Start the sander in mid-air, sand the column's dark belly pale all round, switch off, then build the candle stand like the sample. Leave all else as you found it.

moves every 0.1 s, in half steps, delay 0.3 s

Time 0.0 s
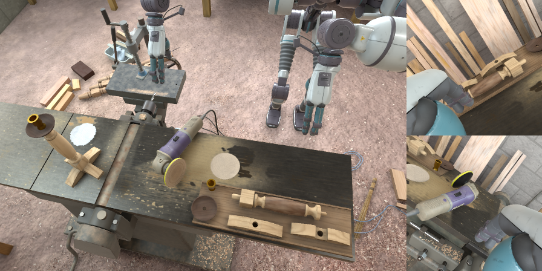C558 R442704460500600500481500402119t521486652i530630654m506630655e484592576 L571692385500600501519499598119t522514652i530370654m506370654e690659405

hold
R500496500t500503501i500497501m500496500 L500496500t500497501i500503501m500504500
R500490500t500507501i500493501m500493500 L500490500t500493501i500507501m500507500
R500490500t500510501i500490501m500490500 L500490500t500490501i500510501m500510500
Rt500511500i500490500m500489500 Lt500489500i500510500m500511500
Rt500510500i500490500m500489500 Lt500490500i500510500m500511500
Rt500510500i500490500m500489500 Lt499490500i500510500m500511500
Rt500506500i500496500m500495500 Lt500490500i500510500m500511500
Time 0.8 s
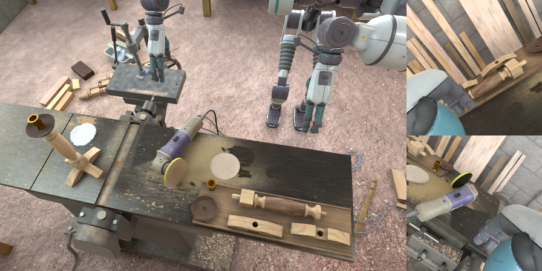C558 R442702460500600500481500402109t521494653i530622655m506623654e485592576 L571691385500600501519499598109t522506653i530378655m506377654e690658405

Rt500506500i500497500m500495500 Lt500489500i500510500m500511500
Rt500502500i500501500m500499500 Lt500489500i500511500m500511500
R500498500t500507500i500496500m500497500 L500498500t500489500i500511500m500511500
R500492500t500501500i500498500e506486493 L500492500t500490500i500511500m500511500e495510498
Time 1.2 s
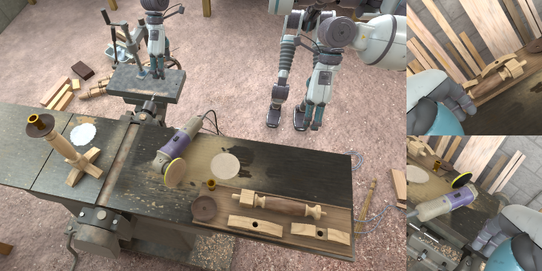C558 R442702460500600500481500402084t522506653i530610655m506610654e485592576 L571691385500600501519499598079t521492653i530393655m506393654e690658405

R500482500t500503500i500499500e512468487 L500482500t500491500i500511500m500511500e490518497
R500472500t500498500i500499500e513454482 L501472502t500491500i500511500m500511500e489516498
R500462500e513446484 L500462500t500491500i500511500m500511500e487506501
R501452502e514440486 L501452502t500490500i500511500m500511500e486498503
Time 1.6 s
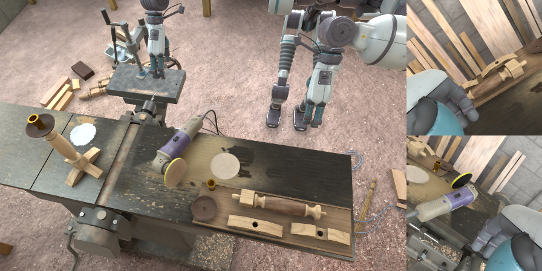C558 R442701460500600500481500402077t522510653i530608655m506608655e486589575 L571689385500600501519499598052t521479653i530406655m506407654e689660405

R501444502498500501500e517438487 L500446500498500501500t500490500i500511500m500511500e486490503
R500448500e513440489 L500446500t500489500i500507500m500505500e487484505
R500450500e511444489 L500450500t500489500i500507500m500505500e489480504
R500456500e507450491 L500454500t500498499i500504499m500502499e489476504
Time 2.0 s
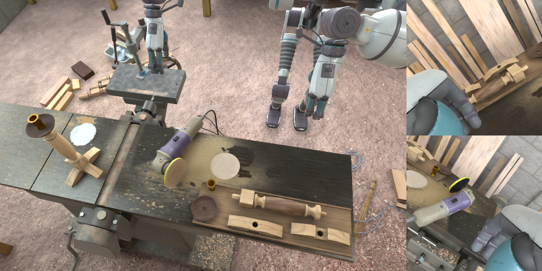C558 R442694461500600500481500402078t522509653i530607655m506607655e488581573 L571682385500600501519499598031t521470653i530419655m506419655e687660405

R498460501e505454492 L500460500t501493497i500509497m500507498e491476505
R500458500e505454492 L500458500t501486495i500512496m500508498e491476505
R500458500e504454494 L500460500t500500501i500499501m500500501e491474505
R500454500e506452493 L500456500t499503502m500498501e491472505
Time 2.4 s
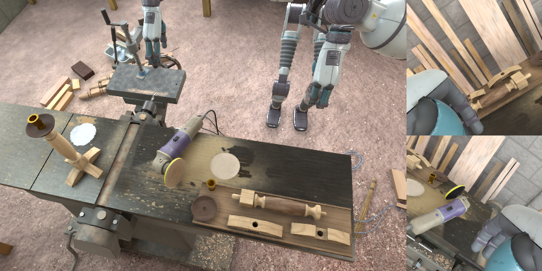C558 R442683461500600499481499402078t521509653i530607655m506607655e491567570 L571670386500600500519500598010t522459653i530429655m506427654e684655406

R500456500e504452494 L500456500i500497501m500498501e491472505
R500454500e506450493 L498454501t501494498i500504498m500503499e491470505
R500454500e506450493 L500454500t500500501i500499500m500499500e491470505
R500452500e506450493 L500452500i500497501e491470505
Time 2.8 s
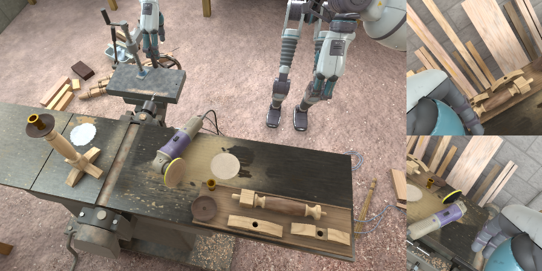C558 R442674461500600499481499402078t521509653i530607655m506607655e492557569 L571662385500600500519500598005t522455653i530430655m506429654e683650407

R500452500e504450494 L500452500m500498501e492470507
R500454500e504450494 L500454500e492468507
R500458500e503452492 L500456500e495468508
R500460500e502452493 L500460500e495470508
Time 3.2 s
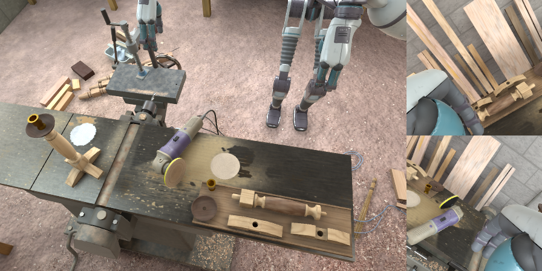C558 R442664461500600499481499402078t521509653i530607655m506607655e493547568 L571652386500600500519500598006t521455653i530430654m506429654e681644408

R500456500e502450493 L500458500e494470511
R500454500e503448492 L500456500e492470512
R500456500e503448490 L500456500e490472514
R500464500e499450487 L500464500e491478516
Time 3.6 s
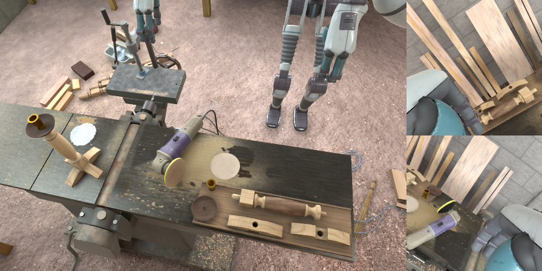C558 R442655461500600499481499402078t521509653i530607655m506607655e494537567 L571643385500600500519500598006t521456654i530429655m506429655e680637410

R499472498e495452487 L499472498e494480519
R499484498e494464485 L499486498e494494517
Re500478483 L499498498e489512511
R500502500502500499500 L499508498502500499500e489520504
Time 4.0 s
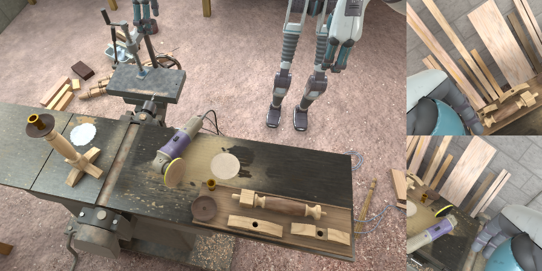C558 R442647461500600499481499402078t521509653i530607655m506607655e494526564 L571634386500600500519500598006t521456654i530429655m506429655e678632414

hold
hold
hold
R501498502
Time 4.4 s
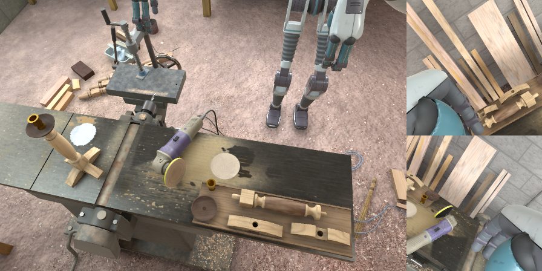C558 R442646461500600500481500402078t521509653i530607655m506607655e494523561 L571635385500600501519499598006t521456654i530429655m506429655e677635415

B501498500
B505493499
B510485498
B514478497
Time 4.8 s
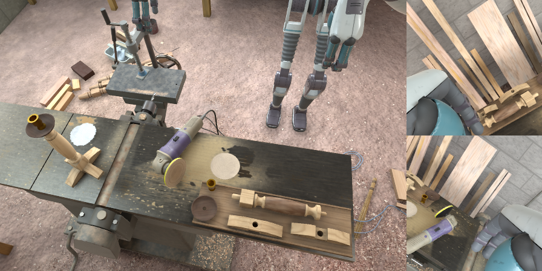C558 R442646461500600500481500402078t521509653i530607655m506607655e494523561 L571634385500600501519499598006t521456654i530429655m506429655e677635415

B518472496
B521468495
B523465495
B523464496
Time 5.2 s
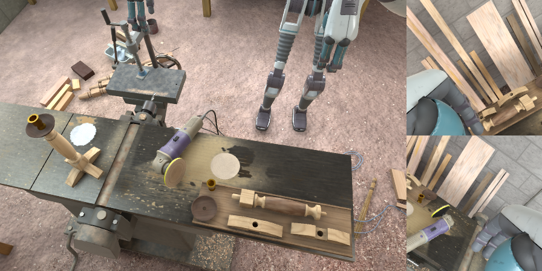C558 R435645459500600500480500402078t521509653i530607655m506607655e485523559 L564634383500600501520499598006t521456654i530429655m506429655e667635411

B523465496
B521468496
B518472496
B514478497
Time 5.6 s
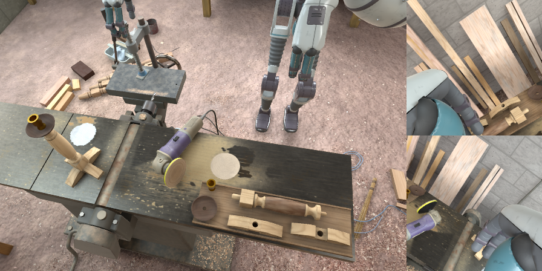C558 R417646455500600500479500402078t521509653i530607655m506607655e469523554 L545634377500600501521499598006t521456654i530429655m506429655e649634404

B510485498
B505493499
hold
hold
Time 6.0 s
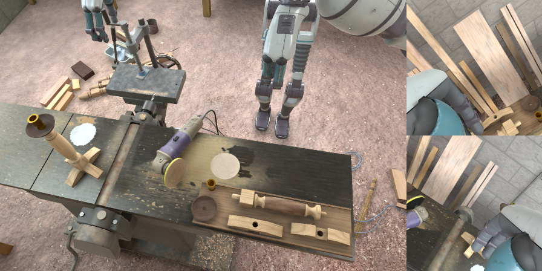C558 R405646452501600500478500402078t521509653i530607655m506607655e460523552 L531634373501600501522499598006t521456654i530429655m506429655e639634400

B500500500
R500502500
R494508496500498500500
R495510493498496501500
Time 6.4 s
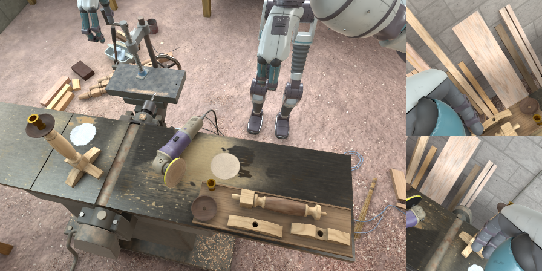C558 R403646452500600500478500402078t521509653i530607655m506607655e458523551 L530634373500600501522499598006t521456654i530429655m506429655e636634399

R500508494498496501500
R503508492496494501500
R505512490497492503500e482514503
R503518486495492504500e479518502 L500500500
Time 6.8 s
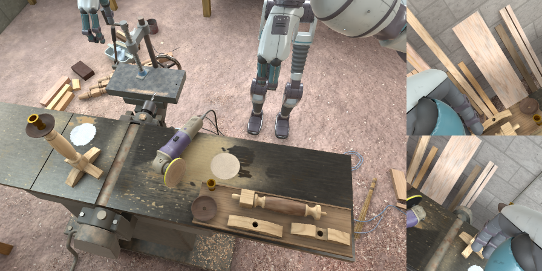C558 R403647451500600499479499402078t521509653i530607655m506607655e456525552 L529634372500600501522499598006t521456654i530429655m506429655e636634399

R500522483495492504500e477520502
R501526480493490505500e471528507
R503526480493488505500e467532508
R505528479493486505500e463536510
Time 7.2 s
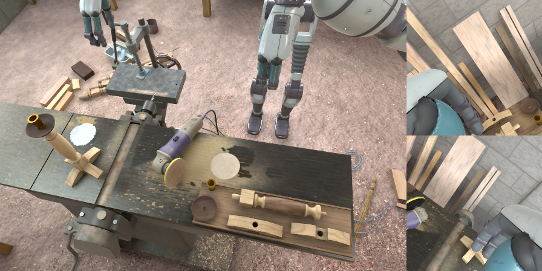C558 R404649449498600497484497401078t521509653i530607655m506607655e453527552 L530634373500600501522499598006t521456654i530429655m506429655e636634399

R506530476491486505500e461540511
R505532474490486506500e459544511
R506534472490486508500
R505536468490486508500
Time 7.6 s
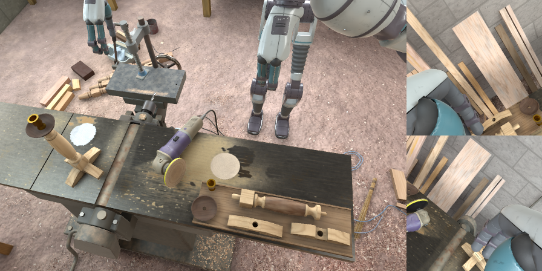C558 R404655444495600492493491401078t521509653i530607655m506607655e445535554 L530634373500600501522499598006t521456654i530429655m506429655e636634399

R509538467488486509500e454558513
R509538467489486511500
R511538468487486511500
R511540466487486511500
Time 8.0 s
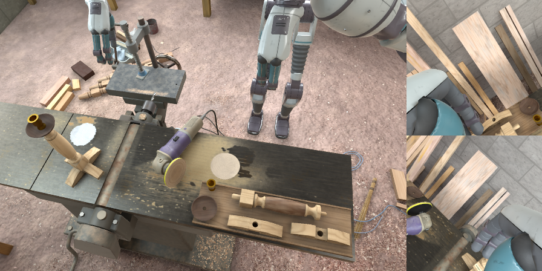C558 R405662438491598484504485401078t521509653i530607655m506607655e436545556 L530634373500600501522499598006t521456654i530429655m506429655e636634399

R512540465488486513500e457574510
R512538463488486513500e462572506
R514540463488488513500
R514540463488488513500
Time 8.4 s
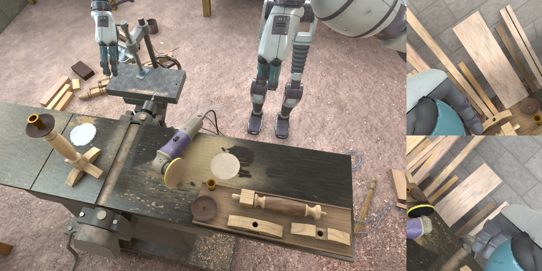C558 R407670430485596475515477404078t521509653i530607655m506607655e427559558 L530634373500600501522499598006t521456654i530429655m506429655e636634399

R516538464489488515500
R516538464489488515500
R516540464489490515500e468600512
R516540464489492515500e471608509
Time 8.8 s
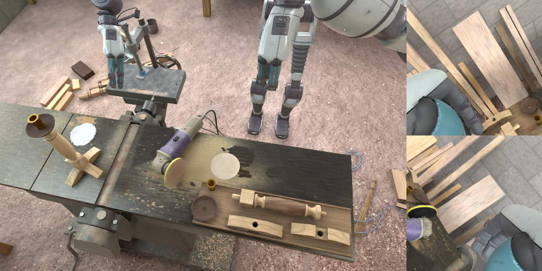C558 R409677423479592467525473407078t521509653i530607655m506607655e421571559 L530634372500600501522499598006t521456654i530429655m506429655e636635399

R519540465491492516500e476608509
R521540466492492518500e481608505
R522536468491492516500e485606501
R522536468491492516500e490608502
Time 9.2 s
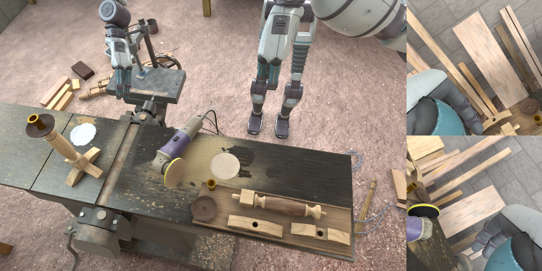C558 R412686415471586458535469412078t521509653i530607655m506607655e414595560 L530634373500600501522499598006t521456654i530429655m506429655e636635399

R523536470494492517500e496610500
R523540472496492517500
R525532469495492515500
R526532473497494514500e509604495
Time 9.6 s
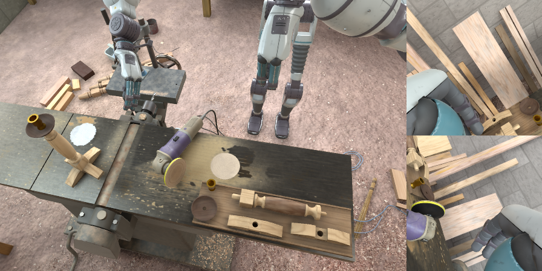C558 R416693408464580452544469416078t521509653i530607655m506607655e412617560 L530634373500600501522499598006t521456654i530429655m506429655e636634399

R527534477499494513500e513604495
R528534479499492515500e517602494
R528532479499492513500e521598492
R531532480499492513500e525598493
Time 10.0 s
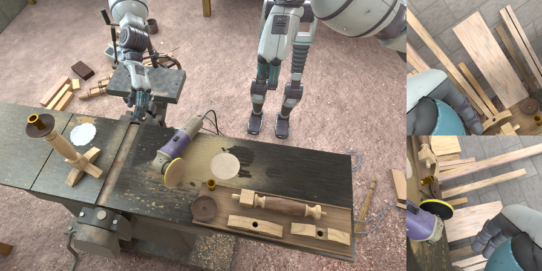C558 R421700402458575449551473418078t521509653i530607655m506607655e413638559 L529634373500600501522499598006t521456654i530429655m506429655e636634399

R531528480499492513500e529594491
R531530482501492513500e532592490
R532528483500492511500e534588489
R533526485500490511500e536584488
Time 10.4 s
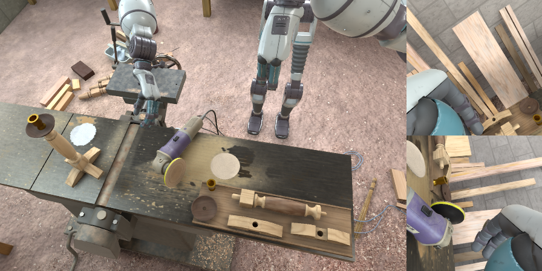C558 R427706398454570446558477422078t521509653i530607655m506607655e418658558 L529634373500600501522499598006t521456654i530429655m506429655e636634399

R533526485502490510500e538580488
R533524485502490510500e540576487
R533520485501490508500e540570487
R534522489501490508500e541566489
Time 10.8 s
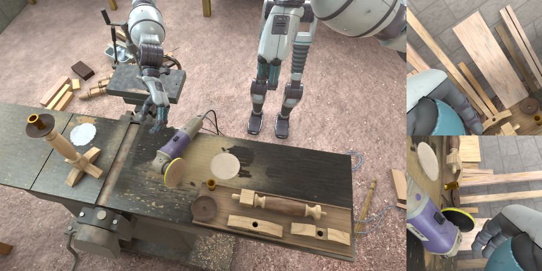C558 R433712395453567443565483426078t521509653i530607655m506607655e425675555 L530634373500600501522499598006t521456654i530429655m506429655e636635399

R534518487499490509500e543562488
R532516490499490509500e543558488
R531516490500490506500e541554489
R529514491500490506500e538550488
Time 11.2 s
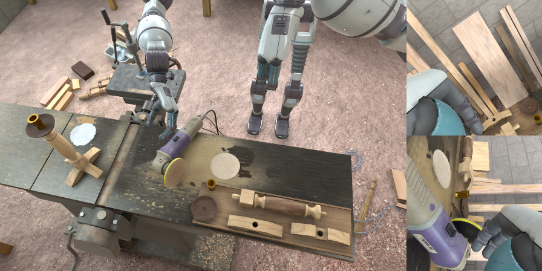C558 R440716392453564440571488431078t521509653i530607655m506607655e433688553 L529634373500600501522499598006t521456654i530429655m506429655e636634399

R529512491500492504500e538546488
R529512491500492504500e537540490
R525510493500492504500e534536489
R523508493500492504500e531532490
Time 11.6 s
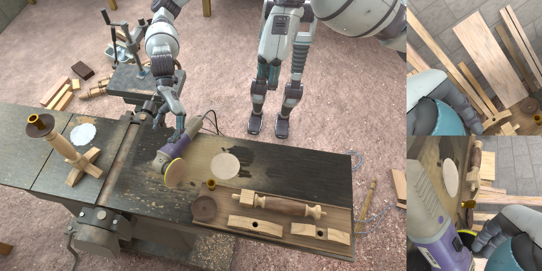C558 R446719389454562436576491436078t521509653i530607655m506607655e441699550 L530634373500600501522499598006t521456654i530429655m506429655e636634399

R521508494500494504500e527530492
R519506493498494505500e525524493
R516506496499494503500e524520495
R514504497499496503500e519518495
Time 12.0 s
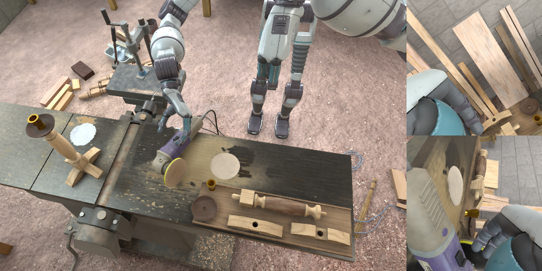C558 R451721388456560434580493440078t521509653i530607655m506607655e448705548 L530634373500600501522499598006t521456654i530429655m506429655e636634399

R510502498499496503500e516514496
R510504498e511512496
R506500498e507506497
Re504504499
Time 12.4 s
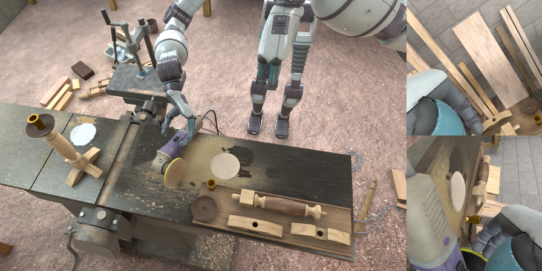C558 R454722387456558432582495443078t521509653i530607655m506607655e452709547 L530634373500600501522499598006t521456654i530429655m506429655e636635399

hold
hold
hold
R500510500t500501500m500499500 L497504499500504500500e506494500
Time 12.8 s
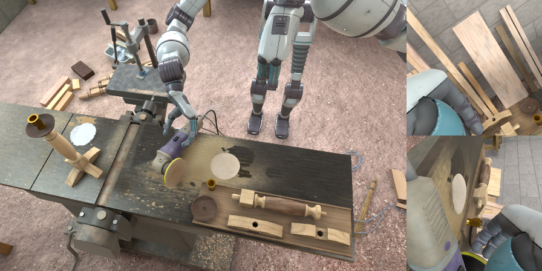C558 R455722387457558431583495444078t521509653i530607655m506607655e453710547 L530634373500600501522499598006t521456654i530429655m506429655e636634399

R498524501i500501500m500499500 L496508500500510500500e515486499
R496544501501498497500t500505500i500498500m500498500 L491516499500518500500e523482500
R496554500t500501500i500500499 L487522499501524502500e522494500
R494558500t500501500i500501500m500499500 L483524496501528502500
R496556501i500499500m500499500 L483528496503530501500
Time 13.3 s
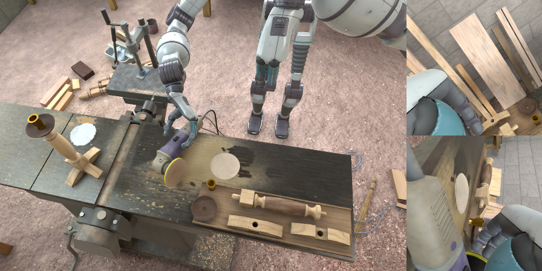C558 R455726387458559431583495445076t522510653i530607655m506606655e453710548 L528636373501600501528499596006t521456654i530429655m506429655e639632399

R498540501i500498500 L483526496503530501500
R500528500t500501500i500499500m500498500e509506501 L484526498501530502500
R501514502t500505500i500497500m500495500e506504500 L482528498501530502500
R500506500i500495500m500495500e504502499 L482528498501530502500
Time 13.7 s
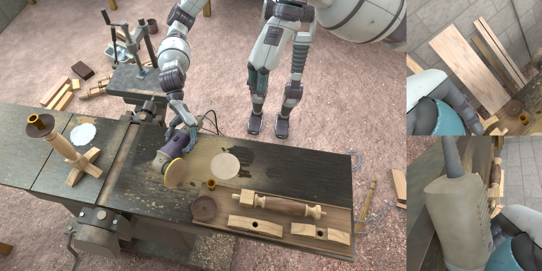C558 R454736387458559431583494445074t522511653i530607655m506605655e454711549 L525640372501600502545498589006t521456654i530429655m506429655e641634399

Rt500504500m500495500 L483528496501530502500
Rt500504500i500495500m500495500 L483526496501530502500
R500500500t500504500i500495500m500500499 L483528496501530502500
Ri500495500m500501500 L482528498501530502500
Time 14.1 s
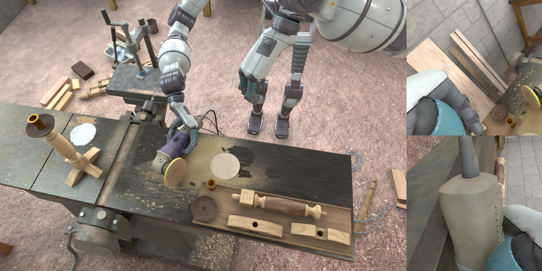C558 R454739387458559431583494445065t522516653i530601655m506600655e455712549 L521646371500600502565498576006t521456654i530429655m506429655e643639400

Rt500504500i500495500 L483526496501530502500
Ri500495500 L482526498503530501500
Rt499504500i500495500 L481526496503530501500
Rt499504500i501500500 L481528496500530500500
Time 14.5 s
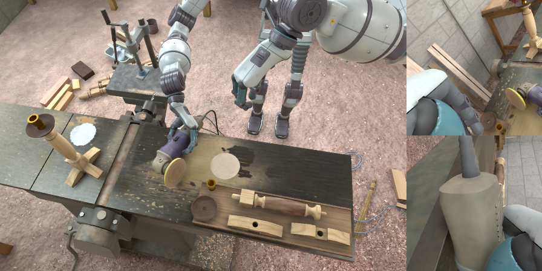C558 R454739387458559431583494445059t522520653i529596655m506601655e455712549 L518652371500600503580499560006t521456654i530429655m506429655e642643401

L483526496500530500500
Rt500499500i500499500 L482526498501530502500
R500498500t501508499i500492499m500496499 L481526496501528502500
R500496500t501518497i500486498m500492499 L483528496501528502500
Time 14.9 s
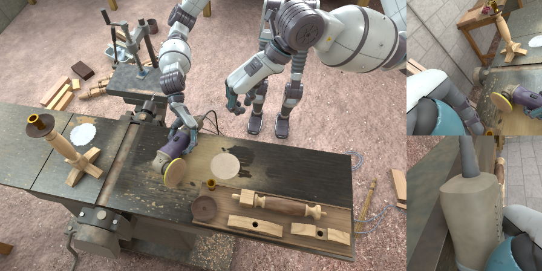C558 R454739387458559431583494445054t521523653i530595655m506601655e455712549 L514657370501600503591498542006t521456654i530429655m506429655e640647402

R500488500t502526494i500481496m500490498 L483526496501530502500e483506500
R498480501 L482526498500530500500
R500466500t501526494i499481496m500489498 L482526498500530500500
R503450501 L483524500501530502500
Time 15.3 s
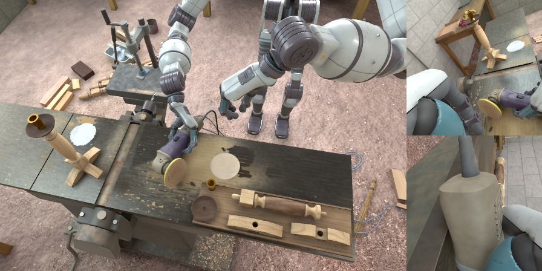C558 R454739387458559431583494445051t522525653i530593655m506600655e455712549 L511662369500600504597499525006t521456654i530429655m506429655e637649402

R511438502499496503500m500491498 L485524499503530501500
R526428505501490504500e479480491 L485526499500530500500
R544426503503482507500 L485528499500528500500
R558430501504474511500 L482528503500528500500
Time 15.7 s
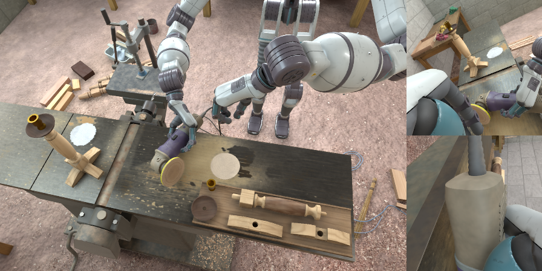C558 R454734386458559431583495445050t526525653i531592655m506598655e454711548 L507668369500600504600499503006t521456654i530429655m506429655e633650402

R570436499506470515500 L472526506502522499500
R575436499508468516500 L460526513500516500500
R572436498508468514500e471468451 L450524519
R566442500507470512500e477474451 L445524523
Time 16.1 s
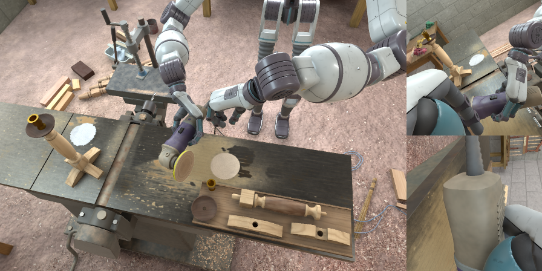C558 R465720386465559427591504459050t526525653i531592655m506598655e446704543 L502674369502600505598499481006t521456654i530429655m506429655e623652403

R554454501504476509500e483480461 L441522525
R535464502503484507500e487484473 L445520523
R518478502e494490485 L458516518
Re499496496 L471510513
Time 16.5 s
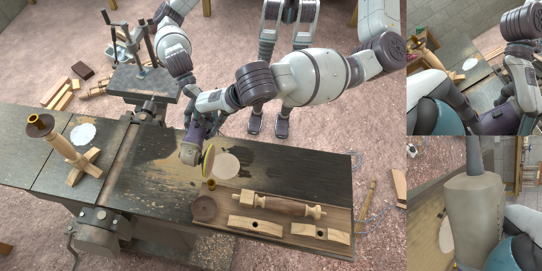C558 R479710385474560424596516479050t525525653i531592655m506599655e441698534 L491679373502600505597499478006t521456654i530429655m506429655e613653405

L488504507
L498500505501500502500
hold
hold
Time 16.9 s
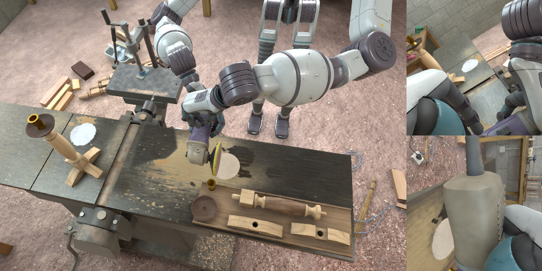C558 R481709385475560424597518482050t525525653i531592655m506599655e440697532 L484682375502600505598499478006t521456654i530429655m506429655e608653406

L501498502
hold
R502490506
R504488505
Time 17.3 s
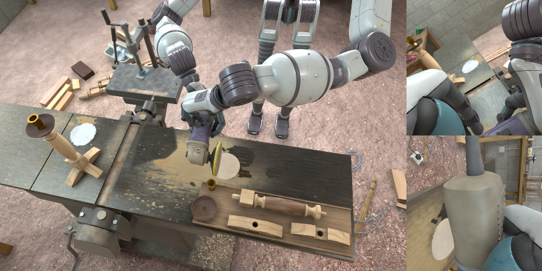C558 R481709385475560424597517482050t525525653i531592655m506599655e441697532 L484682375501600505598500478006t521456654i530429655m506429655e608654406

R504488505
hold
hold
hold
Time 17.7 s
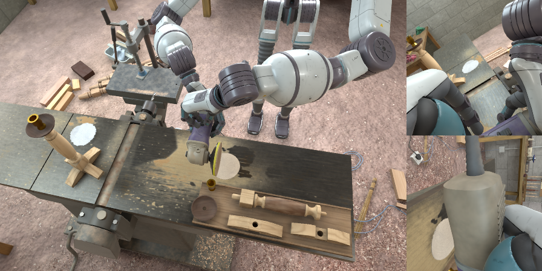C558 R481708385475560424597517482050t525525653i531592655m506599655e440697532 L484682375501600505598500478006t521456654i530429655m506429655e608654406

hold
hold
hold
hold
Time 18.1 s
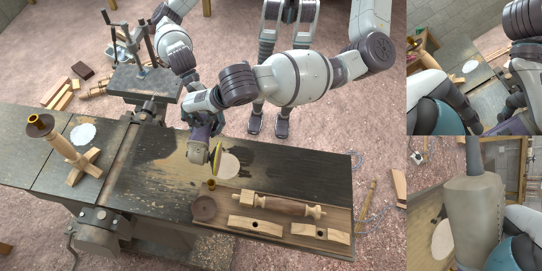C558 R481708385475560424597517482050t525525653i531592655m506599655e440697532 L484682375501600505598500478006t521456654i530429655m506429655e608654406

L502502512502500499500
L505508524506500500500
L509518540511500500500
L510526550513500499500
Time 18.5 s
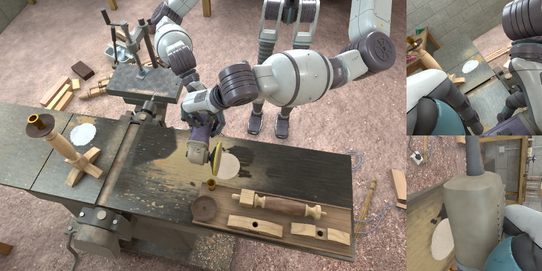C558 R481708385475560424597517482050t525525653i531592655m506599655e440697532 L484682376502600506598500478006t521456654i530429655m506429655e608654407

R502490506497500499500 L511530551513500499500
L509530546511500500500e520530507
L508530531
R503490503499500498500 L504528516
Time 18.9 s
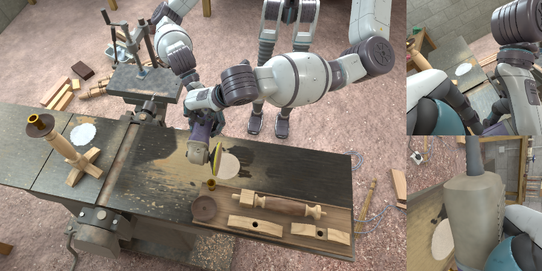C558 R481708385475560424597517482050t525526653i531592655m506599655e440697532 L486687385502599513598501478006t521456654i530429655m506429655e610660408

L499520498
L498512488
L497504480
L496500478
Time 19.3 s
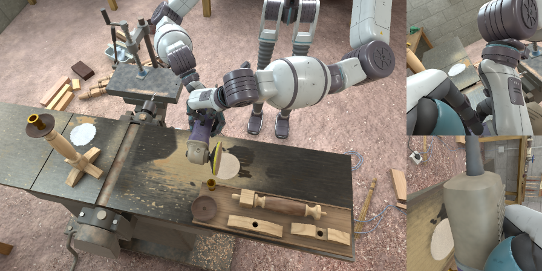C558 R481708385476560424597517482050t525525653i531592655m506599655e440697532 L487692389502599516598502478006t521456654i530429655m506429655e613663409

L498498477
L498496484m499498501
L502488493
L503474501
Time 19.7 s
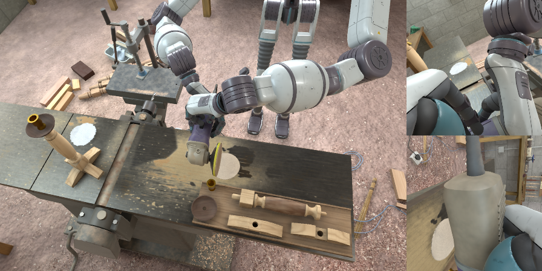C558 R481709385476560424597517482050t525526653i531592655m506599655e441697532 L485693384502599517597502478006t521456654i530429655m506430654e610663409

L505450507
L509432507
R499490509 L525426497
R494488511 L542438482500498500500i500499500e530466482
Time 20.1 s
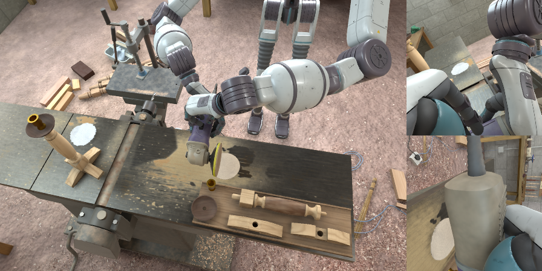C558 R481708385476561424597517482050t525526654i531592655m506599655e440697532 L485689383502599517597502478007t521456654i530429655m505428655e609660408

R479484523 L559460465499496498500t500504500i500495500m501496500
R460478537 L566480455496492495500t500507500i500492500m501493500
R438474556499500498500 L555504458491484493500t500510500i500490500m500490500
R421468569 L536516465484476491500t500511500i500489500m500489500
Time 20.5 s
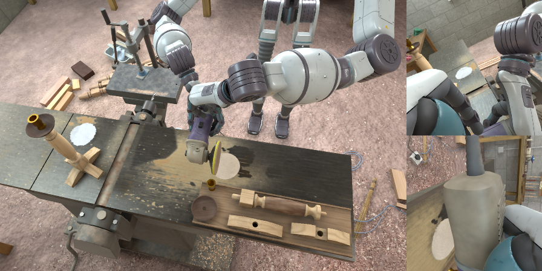C558 R479708387476560424597517482050t525526654i531592655m506599655e439696534 L493676380502599516598502479009t521456654i530428655m505427655e615654405

R413464576e458436587 L519528471481472488500t500512500i500489500m500489500
R412464577499502498500 L514532469480470486500t500512500i500489500m500489500
R416466573 L512534470480468486500t500512500i500489500m500489500
R422468566 L515534466478466487500i500492500
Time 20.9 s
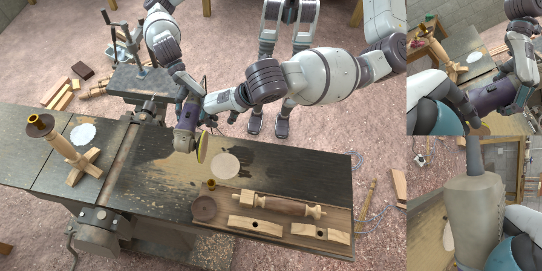C558 R467704397476560424597516482050t525526654i531592655m506599655e433688545 L501679371505599509600495492031t521467654i530416655m506416655e622654404

R443474552499500498500 L515536466477468485500
R460480537 L513536467477468485500
R479486519 L509534469478468487500
L511536468478468487500
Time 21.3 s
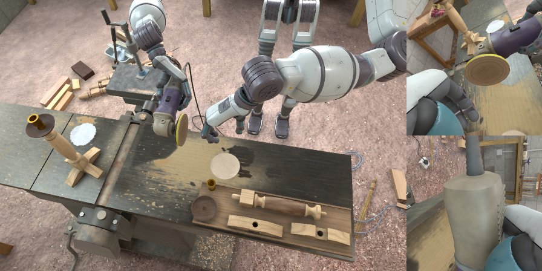C558 R451699411476560424597516482050t526526654i531592655m506599655e427676562 L504686364515599497598486516056t521480654i530404655m506404655e625653403

L511536468478468487500
L512536465477468485500e480492499
L511536468477468485500e475492501
L511536468477468485500
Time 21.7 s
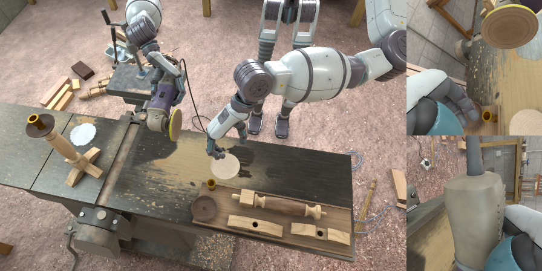C558 R447698413477561424597515482050t526526654i531592655m506599655e427674567 L507695356528595486588480543057t521481654i530403655m506403655e624652403

L509536469478468487500
L512540465477468485500
L511538466477468485500
L510538464477468485500
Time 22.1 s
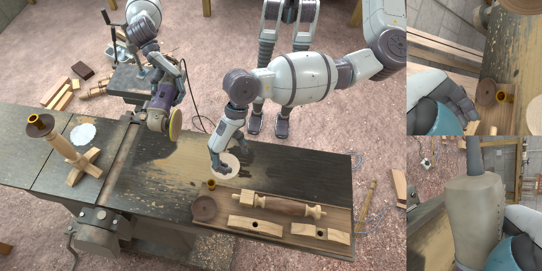C558 R447698414476561424597515482050t526526654i531592655m506599655e427674567 L509702348541589480574480565057t521481654i530403655m506403655e617651404

L511536466478468487500
L511538466477468485500
L512538465477468485500
R503490503499500498500 L510538464479470484500
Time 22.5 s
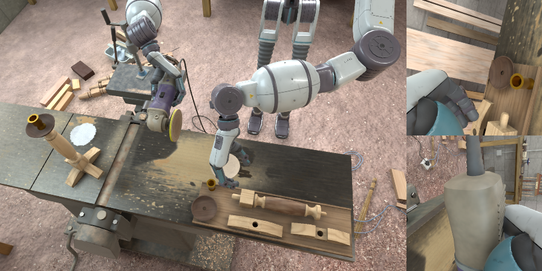C558 R447698413476561424597515482050t526526654i531592655m506599655e427674567 L512710340554581479555485582057t521481654i530403655m506403655e607653406

L510536464480470486500
L509534469481472488500
L509528477483478489500
L506516487488486492500
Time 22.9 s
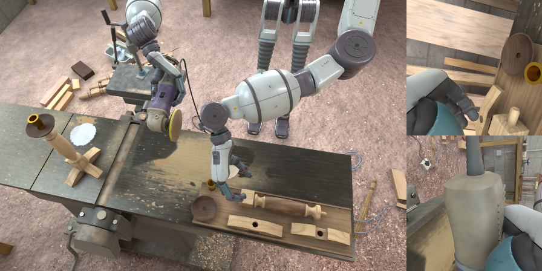C558 R447698413476561425597515482050t526526654i531592655m506599655e427674567 L515717333567572481534493594057t521481654i530403655m506403655e592655412

L504506494
hold
R504490505
hold
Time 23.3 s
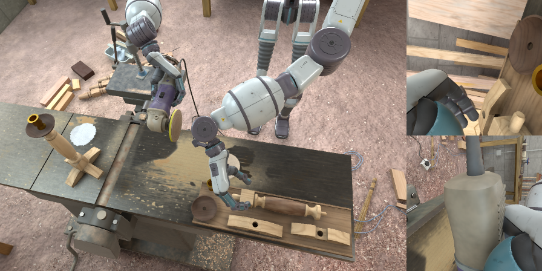C558 R447698413476561424597515482050t526526654i531592655m506599655e427674567 L516721329573567484522499597057t521481654i530403655m506403655e581656417

hold
hold
L501496504
hold
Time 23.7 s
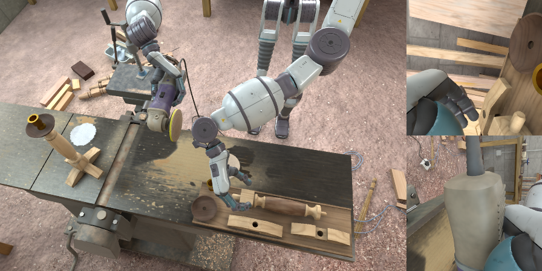C558 R447698413476561424597515482050t526526654i531592655m506599655e427674567 L516722329573567483523499597057t521481654i530403655m506403655e581656417

L501496504
hold
hold
hold
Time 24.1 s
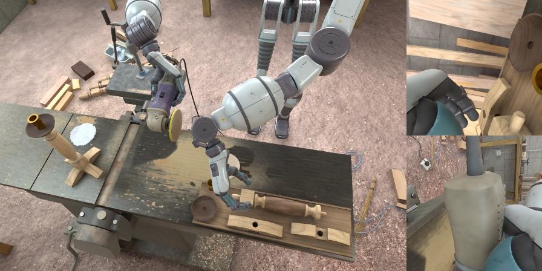C558 R447698414476561424597515482050t526526654i531592655m506599655e427674567 L516721329573567483523499597057t521481654i530403655m506403655e582656417

hold
hold
hold
hold
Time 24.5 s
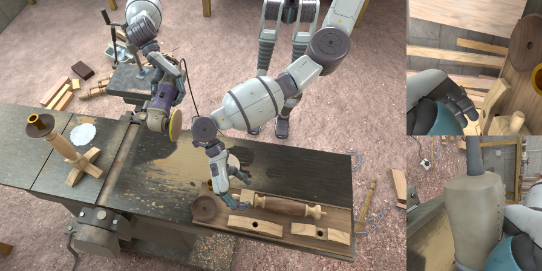C558 R447698414477561424597515482050t526526654i531592655m506599655e427674567 L516721329573567483523499597057t521481654i530403655m506403655e582656417

hold
hold
hold
hold
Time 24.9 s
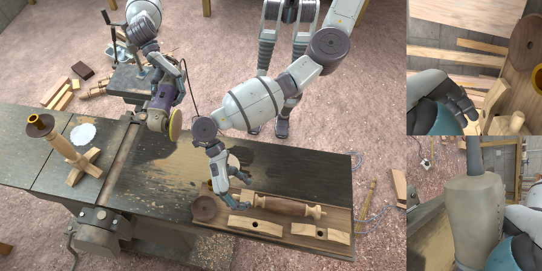C558 R447698414476561424597515482050t526526654i531592655m506599655e427674567 L516721329573567483523499597057t521481654i530403655m506403655e582656417

hold
hold
hold
hold
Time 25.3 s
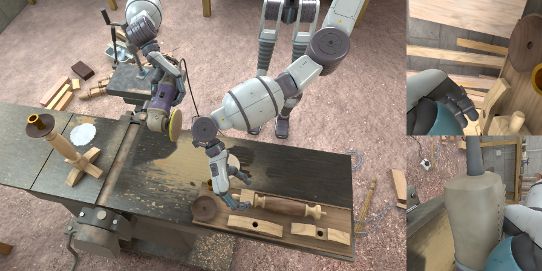C558 R447698414476561424597515482050t526526654i531592655m506599655e427674567 L516721329573567483523499597057t521481654i530403655m506403655e582656417

hold
hold
L503504503
L505514502498498501500e498502501
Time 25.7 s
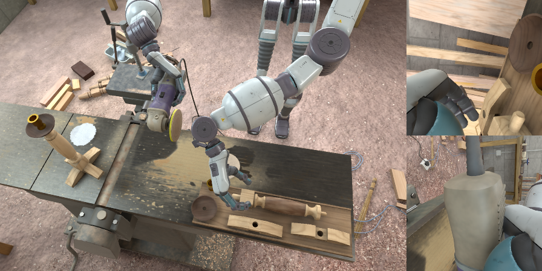C558 R447698414476561424597515482050t526526654i531592655m506599655e427674567 L516721329573567483523499597057t521481654i530403655m506403655e582656417

L508528503e496508506
L507534502
L505536502
L503536503
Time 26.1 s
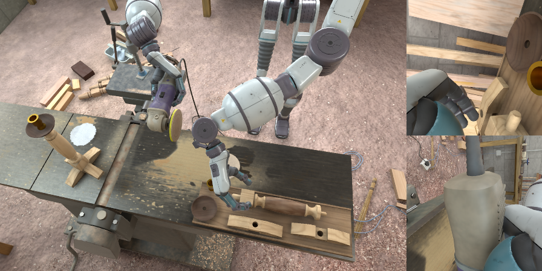C558 R447699414477561425597515482050t526526654i531592655m506599655e427674567 L517725329573567483522500598057t521481654i530403655m506403655e581657417

L501530504
L501524504499502503500
L501520504
L503516503500502500500t500494500i500502500m500502500
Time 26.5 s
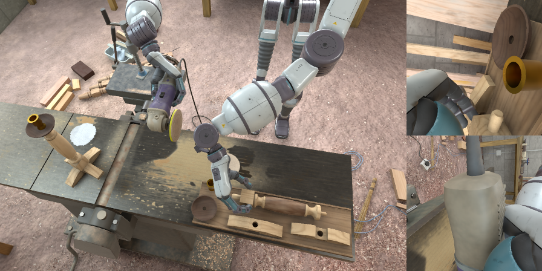C558 R447699414476561424597515482050t526526654i531592655m506599655e427674567 L517732330573567484522500598057t521481654i530403655m506403655e579660420

L501508502t500491500i500505500m500506500
L501504502t500488500i500509500m500509500
Lt500489500i500510500m500511500
Lt501495499i500502500m500502499
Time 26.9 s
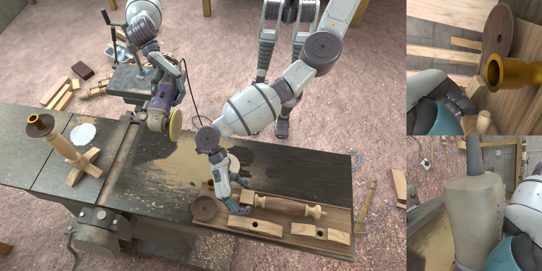C558 R447698413476561424597515482050t526526654i531592655m506599655e427674567 L517736330572567483523500597054t521478654i530404655m506404655e579662421

Lt502484496i500507498m500504498
Lt503473493i500513497m500507497
Lt503471492i500516496m500509497
L503496501501500502500t503471492i500518496m501511497
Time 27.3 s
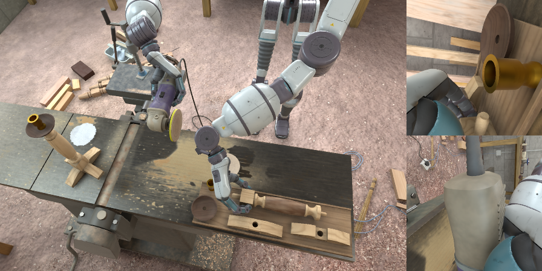C558 R447698414476561424597515482050t526526654i531592655m506599655e427674567 L517736330572567483523500597046t521474654i530408655m506408655e578662421

L503492503501502504500
L507482508503504507500t503472493
L513468512504506511500
L521454516507508519500e595484451
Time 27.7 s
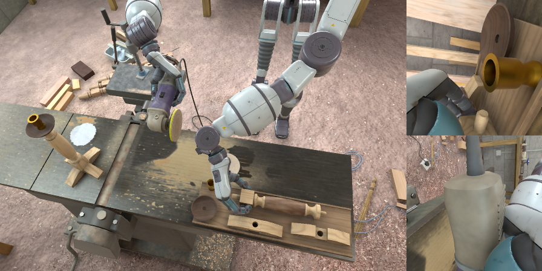C558 R447699414477561424597515482050t526526654i531592655m506599655e427674567 L517736330572568483524500597044t521473653i530408655m506408655e580663420

L525444520509510524500
L534432521511512528500
L541424523512514532500
L549420522513514534500
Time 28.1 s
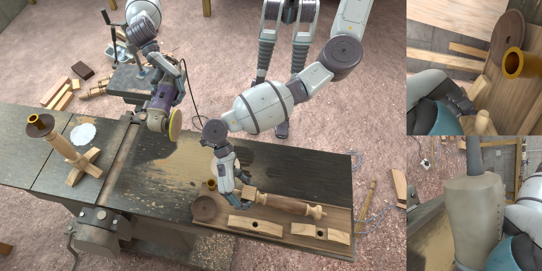C558 R447698413477561424597515482050t526526654i531592655m506599655e427674567 L520729333562576482529499596044t522473653i530408655m506408655e598660411

L555422520515516535500e638488480
L560424518515516535500e637488488
L565424514515516535500e634490498
L571430512516516537500e632496510
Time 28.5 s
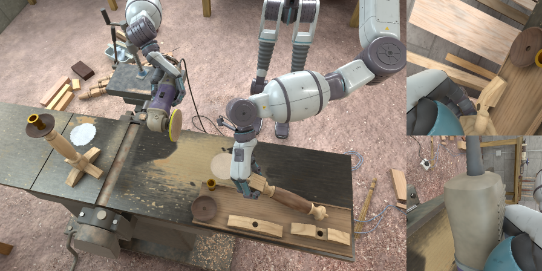C558 R447698414477561424597515482050t526526654i531592655m506599655e427674567 L527715337541589483540499592044t522473653i530408655m506408655e626659405

L569436508515514535500e622496516
L547458506509508522500
L520482503504504509500
hold
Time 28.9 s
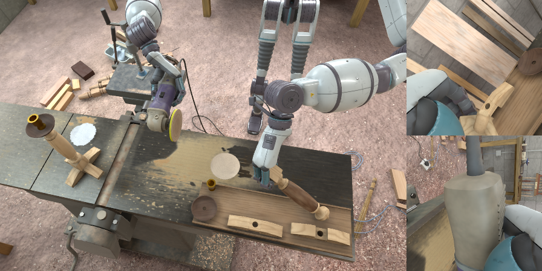C558 R447698413477561424597515482050t526526654i531592655m506599655e427674567 L539701339517598489550501587044t522473653i530408655m506408655e652657406

hold
hold
hold
L505496502
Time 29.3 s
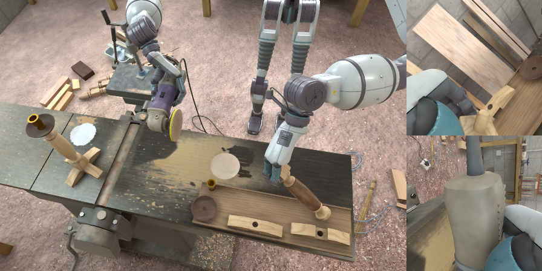C558 R447699413477561424597515482050t526526654i531592655m506599655e427674567 L541699339513599490552502586044t522473653i530408655m506408655e656657407

L505496502
hold
hold
hold
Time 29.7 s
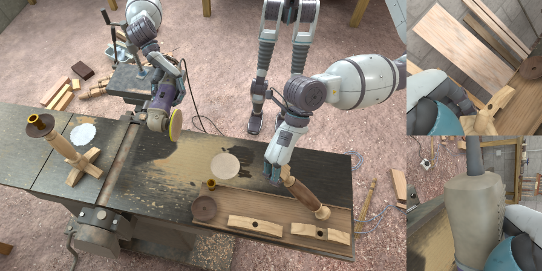C558 R447698414476561424597515482050t526526654i531592655m506599655e427673567 L542699339513599490551502586044t522473653i530408655m506408655e656657407

hold
hold
hold
L533474502505506513500
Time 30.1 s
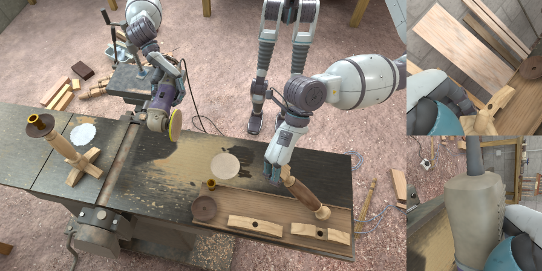C558 R447698414477561424597515482050t526526654i531592655m506599655e427673567 L542699339513599490551502586044t522473653i530408655m506408655e656657407

L565454501511514528500
R508488503498500501500 L590440495514516536500
R517486500500498504500 L592446495514518537500
R529486493498492511500 L593450490514516537500e604496542
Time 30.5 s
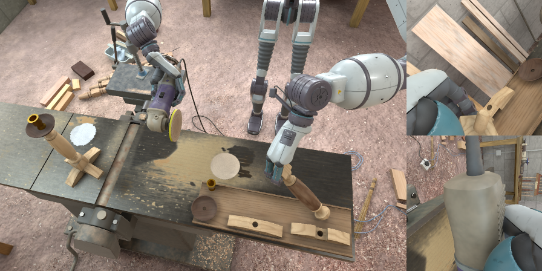C558 R446699413477561424597515482050t526526654i531592655m506599655e427674567 L544697339508599492554503584044t522473653i530408655m506408655e659657408

R541484484496488517500 L589456487514516537500e596496543
R562484476494482524500e489496459 L590462483514516536500
R575480471492480531500e492500445 L594466481514518536500
R583478470491478533500 L597468480514518536500
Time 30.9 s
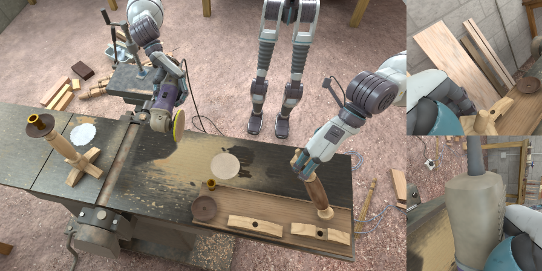C558 R450698412476559423597520485050t526526654i531592655m506599655e426672565 L561687338482598502562510578044t522473653i530408655m506408655e681657415

R583478470493476533500 L594466481512518536500
R581480471493476533500 L577464499507522536500
R578480470493478533500 L555460520502524533500
R578480470492478531500 L518470553498526529500
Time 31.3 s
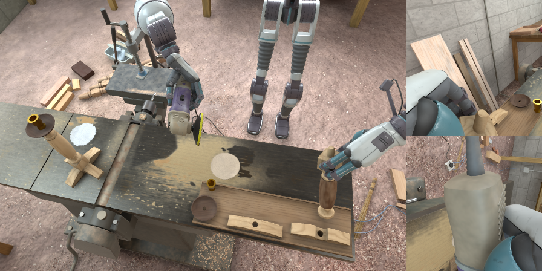C558 R467695404475549417590543499050t525526653i531593655m506599655e424673552 L580679334457589516568520570044t522473653i530409655m506408655e697659425

R580480469494476530500e524538416 L488484580497526525500
R580480469494476530500e527536415 L462500598494528524500
R578480470494478530500 L451512602494528524500
R576482469494478530500 L444522601494526524500
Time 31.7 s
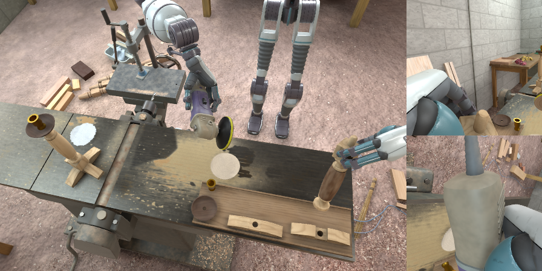C558 R480693398478541412578562509050t525527653i531594655m506600655e426678540 L585674341445580524573533559044t522473653i530409655m506408655e700664430

R574488470497480525500 L442530599494526524500e482564531
R570494469503482518500 L442538595494526524500e473566530
R565496469504484511500 L446544587493526522500e466568528
R561500468507486508500 L454548569494522519500e462564525
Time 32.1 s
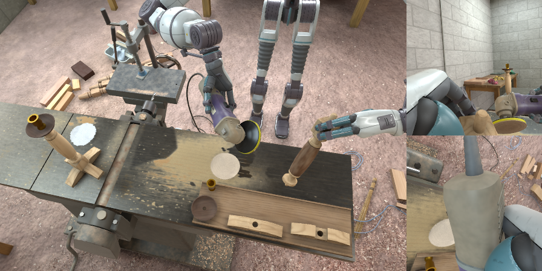C558 R498691390485533407558579518050t523528653i531594655m506602655e433685519 L573677364437571532576549542044t522473653i530408655m506408655e699678438

R556502472508488505500 L465550550497516514500e467552521
R543496479506490504500 L480544531497510510500e477536517
R530496489503492503500 L491536516
R515494499 L498524507
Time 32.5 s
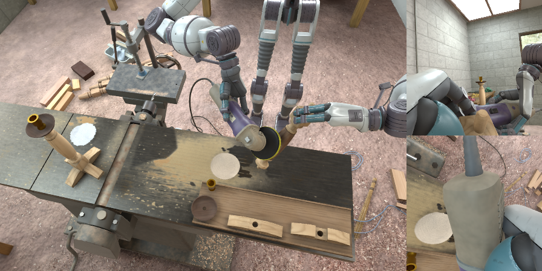C558 R510692383491536407549583528050t522528653i531594655m506602655e440688504 L563687378434564539575560528044t522473653i530408655m506408655e693690443

R505492502 L500512506
L501506504
R500492504501500497500
hold
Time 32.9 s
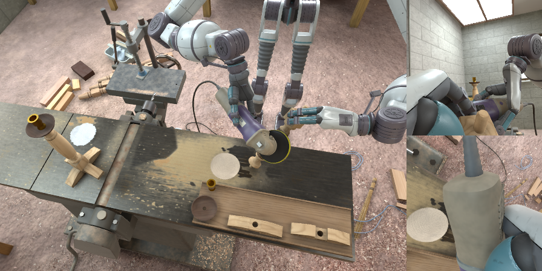C558 R514693380493537407546583530050t522528653i531594655m506602655e443688499 L562693380433562540574562527044t521473653i530409655m506408655e691694445

L501498502
R501492504
hold
hold
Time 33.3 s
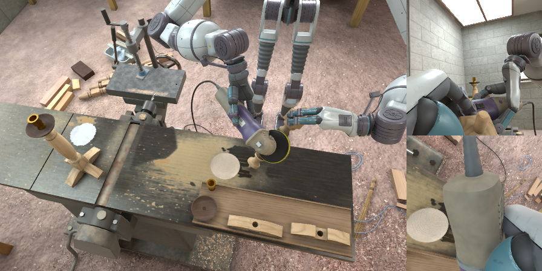C558 R514693380493538408547583531050t522529653i531594655m506602655e443688499 L562693380433562540574562526044t521473653i530409654m506408655e691694445

hold
hold
hold
hold
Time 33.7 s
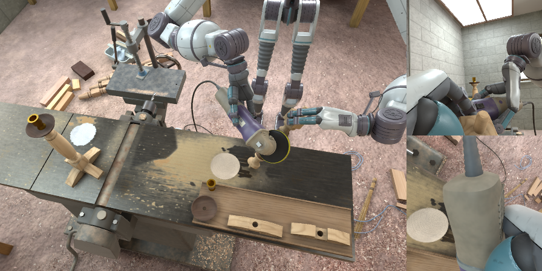C558 R514693380493538408547583531050t522529653i531594655m506602655e443688499 L562693380433562540574562526044t521473653i530409654m506408655e691694445

hold
hold
hold
hold
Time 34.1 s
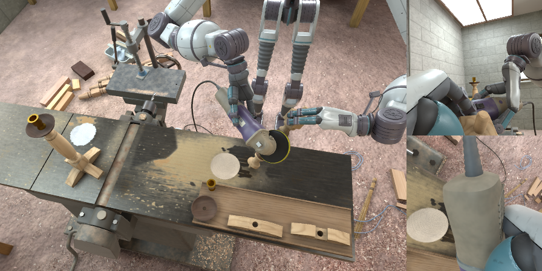C558 R514693380493538408547583531050t522529653i531594655m506602655e443688499 L562693380433562540574562526044t521473653i530409654m506408655e691694445

hold
hold
hold
R505498509500502496500
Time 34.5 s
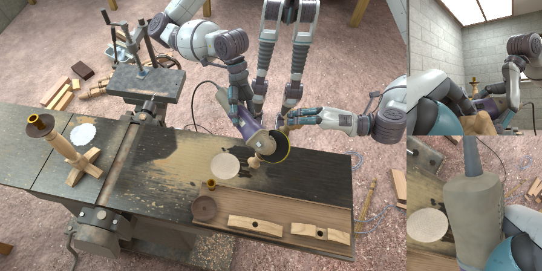C558 R514693380493538408547583531050t522529653i531594655m506602655e443688499 L562693380433562540574562526044t521473653i530409654m506408655e691694445

R511502511500502494500 L503498501500502500500
R516508513500502494500 L502496499494510496500
R516506513498502494500 L498494501486520490500
R513506512500502494500 L494492500475534486500
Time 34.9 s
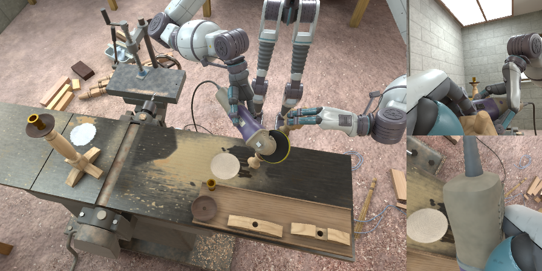C558 R515694381493538408548582530050t522529653i531595655m506602655e443689500 L562693380433562540574563526044t521473653i530409654m506408655e691694445

R511502511 L493492503468544482500
L490490502465548481500
R504494505502496499500 L489492504464550479500e444444425
R501492504504494500500t497524493i499479496 L490492506462552478500e442440428
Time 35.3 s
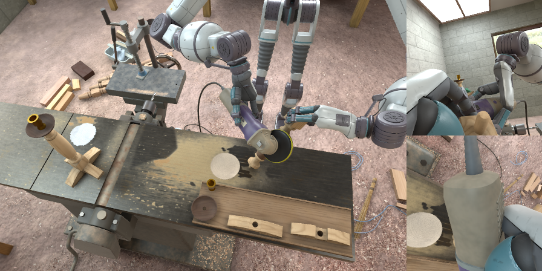C558 R517696382492537408551581528049t525528653i531594655m506601655e444691502 L562693380447573543581559500044t521473654i530409654m506409655e684689436

L490490508460554479500e440440433
R501490504 L488490509460556479500e438442438
R501492504502496499500 L489492511459556477500e438442444
R501490504504494500500t496524494 L490492512458558475500e440442450
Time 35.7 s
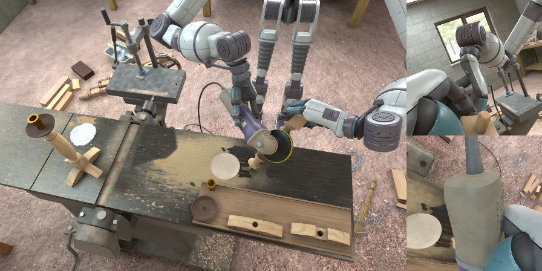C558 R517696382493538408550581530049t525528653i531594655m506601655e444691501 L562693381472589536580542457044t522474654i530410654m506409654e673679422

R501488504 L490492512457560476500e446436454
R501490504503496501500 L490494514455562477500e458416452
R501492504503494501500 L489494517454562475500e473388451
R501490504t495524493 L492494518451564474500e478372453
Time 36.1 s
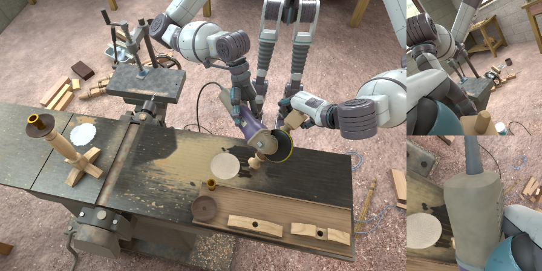C558 R517696382495540408550581532049t524528653i531594655m506601655e444690500 L561693382497599514559513421044t523474654i530409654m506409654e662667412

R500492504504494500500 L494498519451566474500e474372461
R500492504 L496498519451568474500e471384468
R501490502504494500500 L498500518451570474500t500471492e467394476
L501502519449572472500e468420484
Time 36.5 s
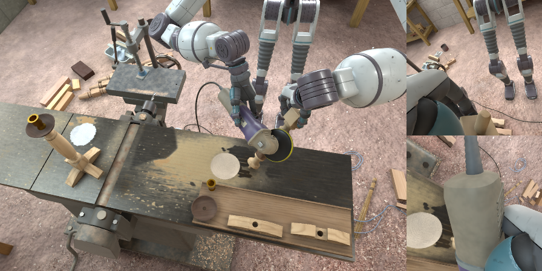C558 R517696382496541409548581534049t524528653i531594655m506601655e443689500 L560693383513597478518476404044t523474654i530409654m506409654e657644403

R501488504503494501500 L503502518449572472500e470440490
R501492504505494502500 L505504518449572472500e474456493
R501492504505494502500 L504506516447574473500e479460495
R501490502504494500500 L505504513446576471500e483460496
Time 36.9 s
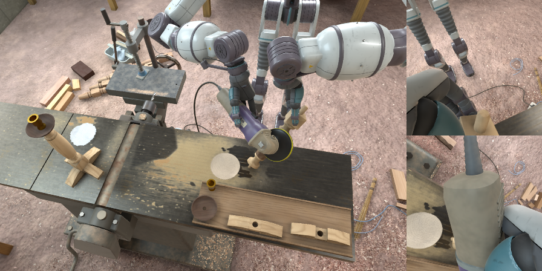C558 R516695381498542409547580536049t523528653i531594655m506601655e443688499 L560693384509580440466446423044t522473653i530408654m506408655e651627400

R501492504504494500500 L507506512446574471500t500474493i499520496m500512497e486460497
R501492504504494500500 L509506512446574471500e489458498
R501490504503494503500t495524493i499480496 L509504507447574473500
R501492504503494503500 L510504505450572474500e510470503
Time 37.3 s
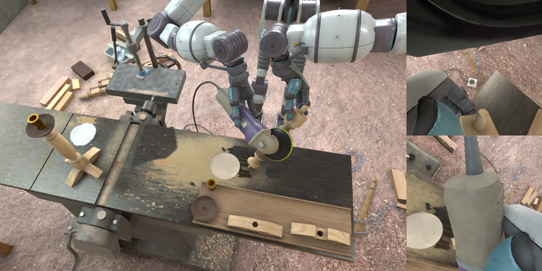C558 R516695381500544410546580539050t524528653i531594655m506601655e443687498 L560694385484553417426437474044t521472653i530407655m506407655e648620399

R503492503505494502500 L510504503450570474500e512472504
R503492503 L509504501450570474500
R501492504504494500500t494524494m501489498 L508502499450570474500t504474493m500513496
R502494506504492500500 L506502498452566475500e510458505
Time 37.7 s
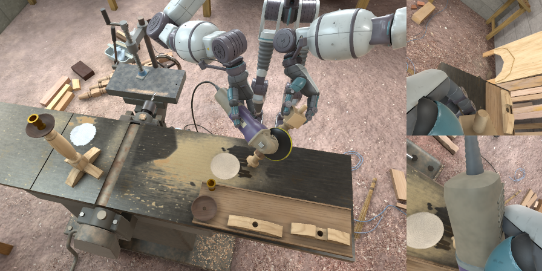C558 R516694381501545411544580540050t524528653i531594655m506601655e442686497 L561694386448529419419454536044t520472653i530408655m506407655e649613399

R500494504 L503500497457560478500e568502510
R501492504505494502500 L502498495458558480500e631542523
L508498493456562480500e663556540
R508490503503494503500 L509492490454564479500e657538552
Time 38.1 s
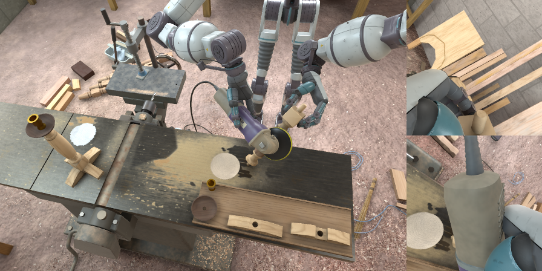C558 R515694380503546411543580542050t523527653i531594655m507601655e442685496 L560694386419517443441487580044t519472653i530408655m506408655e654606401

R504492505505494502500 L505492492453564477500e629518551
R500492504505494502500 L502492493455562478500e599502546
R500494504504494500500 L497492493457560478500t505471493i500518496m501510497e580502542
R500494504504494500500 L499492492458558480500e568508538
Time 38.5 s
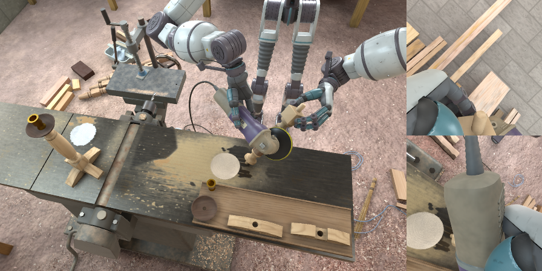C558 R516694380503547412542580544050t523527653i531594655m507601655e442685495 L561694386406518472475517595044t519473653i530409655m506409654e677614407

R502494506503494501500 L499490492459558482500e555514532
R504494505503494503500 L501490491461556481500e536510522
R503492503 L498488490462552480500e514500510
R501492504504494500500 L495488491462550480500e495488498
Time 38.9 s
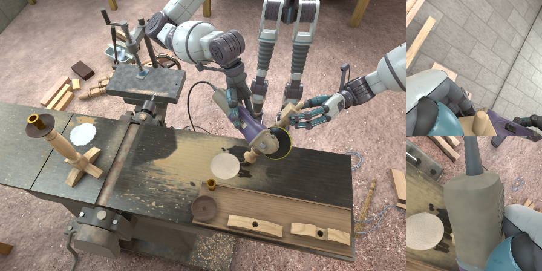C558 R515694380505549413540579546050t522528653i531594655m507601655e442684494 L560694386405531510525548584044t520474653i530410654m506409654e697615416

R500492504 L493488492463550482500e478480487
R500492504503496501500 L491486493465550481500e464476479
R500494504503496503500 L492488495467550481500e451468472
L492488497473540485500e450458474
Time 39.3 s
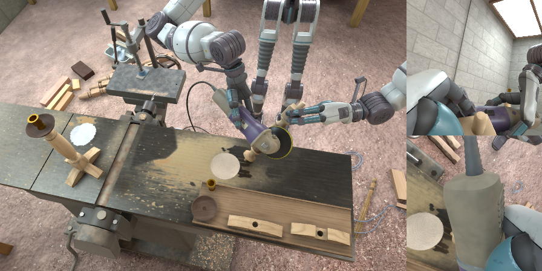C558 R516693380507550414539578548050t522528653i531594655m507601655e442683493 L560694386419549531558562553044t520474653i530410654m506410654e697614417

L495490498486522490500e463472482
L496490500e485486493
hold
Lt506470492i499515496
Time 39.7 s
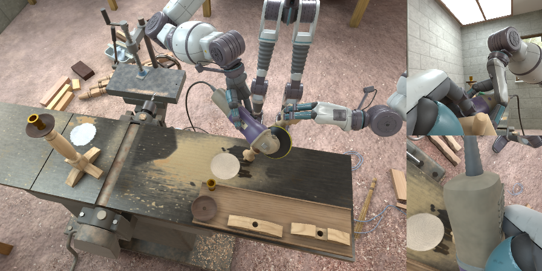C558 R515693379507551414538578549050t522528653i531594655m507601655e442683493 L560694386434564541575562523044t520475653i530411654m507410654e689608412

hold
hold
R497502508501500497500
R491510510502504493500 L496494501503498501500
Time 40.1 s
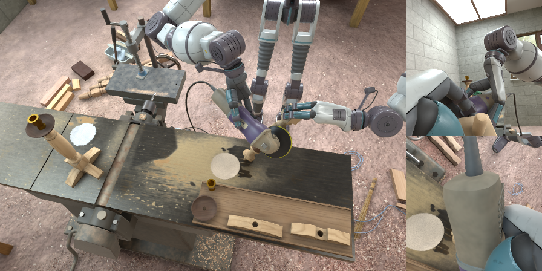C558 R515693380507551414538578549050t522528653i531594655m507601655e442683493 L560694386435564541575562523044t520475653i530411654m507410654e689608412

R486520514500508489500 L498494501508490503500
R486520514499510487500 L500496500515478507500m499508499
R488518513500508489500 L503498501526466512500
R495510510500506494500 L505498502532456518500
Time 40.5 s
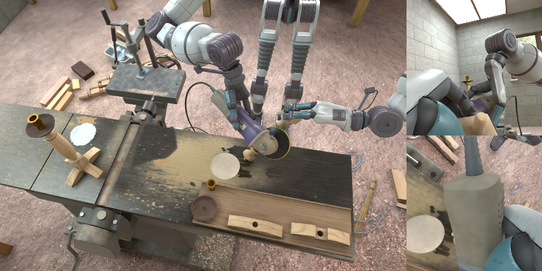C558 R513696380506550414543577547050t522528653i531594655m507601655e441685496 L560694386433563540574562525044t522475654i530411654m507411654e690609413

R502504510499502496500 L506500504536450521500e575588551
R504498509499500498500 L507502506536448521500
R503494507499500498500 L505500507535450519500t501470493i500516497
R503492507 L503500507533452519500e548586552
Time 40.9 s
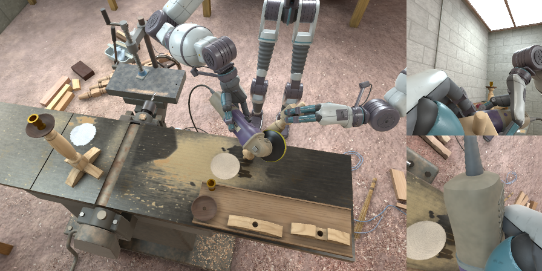C558 R511700381503549413550575543050t522528653i531594655m507601655e441687501 L560694386418548531556561556044t524475653i529410654m505411654e703622420

R503494507500500500500 L503500507533452519500e530570540
R503494507500500500500 L503500507533452519500t498470492i500518496e515556528
R505496507 L501498508534450521500e499548513
R505494507499500498500 L499498509536444522500t501470492i500518496m501508497e485544499
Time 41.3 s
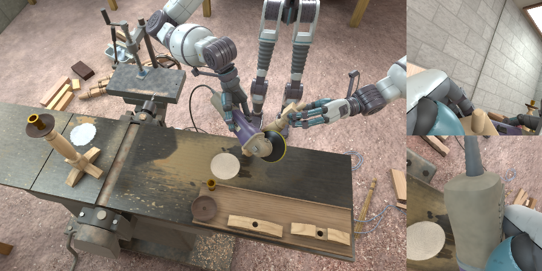C558 R511700381502548412551575542050t522527653i531594655m507601655e441688502 L561694386406532511526548584044t525474653i529409654m505412655e713638430

R505496507499500498500 L497502508541438523500e469546486
R505496509499500498500 L495500508543436522500
R503494507497500499500 L493500509543434524500e433556464
R503498507 L493502509546434525500e404538440
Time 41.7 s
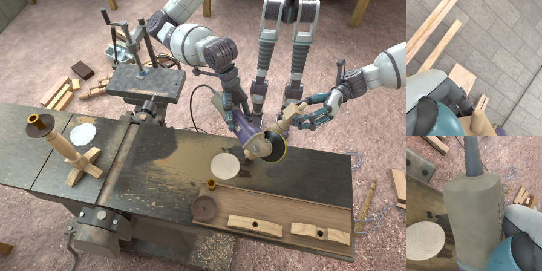C558 R512701382501547412552575541050t522528653i531594655m507601655e441688503 L561694386403521486492527596044t522474653i529409654m505411654e713645432

R505496507500500500500 L490498508546432525500e381522423
R505496507499502498500 L487492505548430525500e372532433
L485494506550428524500e373558452
R505496509499500498500 L485492506550426526500e373574469
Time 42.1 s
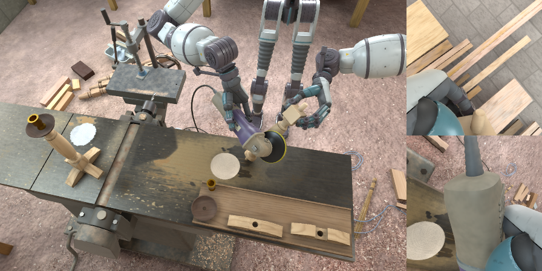C558 R512701382500546411553575538050t522528653i531594655m507601655e441689504 L562694386417516446444488582044t521474653i529409654m506410654e696654422

L487492505545432523500e382552472
R505496509500500500500 L491492504532452516500e413516473
R505496507500498500500 L491492499519470510500e440458461
L495496498512478508500e450410448
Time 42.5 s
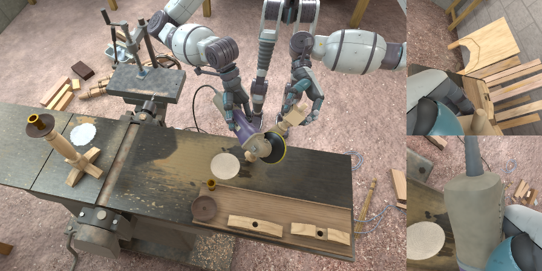C558 R512701382498544410555575536050t522528653i531594655m507601655e441690505 L561695386443527422421457543044t521473653i529408655m506410654e678663416

L496490495510480509500t504472493e454406453
R505494507502498499500 L497492497513480506500e463434469
L495492498513480506500e466456479
R505492507500498500500 L495490498511480506500e470460484
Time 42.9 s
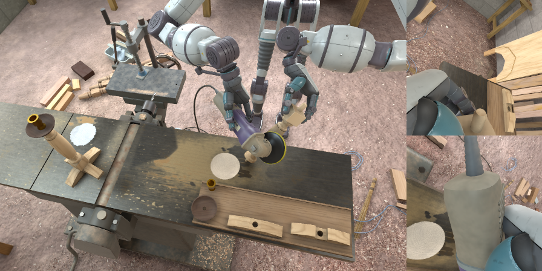C558 R512701382497544410555576535050t522528653i531594655m507601655e441690505 L561694386459535416418446517044t521473653i529408655m506409654e663653407

R505496507499498498500e504506500 L497494497519472510500e468464484
R507496506e505508502 L492490495532454518500t506473493e461456481
R507496506499500498500e504506500 L490488491543436524500e456442480
R505494507497500499500e501500502 L487482488549426528500e465430481
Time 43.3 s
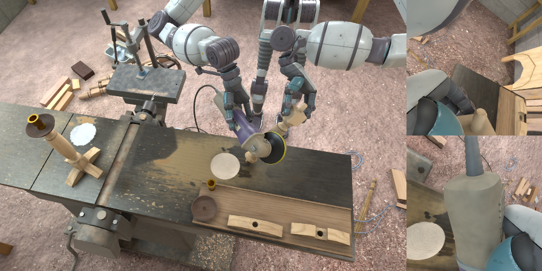C558 R512701383497543410556575534050t522528653i532594655m507601655e442691506 L561694386470543415419441499044t521473653i529408655m506409654e657646404

R507498508499500498500e501502502 L489482487554424529500e482464492
R507498508499500498500e501502502 L491482486554424529500e498506501
R509496507499500498500e503502501 L494484485552426529500e509532507
R507496508500500500500e501502502 L497488482550426530500e517538511
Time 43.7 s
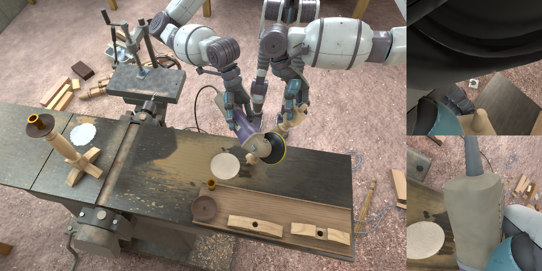C558 R512702383495542409558575532050t522527653i532594655m507601655e442692507 L560694385499568427444439444044t522472653i530408655m506409654e650636401

R509496507499500498500e501502502 L499490481549428528500
R507496506497500499500e501500502 L501490480547430527500
R507496506 L502492482547432527500
R507494508500500500500 L504494483547432527500t499473493
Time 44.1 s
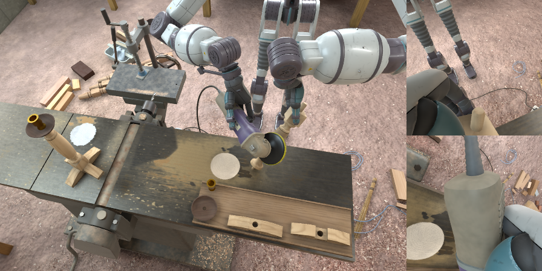C558 R513702383493541409559575529050t522527653i531594655m507601655e443693508 L560693384514591461493462408044t526473653i530407655m506410654e653643402

R507494508499500498500 L507496485546434525500
R507496506 L510498486545438523500t497473493i500520496e549546528
R504496505498500501500 L508498488543440524500e553546531
R505496507498500501500 L508500488543442524500e558550535
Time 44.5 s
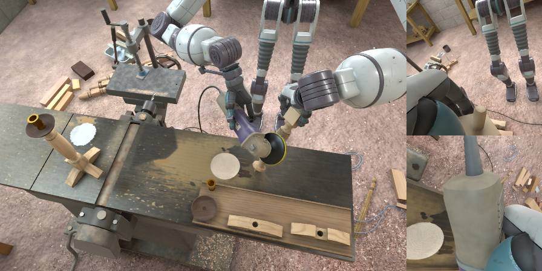C558 R513703383492540409560575528050t522527653i531594655m507601655e443694508 L560692383508599494537492407043t528473653i529407655m506411654e658650405

R507496508 L510502492541442523500t496472493e561554541
R507494506499500498500 L510502494541444523500e563554547
R506492504 L509500495539446524500e562550551
R505498507500500500500 L509506496538448522500
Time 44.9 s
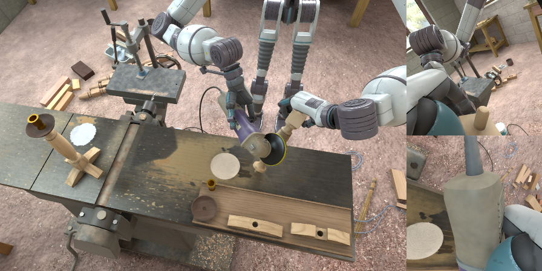C558 R514703384491538408561575525050t523527653i531594655m507601655e444695510 L561693381489596525571525434043t527473653i529408655m506411654e669660411

R505496507498500501500 L510504498536450521500
R507496506 L510504498536450521500
R507496506500500500500 L509504501536450521500
R507496506500500500500 L509504501536452521500e559540570
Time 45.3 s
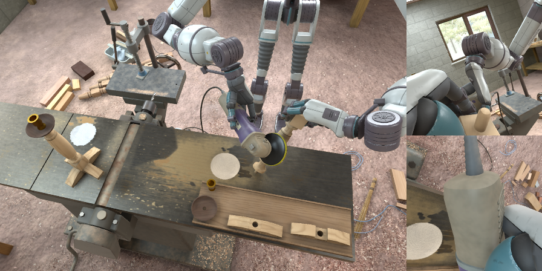C558 R514703384490537408562575523050t522527653i531594655m507601655e444696511 L562693380460582541584551480044t524474654i529409655m506411654e685672424

R505496507500500500500 L508504503531458518500e551532562
R504494505 L503502503518474513500
hold
R503492503500498500500 L496498501501500502500
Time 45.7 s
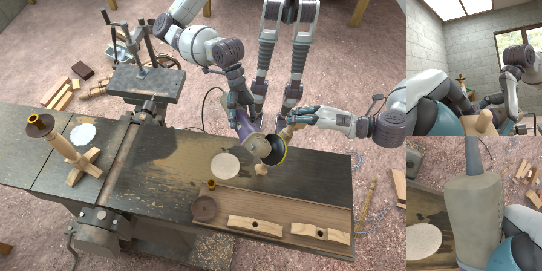C558 R515704384489536408563575522050t522528653i531594655m507601655e445697511 L563693380436565541576561521044t522475654i529410655m506411654e697680437

R501494504
hold
L500498504
hold
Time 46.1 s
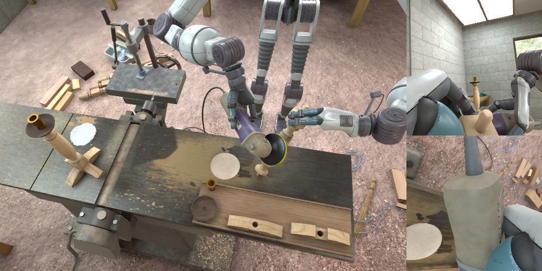C558 R514704384488536407563575521050t522528653i531594655m507601655e445697511 L563693379433562540574562527044t522475654i529410655m506411654e698681440

hold
R502498506499500498500
R498508507500502494500
R495518508498504490500 L497498503495508498500
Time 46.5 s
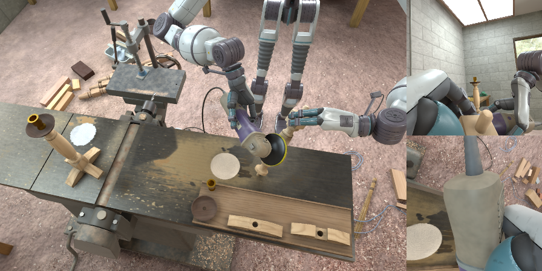C558 R514704384488536407563575521050t522528653i531594655m507601655e445697511 L563693379433562540573562527044t522475654i529410655m506411654e698682440

R491524510498506488500 L495496504487516494500
R491522510498506488500 L493492503479530489500
R492514507501502491500 L491492504471542485500t503470492i500516496m500508498
R496502506 L489490504466550483500e439456429
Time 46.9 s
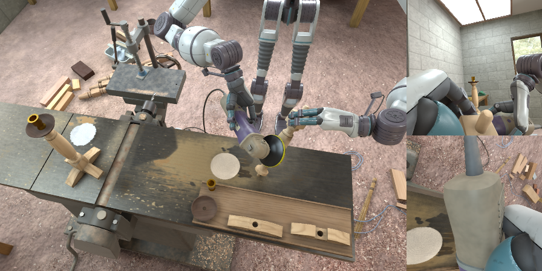C558 R513708385487535407568571518050t522528653i532594655m507601655e445699516 L563693380436565541576562522044t522475654i529410655m506411654e697681438

R499496503 L489492504462552480500
R501492504502496499500t498524494 L490490506461554481500
L490490508461556481500
R500490504503496501500 L489490511460558479500t498471492i501518496m500507498
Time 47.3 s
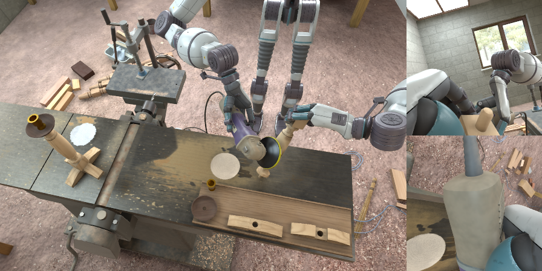C558 R512711385487536408571569516050t521528653i532594655m507602655e445699519 L562693380456580541583553485044t525474654i529409655m505411654e687673426

R500490504503496501500 L489490511459558477500e431442443
R499490503 L489492511457560478500e433440448
R501490504502494499500 L490492512457562478500e435442454
R501490504 L490494514455564477500e436446460
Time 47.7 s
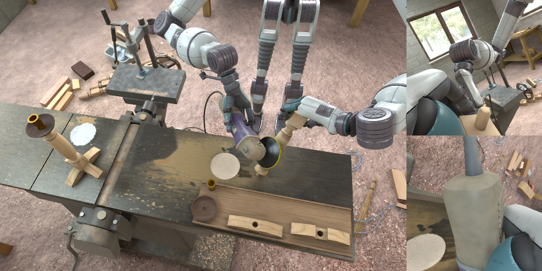C558 R511710385488537408570569518050t522528653i532594655m507601655e444698518 L561693381483594529575532442044t526474653i530409655m505411654e673664415

R501490504503494501500 L493494515454566475500e440446467
R501490504 L493494515452566475500t496471492m501507498e446444471
R501490502504494500500 L494496517452568475500e456422470
R500492504 L494498519451570474500e464396467
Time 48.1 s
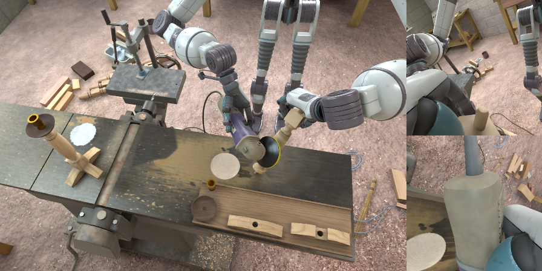C558 R511710385489538408570569520050t522528653i532594655m507601655e443698518 L561693382505600501546499411044t526474653i530408655m505411655e662654407

R500490504504494500500 L498498518449572472500e466396472
R500490504 L500500517449572472500e468424482
R499490503503494501500 L502502516449574472500t498472493m500510497e468448489
R501492502504494500500 L503504514448574471500e473456491
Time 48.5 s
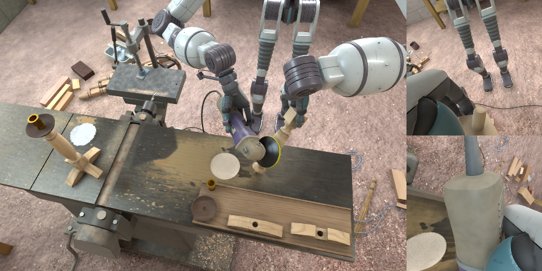C558 R510710385490539409569569523050t522528653i532594655m507601655e443697517 L560693384514592463498463407044t523473653i531408655m506409655e655636401

R501490502504494500500 L507504512446574471500e480458493
R501488502504492500500 L507502512446576471500e485458495
L509504512446576471500t503473493m500512496e490458497
R500490504 L509502507444576472500e497454499
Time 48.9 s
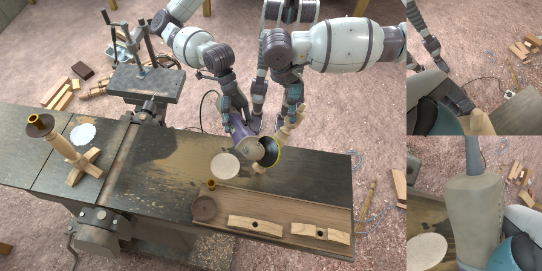C558 R510709384492541409568569525050t522528653i532594655m507601655e442696516 L560694385504573432453441434044t521473653i531408655m506408655e650629400

R501490504504494500500 L510502505444576472500e500452500
R501490504504492500500 L510502505447574473500t507472493e509462501
R501490504 L510500503448572475500e516470502
R501492504504494500500 L508500499448570477500t509472493
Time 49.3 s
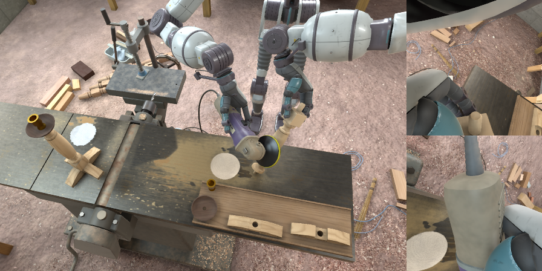C558 R509709384493542409566570527050t522527653i532594655m507601655e441694514 L560694386470543415419442500044t517473653i531409654m506407655e648618399

R501492504504492500500 L507498497448570477500
R501490504 L507498495448570477500
R502494506504492500500 L506498493451568478500e538468509
R502492506 L503496492456564480500t508472493e607516521
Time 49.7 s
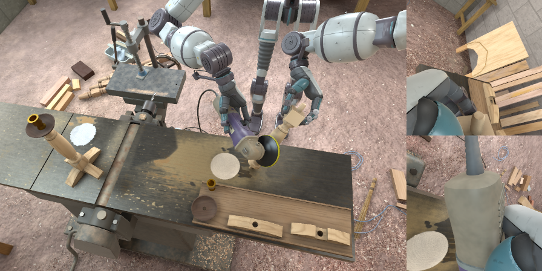C558 R509708384495543410565570530050t523527653i532593655m507601655e441693513 L561695386436523427424467556044t518473653i531409654m506408654e651611400

R504492505504494500500 L505496490456564480500e655548537
R506492504504494500500 L507496491454564479500e660546548
R506494504506492500500 L506494493452566480500e635526551
R503492503 L501492491454566479500t507471492i498517496m500510498e604504548
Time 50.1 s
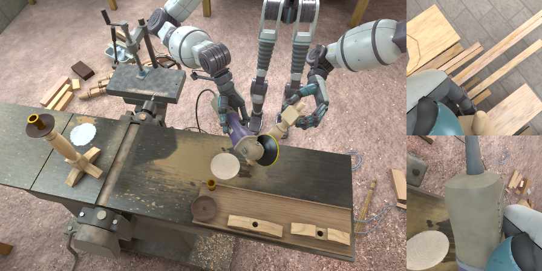C558 R508707384496544410564570532050t523527653i532593655m507600655e440692513 L560694386412517456455500589044t521473653i531409654m505409654e668611403

R500494504504492500500 L499494492455564478500e583500543
R501492504 L496492491455560478500e568508538
R501494504504494500500 L499494492458558480500e555516532
R504492505504494500500 L499494492461556481500e539512524
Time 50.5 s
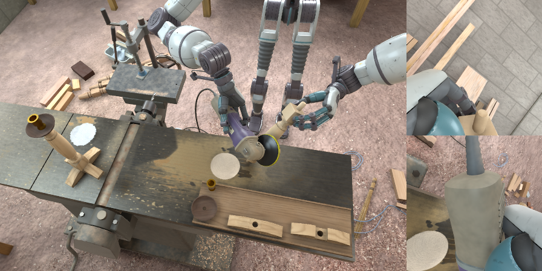C558 R508707383498546411563570534049t523527653i532593655m507600655e440691512 L561694386403523492500534594044t523474653i530409654m505410654e691614413

R504492505504494500500 L496492491462554480500e517502511
R501494504 L495492491462554480500e497490499
R500494504504494499500 L493490492462552480500t502470492m501508498e478480487
R500492504 L492488495462552480500e467474481
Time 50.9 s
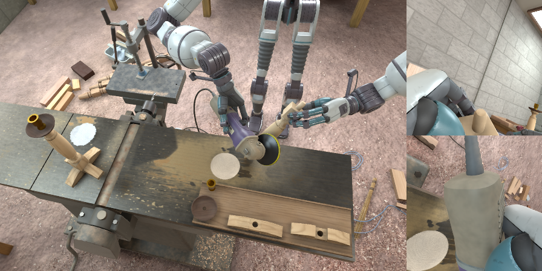C558 R508707383499547412562570536050t523527653i532593655m507601655e440690511 L561694386408536517535554577044t525474654i529409654m505411654e698616417

R500492504 L490492497465550481500e456470474
R501492504503496501500 L490492497468546482500e444458470
L493494498481530488500
hold
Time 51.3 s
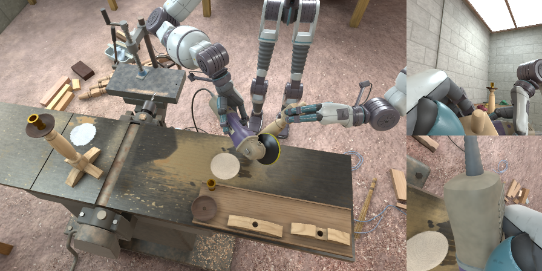C558 R508707383501548412561569539050t522527653i532593655m507601655e439690510 L560694386426556537568563538044t525474654i529410654m506411654e694612415

L501498502
L501496502499500498500
L499496503t500470492
hold
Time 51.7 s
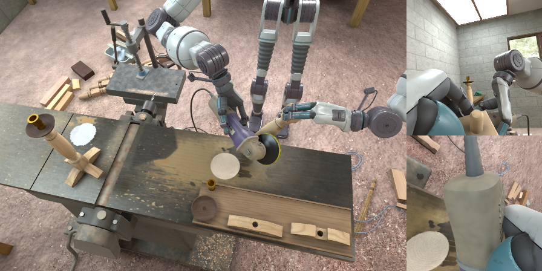C558 R508707383501549413560570540050t521528653i532593655m507601655e439690509 L560694385434563541575562524044t525474654i529410654m506410655e689608412

hold
hold
hold
R498502507500502494500
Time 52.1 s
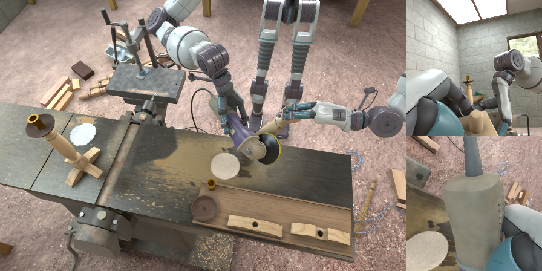C558 R508707383501549413560570540050t521528653i532593655m507601655e439689509 L560693386435563541575562523044t525474654i529410654m506410655e689608412

R493512509498504490500 L501498502500498500500
R489522511499508487500 L501498502506490504500
R490522512499508487500 L501498504514480508500
R494518511498508488500t499524494 L506502504524468512500
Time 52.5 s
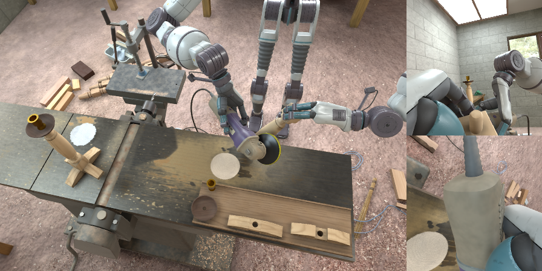C558 R507709383501548412563568538050t521528653i532593655m507601655e439690511 L560694385434563541575562524044t524474654i529410654m506410655e689608412

R496510512496506491500 L508500503530456516500
R499500509498504494500t503524494m499488498 L508502505533450519500t499471492e578590554
R503494507499502496500 L509500507534448521500e573596558
R504490505497502497500 L509500507532448522500e563596559
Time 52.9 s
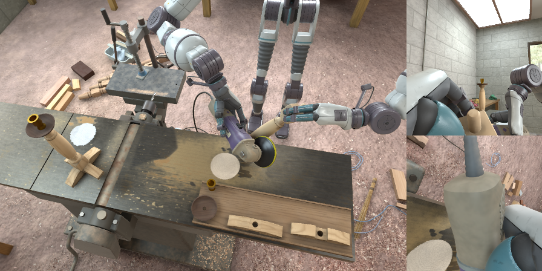C558 R505714384500547412569564534050t521528653i532593655m507602655e439692516 L560694385425555537566561543044t525474653i529409654m506410655e695613415

R503496507 L507504508531450520500e551592555
R503492507 L505498507531452520500t497472493e534576545
R503494507499500498500 L505500507530450523500e518560530
R503496507499502496500 L503502507532448522500e501550515
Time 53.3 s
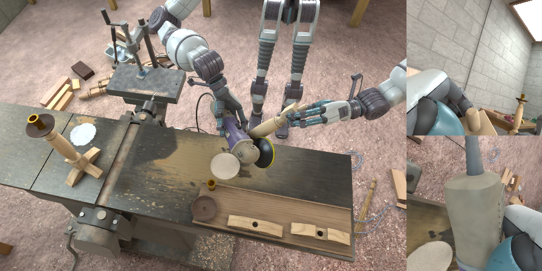C558 R506715385498546411571563531050t524527653i532594655m507601655e440694519 L560694386408536517534551579043t526473653i528408654m505410655e711635428

R503494507 L503502507535442523500e487544499
R503494507499500496500 L501502508539438524500t496472493i501519496
R503492507497500497500 L498502507542434525500
R503492507 L497500508542432525500e433558466
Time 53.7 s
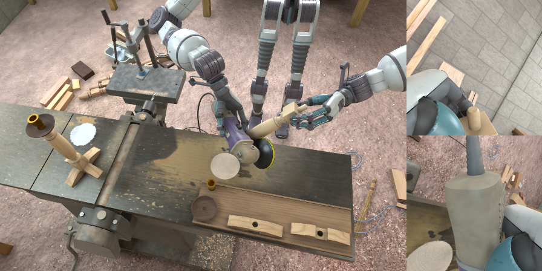C558 R506715385496545411572563528050t524527653i532594655m507601655e440694519 L561694386403522491498531595044t526473653i528408655m505410655e713645432

R504494509499500496500 L495500508543430524500e404538440
R504494509499500496500 L491498510546430525500e381520423
R503498507499500496500 L488498507546428525500e371536431
R503498507 L487496505546428525500e373562452
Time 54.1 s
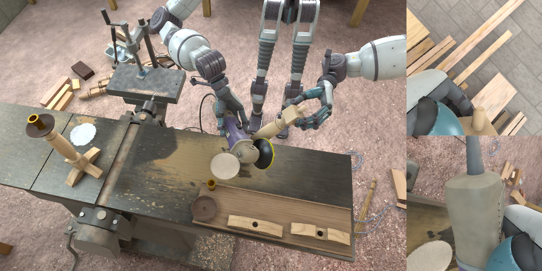C558 R506715385495543410573563526050t524527653i532594655m507601655e441695520 L561694386410516459459501591044t522473653i528407655m505410654e706652429

R505496507499500498500 L487494505549426526500e372574468
R507492508497500499500 L489492504545432523500e382552470
R505490507497500497500 L489490504530452516500e410516472
R502492506 L489492500517470511500e435456458
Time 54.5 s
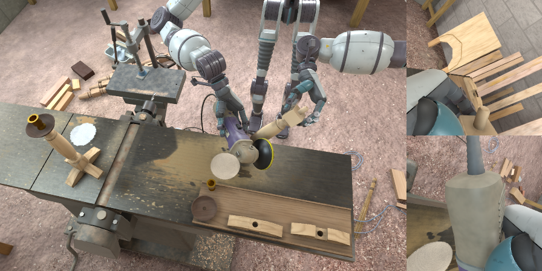C558 R506716385494543410574563524050t525527653i532594655m506601655e441696521 L561695386439524425423460550044t521473653i529407655m505410654e679663416

R501494504499500498500 L495494498511476506500e446410448
L499490496511478506500t504472493e452406454
R502492506 L499492496513478506500e463432469
R503494507 L497494499514480508500e466454479
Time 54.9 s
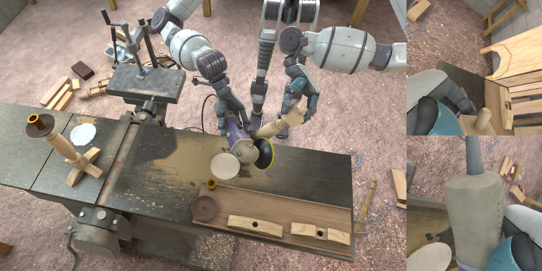C558 R507716385493541409575563523050t524527653i532594655m507601655e442697522 L560694386457534417418447521044t518473653i529408655m506409654e664658409

R504492505499500498500 L497492499511480506500t506472493e470462484
L497492497519468512500e466464483
R504492505497502497500 L494488496535448519500e456454480
R505494507 L491488493546434525500t508472493m500511497e458436480
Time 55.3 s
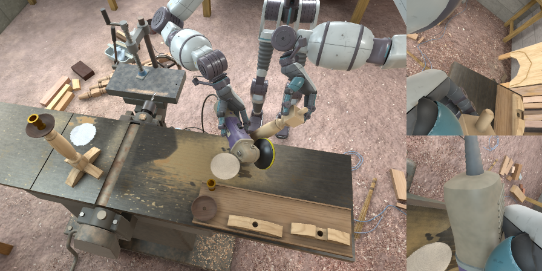C558 R507716386493541409575563523050t524527653i532594655m507601655e442697522 L560694386467541415419442504044t518473653i529408655m506409655e658647404

R505494507497502497500 L488484492551426528500e470436484
R504492505497502497500 L491482488552424529500t511472493e487472494
R507496506499502496500 L495486487553424531500e503514503
R507496506499502496500 L498488484553426531500
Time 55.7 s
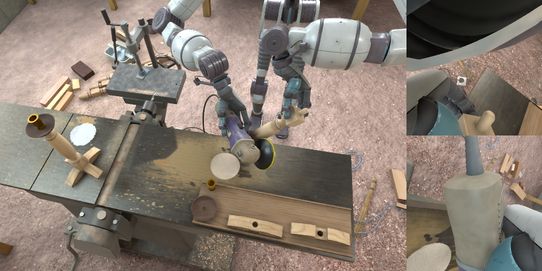C558 R507716386491540409575563520050t524527653i532594655m507601655e443698523 L560694385494562422436437456044t517473653i530409655m506408655e650637401

R507494506497502497500 L499488481551426532500
R507494506497502497500 L501490480548426531500t512472493i499516496m500514496
R505494509497500497500 L503492480546428530500
R505492509497500497500 L505492479545428528500t514471493i499516497m499516496e539540517
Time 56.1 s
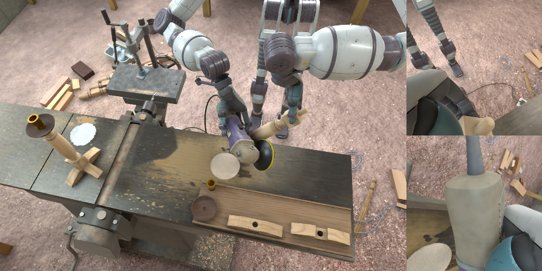C558 R508717386489539409576562517050t524527653i532594655m507601655e444700524 L560693384513588454481456412045t517473653i530410654m506406655e651642402

R506492510497500497500 L507494480542428527500e546540521
R507492508 L508496482540430527500e554542524
R507494508499498496500 L511500483540432526500
R508496510499498496500 L511502483539432524500
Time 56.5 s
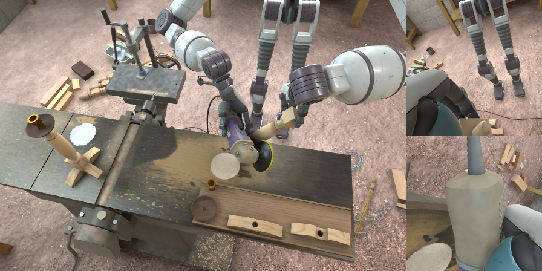C558 R508717386486537408577562513050t525527653i532594655m506600655e445701525 L560692383510599494531491405046t520474653i530410654m506405655e658650405

R506496510499498496500 L511504483538434522500t506469492m500513497
R505496509497498497500 L510504486536438521500
R507494506 L511506489536440521500e570546548
R507494506497498499500 L512506491535440519500t502469492e573544551
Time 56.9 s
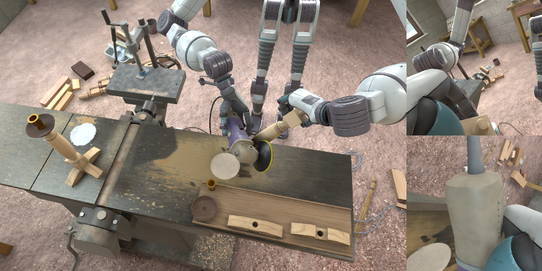C558 R509718386485536408578561511049t526527653i532594655m506600655e446703526 L561692382490596525567525430046t527475654i530409654m505408655e669661412

R507492506499500498500 L514506492535442519500e571546556
R505494507499500498500 L513508495535444519500t499470492m501510497e568548562
R504492505497500499500 L511506496535446519500e565544565
R502494506497502497500 L510504498535448519500e564542568
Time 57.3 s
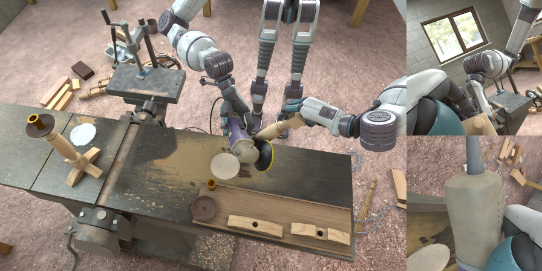C558 R510718386485535408579561510049t525527653i532594655m506600655e447704527 L562693380464584540582549471045t529474654i529408655m505409655e682671422

R504496505 L511504500535448519500t497472493i500519496e561542571
L510504503528458517500e551532560
L505500502515476511500e526518535
Lt496472493
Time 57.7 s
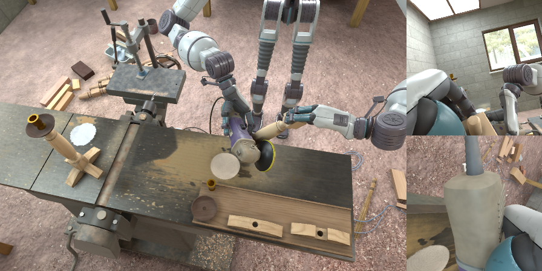C558 R510719386484534408579560509050t524527653i532594655m506601655e448705528 L562693380440568542578560514044t529473653i529408655m505410655e695679435

L500498500
hold
hold
L501498504
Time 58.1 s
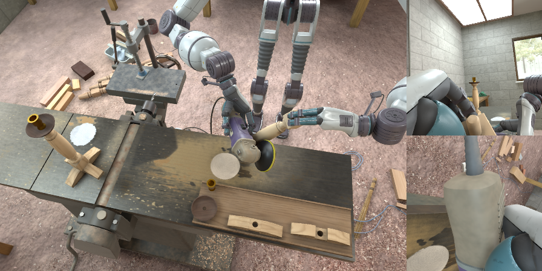C558 R510718386484534407579560508050t524527653i532594655m507601655e448705528 L563693380433562540574562526043t527473653i528408655m505410655e698681439

hold
Lt497473493m501510497
hold
hold
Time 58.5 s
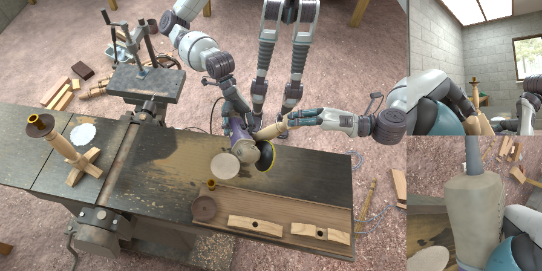C558 R510719386484534408579560509050t524527653i532594655m507601655e448705528 L563693380433562540574562526044t525473653i528408655m505410655e698681439

hold
hold
hold
hold
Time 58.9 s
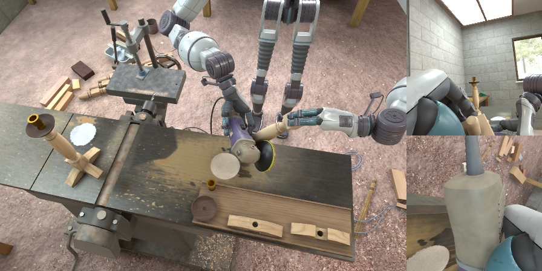C558 R510719386484534408579560509050t524527653i532594655m507601655e448705528 L563694380433562540574562526044t524473653i529408655m505409655e698681439

hold
hold
hold
Lt497473493i501519496
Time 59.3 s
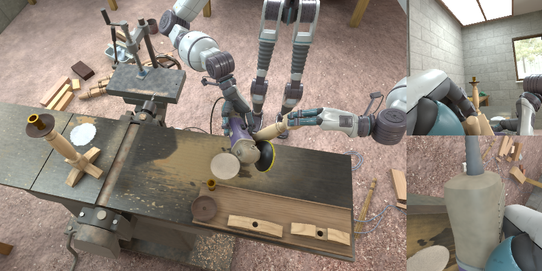C558 R510719386484534408579560508050t524527653i532594655m507601655e448705528 L563694380433562540574562526044t524473653i529408655m505409655e698681439

R500490504
R490488508
R475482512e485490516
R453476518e472476528 L501494502
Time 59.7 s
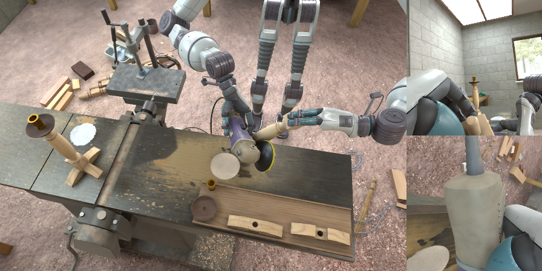C558 R510719386484534408579560508050t524527653i532594655m507601655e448704528 L563694380433562540574562526044t523473653i529409655m506409655e698681439

R438470522e458460535 L501488502
R426466526499502496500e447444542 L502472499500498500500
R423466527500504494500 L509462495501496497500
R424468531502508489500 L521446477502490495500
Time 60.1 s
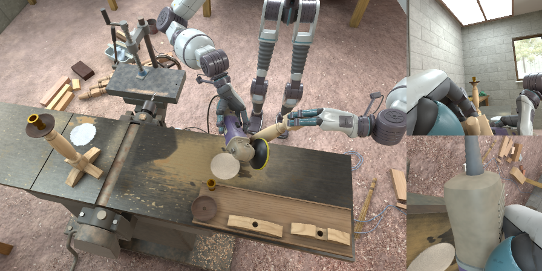C558 R502716389484534408579560509050t524528653i532594655m506601655e443700533 L563693379433562540574562526044t522473653i530409655m506409655e698681439

R424464531506512481500 L535436457503484490500
R426468535508516476500 L546438435505480485500
R424466536509520473500e472456549 L553448420506476483500
R426468535510520470500e476458550 L556456410507474480500t501472493m501512496
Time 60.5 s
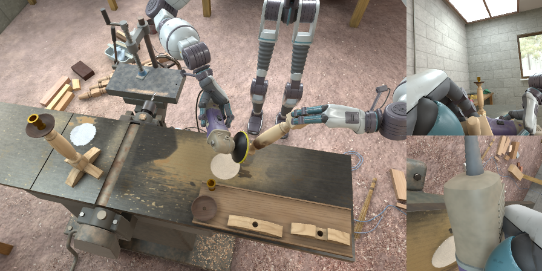C558 R488711394482537409583556506050t524528653i532594655m507601655e435691539 L565685376433564538575559531044t521473653i530409655m506408655e701677438

R426468535510520470500e475454548 L556464406507472480500
R423466534508522471500e475446546 L555468402506472481500
R424468536511522472500 L551478403506474481500
R427468534509520473500 L545484406506474481500e491446471
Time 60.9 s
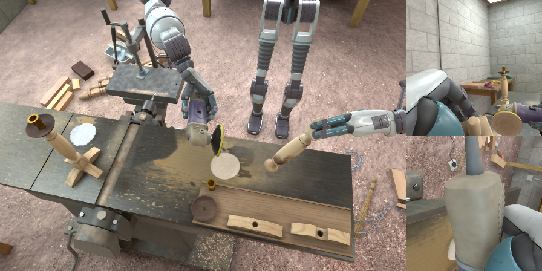C558 R471706401478548415593537497050t524527653i532594655m507601655e427679552 L577675356438572530575545548044t521473653i530409655m506408655e706661433

R435468531508518476500 L539494412506476481500t503472493
R450478526506514481500 L528502434502480484500
R468480517503510486500 L516506458500486489500
R486486509 L508502482
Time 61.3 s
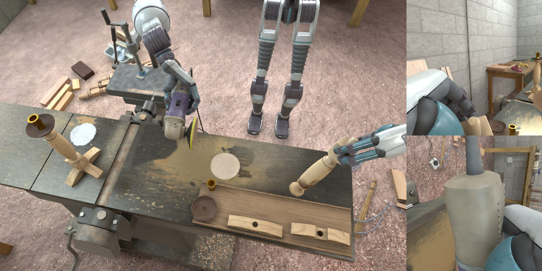C558 R457702407476558422597522487050t525527653i532593655m506601655e424671559 L585673338443579524571533562044t521473653i530409655m506408655e705653429

L505498496
hold
hold
hold
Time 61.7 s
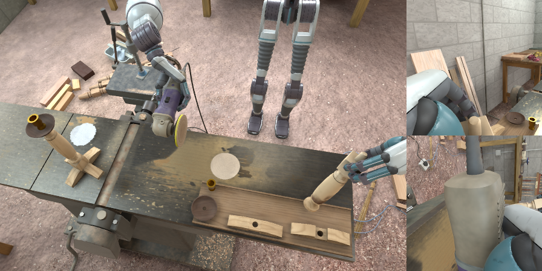C558 R451701410477562425597514482049t526527653i532593655m506600655e423668563 L588674330447582521568528568044t522473653i530409655m506409655e703649425

hold
L500498504
Rt497525493
hold
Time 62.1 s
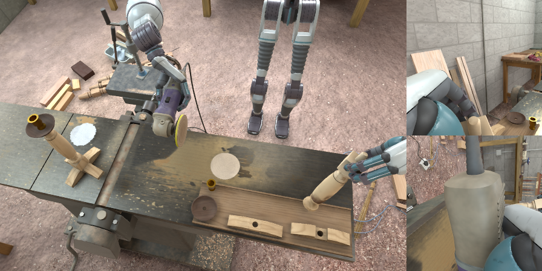C558 R451701410477562425597515482049t526527653i532593655m506600655e423668563 L588674330447582520568528568044t522473653i530409655m506409655e703649425

L501496502
hold
hold
hold
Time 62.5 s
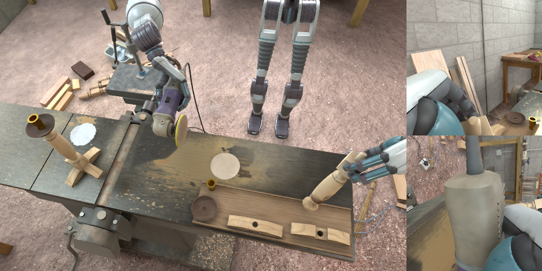C558 R451701410477562425597515482049t525527653i532593655m506600655e423668563 L588675330447582520568528568044t522473653i530409655m506409655e703649425

Lt503472493m500511497
hold
hold
hold
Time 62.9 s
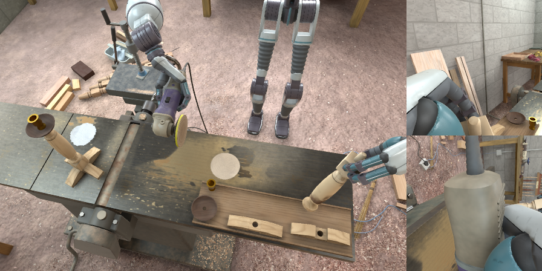C558 R451701410477562425597515482049t525527653i532593655m506600655e423668563 L588675330447582520568528568044t522473653i530409655m506409655e703649425

Rt496525494
hold
hold
hold
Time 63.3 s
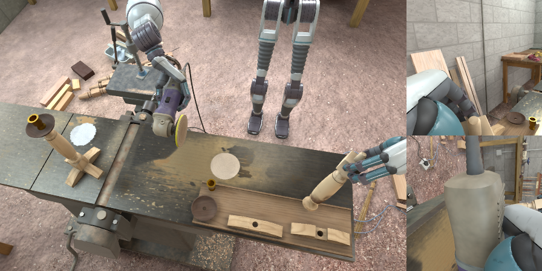C558 R451701410477562425597515482049t525527653i532593655m506600655e423668563 L588675330447582520568528568044t523473653i530409655m506409655e703649425

hold
hold
hold
hold
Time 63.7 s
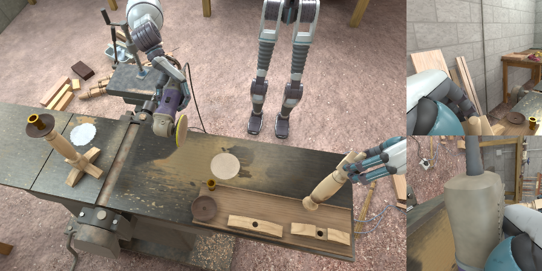C558 R451701410477562425597515482050t524527653i532593655m506600655e423668563 L588675330447582520568528568044t523473653i530409655m506409655e703649425

hold
hold
hold
hold
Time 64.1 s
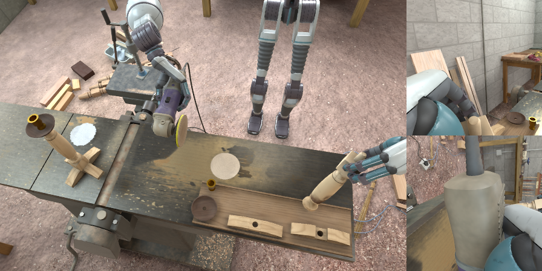C558 R451701410477562425597515482050t524527653i532593655m506600655e423668563 L588675330447582520568528568044t523473653i530409655m506409655e703649425

hold
hold
L502492510496500500500
L500488522490500495500
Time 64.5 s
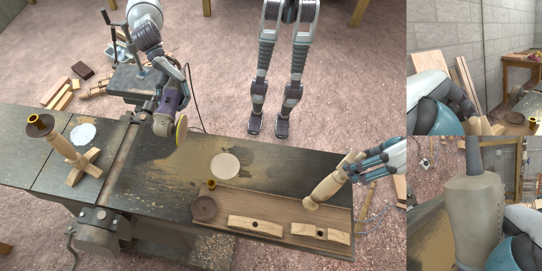C558 R451701410477562425597515482050t524527653i532593655m506600655e423668563 L588675330447582520568528568044t523473653i530409655m506409655e703649425

R504488505 L495482536481500490500
R507488502498498501500 L489478549476500488500
R519488493498492507500 L484480564473504491500e537474524
R531488482496486512500t500525494 L477488575478508498500
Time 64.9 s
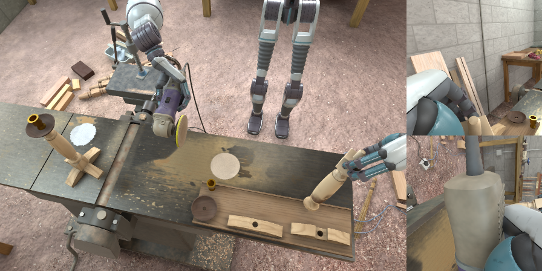C558 R451701410477562425597515482050t524527653i532593655m506600655e423668563 L587674333450585515569530566044t523473653i530409655m506409655e706647427

R549488471496480519500 L471502586483516506500
R559490463496478523500 L463514593489522515500
R563488457495474526500 L459520595493524520500
R565486456493474526500 L455524594493526522500
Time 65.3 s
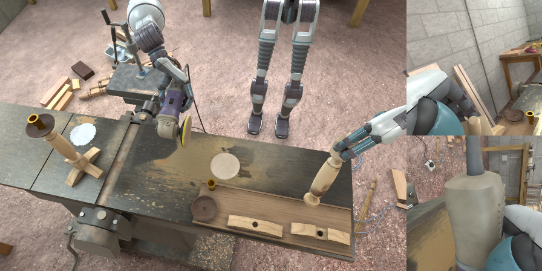C558 R455700407478559423597521488050t525527653i532593655m506600655e423668560 L583671344454588503573536559044t523473653i530409655m506409655e712643431

R563486457493474526500 L454530593494526524500e497558520
R563486459494474524500 L453536589494526524500
R562488459496474523500 L457542578493524522500
R561486458495474526500 L462546564494520517500
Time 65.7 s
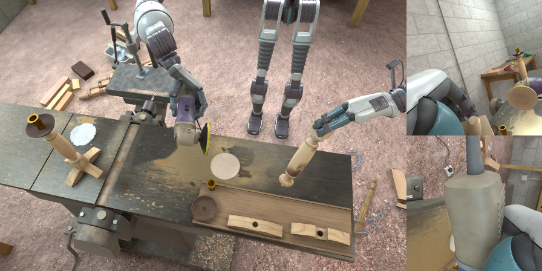C558 R467700397481553417592539504049t526527653i532593655m506600655e424673546 L574676363444582507576548543044t523473653i530409655m506409655e715652437

R561488458495474526500 L474546544496514512500
R563488457495474526500 L485542529497510510500
R562490461495476521500 L495532515
R563494468496480519500 L498526507
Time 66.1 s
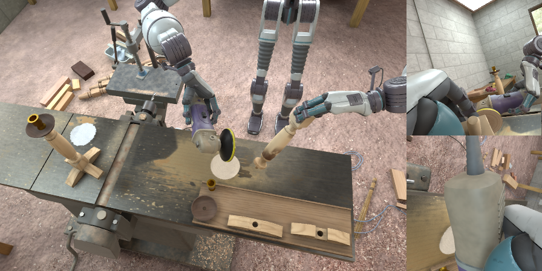C558 R481699386488546412579558520049t525527653i532594655m506601655e428680526 L564686379435575513575560529044t524473653i530409655m506409655e711668442

R562502476498486511500 L501516504
R560510483498492505500 L501510504
R558516491e533532468
R555514494e532532473 L501500502e500490494
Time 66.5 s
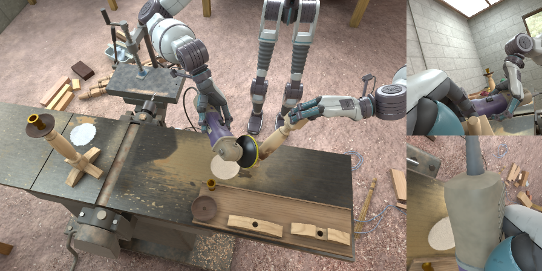C558 R494699378495543410566569529049t524528653i532594655m506601655e434683513 L563692381433573514574562527044t523474653i530409655m506409655e709674444

R542508497499500498500e524522480 Le502488493
R528502500e515510488
R514498503e508502493
hold
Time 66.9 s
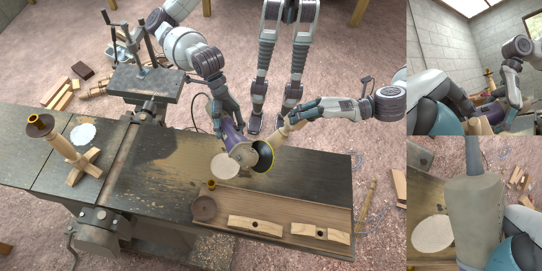C558 R504704375495543410565570530049t524528653i532594655m506602655e440689507 L564693380433573514573563526044t523474654i530410655m506409655e710674444

hold
hold
hold
Lt503471492
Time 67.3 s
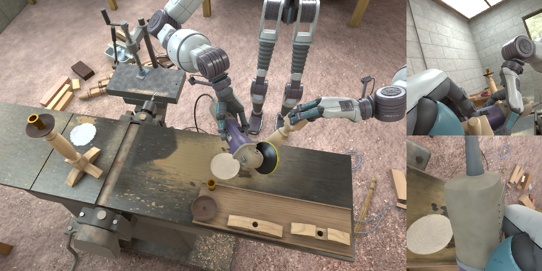C558 R506705375495543410565570530049t524528653i532594655m506602655e441690507 L563693381433573514573563526044t523474654i530410655m506409655e710674444

hold
hold
hold
hold
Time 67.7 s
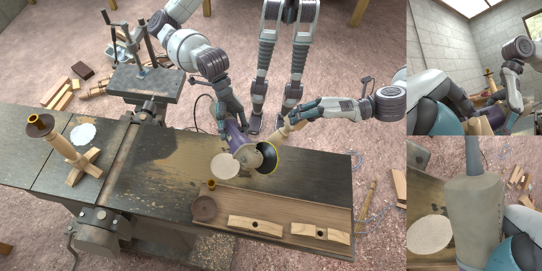C558 R506705375495543410565570530049t524528653i532594655m506602655e441690507 L563693381433573514573563526044t523474654i530410655m506409654e710674444

hold
hold
hold
hold
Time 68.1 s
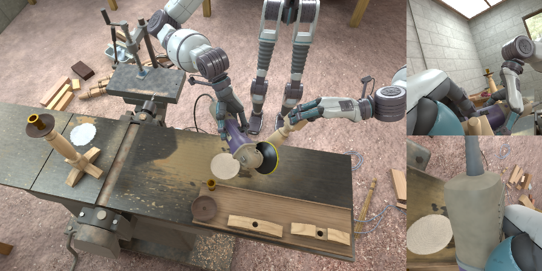C558 R506705375495543410565570530049t524528653i532594655m506602655e441690507 L563693381433573514573563526044t523474654i530410655m506409654e710674444

hold
hold
hold
hold
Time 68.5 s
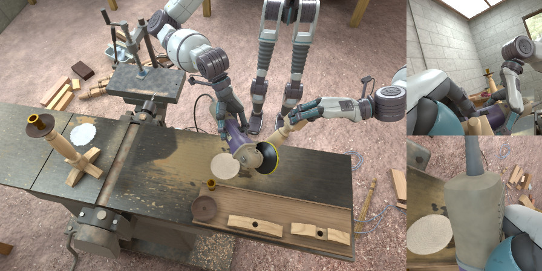C558 R506705375495543410565570530049t524528653i532594655m506602655e441690507 L563693381433573514573563526044t523474654i530410655m506409654e710674444

R509496507500500500500
R518498513499500503500 L501498502499502498500
R524502517499500503500 L501498502493510494500
R524502517499500503500 L499496503486520490500
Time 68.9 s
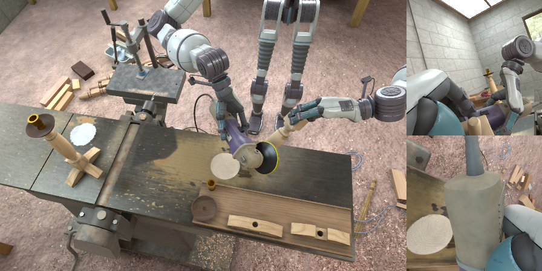C558 R506705375495543410565570530049t524528653i532594655m506602655e441690507 L563693381433573514573563526044t523474654i530410655m506409654e710674444

R519502516501500502500 L497494503477534485500
R514500514 L494494502469544482500
R508496510500500500500 L492494501466548479500
R505496509 L491496504464550478500e446468437
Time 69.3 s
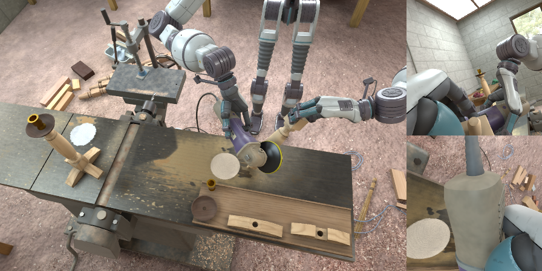C558 R510707378493542409562573529049t525528653i532594655m506601655e442692507 L563693381438577515579561510044t523474654i530410655m506410654e706674440

Rt497524493 L491494504462552478500
R503494507 L493494503461552476500
L491494505461554476500
R503492507 L490494506460556474500
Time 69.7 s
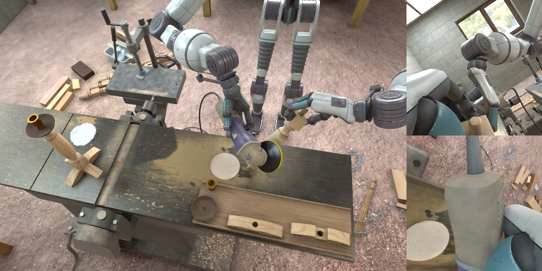C558 R511707379492541409562573528049t526528653i532594655m506601655e443692507 L563693381452587514583550473044t524474654i530410655m506410654e698671432

L490494506461558472500e432448440
R501492508 L490494506463560469500e426442441
L488496509463562465500e420440443
R503494507 L489496511462562461500
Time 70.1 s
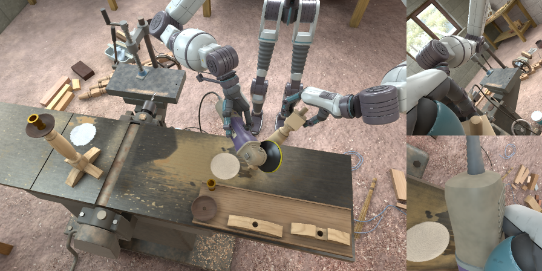C558 R511707379492541409562573528049t526527653i532594655m506601655e442692508 L562692382472596502567521429044t525474654i530410655m506410654e684661418

R503494507 L488498513458562458500
R501492508 L490498514456562457500
Rt496524494 L489500517453564456500
R503492507 L491500516449564455500t498472493i499519495m500508498e428440468
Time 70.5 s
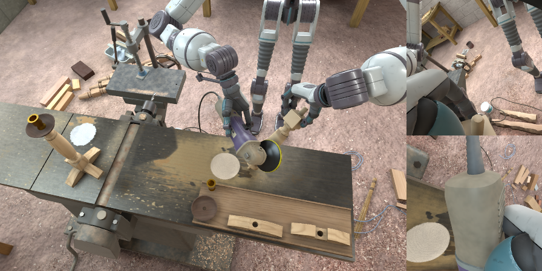C558 R510707379492541409562573528049t526527653i532594655m506601655e442692508 L561692382490598486536490407044t526474653i530409655m506410654e673653410

R503492507 L494502517445564457500
R502494510 L498504518443562458500e446440478
L500506517445564463500e459422482
R501492508 L504506516447568469500e472422487
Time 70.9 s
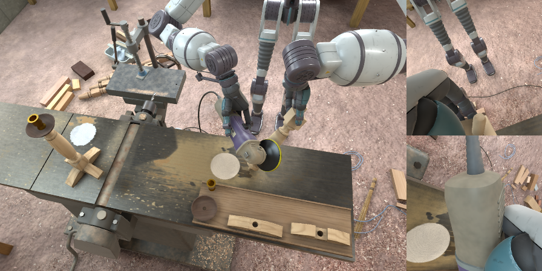C558 R510707380492541409562573528049t525527653i532594655m506601655e442692509 L560692384504586449479451415044t526473653i529409655m505410654e656640402

L507506512448572471500e485438493
R501494508 L509510514448572471500
L509506512446574471500
R500492506 L509504512444574472500
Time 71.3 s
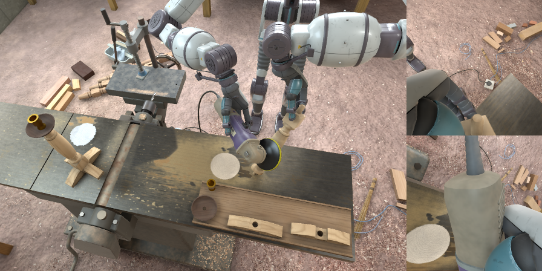C558 R510707381492542409562573528049t524528653i532594655m506601655e441692509 L560693385490561421435436459044t524473653i529409655m505409655e651626400

R501492508 L510504509448572475500i500518496m501511497
L509502507450570476500e523466504
R503492507 L510502503450570476500e530464506
R503494507 L510504503450570476500e524454506
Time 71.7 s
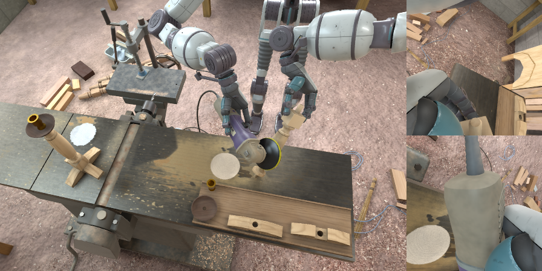C558 R509707381492541409562573528049t524528653i532594655m506601655e441692510 L561694386457535417417448521044t519473653i529410654m506408654e651618399

L510502498451568478500t507472493e517444506
R501496508 L507500497454564481500e540464510
R502496510 L504500494456562480500e603510523
L504498494456564480500e648540540
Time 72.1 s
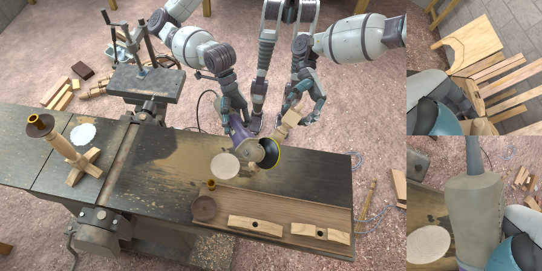C558 R509707382492541409562573528049t524528653i532594655m506601655e440691510 L561694387429522433430474566044t519473653i529410654m506408654e655612400

R507494508 L509496495454564481500t507471493e657540552
R507494508 L506494493454564481500e631520553
L502492493454564481500e600504548
R499496509t496524493 L498494494456562480500e583502543
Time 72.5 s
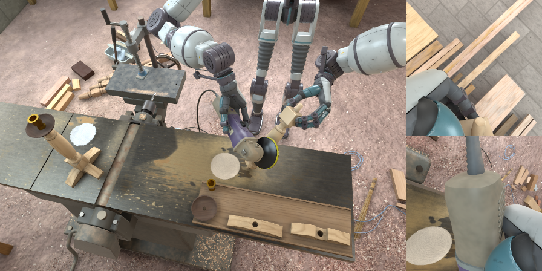C558 R509707382492541409562573528049t525527653i532594655m506601655e440691511 L561694387407519468470512595044t520474653i529410654m506408654e679613407

L495492493458560480500e569510540
R503494507 L496492491461558481500e555512532
R505494507 L498492490463556482500e536512522
R503496507 L498492490463554482500e514500508
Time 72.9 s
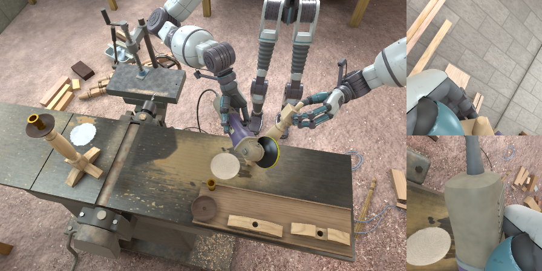C558 R508707383492541409562573528049t524527653i532594655m506601655e440691512 L561694387404529502515543589044t523474654i529410654m506409654e696614416

R501494508 L495490491463552482500e492486495
L491490493465550481500m500509499e475476484
L489488494467550481500e464474479
R503494507 L488488496467550481500e448462471
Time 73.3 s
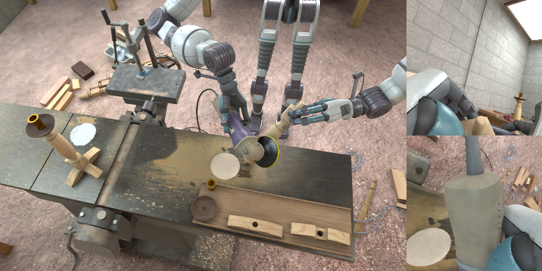C558 R509707383492541409562573528049t524527653i532593655m506601655e439691512 L562694387415546526551560562044t524474654i529410654m506410654e700615418

L489488498473542485500e444456470
L492494501486524492500e461468481
Le482486492
R504494505
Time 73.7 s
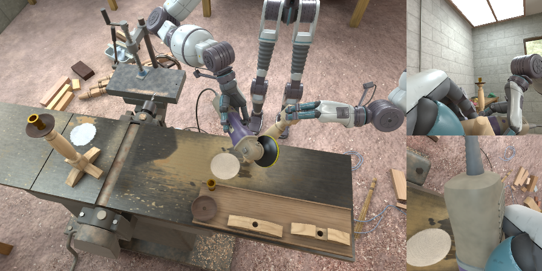C558 R508707384492541409562573528050t524527653i532593655m506601655e439691513 L561694386433564538574562526044t524475654i529410654m506410654e692608414

hold
hold
hold
R501502508500500494500
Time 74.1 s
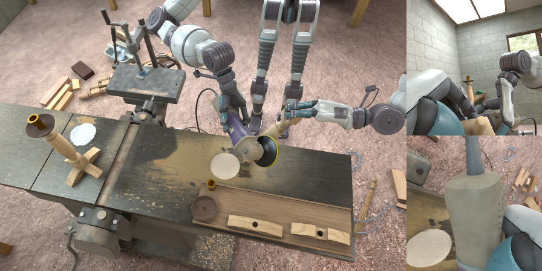C558 R508707384492541409562573528049t523527653i532593655m506601655e439691513 L561694386435565539575562522044t524475654i530410654m506410655e690607413

R499510513498504488500 L494494502504498499500
R496520517495508487500 L496496501510490503500
R496522517494510485500 L497496503518480508500
R499518513495508487500 L501500504527468513500
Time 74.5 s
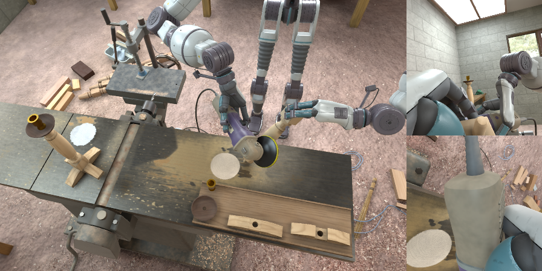C558 R507709384491541409565572526050t523527653i532593655m506601655e439692515 L561694386435565539575562523044t524475654i530410654m506410655e691607413

R502510510496504491500 L501500504534456517500
L502502506538450520500
R506498504 L503502507538450522500t501470492i500516496
R505494502501498497500 L503502507536452521500e557596555
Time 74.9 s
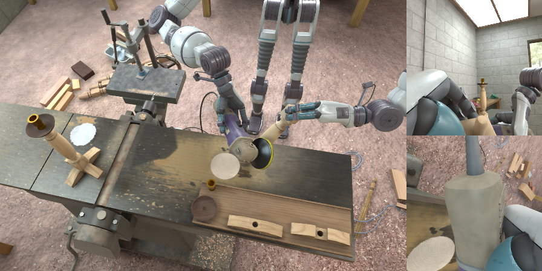C558 R506713386488538408572568518050t523527653i532593655m506601655e440695522 L561693386423554533563562546044t525475654i529410654m506410655e700617419

R505496502 L501500508535452519500e545584551
R505494502 L499500509535454519500e530570540
R505494502 L499498509534454521500e514556527
R505494502 L498500507536452521500
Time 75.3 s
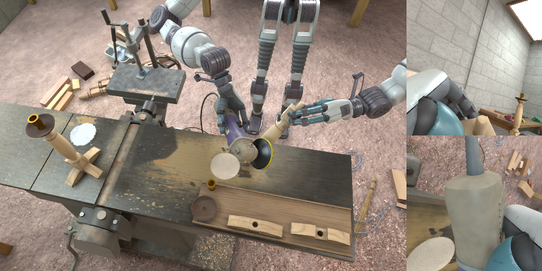C558 R506714386487538408572567517050t523527653i532593655m506601655e440695522 L562694386409537516535553577044t525475654i530410654m506410655e713635429

L496498506538446522500
R504494500 L495500508543442522500
L495502510546438525500e456546474
R504492500 L493502509548436525500e434542457
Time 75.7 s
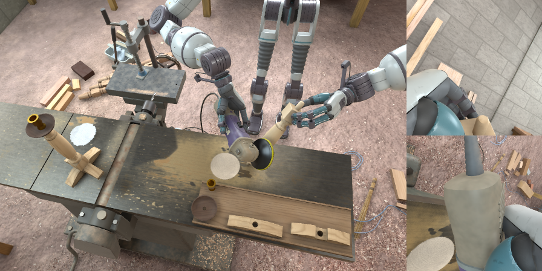C558 R506714385488538408572567518050t523527653i532593655m506601655e440695522 L562693387403524492500534594044t524474654i530410654m506409655e714644433

L490500508550434526500e405522431
R504492500 L488498509550432526500e376496410
Rt499524494 L488496507550432526500e366504418
R504494500 L486496508552430525500e373536443
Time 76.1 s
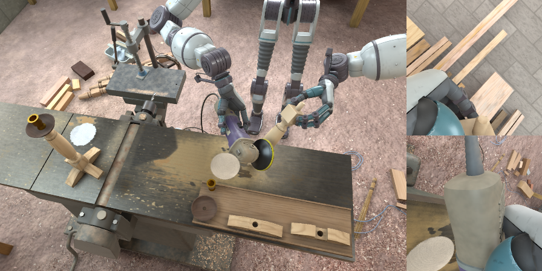C558 R507714385488538408572567518050t523527653i532593655m506601655e441695521 L562694387411517457456499590044t523474654i530410654m506409655e702652426

L488496507555428526500
R507492502 L488492507552430525500e384550471
R505492502t500524494 L489494504543442522500t501471492m500511496e401516469
L490494502534454517500e419464460
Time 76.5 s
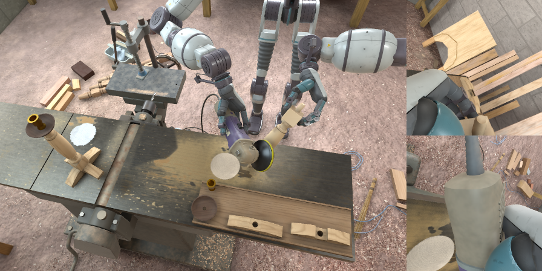C558 R507714384487538408572567518050t523527653i532593655m506601655e441696520 L561693387437524426424462553044t523474653i530409654m506408655e679657414

R503492503 L493494498531460514500e432424455
L493490498531458514500e438416462
R505492502 L492490497539448519500e444436472
R504494500 L492490497550436524500e451450478
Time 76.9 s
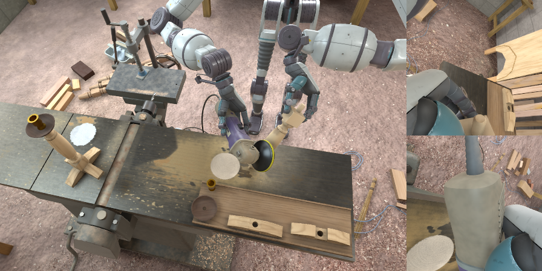C558 R507714384487538408572567518050t524527653i532593655m506601655e441696520 L561693386461537416419443513044t523473653i530409654m506408655e662653407

L492490495558428527500e462442480
R504490500 L491486493558426527500e475446486
R504488499 L494484490558426527500e492482497
L496488491558426527500t499473493i500519496e504522505
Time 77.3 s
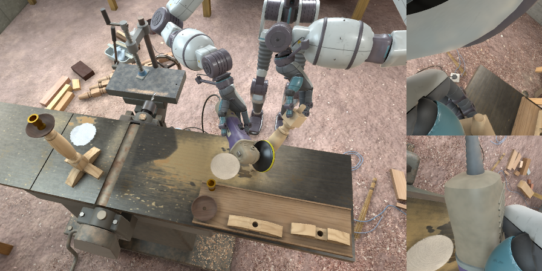C558 R508714384488538408572567518049t524527653i532593655m506601655e442696520 L560693385488558420434435463044t524472653i529408654m506408655e653641402

R504492500 L500492489556428530500e512538508
R504492500 L501492487556430528500
R504492500 L503494486556432528500
R502492499 L504494488553432527500t496473493i500520496
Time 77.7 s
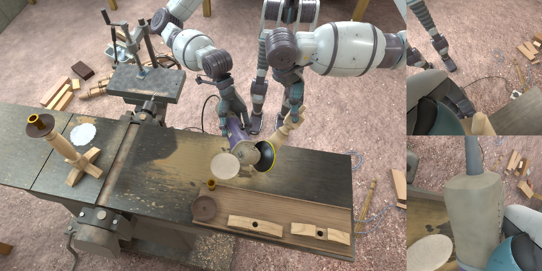C558 R508714383488538408572567518049t524527653i532593655m506601655e442696519 L560692384508581442472447420044t526472653i529408654m505408655e652639401

R503492501 L504496488550434526500
R503492501 L506496489550434526500
R505492502 L507496491549436526500e547546527
R505492502 L509498490549438526500e553546531
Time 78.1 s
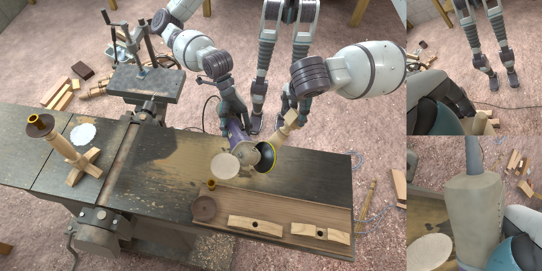C558 R508714382488538408572567518049t524527653i532593655m506601655e442696518 L561692382509598485529483406044t525472653i529408655m505409655e659650405

R505492502 L510498492546442525500
R505494502 L510502494545442523500
L509502496543444524500
R505494502 L509502496542444525500
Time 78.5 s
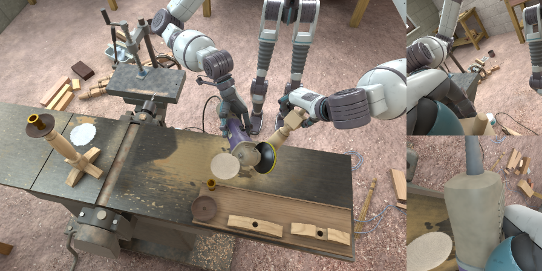C558 R508714382488538408572567518049t524527653i532593655m506601655e443696518 L562692381492598518566518427044t523473653i529409655m505409654e670659411

R503494503 L510502498541446523500e564548555
R505492502 L510502498541448523500
L509502501538448522500
R503494503 L510504503538450522500i500518496m501509498
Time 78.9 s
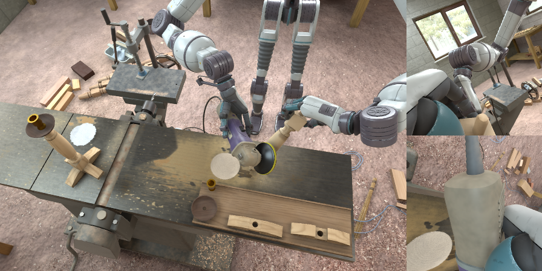C558 R508714381487538408572567518049t524527653i532593655m506601655e443697517 L563693380467587536583545466044t523473653i529409655m506409654e682670422

R503494503 L510500503538450522500
L508502503536454521500e555534565
R503494503 L506498504525470514500
hold
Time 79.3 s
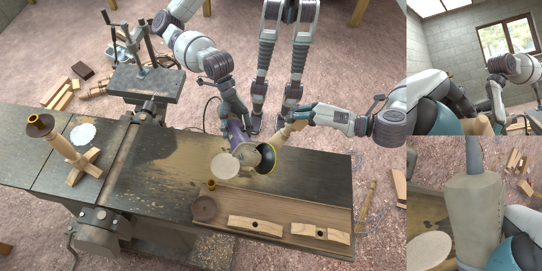C558 R509714381488538408572567518049t524527653i532593655m506601655e443697517 L563693380446574540581558503044t521474653i530410655m506409654e692677431

L499496503
L497498503501500502500t502471493m500510498
L499498503
hold
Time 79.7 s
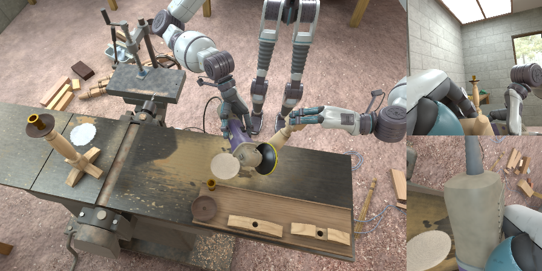C558 R509714380488538408572567518049t524527653i532593655m506601655e443697516 L564693380434564539574561526044t521473653i530410655m506408654e700681440

hold
hold
hold
hold
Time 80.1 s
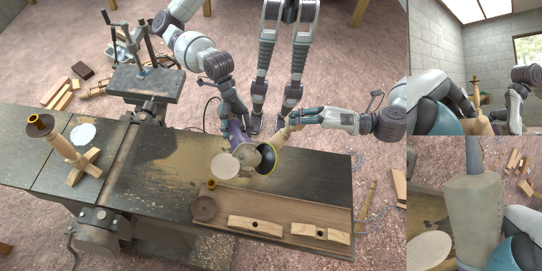C558 R509714381488538408572567518049t524527653i532593655m506601655e443697517 L564693380433564539574562526044t521474653i530410655m506408654e700681440

Lt503471492
hold
hold
hold
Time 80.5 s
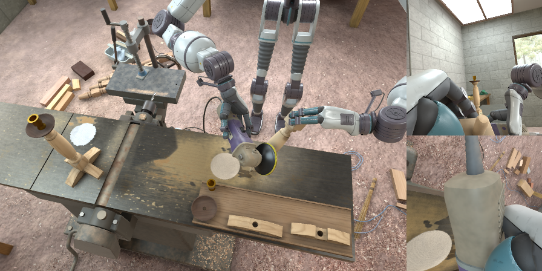C558 R509714381488538408572567518049t524527653i532593655m506601655e443697517 L564693380433564539574562526044t521474653i530410655m506409654e700681440

hold
hold
hold
hold
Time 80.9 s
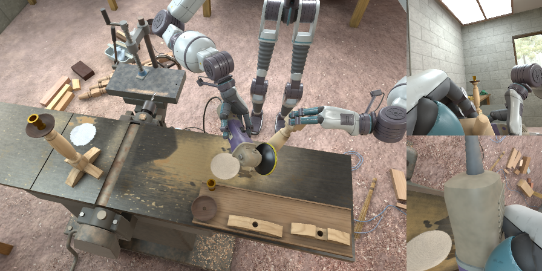C558 R509714381488538408572567518049t524527653i532593655m506601655e443697517 L564693380433564539574562526044t522474653i530410655m506409654e700681440

hold
R492488507
R476482511
R451472517 L500494504t504471493
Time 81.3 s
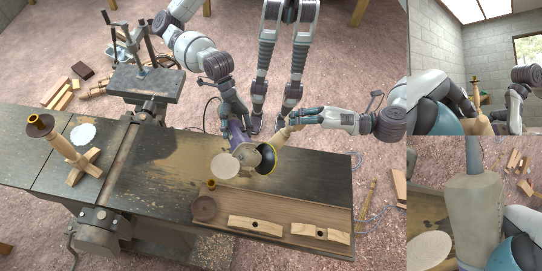C558 R509714381488538408572567518049t524527653i532593655m506601655e443697517 L564693380433564539574562526044t522474653i530410655m506409654e700681440

R431466520 L500488504
R418462525500502496500e455456545 L502476499502500499500
R418466531503506490500e460458552 L503462492503498497500
R422468536504512481500e463458559 L513448473504492494500
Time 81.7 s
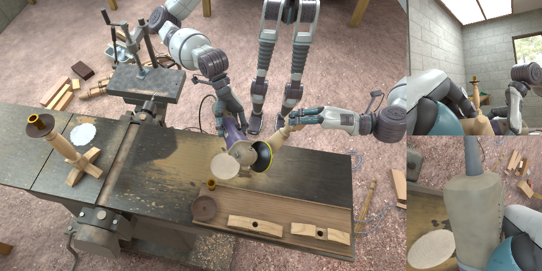C558 R500711383488538408572567519049t523528653i532594655m506602655e437691521 L563693380433563539574562526044t522474653i530409655m506409655e699681440

R428472540503518475500e465456565 L525438454505486492500
R429478544505522473500e468458568 L542440435506480487500t501471492m500508498
R431480548506524470500e473456568 L552446422506476483500
R430476546508526469500t502523494i497480496m500487498e473452568 L556454412506474481500
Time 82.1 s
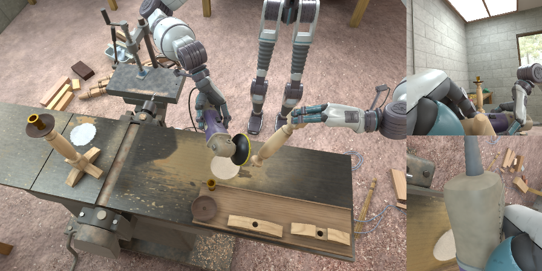C558 R486706388486541410578560516049t523528653i532594655m506602655e431685529 L565685376434565538575559530044t524474654i529409655m506409655e701677438

R430478546507526467500e474448568 L554462407506474481500
R430480546507526467500e476446567 L554472405507474480500
R430480546506526470500e479444568 L551476403505472479500
R434476545506524470500e481442563 L547484405505472479500
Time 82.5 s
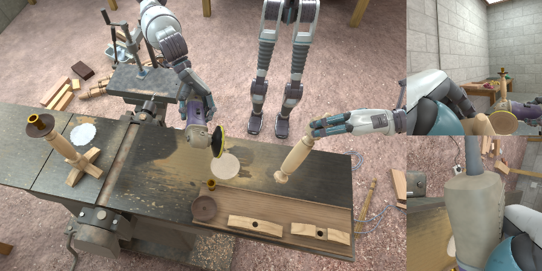C558 R470703398480550416592540502049t525527653i532594655m506601655e424674547 L576676357438572530575545547044t524473653i529409655m505409655e706661433

R439480542505522473500t498524494m500490498e486448559 L541494412504474481500t500471493
R453482533503516480500e492462541 L529502431503480486500
R468484523501512487500e496476529 L516504453502486489500
R486486514501506491500t496525494e499488513 L507504478
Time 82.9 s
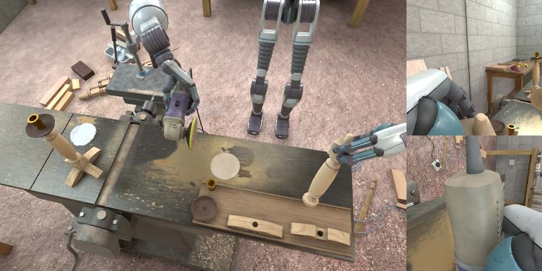C558 R456701407477559423597521487049t527527653i532593655m506600655e420663559 L586673337444579524571532563044t524473653i529409655m505409655e705651427

Re499494503 L504500494
hold
R505490502498500501500
hold
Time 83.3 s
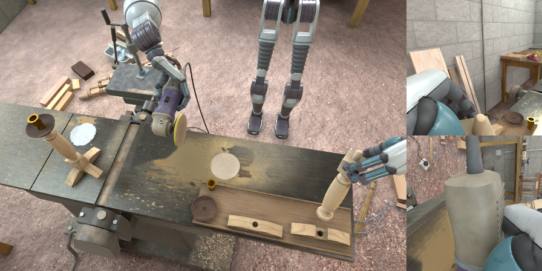C558 R451701410477562425597514482049t526527653i531593655m506600655e420661563 L588675330447582522569527568044t523473654i529409655m505409655e703649425

L501496504
hold
R502490506t495525493
hold
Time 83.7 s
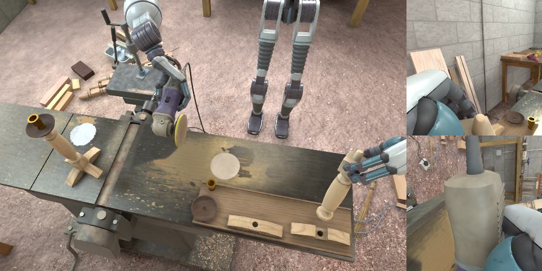C558 R451701410477562425597515482049t526527653i531593655m506600655e420661563 L588674330447582521568527568044t523473654i529409655m505409655e703649425

hold
hold
hold
hold
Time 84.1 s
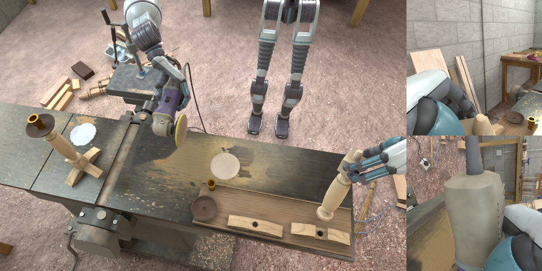C558 R451701410477562425597515482050t525527653i531593655m506600655e420661563 L588674330447582521568527568044t523473654i529409655m505409655e703649425

hold
hold
hold
hold
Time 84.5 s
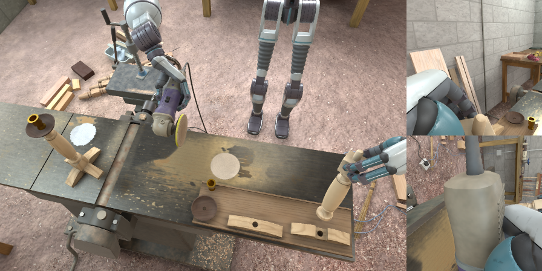C558 R451701410477562425597515482050t525527653i531593655m506600655e420661563 L588674330447582521568527568044t523473654i529409655m505409655e703649425

hold
hold
hold
hold
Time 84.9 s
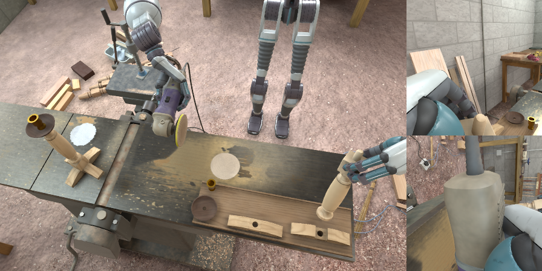C558 R451701410477562425597515482050t525527653i531593655m506600655e420661563 L588674330447582521568527568044t523473654i529409655m505409655e703649425

hold
Lt500471492i500519495
hold
hold
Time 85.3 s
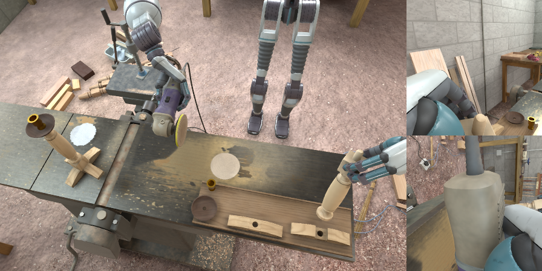C558 R451701410477562425597515482050t525527653i531593655m506600655e420661563 L588674330447582521568527568044t523473654i529409655m505409655e703649425

L497498503497498497500
L490502506497496493500
L476508509495492487500
Rt495525493i499481496 L464514512492490479500
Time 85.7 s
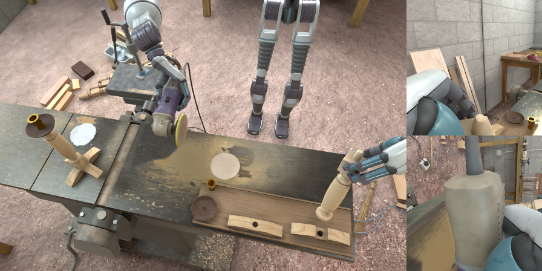C558 R451701410477562425597515482050t525527653i531593655m506600655e420661563 L587675330447582521568527568044t522473653i529409654m505409655e703649425

L448518516490488474500
L437518520489488470500
L424518525488486468500
L416524526486486464500
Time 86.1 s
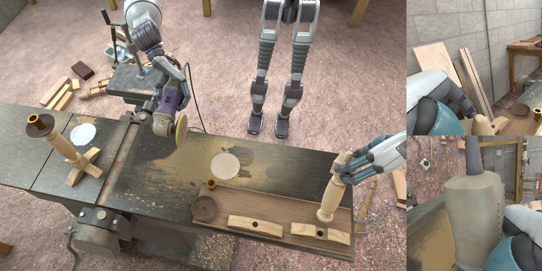C558 R451701410477562425597515482050t524527653i532593655m506600655e420661563 L582678331456588515567522571044t522473653i529409654m505409655e702646424

L413528525485484465500
L412534521484484463500e418480452
L415540518486484463500e404486451
Rt501525494m500489498 L416542515486484463500t503472492e390492452
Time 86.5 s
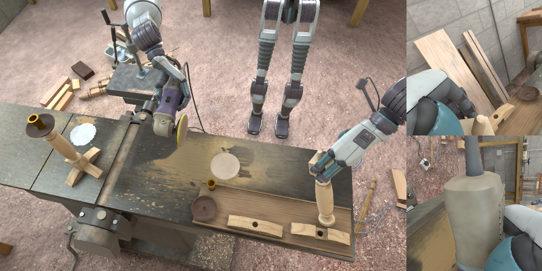C558 R451701410476562425597515482050t523527653i532593655m506601655e420661563 L565684335479598502563512576044t521473653i530409654m506408655e691639415

L418550514486484464500e380500456
L418550510485486465500e374500460
L423558506486486463500e366504468
L426560503486486463500e358508475
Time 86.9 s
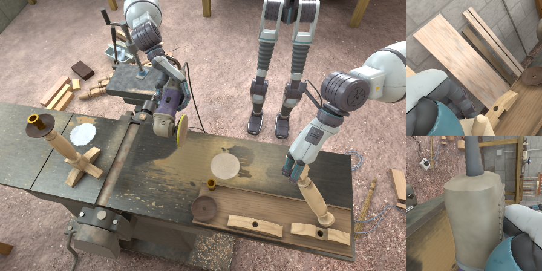C558 R451701410476562425597515482050t524527653i532593655m507600655e420660563 L551692337502600493557505582044t522473653i530409654m506408655e676637407

L429564499486484463500e353512485
L435568497486484463500e350516495
L440572493486484463500e350522506
L444574489484486463500e347528515
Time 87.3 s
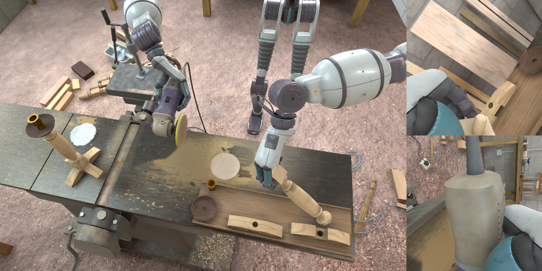C558 R451701410476562425597515482050t525527653i532593655m507600655e420660563 L534706337531594484548499588044t522473653i530409654m506408655e642639400

L451578489486486464500e350534527
L456574487487486466500
L466564485487488471500e371552549
L474556488488490475500e390562555
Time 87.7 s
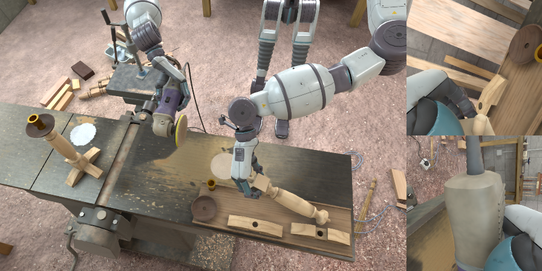C558 R451701410476562425597515482050t525527653i532593655m507600655e420661563 L524720335555581480538497593044t523473653i530409654m506408655e611644403

L484546491492492479500e409560554
L489540494494494483500t502478496i500514497m500506499e421552551
L495528493495496487500t501493499i500505499m500502500e445536540
L499520498496498491500t500501500i500499500m500499500e466524528
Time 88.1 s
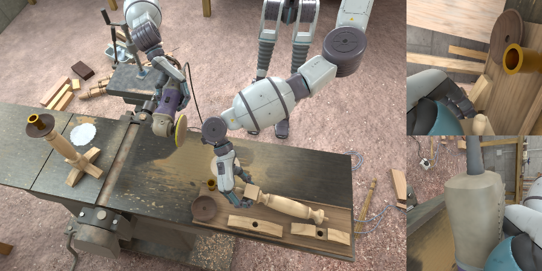C558 R451701410476562425597515482050t526527653i532593655m507600655e420660563 L518732332570568480529498596044t523473653i530409654m506408655e587655414

Le486514514
Lt499500500m500499500
Lt499500500i500499500m500499500
L503498503t499502500i500497500m500497500
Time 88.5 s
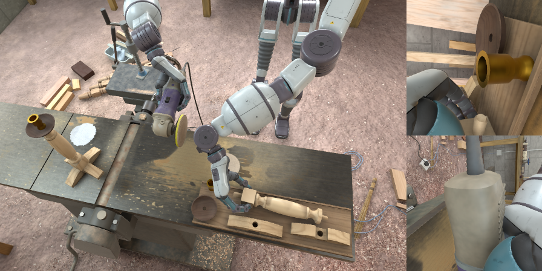C558 R451701410477562425597515482050t526527653i532593655m507600655e420661563 L517736331575563480527498596048t523475653i530407654m506407655e578660420

L501482502t499507499i500493500m500494499
L501464502t499508499i500493500
L501440504501502502500t499505500i500496500m500498499
L501426508503506503500t499496500i500503500m500503500
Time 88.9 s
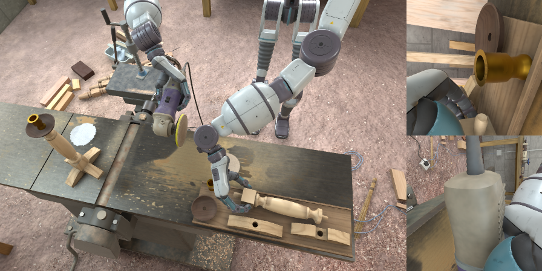C558 R451701410477562425597515482050t526527653i532593655m507600655e420661563 L517735331575562480527498596054t522478653i530404655m506404655e579660420

L501424513506514504500t500491500i500507500m500507500
L499436520510518505500t500489500i500510500m500510500
L500462517508514503500t500489500i500511500m500511500
Lt500491500i500511500m500511500
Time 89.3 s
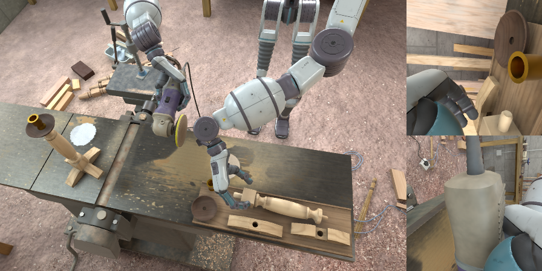C558 R451701410477561425597515482050t526527653i532593655m507600655e420661563 L516722332573564477532497595054t521479653i530404655m506405655e588654413

Lt500491500i500511500m500511500
Lt500491500i500511500m500511500
Lt500491500i500511500m500507500
Lt500492500i500505500m500505500
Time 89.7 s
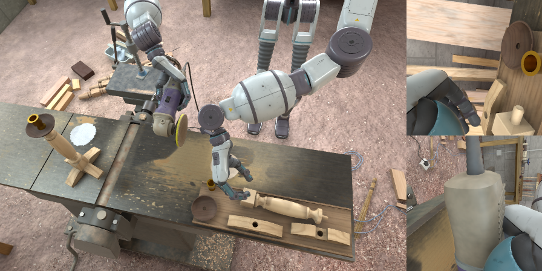C558 R451701410477562425597515482050t526527653i532593655m507600655e420661563 L516717334571566475538495592029t521467653i530417655m506418655e593652410

Lt500497500i500505500m500504500
L503498501t500497500
L502498499t500497499i500504499m500502499
Lt500499500i500501500m500501500
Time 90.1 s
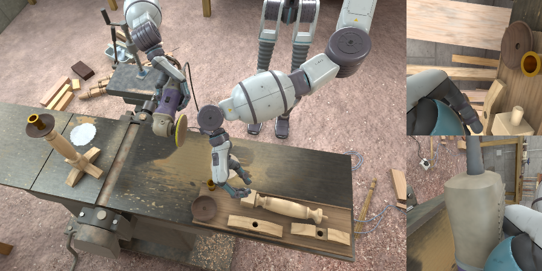C558 R451701410477562425597515482050t526527653i532593655m507600655e420661563 L516717334571566475538494592010t522457653i530427655m506427655e593652410

Lt500499500
hold
hold
hold
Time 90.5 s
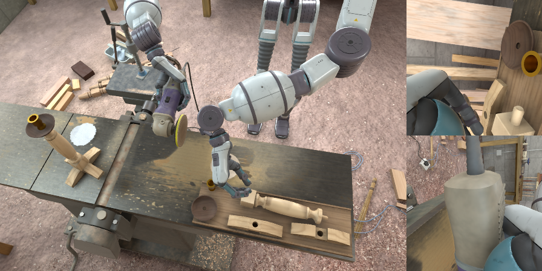C558 R451701410477562425597515482050t526527653i532593655m507600655e420661563 L516717333571566475538494592006t522456653i530429655m506429655e593652410

hold
hold
hold
hold
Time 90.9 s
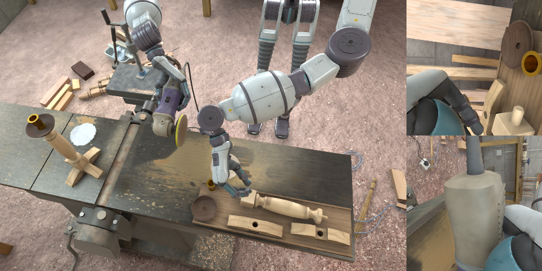C558 R451701410477562425597515482050t526527653i532593655m507600655e420661563 L516717333571566475538494592006t522455653i530429655m506429655e593652410

L499480515508514505500
L494462530514528510500
L496450534517536511500
L495452536517536511500
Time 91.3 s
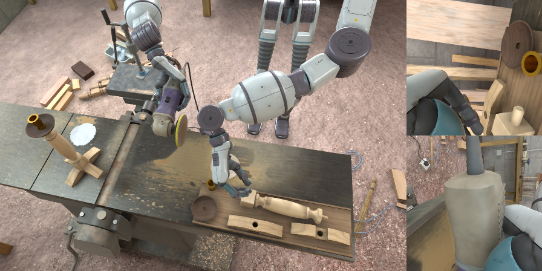C558 R451701410477562425597515482050t526527653i532593655m507600655e420661563 L516717334569567474541493591006t522455653i530429655m506429655e595652409

L494452534518536513500
R503492501 L492454535519536512500
R511494496 L494454534519536512500
R525494486 L493454533519536512500
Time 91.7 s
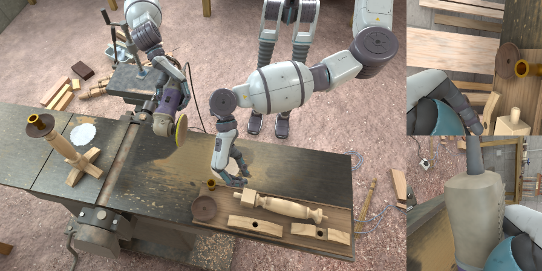C558 R451701410477562425597515482050t526527653i532593655m507600655e420661563 L513708341556576466563487576006t522455653i530429655m506429655e611648404

R545498468 L495454532518534513500e552482491
R567504451 L495454532518534513500
R583510438 L492452531519536512500
R590512433 L492456531519536512500
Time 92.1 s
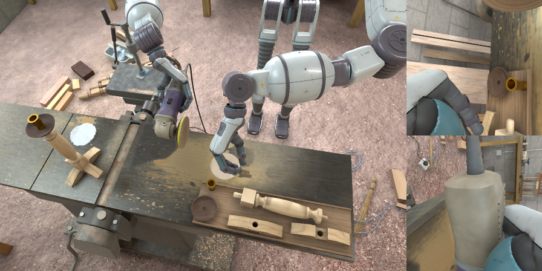C558 R455702406477562425597515482050t526526653i532593655m507600655e421664559 L511700347541584464581484556006t522455653i530429655m506429655e622646402

R590508433 L492452531519536512500
R584506440 L493452533519536512500
R565502456 L495452532519536512500
R543498473 L493454533518536513500
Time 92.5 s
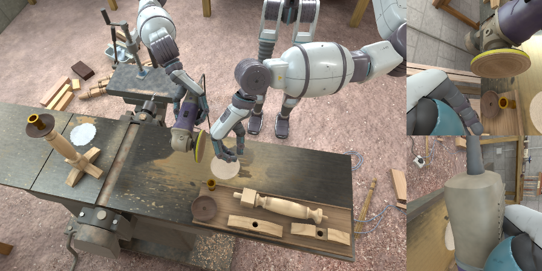C558 R470705394476562425597515482050t526526653i532593655m507600655e425676546 L509692352528590466592485536006t522455653i530429655m506429655e629644401

R520492490e516520481 L491454531518536513500
Re507510495 L491456531519536512500
R502490506 L491456531519536510500
L488460530517534511500
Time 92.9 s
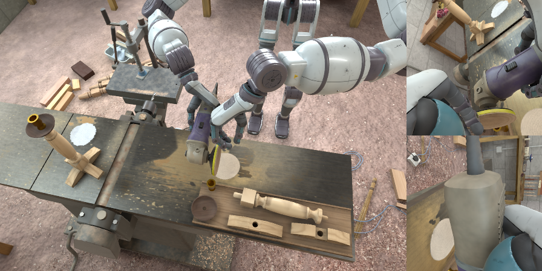C558 R481708385476562425597515482049t526527653i532593655m507600655e433687532 L507683358512595473599490509006t522455653i530429655m506429655e634643401

L477472528514526508500e479498502
L467490525511518506500e468500501
L451504527506510504500
L442518527503504501500
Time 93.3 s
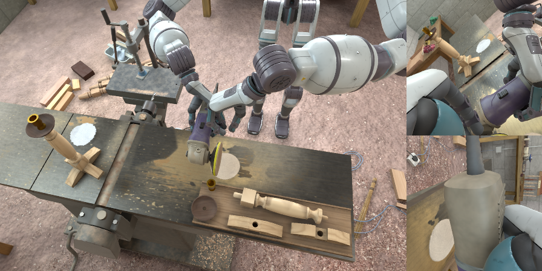C558 R481708385476562425597515482050t526527653i532593655m507600655e434689532 L503676365499599484599498483006t522455653i530429655m506429655e632644401

L438522528
L445518523
L460514518
L473510513
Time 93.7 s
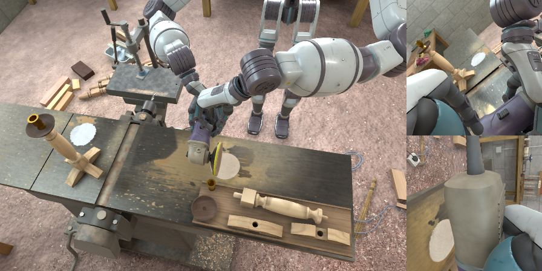C558 R481708385476562425597515482050t526527653i532593655m507600655e434689532 L491678370497599487598500478006t522455653i530429655m506429655e622645402

L488504509
hold
hold
L503498501
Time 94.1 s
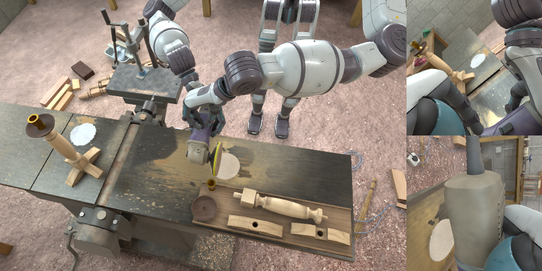C558 R481708385476562425597515482049t526527653i532593655m507600655e434689532 L484681373497599487598500478006t522455653i530429655m506429655e617646403

hold
hold
R501490504
hold
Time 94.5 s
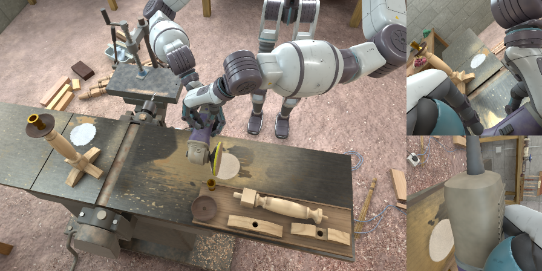C558 R481708385476562425597515482049t526527653i532593655m507600655e434689532 L485681373497599487598500478006t522455653i530429655m506429655e617646403

hold
hold
hold
hold
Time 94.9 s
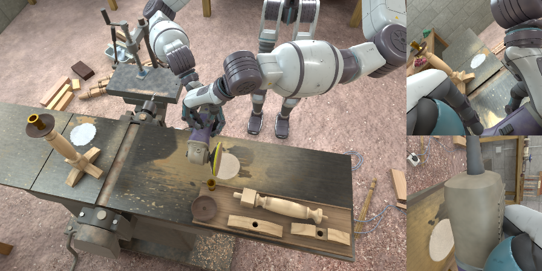C558 R481708385477562425597515482050t526527653i532593655m507600655e434689532 L485681373497599487598500478006t522455653i530429655m506429655e617646403

hold
hold
hold
hold
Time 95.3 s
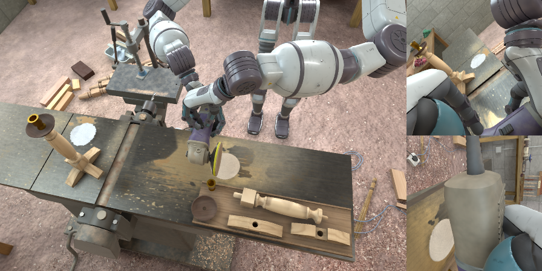C558 R481708385476562425597515482050t526527653i532593655m507600655e434689532 L485681373497599487598500478006t522455653i530429655m506429655e617646403

hold
hold
L498506501
L497516497
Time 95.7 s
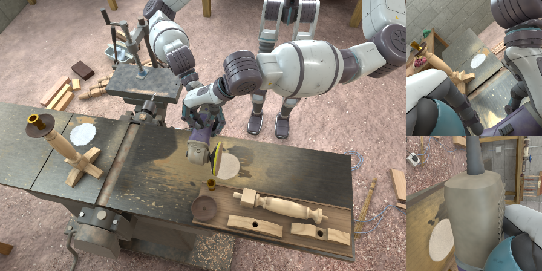C558 R481708385477562425597515482050t526527653i532593655m507600655e434689532 L485681373497599487598500478006t522455653i530429655m506429655e617646403

L493534494500502500500
L491542493e489514504
L492544497
L496534501500500500500
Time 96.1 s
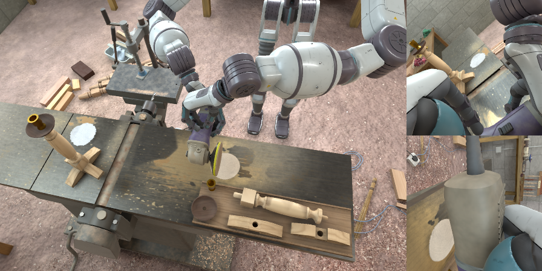C558 R481708385476562425597515482050t526527653i532593655m507600655e434689532 L484685372497599487598500478006t522455653i530429655m506429655e616648403

L502522512
L506512521
L507504525
L506502528
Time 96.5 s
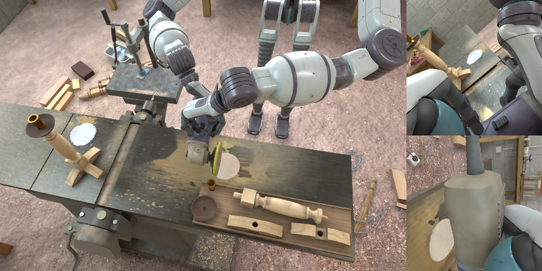C558 R481708385476562425597515482050t526527653i532593655m507600655e434689532 L482693372497599488597500477006t522455653i530429655m506429655e615651404

L506500528
L506498528
L505494519
L502486506
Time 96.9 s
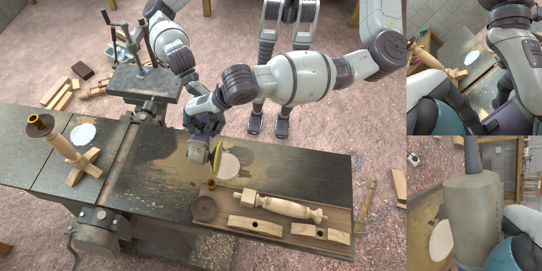C558 R481708385477562425597515482049t526527653i532593655m507600655e434689532 L484693376497599487597500478006t522455653i529429655m506429655e617653404

L499470496
L500450489
L505434485e498460490
R500490506 L515428484t500502501i500498500m500498500e506458489
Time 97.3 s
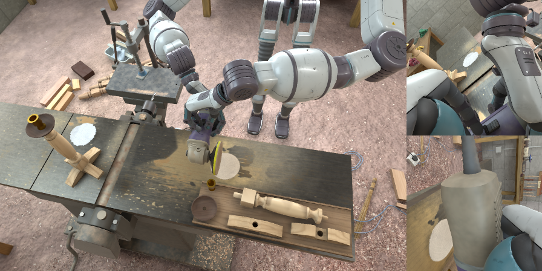C558 R481708385476561425597515482050t526527653i532593655m507600655e434689532 L484691378497599487597500478006t522455653i530429655m506429655e618652404

R496494506497502499500 L539436474t500505501i500495500m500495500e526466490
R490500506497506497500 L563454463500498500500t500508500i500491500m500492500e546480491
R479508506494510496500 L581480448501490502500t500510500i500490500m500490500e564494493
R470514505493512494500 L587504441503480501500t500511500i500489500m500489500e573506496
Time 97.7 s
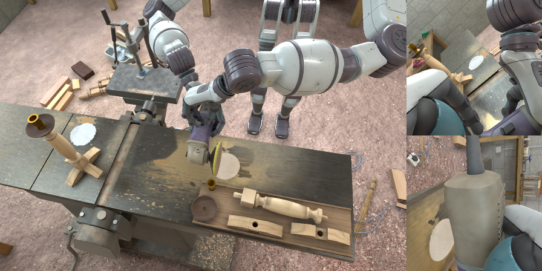C558 R481708385476561425597515482049t526527653i532593655m507600655e434689532 L487678374497599487597500477010t522457654i530427655m506427655e619644402

R464516505493514494500 L585524437503470501500t500512500i500489500m500489500e575516501
R464516505493516494500 L580534440503464501500t500512500i500489500m500489500e572520504
R462516506493516494500 L578538440503462503500i500492500m500492500e569520508
R462516508491516493500 L578542440503460503500e566518511
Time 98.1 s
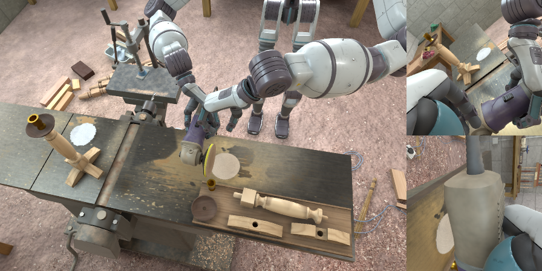C558 R475712385472560425596511474049t526527653i532593655m507600655e434690537 L503678362498599488599501490035t521470654i530414655m506414655e633645401

R464518507491516493500 L579542438503458501500
R464516507492516495500 L578542440503458501500
R464518507493514494500 L578542440503460501500
R464516505493514494500 L577542438501460502500
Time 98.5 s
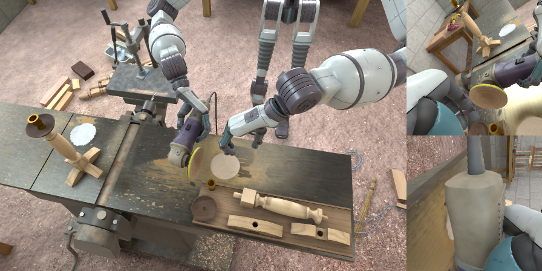C558 R467717386467558426593506464050t526526653i532593655m507600655e436692542 L517686351499600490599502515051t521478654i530406655m505406655e644648402

R465516505493514494500 L579540438501460502500
R468514506492514495500 L579540438501460502500e543512511
R477508507494512496500 L580542440503460503500e538510511
R485502506495508498500 L579540438503458503500
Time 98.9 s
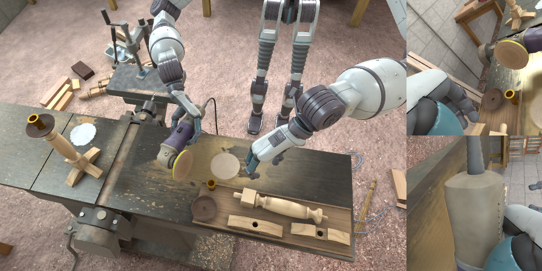C558 R458723386462557427588500453050t526526653i532593655m507599655e439696547 L535696336501600493589502546052t521478654i530406655m505406655e657653406

R494494502 L577540438501458502500
L579540438501460502500
L580544440503460501500
L579540438503460501500e511510506
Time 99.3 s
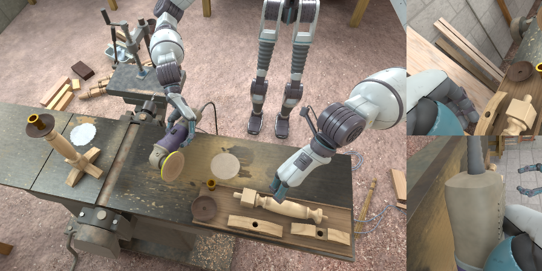C558 R454725386459556428586497448049t527526653i532593655m507599655e442699549 L551704323501600495572502570052t521478654i530406655m505406655e663656408

L577542438501460502500e507508506
L577542438501460502500e501510504
L576540441501460502500e497510503
L571538445502462499500
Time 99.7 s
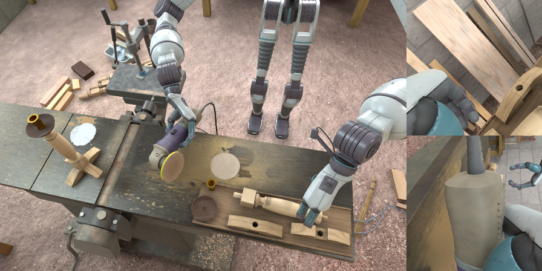C558 R454726386459556428586497448049t527526653i532593655m507599655e442699549 L564712312501600498552501585052t521478654i530406655m505406655e665658410

L555526458500472500500
L535516474500482500500
L515508490
L506500498
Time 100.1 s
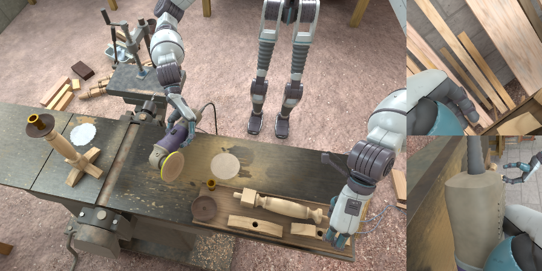C558 R454726386459556428586497448049t527526653i532593655m507599655e442699549 L580721299500600500526500597052t521478654i530406655m505406655e664660410

L501498502497500499500
hold
hold
hold
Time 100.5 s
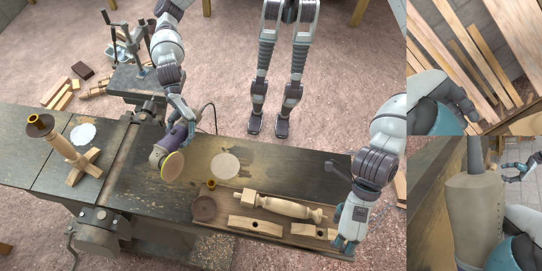C558 R454726386459556428586497448049t527526653i532593655m507599655e442699549 L582723297500600500522500598052t521478654i530406655m505406655e664661410

hold
L500496504
hold
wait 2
R510484503501498502500 L493492509500504500500t500494500i500504500m500504500
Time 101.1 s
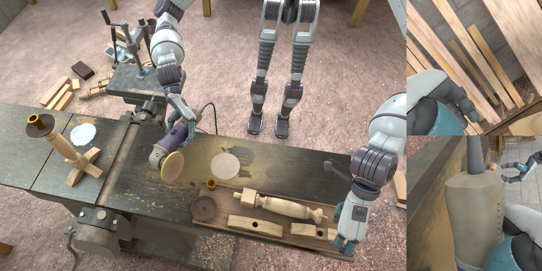C558 R454726386459556428586497448049t527526653i532593655m507599655e442699549 L582723297500600500522500598052t521478654i530406655m505406655e664661410

R520476503501494504500 L480484520500512500500t500491500i500508500m500507500
R535464502502488506500 L462472536501522502500t500488500i500511500m500510500
R548460503505482507500 L450464549503530501500t500488500i500511500m500511500
R556452502507478506500e476474471 L441460559503536501500t500488500i500511500m500511500e509486496
R558450501507478508500e478476465 L436456561501538502500t500489500i500511500m500511500
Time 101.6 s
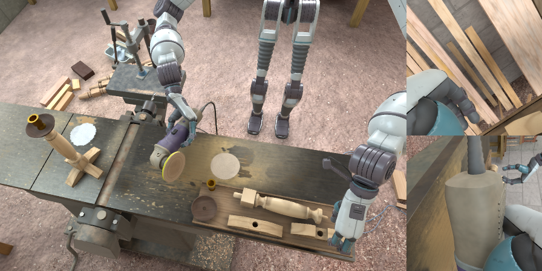C558 R455724386459556428586499450049t527526653i532593655m507599655e441698548 L580721299501600500526500597043t521473654i530410655m506409655e664661410

R558452499507478508500e479476463 L436456563501538502500t500496500i500507500m500506500
R558452499507478508500e481474460 L436454561503538501500t500496499i500505499m500506499
R556452500507478506500e484476459 L436454561503540501500t500496499i500504499m500502499
R554454501507480506500e489480459 L434456564503540501500t500499500i500502500m500502500
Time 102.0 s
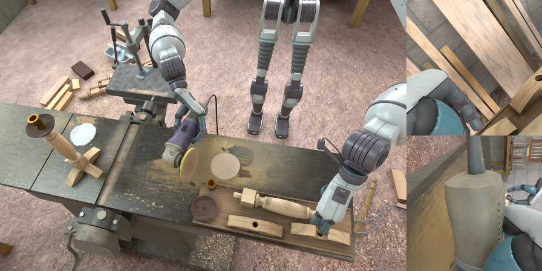C558 R466718386466558426592506462049t527526653i532593655m507599655e437693543 L568714310500600500547500588015t522459654i530424655m505423655e666659410

R541462501504484505500 L434456564503538501500t500499500i500501500
R528470500501488504500 L434454562503538501500t500501500i500499500
R514484503 L432456562503540501500
L432456564503540501500
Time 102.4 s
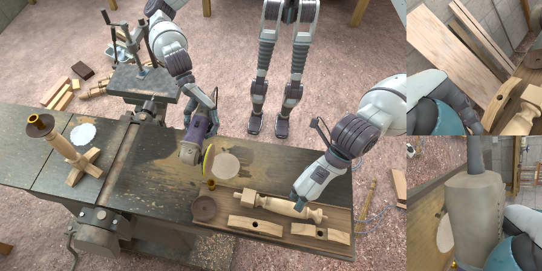C558 R479709385474560424597514478049t527526653i532593655m507599655e433689534 L553705324500600501572499569006t522455653i530429655m506428654e664656408

L434454564503538501500
R501488504 L434454562503538501500
R501488504499500498500 L436454561503538501500e454480486
L434456562503538501500e450480487
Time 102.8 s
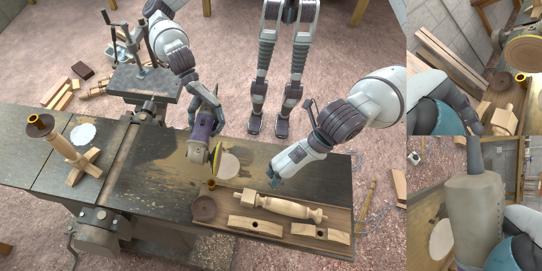C558 R481708385476560424597516482049t526526653i532593655m507599655e433688532 L539696336500600503588499547007t522455653i530429654m506428655e657654406

L434456562503538501500e446482488
L434458564503540501500e440484489
L434458564503540501500
L434456562502538499500
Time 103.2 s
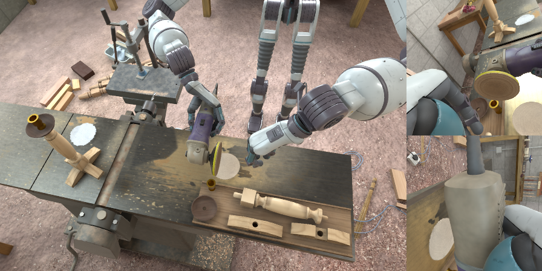C558 R481707385477561424597515482049t526526653i532593655m507599655e433688532 L526687348500600504598499522007t522455653i530428654m506428655e647650403

R504490505499500498500 L435458559502536499500
L434464557502532499500
L438480550503524501500
R501490504 L438494541501516502500
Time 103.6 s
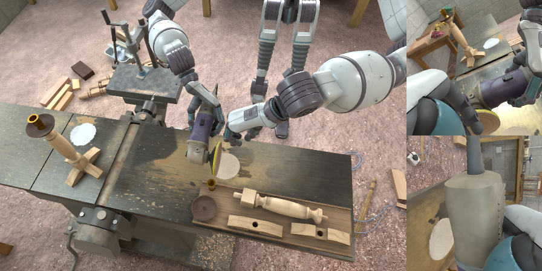C558 R481708385477561424597515482049t526526653i532593655m507599655e433688532 L512679361501600505600499494007t522455653i530428654m506428655e634647402

L441508531500508500500e448496503
L442516527e450498504
L443520524e453502507
L448520522e458508508
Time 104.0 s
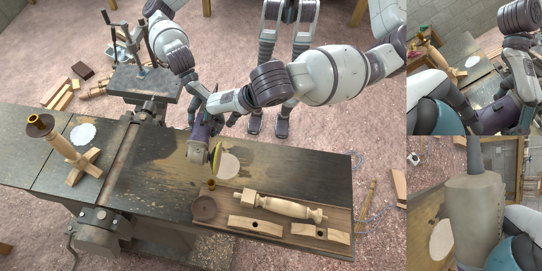C558 R481708385477561424597515482049t526526653i532593655m507599655e433688532 L500676369501600506598500479007t522455653i530428654m506428655e624646402

L460514518e468506506
L475508512e480504503
L490502506e493500503
hold
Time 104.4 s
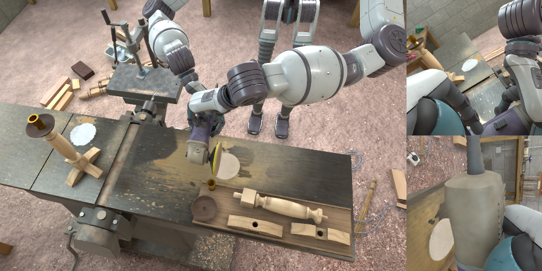C558 R481708385477561424597515482049t526526653i532593655m507599655e433688532 L487680374502600506598499478007t522455653i530428654m506428655e612647403

hold
hold
hold
L501496502
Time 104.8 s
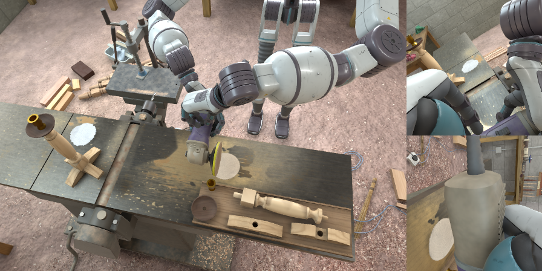C558 R481708385477561424597515482049t526526653i532593655m507599655e433688532 L485681375502600505598499478007t522455653i530428654m506428655e611647404

L501496504
L502500512503500501500
L504508522506500500500
L506518538512500498500
L507522551515500499500
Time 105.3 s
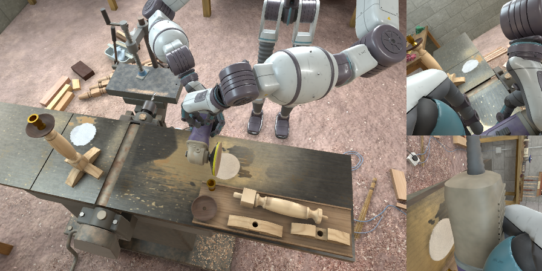C558 R481708385477561424597515482049t526526653i532593655m507599655e433688532 L485681375502600505598499478007t522455653i530428654m506428655e611647404

L508528555515500499500
L507528547510500498500
L505528530506502500500
L504526516
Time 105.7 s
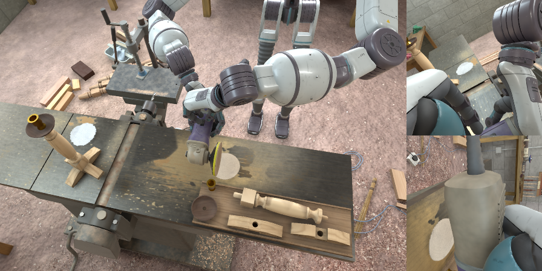C558 R481708385477561424597515482049t526526653i532593655m507599655e433688532 L485686383502599514598501478007t522455653i530428654m506428655e613653405

L502520499
L498512488
L495504481
L496500478
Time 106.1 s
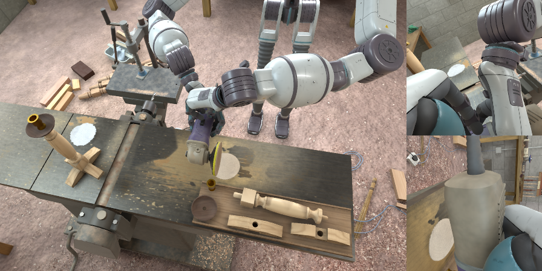C558 R481708385477561424597515482049t526526653i532593655m507599655e433688532 L486691389503598517597501477007t522455653i530428654m506428655e614657406

L498500477
L497496482e490486497
L500488494
L503474501
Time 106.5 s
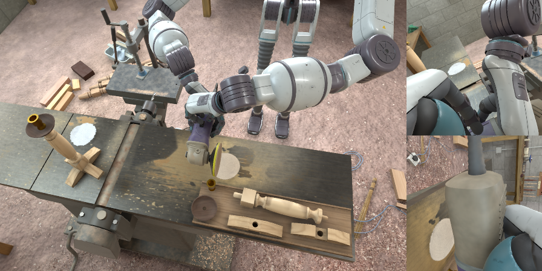C558 R481708385477561424597515482050t526526653i532593655m507599655e433688532 L485692384503598518597501477006t522455653i530428654m506429654e611656406

L505452507
L505434509
R500488506 L519428499
R495488510 L536436486499498498500t500502500i500498500m500498500
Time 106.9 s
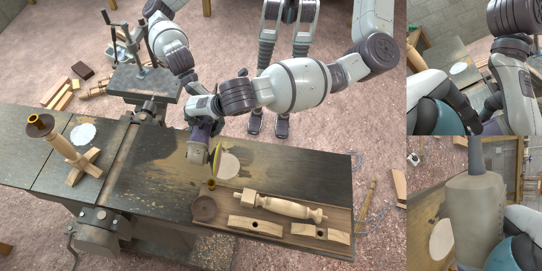C558 R481708385477561425597515482050t526526653i532593655m507599655e433688532 L485690383503598518597501477007t522455653i530428654m506429655e611653405

R479484523 L554454469497496499500t500506500i500495500m500494500e542472486
R459478539 L565476458497494497500t500509500i500491500m500491500
R436474557 L559498458492486495500t500511500i500490500m500490500
R421468569 L541514463486480492500t500511500i500489500m500489500
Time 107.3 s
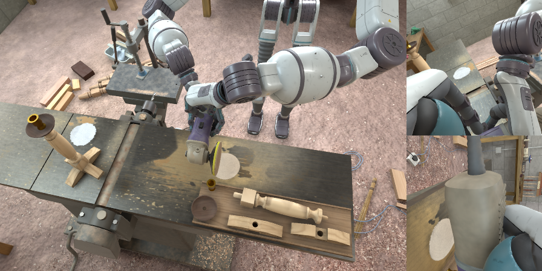C558 R481707385477561424597515482050t526526653i532593655m507599655e433688533 L488678382503598517598501478007t522456653i530428654m506428655e613649404

R412468577 L526526468481474488500t500511500i500489500m500489500
R412466577e461406590 L516532470478472487500t500511500i500489500m500489500
R421470569e471412580 L513532472478470487500t500511500i500490500m500490500
R430472559e483432567 L513532473481472488500i500493500
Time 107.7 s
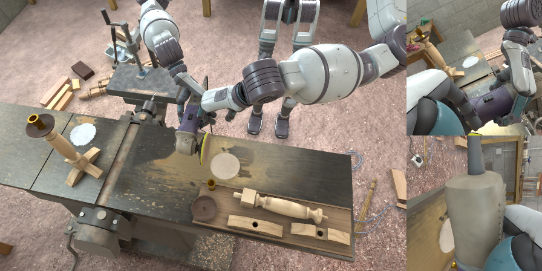C558 R467704397477561424597515482050t526526653i532593655m507599655e423672550 L500678372506599511599495489034t521469653i530415654m505415655e625645402

R445474547e501476553 L515530471481472490500
R459478537e512506543 L516534468479472489500
R475486524e510510526 L514536469476470488500
Re504502509 L512536470476470488500
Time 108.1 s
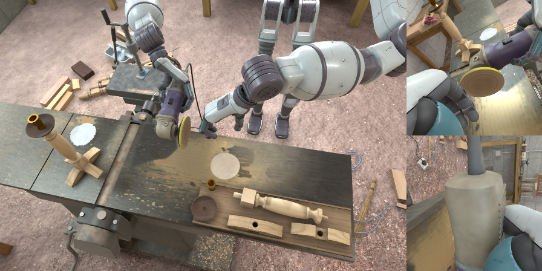C558 R451699410477561424597515483050t526526653i532593655m507599655e420659564 L503685365514599499598486511057t521481653i530404654m505403655e627644401

L514536469478470487500
R503490503497500499500 L513536467478470487500
L513536467476468488500
L514538469475468486500e473496502
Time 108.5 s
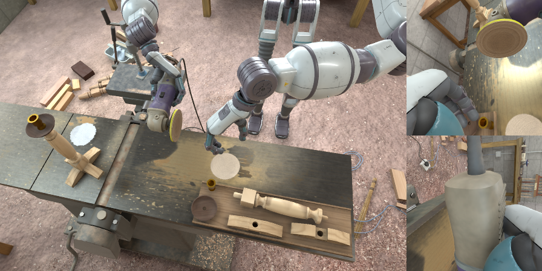C558 R447698413477561424597515483050t526526653i532593655m507599655e421661567 L506691359523597489593482531058t521481653i530403654m505403655e627643401

R501490504 L512536470477470485500e467496502
L513536467478470487500e461500504
L512538465478470487500
L512538465475468486500
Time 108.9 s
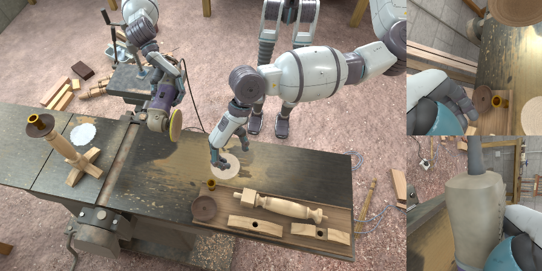C558 R447698413477561424597515483050t526526653i532593655m507599655e421661568 L509700350537591480580480557058t521481653i530403654m505403655e621642401

L513540467475468486500
L513540467475470486500
L512538465478470487500
L512538465478468487500
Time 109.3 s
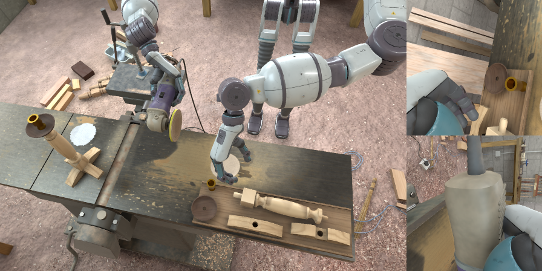C558 R447698413477561424597515483050t526526653i532593655m507599655e421661568 L512708343550583476564484575058t521481653i530403654m505403655e612644403

L512538465478470487500
L511536468478472487500e425536533
L510530475481476488500e434536534
L509524484486482490500
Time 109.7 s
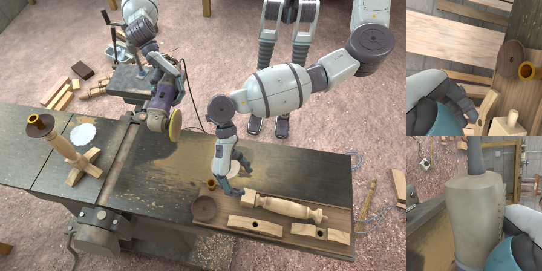C558 R447698413477561424597515483050t526526653i532593655m507599655e421661568 L515715335562575476544492590058t521481653i530403654m505403655e599648407

L507510491
hold
hold
hold
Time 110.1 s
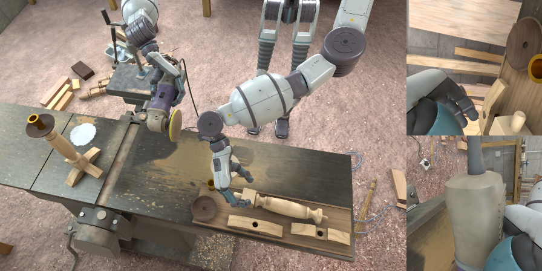C558 R446698413477561424597515483050t526526653i532593655m507599655e421661568 L517721330571567479529500596058t521481653i530403654m505403655e588653413

L501500502
hold
hold
hold
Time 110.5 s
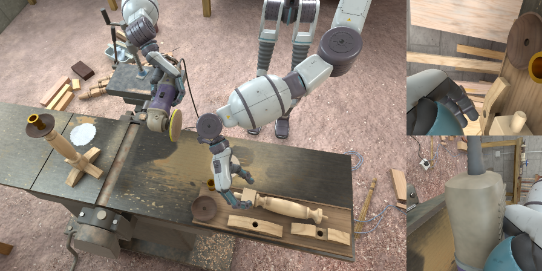C558 R447698413477561424597515483050t526526653i532593655m507599655e421661568 L518721330571567478529500596058t521481653i530403654m505403655e588653413

hold
hold
hold
hold
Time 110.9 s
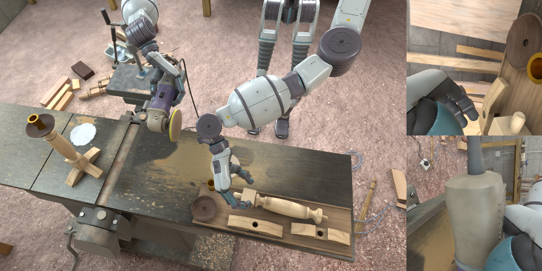C558 R446698413477561424597515483050t526526653i532593655m507599655e421661568 L517721330571567478529500596058t521481653i530403654m505403655e588653413

hold
hold
hold
hold
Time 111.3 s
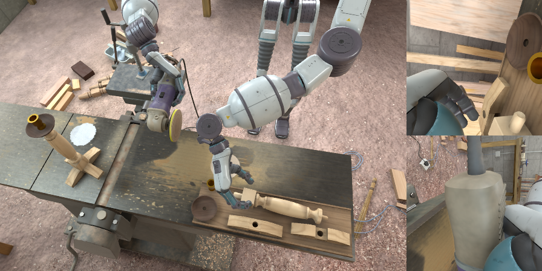C558 R446698413477561424597515483050t526526653i532593655m507599655e421661568 L517721330571567478529500596058t521481653i530403654m505403655e588653413

hold
hold
hold
L503508501500498500500
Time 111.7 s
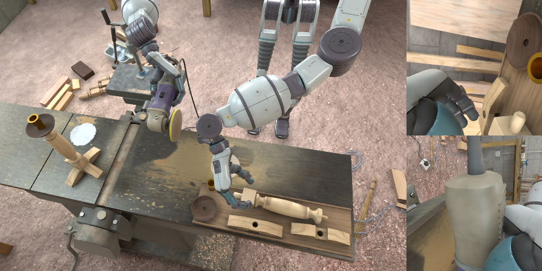C558 R446698413477561424597515483050t526526653i532593655m507599655e421661568 L517721330571567478529500596058t521481653i530403654m505403655e588653413

L503520503
L505538502
L505548502498500501500
L505552502
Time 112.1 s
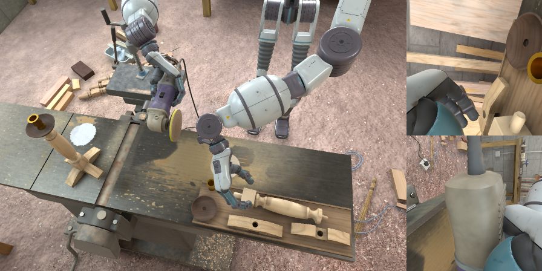C558 R447698413477561424597515483050t526526653i532593655m507599655e421661568 L517722330571567479529500596058t521481653i530403654m505403655e587654414

L503546503
L503530501
L501520502t500497500i500501500m500502500
L501508502t500494500i500505500m500506500
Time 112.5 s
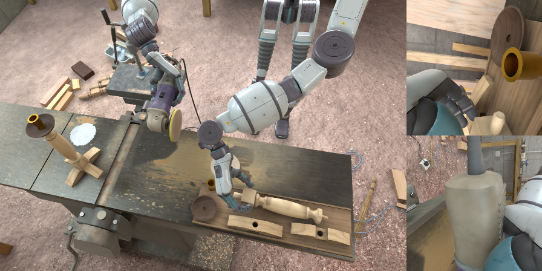C558 R446698413477561424597515483050t526526653i532593655m507599655e421661568 L518732330571567479528500596058t521481653i530403654m505403655e585660417

L503502501t500491500i500508500m500509500
Lt500489500i500510500m500510500
Lt500502500i500504500m500501500
Lt500496499m500502499
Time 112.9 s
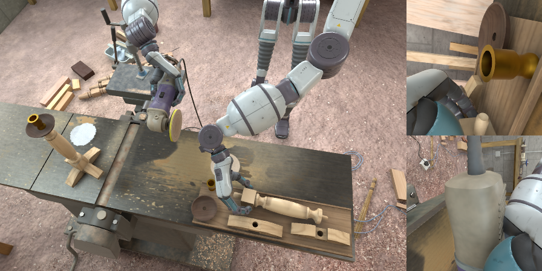C558 R446698413477561424597515483050t526526653i532593655m507599655e421661568 L518736330571567479528500596054t522479653i530404654m505405655e584661418

Lt501484497i500507498m501505498
L501498502t502473494i500513497m501508497
Lt503472493i500515496m500509497
L503492503501500502500t502472493i500517496m500511497
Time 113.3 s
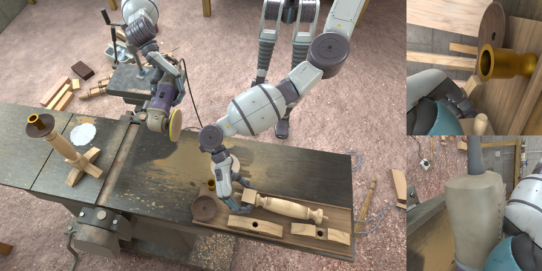C558 R446698413477561424597515483050t526526653i532593655m507599655e421661568 L518736330571567479528500596048t521478653i530410655m505409655e584661418

L507486506501502504500
L510472509504504509500
L515462511506506515500e574478463
L523446515509508522500
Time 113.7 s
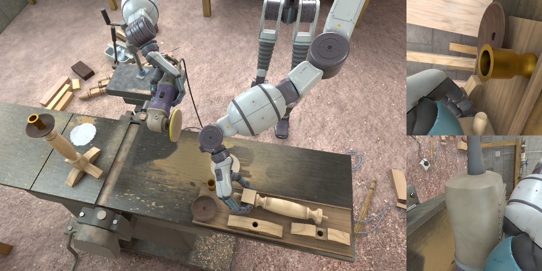C558 R446698413477561424597515483050t526526653i532593655m507599655e421661568 L518736330571567479529500596044t522474653i530410654m506410654e586661417

L531438518510510526500
L537428518511512530500
L545422517515512533500
L553420516515514535500e639480477
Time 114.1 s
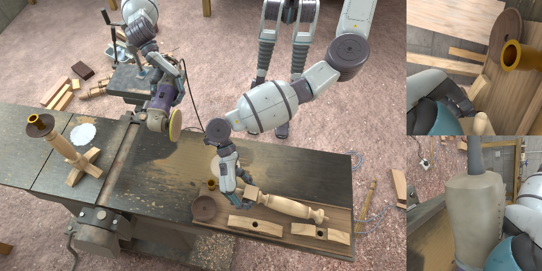C558 R446698413478560424597514483050t526526653i532593655m507599655e421661568 L521729333561576478534500594044t522475653i530410654m506410654e605657408

L559422514515514535500e638480486
L563426513515514535500e636486497
L566428509516514537500e633490507
L570432505516514537500e632494514
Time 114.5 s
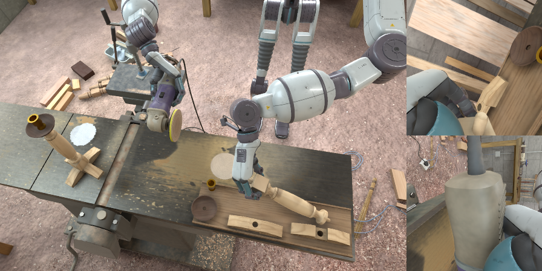C558 R446698413478560424597514483050t526526653i532593655m507599655e421661568 L529715336540589481543500590044t522475653i530410654m506410654e632654403

L571438501513514534500e619496519
L548460501509508522500e577498516
L520480501
hold
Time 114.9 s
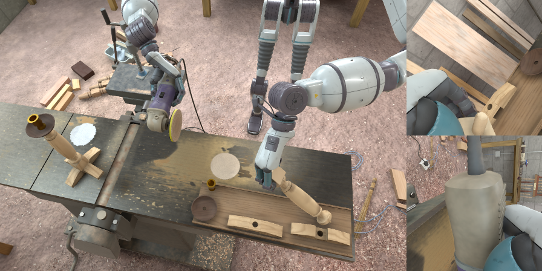C558 R446698413478560424597514483050t526526653i532593655m507599655e421662568 L540701337515598487552503586044t522475653i530410654m506410654e658652406

L498498501502500499500
hold
hold
hold
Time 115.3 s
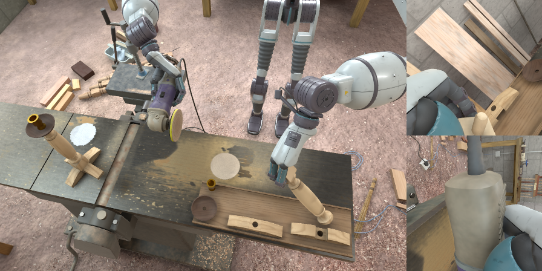C558 R446698413477561424597515483050t526526653i532593655m507599655e421661568 L544698337508599490553504584044t522474653i530410654m506410655e662652407

hold
R501490504 L503498503
hold
L504498500
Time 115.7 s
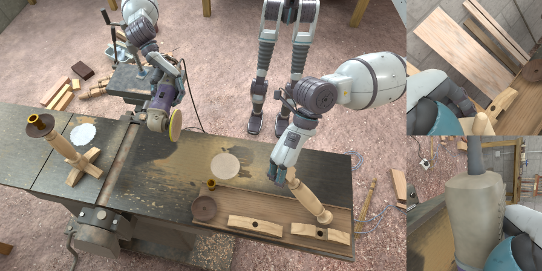C558 R447698413477561424597515483050t526526653i532593655m507599655e421661568 L544698337508599490554504584044t522474653i530410654m506410655e662652406

hold
hold
hold
hold
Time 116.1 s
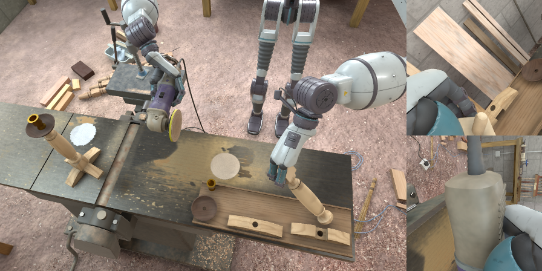C558 R446698413477561424597515483050t526526653i532593655m507599655e421661568 L544698337508599490554504584044t522474653i530410654m506410655e662652407

hold
L532476501506506515500
L565454497511512528500
R508488503 L591442491514514536500
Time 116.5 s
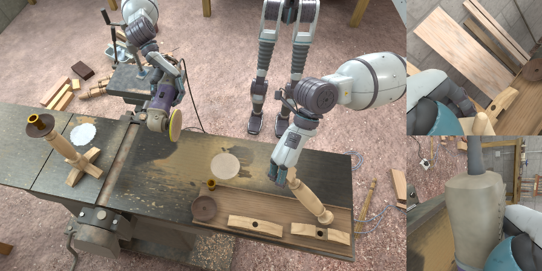C558 R446698413477561424597515483050t526526653i532593655m507599655e421661568 L544698337508599490554504584044t522474653i530410654m506410655e662652407

R517486500499498503500 L591448493514516537500e604496542
R529484491497492510500 L591454487514516537500e596498545
R540482481496486517500 L589460481514514537500e583502543
R558478472496482523500e493508447 L590466478514514537500e570508542
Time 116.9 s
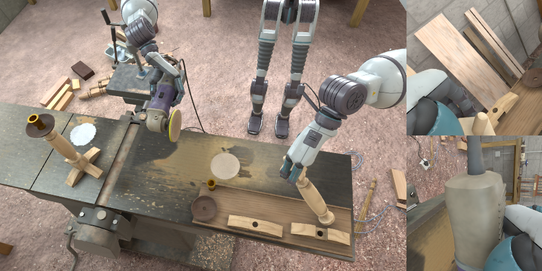C558 R447698413478560424597515483050t526526653i532593655m507599655e421661567 L556690336490599497559508580044t521474653i530410654m506410655e681652413

R570476465495478527500e502528433 L592470478514516537500
R579472461494476530500e507536422 L591468480512518536500
R579472461494474530500e508534420 L584462489509520535500
R580474463496474529500e513538416 L560460516504522533500t503473493
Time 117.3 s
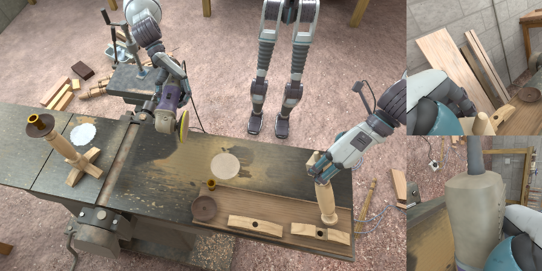C558 R455696408477556420596528492050t526526653i532593655m507599655e420663558 L572683333466594509564516575044t521475653i530410654m506410654e695653421

R577474462494474530500e516538413 L532464544501526530500
R576470463494476530500e520536411 L496476574497528527500
R576474464494476530500e523532410 L472496594494528524500
R576472463494476530500 L455508605493526522500
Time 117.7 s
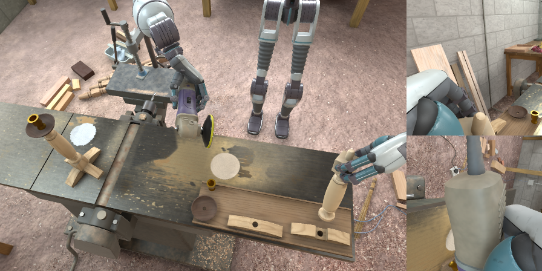C558 R471692399481549415587548508050t526527653i533593655m507600655e422671541 L585676333447583520569528566044t522474653i530410654m506410655e701658427

R576474463495474527500 L450516605493526522500
R576476463495474527500 L447526604493528522500
R574478465495476527500 L445532598494528524500
R572486470499480524500 L445540592493526522500
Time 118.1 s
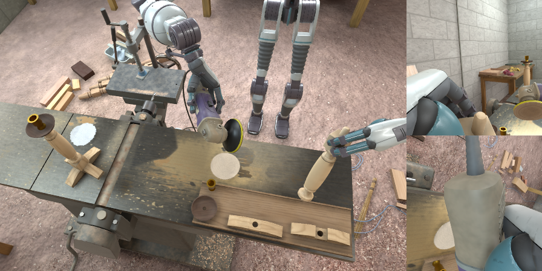C558 R484689391485543411574565518049t525527653i533593655m507601655e426676527 L580674349440576526575541553044t523474653i530410654m506410655e703665432

R571498477501482519500 L450546583493524522500e469566525
R565508484502486512500 L461546566494520517500
R558514491505488507500 L473548547496514512500
R544510496504492505500 L484544525498508507500
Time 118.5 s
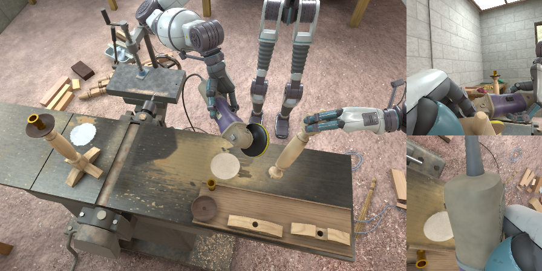C558 R500686383492538408555579528050t524528653i532594655m507602655e432679509 L569681369435568534576554537044t523475653i530410654m506410655e700679438

R530504499503494503500 L492536514500506504500t500473493
R514498503 L500522506
R506494504501498497500 L500516504
hold
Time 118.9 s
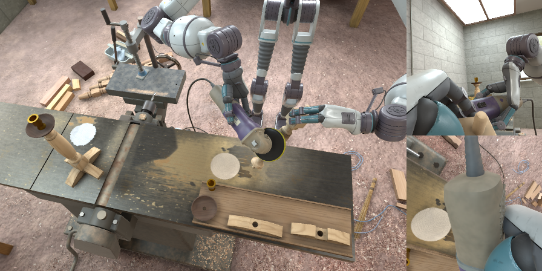C558 R512690380497540408545582535050t522528653i532594655m507602655e439682498 L562692379433563540574562527044t523475653i530410654m506410655e694690443

hold
hold
Lt505472494i499515497
hold
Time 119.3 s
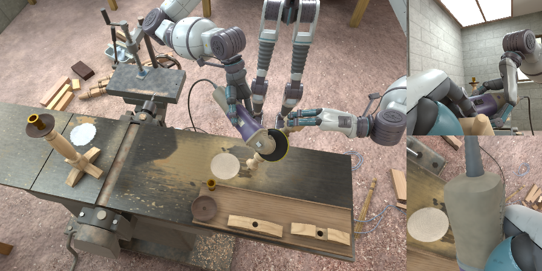C558 R513691380498541409544582535050t522528653i532594655m507602655e439682497 L562695380432562540573563526044t520475653i530411654m506410654e693691443

hold
hold
hold
hold
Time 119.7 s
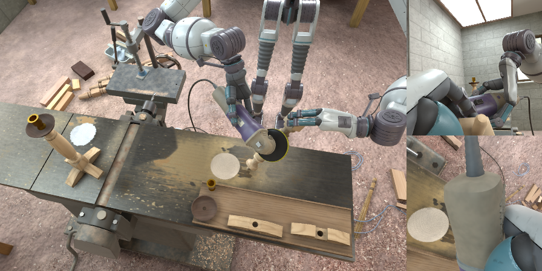C558 R513691380498541409545582536050t522528653i532594655m507602655e439682497 L562695380432562540573563526044t520475653i530411654m506410654e693691443

hold
Lt506472493
hold
hold
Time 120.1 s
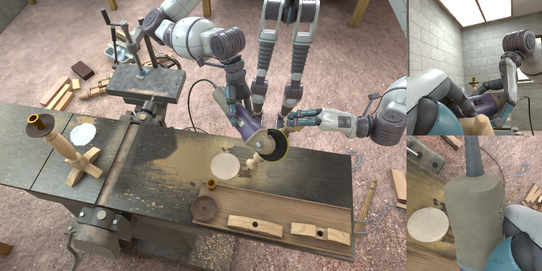C558 R513691380498541409545582535050t522528653i532594655m507602655e439682497 L562695380432562540573563526044t520475653i530411654m506410654e693691443

hold
hold
hold
hold
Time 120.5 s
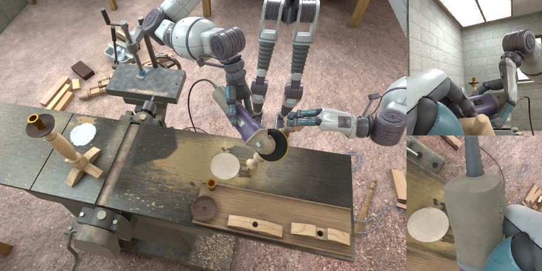C558 R513691380498541409545582535050t522528653i532594655m507602655e439682497 L562695380432562540573563526044t520475653i530411654m506410654e693691443

hold
R504500505499502496500 L497498499504496494500
R508508505498504494500 L492498497507498491500
R513514506498504494500 L488496496495512487500t507471493
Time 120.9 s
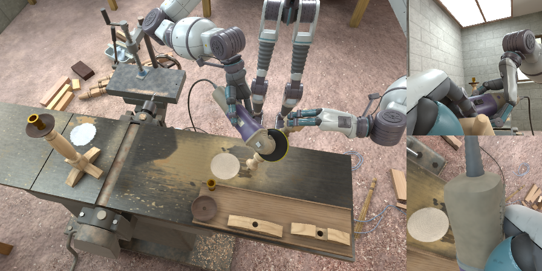C558 R513691380498541409545582535050t522528653i532594655m507602655e439682497 L562695380432562540573563526044t520475653i530411654m506410654e693691443

R513512506498502494500 L485496499480530482500e465464441
R508510505498502494500 L487494499471540479500e455454432
R505506507 L490496502469544480500e450452431
L493496503469544480500e448452436
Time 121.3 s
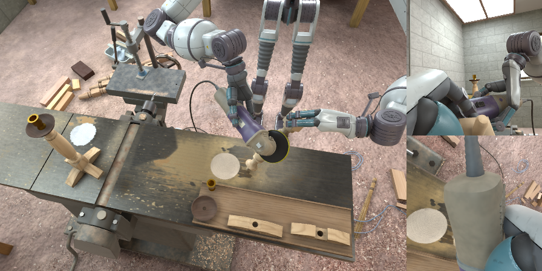C558 R514693380496540408547582533050t522528653i532594655m507602655e440684498 L561694379436564542576560525044t520475653i530412654m506410654e691690441

R504494509t498524494i497480496 L493494505466544479500e448450436
L493492505466546479500e445448440
L494492507465548477500e444448442
R500492506t497524494 L491492505464548478500t504471493m500508498e443446447
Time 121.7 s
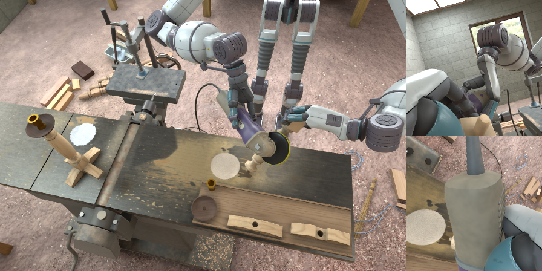C558 R515696380495538408549581531049t525528653i532594655m506601655e440686500 L560695379459581541584551484044t522476653i530412654m506411654e679679426

L492492507464550478500e445446452
L493492509464550478500e445448457
R501492508 L494494511462552478500e446450461
Rt497524494 L494494511460554479500e450450465
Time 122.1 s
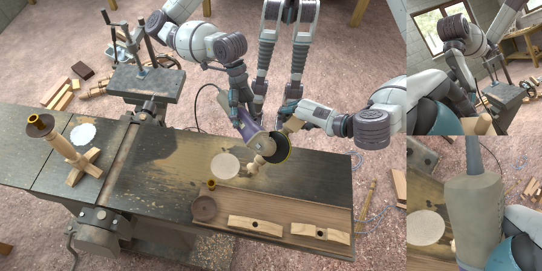C558 R515696381496538408549581531049t525528653i531594655m506601655e440686501 L559695380482594529578532446044t524476653i530411654m506411654e669670416

L494494513460556479500t500471493i499516496e454452468
R500492506 L494494513459556477500e462436467
L495496515459556477500e470420466
R501490508 L496494512459556477500e477404468
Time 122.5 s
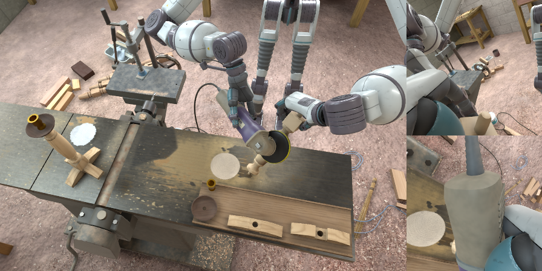C558 R515696381496538408549581531049t524528653i531594655m506601655e440686501 L559695381503600506555503417044t526475653i530411655m506411654e659660409

R501492508t496524494i499480496 L497498514459558477500t498473493m501509498e479400472
L499498513459558477500e478408476
R500494506 L499498515458560480500e478410481
R501494508 L499500515460560479500e477418485
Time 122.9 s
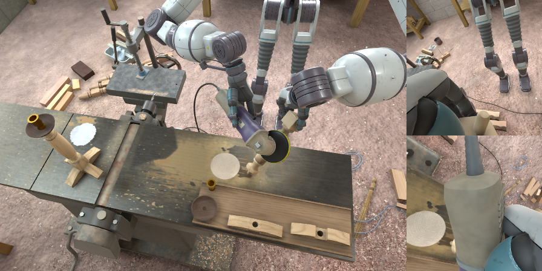C558 R515696381496538408549581531050t524528653i531594655m506601655e440686501 L559695381513597478523475406044t525474653i529410655m505411654e656648404

L501500513460558479500e477434490
R503492507 L502500512460556479500e481456494
L502502512460556479500t498474494i500519496e483466496
R502492506 L502500512460556479500
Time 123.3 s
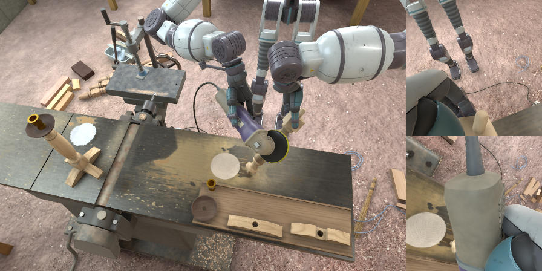C558 R514696382496538408549581531050t523528653i532594655m506601655e439686502 L559695382510581442474446420044t524474653i529409655m506410655e651627400

R503494507 L504502511460556479500
R503492507 L504500509461556481500t499475493m500512496
R503492507t495524493 L505500507462554480500
L505500507462552480500
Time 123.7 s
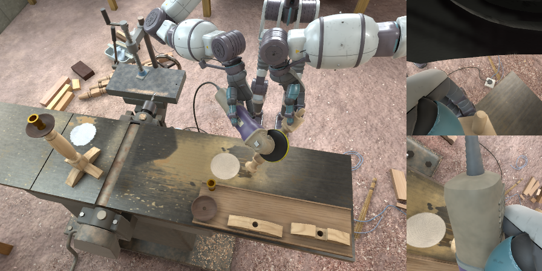C558 R514696382495538408549581531050t523528653i532594655m506601655e439685503 L559695383493561421440434454044t522473653i529409655m506409656e648621399

R502494506 L504502505463550482500t502475494
R502494506 L503502503466550483500
R503494507 L503500503466550483500e510480503
R503494507 L503498503466548483500
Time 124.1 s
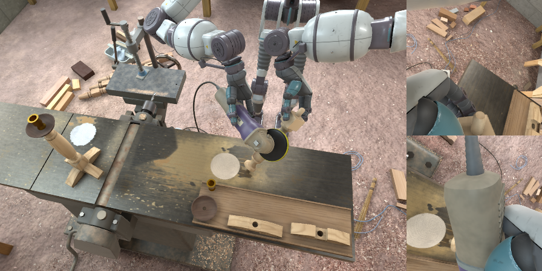C558 R514696383495538408550581531050t523528653i532594655m506601655e439685503 L559695383472544414423436492044t520473653i529409655m505408656e648617399

R503494507 L503500503466546483500
L503500501468546484500e517484504
R503494507 L502500499468544484500e541506506
L504500499468544484500e564526510
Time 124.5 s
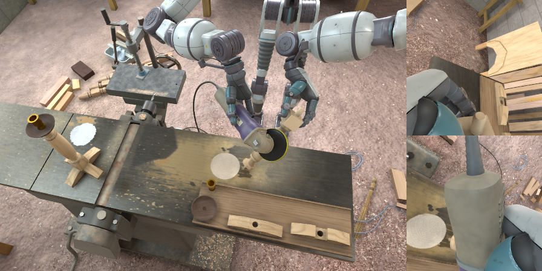C558 R513696383495538408550581531050t523527653i532594655m506601655e438685504 L559695383448528419420449534044t519473653i529409655m505408656e649613399

R505494507 L504498499471540485500t505475494i500518496e571528513
Rt494524494 L504498499482526492500
hold
L495498504
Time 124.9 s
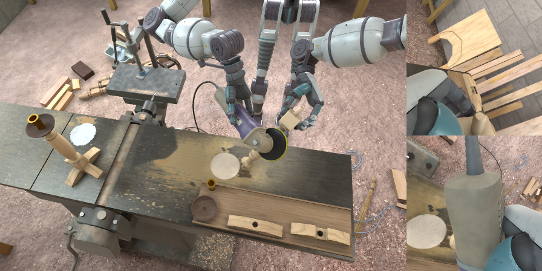C558 R513695384495538408550581531050t523527653i532594655m506601655e438685504 L559695384425518436434473570044t519473653i529409655m505408655e660615401

L495498504500500500500
hold
hold
hold
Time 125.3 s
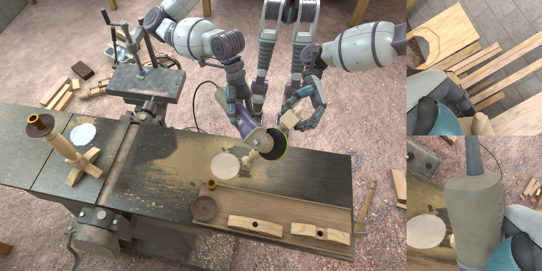C558 R513696384495538408550581531050t523527653i532594655m506601655e438685504 L559695384421517441439478576044t520474653i529410655m505409655e662615402

L497496499
R502498506501498497500
R501506502502500493500t494524493e504512505
R497514499502504489500e506516510 L496498501506492504500e511524502
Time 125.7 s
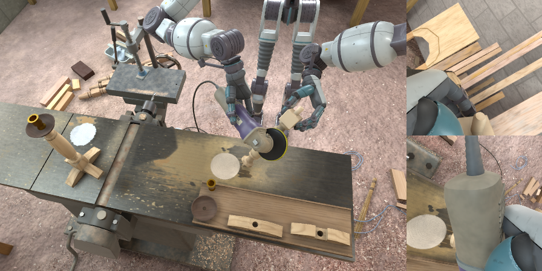C558 R513695384495538408550581531050t523527653i532594655m506601655e438685504 L559695384421517441439479576044t520474653i529410655m505409655e662615402

R496520495503504486500 L494498502522470513500e514564503
R498514494501504487500 L493494503538450520500t505474494
R501512497503502490500 L491496505545440523500
R502504499502500493500 L489492504546436525500e452540493
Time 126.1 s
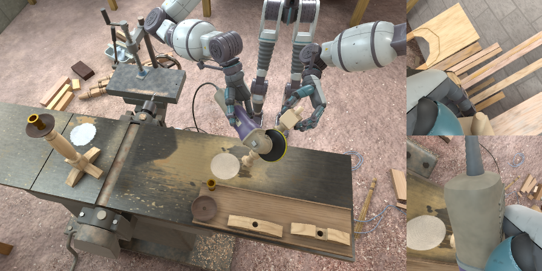C558 R512698383495538408554579530050t523527653i532593655m506601655e439687506 L559695384422517440437477575044t520474653i529410654m505409655e663616402

R504498500 L486492503548434525500e450538493
L487490501550430526500e450522493
R507494502 L489494500553428527500e449486490
R507494502 L490490495554426529500e457450489
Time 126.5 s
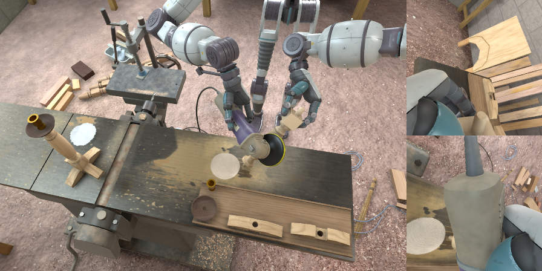C558 R511701381494539408561575527050t521527653i532593655m506601655e440689508 L559695384450529418420448530044t521474653i529409655m505409655e657630401

R507494502 L490490495556422530500e464424490
R507494502 L489486494556420530500e483440496
R507494502 L491486493559420531500e504488500
R507494502 L494488490560420533500e523530504
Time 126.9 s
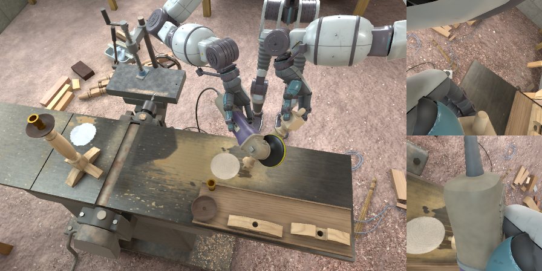C558 R512701380494539408561575527050t521527653i532593655m506601655e440689507 L559695383485554417432434469044t522474653i530409655m505409655e649623399

R507494502 L498492488560420533500e533548507
R508492499 L499490487557420532500e536550510
L499490487556422530500e541552512
R505492502 L500492489554426529500t500474494e547564516
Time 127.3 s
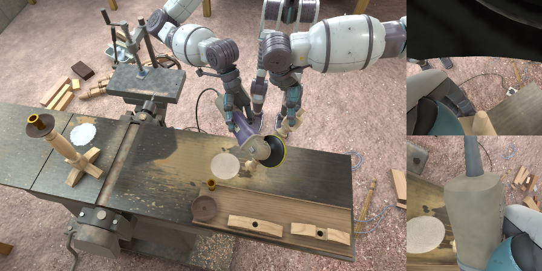C558 R512702380494539408561575528050t521527653i532593655m506601655e440690507 L559695382511583445478448418044t524474653i530409655m506410655e652626400

R505492502 L502494489551430528500e548570520
L505496490549434526500e554566524
R507492502 L507496491549436526500t498474493m501510497e558558529
R505494502t498524494 L506496493547436527500e564558533
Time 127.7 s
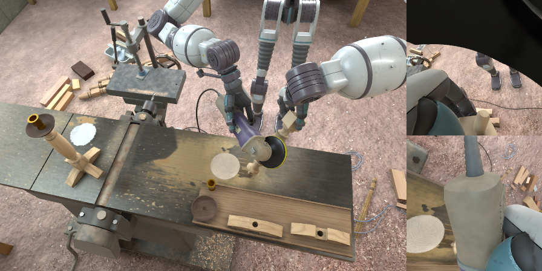C558 R512701379494539408561575528050t520527653i532593655m506601655e441690506 L559694381512598487534484407044t524474653i530409655m506410655e661638403

R505492502 L505496492544438526500e566556537
R501498502 L507500495540446521500e558550535
R492508497503498497500 L506498498524468512500
R482520492504498494500 L499498503503496503500
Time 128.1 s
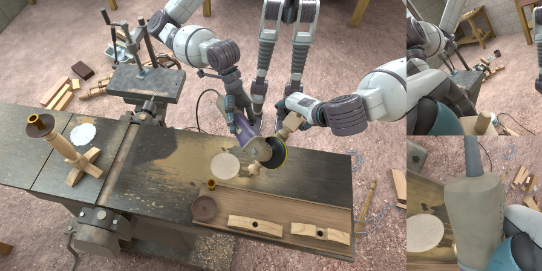C558 R513701379494539408561575528050t520527653i532593655m506602655e441690505 L559694380492598521571520433044t524475653i530410655m506411654e673649409

R473530491505498492500 L492496507482528492500
R472528494505498492500 L487496511465550481500
R478518498503498492500 L486494514457562476500e431442460
R488508502 L489496515454566475500e430438462
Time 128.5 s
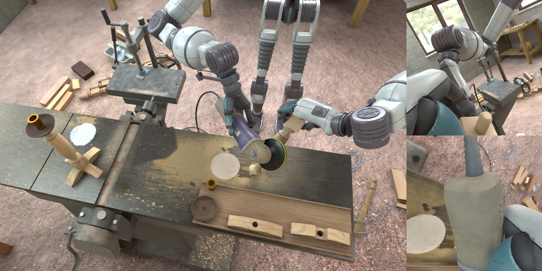C558 R511704377495540409562573529050t521527653i532593655m506602655e441690506 L560694380481593531580533450044t523475653i530411655m506411654e678652412

R498498507501496497500 L493496515451568474500t498473493m500508498e434440467
R503492507 L496496517449570472500e438428472
R504490509 L496498519448574471500e444426476
L496498519448576471500e445432480
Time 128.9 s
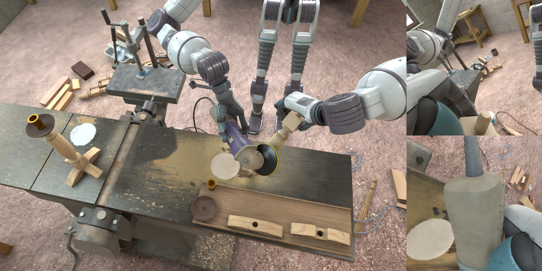C558 R506710376496542409565570530050t521527653i532593655m506602655e440690509 L559695381504600503553501415044t524475653i530411655m506411654e663640404

R501494508t499524494 L496502519446578469500e451446484
R503492507 L500500517443580468500e457448489
R503490507 L502502516443582468500e460448492
R504492509 L504504516443582468500e468452495
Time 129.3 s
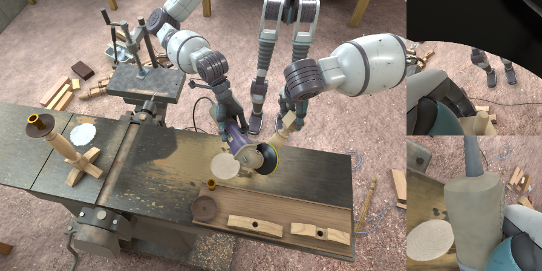C558 R506710376497542409565570530050t521527653i532593655m506601655e440690510 L559695382514592462503462408044t523474653i530410655m506410655e654628400

R504492509 L505504513443582468500e473454497
R504492509 L506504510443580468500t498474494i500518496m500511497e480456497
R503492507 L507504508444578470500e485458499
R501494508 L507504508446576471500e489460500
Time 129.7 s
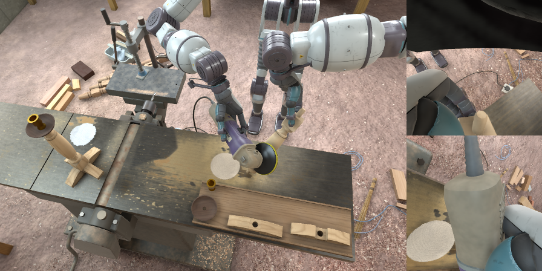C558 R506710377497542409565570530050t522527653i532593655m506601655e439690510 L559695383498567425448436444044t522474653i530410655m506409655e648618399

L506500504447572473500e503474501
R503494507 L508504503450570474500
R503494507 L507502502452566475500t504474494i500517496e510478503
L506500500455564477500e541500506
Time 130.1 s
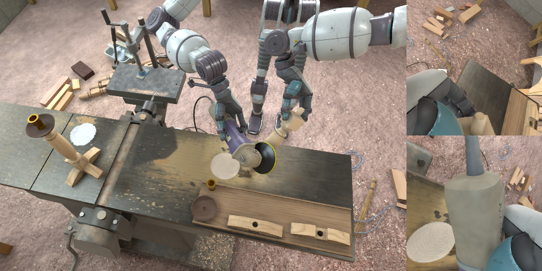C558 R505710378497542409565570530050t522527653i532593655m506601655e439690511 L559695383464538415421439506044t518474653i530410654m506409655e646611399

R504494509 L506500498455562477500e576530509
L506498498461556481500e587536516
L504500500477534490500
L499496503490514497500
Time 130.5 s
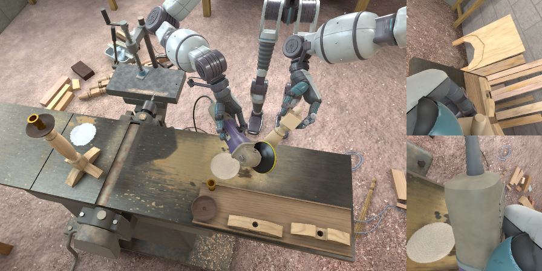C558 R505710378497542409565570530050t523527653i532593655m506601655e438689512 L559695384433521429427463558044t518474653i530411654m506409655e654611400

Lt506473494i499516496m500512496
L494498502
hold
hold
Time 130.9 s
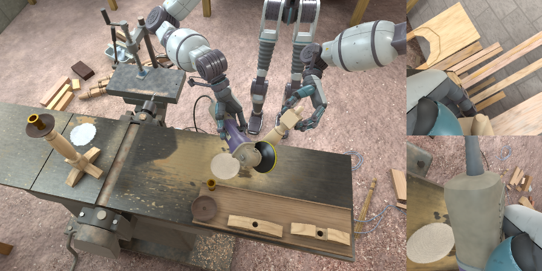C558 R505710378497542409565570530050t523527653i532593655m506601655e438689512 L559695384421517441439478576044t518474653i531411654m506409655e661613401

R506494504501498497500
R502502512500502494500
R499510520498506488500 L496498501503498501500e507510502
R497516525494510485500 L495496504512484508500e517544504
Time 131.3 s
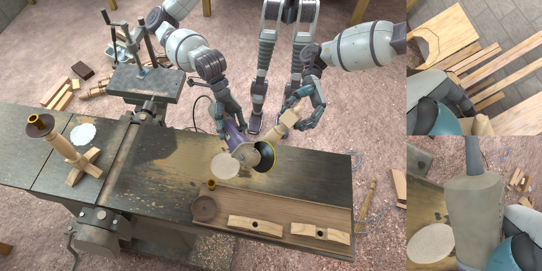C558 R505710378497542409565570530050t523527653i532593655m506601655e438689512 L559695384421517441439479576044t519475653i530411654m505410655e661613401

R501514525494510485500 L495496504525468514500e512562504
R503510520496508489500 L495498504530458516500t506472493
R502504512496504491500 L493496503532458516500
L490496502532456518500e468530495
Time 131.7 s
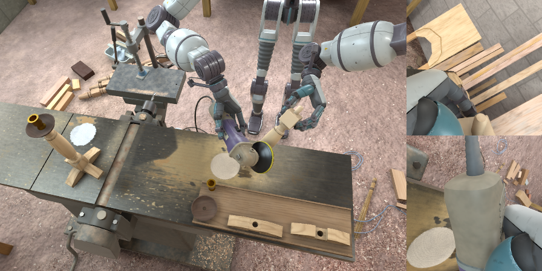C558 R504713381493539408572566523050t523527653i532593655m506601655e439692519 L559695384425518436434473570044t520475653i530411654m505410654e663620402

L492496501532454518500e466522494
R506494504 L492494501533454519500
R506494504 L492496501535454519500e473526495
R507494502 L494494500535452519500e465494492
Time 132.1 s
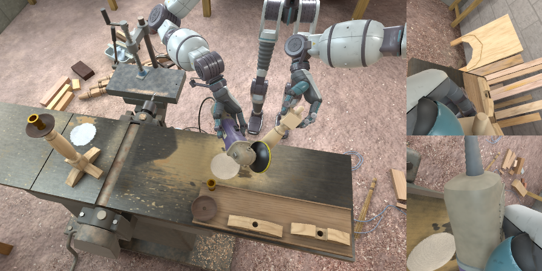C558 R503715382491538408575563519050t522527653i532593655m507601655e439693522 L559695384445526421421452539044t522475653i530411654m505410654e658627401

L493494498537450518500e460462490
R505492502 L490490497538448520500e470470494
L490492497538448520500
R506494504 L495492498538446522500
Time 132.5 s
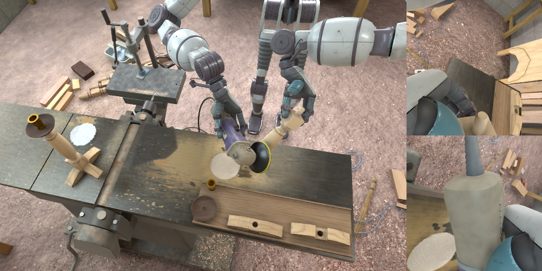C558 R504715382491538408575563518050t522527653i532593655m507601655e439694522 L559695383468541414422438500044t523474653i530410654m505410654e652627400

R507492502 L496490495540446521500t502473493m501510497
R506492500 L497492493540444521500
L495492493540444521500
R505492502 L495492493541444523500
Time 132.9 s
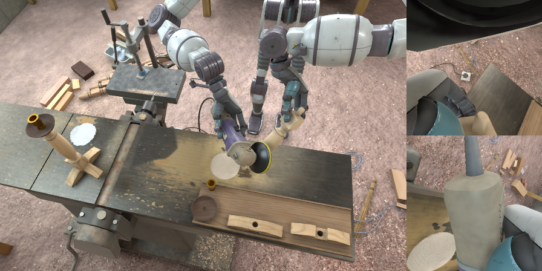C558 R504715382491538408575563519050t522527653i532593655m507601655e439694522 L558695383489558419436434461044t523474653i530410654m505410654e650628400

R505492502 L497492493541444523500
L501492491543442522500e517528506
R504492500 L501494491543442522500e520530507
L501492491543442522500t500474493e525532510
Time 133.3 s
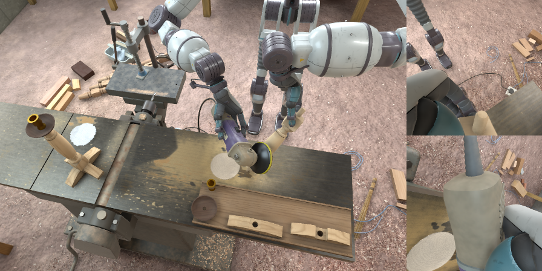C558 R504715381492538408575563519050t522527653i532593655m506601655e440694521 L558694382509580441473445421044t523474653i530410654m506410654e651637401

R504490500 L502494493543444522500
L503496490543444522500
R503492501 L505498492540444521500
R503492501 L507498491540444521500
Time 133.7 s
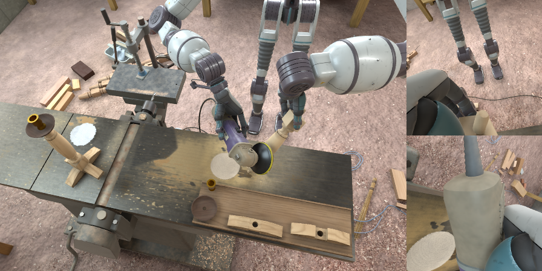C558 R505715381492538408575563519050t521527653i532593655m507601655e440694520 L559694381514595473517471406044t524474653i530410654m506410654e656643403

L505498492540446521500e546542525
R503492501 L508498493540448521500t499473494e549540528
R503492501 L506500493538448522500e553542531
L509502495538450520500
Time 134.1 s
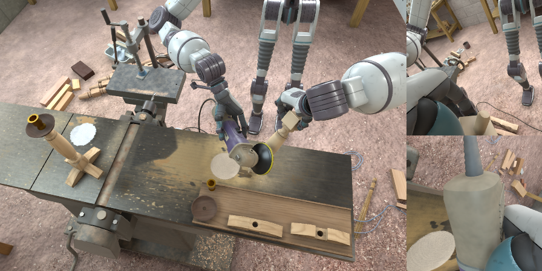C558 R505715380492538408575563519050t521527653i532593655m507601655e440694520 L559694381506600501551498414044t523474653i530410654m506410654e662650406

R503492503 L509502496538450520500
L507502497535452519500
R503492501 L507502497535452519500
R503492501 L506502500535454519500e556540547
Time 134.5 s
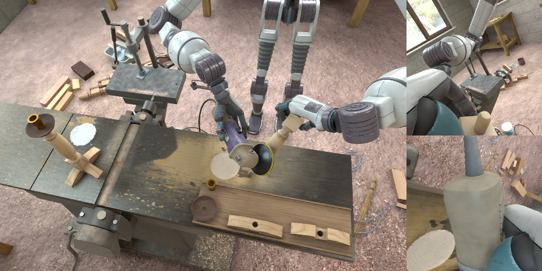C558 R505715380492538408575563519050t521527653i532593655m507601655e440695519 L559694380484594529578530445044t522475653i530411654m506411654e675661414

L507502502533454519500
R503492503 L506502500532456518500
R503492503 L507504502532456518500
R503492501 L506504504532458518500
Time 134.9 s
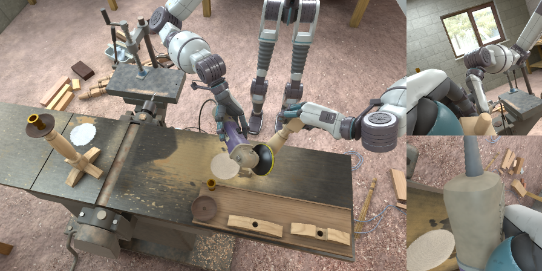C558 R505715379492538408575563519050t521527653i532593655m507601655e441695519 L560694379461582541586549483044t521475653i530411654m506410654e687669423

L506504504530460516500t504471493m500509498
L503502503521474509500
Le514502514
Rt500524494 L498498505503498501500
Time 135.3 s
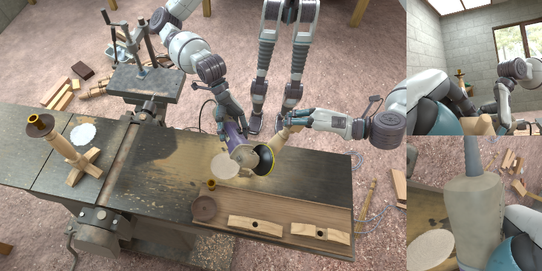C558 R506715379492538408575563519050t521527653i532593655m507601655e441695518 L560694379439567542579558520044t519476653i530412654m506410654e697677435

R501494504
hold
Lt506472493
hold
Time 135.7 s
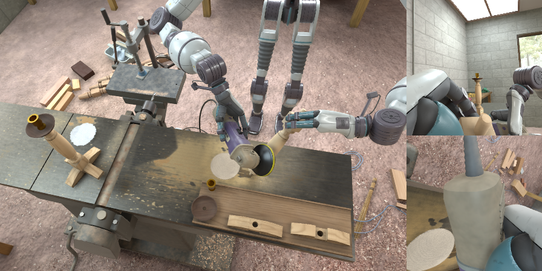C558 R506715379492538408575563519050t521527653i532593655m507602655e441695518 L560694379433562541574559531044t519475653i530412654m506410654e699678437

hold
hold
hold
hold
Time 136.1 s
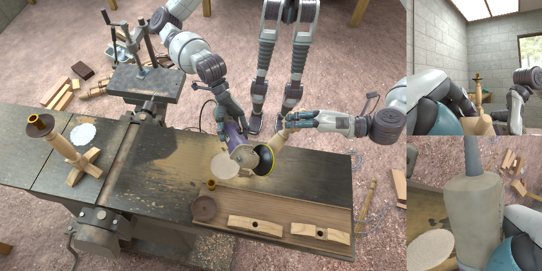C558 R506715379492538408575563519050t522527653i532593655m507601655e441695518 L560694379433562541574560530044t520476653i530412654m506410654e699678437

hold
hold
Lt507471493
hold
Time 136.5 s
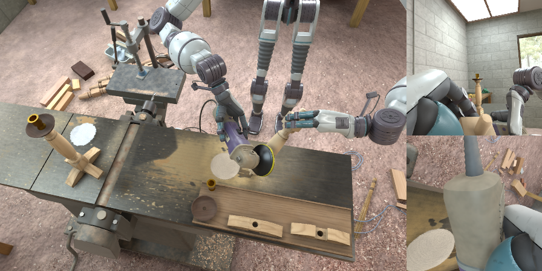C558 R506715379492538408575563519050t522527653i532593655m507601655e441695518 L560694379433562541574560530044t520476653i530412654m506410654e699678437

hold
hold
hold
hold
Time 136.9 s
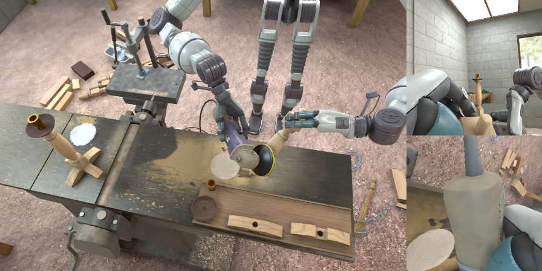C558 R506715379492538408575563519050t522527653i532593655m507601655e441695518 L560694379433562541574560530044t520476653i530412654m506410654e698678437

R490488506
R476482509
R451472512 L501496502
R434466517 L501492502
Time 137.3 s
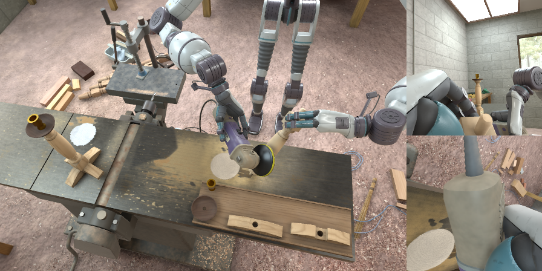C558 R506715379492538408575563519050t522527653i532593655m507601655e441694519 L560694379433562541574560530044t521476653i530412654m506410654e698678437

R421464524500502496500t502523494m499487497 L502478499499500498500
R420466531503506490500e461458549 L506464493
R424466537504512483500e468462555 L519446478499496496500
R431472543505518479500e470462561 L534436459499490492500
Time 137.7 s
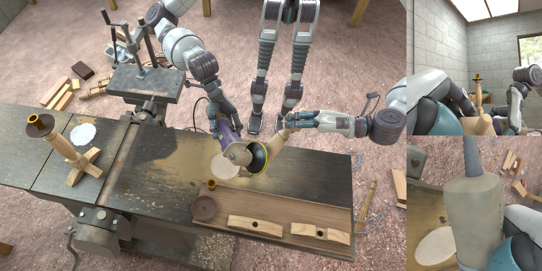C558 R497712381492538408575563520050t521528653i532593655m507602655e436689522 L560694379433562541574560530044t521475653i530412654m506410654e698678437

R437472548505522474500e469458565 L549432438501482487500m500507499
R438476550508526471500e472456566 L559444426504478481500
R436476550508526469500e474452568 L562456416506474481500
R436474550508526471500e474446568 L559460409506472481500
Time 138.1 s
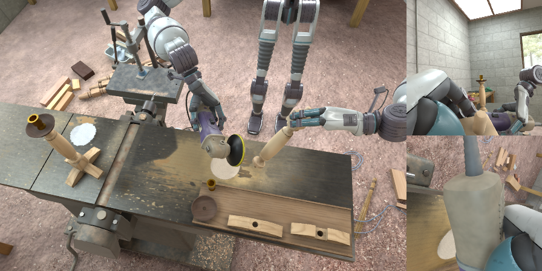C558 R480707388488542410583554514050t523528653i532593655m506602655e427679537 L564683372434566537575557533044t525475653i530411654m506412654e703668434

R436476552508526471500e474442568 L559472407507472478500t500472493
R436476550508526471500e476436565 L556474406507474478500
R437474548506524472500e479434564 L552484407505474479500
R442478544505522474500e483436556 L546494412504474481500
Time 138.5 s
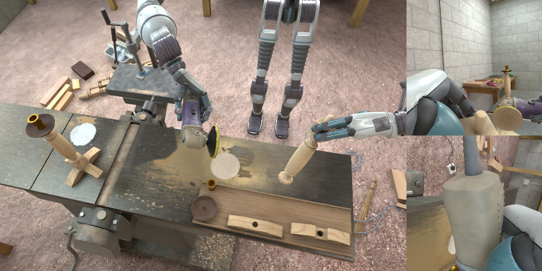C558 R468704397482550415593538503050t523527653i532593655m506601654e423672547 L575676356438572530575545548044t526475653i530410654m506412655e706658431

R456482536503518480500e489450545 L532504432502480484500t499472493
R471484526503512486500t498524494m500489498e494466528 L522506455502486489500
R488484513e498484511 L509502479
Re499492503
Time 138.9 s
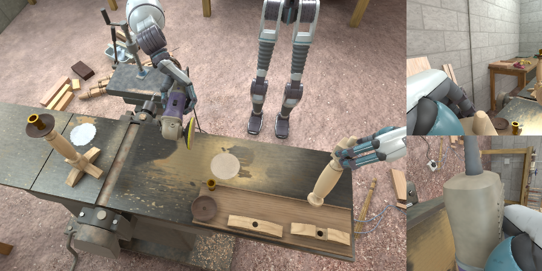C558 R454701408478559423597518486050t524527653i532593655m506601654e418657561 L587674334445580523570530564044t524475653i530410654m506411655e705646426

Rt496525494
hold
Rt500525494m500489498
hold
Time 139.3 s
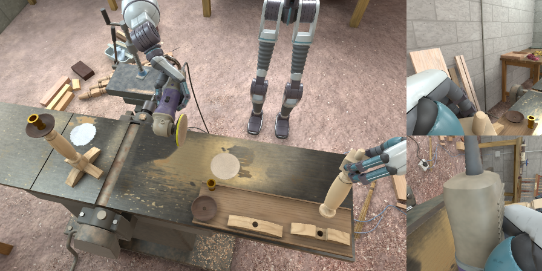C558 R451701410478562424598514483050t524527653i532593655m506600655e418655563 L588675330447582521569527567044t523475653i530410654m506411655e704645425

L501496502
hold
L501496504
L501496504
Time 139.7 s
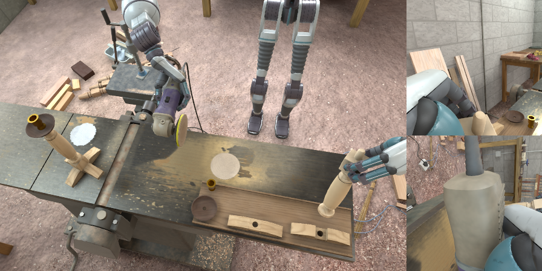C558 R451701410478562424597514483049t525527653i532593655m506600655e418655563 L588675330447582521569527567044t523475653i530410654m506411655e704645425

hold
hold
hold
Lt500472493m500509497
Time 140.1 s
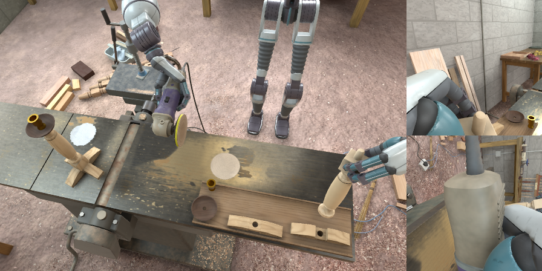C558 R451701410478561424597514483049t526527653i532593655m506600655e418655563 L588675330447582521569527567044t523475653i530410654m506411655e704645425

Rt497525494
hold
hold
hold
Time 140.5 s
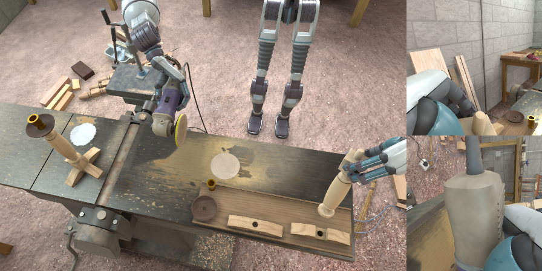C558 R451701410478561424597514483049t526527653i532593655m506600655e418655563 L588675330447582521569527567044t523475653i530410654m506411655e704645425

hold
hold
hold
hold
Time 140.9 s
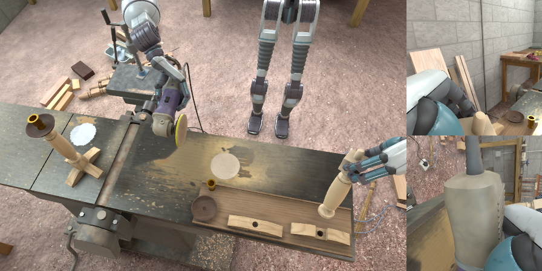C558 R451701410478561424597514483049t525527653i532593655m506600655e418655563 L588675330447582521569527567044t522475653i530410654m505410655e704645425

hold
hold
hold
hold
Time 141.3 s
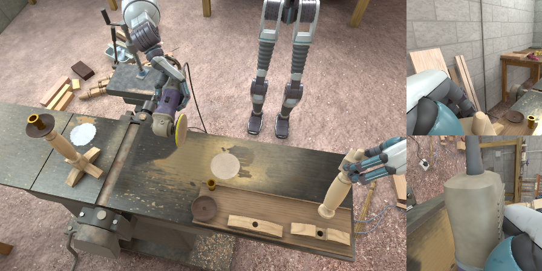C558 R451701410478561424597514483049t525527653i532593655m506600655e418655563 L588675330447582521569527567044t522475653i530410654m505410655e704645425

L495500504499498496500
L487504505495496493500t500473493
L473512508492492486500
L462520512490490480500
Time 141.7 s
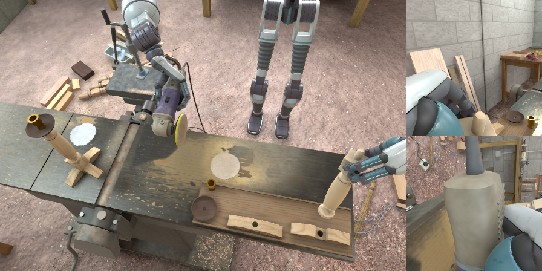C558 R451701410478561424597514483049t525527653i532593655m506600655e418655563 L588675330447582521569527567044t522475653i530410654m505410655e704645425

L446520516488488475500e487460482
L434520519487488471500e477454473
L425522522485486467500e461454466
L418528525485486467500e446464459
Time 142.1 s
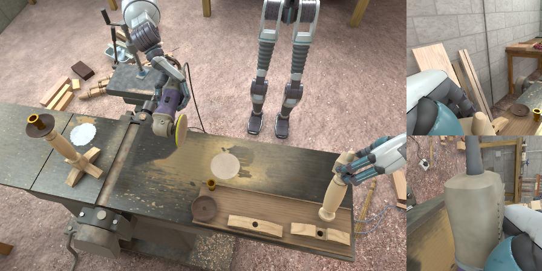C558 R451701410478561424597515483049t525527653i532593655m506600655e418655563 L582679331456589514568522570044t521475653i530410654m505410655e702640422

L415526524485486465500
L414534522486486464500
L415536518486484463500
R503488503497500499500 L418542514486484463500e390496452
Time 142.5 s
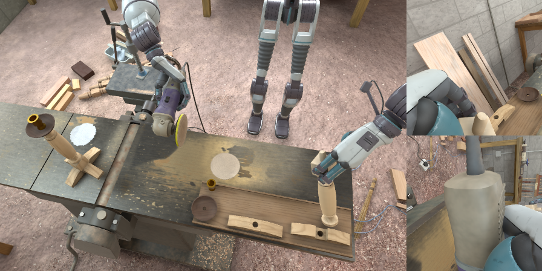C558 R451700410477561424597515483049t525527653i532593655m506600655e418655563 L567685334476597502565515575044t520475653i530410654m505410655e692632414

L419548512485484465500e382496455
L422552508485484465500e374500460
L426556507486484463500e366506468
L429556504486486463500e358510475
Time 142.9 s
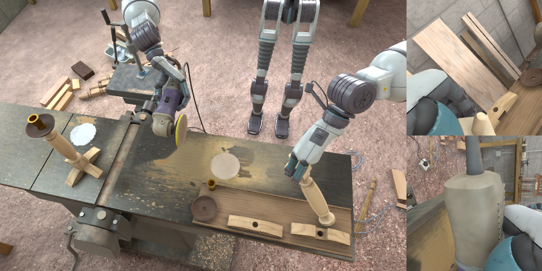C558 R451701410477561424597514483049t525527653i532593655m506600655e418655563 L551694337502600491559506580044t520475653i530410654m505410655e670631405

L432562500486486463500e355514485
L437568496486486463500e350520493
R501490504 L441570492486484463500e348526505
L447572490486484463500e347534515
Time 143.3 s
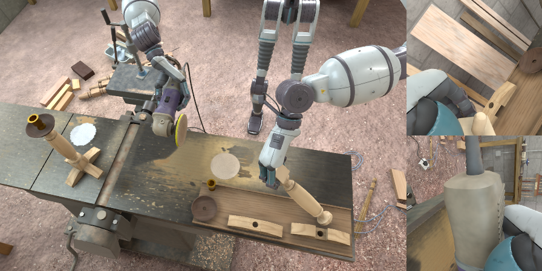C558 R451700410477561424597515483049t525527653i532593655m506600655e418655563 L537705337527595483551501586044t520475653i530410654m505410655e642633399

L451574489486486464500e350540527
L457574489485488467500
L467564487486488469500e372560547
R504490505 L474556488490490474500e390568553
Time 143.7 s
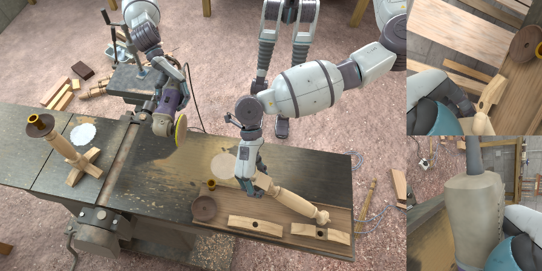C558 R451701410477561424597514483049t525527653i532593655m506600655e418655563 L526719335552583479541497591044t520475653i530410654m505410655e611640402

L481546490491492478500t503473493e409566554
L488538492492494484500t502479496i500512498m500508498e426558552
L495530498493496488500t500493499i500504499m500503499e447546542
L500518500497498493500t499500500i500499500m500499500e469528525
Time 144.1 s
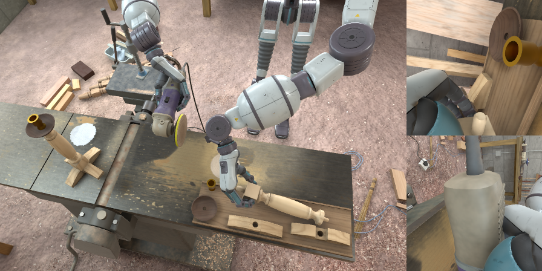C558 R451701410477561424597514483049t525527653i532593655m506600655e418655563 L519731332569569478533497594044t521475653i530410654m505410655e588652412

L503510503499498496500t499500500e483516513
L504502500499500498500t499500500m500499500
Lt499500500i500499500m500499500
L503498501t500502500i500497500m500497500e504508500
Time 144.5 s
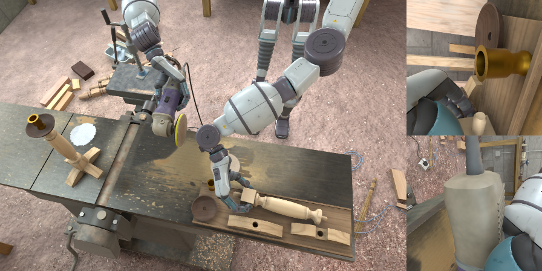C558 R451701410477561424597514483049t525527653i532593655m506600655e418655563 L518736331575562478530498595047t521476653i530409654m505409655e580658419

L501484504t500506500i500493500m500494500e510510498
L501466504t500507500i500493500m500494500e519506493
L503440503500502500500t501504500i500496500
L503428507503504501500t501495500i500502500m501504499
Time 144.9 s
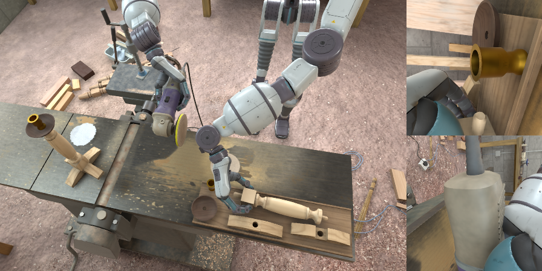C558 R451701410478561424597514483049t525527653i532593655m506600655e418655563 L518736330575562478530498595050t521477653i530407654m505407655e580659419

L499424513506512504500t501491500i500507500m501508499
L497436520508518505500t500488500i500510500m500511500
L500460517508514503500t500488500i500511500m500511500
Lt500490500i500511500m500511500
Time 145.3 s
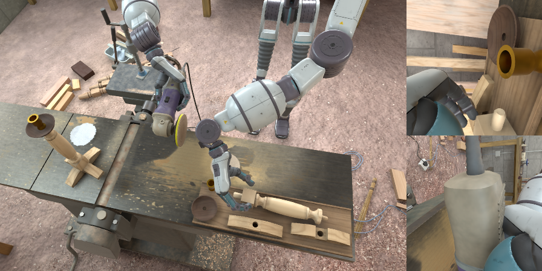C558 R451701410478561424597514483049t525527653i532593655m506600655e418655563 L518725331574563476532497595056t521480653i530403654m506404655e589655413

Lt500490500i500511500m500511500
Lt500490500i500511500m500511500
Lt500490500i500511500m500505500
Lt500496500i500505500m500505500
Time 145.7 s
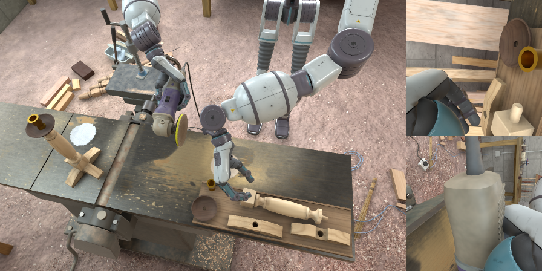C558 R451700410478561424597514483049t525527653i532593655m506600655e418655563 L517718333571566473540494591032t522468654i530415655m506417654e595653410

R505488502 Lm500501500
R505488502 L502498499t500496498i500503499m500503499
L502498499t500498500i500502500m500502500
Rt499525494 Lt500497499
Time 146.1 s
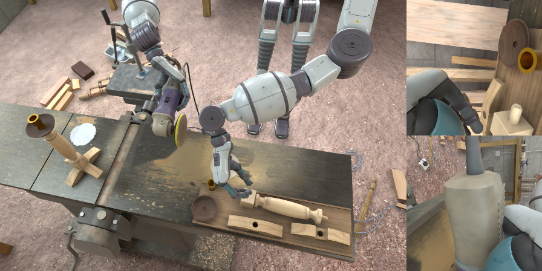C558 R451701410478561424597514483049t525527653i532593655m506600655e418655563 L517718333571565473540494592010t522457654i530427655m506427655e595653410

Lt500494498i500503499m500502499
Lt499500500i500500501m500500499
Li500499500m500499500
Lm500499501
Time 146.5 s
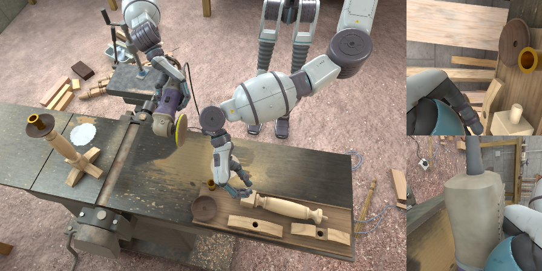C558 R451700410478561424597514483049t526527653i532593655m506600655e418655563 L517718333571565473540494592005t522454653i530429655m506429655e595653410

hold
Lt500501500
hold
hold
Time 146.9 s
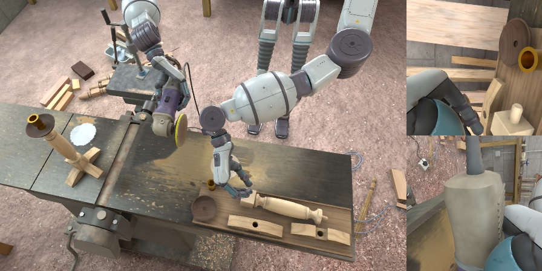C558 R451700410478561424597514483049t526527653i532593655m506600655e418655563 L517718333571565473540494592005t521454653i530429654m506429654e595653410

L498480516507514506500
L494462530514528510500e567478472
L494450534517536511500e578472470
L495452536519536510500e572476475
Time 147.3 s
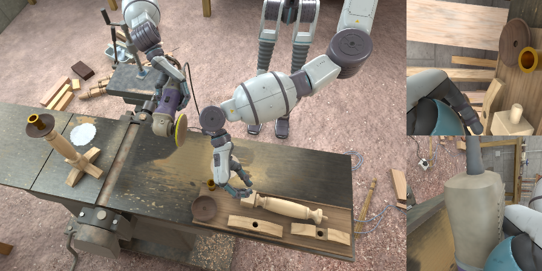C558 R451700410478561424597514483049t526527653i532593655m506600655e418655563 L517718333571566473540494591006t521455653i530429654m506429655e597653409

L493454537519534512500e569482480
R503492501 L492452535519534512500
R510492494 L491452533519536512500
R525496486 L492454535519536512500
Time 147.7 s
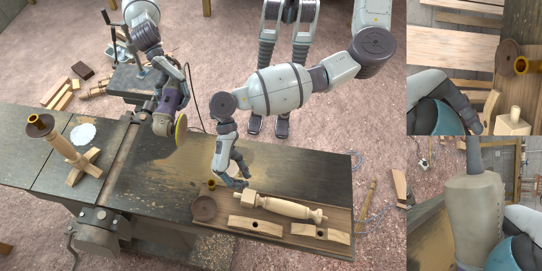C558 R451700410478561424597514483049t526527653i532593655m506600655e418656563 L515710339558574465562488578006t521455653i530429654m506429655e612648404

R546500470 L494454534519534512500
R566504453 L493454533519534510500
R580508441 L492456531519534510500
R588510434 L491454531519534512500e538484494
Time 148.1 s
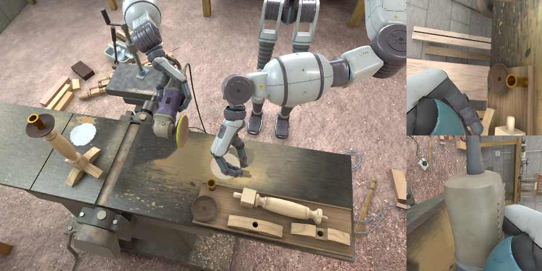C558 R453701408478561424597514483049t526527653i532593655m506600655e419658561 L512702345545581463578484561006t521455653i530429654m506429655e621646402

R588508434 L492452531519534512500
R585506437 L493452533519536512500
R566500453 L493454533519536512500
R545498472 L491454533519536512500
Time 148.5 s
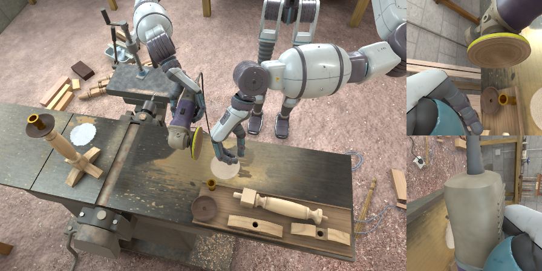C558 R469705394477561424597514483049t526527653i532593655m506600655e426678542 L509693352528589465592485535006t521455653i530429654m506429655e631643401

R522494490 L489454534519536512500
R509492501 L489454534519536512500
L489456532518534513500
L488460530517532511500
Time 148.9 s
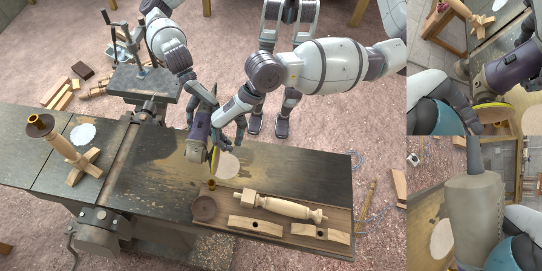C558 R481707385477561424597515482049t526527653i532593655m506600655e432686532 L507684358513595472599489509006t521455653i530429654m506429655e634642400

L479474529514528510500
L466488528511520506500e467502502
L451506527507510502500e456500502
L442512527503504501500
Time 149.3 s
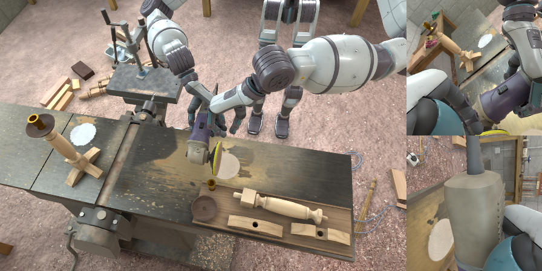C558 R481707385477561424597514483049t526527653i532593655m506600655e432686532 L504677364501598481599496488006t521455653i530429654m506429655e634643401

L440522527
L444520521
L456514519
L471510513
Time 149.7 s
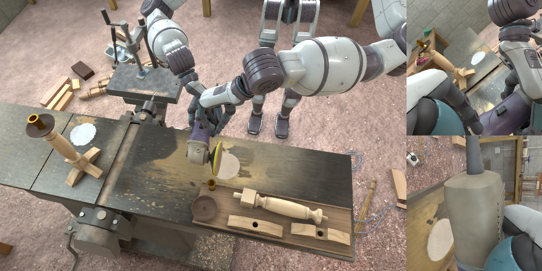C558 R481708385477561424597514483049t526527653i532593655m506600655e432686532 L493678370497599487598500478006t521455653i530429654m506429655e623645401

L488504509
L498500505
hold
hold
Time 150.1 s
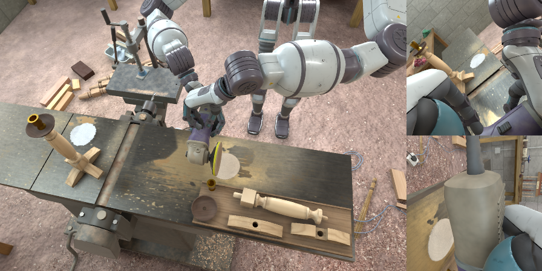C558 R481707385477561424597514483049t526527653i532593655m506600655e432686532 L484681373497599486598500478006t521455653i530429654m506429655e617646402

hold
hold
hold
R500490506
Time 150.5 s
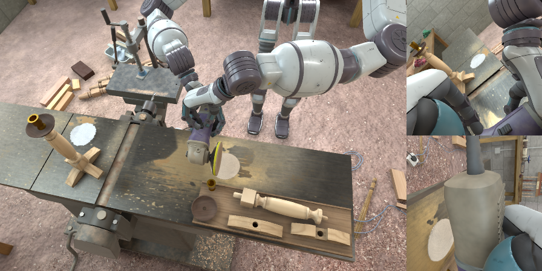C558 R481707385477561424597514483049t526527653i532593655m506600655e432686532 L484681373497599486598500478006t521455653i530429654m506429655e617646402

hold
hold
hold
hold
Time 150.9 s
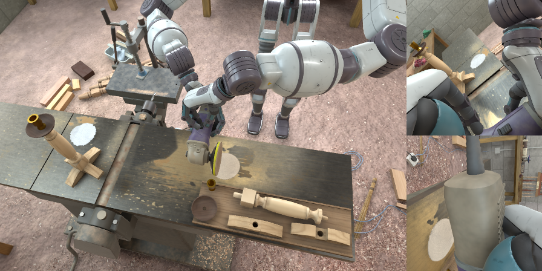C558 R481707385477561424597514483049t526527653i532593655m506600655e431686532 L484681373497599486598500478006t521455653i530429654m506429655e617646402

hold
hold
hold
hold
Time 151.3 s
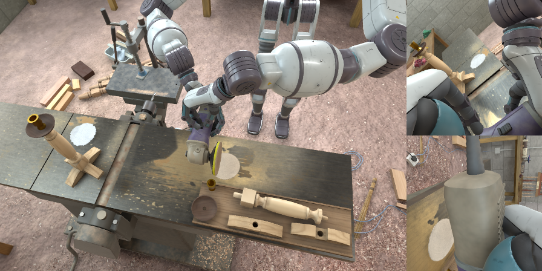C558 R481707385477561424597514483049t526527653i532593655m506600655e431686532 L484681373497599486598500478006t521455653i530429654m506429655e617646402

hold
hold
hold
hold
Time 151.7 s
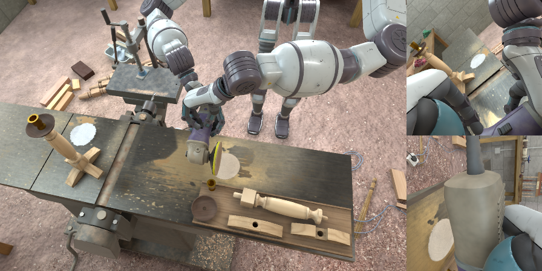C558 R481707385477561424597514483049t526527653i532593655m506600655e431686532 L484681373497599486598500478006t521455653i530429654m506429655e617646402

hold
hold
hold
hold
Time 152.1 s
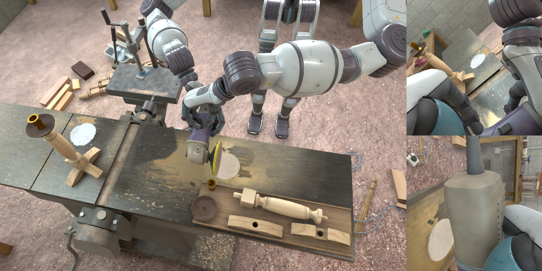C558 R481707385477561424597514483049t526527653i532593655m506600655e431686532 L484681373497599486598500478006t521455653i530429654m506429655e617646402

hold
hold
hold
hold
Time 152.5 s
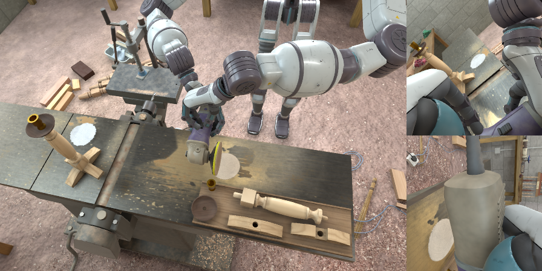C558 R481707385477561424597514483049t526527653i532593655m506600655e431686532 L484681373497599486598500478006t521455653i530429654m506429655e617646402

hold
hold
L497506499
L494516496499500498500
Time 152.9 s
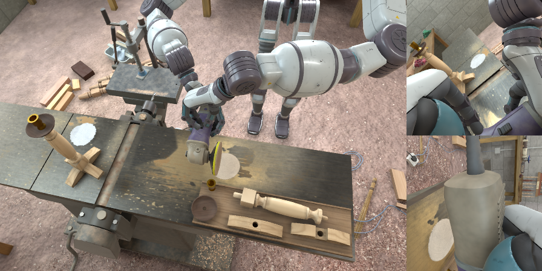C558 R481707385477561424597514483049t526527653i532593655m506600655e431686532 L484681373497599486598500478006t521455653i530429654m506429655e617646402

L491532493501500497500
L490540491e485510506
L492542497
L496532501
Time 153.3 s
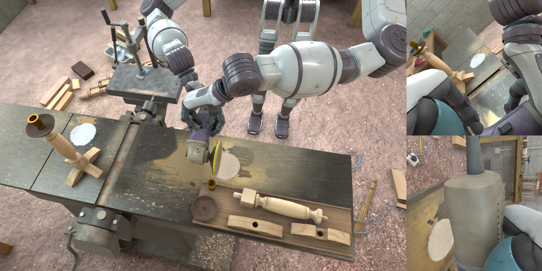C558 R481707385477561424597514483049t526527653i532593655m506600655e431686532 L483684372498599486598499478006t521455653i530429654m506429655e615647403

L502524512
L505512519
L506504526500500500500
L506500528
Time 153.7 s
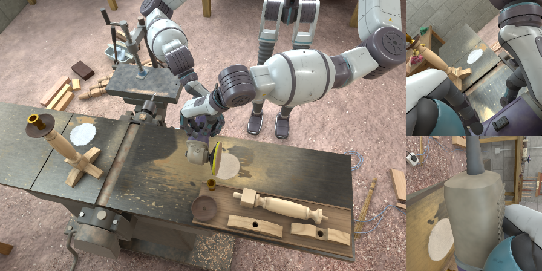C558 R481707385477561424597514483049t526527653i532593655m506600655e431686532 L482692371498599487598499478006t521455653i530429654m506429655e614650404

L508500527
L508498527
L505494519
L502484506
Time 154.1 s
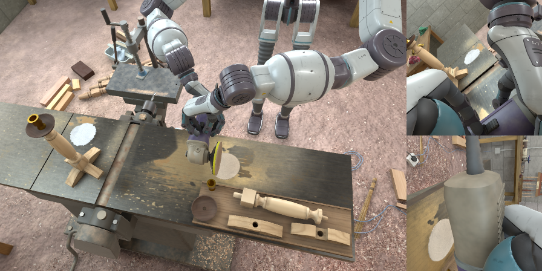C558 R481708385478561424597514483049t527527653i532593655m506599655e431686532 L483693376498599487598499478006t521455653i530429654m506429654e616651404

L499468496
L498450490i500501500
L505434485e496460489
R501490504 L515428484t500502500i500498500m500497500e504456488
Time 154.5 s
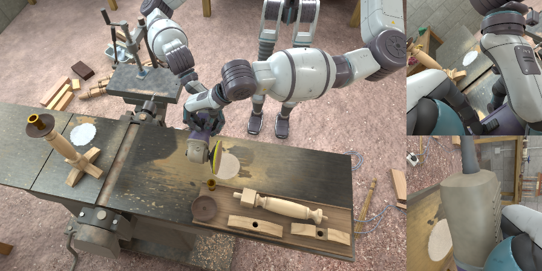C558 R481707385477561424597514483049t527527653i532593655m506599654e431686532 L483692378498599487598499478006t521455653i530428654m506429654e617651404

R496496506497502499500 L539438472t500506500i500494500m500494500
R489500504497506497500 L563456463500498500500t500509500i500490500m500491500
R477510507496510495500 L581482450500490500500t501511500i500489500m500490500
R470512505493514494500 L587502443503480501500t501511500i500489500m500489500
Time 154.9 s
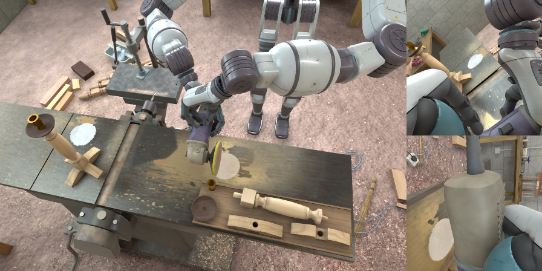C558 R481707385477561424597514483049t527527653i532593655m506600655e431686532 L485679375498599487598499478008t521456653i530428654m506427654e618643402

R464516507493514494500 L586524439503470501500t500512500i500489500m500489500e577510500
R464516507493516494500e511516530 L580534440503464501500t500511500i500490500m500489500e574512504
R464516507492516495500 L577538438503460501500i500493500e571516507
R465520509493516494500 L578544440503460503500e567522508
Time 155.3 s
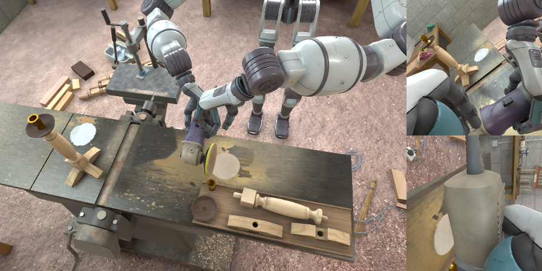C558 R476711385474560424596512476049t527526653i532593655m506599655e432687536 L499676365499599487599499485031t521467653i530416654m506417654e629643401

R464518507493516494500 L579544438503460503500
R464514505492516495500 L579540438501460504500
R464518505492514495500 L580542440501460502500
R464520507493514494500 L578542440501460502500
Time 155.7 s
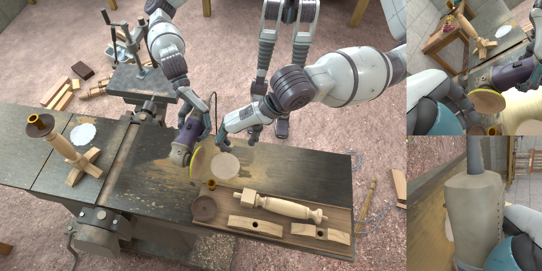C558 R467717386468558426593506464049t527526653i532593655m506599655e435691543 L516686351501600490599501515052t521478653i530406654m506406654e646648402

R466516507493514494500 L577540438503460501500e543512511
R471514507494514496500 L577542438503458501500e541510512
R476508505495512498500 L579540438501458504500e537512512
R484502504495508498500 L579542438501460504500e533516513
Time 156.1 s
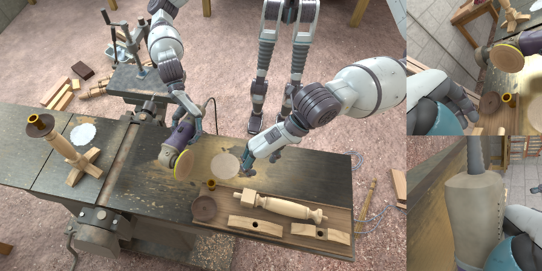C558 R460722386463557426590501456049t527526653i532593655m506599655e436693546 L530693340502600492592502539052t521478653i530406654m506406654e654651405

R495496504 L580542440503460501500e526516512
L579542438503460501500e519514512
L579540438501460502500e517514511
L577540438501460502500e512514508
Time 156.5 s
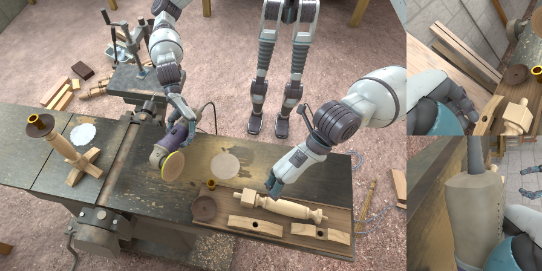C558 R454725386459556428586497449049t527526653i532593655m506599655e440697549 L548704325502600496574502567052t521478653i530406654m506406654e663655407

L578544440501460502500e507516506
L577540438501460502500e502512506
L575536439501460502500e497510503
L571538445501462502500e492510501
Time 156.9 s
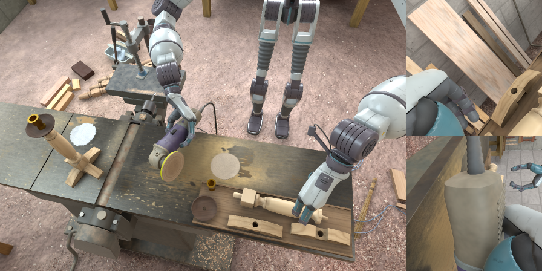C558 R454726387459556428586497449049t527526653i532593655m506599655e440697549 L564713312502600498552501585052t521478653i530406654m506406654e665658409

L555530460501472502500
L534516472500482500500
L515504488
L506500498
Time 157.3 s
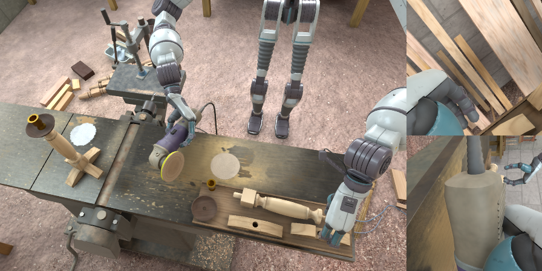C558 R454726387459556428586497449049t527526653i532593655m506599655e440697549 L579722300500600500527500596052t521478653i530406654m506406654e664660410

hold
hold
hold
R501492504 L503508503t500499500i500501500m500501500
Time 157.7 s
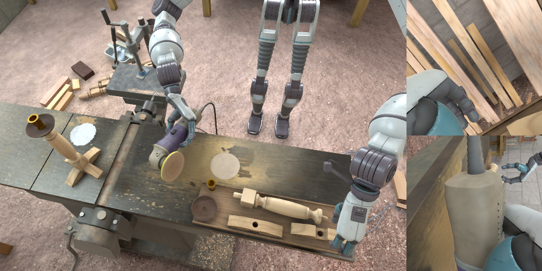C558 R454726387459556428586497449049t527526653i532593655m506599655e440697549 L582723297500600501522499598052t521478653i530406654m506406654e664660410

R501498504 L503520503498498501500
R501504504 L506538504
R503510503 L506548504
R503512503 L507550502
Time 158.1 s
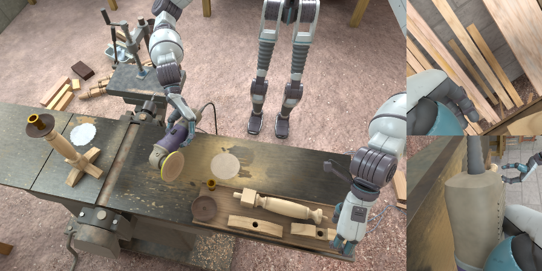C558 R454726387459556428586497449049t527526653i532593655m506599655e440697549 L582724297500600500522500598051t521478653i530406654m506406654e664661410

R504514505 L504540500t500499500i500501500m500502500
R501512504 L503526501t500496500i500504500m500505500
R501512504 L501516504i500504500m500505500
R503512503 L501506504t500496500i500504500m500505500
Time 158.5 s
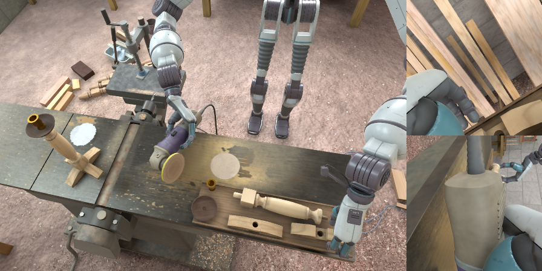C558 R454729387459556428586497449049t527526653i532593655m506599655e440697549 L583733298500600500521500598050t521477653i530407654m506406654e662664411

R504512505 Lt500497500i500504500m500505500
R504510505 Lt500497500i500504500m500505500
R503508503 Lt500497500i500504500m500505500
R503504503 Lt500497500i500504500m500505500
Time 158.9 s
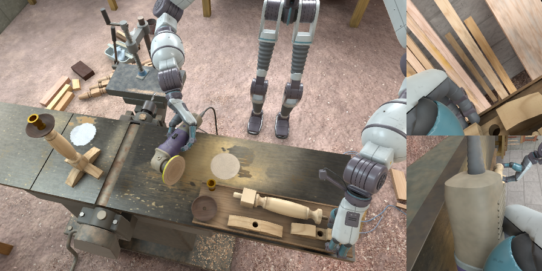C558 R454734387459556428586497449049t527526653i532593655m506599655e441698549 L583737298500600500521500598042t522474653i530411654m506412654e661666412

R501504502500500500500t497519496i498486497m500493499 Lt500501500i500504500m500501500
R501500502t499507499i499495499m500498500 L501496502i500504500m500499500
Rt500499500i500501500m500501500 L501492502t499500500i500499500m500501500
L501482502t500489498i500504499m500505499
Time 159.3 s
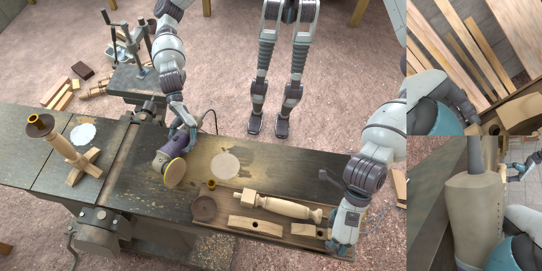C558 R454738387459556428586497449049t527526653i532593655m506599655e442699549 L583737298500600500521500598034t522471653i530416654m506418655e662666412

Ri500501500m500501500 L501466502t502478495i500511497m500508497e511482496
R501500504500500500500t499500500 L501450502t503472493i500517495m500510496e515476494
Rt499497500i500502500m500503500 L498440505500502500500t502474493e517474494
R501498504t498491500i499507500m500507500 L486446520500512500500t502474493i500517495m501510497
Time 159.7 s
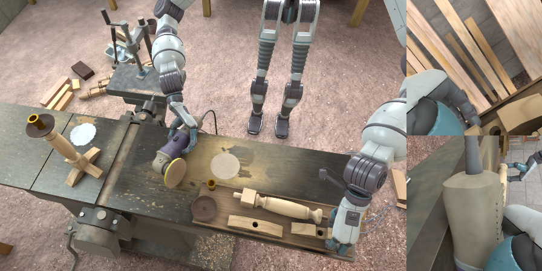C558 R454738386458556428586498449054t528524654i533595655m506601655e442699549 L583735298500600500521500598032t521470653i530418654m506418655e662665411

R501494502t496487499i498511499m500510499 L475456535500520500500
R501478502t496487500i497512499m500510500e503502501 L462474553501530502500
R500458500t496491500i498507500m500506500 L457484561501536502500
R500434500i499502500m500502500 L451492568500540500500
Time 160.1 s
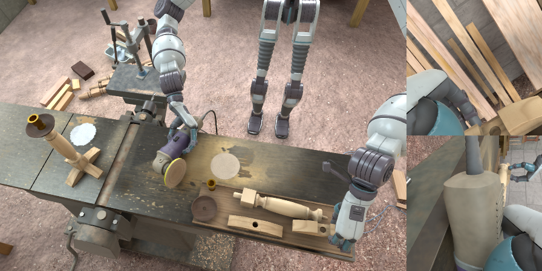C558 R454738387458556428586498449064t526519654i532600655m506606655e442699549 L581725301500600499526501596030t522469653i530419654m506419654e667661411

R499420498500502500500m500499500 L452494570502540499500
R504418494502506495500m500498500 L450492571502542499500
R510434492505510492500t499501500i500499500 L449492569503542501500e511496502
R518454485510516486500t499505500i500496500m500496500 L449494569501540502500e507496502
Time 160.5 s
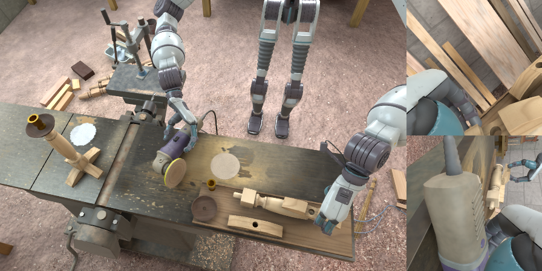C558 R454728387458555428586498449083t522508654i530609655m506613655e440697549 L572722313500600499549501587030t522469653i531419654m506419655e671662413

R524472480512522481500t500508500i500492500m500493500 L451498568501540502500e503500501
R527482477512526476500t500510500i500490500m500490500 L451506568503540501500e496506501
R529488476514528475500t500510500i500490500m500489500 L451518568503542501500e491512499
R527488475514528475500t500502500i500495500m500489500 L449526569502542499500
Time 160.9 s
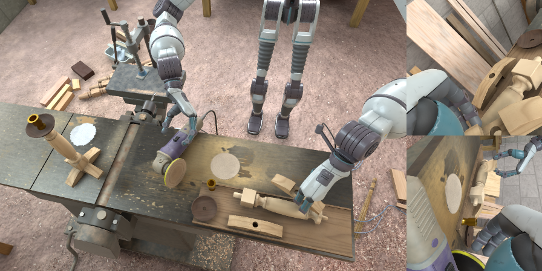C558 R456716385457562434581494441078t521510654i530606655m506610655e444702543 L562721328500600499572501569030t522469653i531419654m506419655e673661413

R527486475512528476500t500502500i500496500m500495500 L449530569500540500500
R527488477512528476500t500502500m500496500 L449534569503540501500
R527488477514528475500i500499500 L454536565503538501500
R527488477514528475500t500501500i500498500 L464532550500530500500
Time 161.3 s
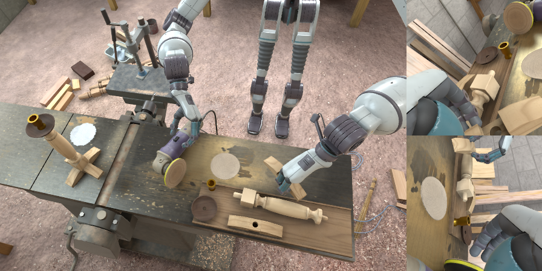C558 R462715381458575449566487426057t521518654i530596655m506597655e455711531 L552725341500600499589500546030t522469653i531419654m506419655e670664413

R526490477512526476500t500505499i500496499m500497499 L473532536500520500500
R518494485510516486500t500501500i500501500m499500500 L486520518503510501500
R506498493504506494500i500502500 L496508506503504501500
Rm500501500 L500496500
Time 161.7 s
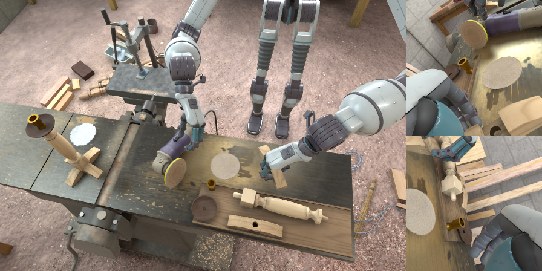C558 R468713377464587465548485413053t522520654i530593655m506594655e464715518 L543732353500600499597500523030t522469653i531419654m506419655e666669414

R499500503
hold
hold
L499500498
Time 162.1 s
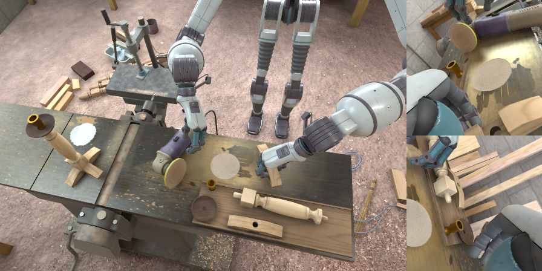C558 R469713376467589469543485411052t521522653i530594654m505594655e465716515 L542734355499600500598500520030t522469653i531419654m506419655e665669414

R499502498 L499500496
L497500499
hold
hold
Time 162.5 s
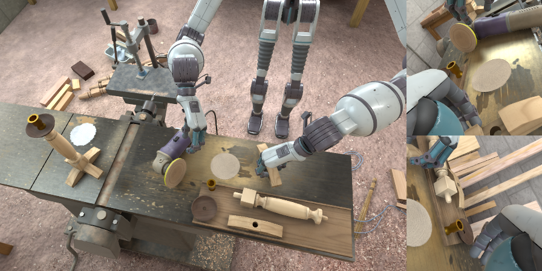C558 R469713376467589469543485411052t521521654i530594654m506594654e465716515 L542734355499600500598501520030t522469653i531419654m506419655e665669414

hold
R510496492505510492500 L500510500
R519492482512522481500 L500522500
R527490475514528475500 L500524500e496504501
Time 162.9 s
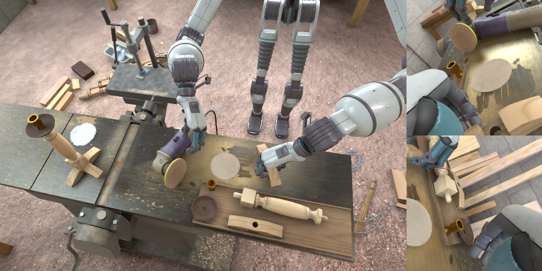C558 R469713376467589469543485411052t521521654i530594654m506594654e465716515 L542734355499600500598501520030t522469653i531419654m506419655e665669414

R526490473514528475500 L501516497t502480495i499512496m500508497
R525490476514528475500 Lt501493499i500504499m500503499
R524492478514528475500 Lt500501500i500499500m500499500
R526492477514528475500 L499498503
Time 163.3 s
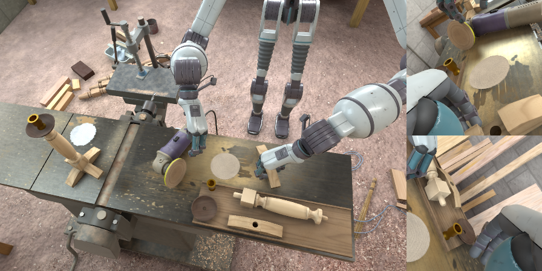C558 R473712373475595480528487405052t521521654i530594654m506594654e470716508 L542737355499600500598501520030t522469653i531419654m506419655e664671415

R525492476514526475500 L500492500i500499500m500499500
R530496465510524477500 L500472500t500500499i500499500m500499500
R533502451509520477500 L502448499t500502500i500497500m500497500
R540508431505516479500 L504430500500498500500t500506500i500492500m500492499
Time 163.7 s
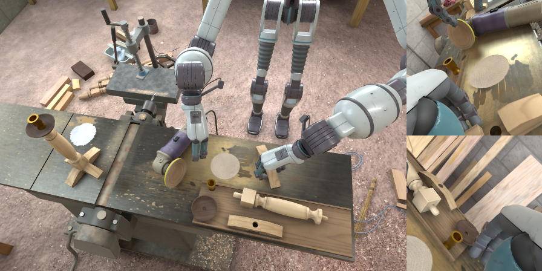C558 R479710368493600495504495400052t521521654i530594654m506594654e480716493 L542738355499600500598500520034t522472653i531417654m506417655e664670415

R546514414499512481500 L511426500501494502500t500502500i500497500m500496499
R552520405497510482500e527474442 L523442500503484503500t500503500i499496500m500495500
R552522401495510482500e500464449 L538462498504476505500t500505500i499495500m500494500e549482509
R549520400495510482500e492458450 L549480499505468507500i499493500e560490518
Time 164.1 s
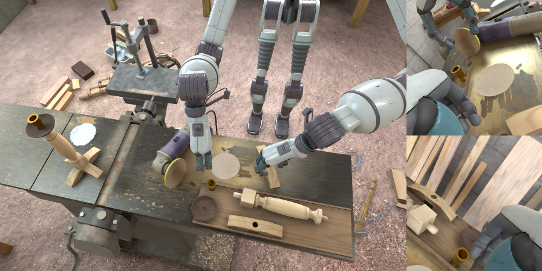C558 R488712355508600499492500400052t521521654i530594654m506594654e490713480 L543725355499600500598501522044t522475653i531411654m506411654e667666413

R548522402495510482500e493456449 L553488499505464509500t500503500
R550522402495510481500e495452448 L558494499506462510500i500498500
R550522402493508481500e490444446 L557492498506462510500
R547520405493508481500e501444446 L558494499506462510500
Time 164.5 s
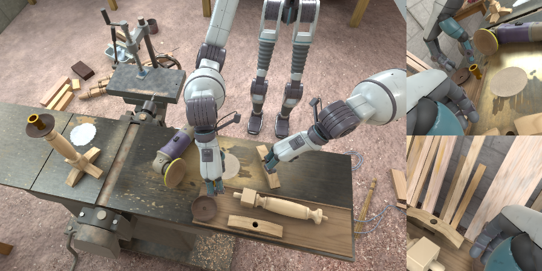C558 R499716335521598497485501401052t521521654i530594654m506594654e490704468 L552720355494600503591504542054t521480653i529405654m506405654e679664417

R541520412494510483500e524454446 L558494499507462508500
R534516431495508487500 L558494499507462508500
R523510455495506491500 L558492499505462509500
R509504479 L558494499505460509500
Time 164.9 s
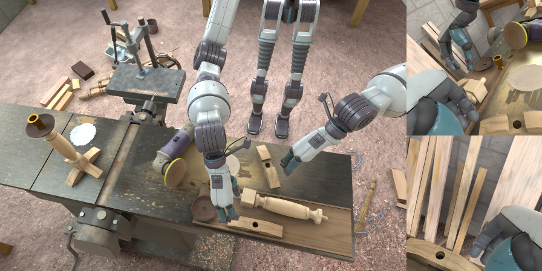C558 R509720315533594494479501402052t521521654i530594654m506594654e491692456 L563718354487599504575507565054t521480653i530405654m506405654e691664423

L556492500505460509500
L554492501505462509500
R500502500500500500500 L556494502505462509500
R501502497 L558494499505462509500
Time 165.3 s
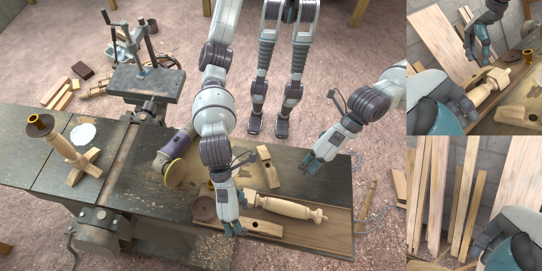C558 R512721309537593491477500403053t521521654i530594654m506594654e495690452 L574716354479598504554508584054t521480653i530405654m506405654e700666431

L558494499505462509500e535498530
L558494499507462508500
L556494500507462508500
R498498501 L554494501505462509500
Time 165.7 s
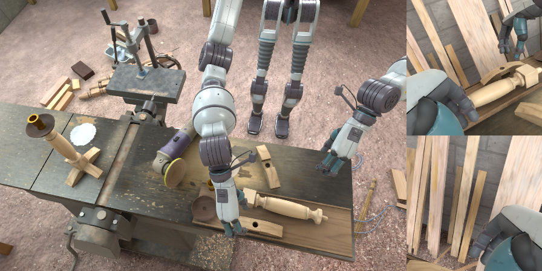C558 R512722309537593491477500403053t521521654i530594654m506594654e495690452 L584715354473596501532508595054t521480653i530405654m506405654e706667436

L556494500505462509500
L554494501505462509500
L549496500505466507500
L539496500504474505500
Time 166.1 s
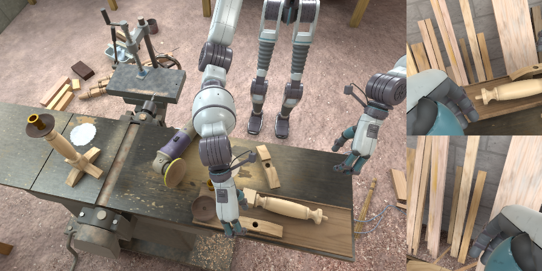C558 R512721309537593491477500403053t521521654i530594654m506594654e495690452 L597713354466594497501504600054t521480653i530405654m506405654e714667444

L525498499503482503500e509492507
L511498500
hold
L500502500502500499500
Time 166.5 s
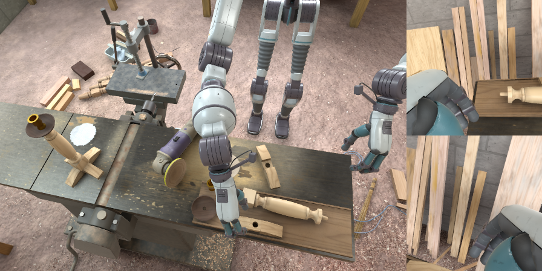C558 R512722309537593491477500403053t521521654i530594654m506594654e495690452 L605712354463593492481501598054t521480653i530405654m506405654e718666447

hold
hold
R500510500t500501500i500499500m500499500
R501522502
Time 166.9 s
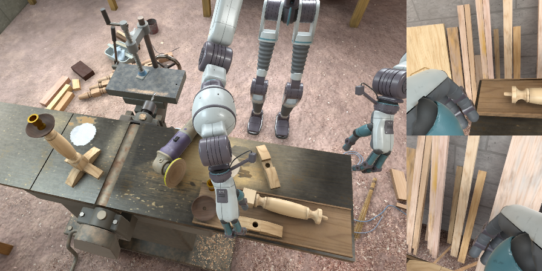C558 R512722309537593491477500403053t521521654i530594654m506594654e495690452 L606712353463593492480500598054t521480653i530405654m506405654e718666447

R501540504
R503548501
R501552502
R501544502
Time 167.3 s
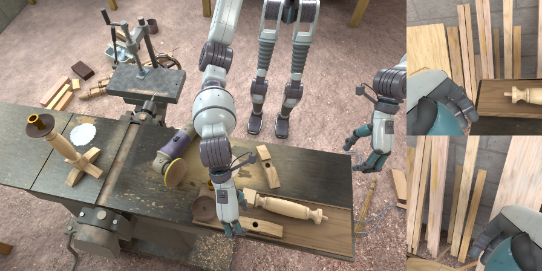C558 R512725309537593491477500403051t522522654i530594654m506593654e496691453 L606712354463593493480500598054t521480653i530405654m506405654e718666447

R501530502
R500518500t500502500i500499500m500499500
Rt500506499i500495500m500495500
R500508500t500509499i500492500m500492500
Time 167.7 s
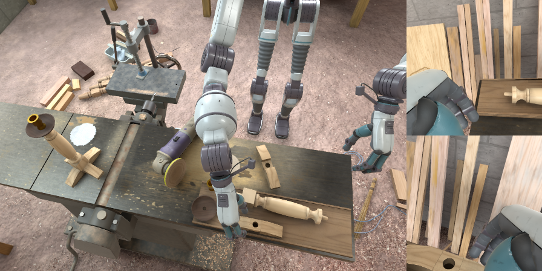C558 R513734309537593491477500403051t522522654i530594654m506593654e497692454 L606712353463593493480500598054t521480653i530405654m506405654e718666447

Rt500511500i500490500m500489501
Rt500503500i500495500m500496500
Rt500498500i500495500m499500500
Rt500507498i500495499m500499499
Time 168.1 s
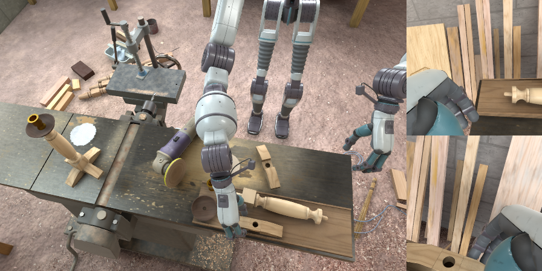C558 R512735309537593490477499403038t522529653i530587654m506588654e497693454 L606712354463593493480500598054t521480653i530405654m506405654e718666447

Rt501519495i500490497m500496499
Rt502527492i500485495m500493498
hold
Rt503525493i499484495m500492498
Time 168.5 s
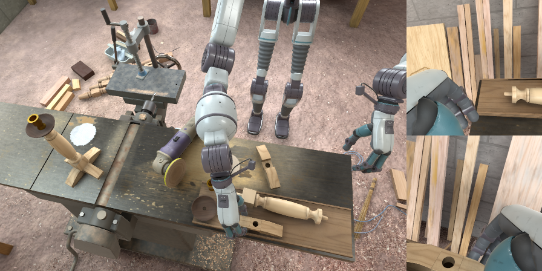C558 R513735309537593491477499403032t521531653i530583654m506584653e497693454 L606712354463593493480500598054t521480653i530405654m506405654e718666447

hold
R500496500
R500488500
R500472500t503522494i500486496m500494498
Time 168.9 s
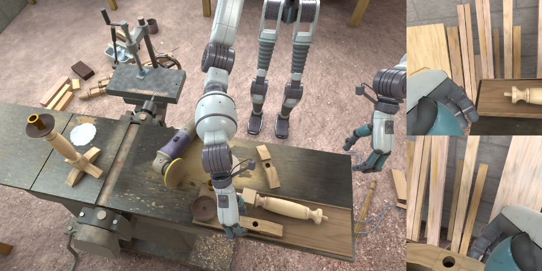C558 R513735309536593491477499403030t521532652i529583654m506583653e497693454 L606712354463593493480500598054t521480653i530405654m506405654e718666447

R500452500500498500500t502517496i500490497m500495499
R502442510500496500500 L491500504
R508444527500494500500t502519495i500488497 L475500507
R516458552502488499500t502522494i500485496m500493498e463520531 L447502514
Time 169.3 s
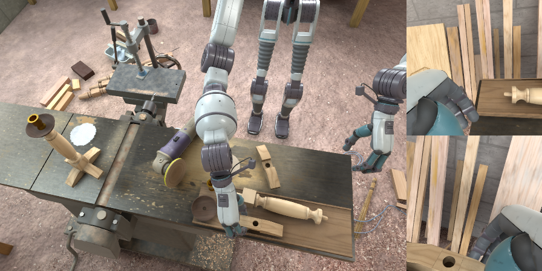C558 R513730309536593491477500403031t521532652i529583654m506584653e496692454 L606712353463593493480500598054t521480653i530405654m506405654e718666447

R525472576502480499500t503524493i500484496m500492498e452532548 L420502520
R529482594502476499500e454540560 L400502523
R533488603501474497500e464544567 L390500525
R534490607501474497500t502524493 L390500525
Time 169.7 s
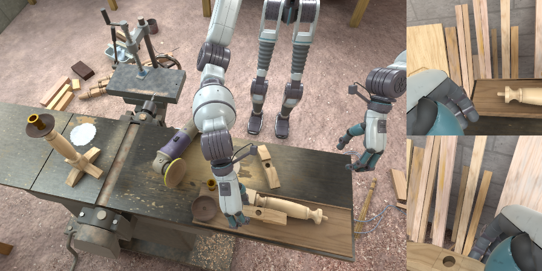C558 R516721319536593494485499401030t521533652i530583654m506584654e490696459 L596713356463593493480500598054t521480653i530405654m506405654e712670443

R534496607501474497500 L389502528e413538458
R535506604501474497500 L392504526e412536461
R534516600503474497500 L398504524e414532464
R529528587504476499500 L414514520e424530475
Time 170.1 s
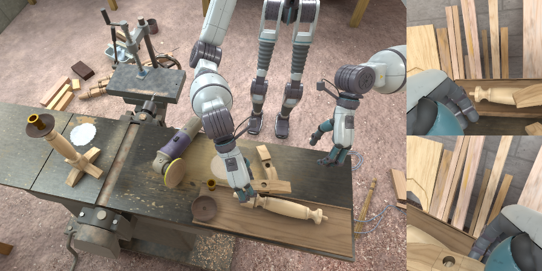C558 R523719340536593500502499400030t522533652i530583654m506583654e483705473 L574713361463593493480500598054t521480653i530405654m506405654e695679435

R521532567504482499500 L436522512e444524487
R513528540501488497500 L458532503e463520497
R507524519501494497500 L474540499e477520502
R502514506 L482544498e483520506
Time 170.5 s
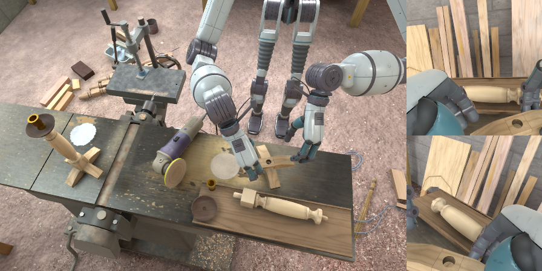C558 R528723357536593505516499401030t521533652i530583654m506583654e480710483 L557714365463593493480500598054t521480653i530405654m506405654e682684430

L486542497e488518507
R500500500 L488532496e490512506
L490526497
L494514500
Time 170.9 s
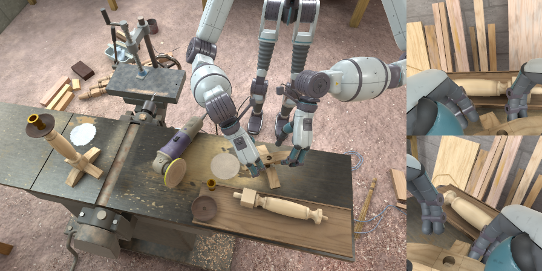C558 R529727360537593507520499402030t521533652i530583654m506583654e479712487 L551723365463593493480500598054t521480653i530405654m506405654e675688430

hold
L500502500
hold
hold
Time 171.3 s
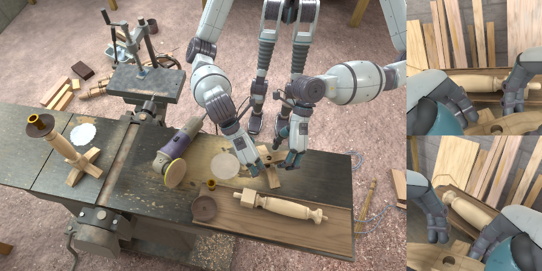C558 R529727361537593507520500402030t521533652i530583654m506583654e479712487 L550727365463593493480500598054t521480653i530405654m506405654e674690431

hold
L502502499t500498500i500501500m500501500
R500500500497500499500 L504504499t500495500i500505500m500505500
R502500499496498500500 L506508498500498500500
R502502499493498498500 L507512497t500496500i500505500m500505500
L506512498500498500500t500497500i500505500m500505500
R500502500496498500500 L506508498t500497500i500505500m500505500
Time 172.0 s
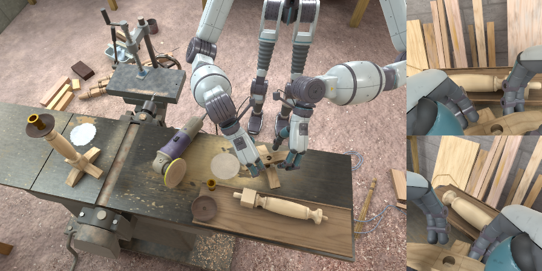C558 R529727360537593506520499402030t521533652i530583654m506583654e479712488 L550728364463593493480500598049t522477653i530408654m506408654e674690431

L502504499t500497500i500505500m500505500
Lt500496500i500505500m500505500
Lt500501500i500505500m500505500
Li500505500m500505500
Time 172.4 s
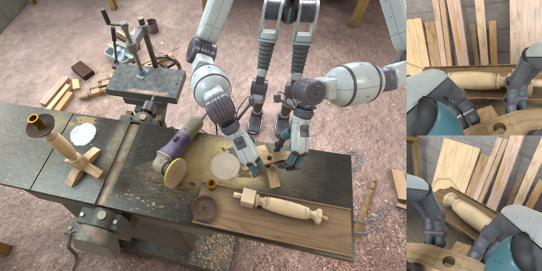C558 R530727360537593503521495402030t522533652i530583654m506583654e479713489 L552729364463593492479500598039t522473653i530414654m506414654e675691432

Li500505500m499500500
Lt500498500i501500500m499500500
Lt500488498i500505498m500502499
Lt501478495i500511496m501507497
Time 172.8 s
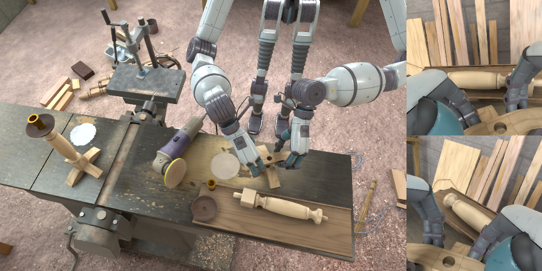C558 R530727360537593503521495402030t521533652i530583654m506583654e479713489 L552730364463593492479500598035t522474653i529419655m506419655e675691432

Lt502472493i499517495m501509497
Lt502474493
Lt502474493m500509497
hold
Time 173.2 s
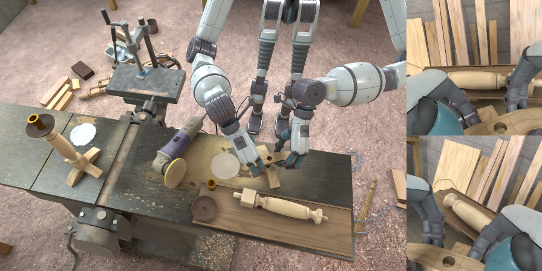C558 R530727360537593503521495402030t521533652i530583654m506583654e479713489 L552730364463593492479500598030t522471653i530420654m506420654e675691432

R500500500499500498500 Li500517494m500509497
R497504499497500493500 L497500499498500494500
R493510498495500487500 L492500497495500487500
R489514500492502484500 L490500497491500482500
R492514501491502482500 L491500499489500483500
R497512503 L496504501
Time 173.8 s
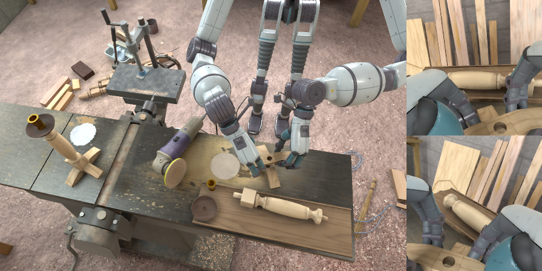C558 R530728360540592502521493402030t521533652i530583654m506583654e479714491 L551730364466593491479501598030t522471653i530421654m506420654e673691431

R501508502 L501506502
R503504501 L504504500e503494497
R504502500
R504500500498500501500 L504500499
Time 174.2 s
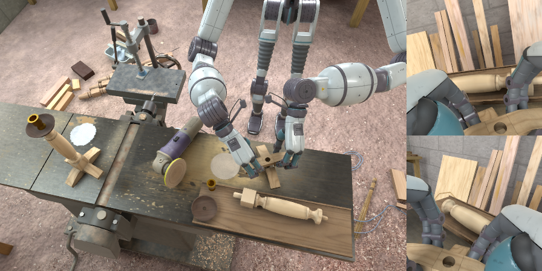C558 R528730360548588497519487403030t521533652i530583654m506584654e480717494 L550730363474596486479509597030t522471653i530421654m506420654e670691430

R505498502497500503500 L504504500499500503500
R505498502497498510500 L505508502497500510500
R507496502498498516500 L508512503498498516500
R506500500499498513500 L505512502497498514500
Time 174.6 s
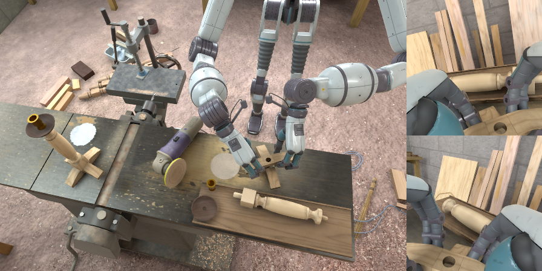C558 R529731360547588497519486403030t521533652i530583654m506583654e481717495 L551731363474596486479509597030t521471653i530421654m506420654e671690430

R503506501 L503512501
R500512500 L500514500
R500516500500500500500 L499516498
hold
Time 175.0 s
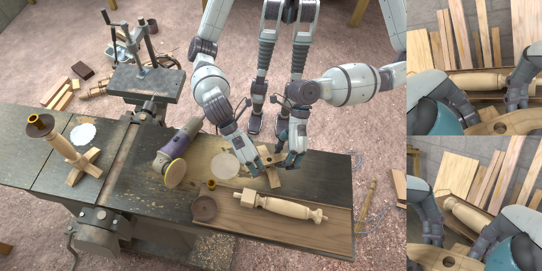C558 R530730360540592496521486403030t521533652i530583654m506583654e480716494 L552732364466593484478509597030t522471653i530421654m506420654e675692433

L499514498
hold
hold
R499520498 L497518499
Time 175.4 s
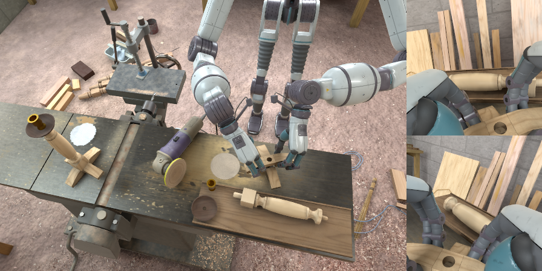C558 R530730360540592495521485403030t521533652i530583654m506584654e480716494 L552733364466592483478510597030t522471653i530421654m506420654e675693434

R499524498503498497500 L497522499503500497500
R499528498 L499524498t504473493i500515495
R499526498504500499500 L499524498
R499524498 L499522498
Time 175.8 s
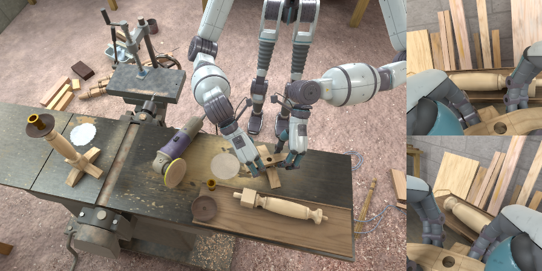C558 R530731360541591495522485404030t521533652i530583654m506584654e480716495 L552733364466593483478510597030t522471653i530421654m506420654e674693434

R502522499 L499520498
R500522500 L497520499
R501524502 L498522501
R501524502504500500500 L498524501504498499500
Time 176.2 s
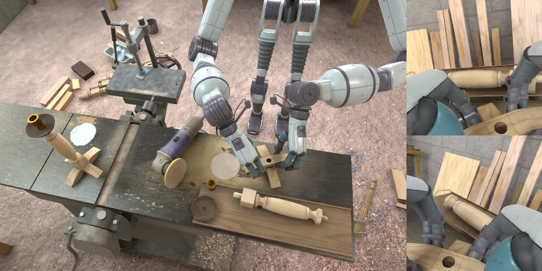C558 R530733360541591495521485403030t521533652i530583654m506584654e480717495 L552735364467593483478510597030t522471653i531421654m506420654e674694434

R501524502507500502500 L498524501506498500500
R500522500510500503500t502523494i499483495m501491497 L498522501509500501500
R500524500512500504500 L497524499513500501500
R501528497514500503500 L497528499513500501500e496498495
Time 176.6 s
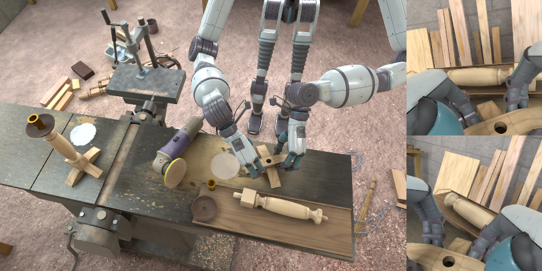C558 R530734360541591496521486403030t522533652i530583654m506584654e481717495 L552736364467593484477509597030t522471653i531421654m506420654e674694434

R501528497513500501500 L497528499513500501500
R502528499511500502500 L497528499
R500526500 L497528499506500500500
R500530500 L498530501
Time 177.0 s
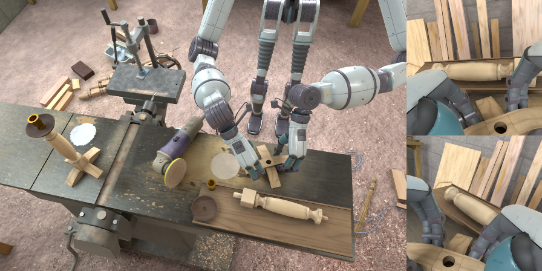C558 R530736360540592503521493403030t522533652i530583654m506584654e481716492 L552738364465593491478501597030t522471653i531421654m506420654e674693434

R500532500 L498530501
Lt501473493i499516495
R500528500
R500514500 L498516501
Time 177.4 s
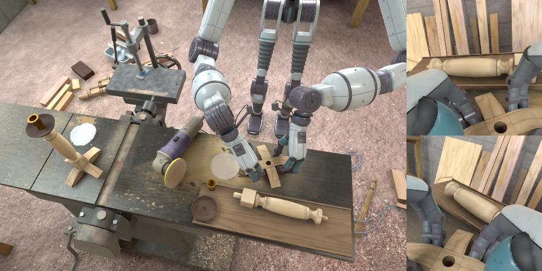C558 R530738360539592504522495402030t522533652i530583654m506584654e481715491 L552740364465593492478500598030t523471653i531421654m506420654e674694434

R500502500 L498504501
R500500500 L497502499
Rt502524493i500484495m500493498 L498502501
hold
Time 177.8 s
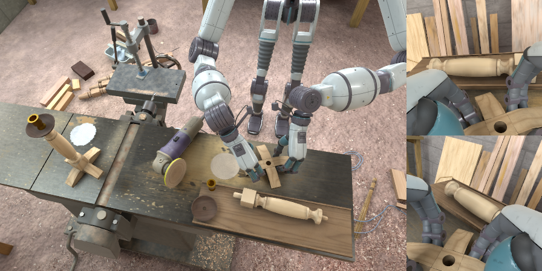C558 R530738360539592505522496402030t522533653i530583654m506583654e481715491 L552740364465594493478499598030t522471653i530421654m506420654e674694434

hold
hold
hold
L498504501
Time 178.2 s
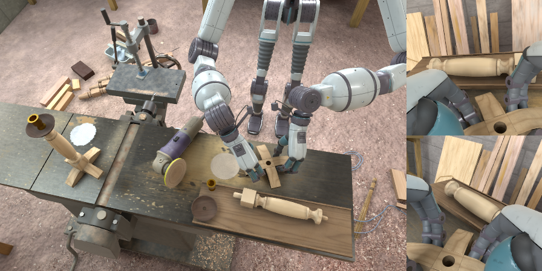C558 R530738360539592505521496402030t522532653i530583654m506583654e481715491 L552740364466594493478499597030t522471653i530421654m506420654e673694434

R501504502 L498506501
L499508503
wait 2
Rt502521494i500487496m500494498 L498506501t502477494i499514496m500508497
Rt501509498i500494499m500497499 Lt501490498i500506499m500503499
Rt500499500i500501500m500501500 Lt500501500i501500500m500499500
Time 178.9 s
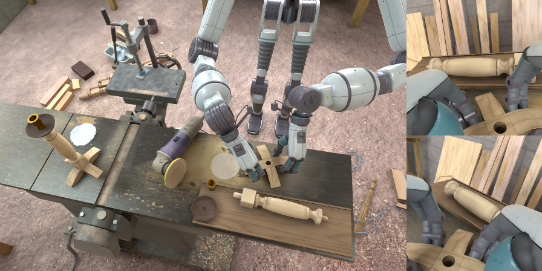C558 R530738360539592505521496402031t522532653i530583654m506584654e481715491 L552740364466594493478499597031t522471653i530420654m505419654e673694434

Li500499500
Rm500501500 Lm500499500
Rt500499500i500501500m500501500 Lt500500499i500499500m500498501
Rt500498500i500502500m500502500 Lt500501500i500498500m500497501
Rt500494500i500506500m500506500 Lt500505500i500492500m500491501
Rt500491500i500509500m500509500 Lt500509500i500489500m500487500
Rt500489500i500511500m500511500 Lt500510500i500487500m500484500
Rt500490500i500511500m500510500 L500504500i500489500m500480500
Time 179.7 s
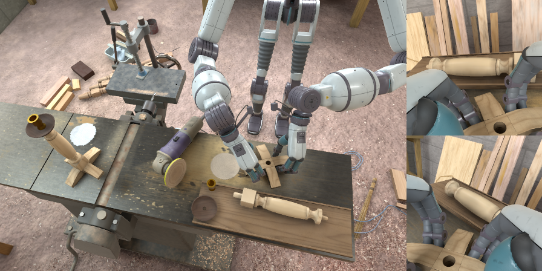C558 R530738360539592505522497402037t522529653i530586654m506586654e481715491 L552740364466594493478499597036t521474653i530417654m506419654e673694434

Ri500507500 Lt500503500m500481500
Lt500500501m500485500
Lt500499500m500492501
Lt500499500m500497501
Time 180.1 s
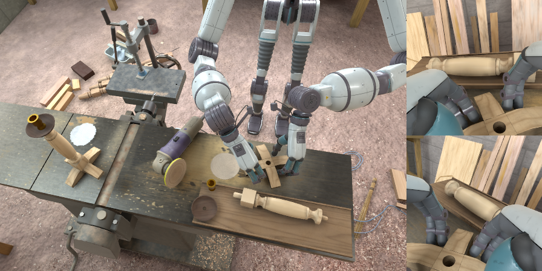C558 R530738360539592505522497402062t522517653i530599654m506599654e481715491 L551740364466594493478499597062t521484653i530403654m506400653e673694434

Lm500500502
R500500500 L500502500m500502502
R500496500 L500498500m500504502
R499492498 L500492500m500506501e502492495
R499476498 L500474500m500507500e502486489
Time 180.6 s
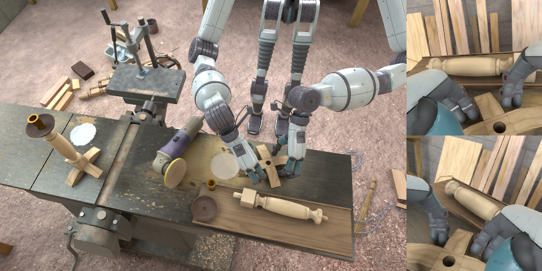C558 R530738360539592505522496402065t522515653i530601654m506601654e481715491 L551740364466594493478499597066t521483653i530401654m506392653e673694434

R500458500 L499450498e502480484
R498438505499498503500 L498438494501502502500m500503499e502478482
R495424508500498506500 L495432487501504504500e504474481
R486414518499498513500 L492446467500512506500e506472481
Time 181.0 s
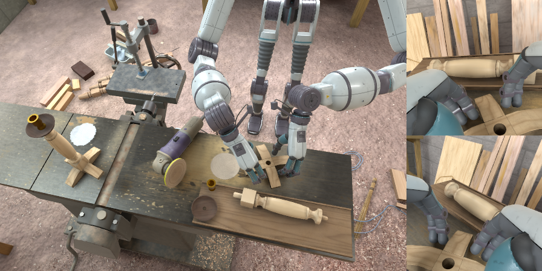C558 R530734360539592505521497402065t522515653i530601654m506601654e480714490 L551736364466594493477499597063t521483653i530401654m506398655e674692432

R478410528497496520500 L483464444500522511500e506474483
R471410537495494527500 L478484421500528517500e502476482
R468404540495494532500 L472492410502532521500e497476480
R469408542496494534500 L472498404500534522500e487476477
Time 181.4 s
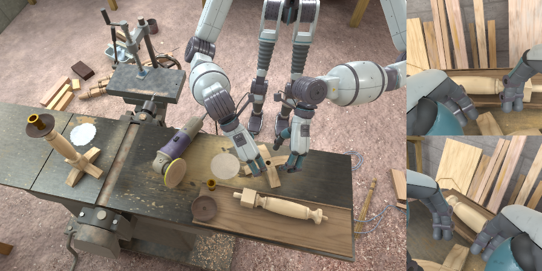C558 R528719363533594504523497403065t522515653i530601654m506601654e474709487 L550724360462592495483498599062t521483653i530401654m506401654e674686428

R468414540495492532500 L469498403498534522500e477476474
R475432531497494525500 L472496404498532522500e467472470
R483454522498496518500 L472496410498530522500e458472469
R492476512 L478498427498522518500e460480474
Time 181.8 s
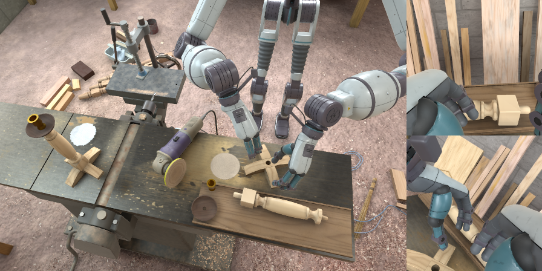C558 R521702370514599502526498404065t522515653i530601654m506601654e467703486 L544722345452588505503496600062t521483653i530401654m506401654e673682424

L486500446498514511500
L494502472498508507500
hold
L500500500
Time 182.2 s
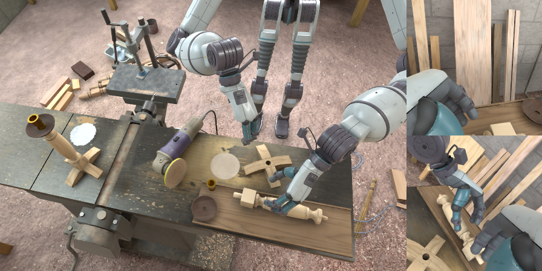C558 R517692375500600499529499404065t522515653i530601654m506601654e461697484 L538721328443580516525498597062t521483653i530401654m506401654e665676418

hold
hold
hold
hold
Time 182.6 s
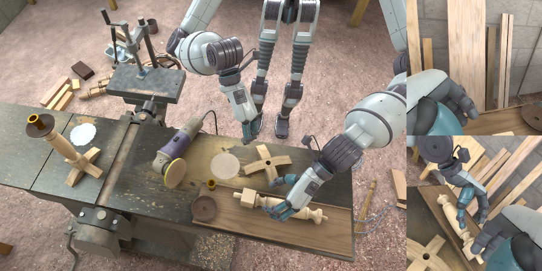C558 R517692375500600500529500404065t522515653i530601654m506601654e461697484 L537721324441579518528500596062t521483653i530401654m506401654e662676417

R498500501
L500500500
hold
R499500498
hold
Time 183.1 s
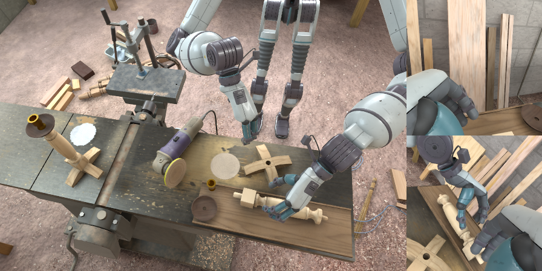C558 R517692375500600500529500404065t522515653i530601654m506601654e461697484 L537721324441579517528500596062t521483653i530401654m506401654e662676417

L500504500t500499500i500501500
L502514499t500496500i499503500m500501500
L504528499t500499500i499500500m499500500
L506546498500502500500i499500500m500501500
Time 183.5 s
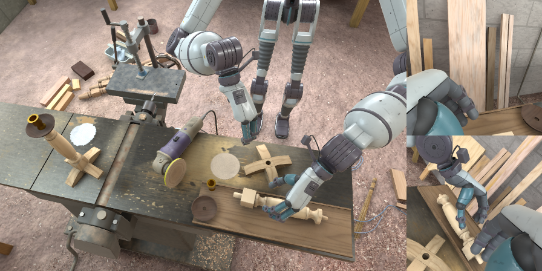C558 R517691375500600500529500404065t522515653i530601654m506601654e461697484 L537721324441579517528500596062t521483653i530401654m506401654e662676417

L507556497i500499500m500501500
L506556498
L504548499
L500534500
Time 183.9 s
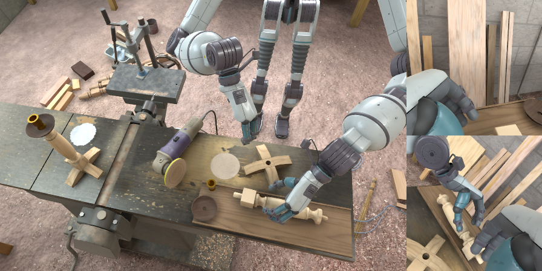C558 R517691375500600500529500404065t522515653i530601654m506601654e461697484 L538728324441579518529500596060t521482653i529402654m506401654e661678418

L499520498t500498500i500503500m500502500
L500510500t500494500i500506500m500506500
L500508500t500491500i500509500m500509500
Lt500489500i500510500m500511500
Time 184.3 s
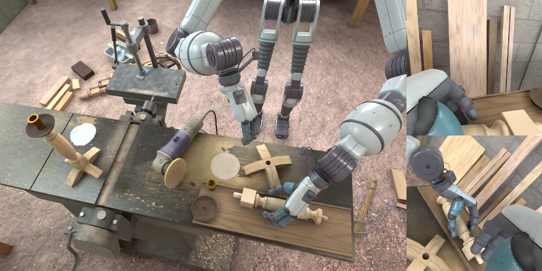C558 R517692375500600500529500404065t522515653i530601654m506601654e461697483 L538736324441579518529500596060t521482653i529402654m506402654e659682420

Lt500499500i500501500m499500500
Lt501493498i500504499m500501499
Lt501484497i500509498m500502499
Lt502474493i500517496m500509498
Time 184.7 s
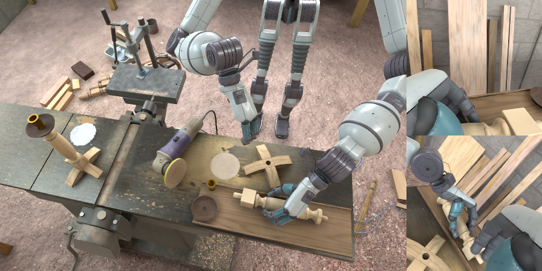C558 R517691375500600500529500404065t522515653i530601654m506601654e461697484 L538737324441579518529500596041t521473653i529412654m506412654e658683420

Lt502477494i500517496
L500498500t502477494i500518496m500509498
L501494502e505490496
L501484502e508488493
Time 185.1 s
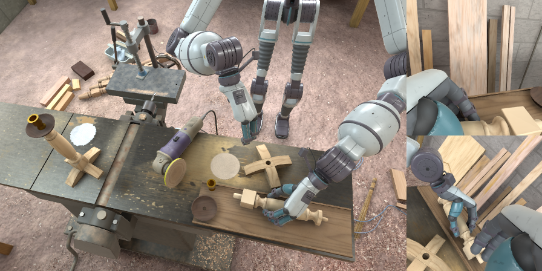C558 R517692375500600500529500404065t522515653i530601654m506601654e461697484 L538738324441579518529500596036t521469652i530412654m506413654e658683420

L500468500497502499500t503481496i500514497m500506499
R501500502 L497450499494504496500t503480495i499515496m500507498
L497432497489506489500t503481496i499514497
L497426497485510482500t502482496i499513497m501506498
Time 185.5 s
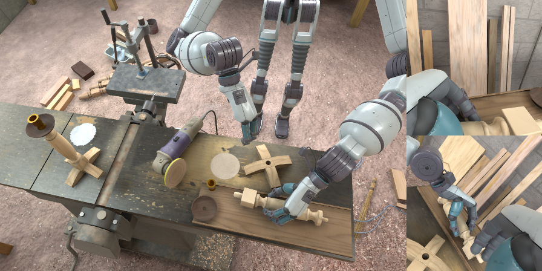C558 R517692375500600500529500404065t522515653i530601654m506601654e461697484 L538736324441579518529500596036t521469652i530413654m506413654e659681420

L498432501479514478500
L500442506476518477500t502483496i500512497m501505498
L504456509480516480500t502484496
L503476507487510488500i500511498e510476492
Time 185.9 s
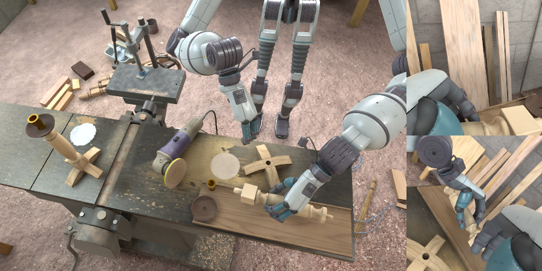C558 R517691375500600500529500404065t522515653i530601654m506601654e461697483 L538723323449585514534506594036t521470653i529413654m506413654e661676417

hold
hold
L500498500
hold
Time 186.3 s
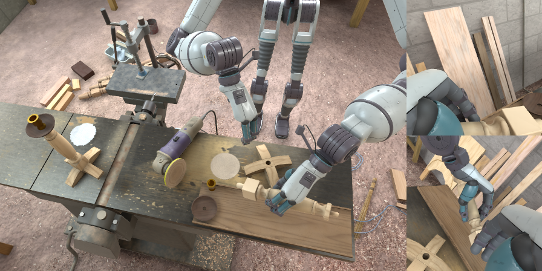C558 R517691375500600500529500404065t522515653i530601654m506601654e461697484 L539717324460591507544513589037t521470653i530413654m506413654e664669414

hold
R501498502 L502494499
R501498502 L502492499
hold
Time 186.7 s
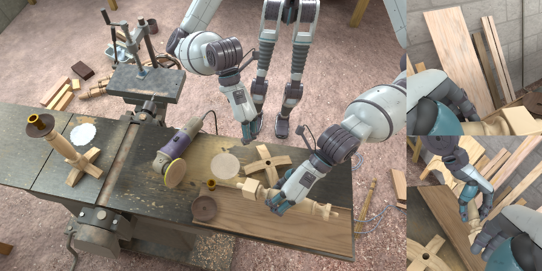C558 R517692375500600500529500404065t522515653i530601654m506601654e461697484 L539717324460591507544513589037t521470653i530413654m506413654e664669414

hold
hold
L502484510489506489500
L505470519480514480500
L507458525474518476500
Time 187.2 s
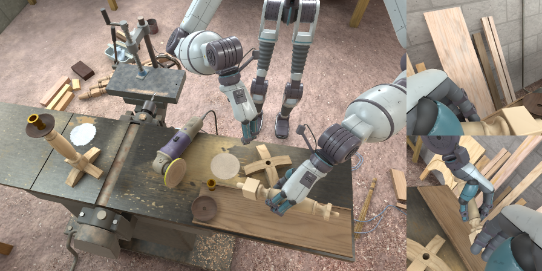C558 R517691375500600500529500404065t522515653i530601654m506601654e461697484 L539716324460591507544512589037t521470653i530413654m506413654e664669414

L508464527473518474500
L505468530475518473500
L503470531476518475500
R500498500 L501474536476518475500
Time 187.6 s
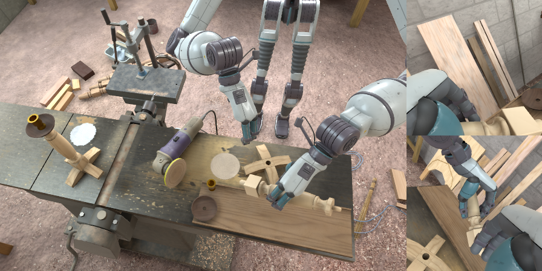C558 R517691375500600500529500404065t522515653i530601654m506601654e461697484 L541711327472596497554518582037t522470653i530413654m506413654e667664413

R503494501 L503476542476518475500e518474495
R504474500 L502476544474518476500e517474494
R508450499 L503478542474518476500
R512422498 L501480542476518475500
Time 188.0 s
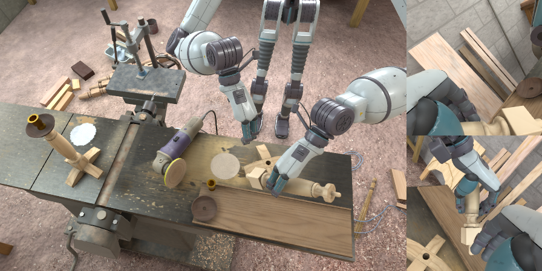C558 R517691375500600500529500404065t522515653i530601654m506601654e461697484 L542706332486598484565522573037t522470653i530413654m506413654e669661412

R516400496 L501480542476518475500
R516388498 L500486545476518475500
R519386499 L497492548476518475500
R518386497 L495496549476518475500
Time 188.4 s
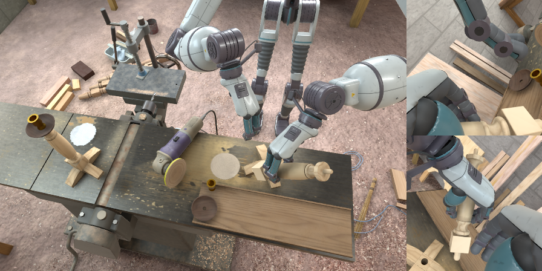C558 R518682375501600500529500404065t522515653i530601654m506601654e461694478 L543701340499594466577522559037t522470653i530413654m506413654e673657411

R520390497e485410444 L493500550475518473500e496488495
R524408495e463396460 L493502550475518473500e494488496
R528432494e473414468 L493500550474516476500e494490496
R538470494e505460473 L493506550476516477500
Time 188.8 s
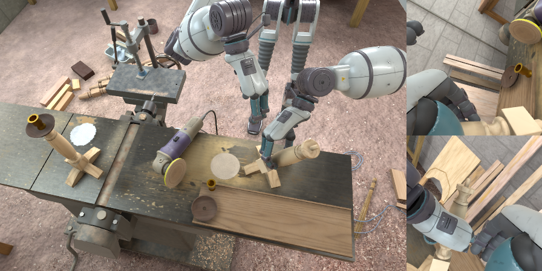C558 R522659374500600500530500404065t522515653i530601654m506601654e463682465 L543699349510586449588517545036t522470653i530413655m506413654e673655411

R548496490 L496510545479516478500
R553506488 L496512534482514481500
R549510488 L495520526486510486500
R536510493 L494520517490506491500
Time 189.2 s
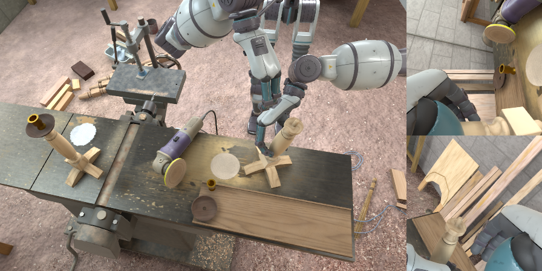C558 R529645373500600500530500404065t522515653i530601654m506601654e461666456 L542700359517571431595507530036t522470653i530413655m506413654e672653410

R524506495 L494514511493504494500
hold
L499500503
R500500500
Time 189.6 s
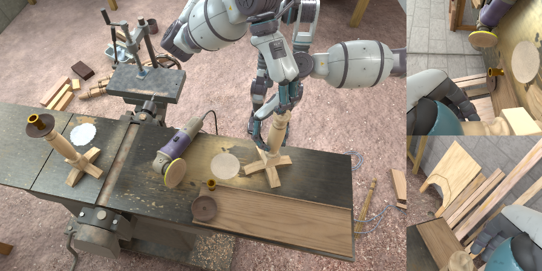C558 R538647371500600500530500404065t522515653i530601654m506601654e466667453 L541703363518562424597501523036t522470653i530413655m506413654e670655410

hold
hold
hold
hold
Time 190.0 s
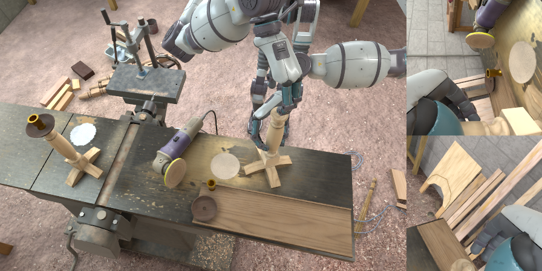C558 R539647370500600500530500404065t522515653i530601654m506601654e466667453 L541703364518561423597500523036t522470653i530413655m506413654e670655410

L500500500
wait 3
R501504502
R501508502
R501516502 L500500500502500499500
R500522500 L500502500504500500500
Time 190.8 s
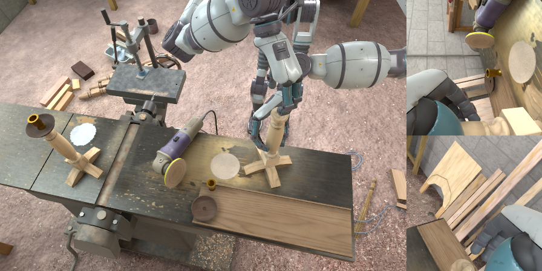C558 R539647371500600500530500404065t522515653i530601654m506601654e466667453 L541704364518562423597500523036t522470653i530413655m506413654e670655410

R500530500 L500502500
R498532501 L500502500504500500500
R499532503 L500504500
R501530502 L499504498
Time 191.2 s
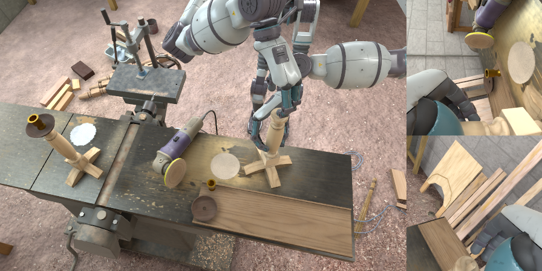C558 R539652371500600500530500404065t522515653i530601654m506601654e466670455 L541704364518563424597500523036t522470653i530413655m506413654e670655410

R501526502 L500508500
R500522500 L500506500
R500518500 L501508502
R500518500 L501508502
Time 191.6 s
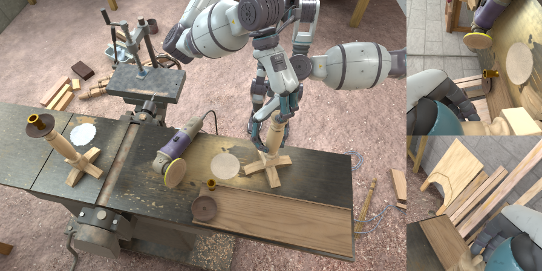C558 R539658371500600500530500404065t522515653i530601654m506601654e465673458 L541706363518564425597499523036t522470653i530413655m506413654e670656410

R500516500 L501506502
R500516500m500501501 Lt500485497i500512497
hold
hold
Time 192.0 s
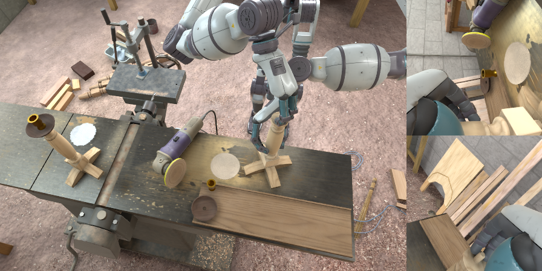C558 R539660371501600499530499404065t522515653i530601654m506601654e465675459 L541707363518564425597499523036t523470653i530413655m506413654e670657411

L500500500
Rm499502501
L500500500t500488498i500509498m500503499
R500512500i500500501 L500502500t500496500i500503500m500501500
R500516500i500500501 L500504500t500501500i500499500m500499500
R500520500 L500508500
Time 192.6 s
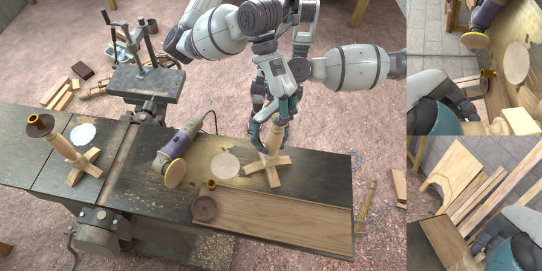C558 R539661371501600498530498404066t522515653i530601654m506600654e465676459 L541708363518564425597500523037t522470653i530413654m506413654e670657411

R497524499m500502501 L500510500t500501500i500499500m500499500
R497528499i500499500 L500508500
R500530500 L499506498t500503500i500497500m500497500e499494498
R500532500m500501501 Lt500507500i500494500m500493500e500492496
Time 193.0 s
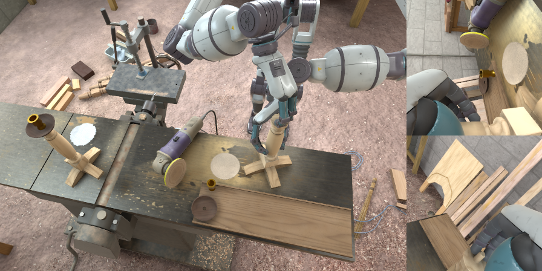C558 R539663371501600498530498404066t522515653i530602655m505602654e464677460 L541709364518564425597499523041t522472653i530411655m506411654e670658411

R500534500i500498500 L500500500t500511500i499490500m500489500
R500534500 L497498510t500512500i500489500m500489500
R500538500 L494492519i500492500
R499536498 L488488537t499505500
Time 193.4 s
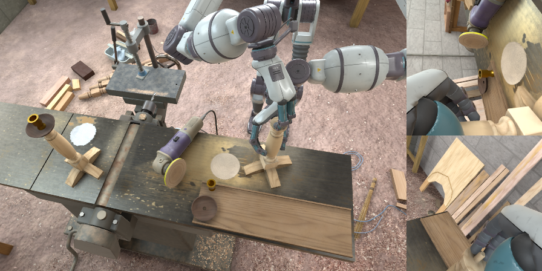C558 R539666371501600498530498404066t522515653i530602655m506602654e464678462 L541710363518564425597500523050t522477653i530406655m506406654e670657411

R499530496 L487484550502500499500
R499512496i500498500 L488478558
R499490498 L497472559504498500500e494494496
R501464497 L519462550510496505500e517484500
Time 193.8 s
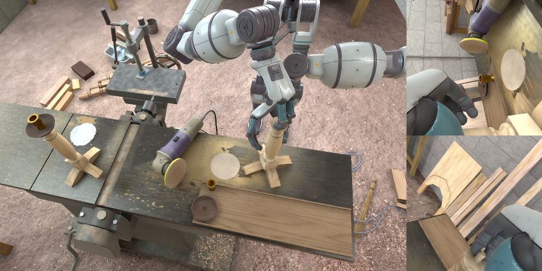C558 R539667371502600495529495405066t522515653i530601655m505601654e464680463 L540708370517564425597500522069t522487653i530397655m506397654e669658411

R499442496 L547448540515492507500e543472507
R488442492503498503500i500501500m500499500 L576442531521488511500e573466517
R472458483501496502500t500499500i500502500m500500499 L591436521526486512500e591456525
R446482469501492502500t500495501i500506500m500503499 L590436506530486512500e592452529
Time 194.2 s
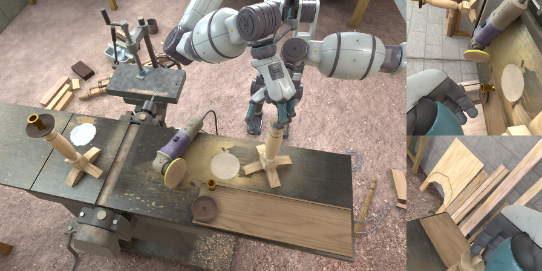C558 R538662370501600499529498404066t522515653i530600655m506602655e464678461 L541701381517568429597500524070t521487653i530397655m506397654e669657410

R425500456500490500500t500492500i500508500m500507499 L577436490531484514500e584448528
R414518449500490500500t500490500i500510500m500510500 L561440470534482515500
R412528448500490500500t500489500i500511500m500511500 L551438455534482515500
R414536449500490500500t500488500i500511500m500511500 L544436447536482516500
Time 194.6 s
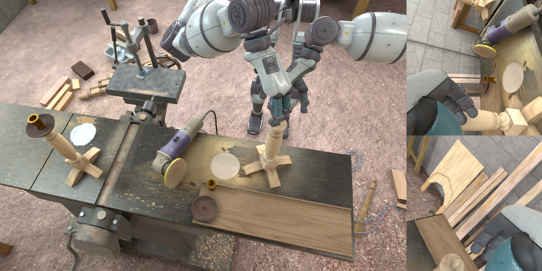C558 R529655365500600499534500406074t522511653i530605655m506605655e462670458 L560688385517582446594504534070t521487653i530397655m506397654e690647416

R419544452500490500500t500489500i500511500m500511500 L542436443534482517500
R422548453499490503500t500493500 L541438444534482517500
R422550453499492503500 L541440444534484517500
R420550453498492501500t500499500 L539440446534484515500
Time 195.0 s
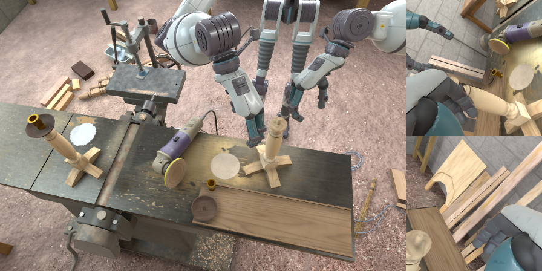C558 R512662355500600500541500409103t521496653i530620655m505619655e457669462 L569675376512594469588504547070t521487653i530397655m506397654e699639420

R420552453498492501500 L536446450529484515500e513474506
R420552453498490501500 L528458461521488511500
R423552455498490501500 L519472476515492507500
R436562456499490503500 L508490488508496503500
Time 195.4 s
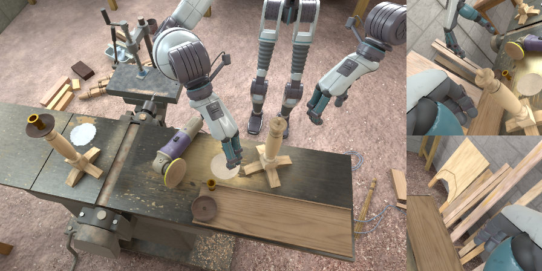C558 R496672345499600500547500412110t521493653i530623655m505623655e456669463 L577663367503600493582501557070t521487653i530397655m506397654e702633421

R450572459499490503500 L502496495503498501500
R472588461499490503500
R489600466498488501500
R501608468498488501500
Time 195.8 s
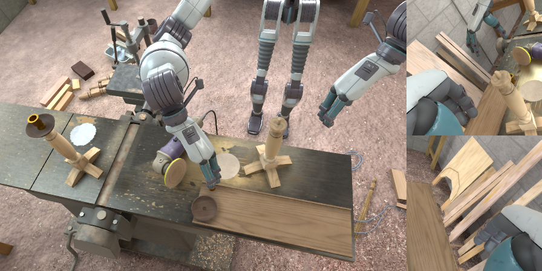C558 R482684336499600499554500416110t521493653i530623655m505623655e457668461 L579660364500600500580500560070t521487653i530397655m506397654e703632421

R503610469499488503500
R505608468499488503500
R504600471499488503500
R502576478498492501500
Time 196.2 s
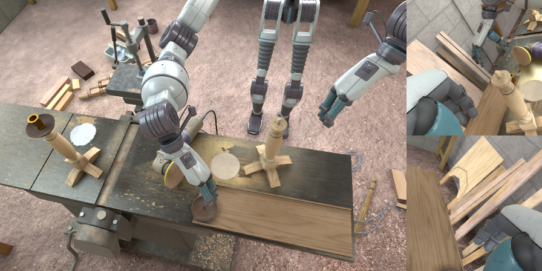C558 R480705329499600499561500420110t521493653i530623655m505623655e464672458 L579660364500600500580500560070t521487653i530397655m506397654e703632421

R503550486498494501500
R502524495
hold
hold
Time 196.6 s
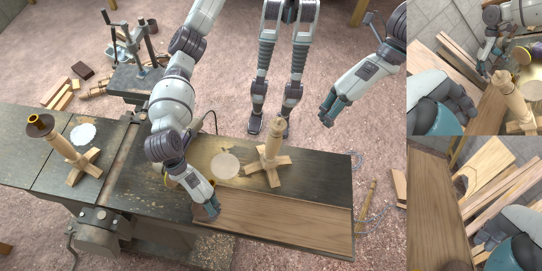C558 R481722324499600498566500425110t521493653i530623655m505623655e471673453 L579660363500600500580500560070t521487653i530397655m506397654e703632421

hold
hold
hold
R499502498 L500502500
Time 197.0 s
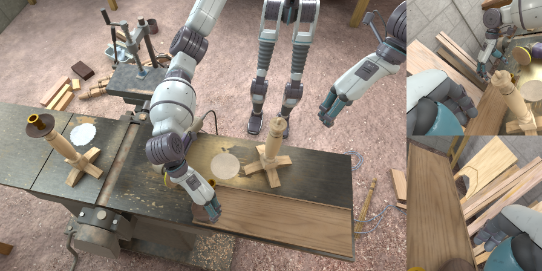C558 R481723324498600498566500425110t521493653i530623655m505623655e471673453 L579660364500600500580500560070t521487653i530397655m506397654e703632421

L500504500
hold
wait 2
R500508500501498502500t500502500i500499500m500499500
R500518500499496503500i500499500m501500500
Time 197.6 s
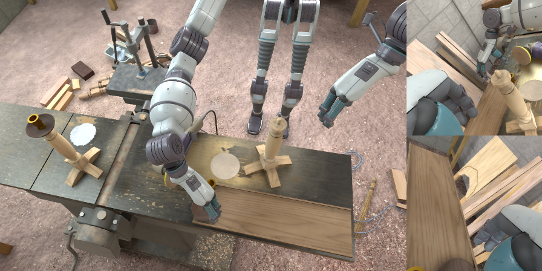C558 R481723324498600498566500425110t521493653i530623655m505623655e472673453 L579660364500600500580500560070t521487653i530397655m506397654e703632421

R501532497499494503500t500506501i500497501m500498500
R501542497497492503500t500501500i500499500
R501544497497492503500t500503501i500499500m500499500
R500544500t500498500i500500499
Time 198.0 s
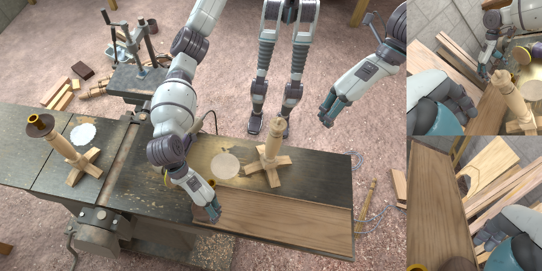C558 R481725324497600498567500426107t521495653i530622655m506623655e472673453 L579660364500600500580500560070t521487653i530397655m506397654e703632421

R500536500500498500500
R500528500t500499500m500499500
R499518498t500504500i500497500m500495500
R500510500t500507499i500493500m500492500
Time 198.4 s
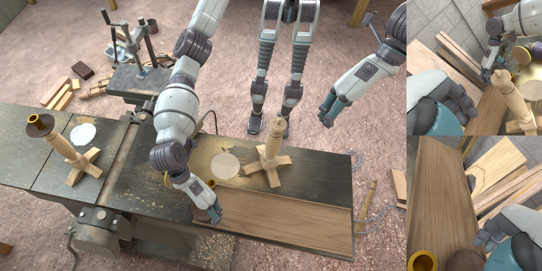C558 R481735323496600496571500429105t521496654i530621655m506621655e476675451 L579660364500600500580500560070t521487653i530397655m506397654e703632421

Rt500509499i500491500m500489500
Rt500509499i500495500m500488500
R499504498t500506500i500494500m500497500 L499500498
Rt500515501i500487501m500496500
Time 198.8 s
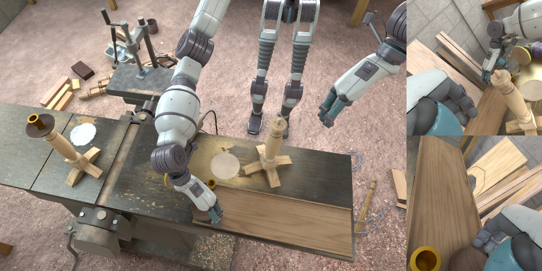C558 R481737323496600496571500429091t522503653i530614655m506615654e476675451 L579660364500600500580500560070t521487653i530397655m506397654e703632421

R500502500t501522500i499482500m500493500
R498500501501500502500t501519500i499485500
R498494501i500485500m500491499
R498484501t500517499i500486500m500492499
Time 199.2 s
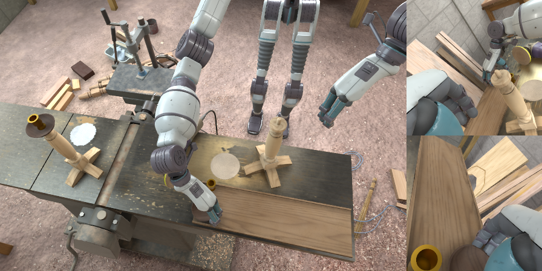C558 R481737323497600496571499429083t522508654i530611655m506611654e477675451 L579660364500600500580500560070t521487653i530397655m506397654e703632421

R500466500t500517499i500488500m501493499
R502450499t500516500m501495500e480488503
R501440502t500515500i499490500
R500436504500502500500t501513500i499492500m500496500
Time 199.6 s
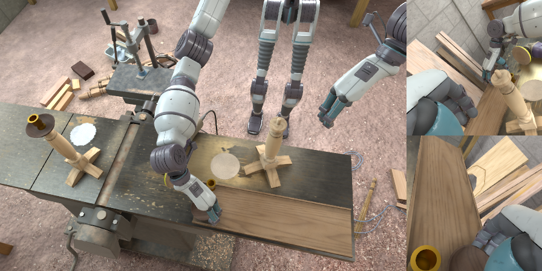C558 R481735323496600496571500429082t522507654i530609655m505610654e476675451 L579660363500600500580500560070t521487653i530397655m506397654e703632421

R499424509499506498500t501512500
R499412513500508500500t501511500i500493500
R499404520502510499500m500497500
R502406521502510499500 L500500500
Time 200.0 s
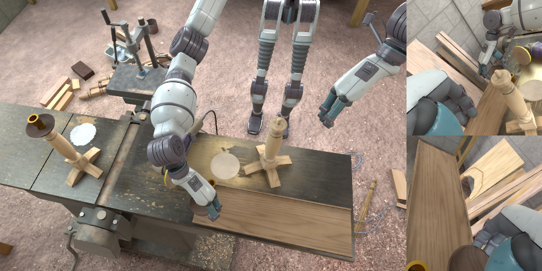C558 R481721324496600496569500428083t521507653i530609654m506610654e470673453 L579660363500600500580500560070t521487653i530397655m506397654e703632421

R499440515t500510500
R500478506500502500500
hold
Ri499494500
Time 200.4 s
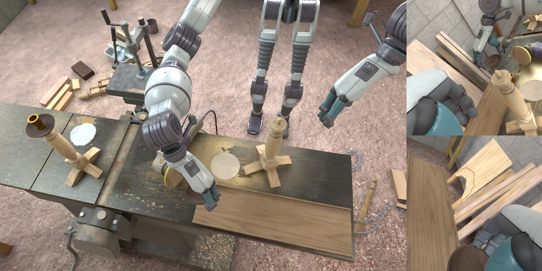C558 R481703328495600496565500424083t521506653i530609654m505610655e464671457 L579660364500600500580500560070t521487653i530397655m506397654e703632421

hold
hold
R499460509500506500500
R500420517500510500500
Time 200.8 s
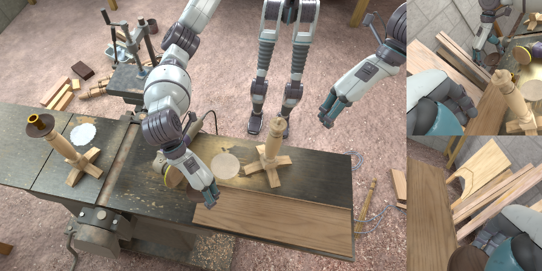C558 R481703328495600496565500424083t521506653i530609654m505610655e464671457 L579660363500600500580500560070t521487653i530397655m506397654e703632421

R500392522499512498500m501497500e468470510
R503400525499512498500
R514410527500512500500
R533420530502512499500t501509500
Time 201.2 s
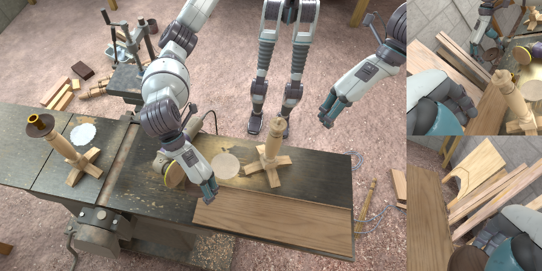C558 R481690331495600496560500420083t521506653i530609654m505610655e460668458 L579660363500600500580500560070t521487653i530397655m506397654e703632421

R555432532502512499500
R571442535502510499500
R581450538500510500500
R581448540500510500500
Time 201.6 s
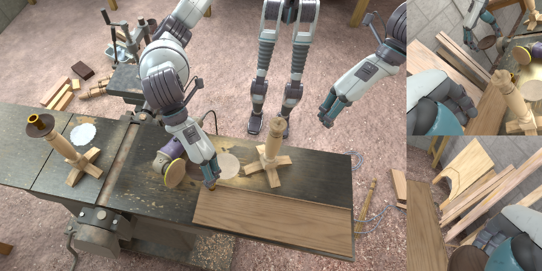C558 R485675336495600497554500416083t521506653i530609654m506610655e457665459 L579660363500600500580500560070t521487653i530397655m506397654e703632421

R582450541500512500500
R583450539502512499500t500508501i500495501m500498500
R583450539502510499500
R581452538502510499500t500508500
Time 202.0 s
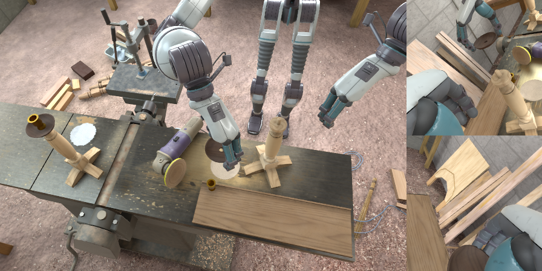C558 R503663345494600497546500411083t522506653i530609654m506610655e458666459 L579660363500600500580500560070t521487653i530397655m506397654e703632421

R578464537500510500500t500512500i499492500m500496500
R574476536500510500500t500519499i499488499m501494499
R569490534502510499500i499488500
R565500531501508497500t501517499
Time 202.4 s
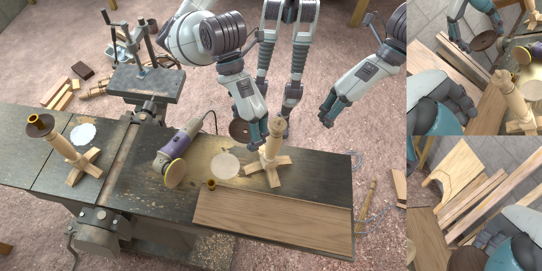C558 R520654353494600497539500408083t522506653i530610655m506610655e462665455 L579660363500600500580500560070t521487653i530397655m506397654e703632421

R563508530502508499500t501515500i500490500m500495500
R558510529500508500500t501512500i500491500m500496500
R547512523500506500500t500511500i500492500
R534516515500504500500t500510500i499494500m500497500
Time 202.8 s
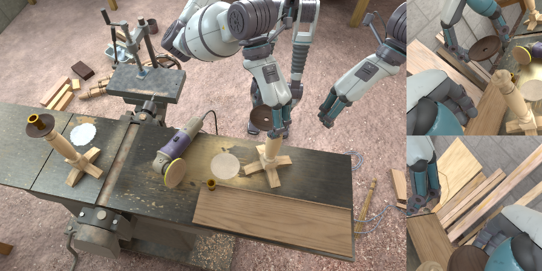C558 R532653358495600498534500406082t521507653i530609655m506610654e465666453 L579660363500600500580500560070t521487653i530397655m506397654e703632421

R516514509t500509500
R506512504t500508500i499495500
R500506500
Rm501498500
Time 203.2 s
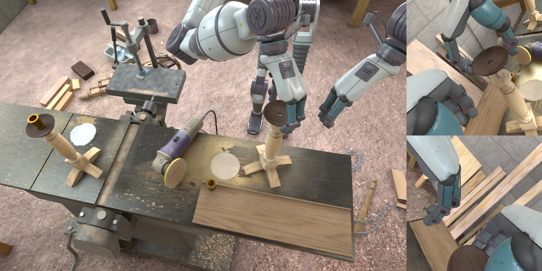C558 R541656363494600498530500404083t521506653i530609654m506610655e470669452 L579660363500600500580500560070t521487653i530397655m506397654e703632421

Rt500508501
R500500500t500507501
hold
R500502500t501511500i500494500m500497499
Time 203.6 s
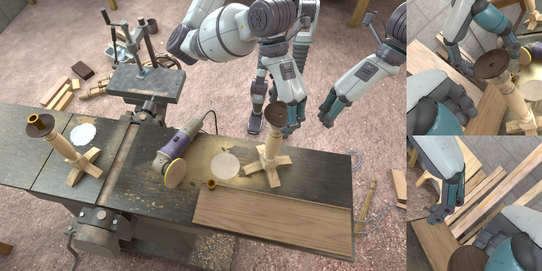C558 R541657363494600498530500405083t521506653i530609654m506610655e470670452 L579660363500600500580500560070t521487653i530397655m506397654e703632421

R500506500t501515500i500491501m500496500
R501510502t501516500m500495500
R501512502502500499500i500490500
R501512502t501514500
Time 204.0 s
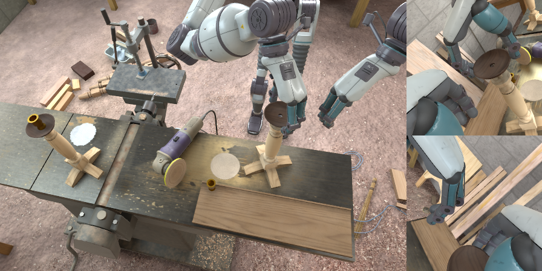C558 R541657363494600498530500405083t521506654i530609654m506609654e470670452 L579660363500600500580500560070t521487653i530397655m506397654e703632421

R500514500t501515500
R500516500
R500516500t501513500i499492500m500497499e492504507
R500516500
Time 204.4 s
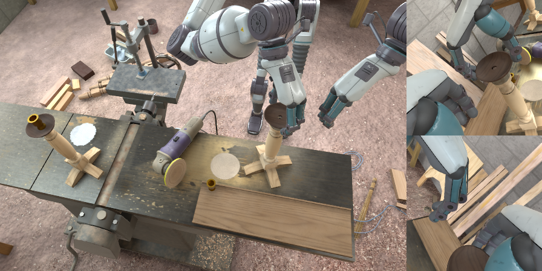C558 R541660363495600499530501405082t521507653i530609654m506609655e470672453 L579660363500600500580500560070t521487653i530397655m506397654e703632421

R498518501t501512500
R500520500i500493500
R500520500t500508500i500494500m500498500
R500514500t500503500i500498500m500499500
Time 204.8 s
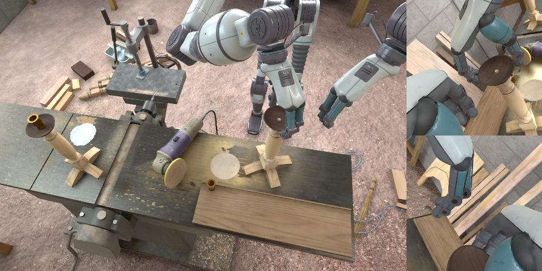C558 R541663363495600499530501405082t521507653i530609654m506609654e469673455 L579660363500600500580500560070t521487653i530397655m506397654e703632421

R500508500t500499500i500501500m500501500
R500502500
Ri500501500m500501500
Rt500499500i500501500m500501500
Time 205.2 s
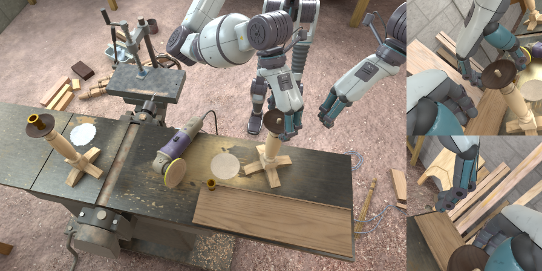C558 R541666363495600499530501405083t521506653i530609654m505609654e468674456 L579660363500600500580500560070t521487653i530397655m506397654e703632421

Rt500497500i500503500m500503500
R500496500t500493500i500508500m500507500
R500486500t500492500i500509500m500509500
R500468500t500495500i500506500
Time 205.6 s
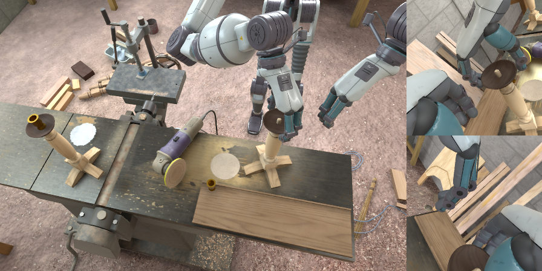C558 R541666363495600499530501405086t521504653i530611654m505611654e468675456 L579660363500600500580500560070t521487653i530397655m506397654e703632421

R500454500
R488448496
R469450492500498500500t500501500i500497500m500498500
R441464486501494497500t500505500i500493500m500494500
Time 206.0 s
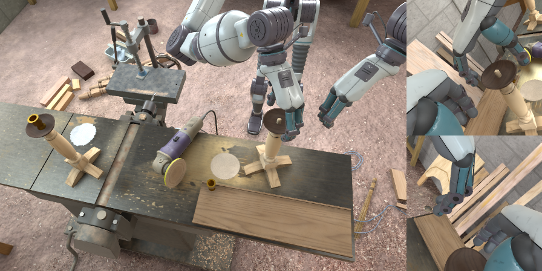C558 R541661363495600499530501405103t521496653i530620654m505620654e469672454 L579660363500600500580500560070t521487653i530397655m506397654e703632421

R417480480501492497500t500508500i500491500m500491500
R405500476501492497500t500510500i500490500m500489500
R403514477500492500500t500511500i500490500m500489500
R408534477500490500500t500511500i500489500m500489500
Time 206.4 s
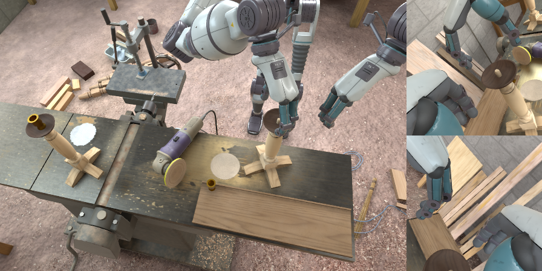C558 R531653361496600499533501406093t521501653i530613654m505614654e464667454 L579660363500600500580500560070t521487653i530397655m506397654e703632421

R412546478499490498500t500510500i500489500m500489500
R413558480501490497500t500510500i500489500m500489500
R415562479501490497500t500509500i500495500m500495500
R415562479500492500500t500502500i500496500m500496500
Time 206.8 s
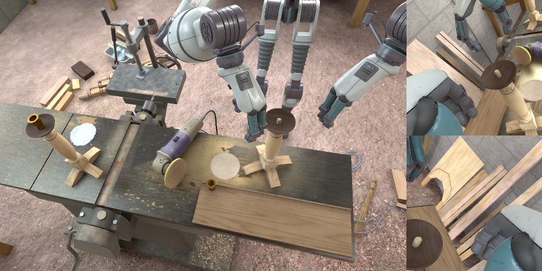C558 R512659356496600499539501408066t521514653i530600654m506600654e457668461 L579660363500600500580500560070t521487653i530397655m506397654e703632421

R417562480500492500500t500504500i500496500
R428568480500490500500t500499500i500499500m500499500
R443578481500490500500t500503500i500499500m500499500
R467594481500490500500t500507499i500496500m500497500
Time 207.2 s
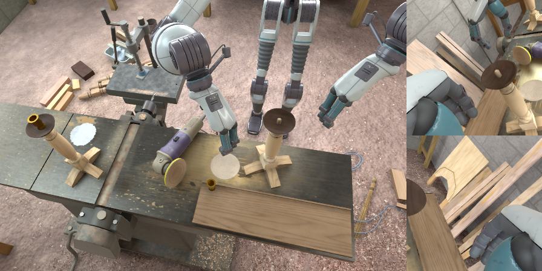C558 R494671352498600500546501411052t521521653i530593654m506593654e452671468 L579660363500600500580500560070t521487653i530397655m506397654e703632421

R484604480499490498500t500501500i500500501m500499500
R499614481499490498500t500501500i500501500
R504614481500490500500t500498500
R506612483500490500500
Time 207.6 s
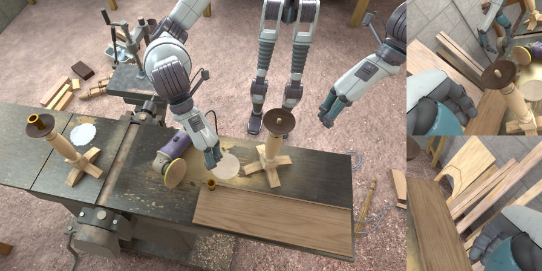C558 R486690348499600500552501415045t521525653i530590655m506591654e453676471 L579660363500600500580500560070t521487653i530397655m506397654e703632421

R504604483500490500500
R504580488500492500500
R501552491500494500500
R499524498
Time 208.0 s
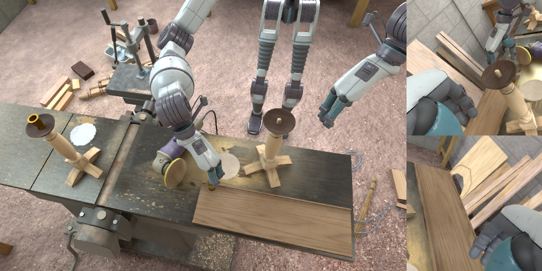C558 R487710345499600500557501418048t521524653i530592654m506592654e456682472 L579660363500600500580500560070t521487653i530397655m506397654e703632421

R500510500
hold
hold
R502510499t500502500i500499500m500499500
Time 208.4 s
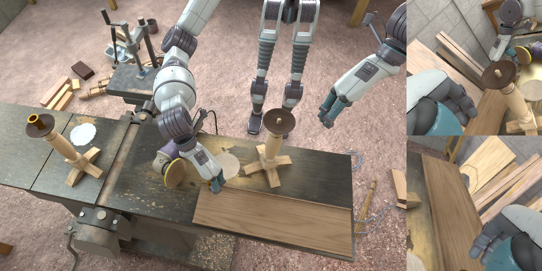C558 R487719343500600501560501420048t521524653i530592654m506592654e460685471 L579660363500600500580500560070t521487653i530397655m506397654e703632421

R502522499t500503500
R502538499497500499500t500507500i500496500m500498500
R501546497t500501500i500500501m500501500
R499548498i500499500m500499500
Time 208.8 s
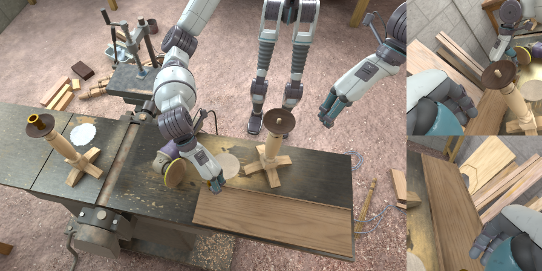C558 R487722343500600501560501420046t521525653i530591654m506591654e460686471 L579660363500600500580500560070t521487653i530397655m506397654e703632421

R499542498t500500501i500499500
R500528500t500505500i500494499m500495500
R500516500t500509500i500492500m500492500
R500506500t500511499i500490500m500490500
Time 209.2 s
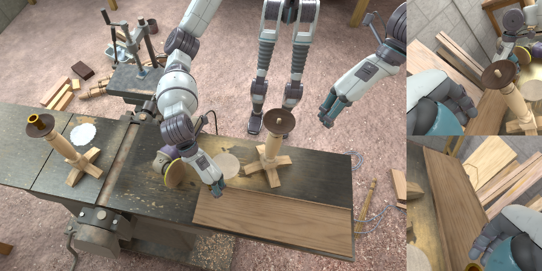C558 R487731343500600499560499420043t521527653i530590655m506590654e462689473 L579660363500600500580500560070t521487653i530397655m506397654e703632421

Rt500504500i500496500m500490500
Rt500499500i500495500m500495500
Rt500499500i500498500m500501500
Rt501510497i500493498m500500499
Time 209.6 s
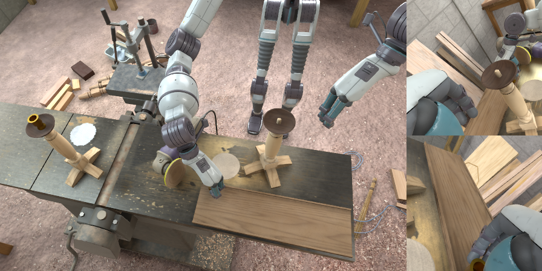C558 R488733343500600499560499420026t521535653i530581655m506581654e463689473 L579660363500600500580500560070t521487653i530397655m506397654e703632421

Rt502521494i500488496m500496498
Rt502519494
Rt502513497i499491497m500497499
R500496500t503514497i499489497
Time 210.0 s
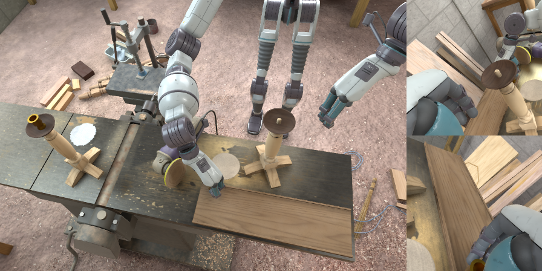C558 R488733343500600499560499420022t521537652i530579654m506579654e463690473 L579660363500600500580500560070t521487653i530397655m506397654e703632421

R500490500
R500474500
R500458500t502513496
R498438501t502512497i499490497e483476494
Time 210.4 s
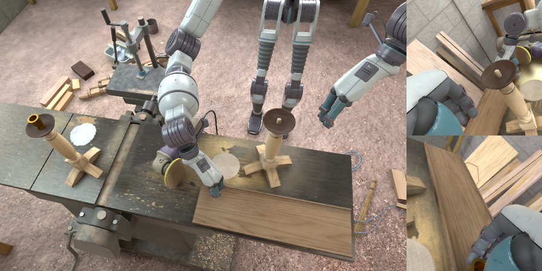C558 R488732343500600499560499420021t521538653i530580655m505578654e462689473 L579660363500600500580500560070t521487653i530397655m506397654e703632421

R499426503500502500500t502514496i499489497m501497499e478472493
R498414505502504499500t502515495i499487496
R499408509502504499500t503517495i500486496m501496499
R496400512500506500500
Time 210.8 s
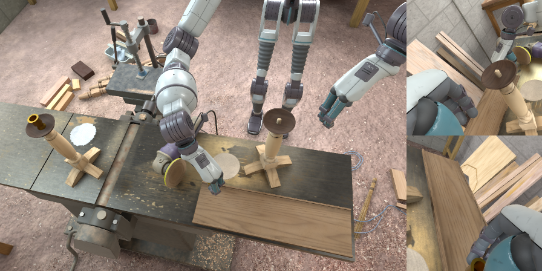C558 R487723343500600499560499420021t521538653i530580655m505578654e461687472 L579660363500600500580500560070t521487653i530397655m506397654e703632421

R497398514500506500500m500495498
R498394516500506500500
R498394516502506499500
R497396514502508499500
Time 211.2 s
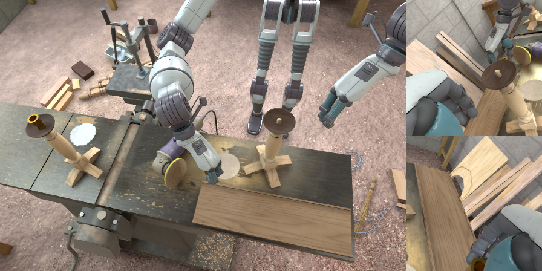C558 R487704345500600499557500418021t521538652i531580655m506578654e456681471 L579660363500600500580500560070t521487653i530397655m506397654e703632421

R503400514501508497500
R518406514500506500500
R537416518500506500500
R558426518500506500500
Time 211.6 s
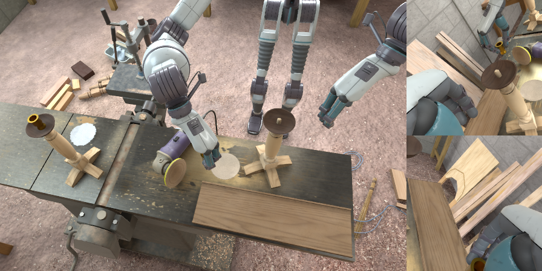C558 R486683348500600500553500415021t521538652i531579655m506578654e452674470 L579660363500600500580500560070t521487653i530397655m506397654e703632421

R574434519500508500500
R583436520500508500500
R583438522502508499500
R583440520502506499500
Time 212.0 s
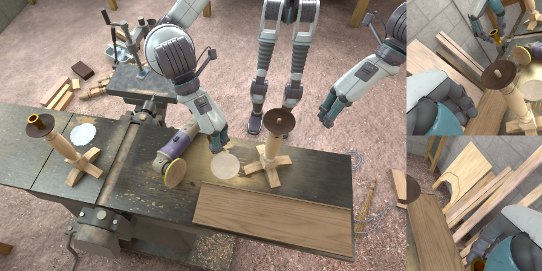C558 R495666352500600499549499413021t521538652i531579655m506578654e452669467 L579660363500600500580500560070t521487653i530397655m506397654e703632421

R583444520500506500500
R580456519500506500500
R578468519500506500500
R574486519500506500500e524496478
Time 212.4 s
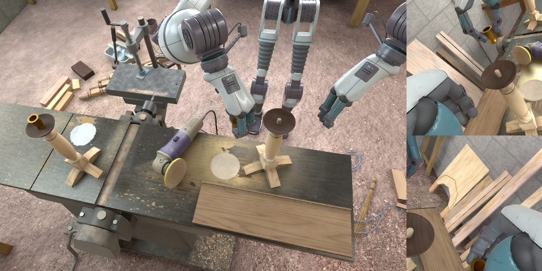C558 R514653356500600499544500410021t521538652i531579655m506578654e458665459 L579660363500600500580500560070t521487653i530397655m506397654e703632421

R571498518e523502483
R567504517499504498500e525506486
R564508516501504497500
R550512513502504499500
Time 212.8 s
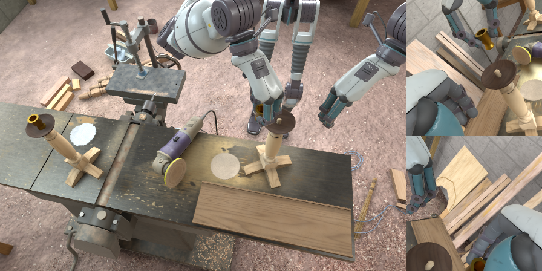C558 R529649360499600499540500408021t521538652i531579655m506578654e463664454 L579660363500600500580500560070t521487653i530397655m506397654e703632421

R535516508500502500500
R519516504
R505512502
R498506501
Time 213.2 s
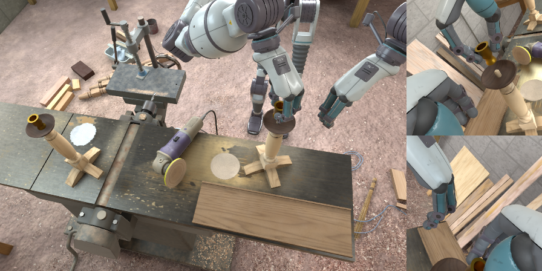C558 R540651363500600499538500407021t521538652i531579655m506578654e467666452 L579660363500600500580500560070t521487653i530397655m506397654e703632421

hold
hold
hold
R500502500
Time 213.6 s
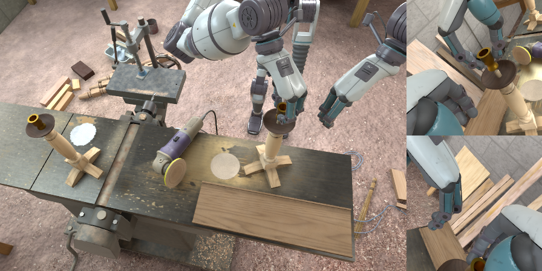C558 R541653363500600499538499407021t521538652i531579655m506578654e468667452 L579660363500600500580500560070t521487653i530397655m506397654e703632421

R501504502t504516495
R501506502497500499500
R500508504
R500512504497500499500
R500512504497500499500
R501514502
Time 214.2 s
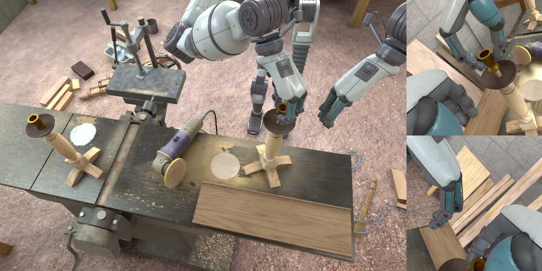C558 R541654363501600498538498407021t522538652i531580655m506578653e467669453 L579660363500600500580500560070t521487653i530397655m506397654e703632421

R500512500
R500508500
R500506500t502513497i499489497m500497499
R500504500t501504499i499496499m500499500
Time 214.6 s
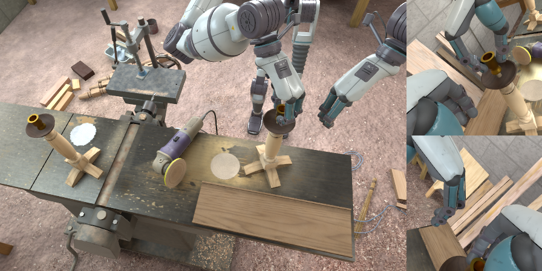C558 R541656364501600497538497407021t522538652i531580655m506578653e467671455 L579660363500600500580500560070t521487653i530397655m506397654e703632421

Rt500499500i500501500m500501500
R500500500
R500496500i500501500m500501500
R500486500t500499500i500501500m500502500
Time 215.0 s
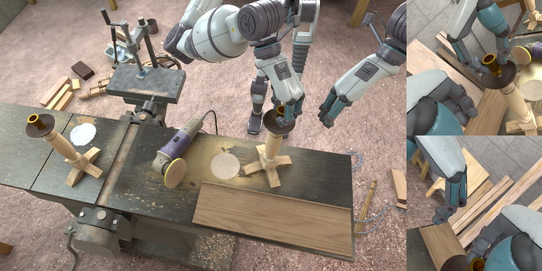C558 R541657364501600497538497407022t522537653i530580655m506578653e467671455 L579660363500600500580500560070t521487653i530397655m506397654e703632421

R500474500t500497500i500503500m500504500
R500462500t500493500i500507499m500508500
R500460500t499500501i499497500m500500501
R500468500t499504501
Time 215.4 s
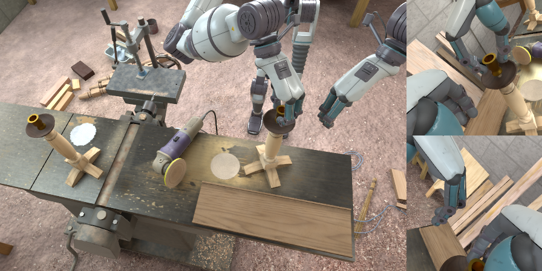C558 R541654364501600497538497407027t522534653i531583655m506580653e467670454 L579660363500600500580500560070t521487653i530397655m506397654e703632421

R502478499497500499500i499496500
Rt500506500i500496500m500495500
Rt500506500i500494500m500495500
Rt500505500m500495500
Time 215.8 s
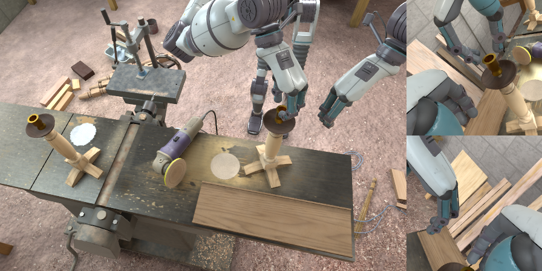C558 R541648364501600496538496407025t521535654i530581655m506581654e467666452 L579660363500600500580500560070t521487653i530397655m506397654e703632421

Rt500505500i500494500m500495500
Rt500505500i500494500m500495500
Rt500505500m500495500
R501502502t501510497i500493498m500497499
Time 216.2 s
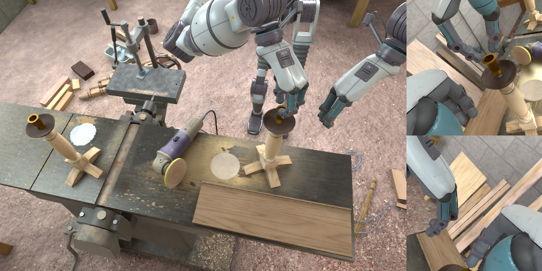C558 R541648364502600496538496407013t521541654i530575655m506575654e467666452 L579660363500600500580500560070t521487653i530397655m506397654e703632421

R501502502498500501500t500502500i500499500m500499500
Rm500499500
Rt499497501
hold
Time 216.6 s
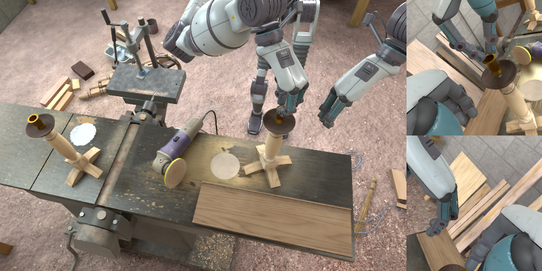C558 R541648364502600496538495407000t522549652i530568654m506570654e467666452 L579660363500600500580500560070t521487653i530397655m506397654e703632421

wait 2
R500502500
R501504502499500498500
R499508503
R499512503
R501512502
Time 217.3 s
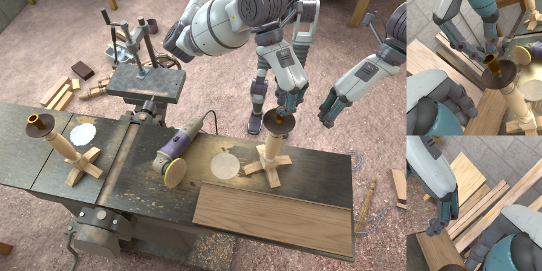C558 R541648364501600495538495408003t521547653i530570655m506570654e467667452 L579660363500600500580500560070t521487653i530397655m506397654e703632421

R501514502
R500516500
R497520499
R497522499i500500499m500501501
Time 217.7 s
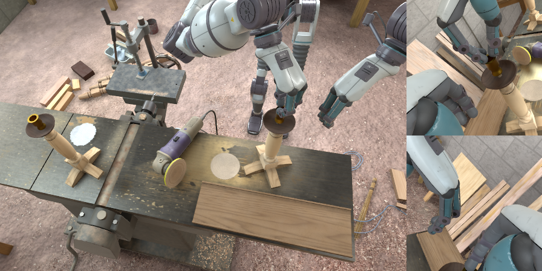C558 R541650364502600495538494408003t521547653i530570655m506569654e467669454 L579660363500600500580500560070t521487653i530397655m506397654e703632421

R499524496
R499526496
R499526498
R499532498
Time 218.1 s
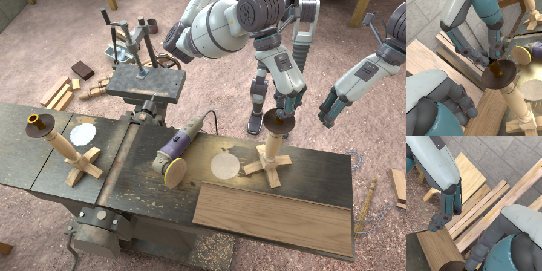C558 R541652364502600494538494408003t521547653i530570654m506569654e466670455 L579660363500600500580500560070t521487653i530397655m506397654e703632421

R499540498i500500501m500502502
R499546496504500500500
R499550496t501499500
R499546496m501503502 L502502495
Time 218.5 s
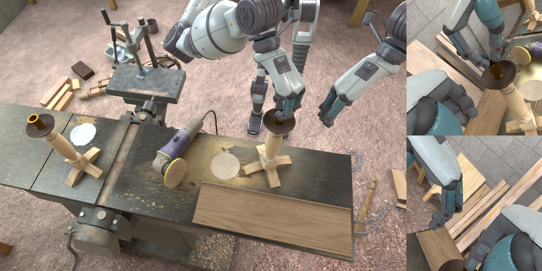C558 R541653364503600493537493408002t521547653i530570654m506569654e466671456 L579660364500600500580500560070t521487653i530397655m506397654e703632421

R499536496 L508500499
R501520497 L519496504
R500500500m500504502 L528492511
R494478507i501501501 L536488516
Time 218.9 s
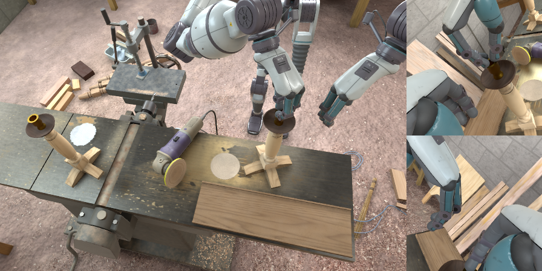C558 R541653364503600492537492408002t521546653i530569654m506569654e466671456 L580660364500600500580500560070t521487653i530397655m506397654e703632422

R482458515t500498501i501503501m499506502 L540488521
R461446532t500494501i500506500m499505500 L540488526
R441452546t500492500i499508499m500507499 L535492525
R428460553t500490499i499510499m500508498 L526494518
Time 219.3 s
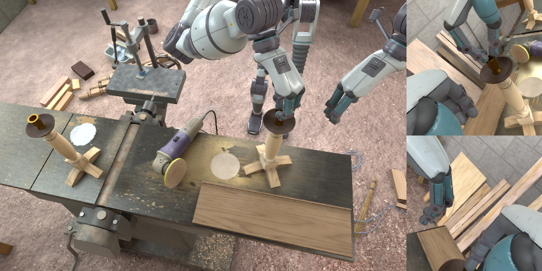C558 R540651365503600495538494407005t522546653i530570655m506572656e465669454 L586659367500600500580500560070t521487653i530397655m506397654e710631427

R426466552t500489500i500511500m500509499 L516498509
R440476540t500489500i500510500m500509500 L508500503
R461486526
R483494513
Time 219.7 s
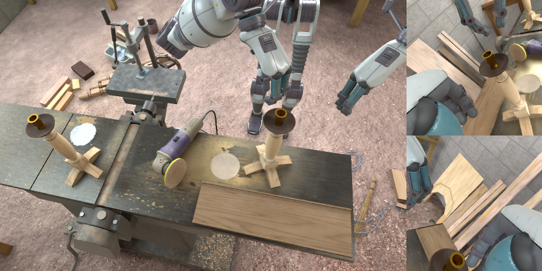C558 R528641374502600494537494407023t522537653i530580654m506581654e456666460 L593657371500600499580501560070t521487653i530397655m506397654e715630431

hold
hold
hold
hold
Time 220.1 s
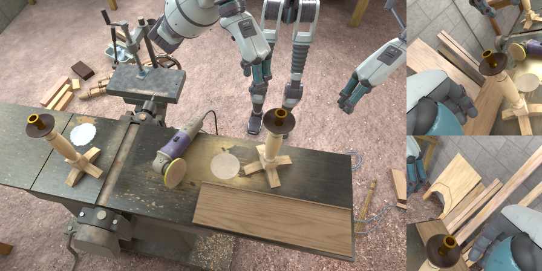C558 R521638379502600495538494408040t521528653i530588654m506588655e453665463 L593657372500600500580500560070t521487653i530397655m506397654e716630432

hold
hold
L500502500
hold
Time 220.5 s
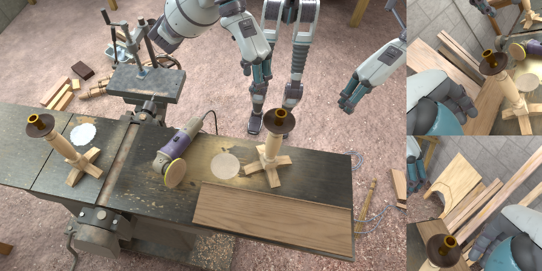C558 R521638379502600495538495407040t521528653i530588654m506588655e453665463 L593657371500600500580500560070t521487653i530397655m506397654e715630431

hold
hold
hold
hold
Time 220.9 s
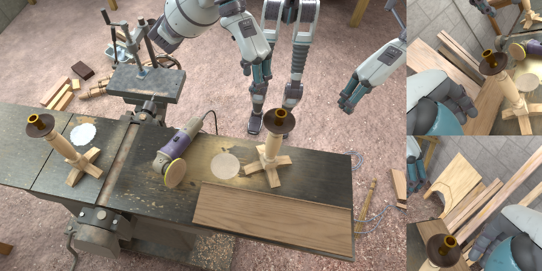C558 R521638379502600495538495407040t521528653i530588654m506588655e453665463 L593657371500600500580500560070t521487653i530397655m506397654e715630431

hold
hold
hold
hold
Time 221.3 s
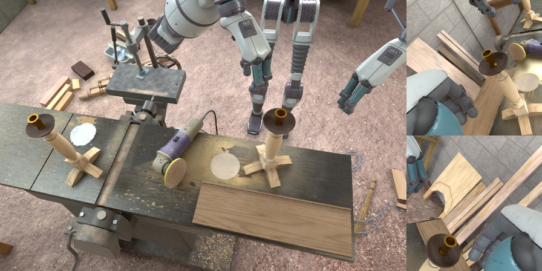C558 R521638379502600495538495407040t521528653i530588654m506588655e453665463 L593657372500600500580500560070t521487653i530397655m506397654e715630431

done
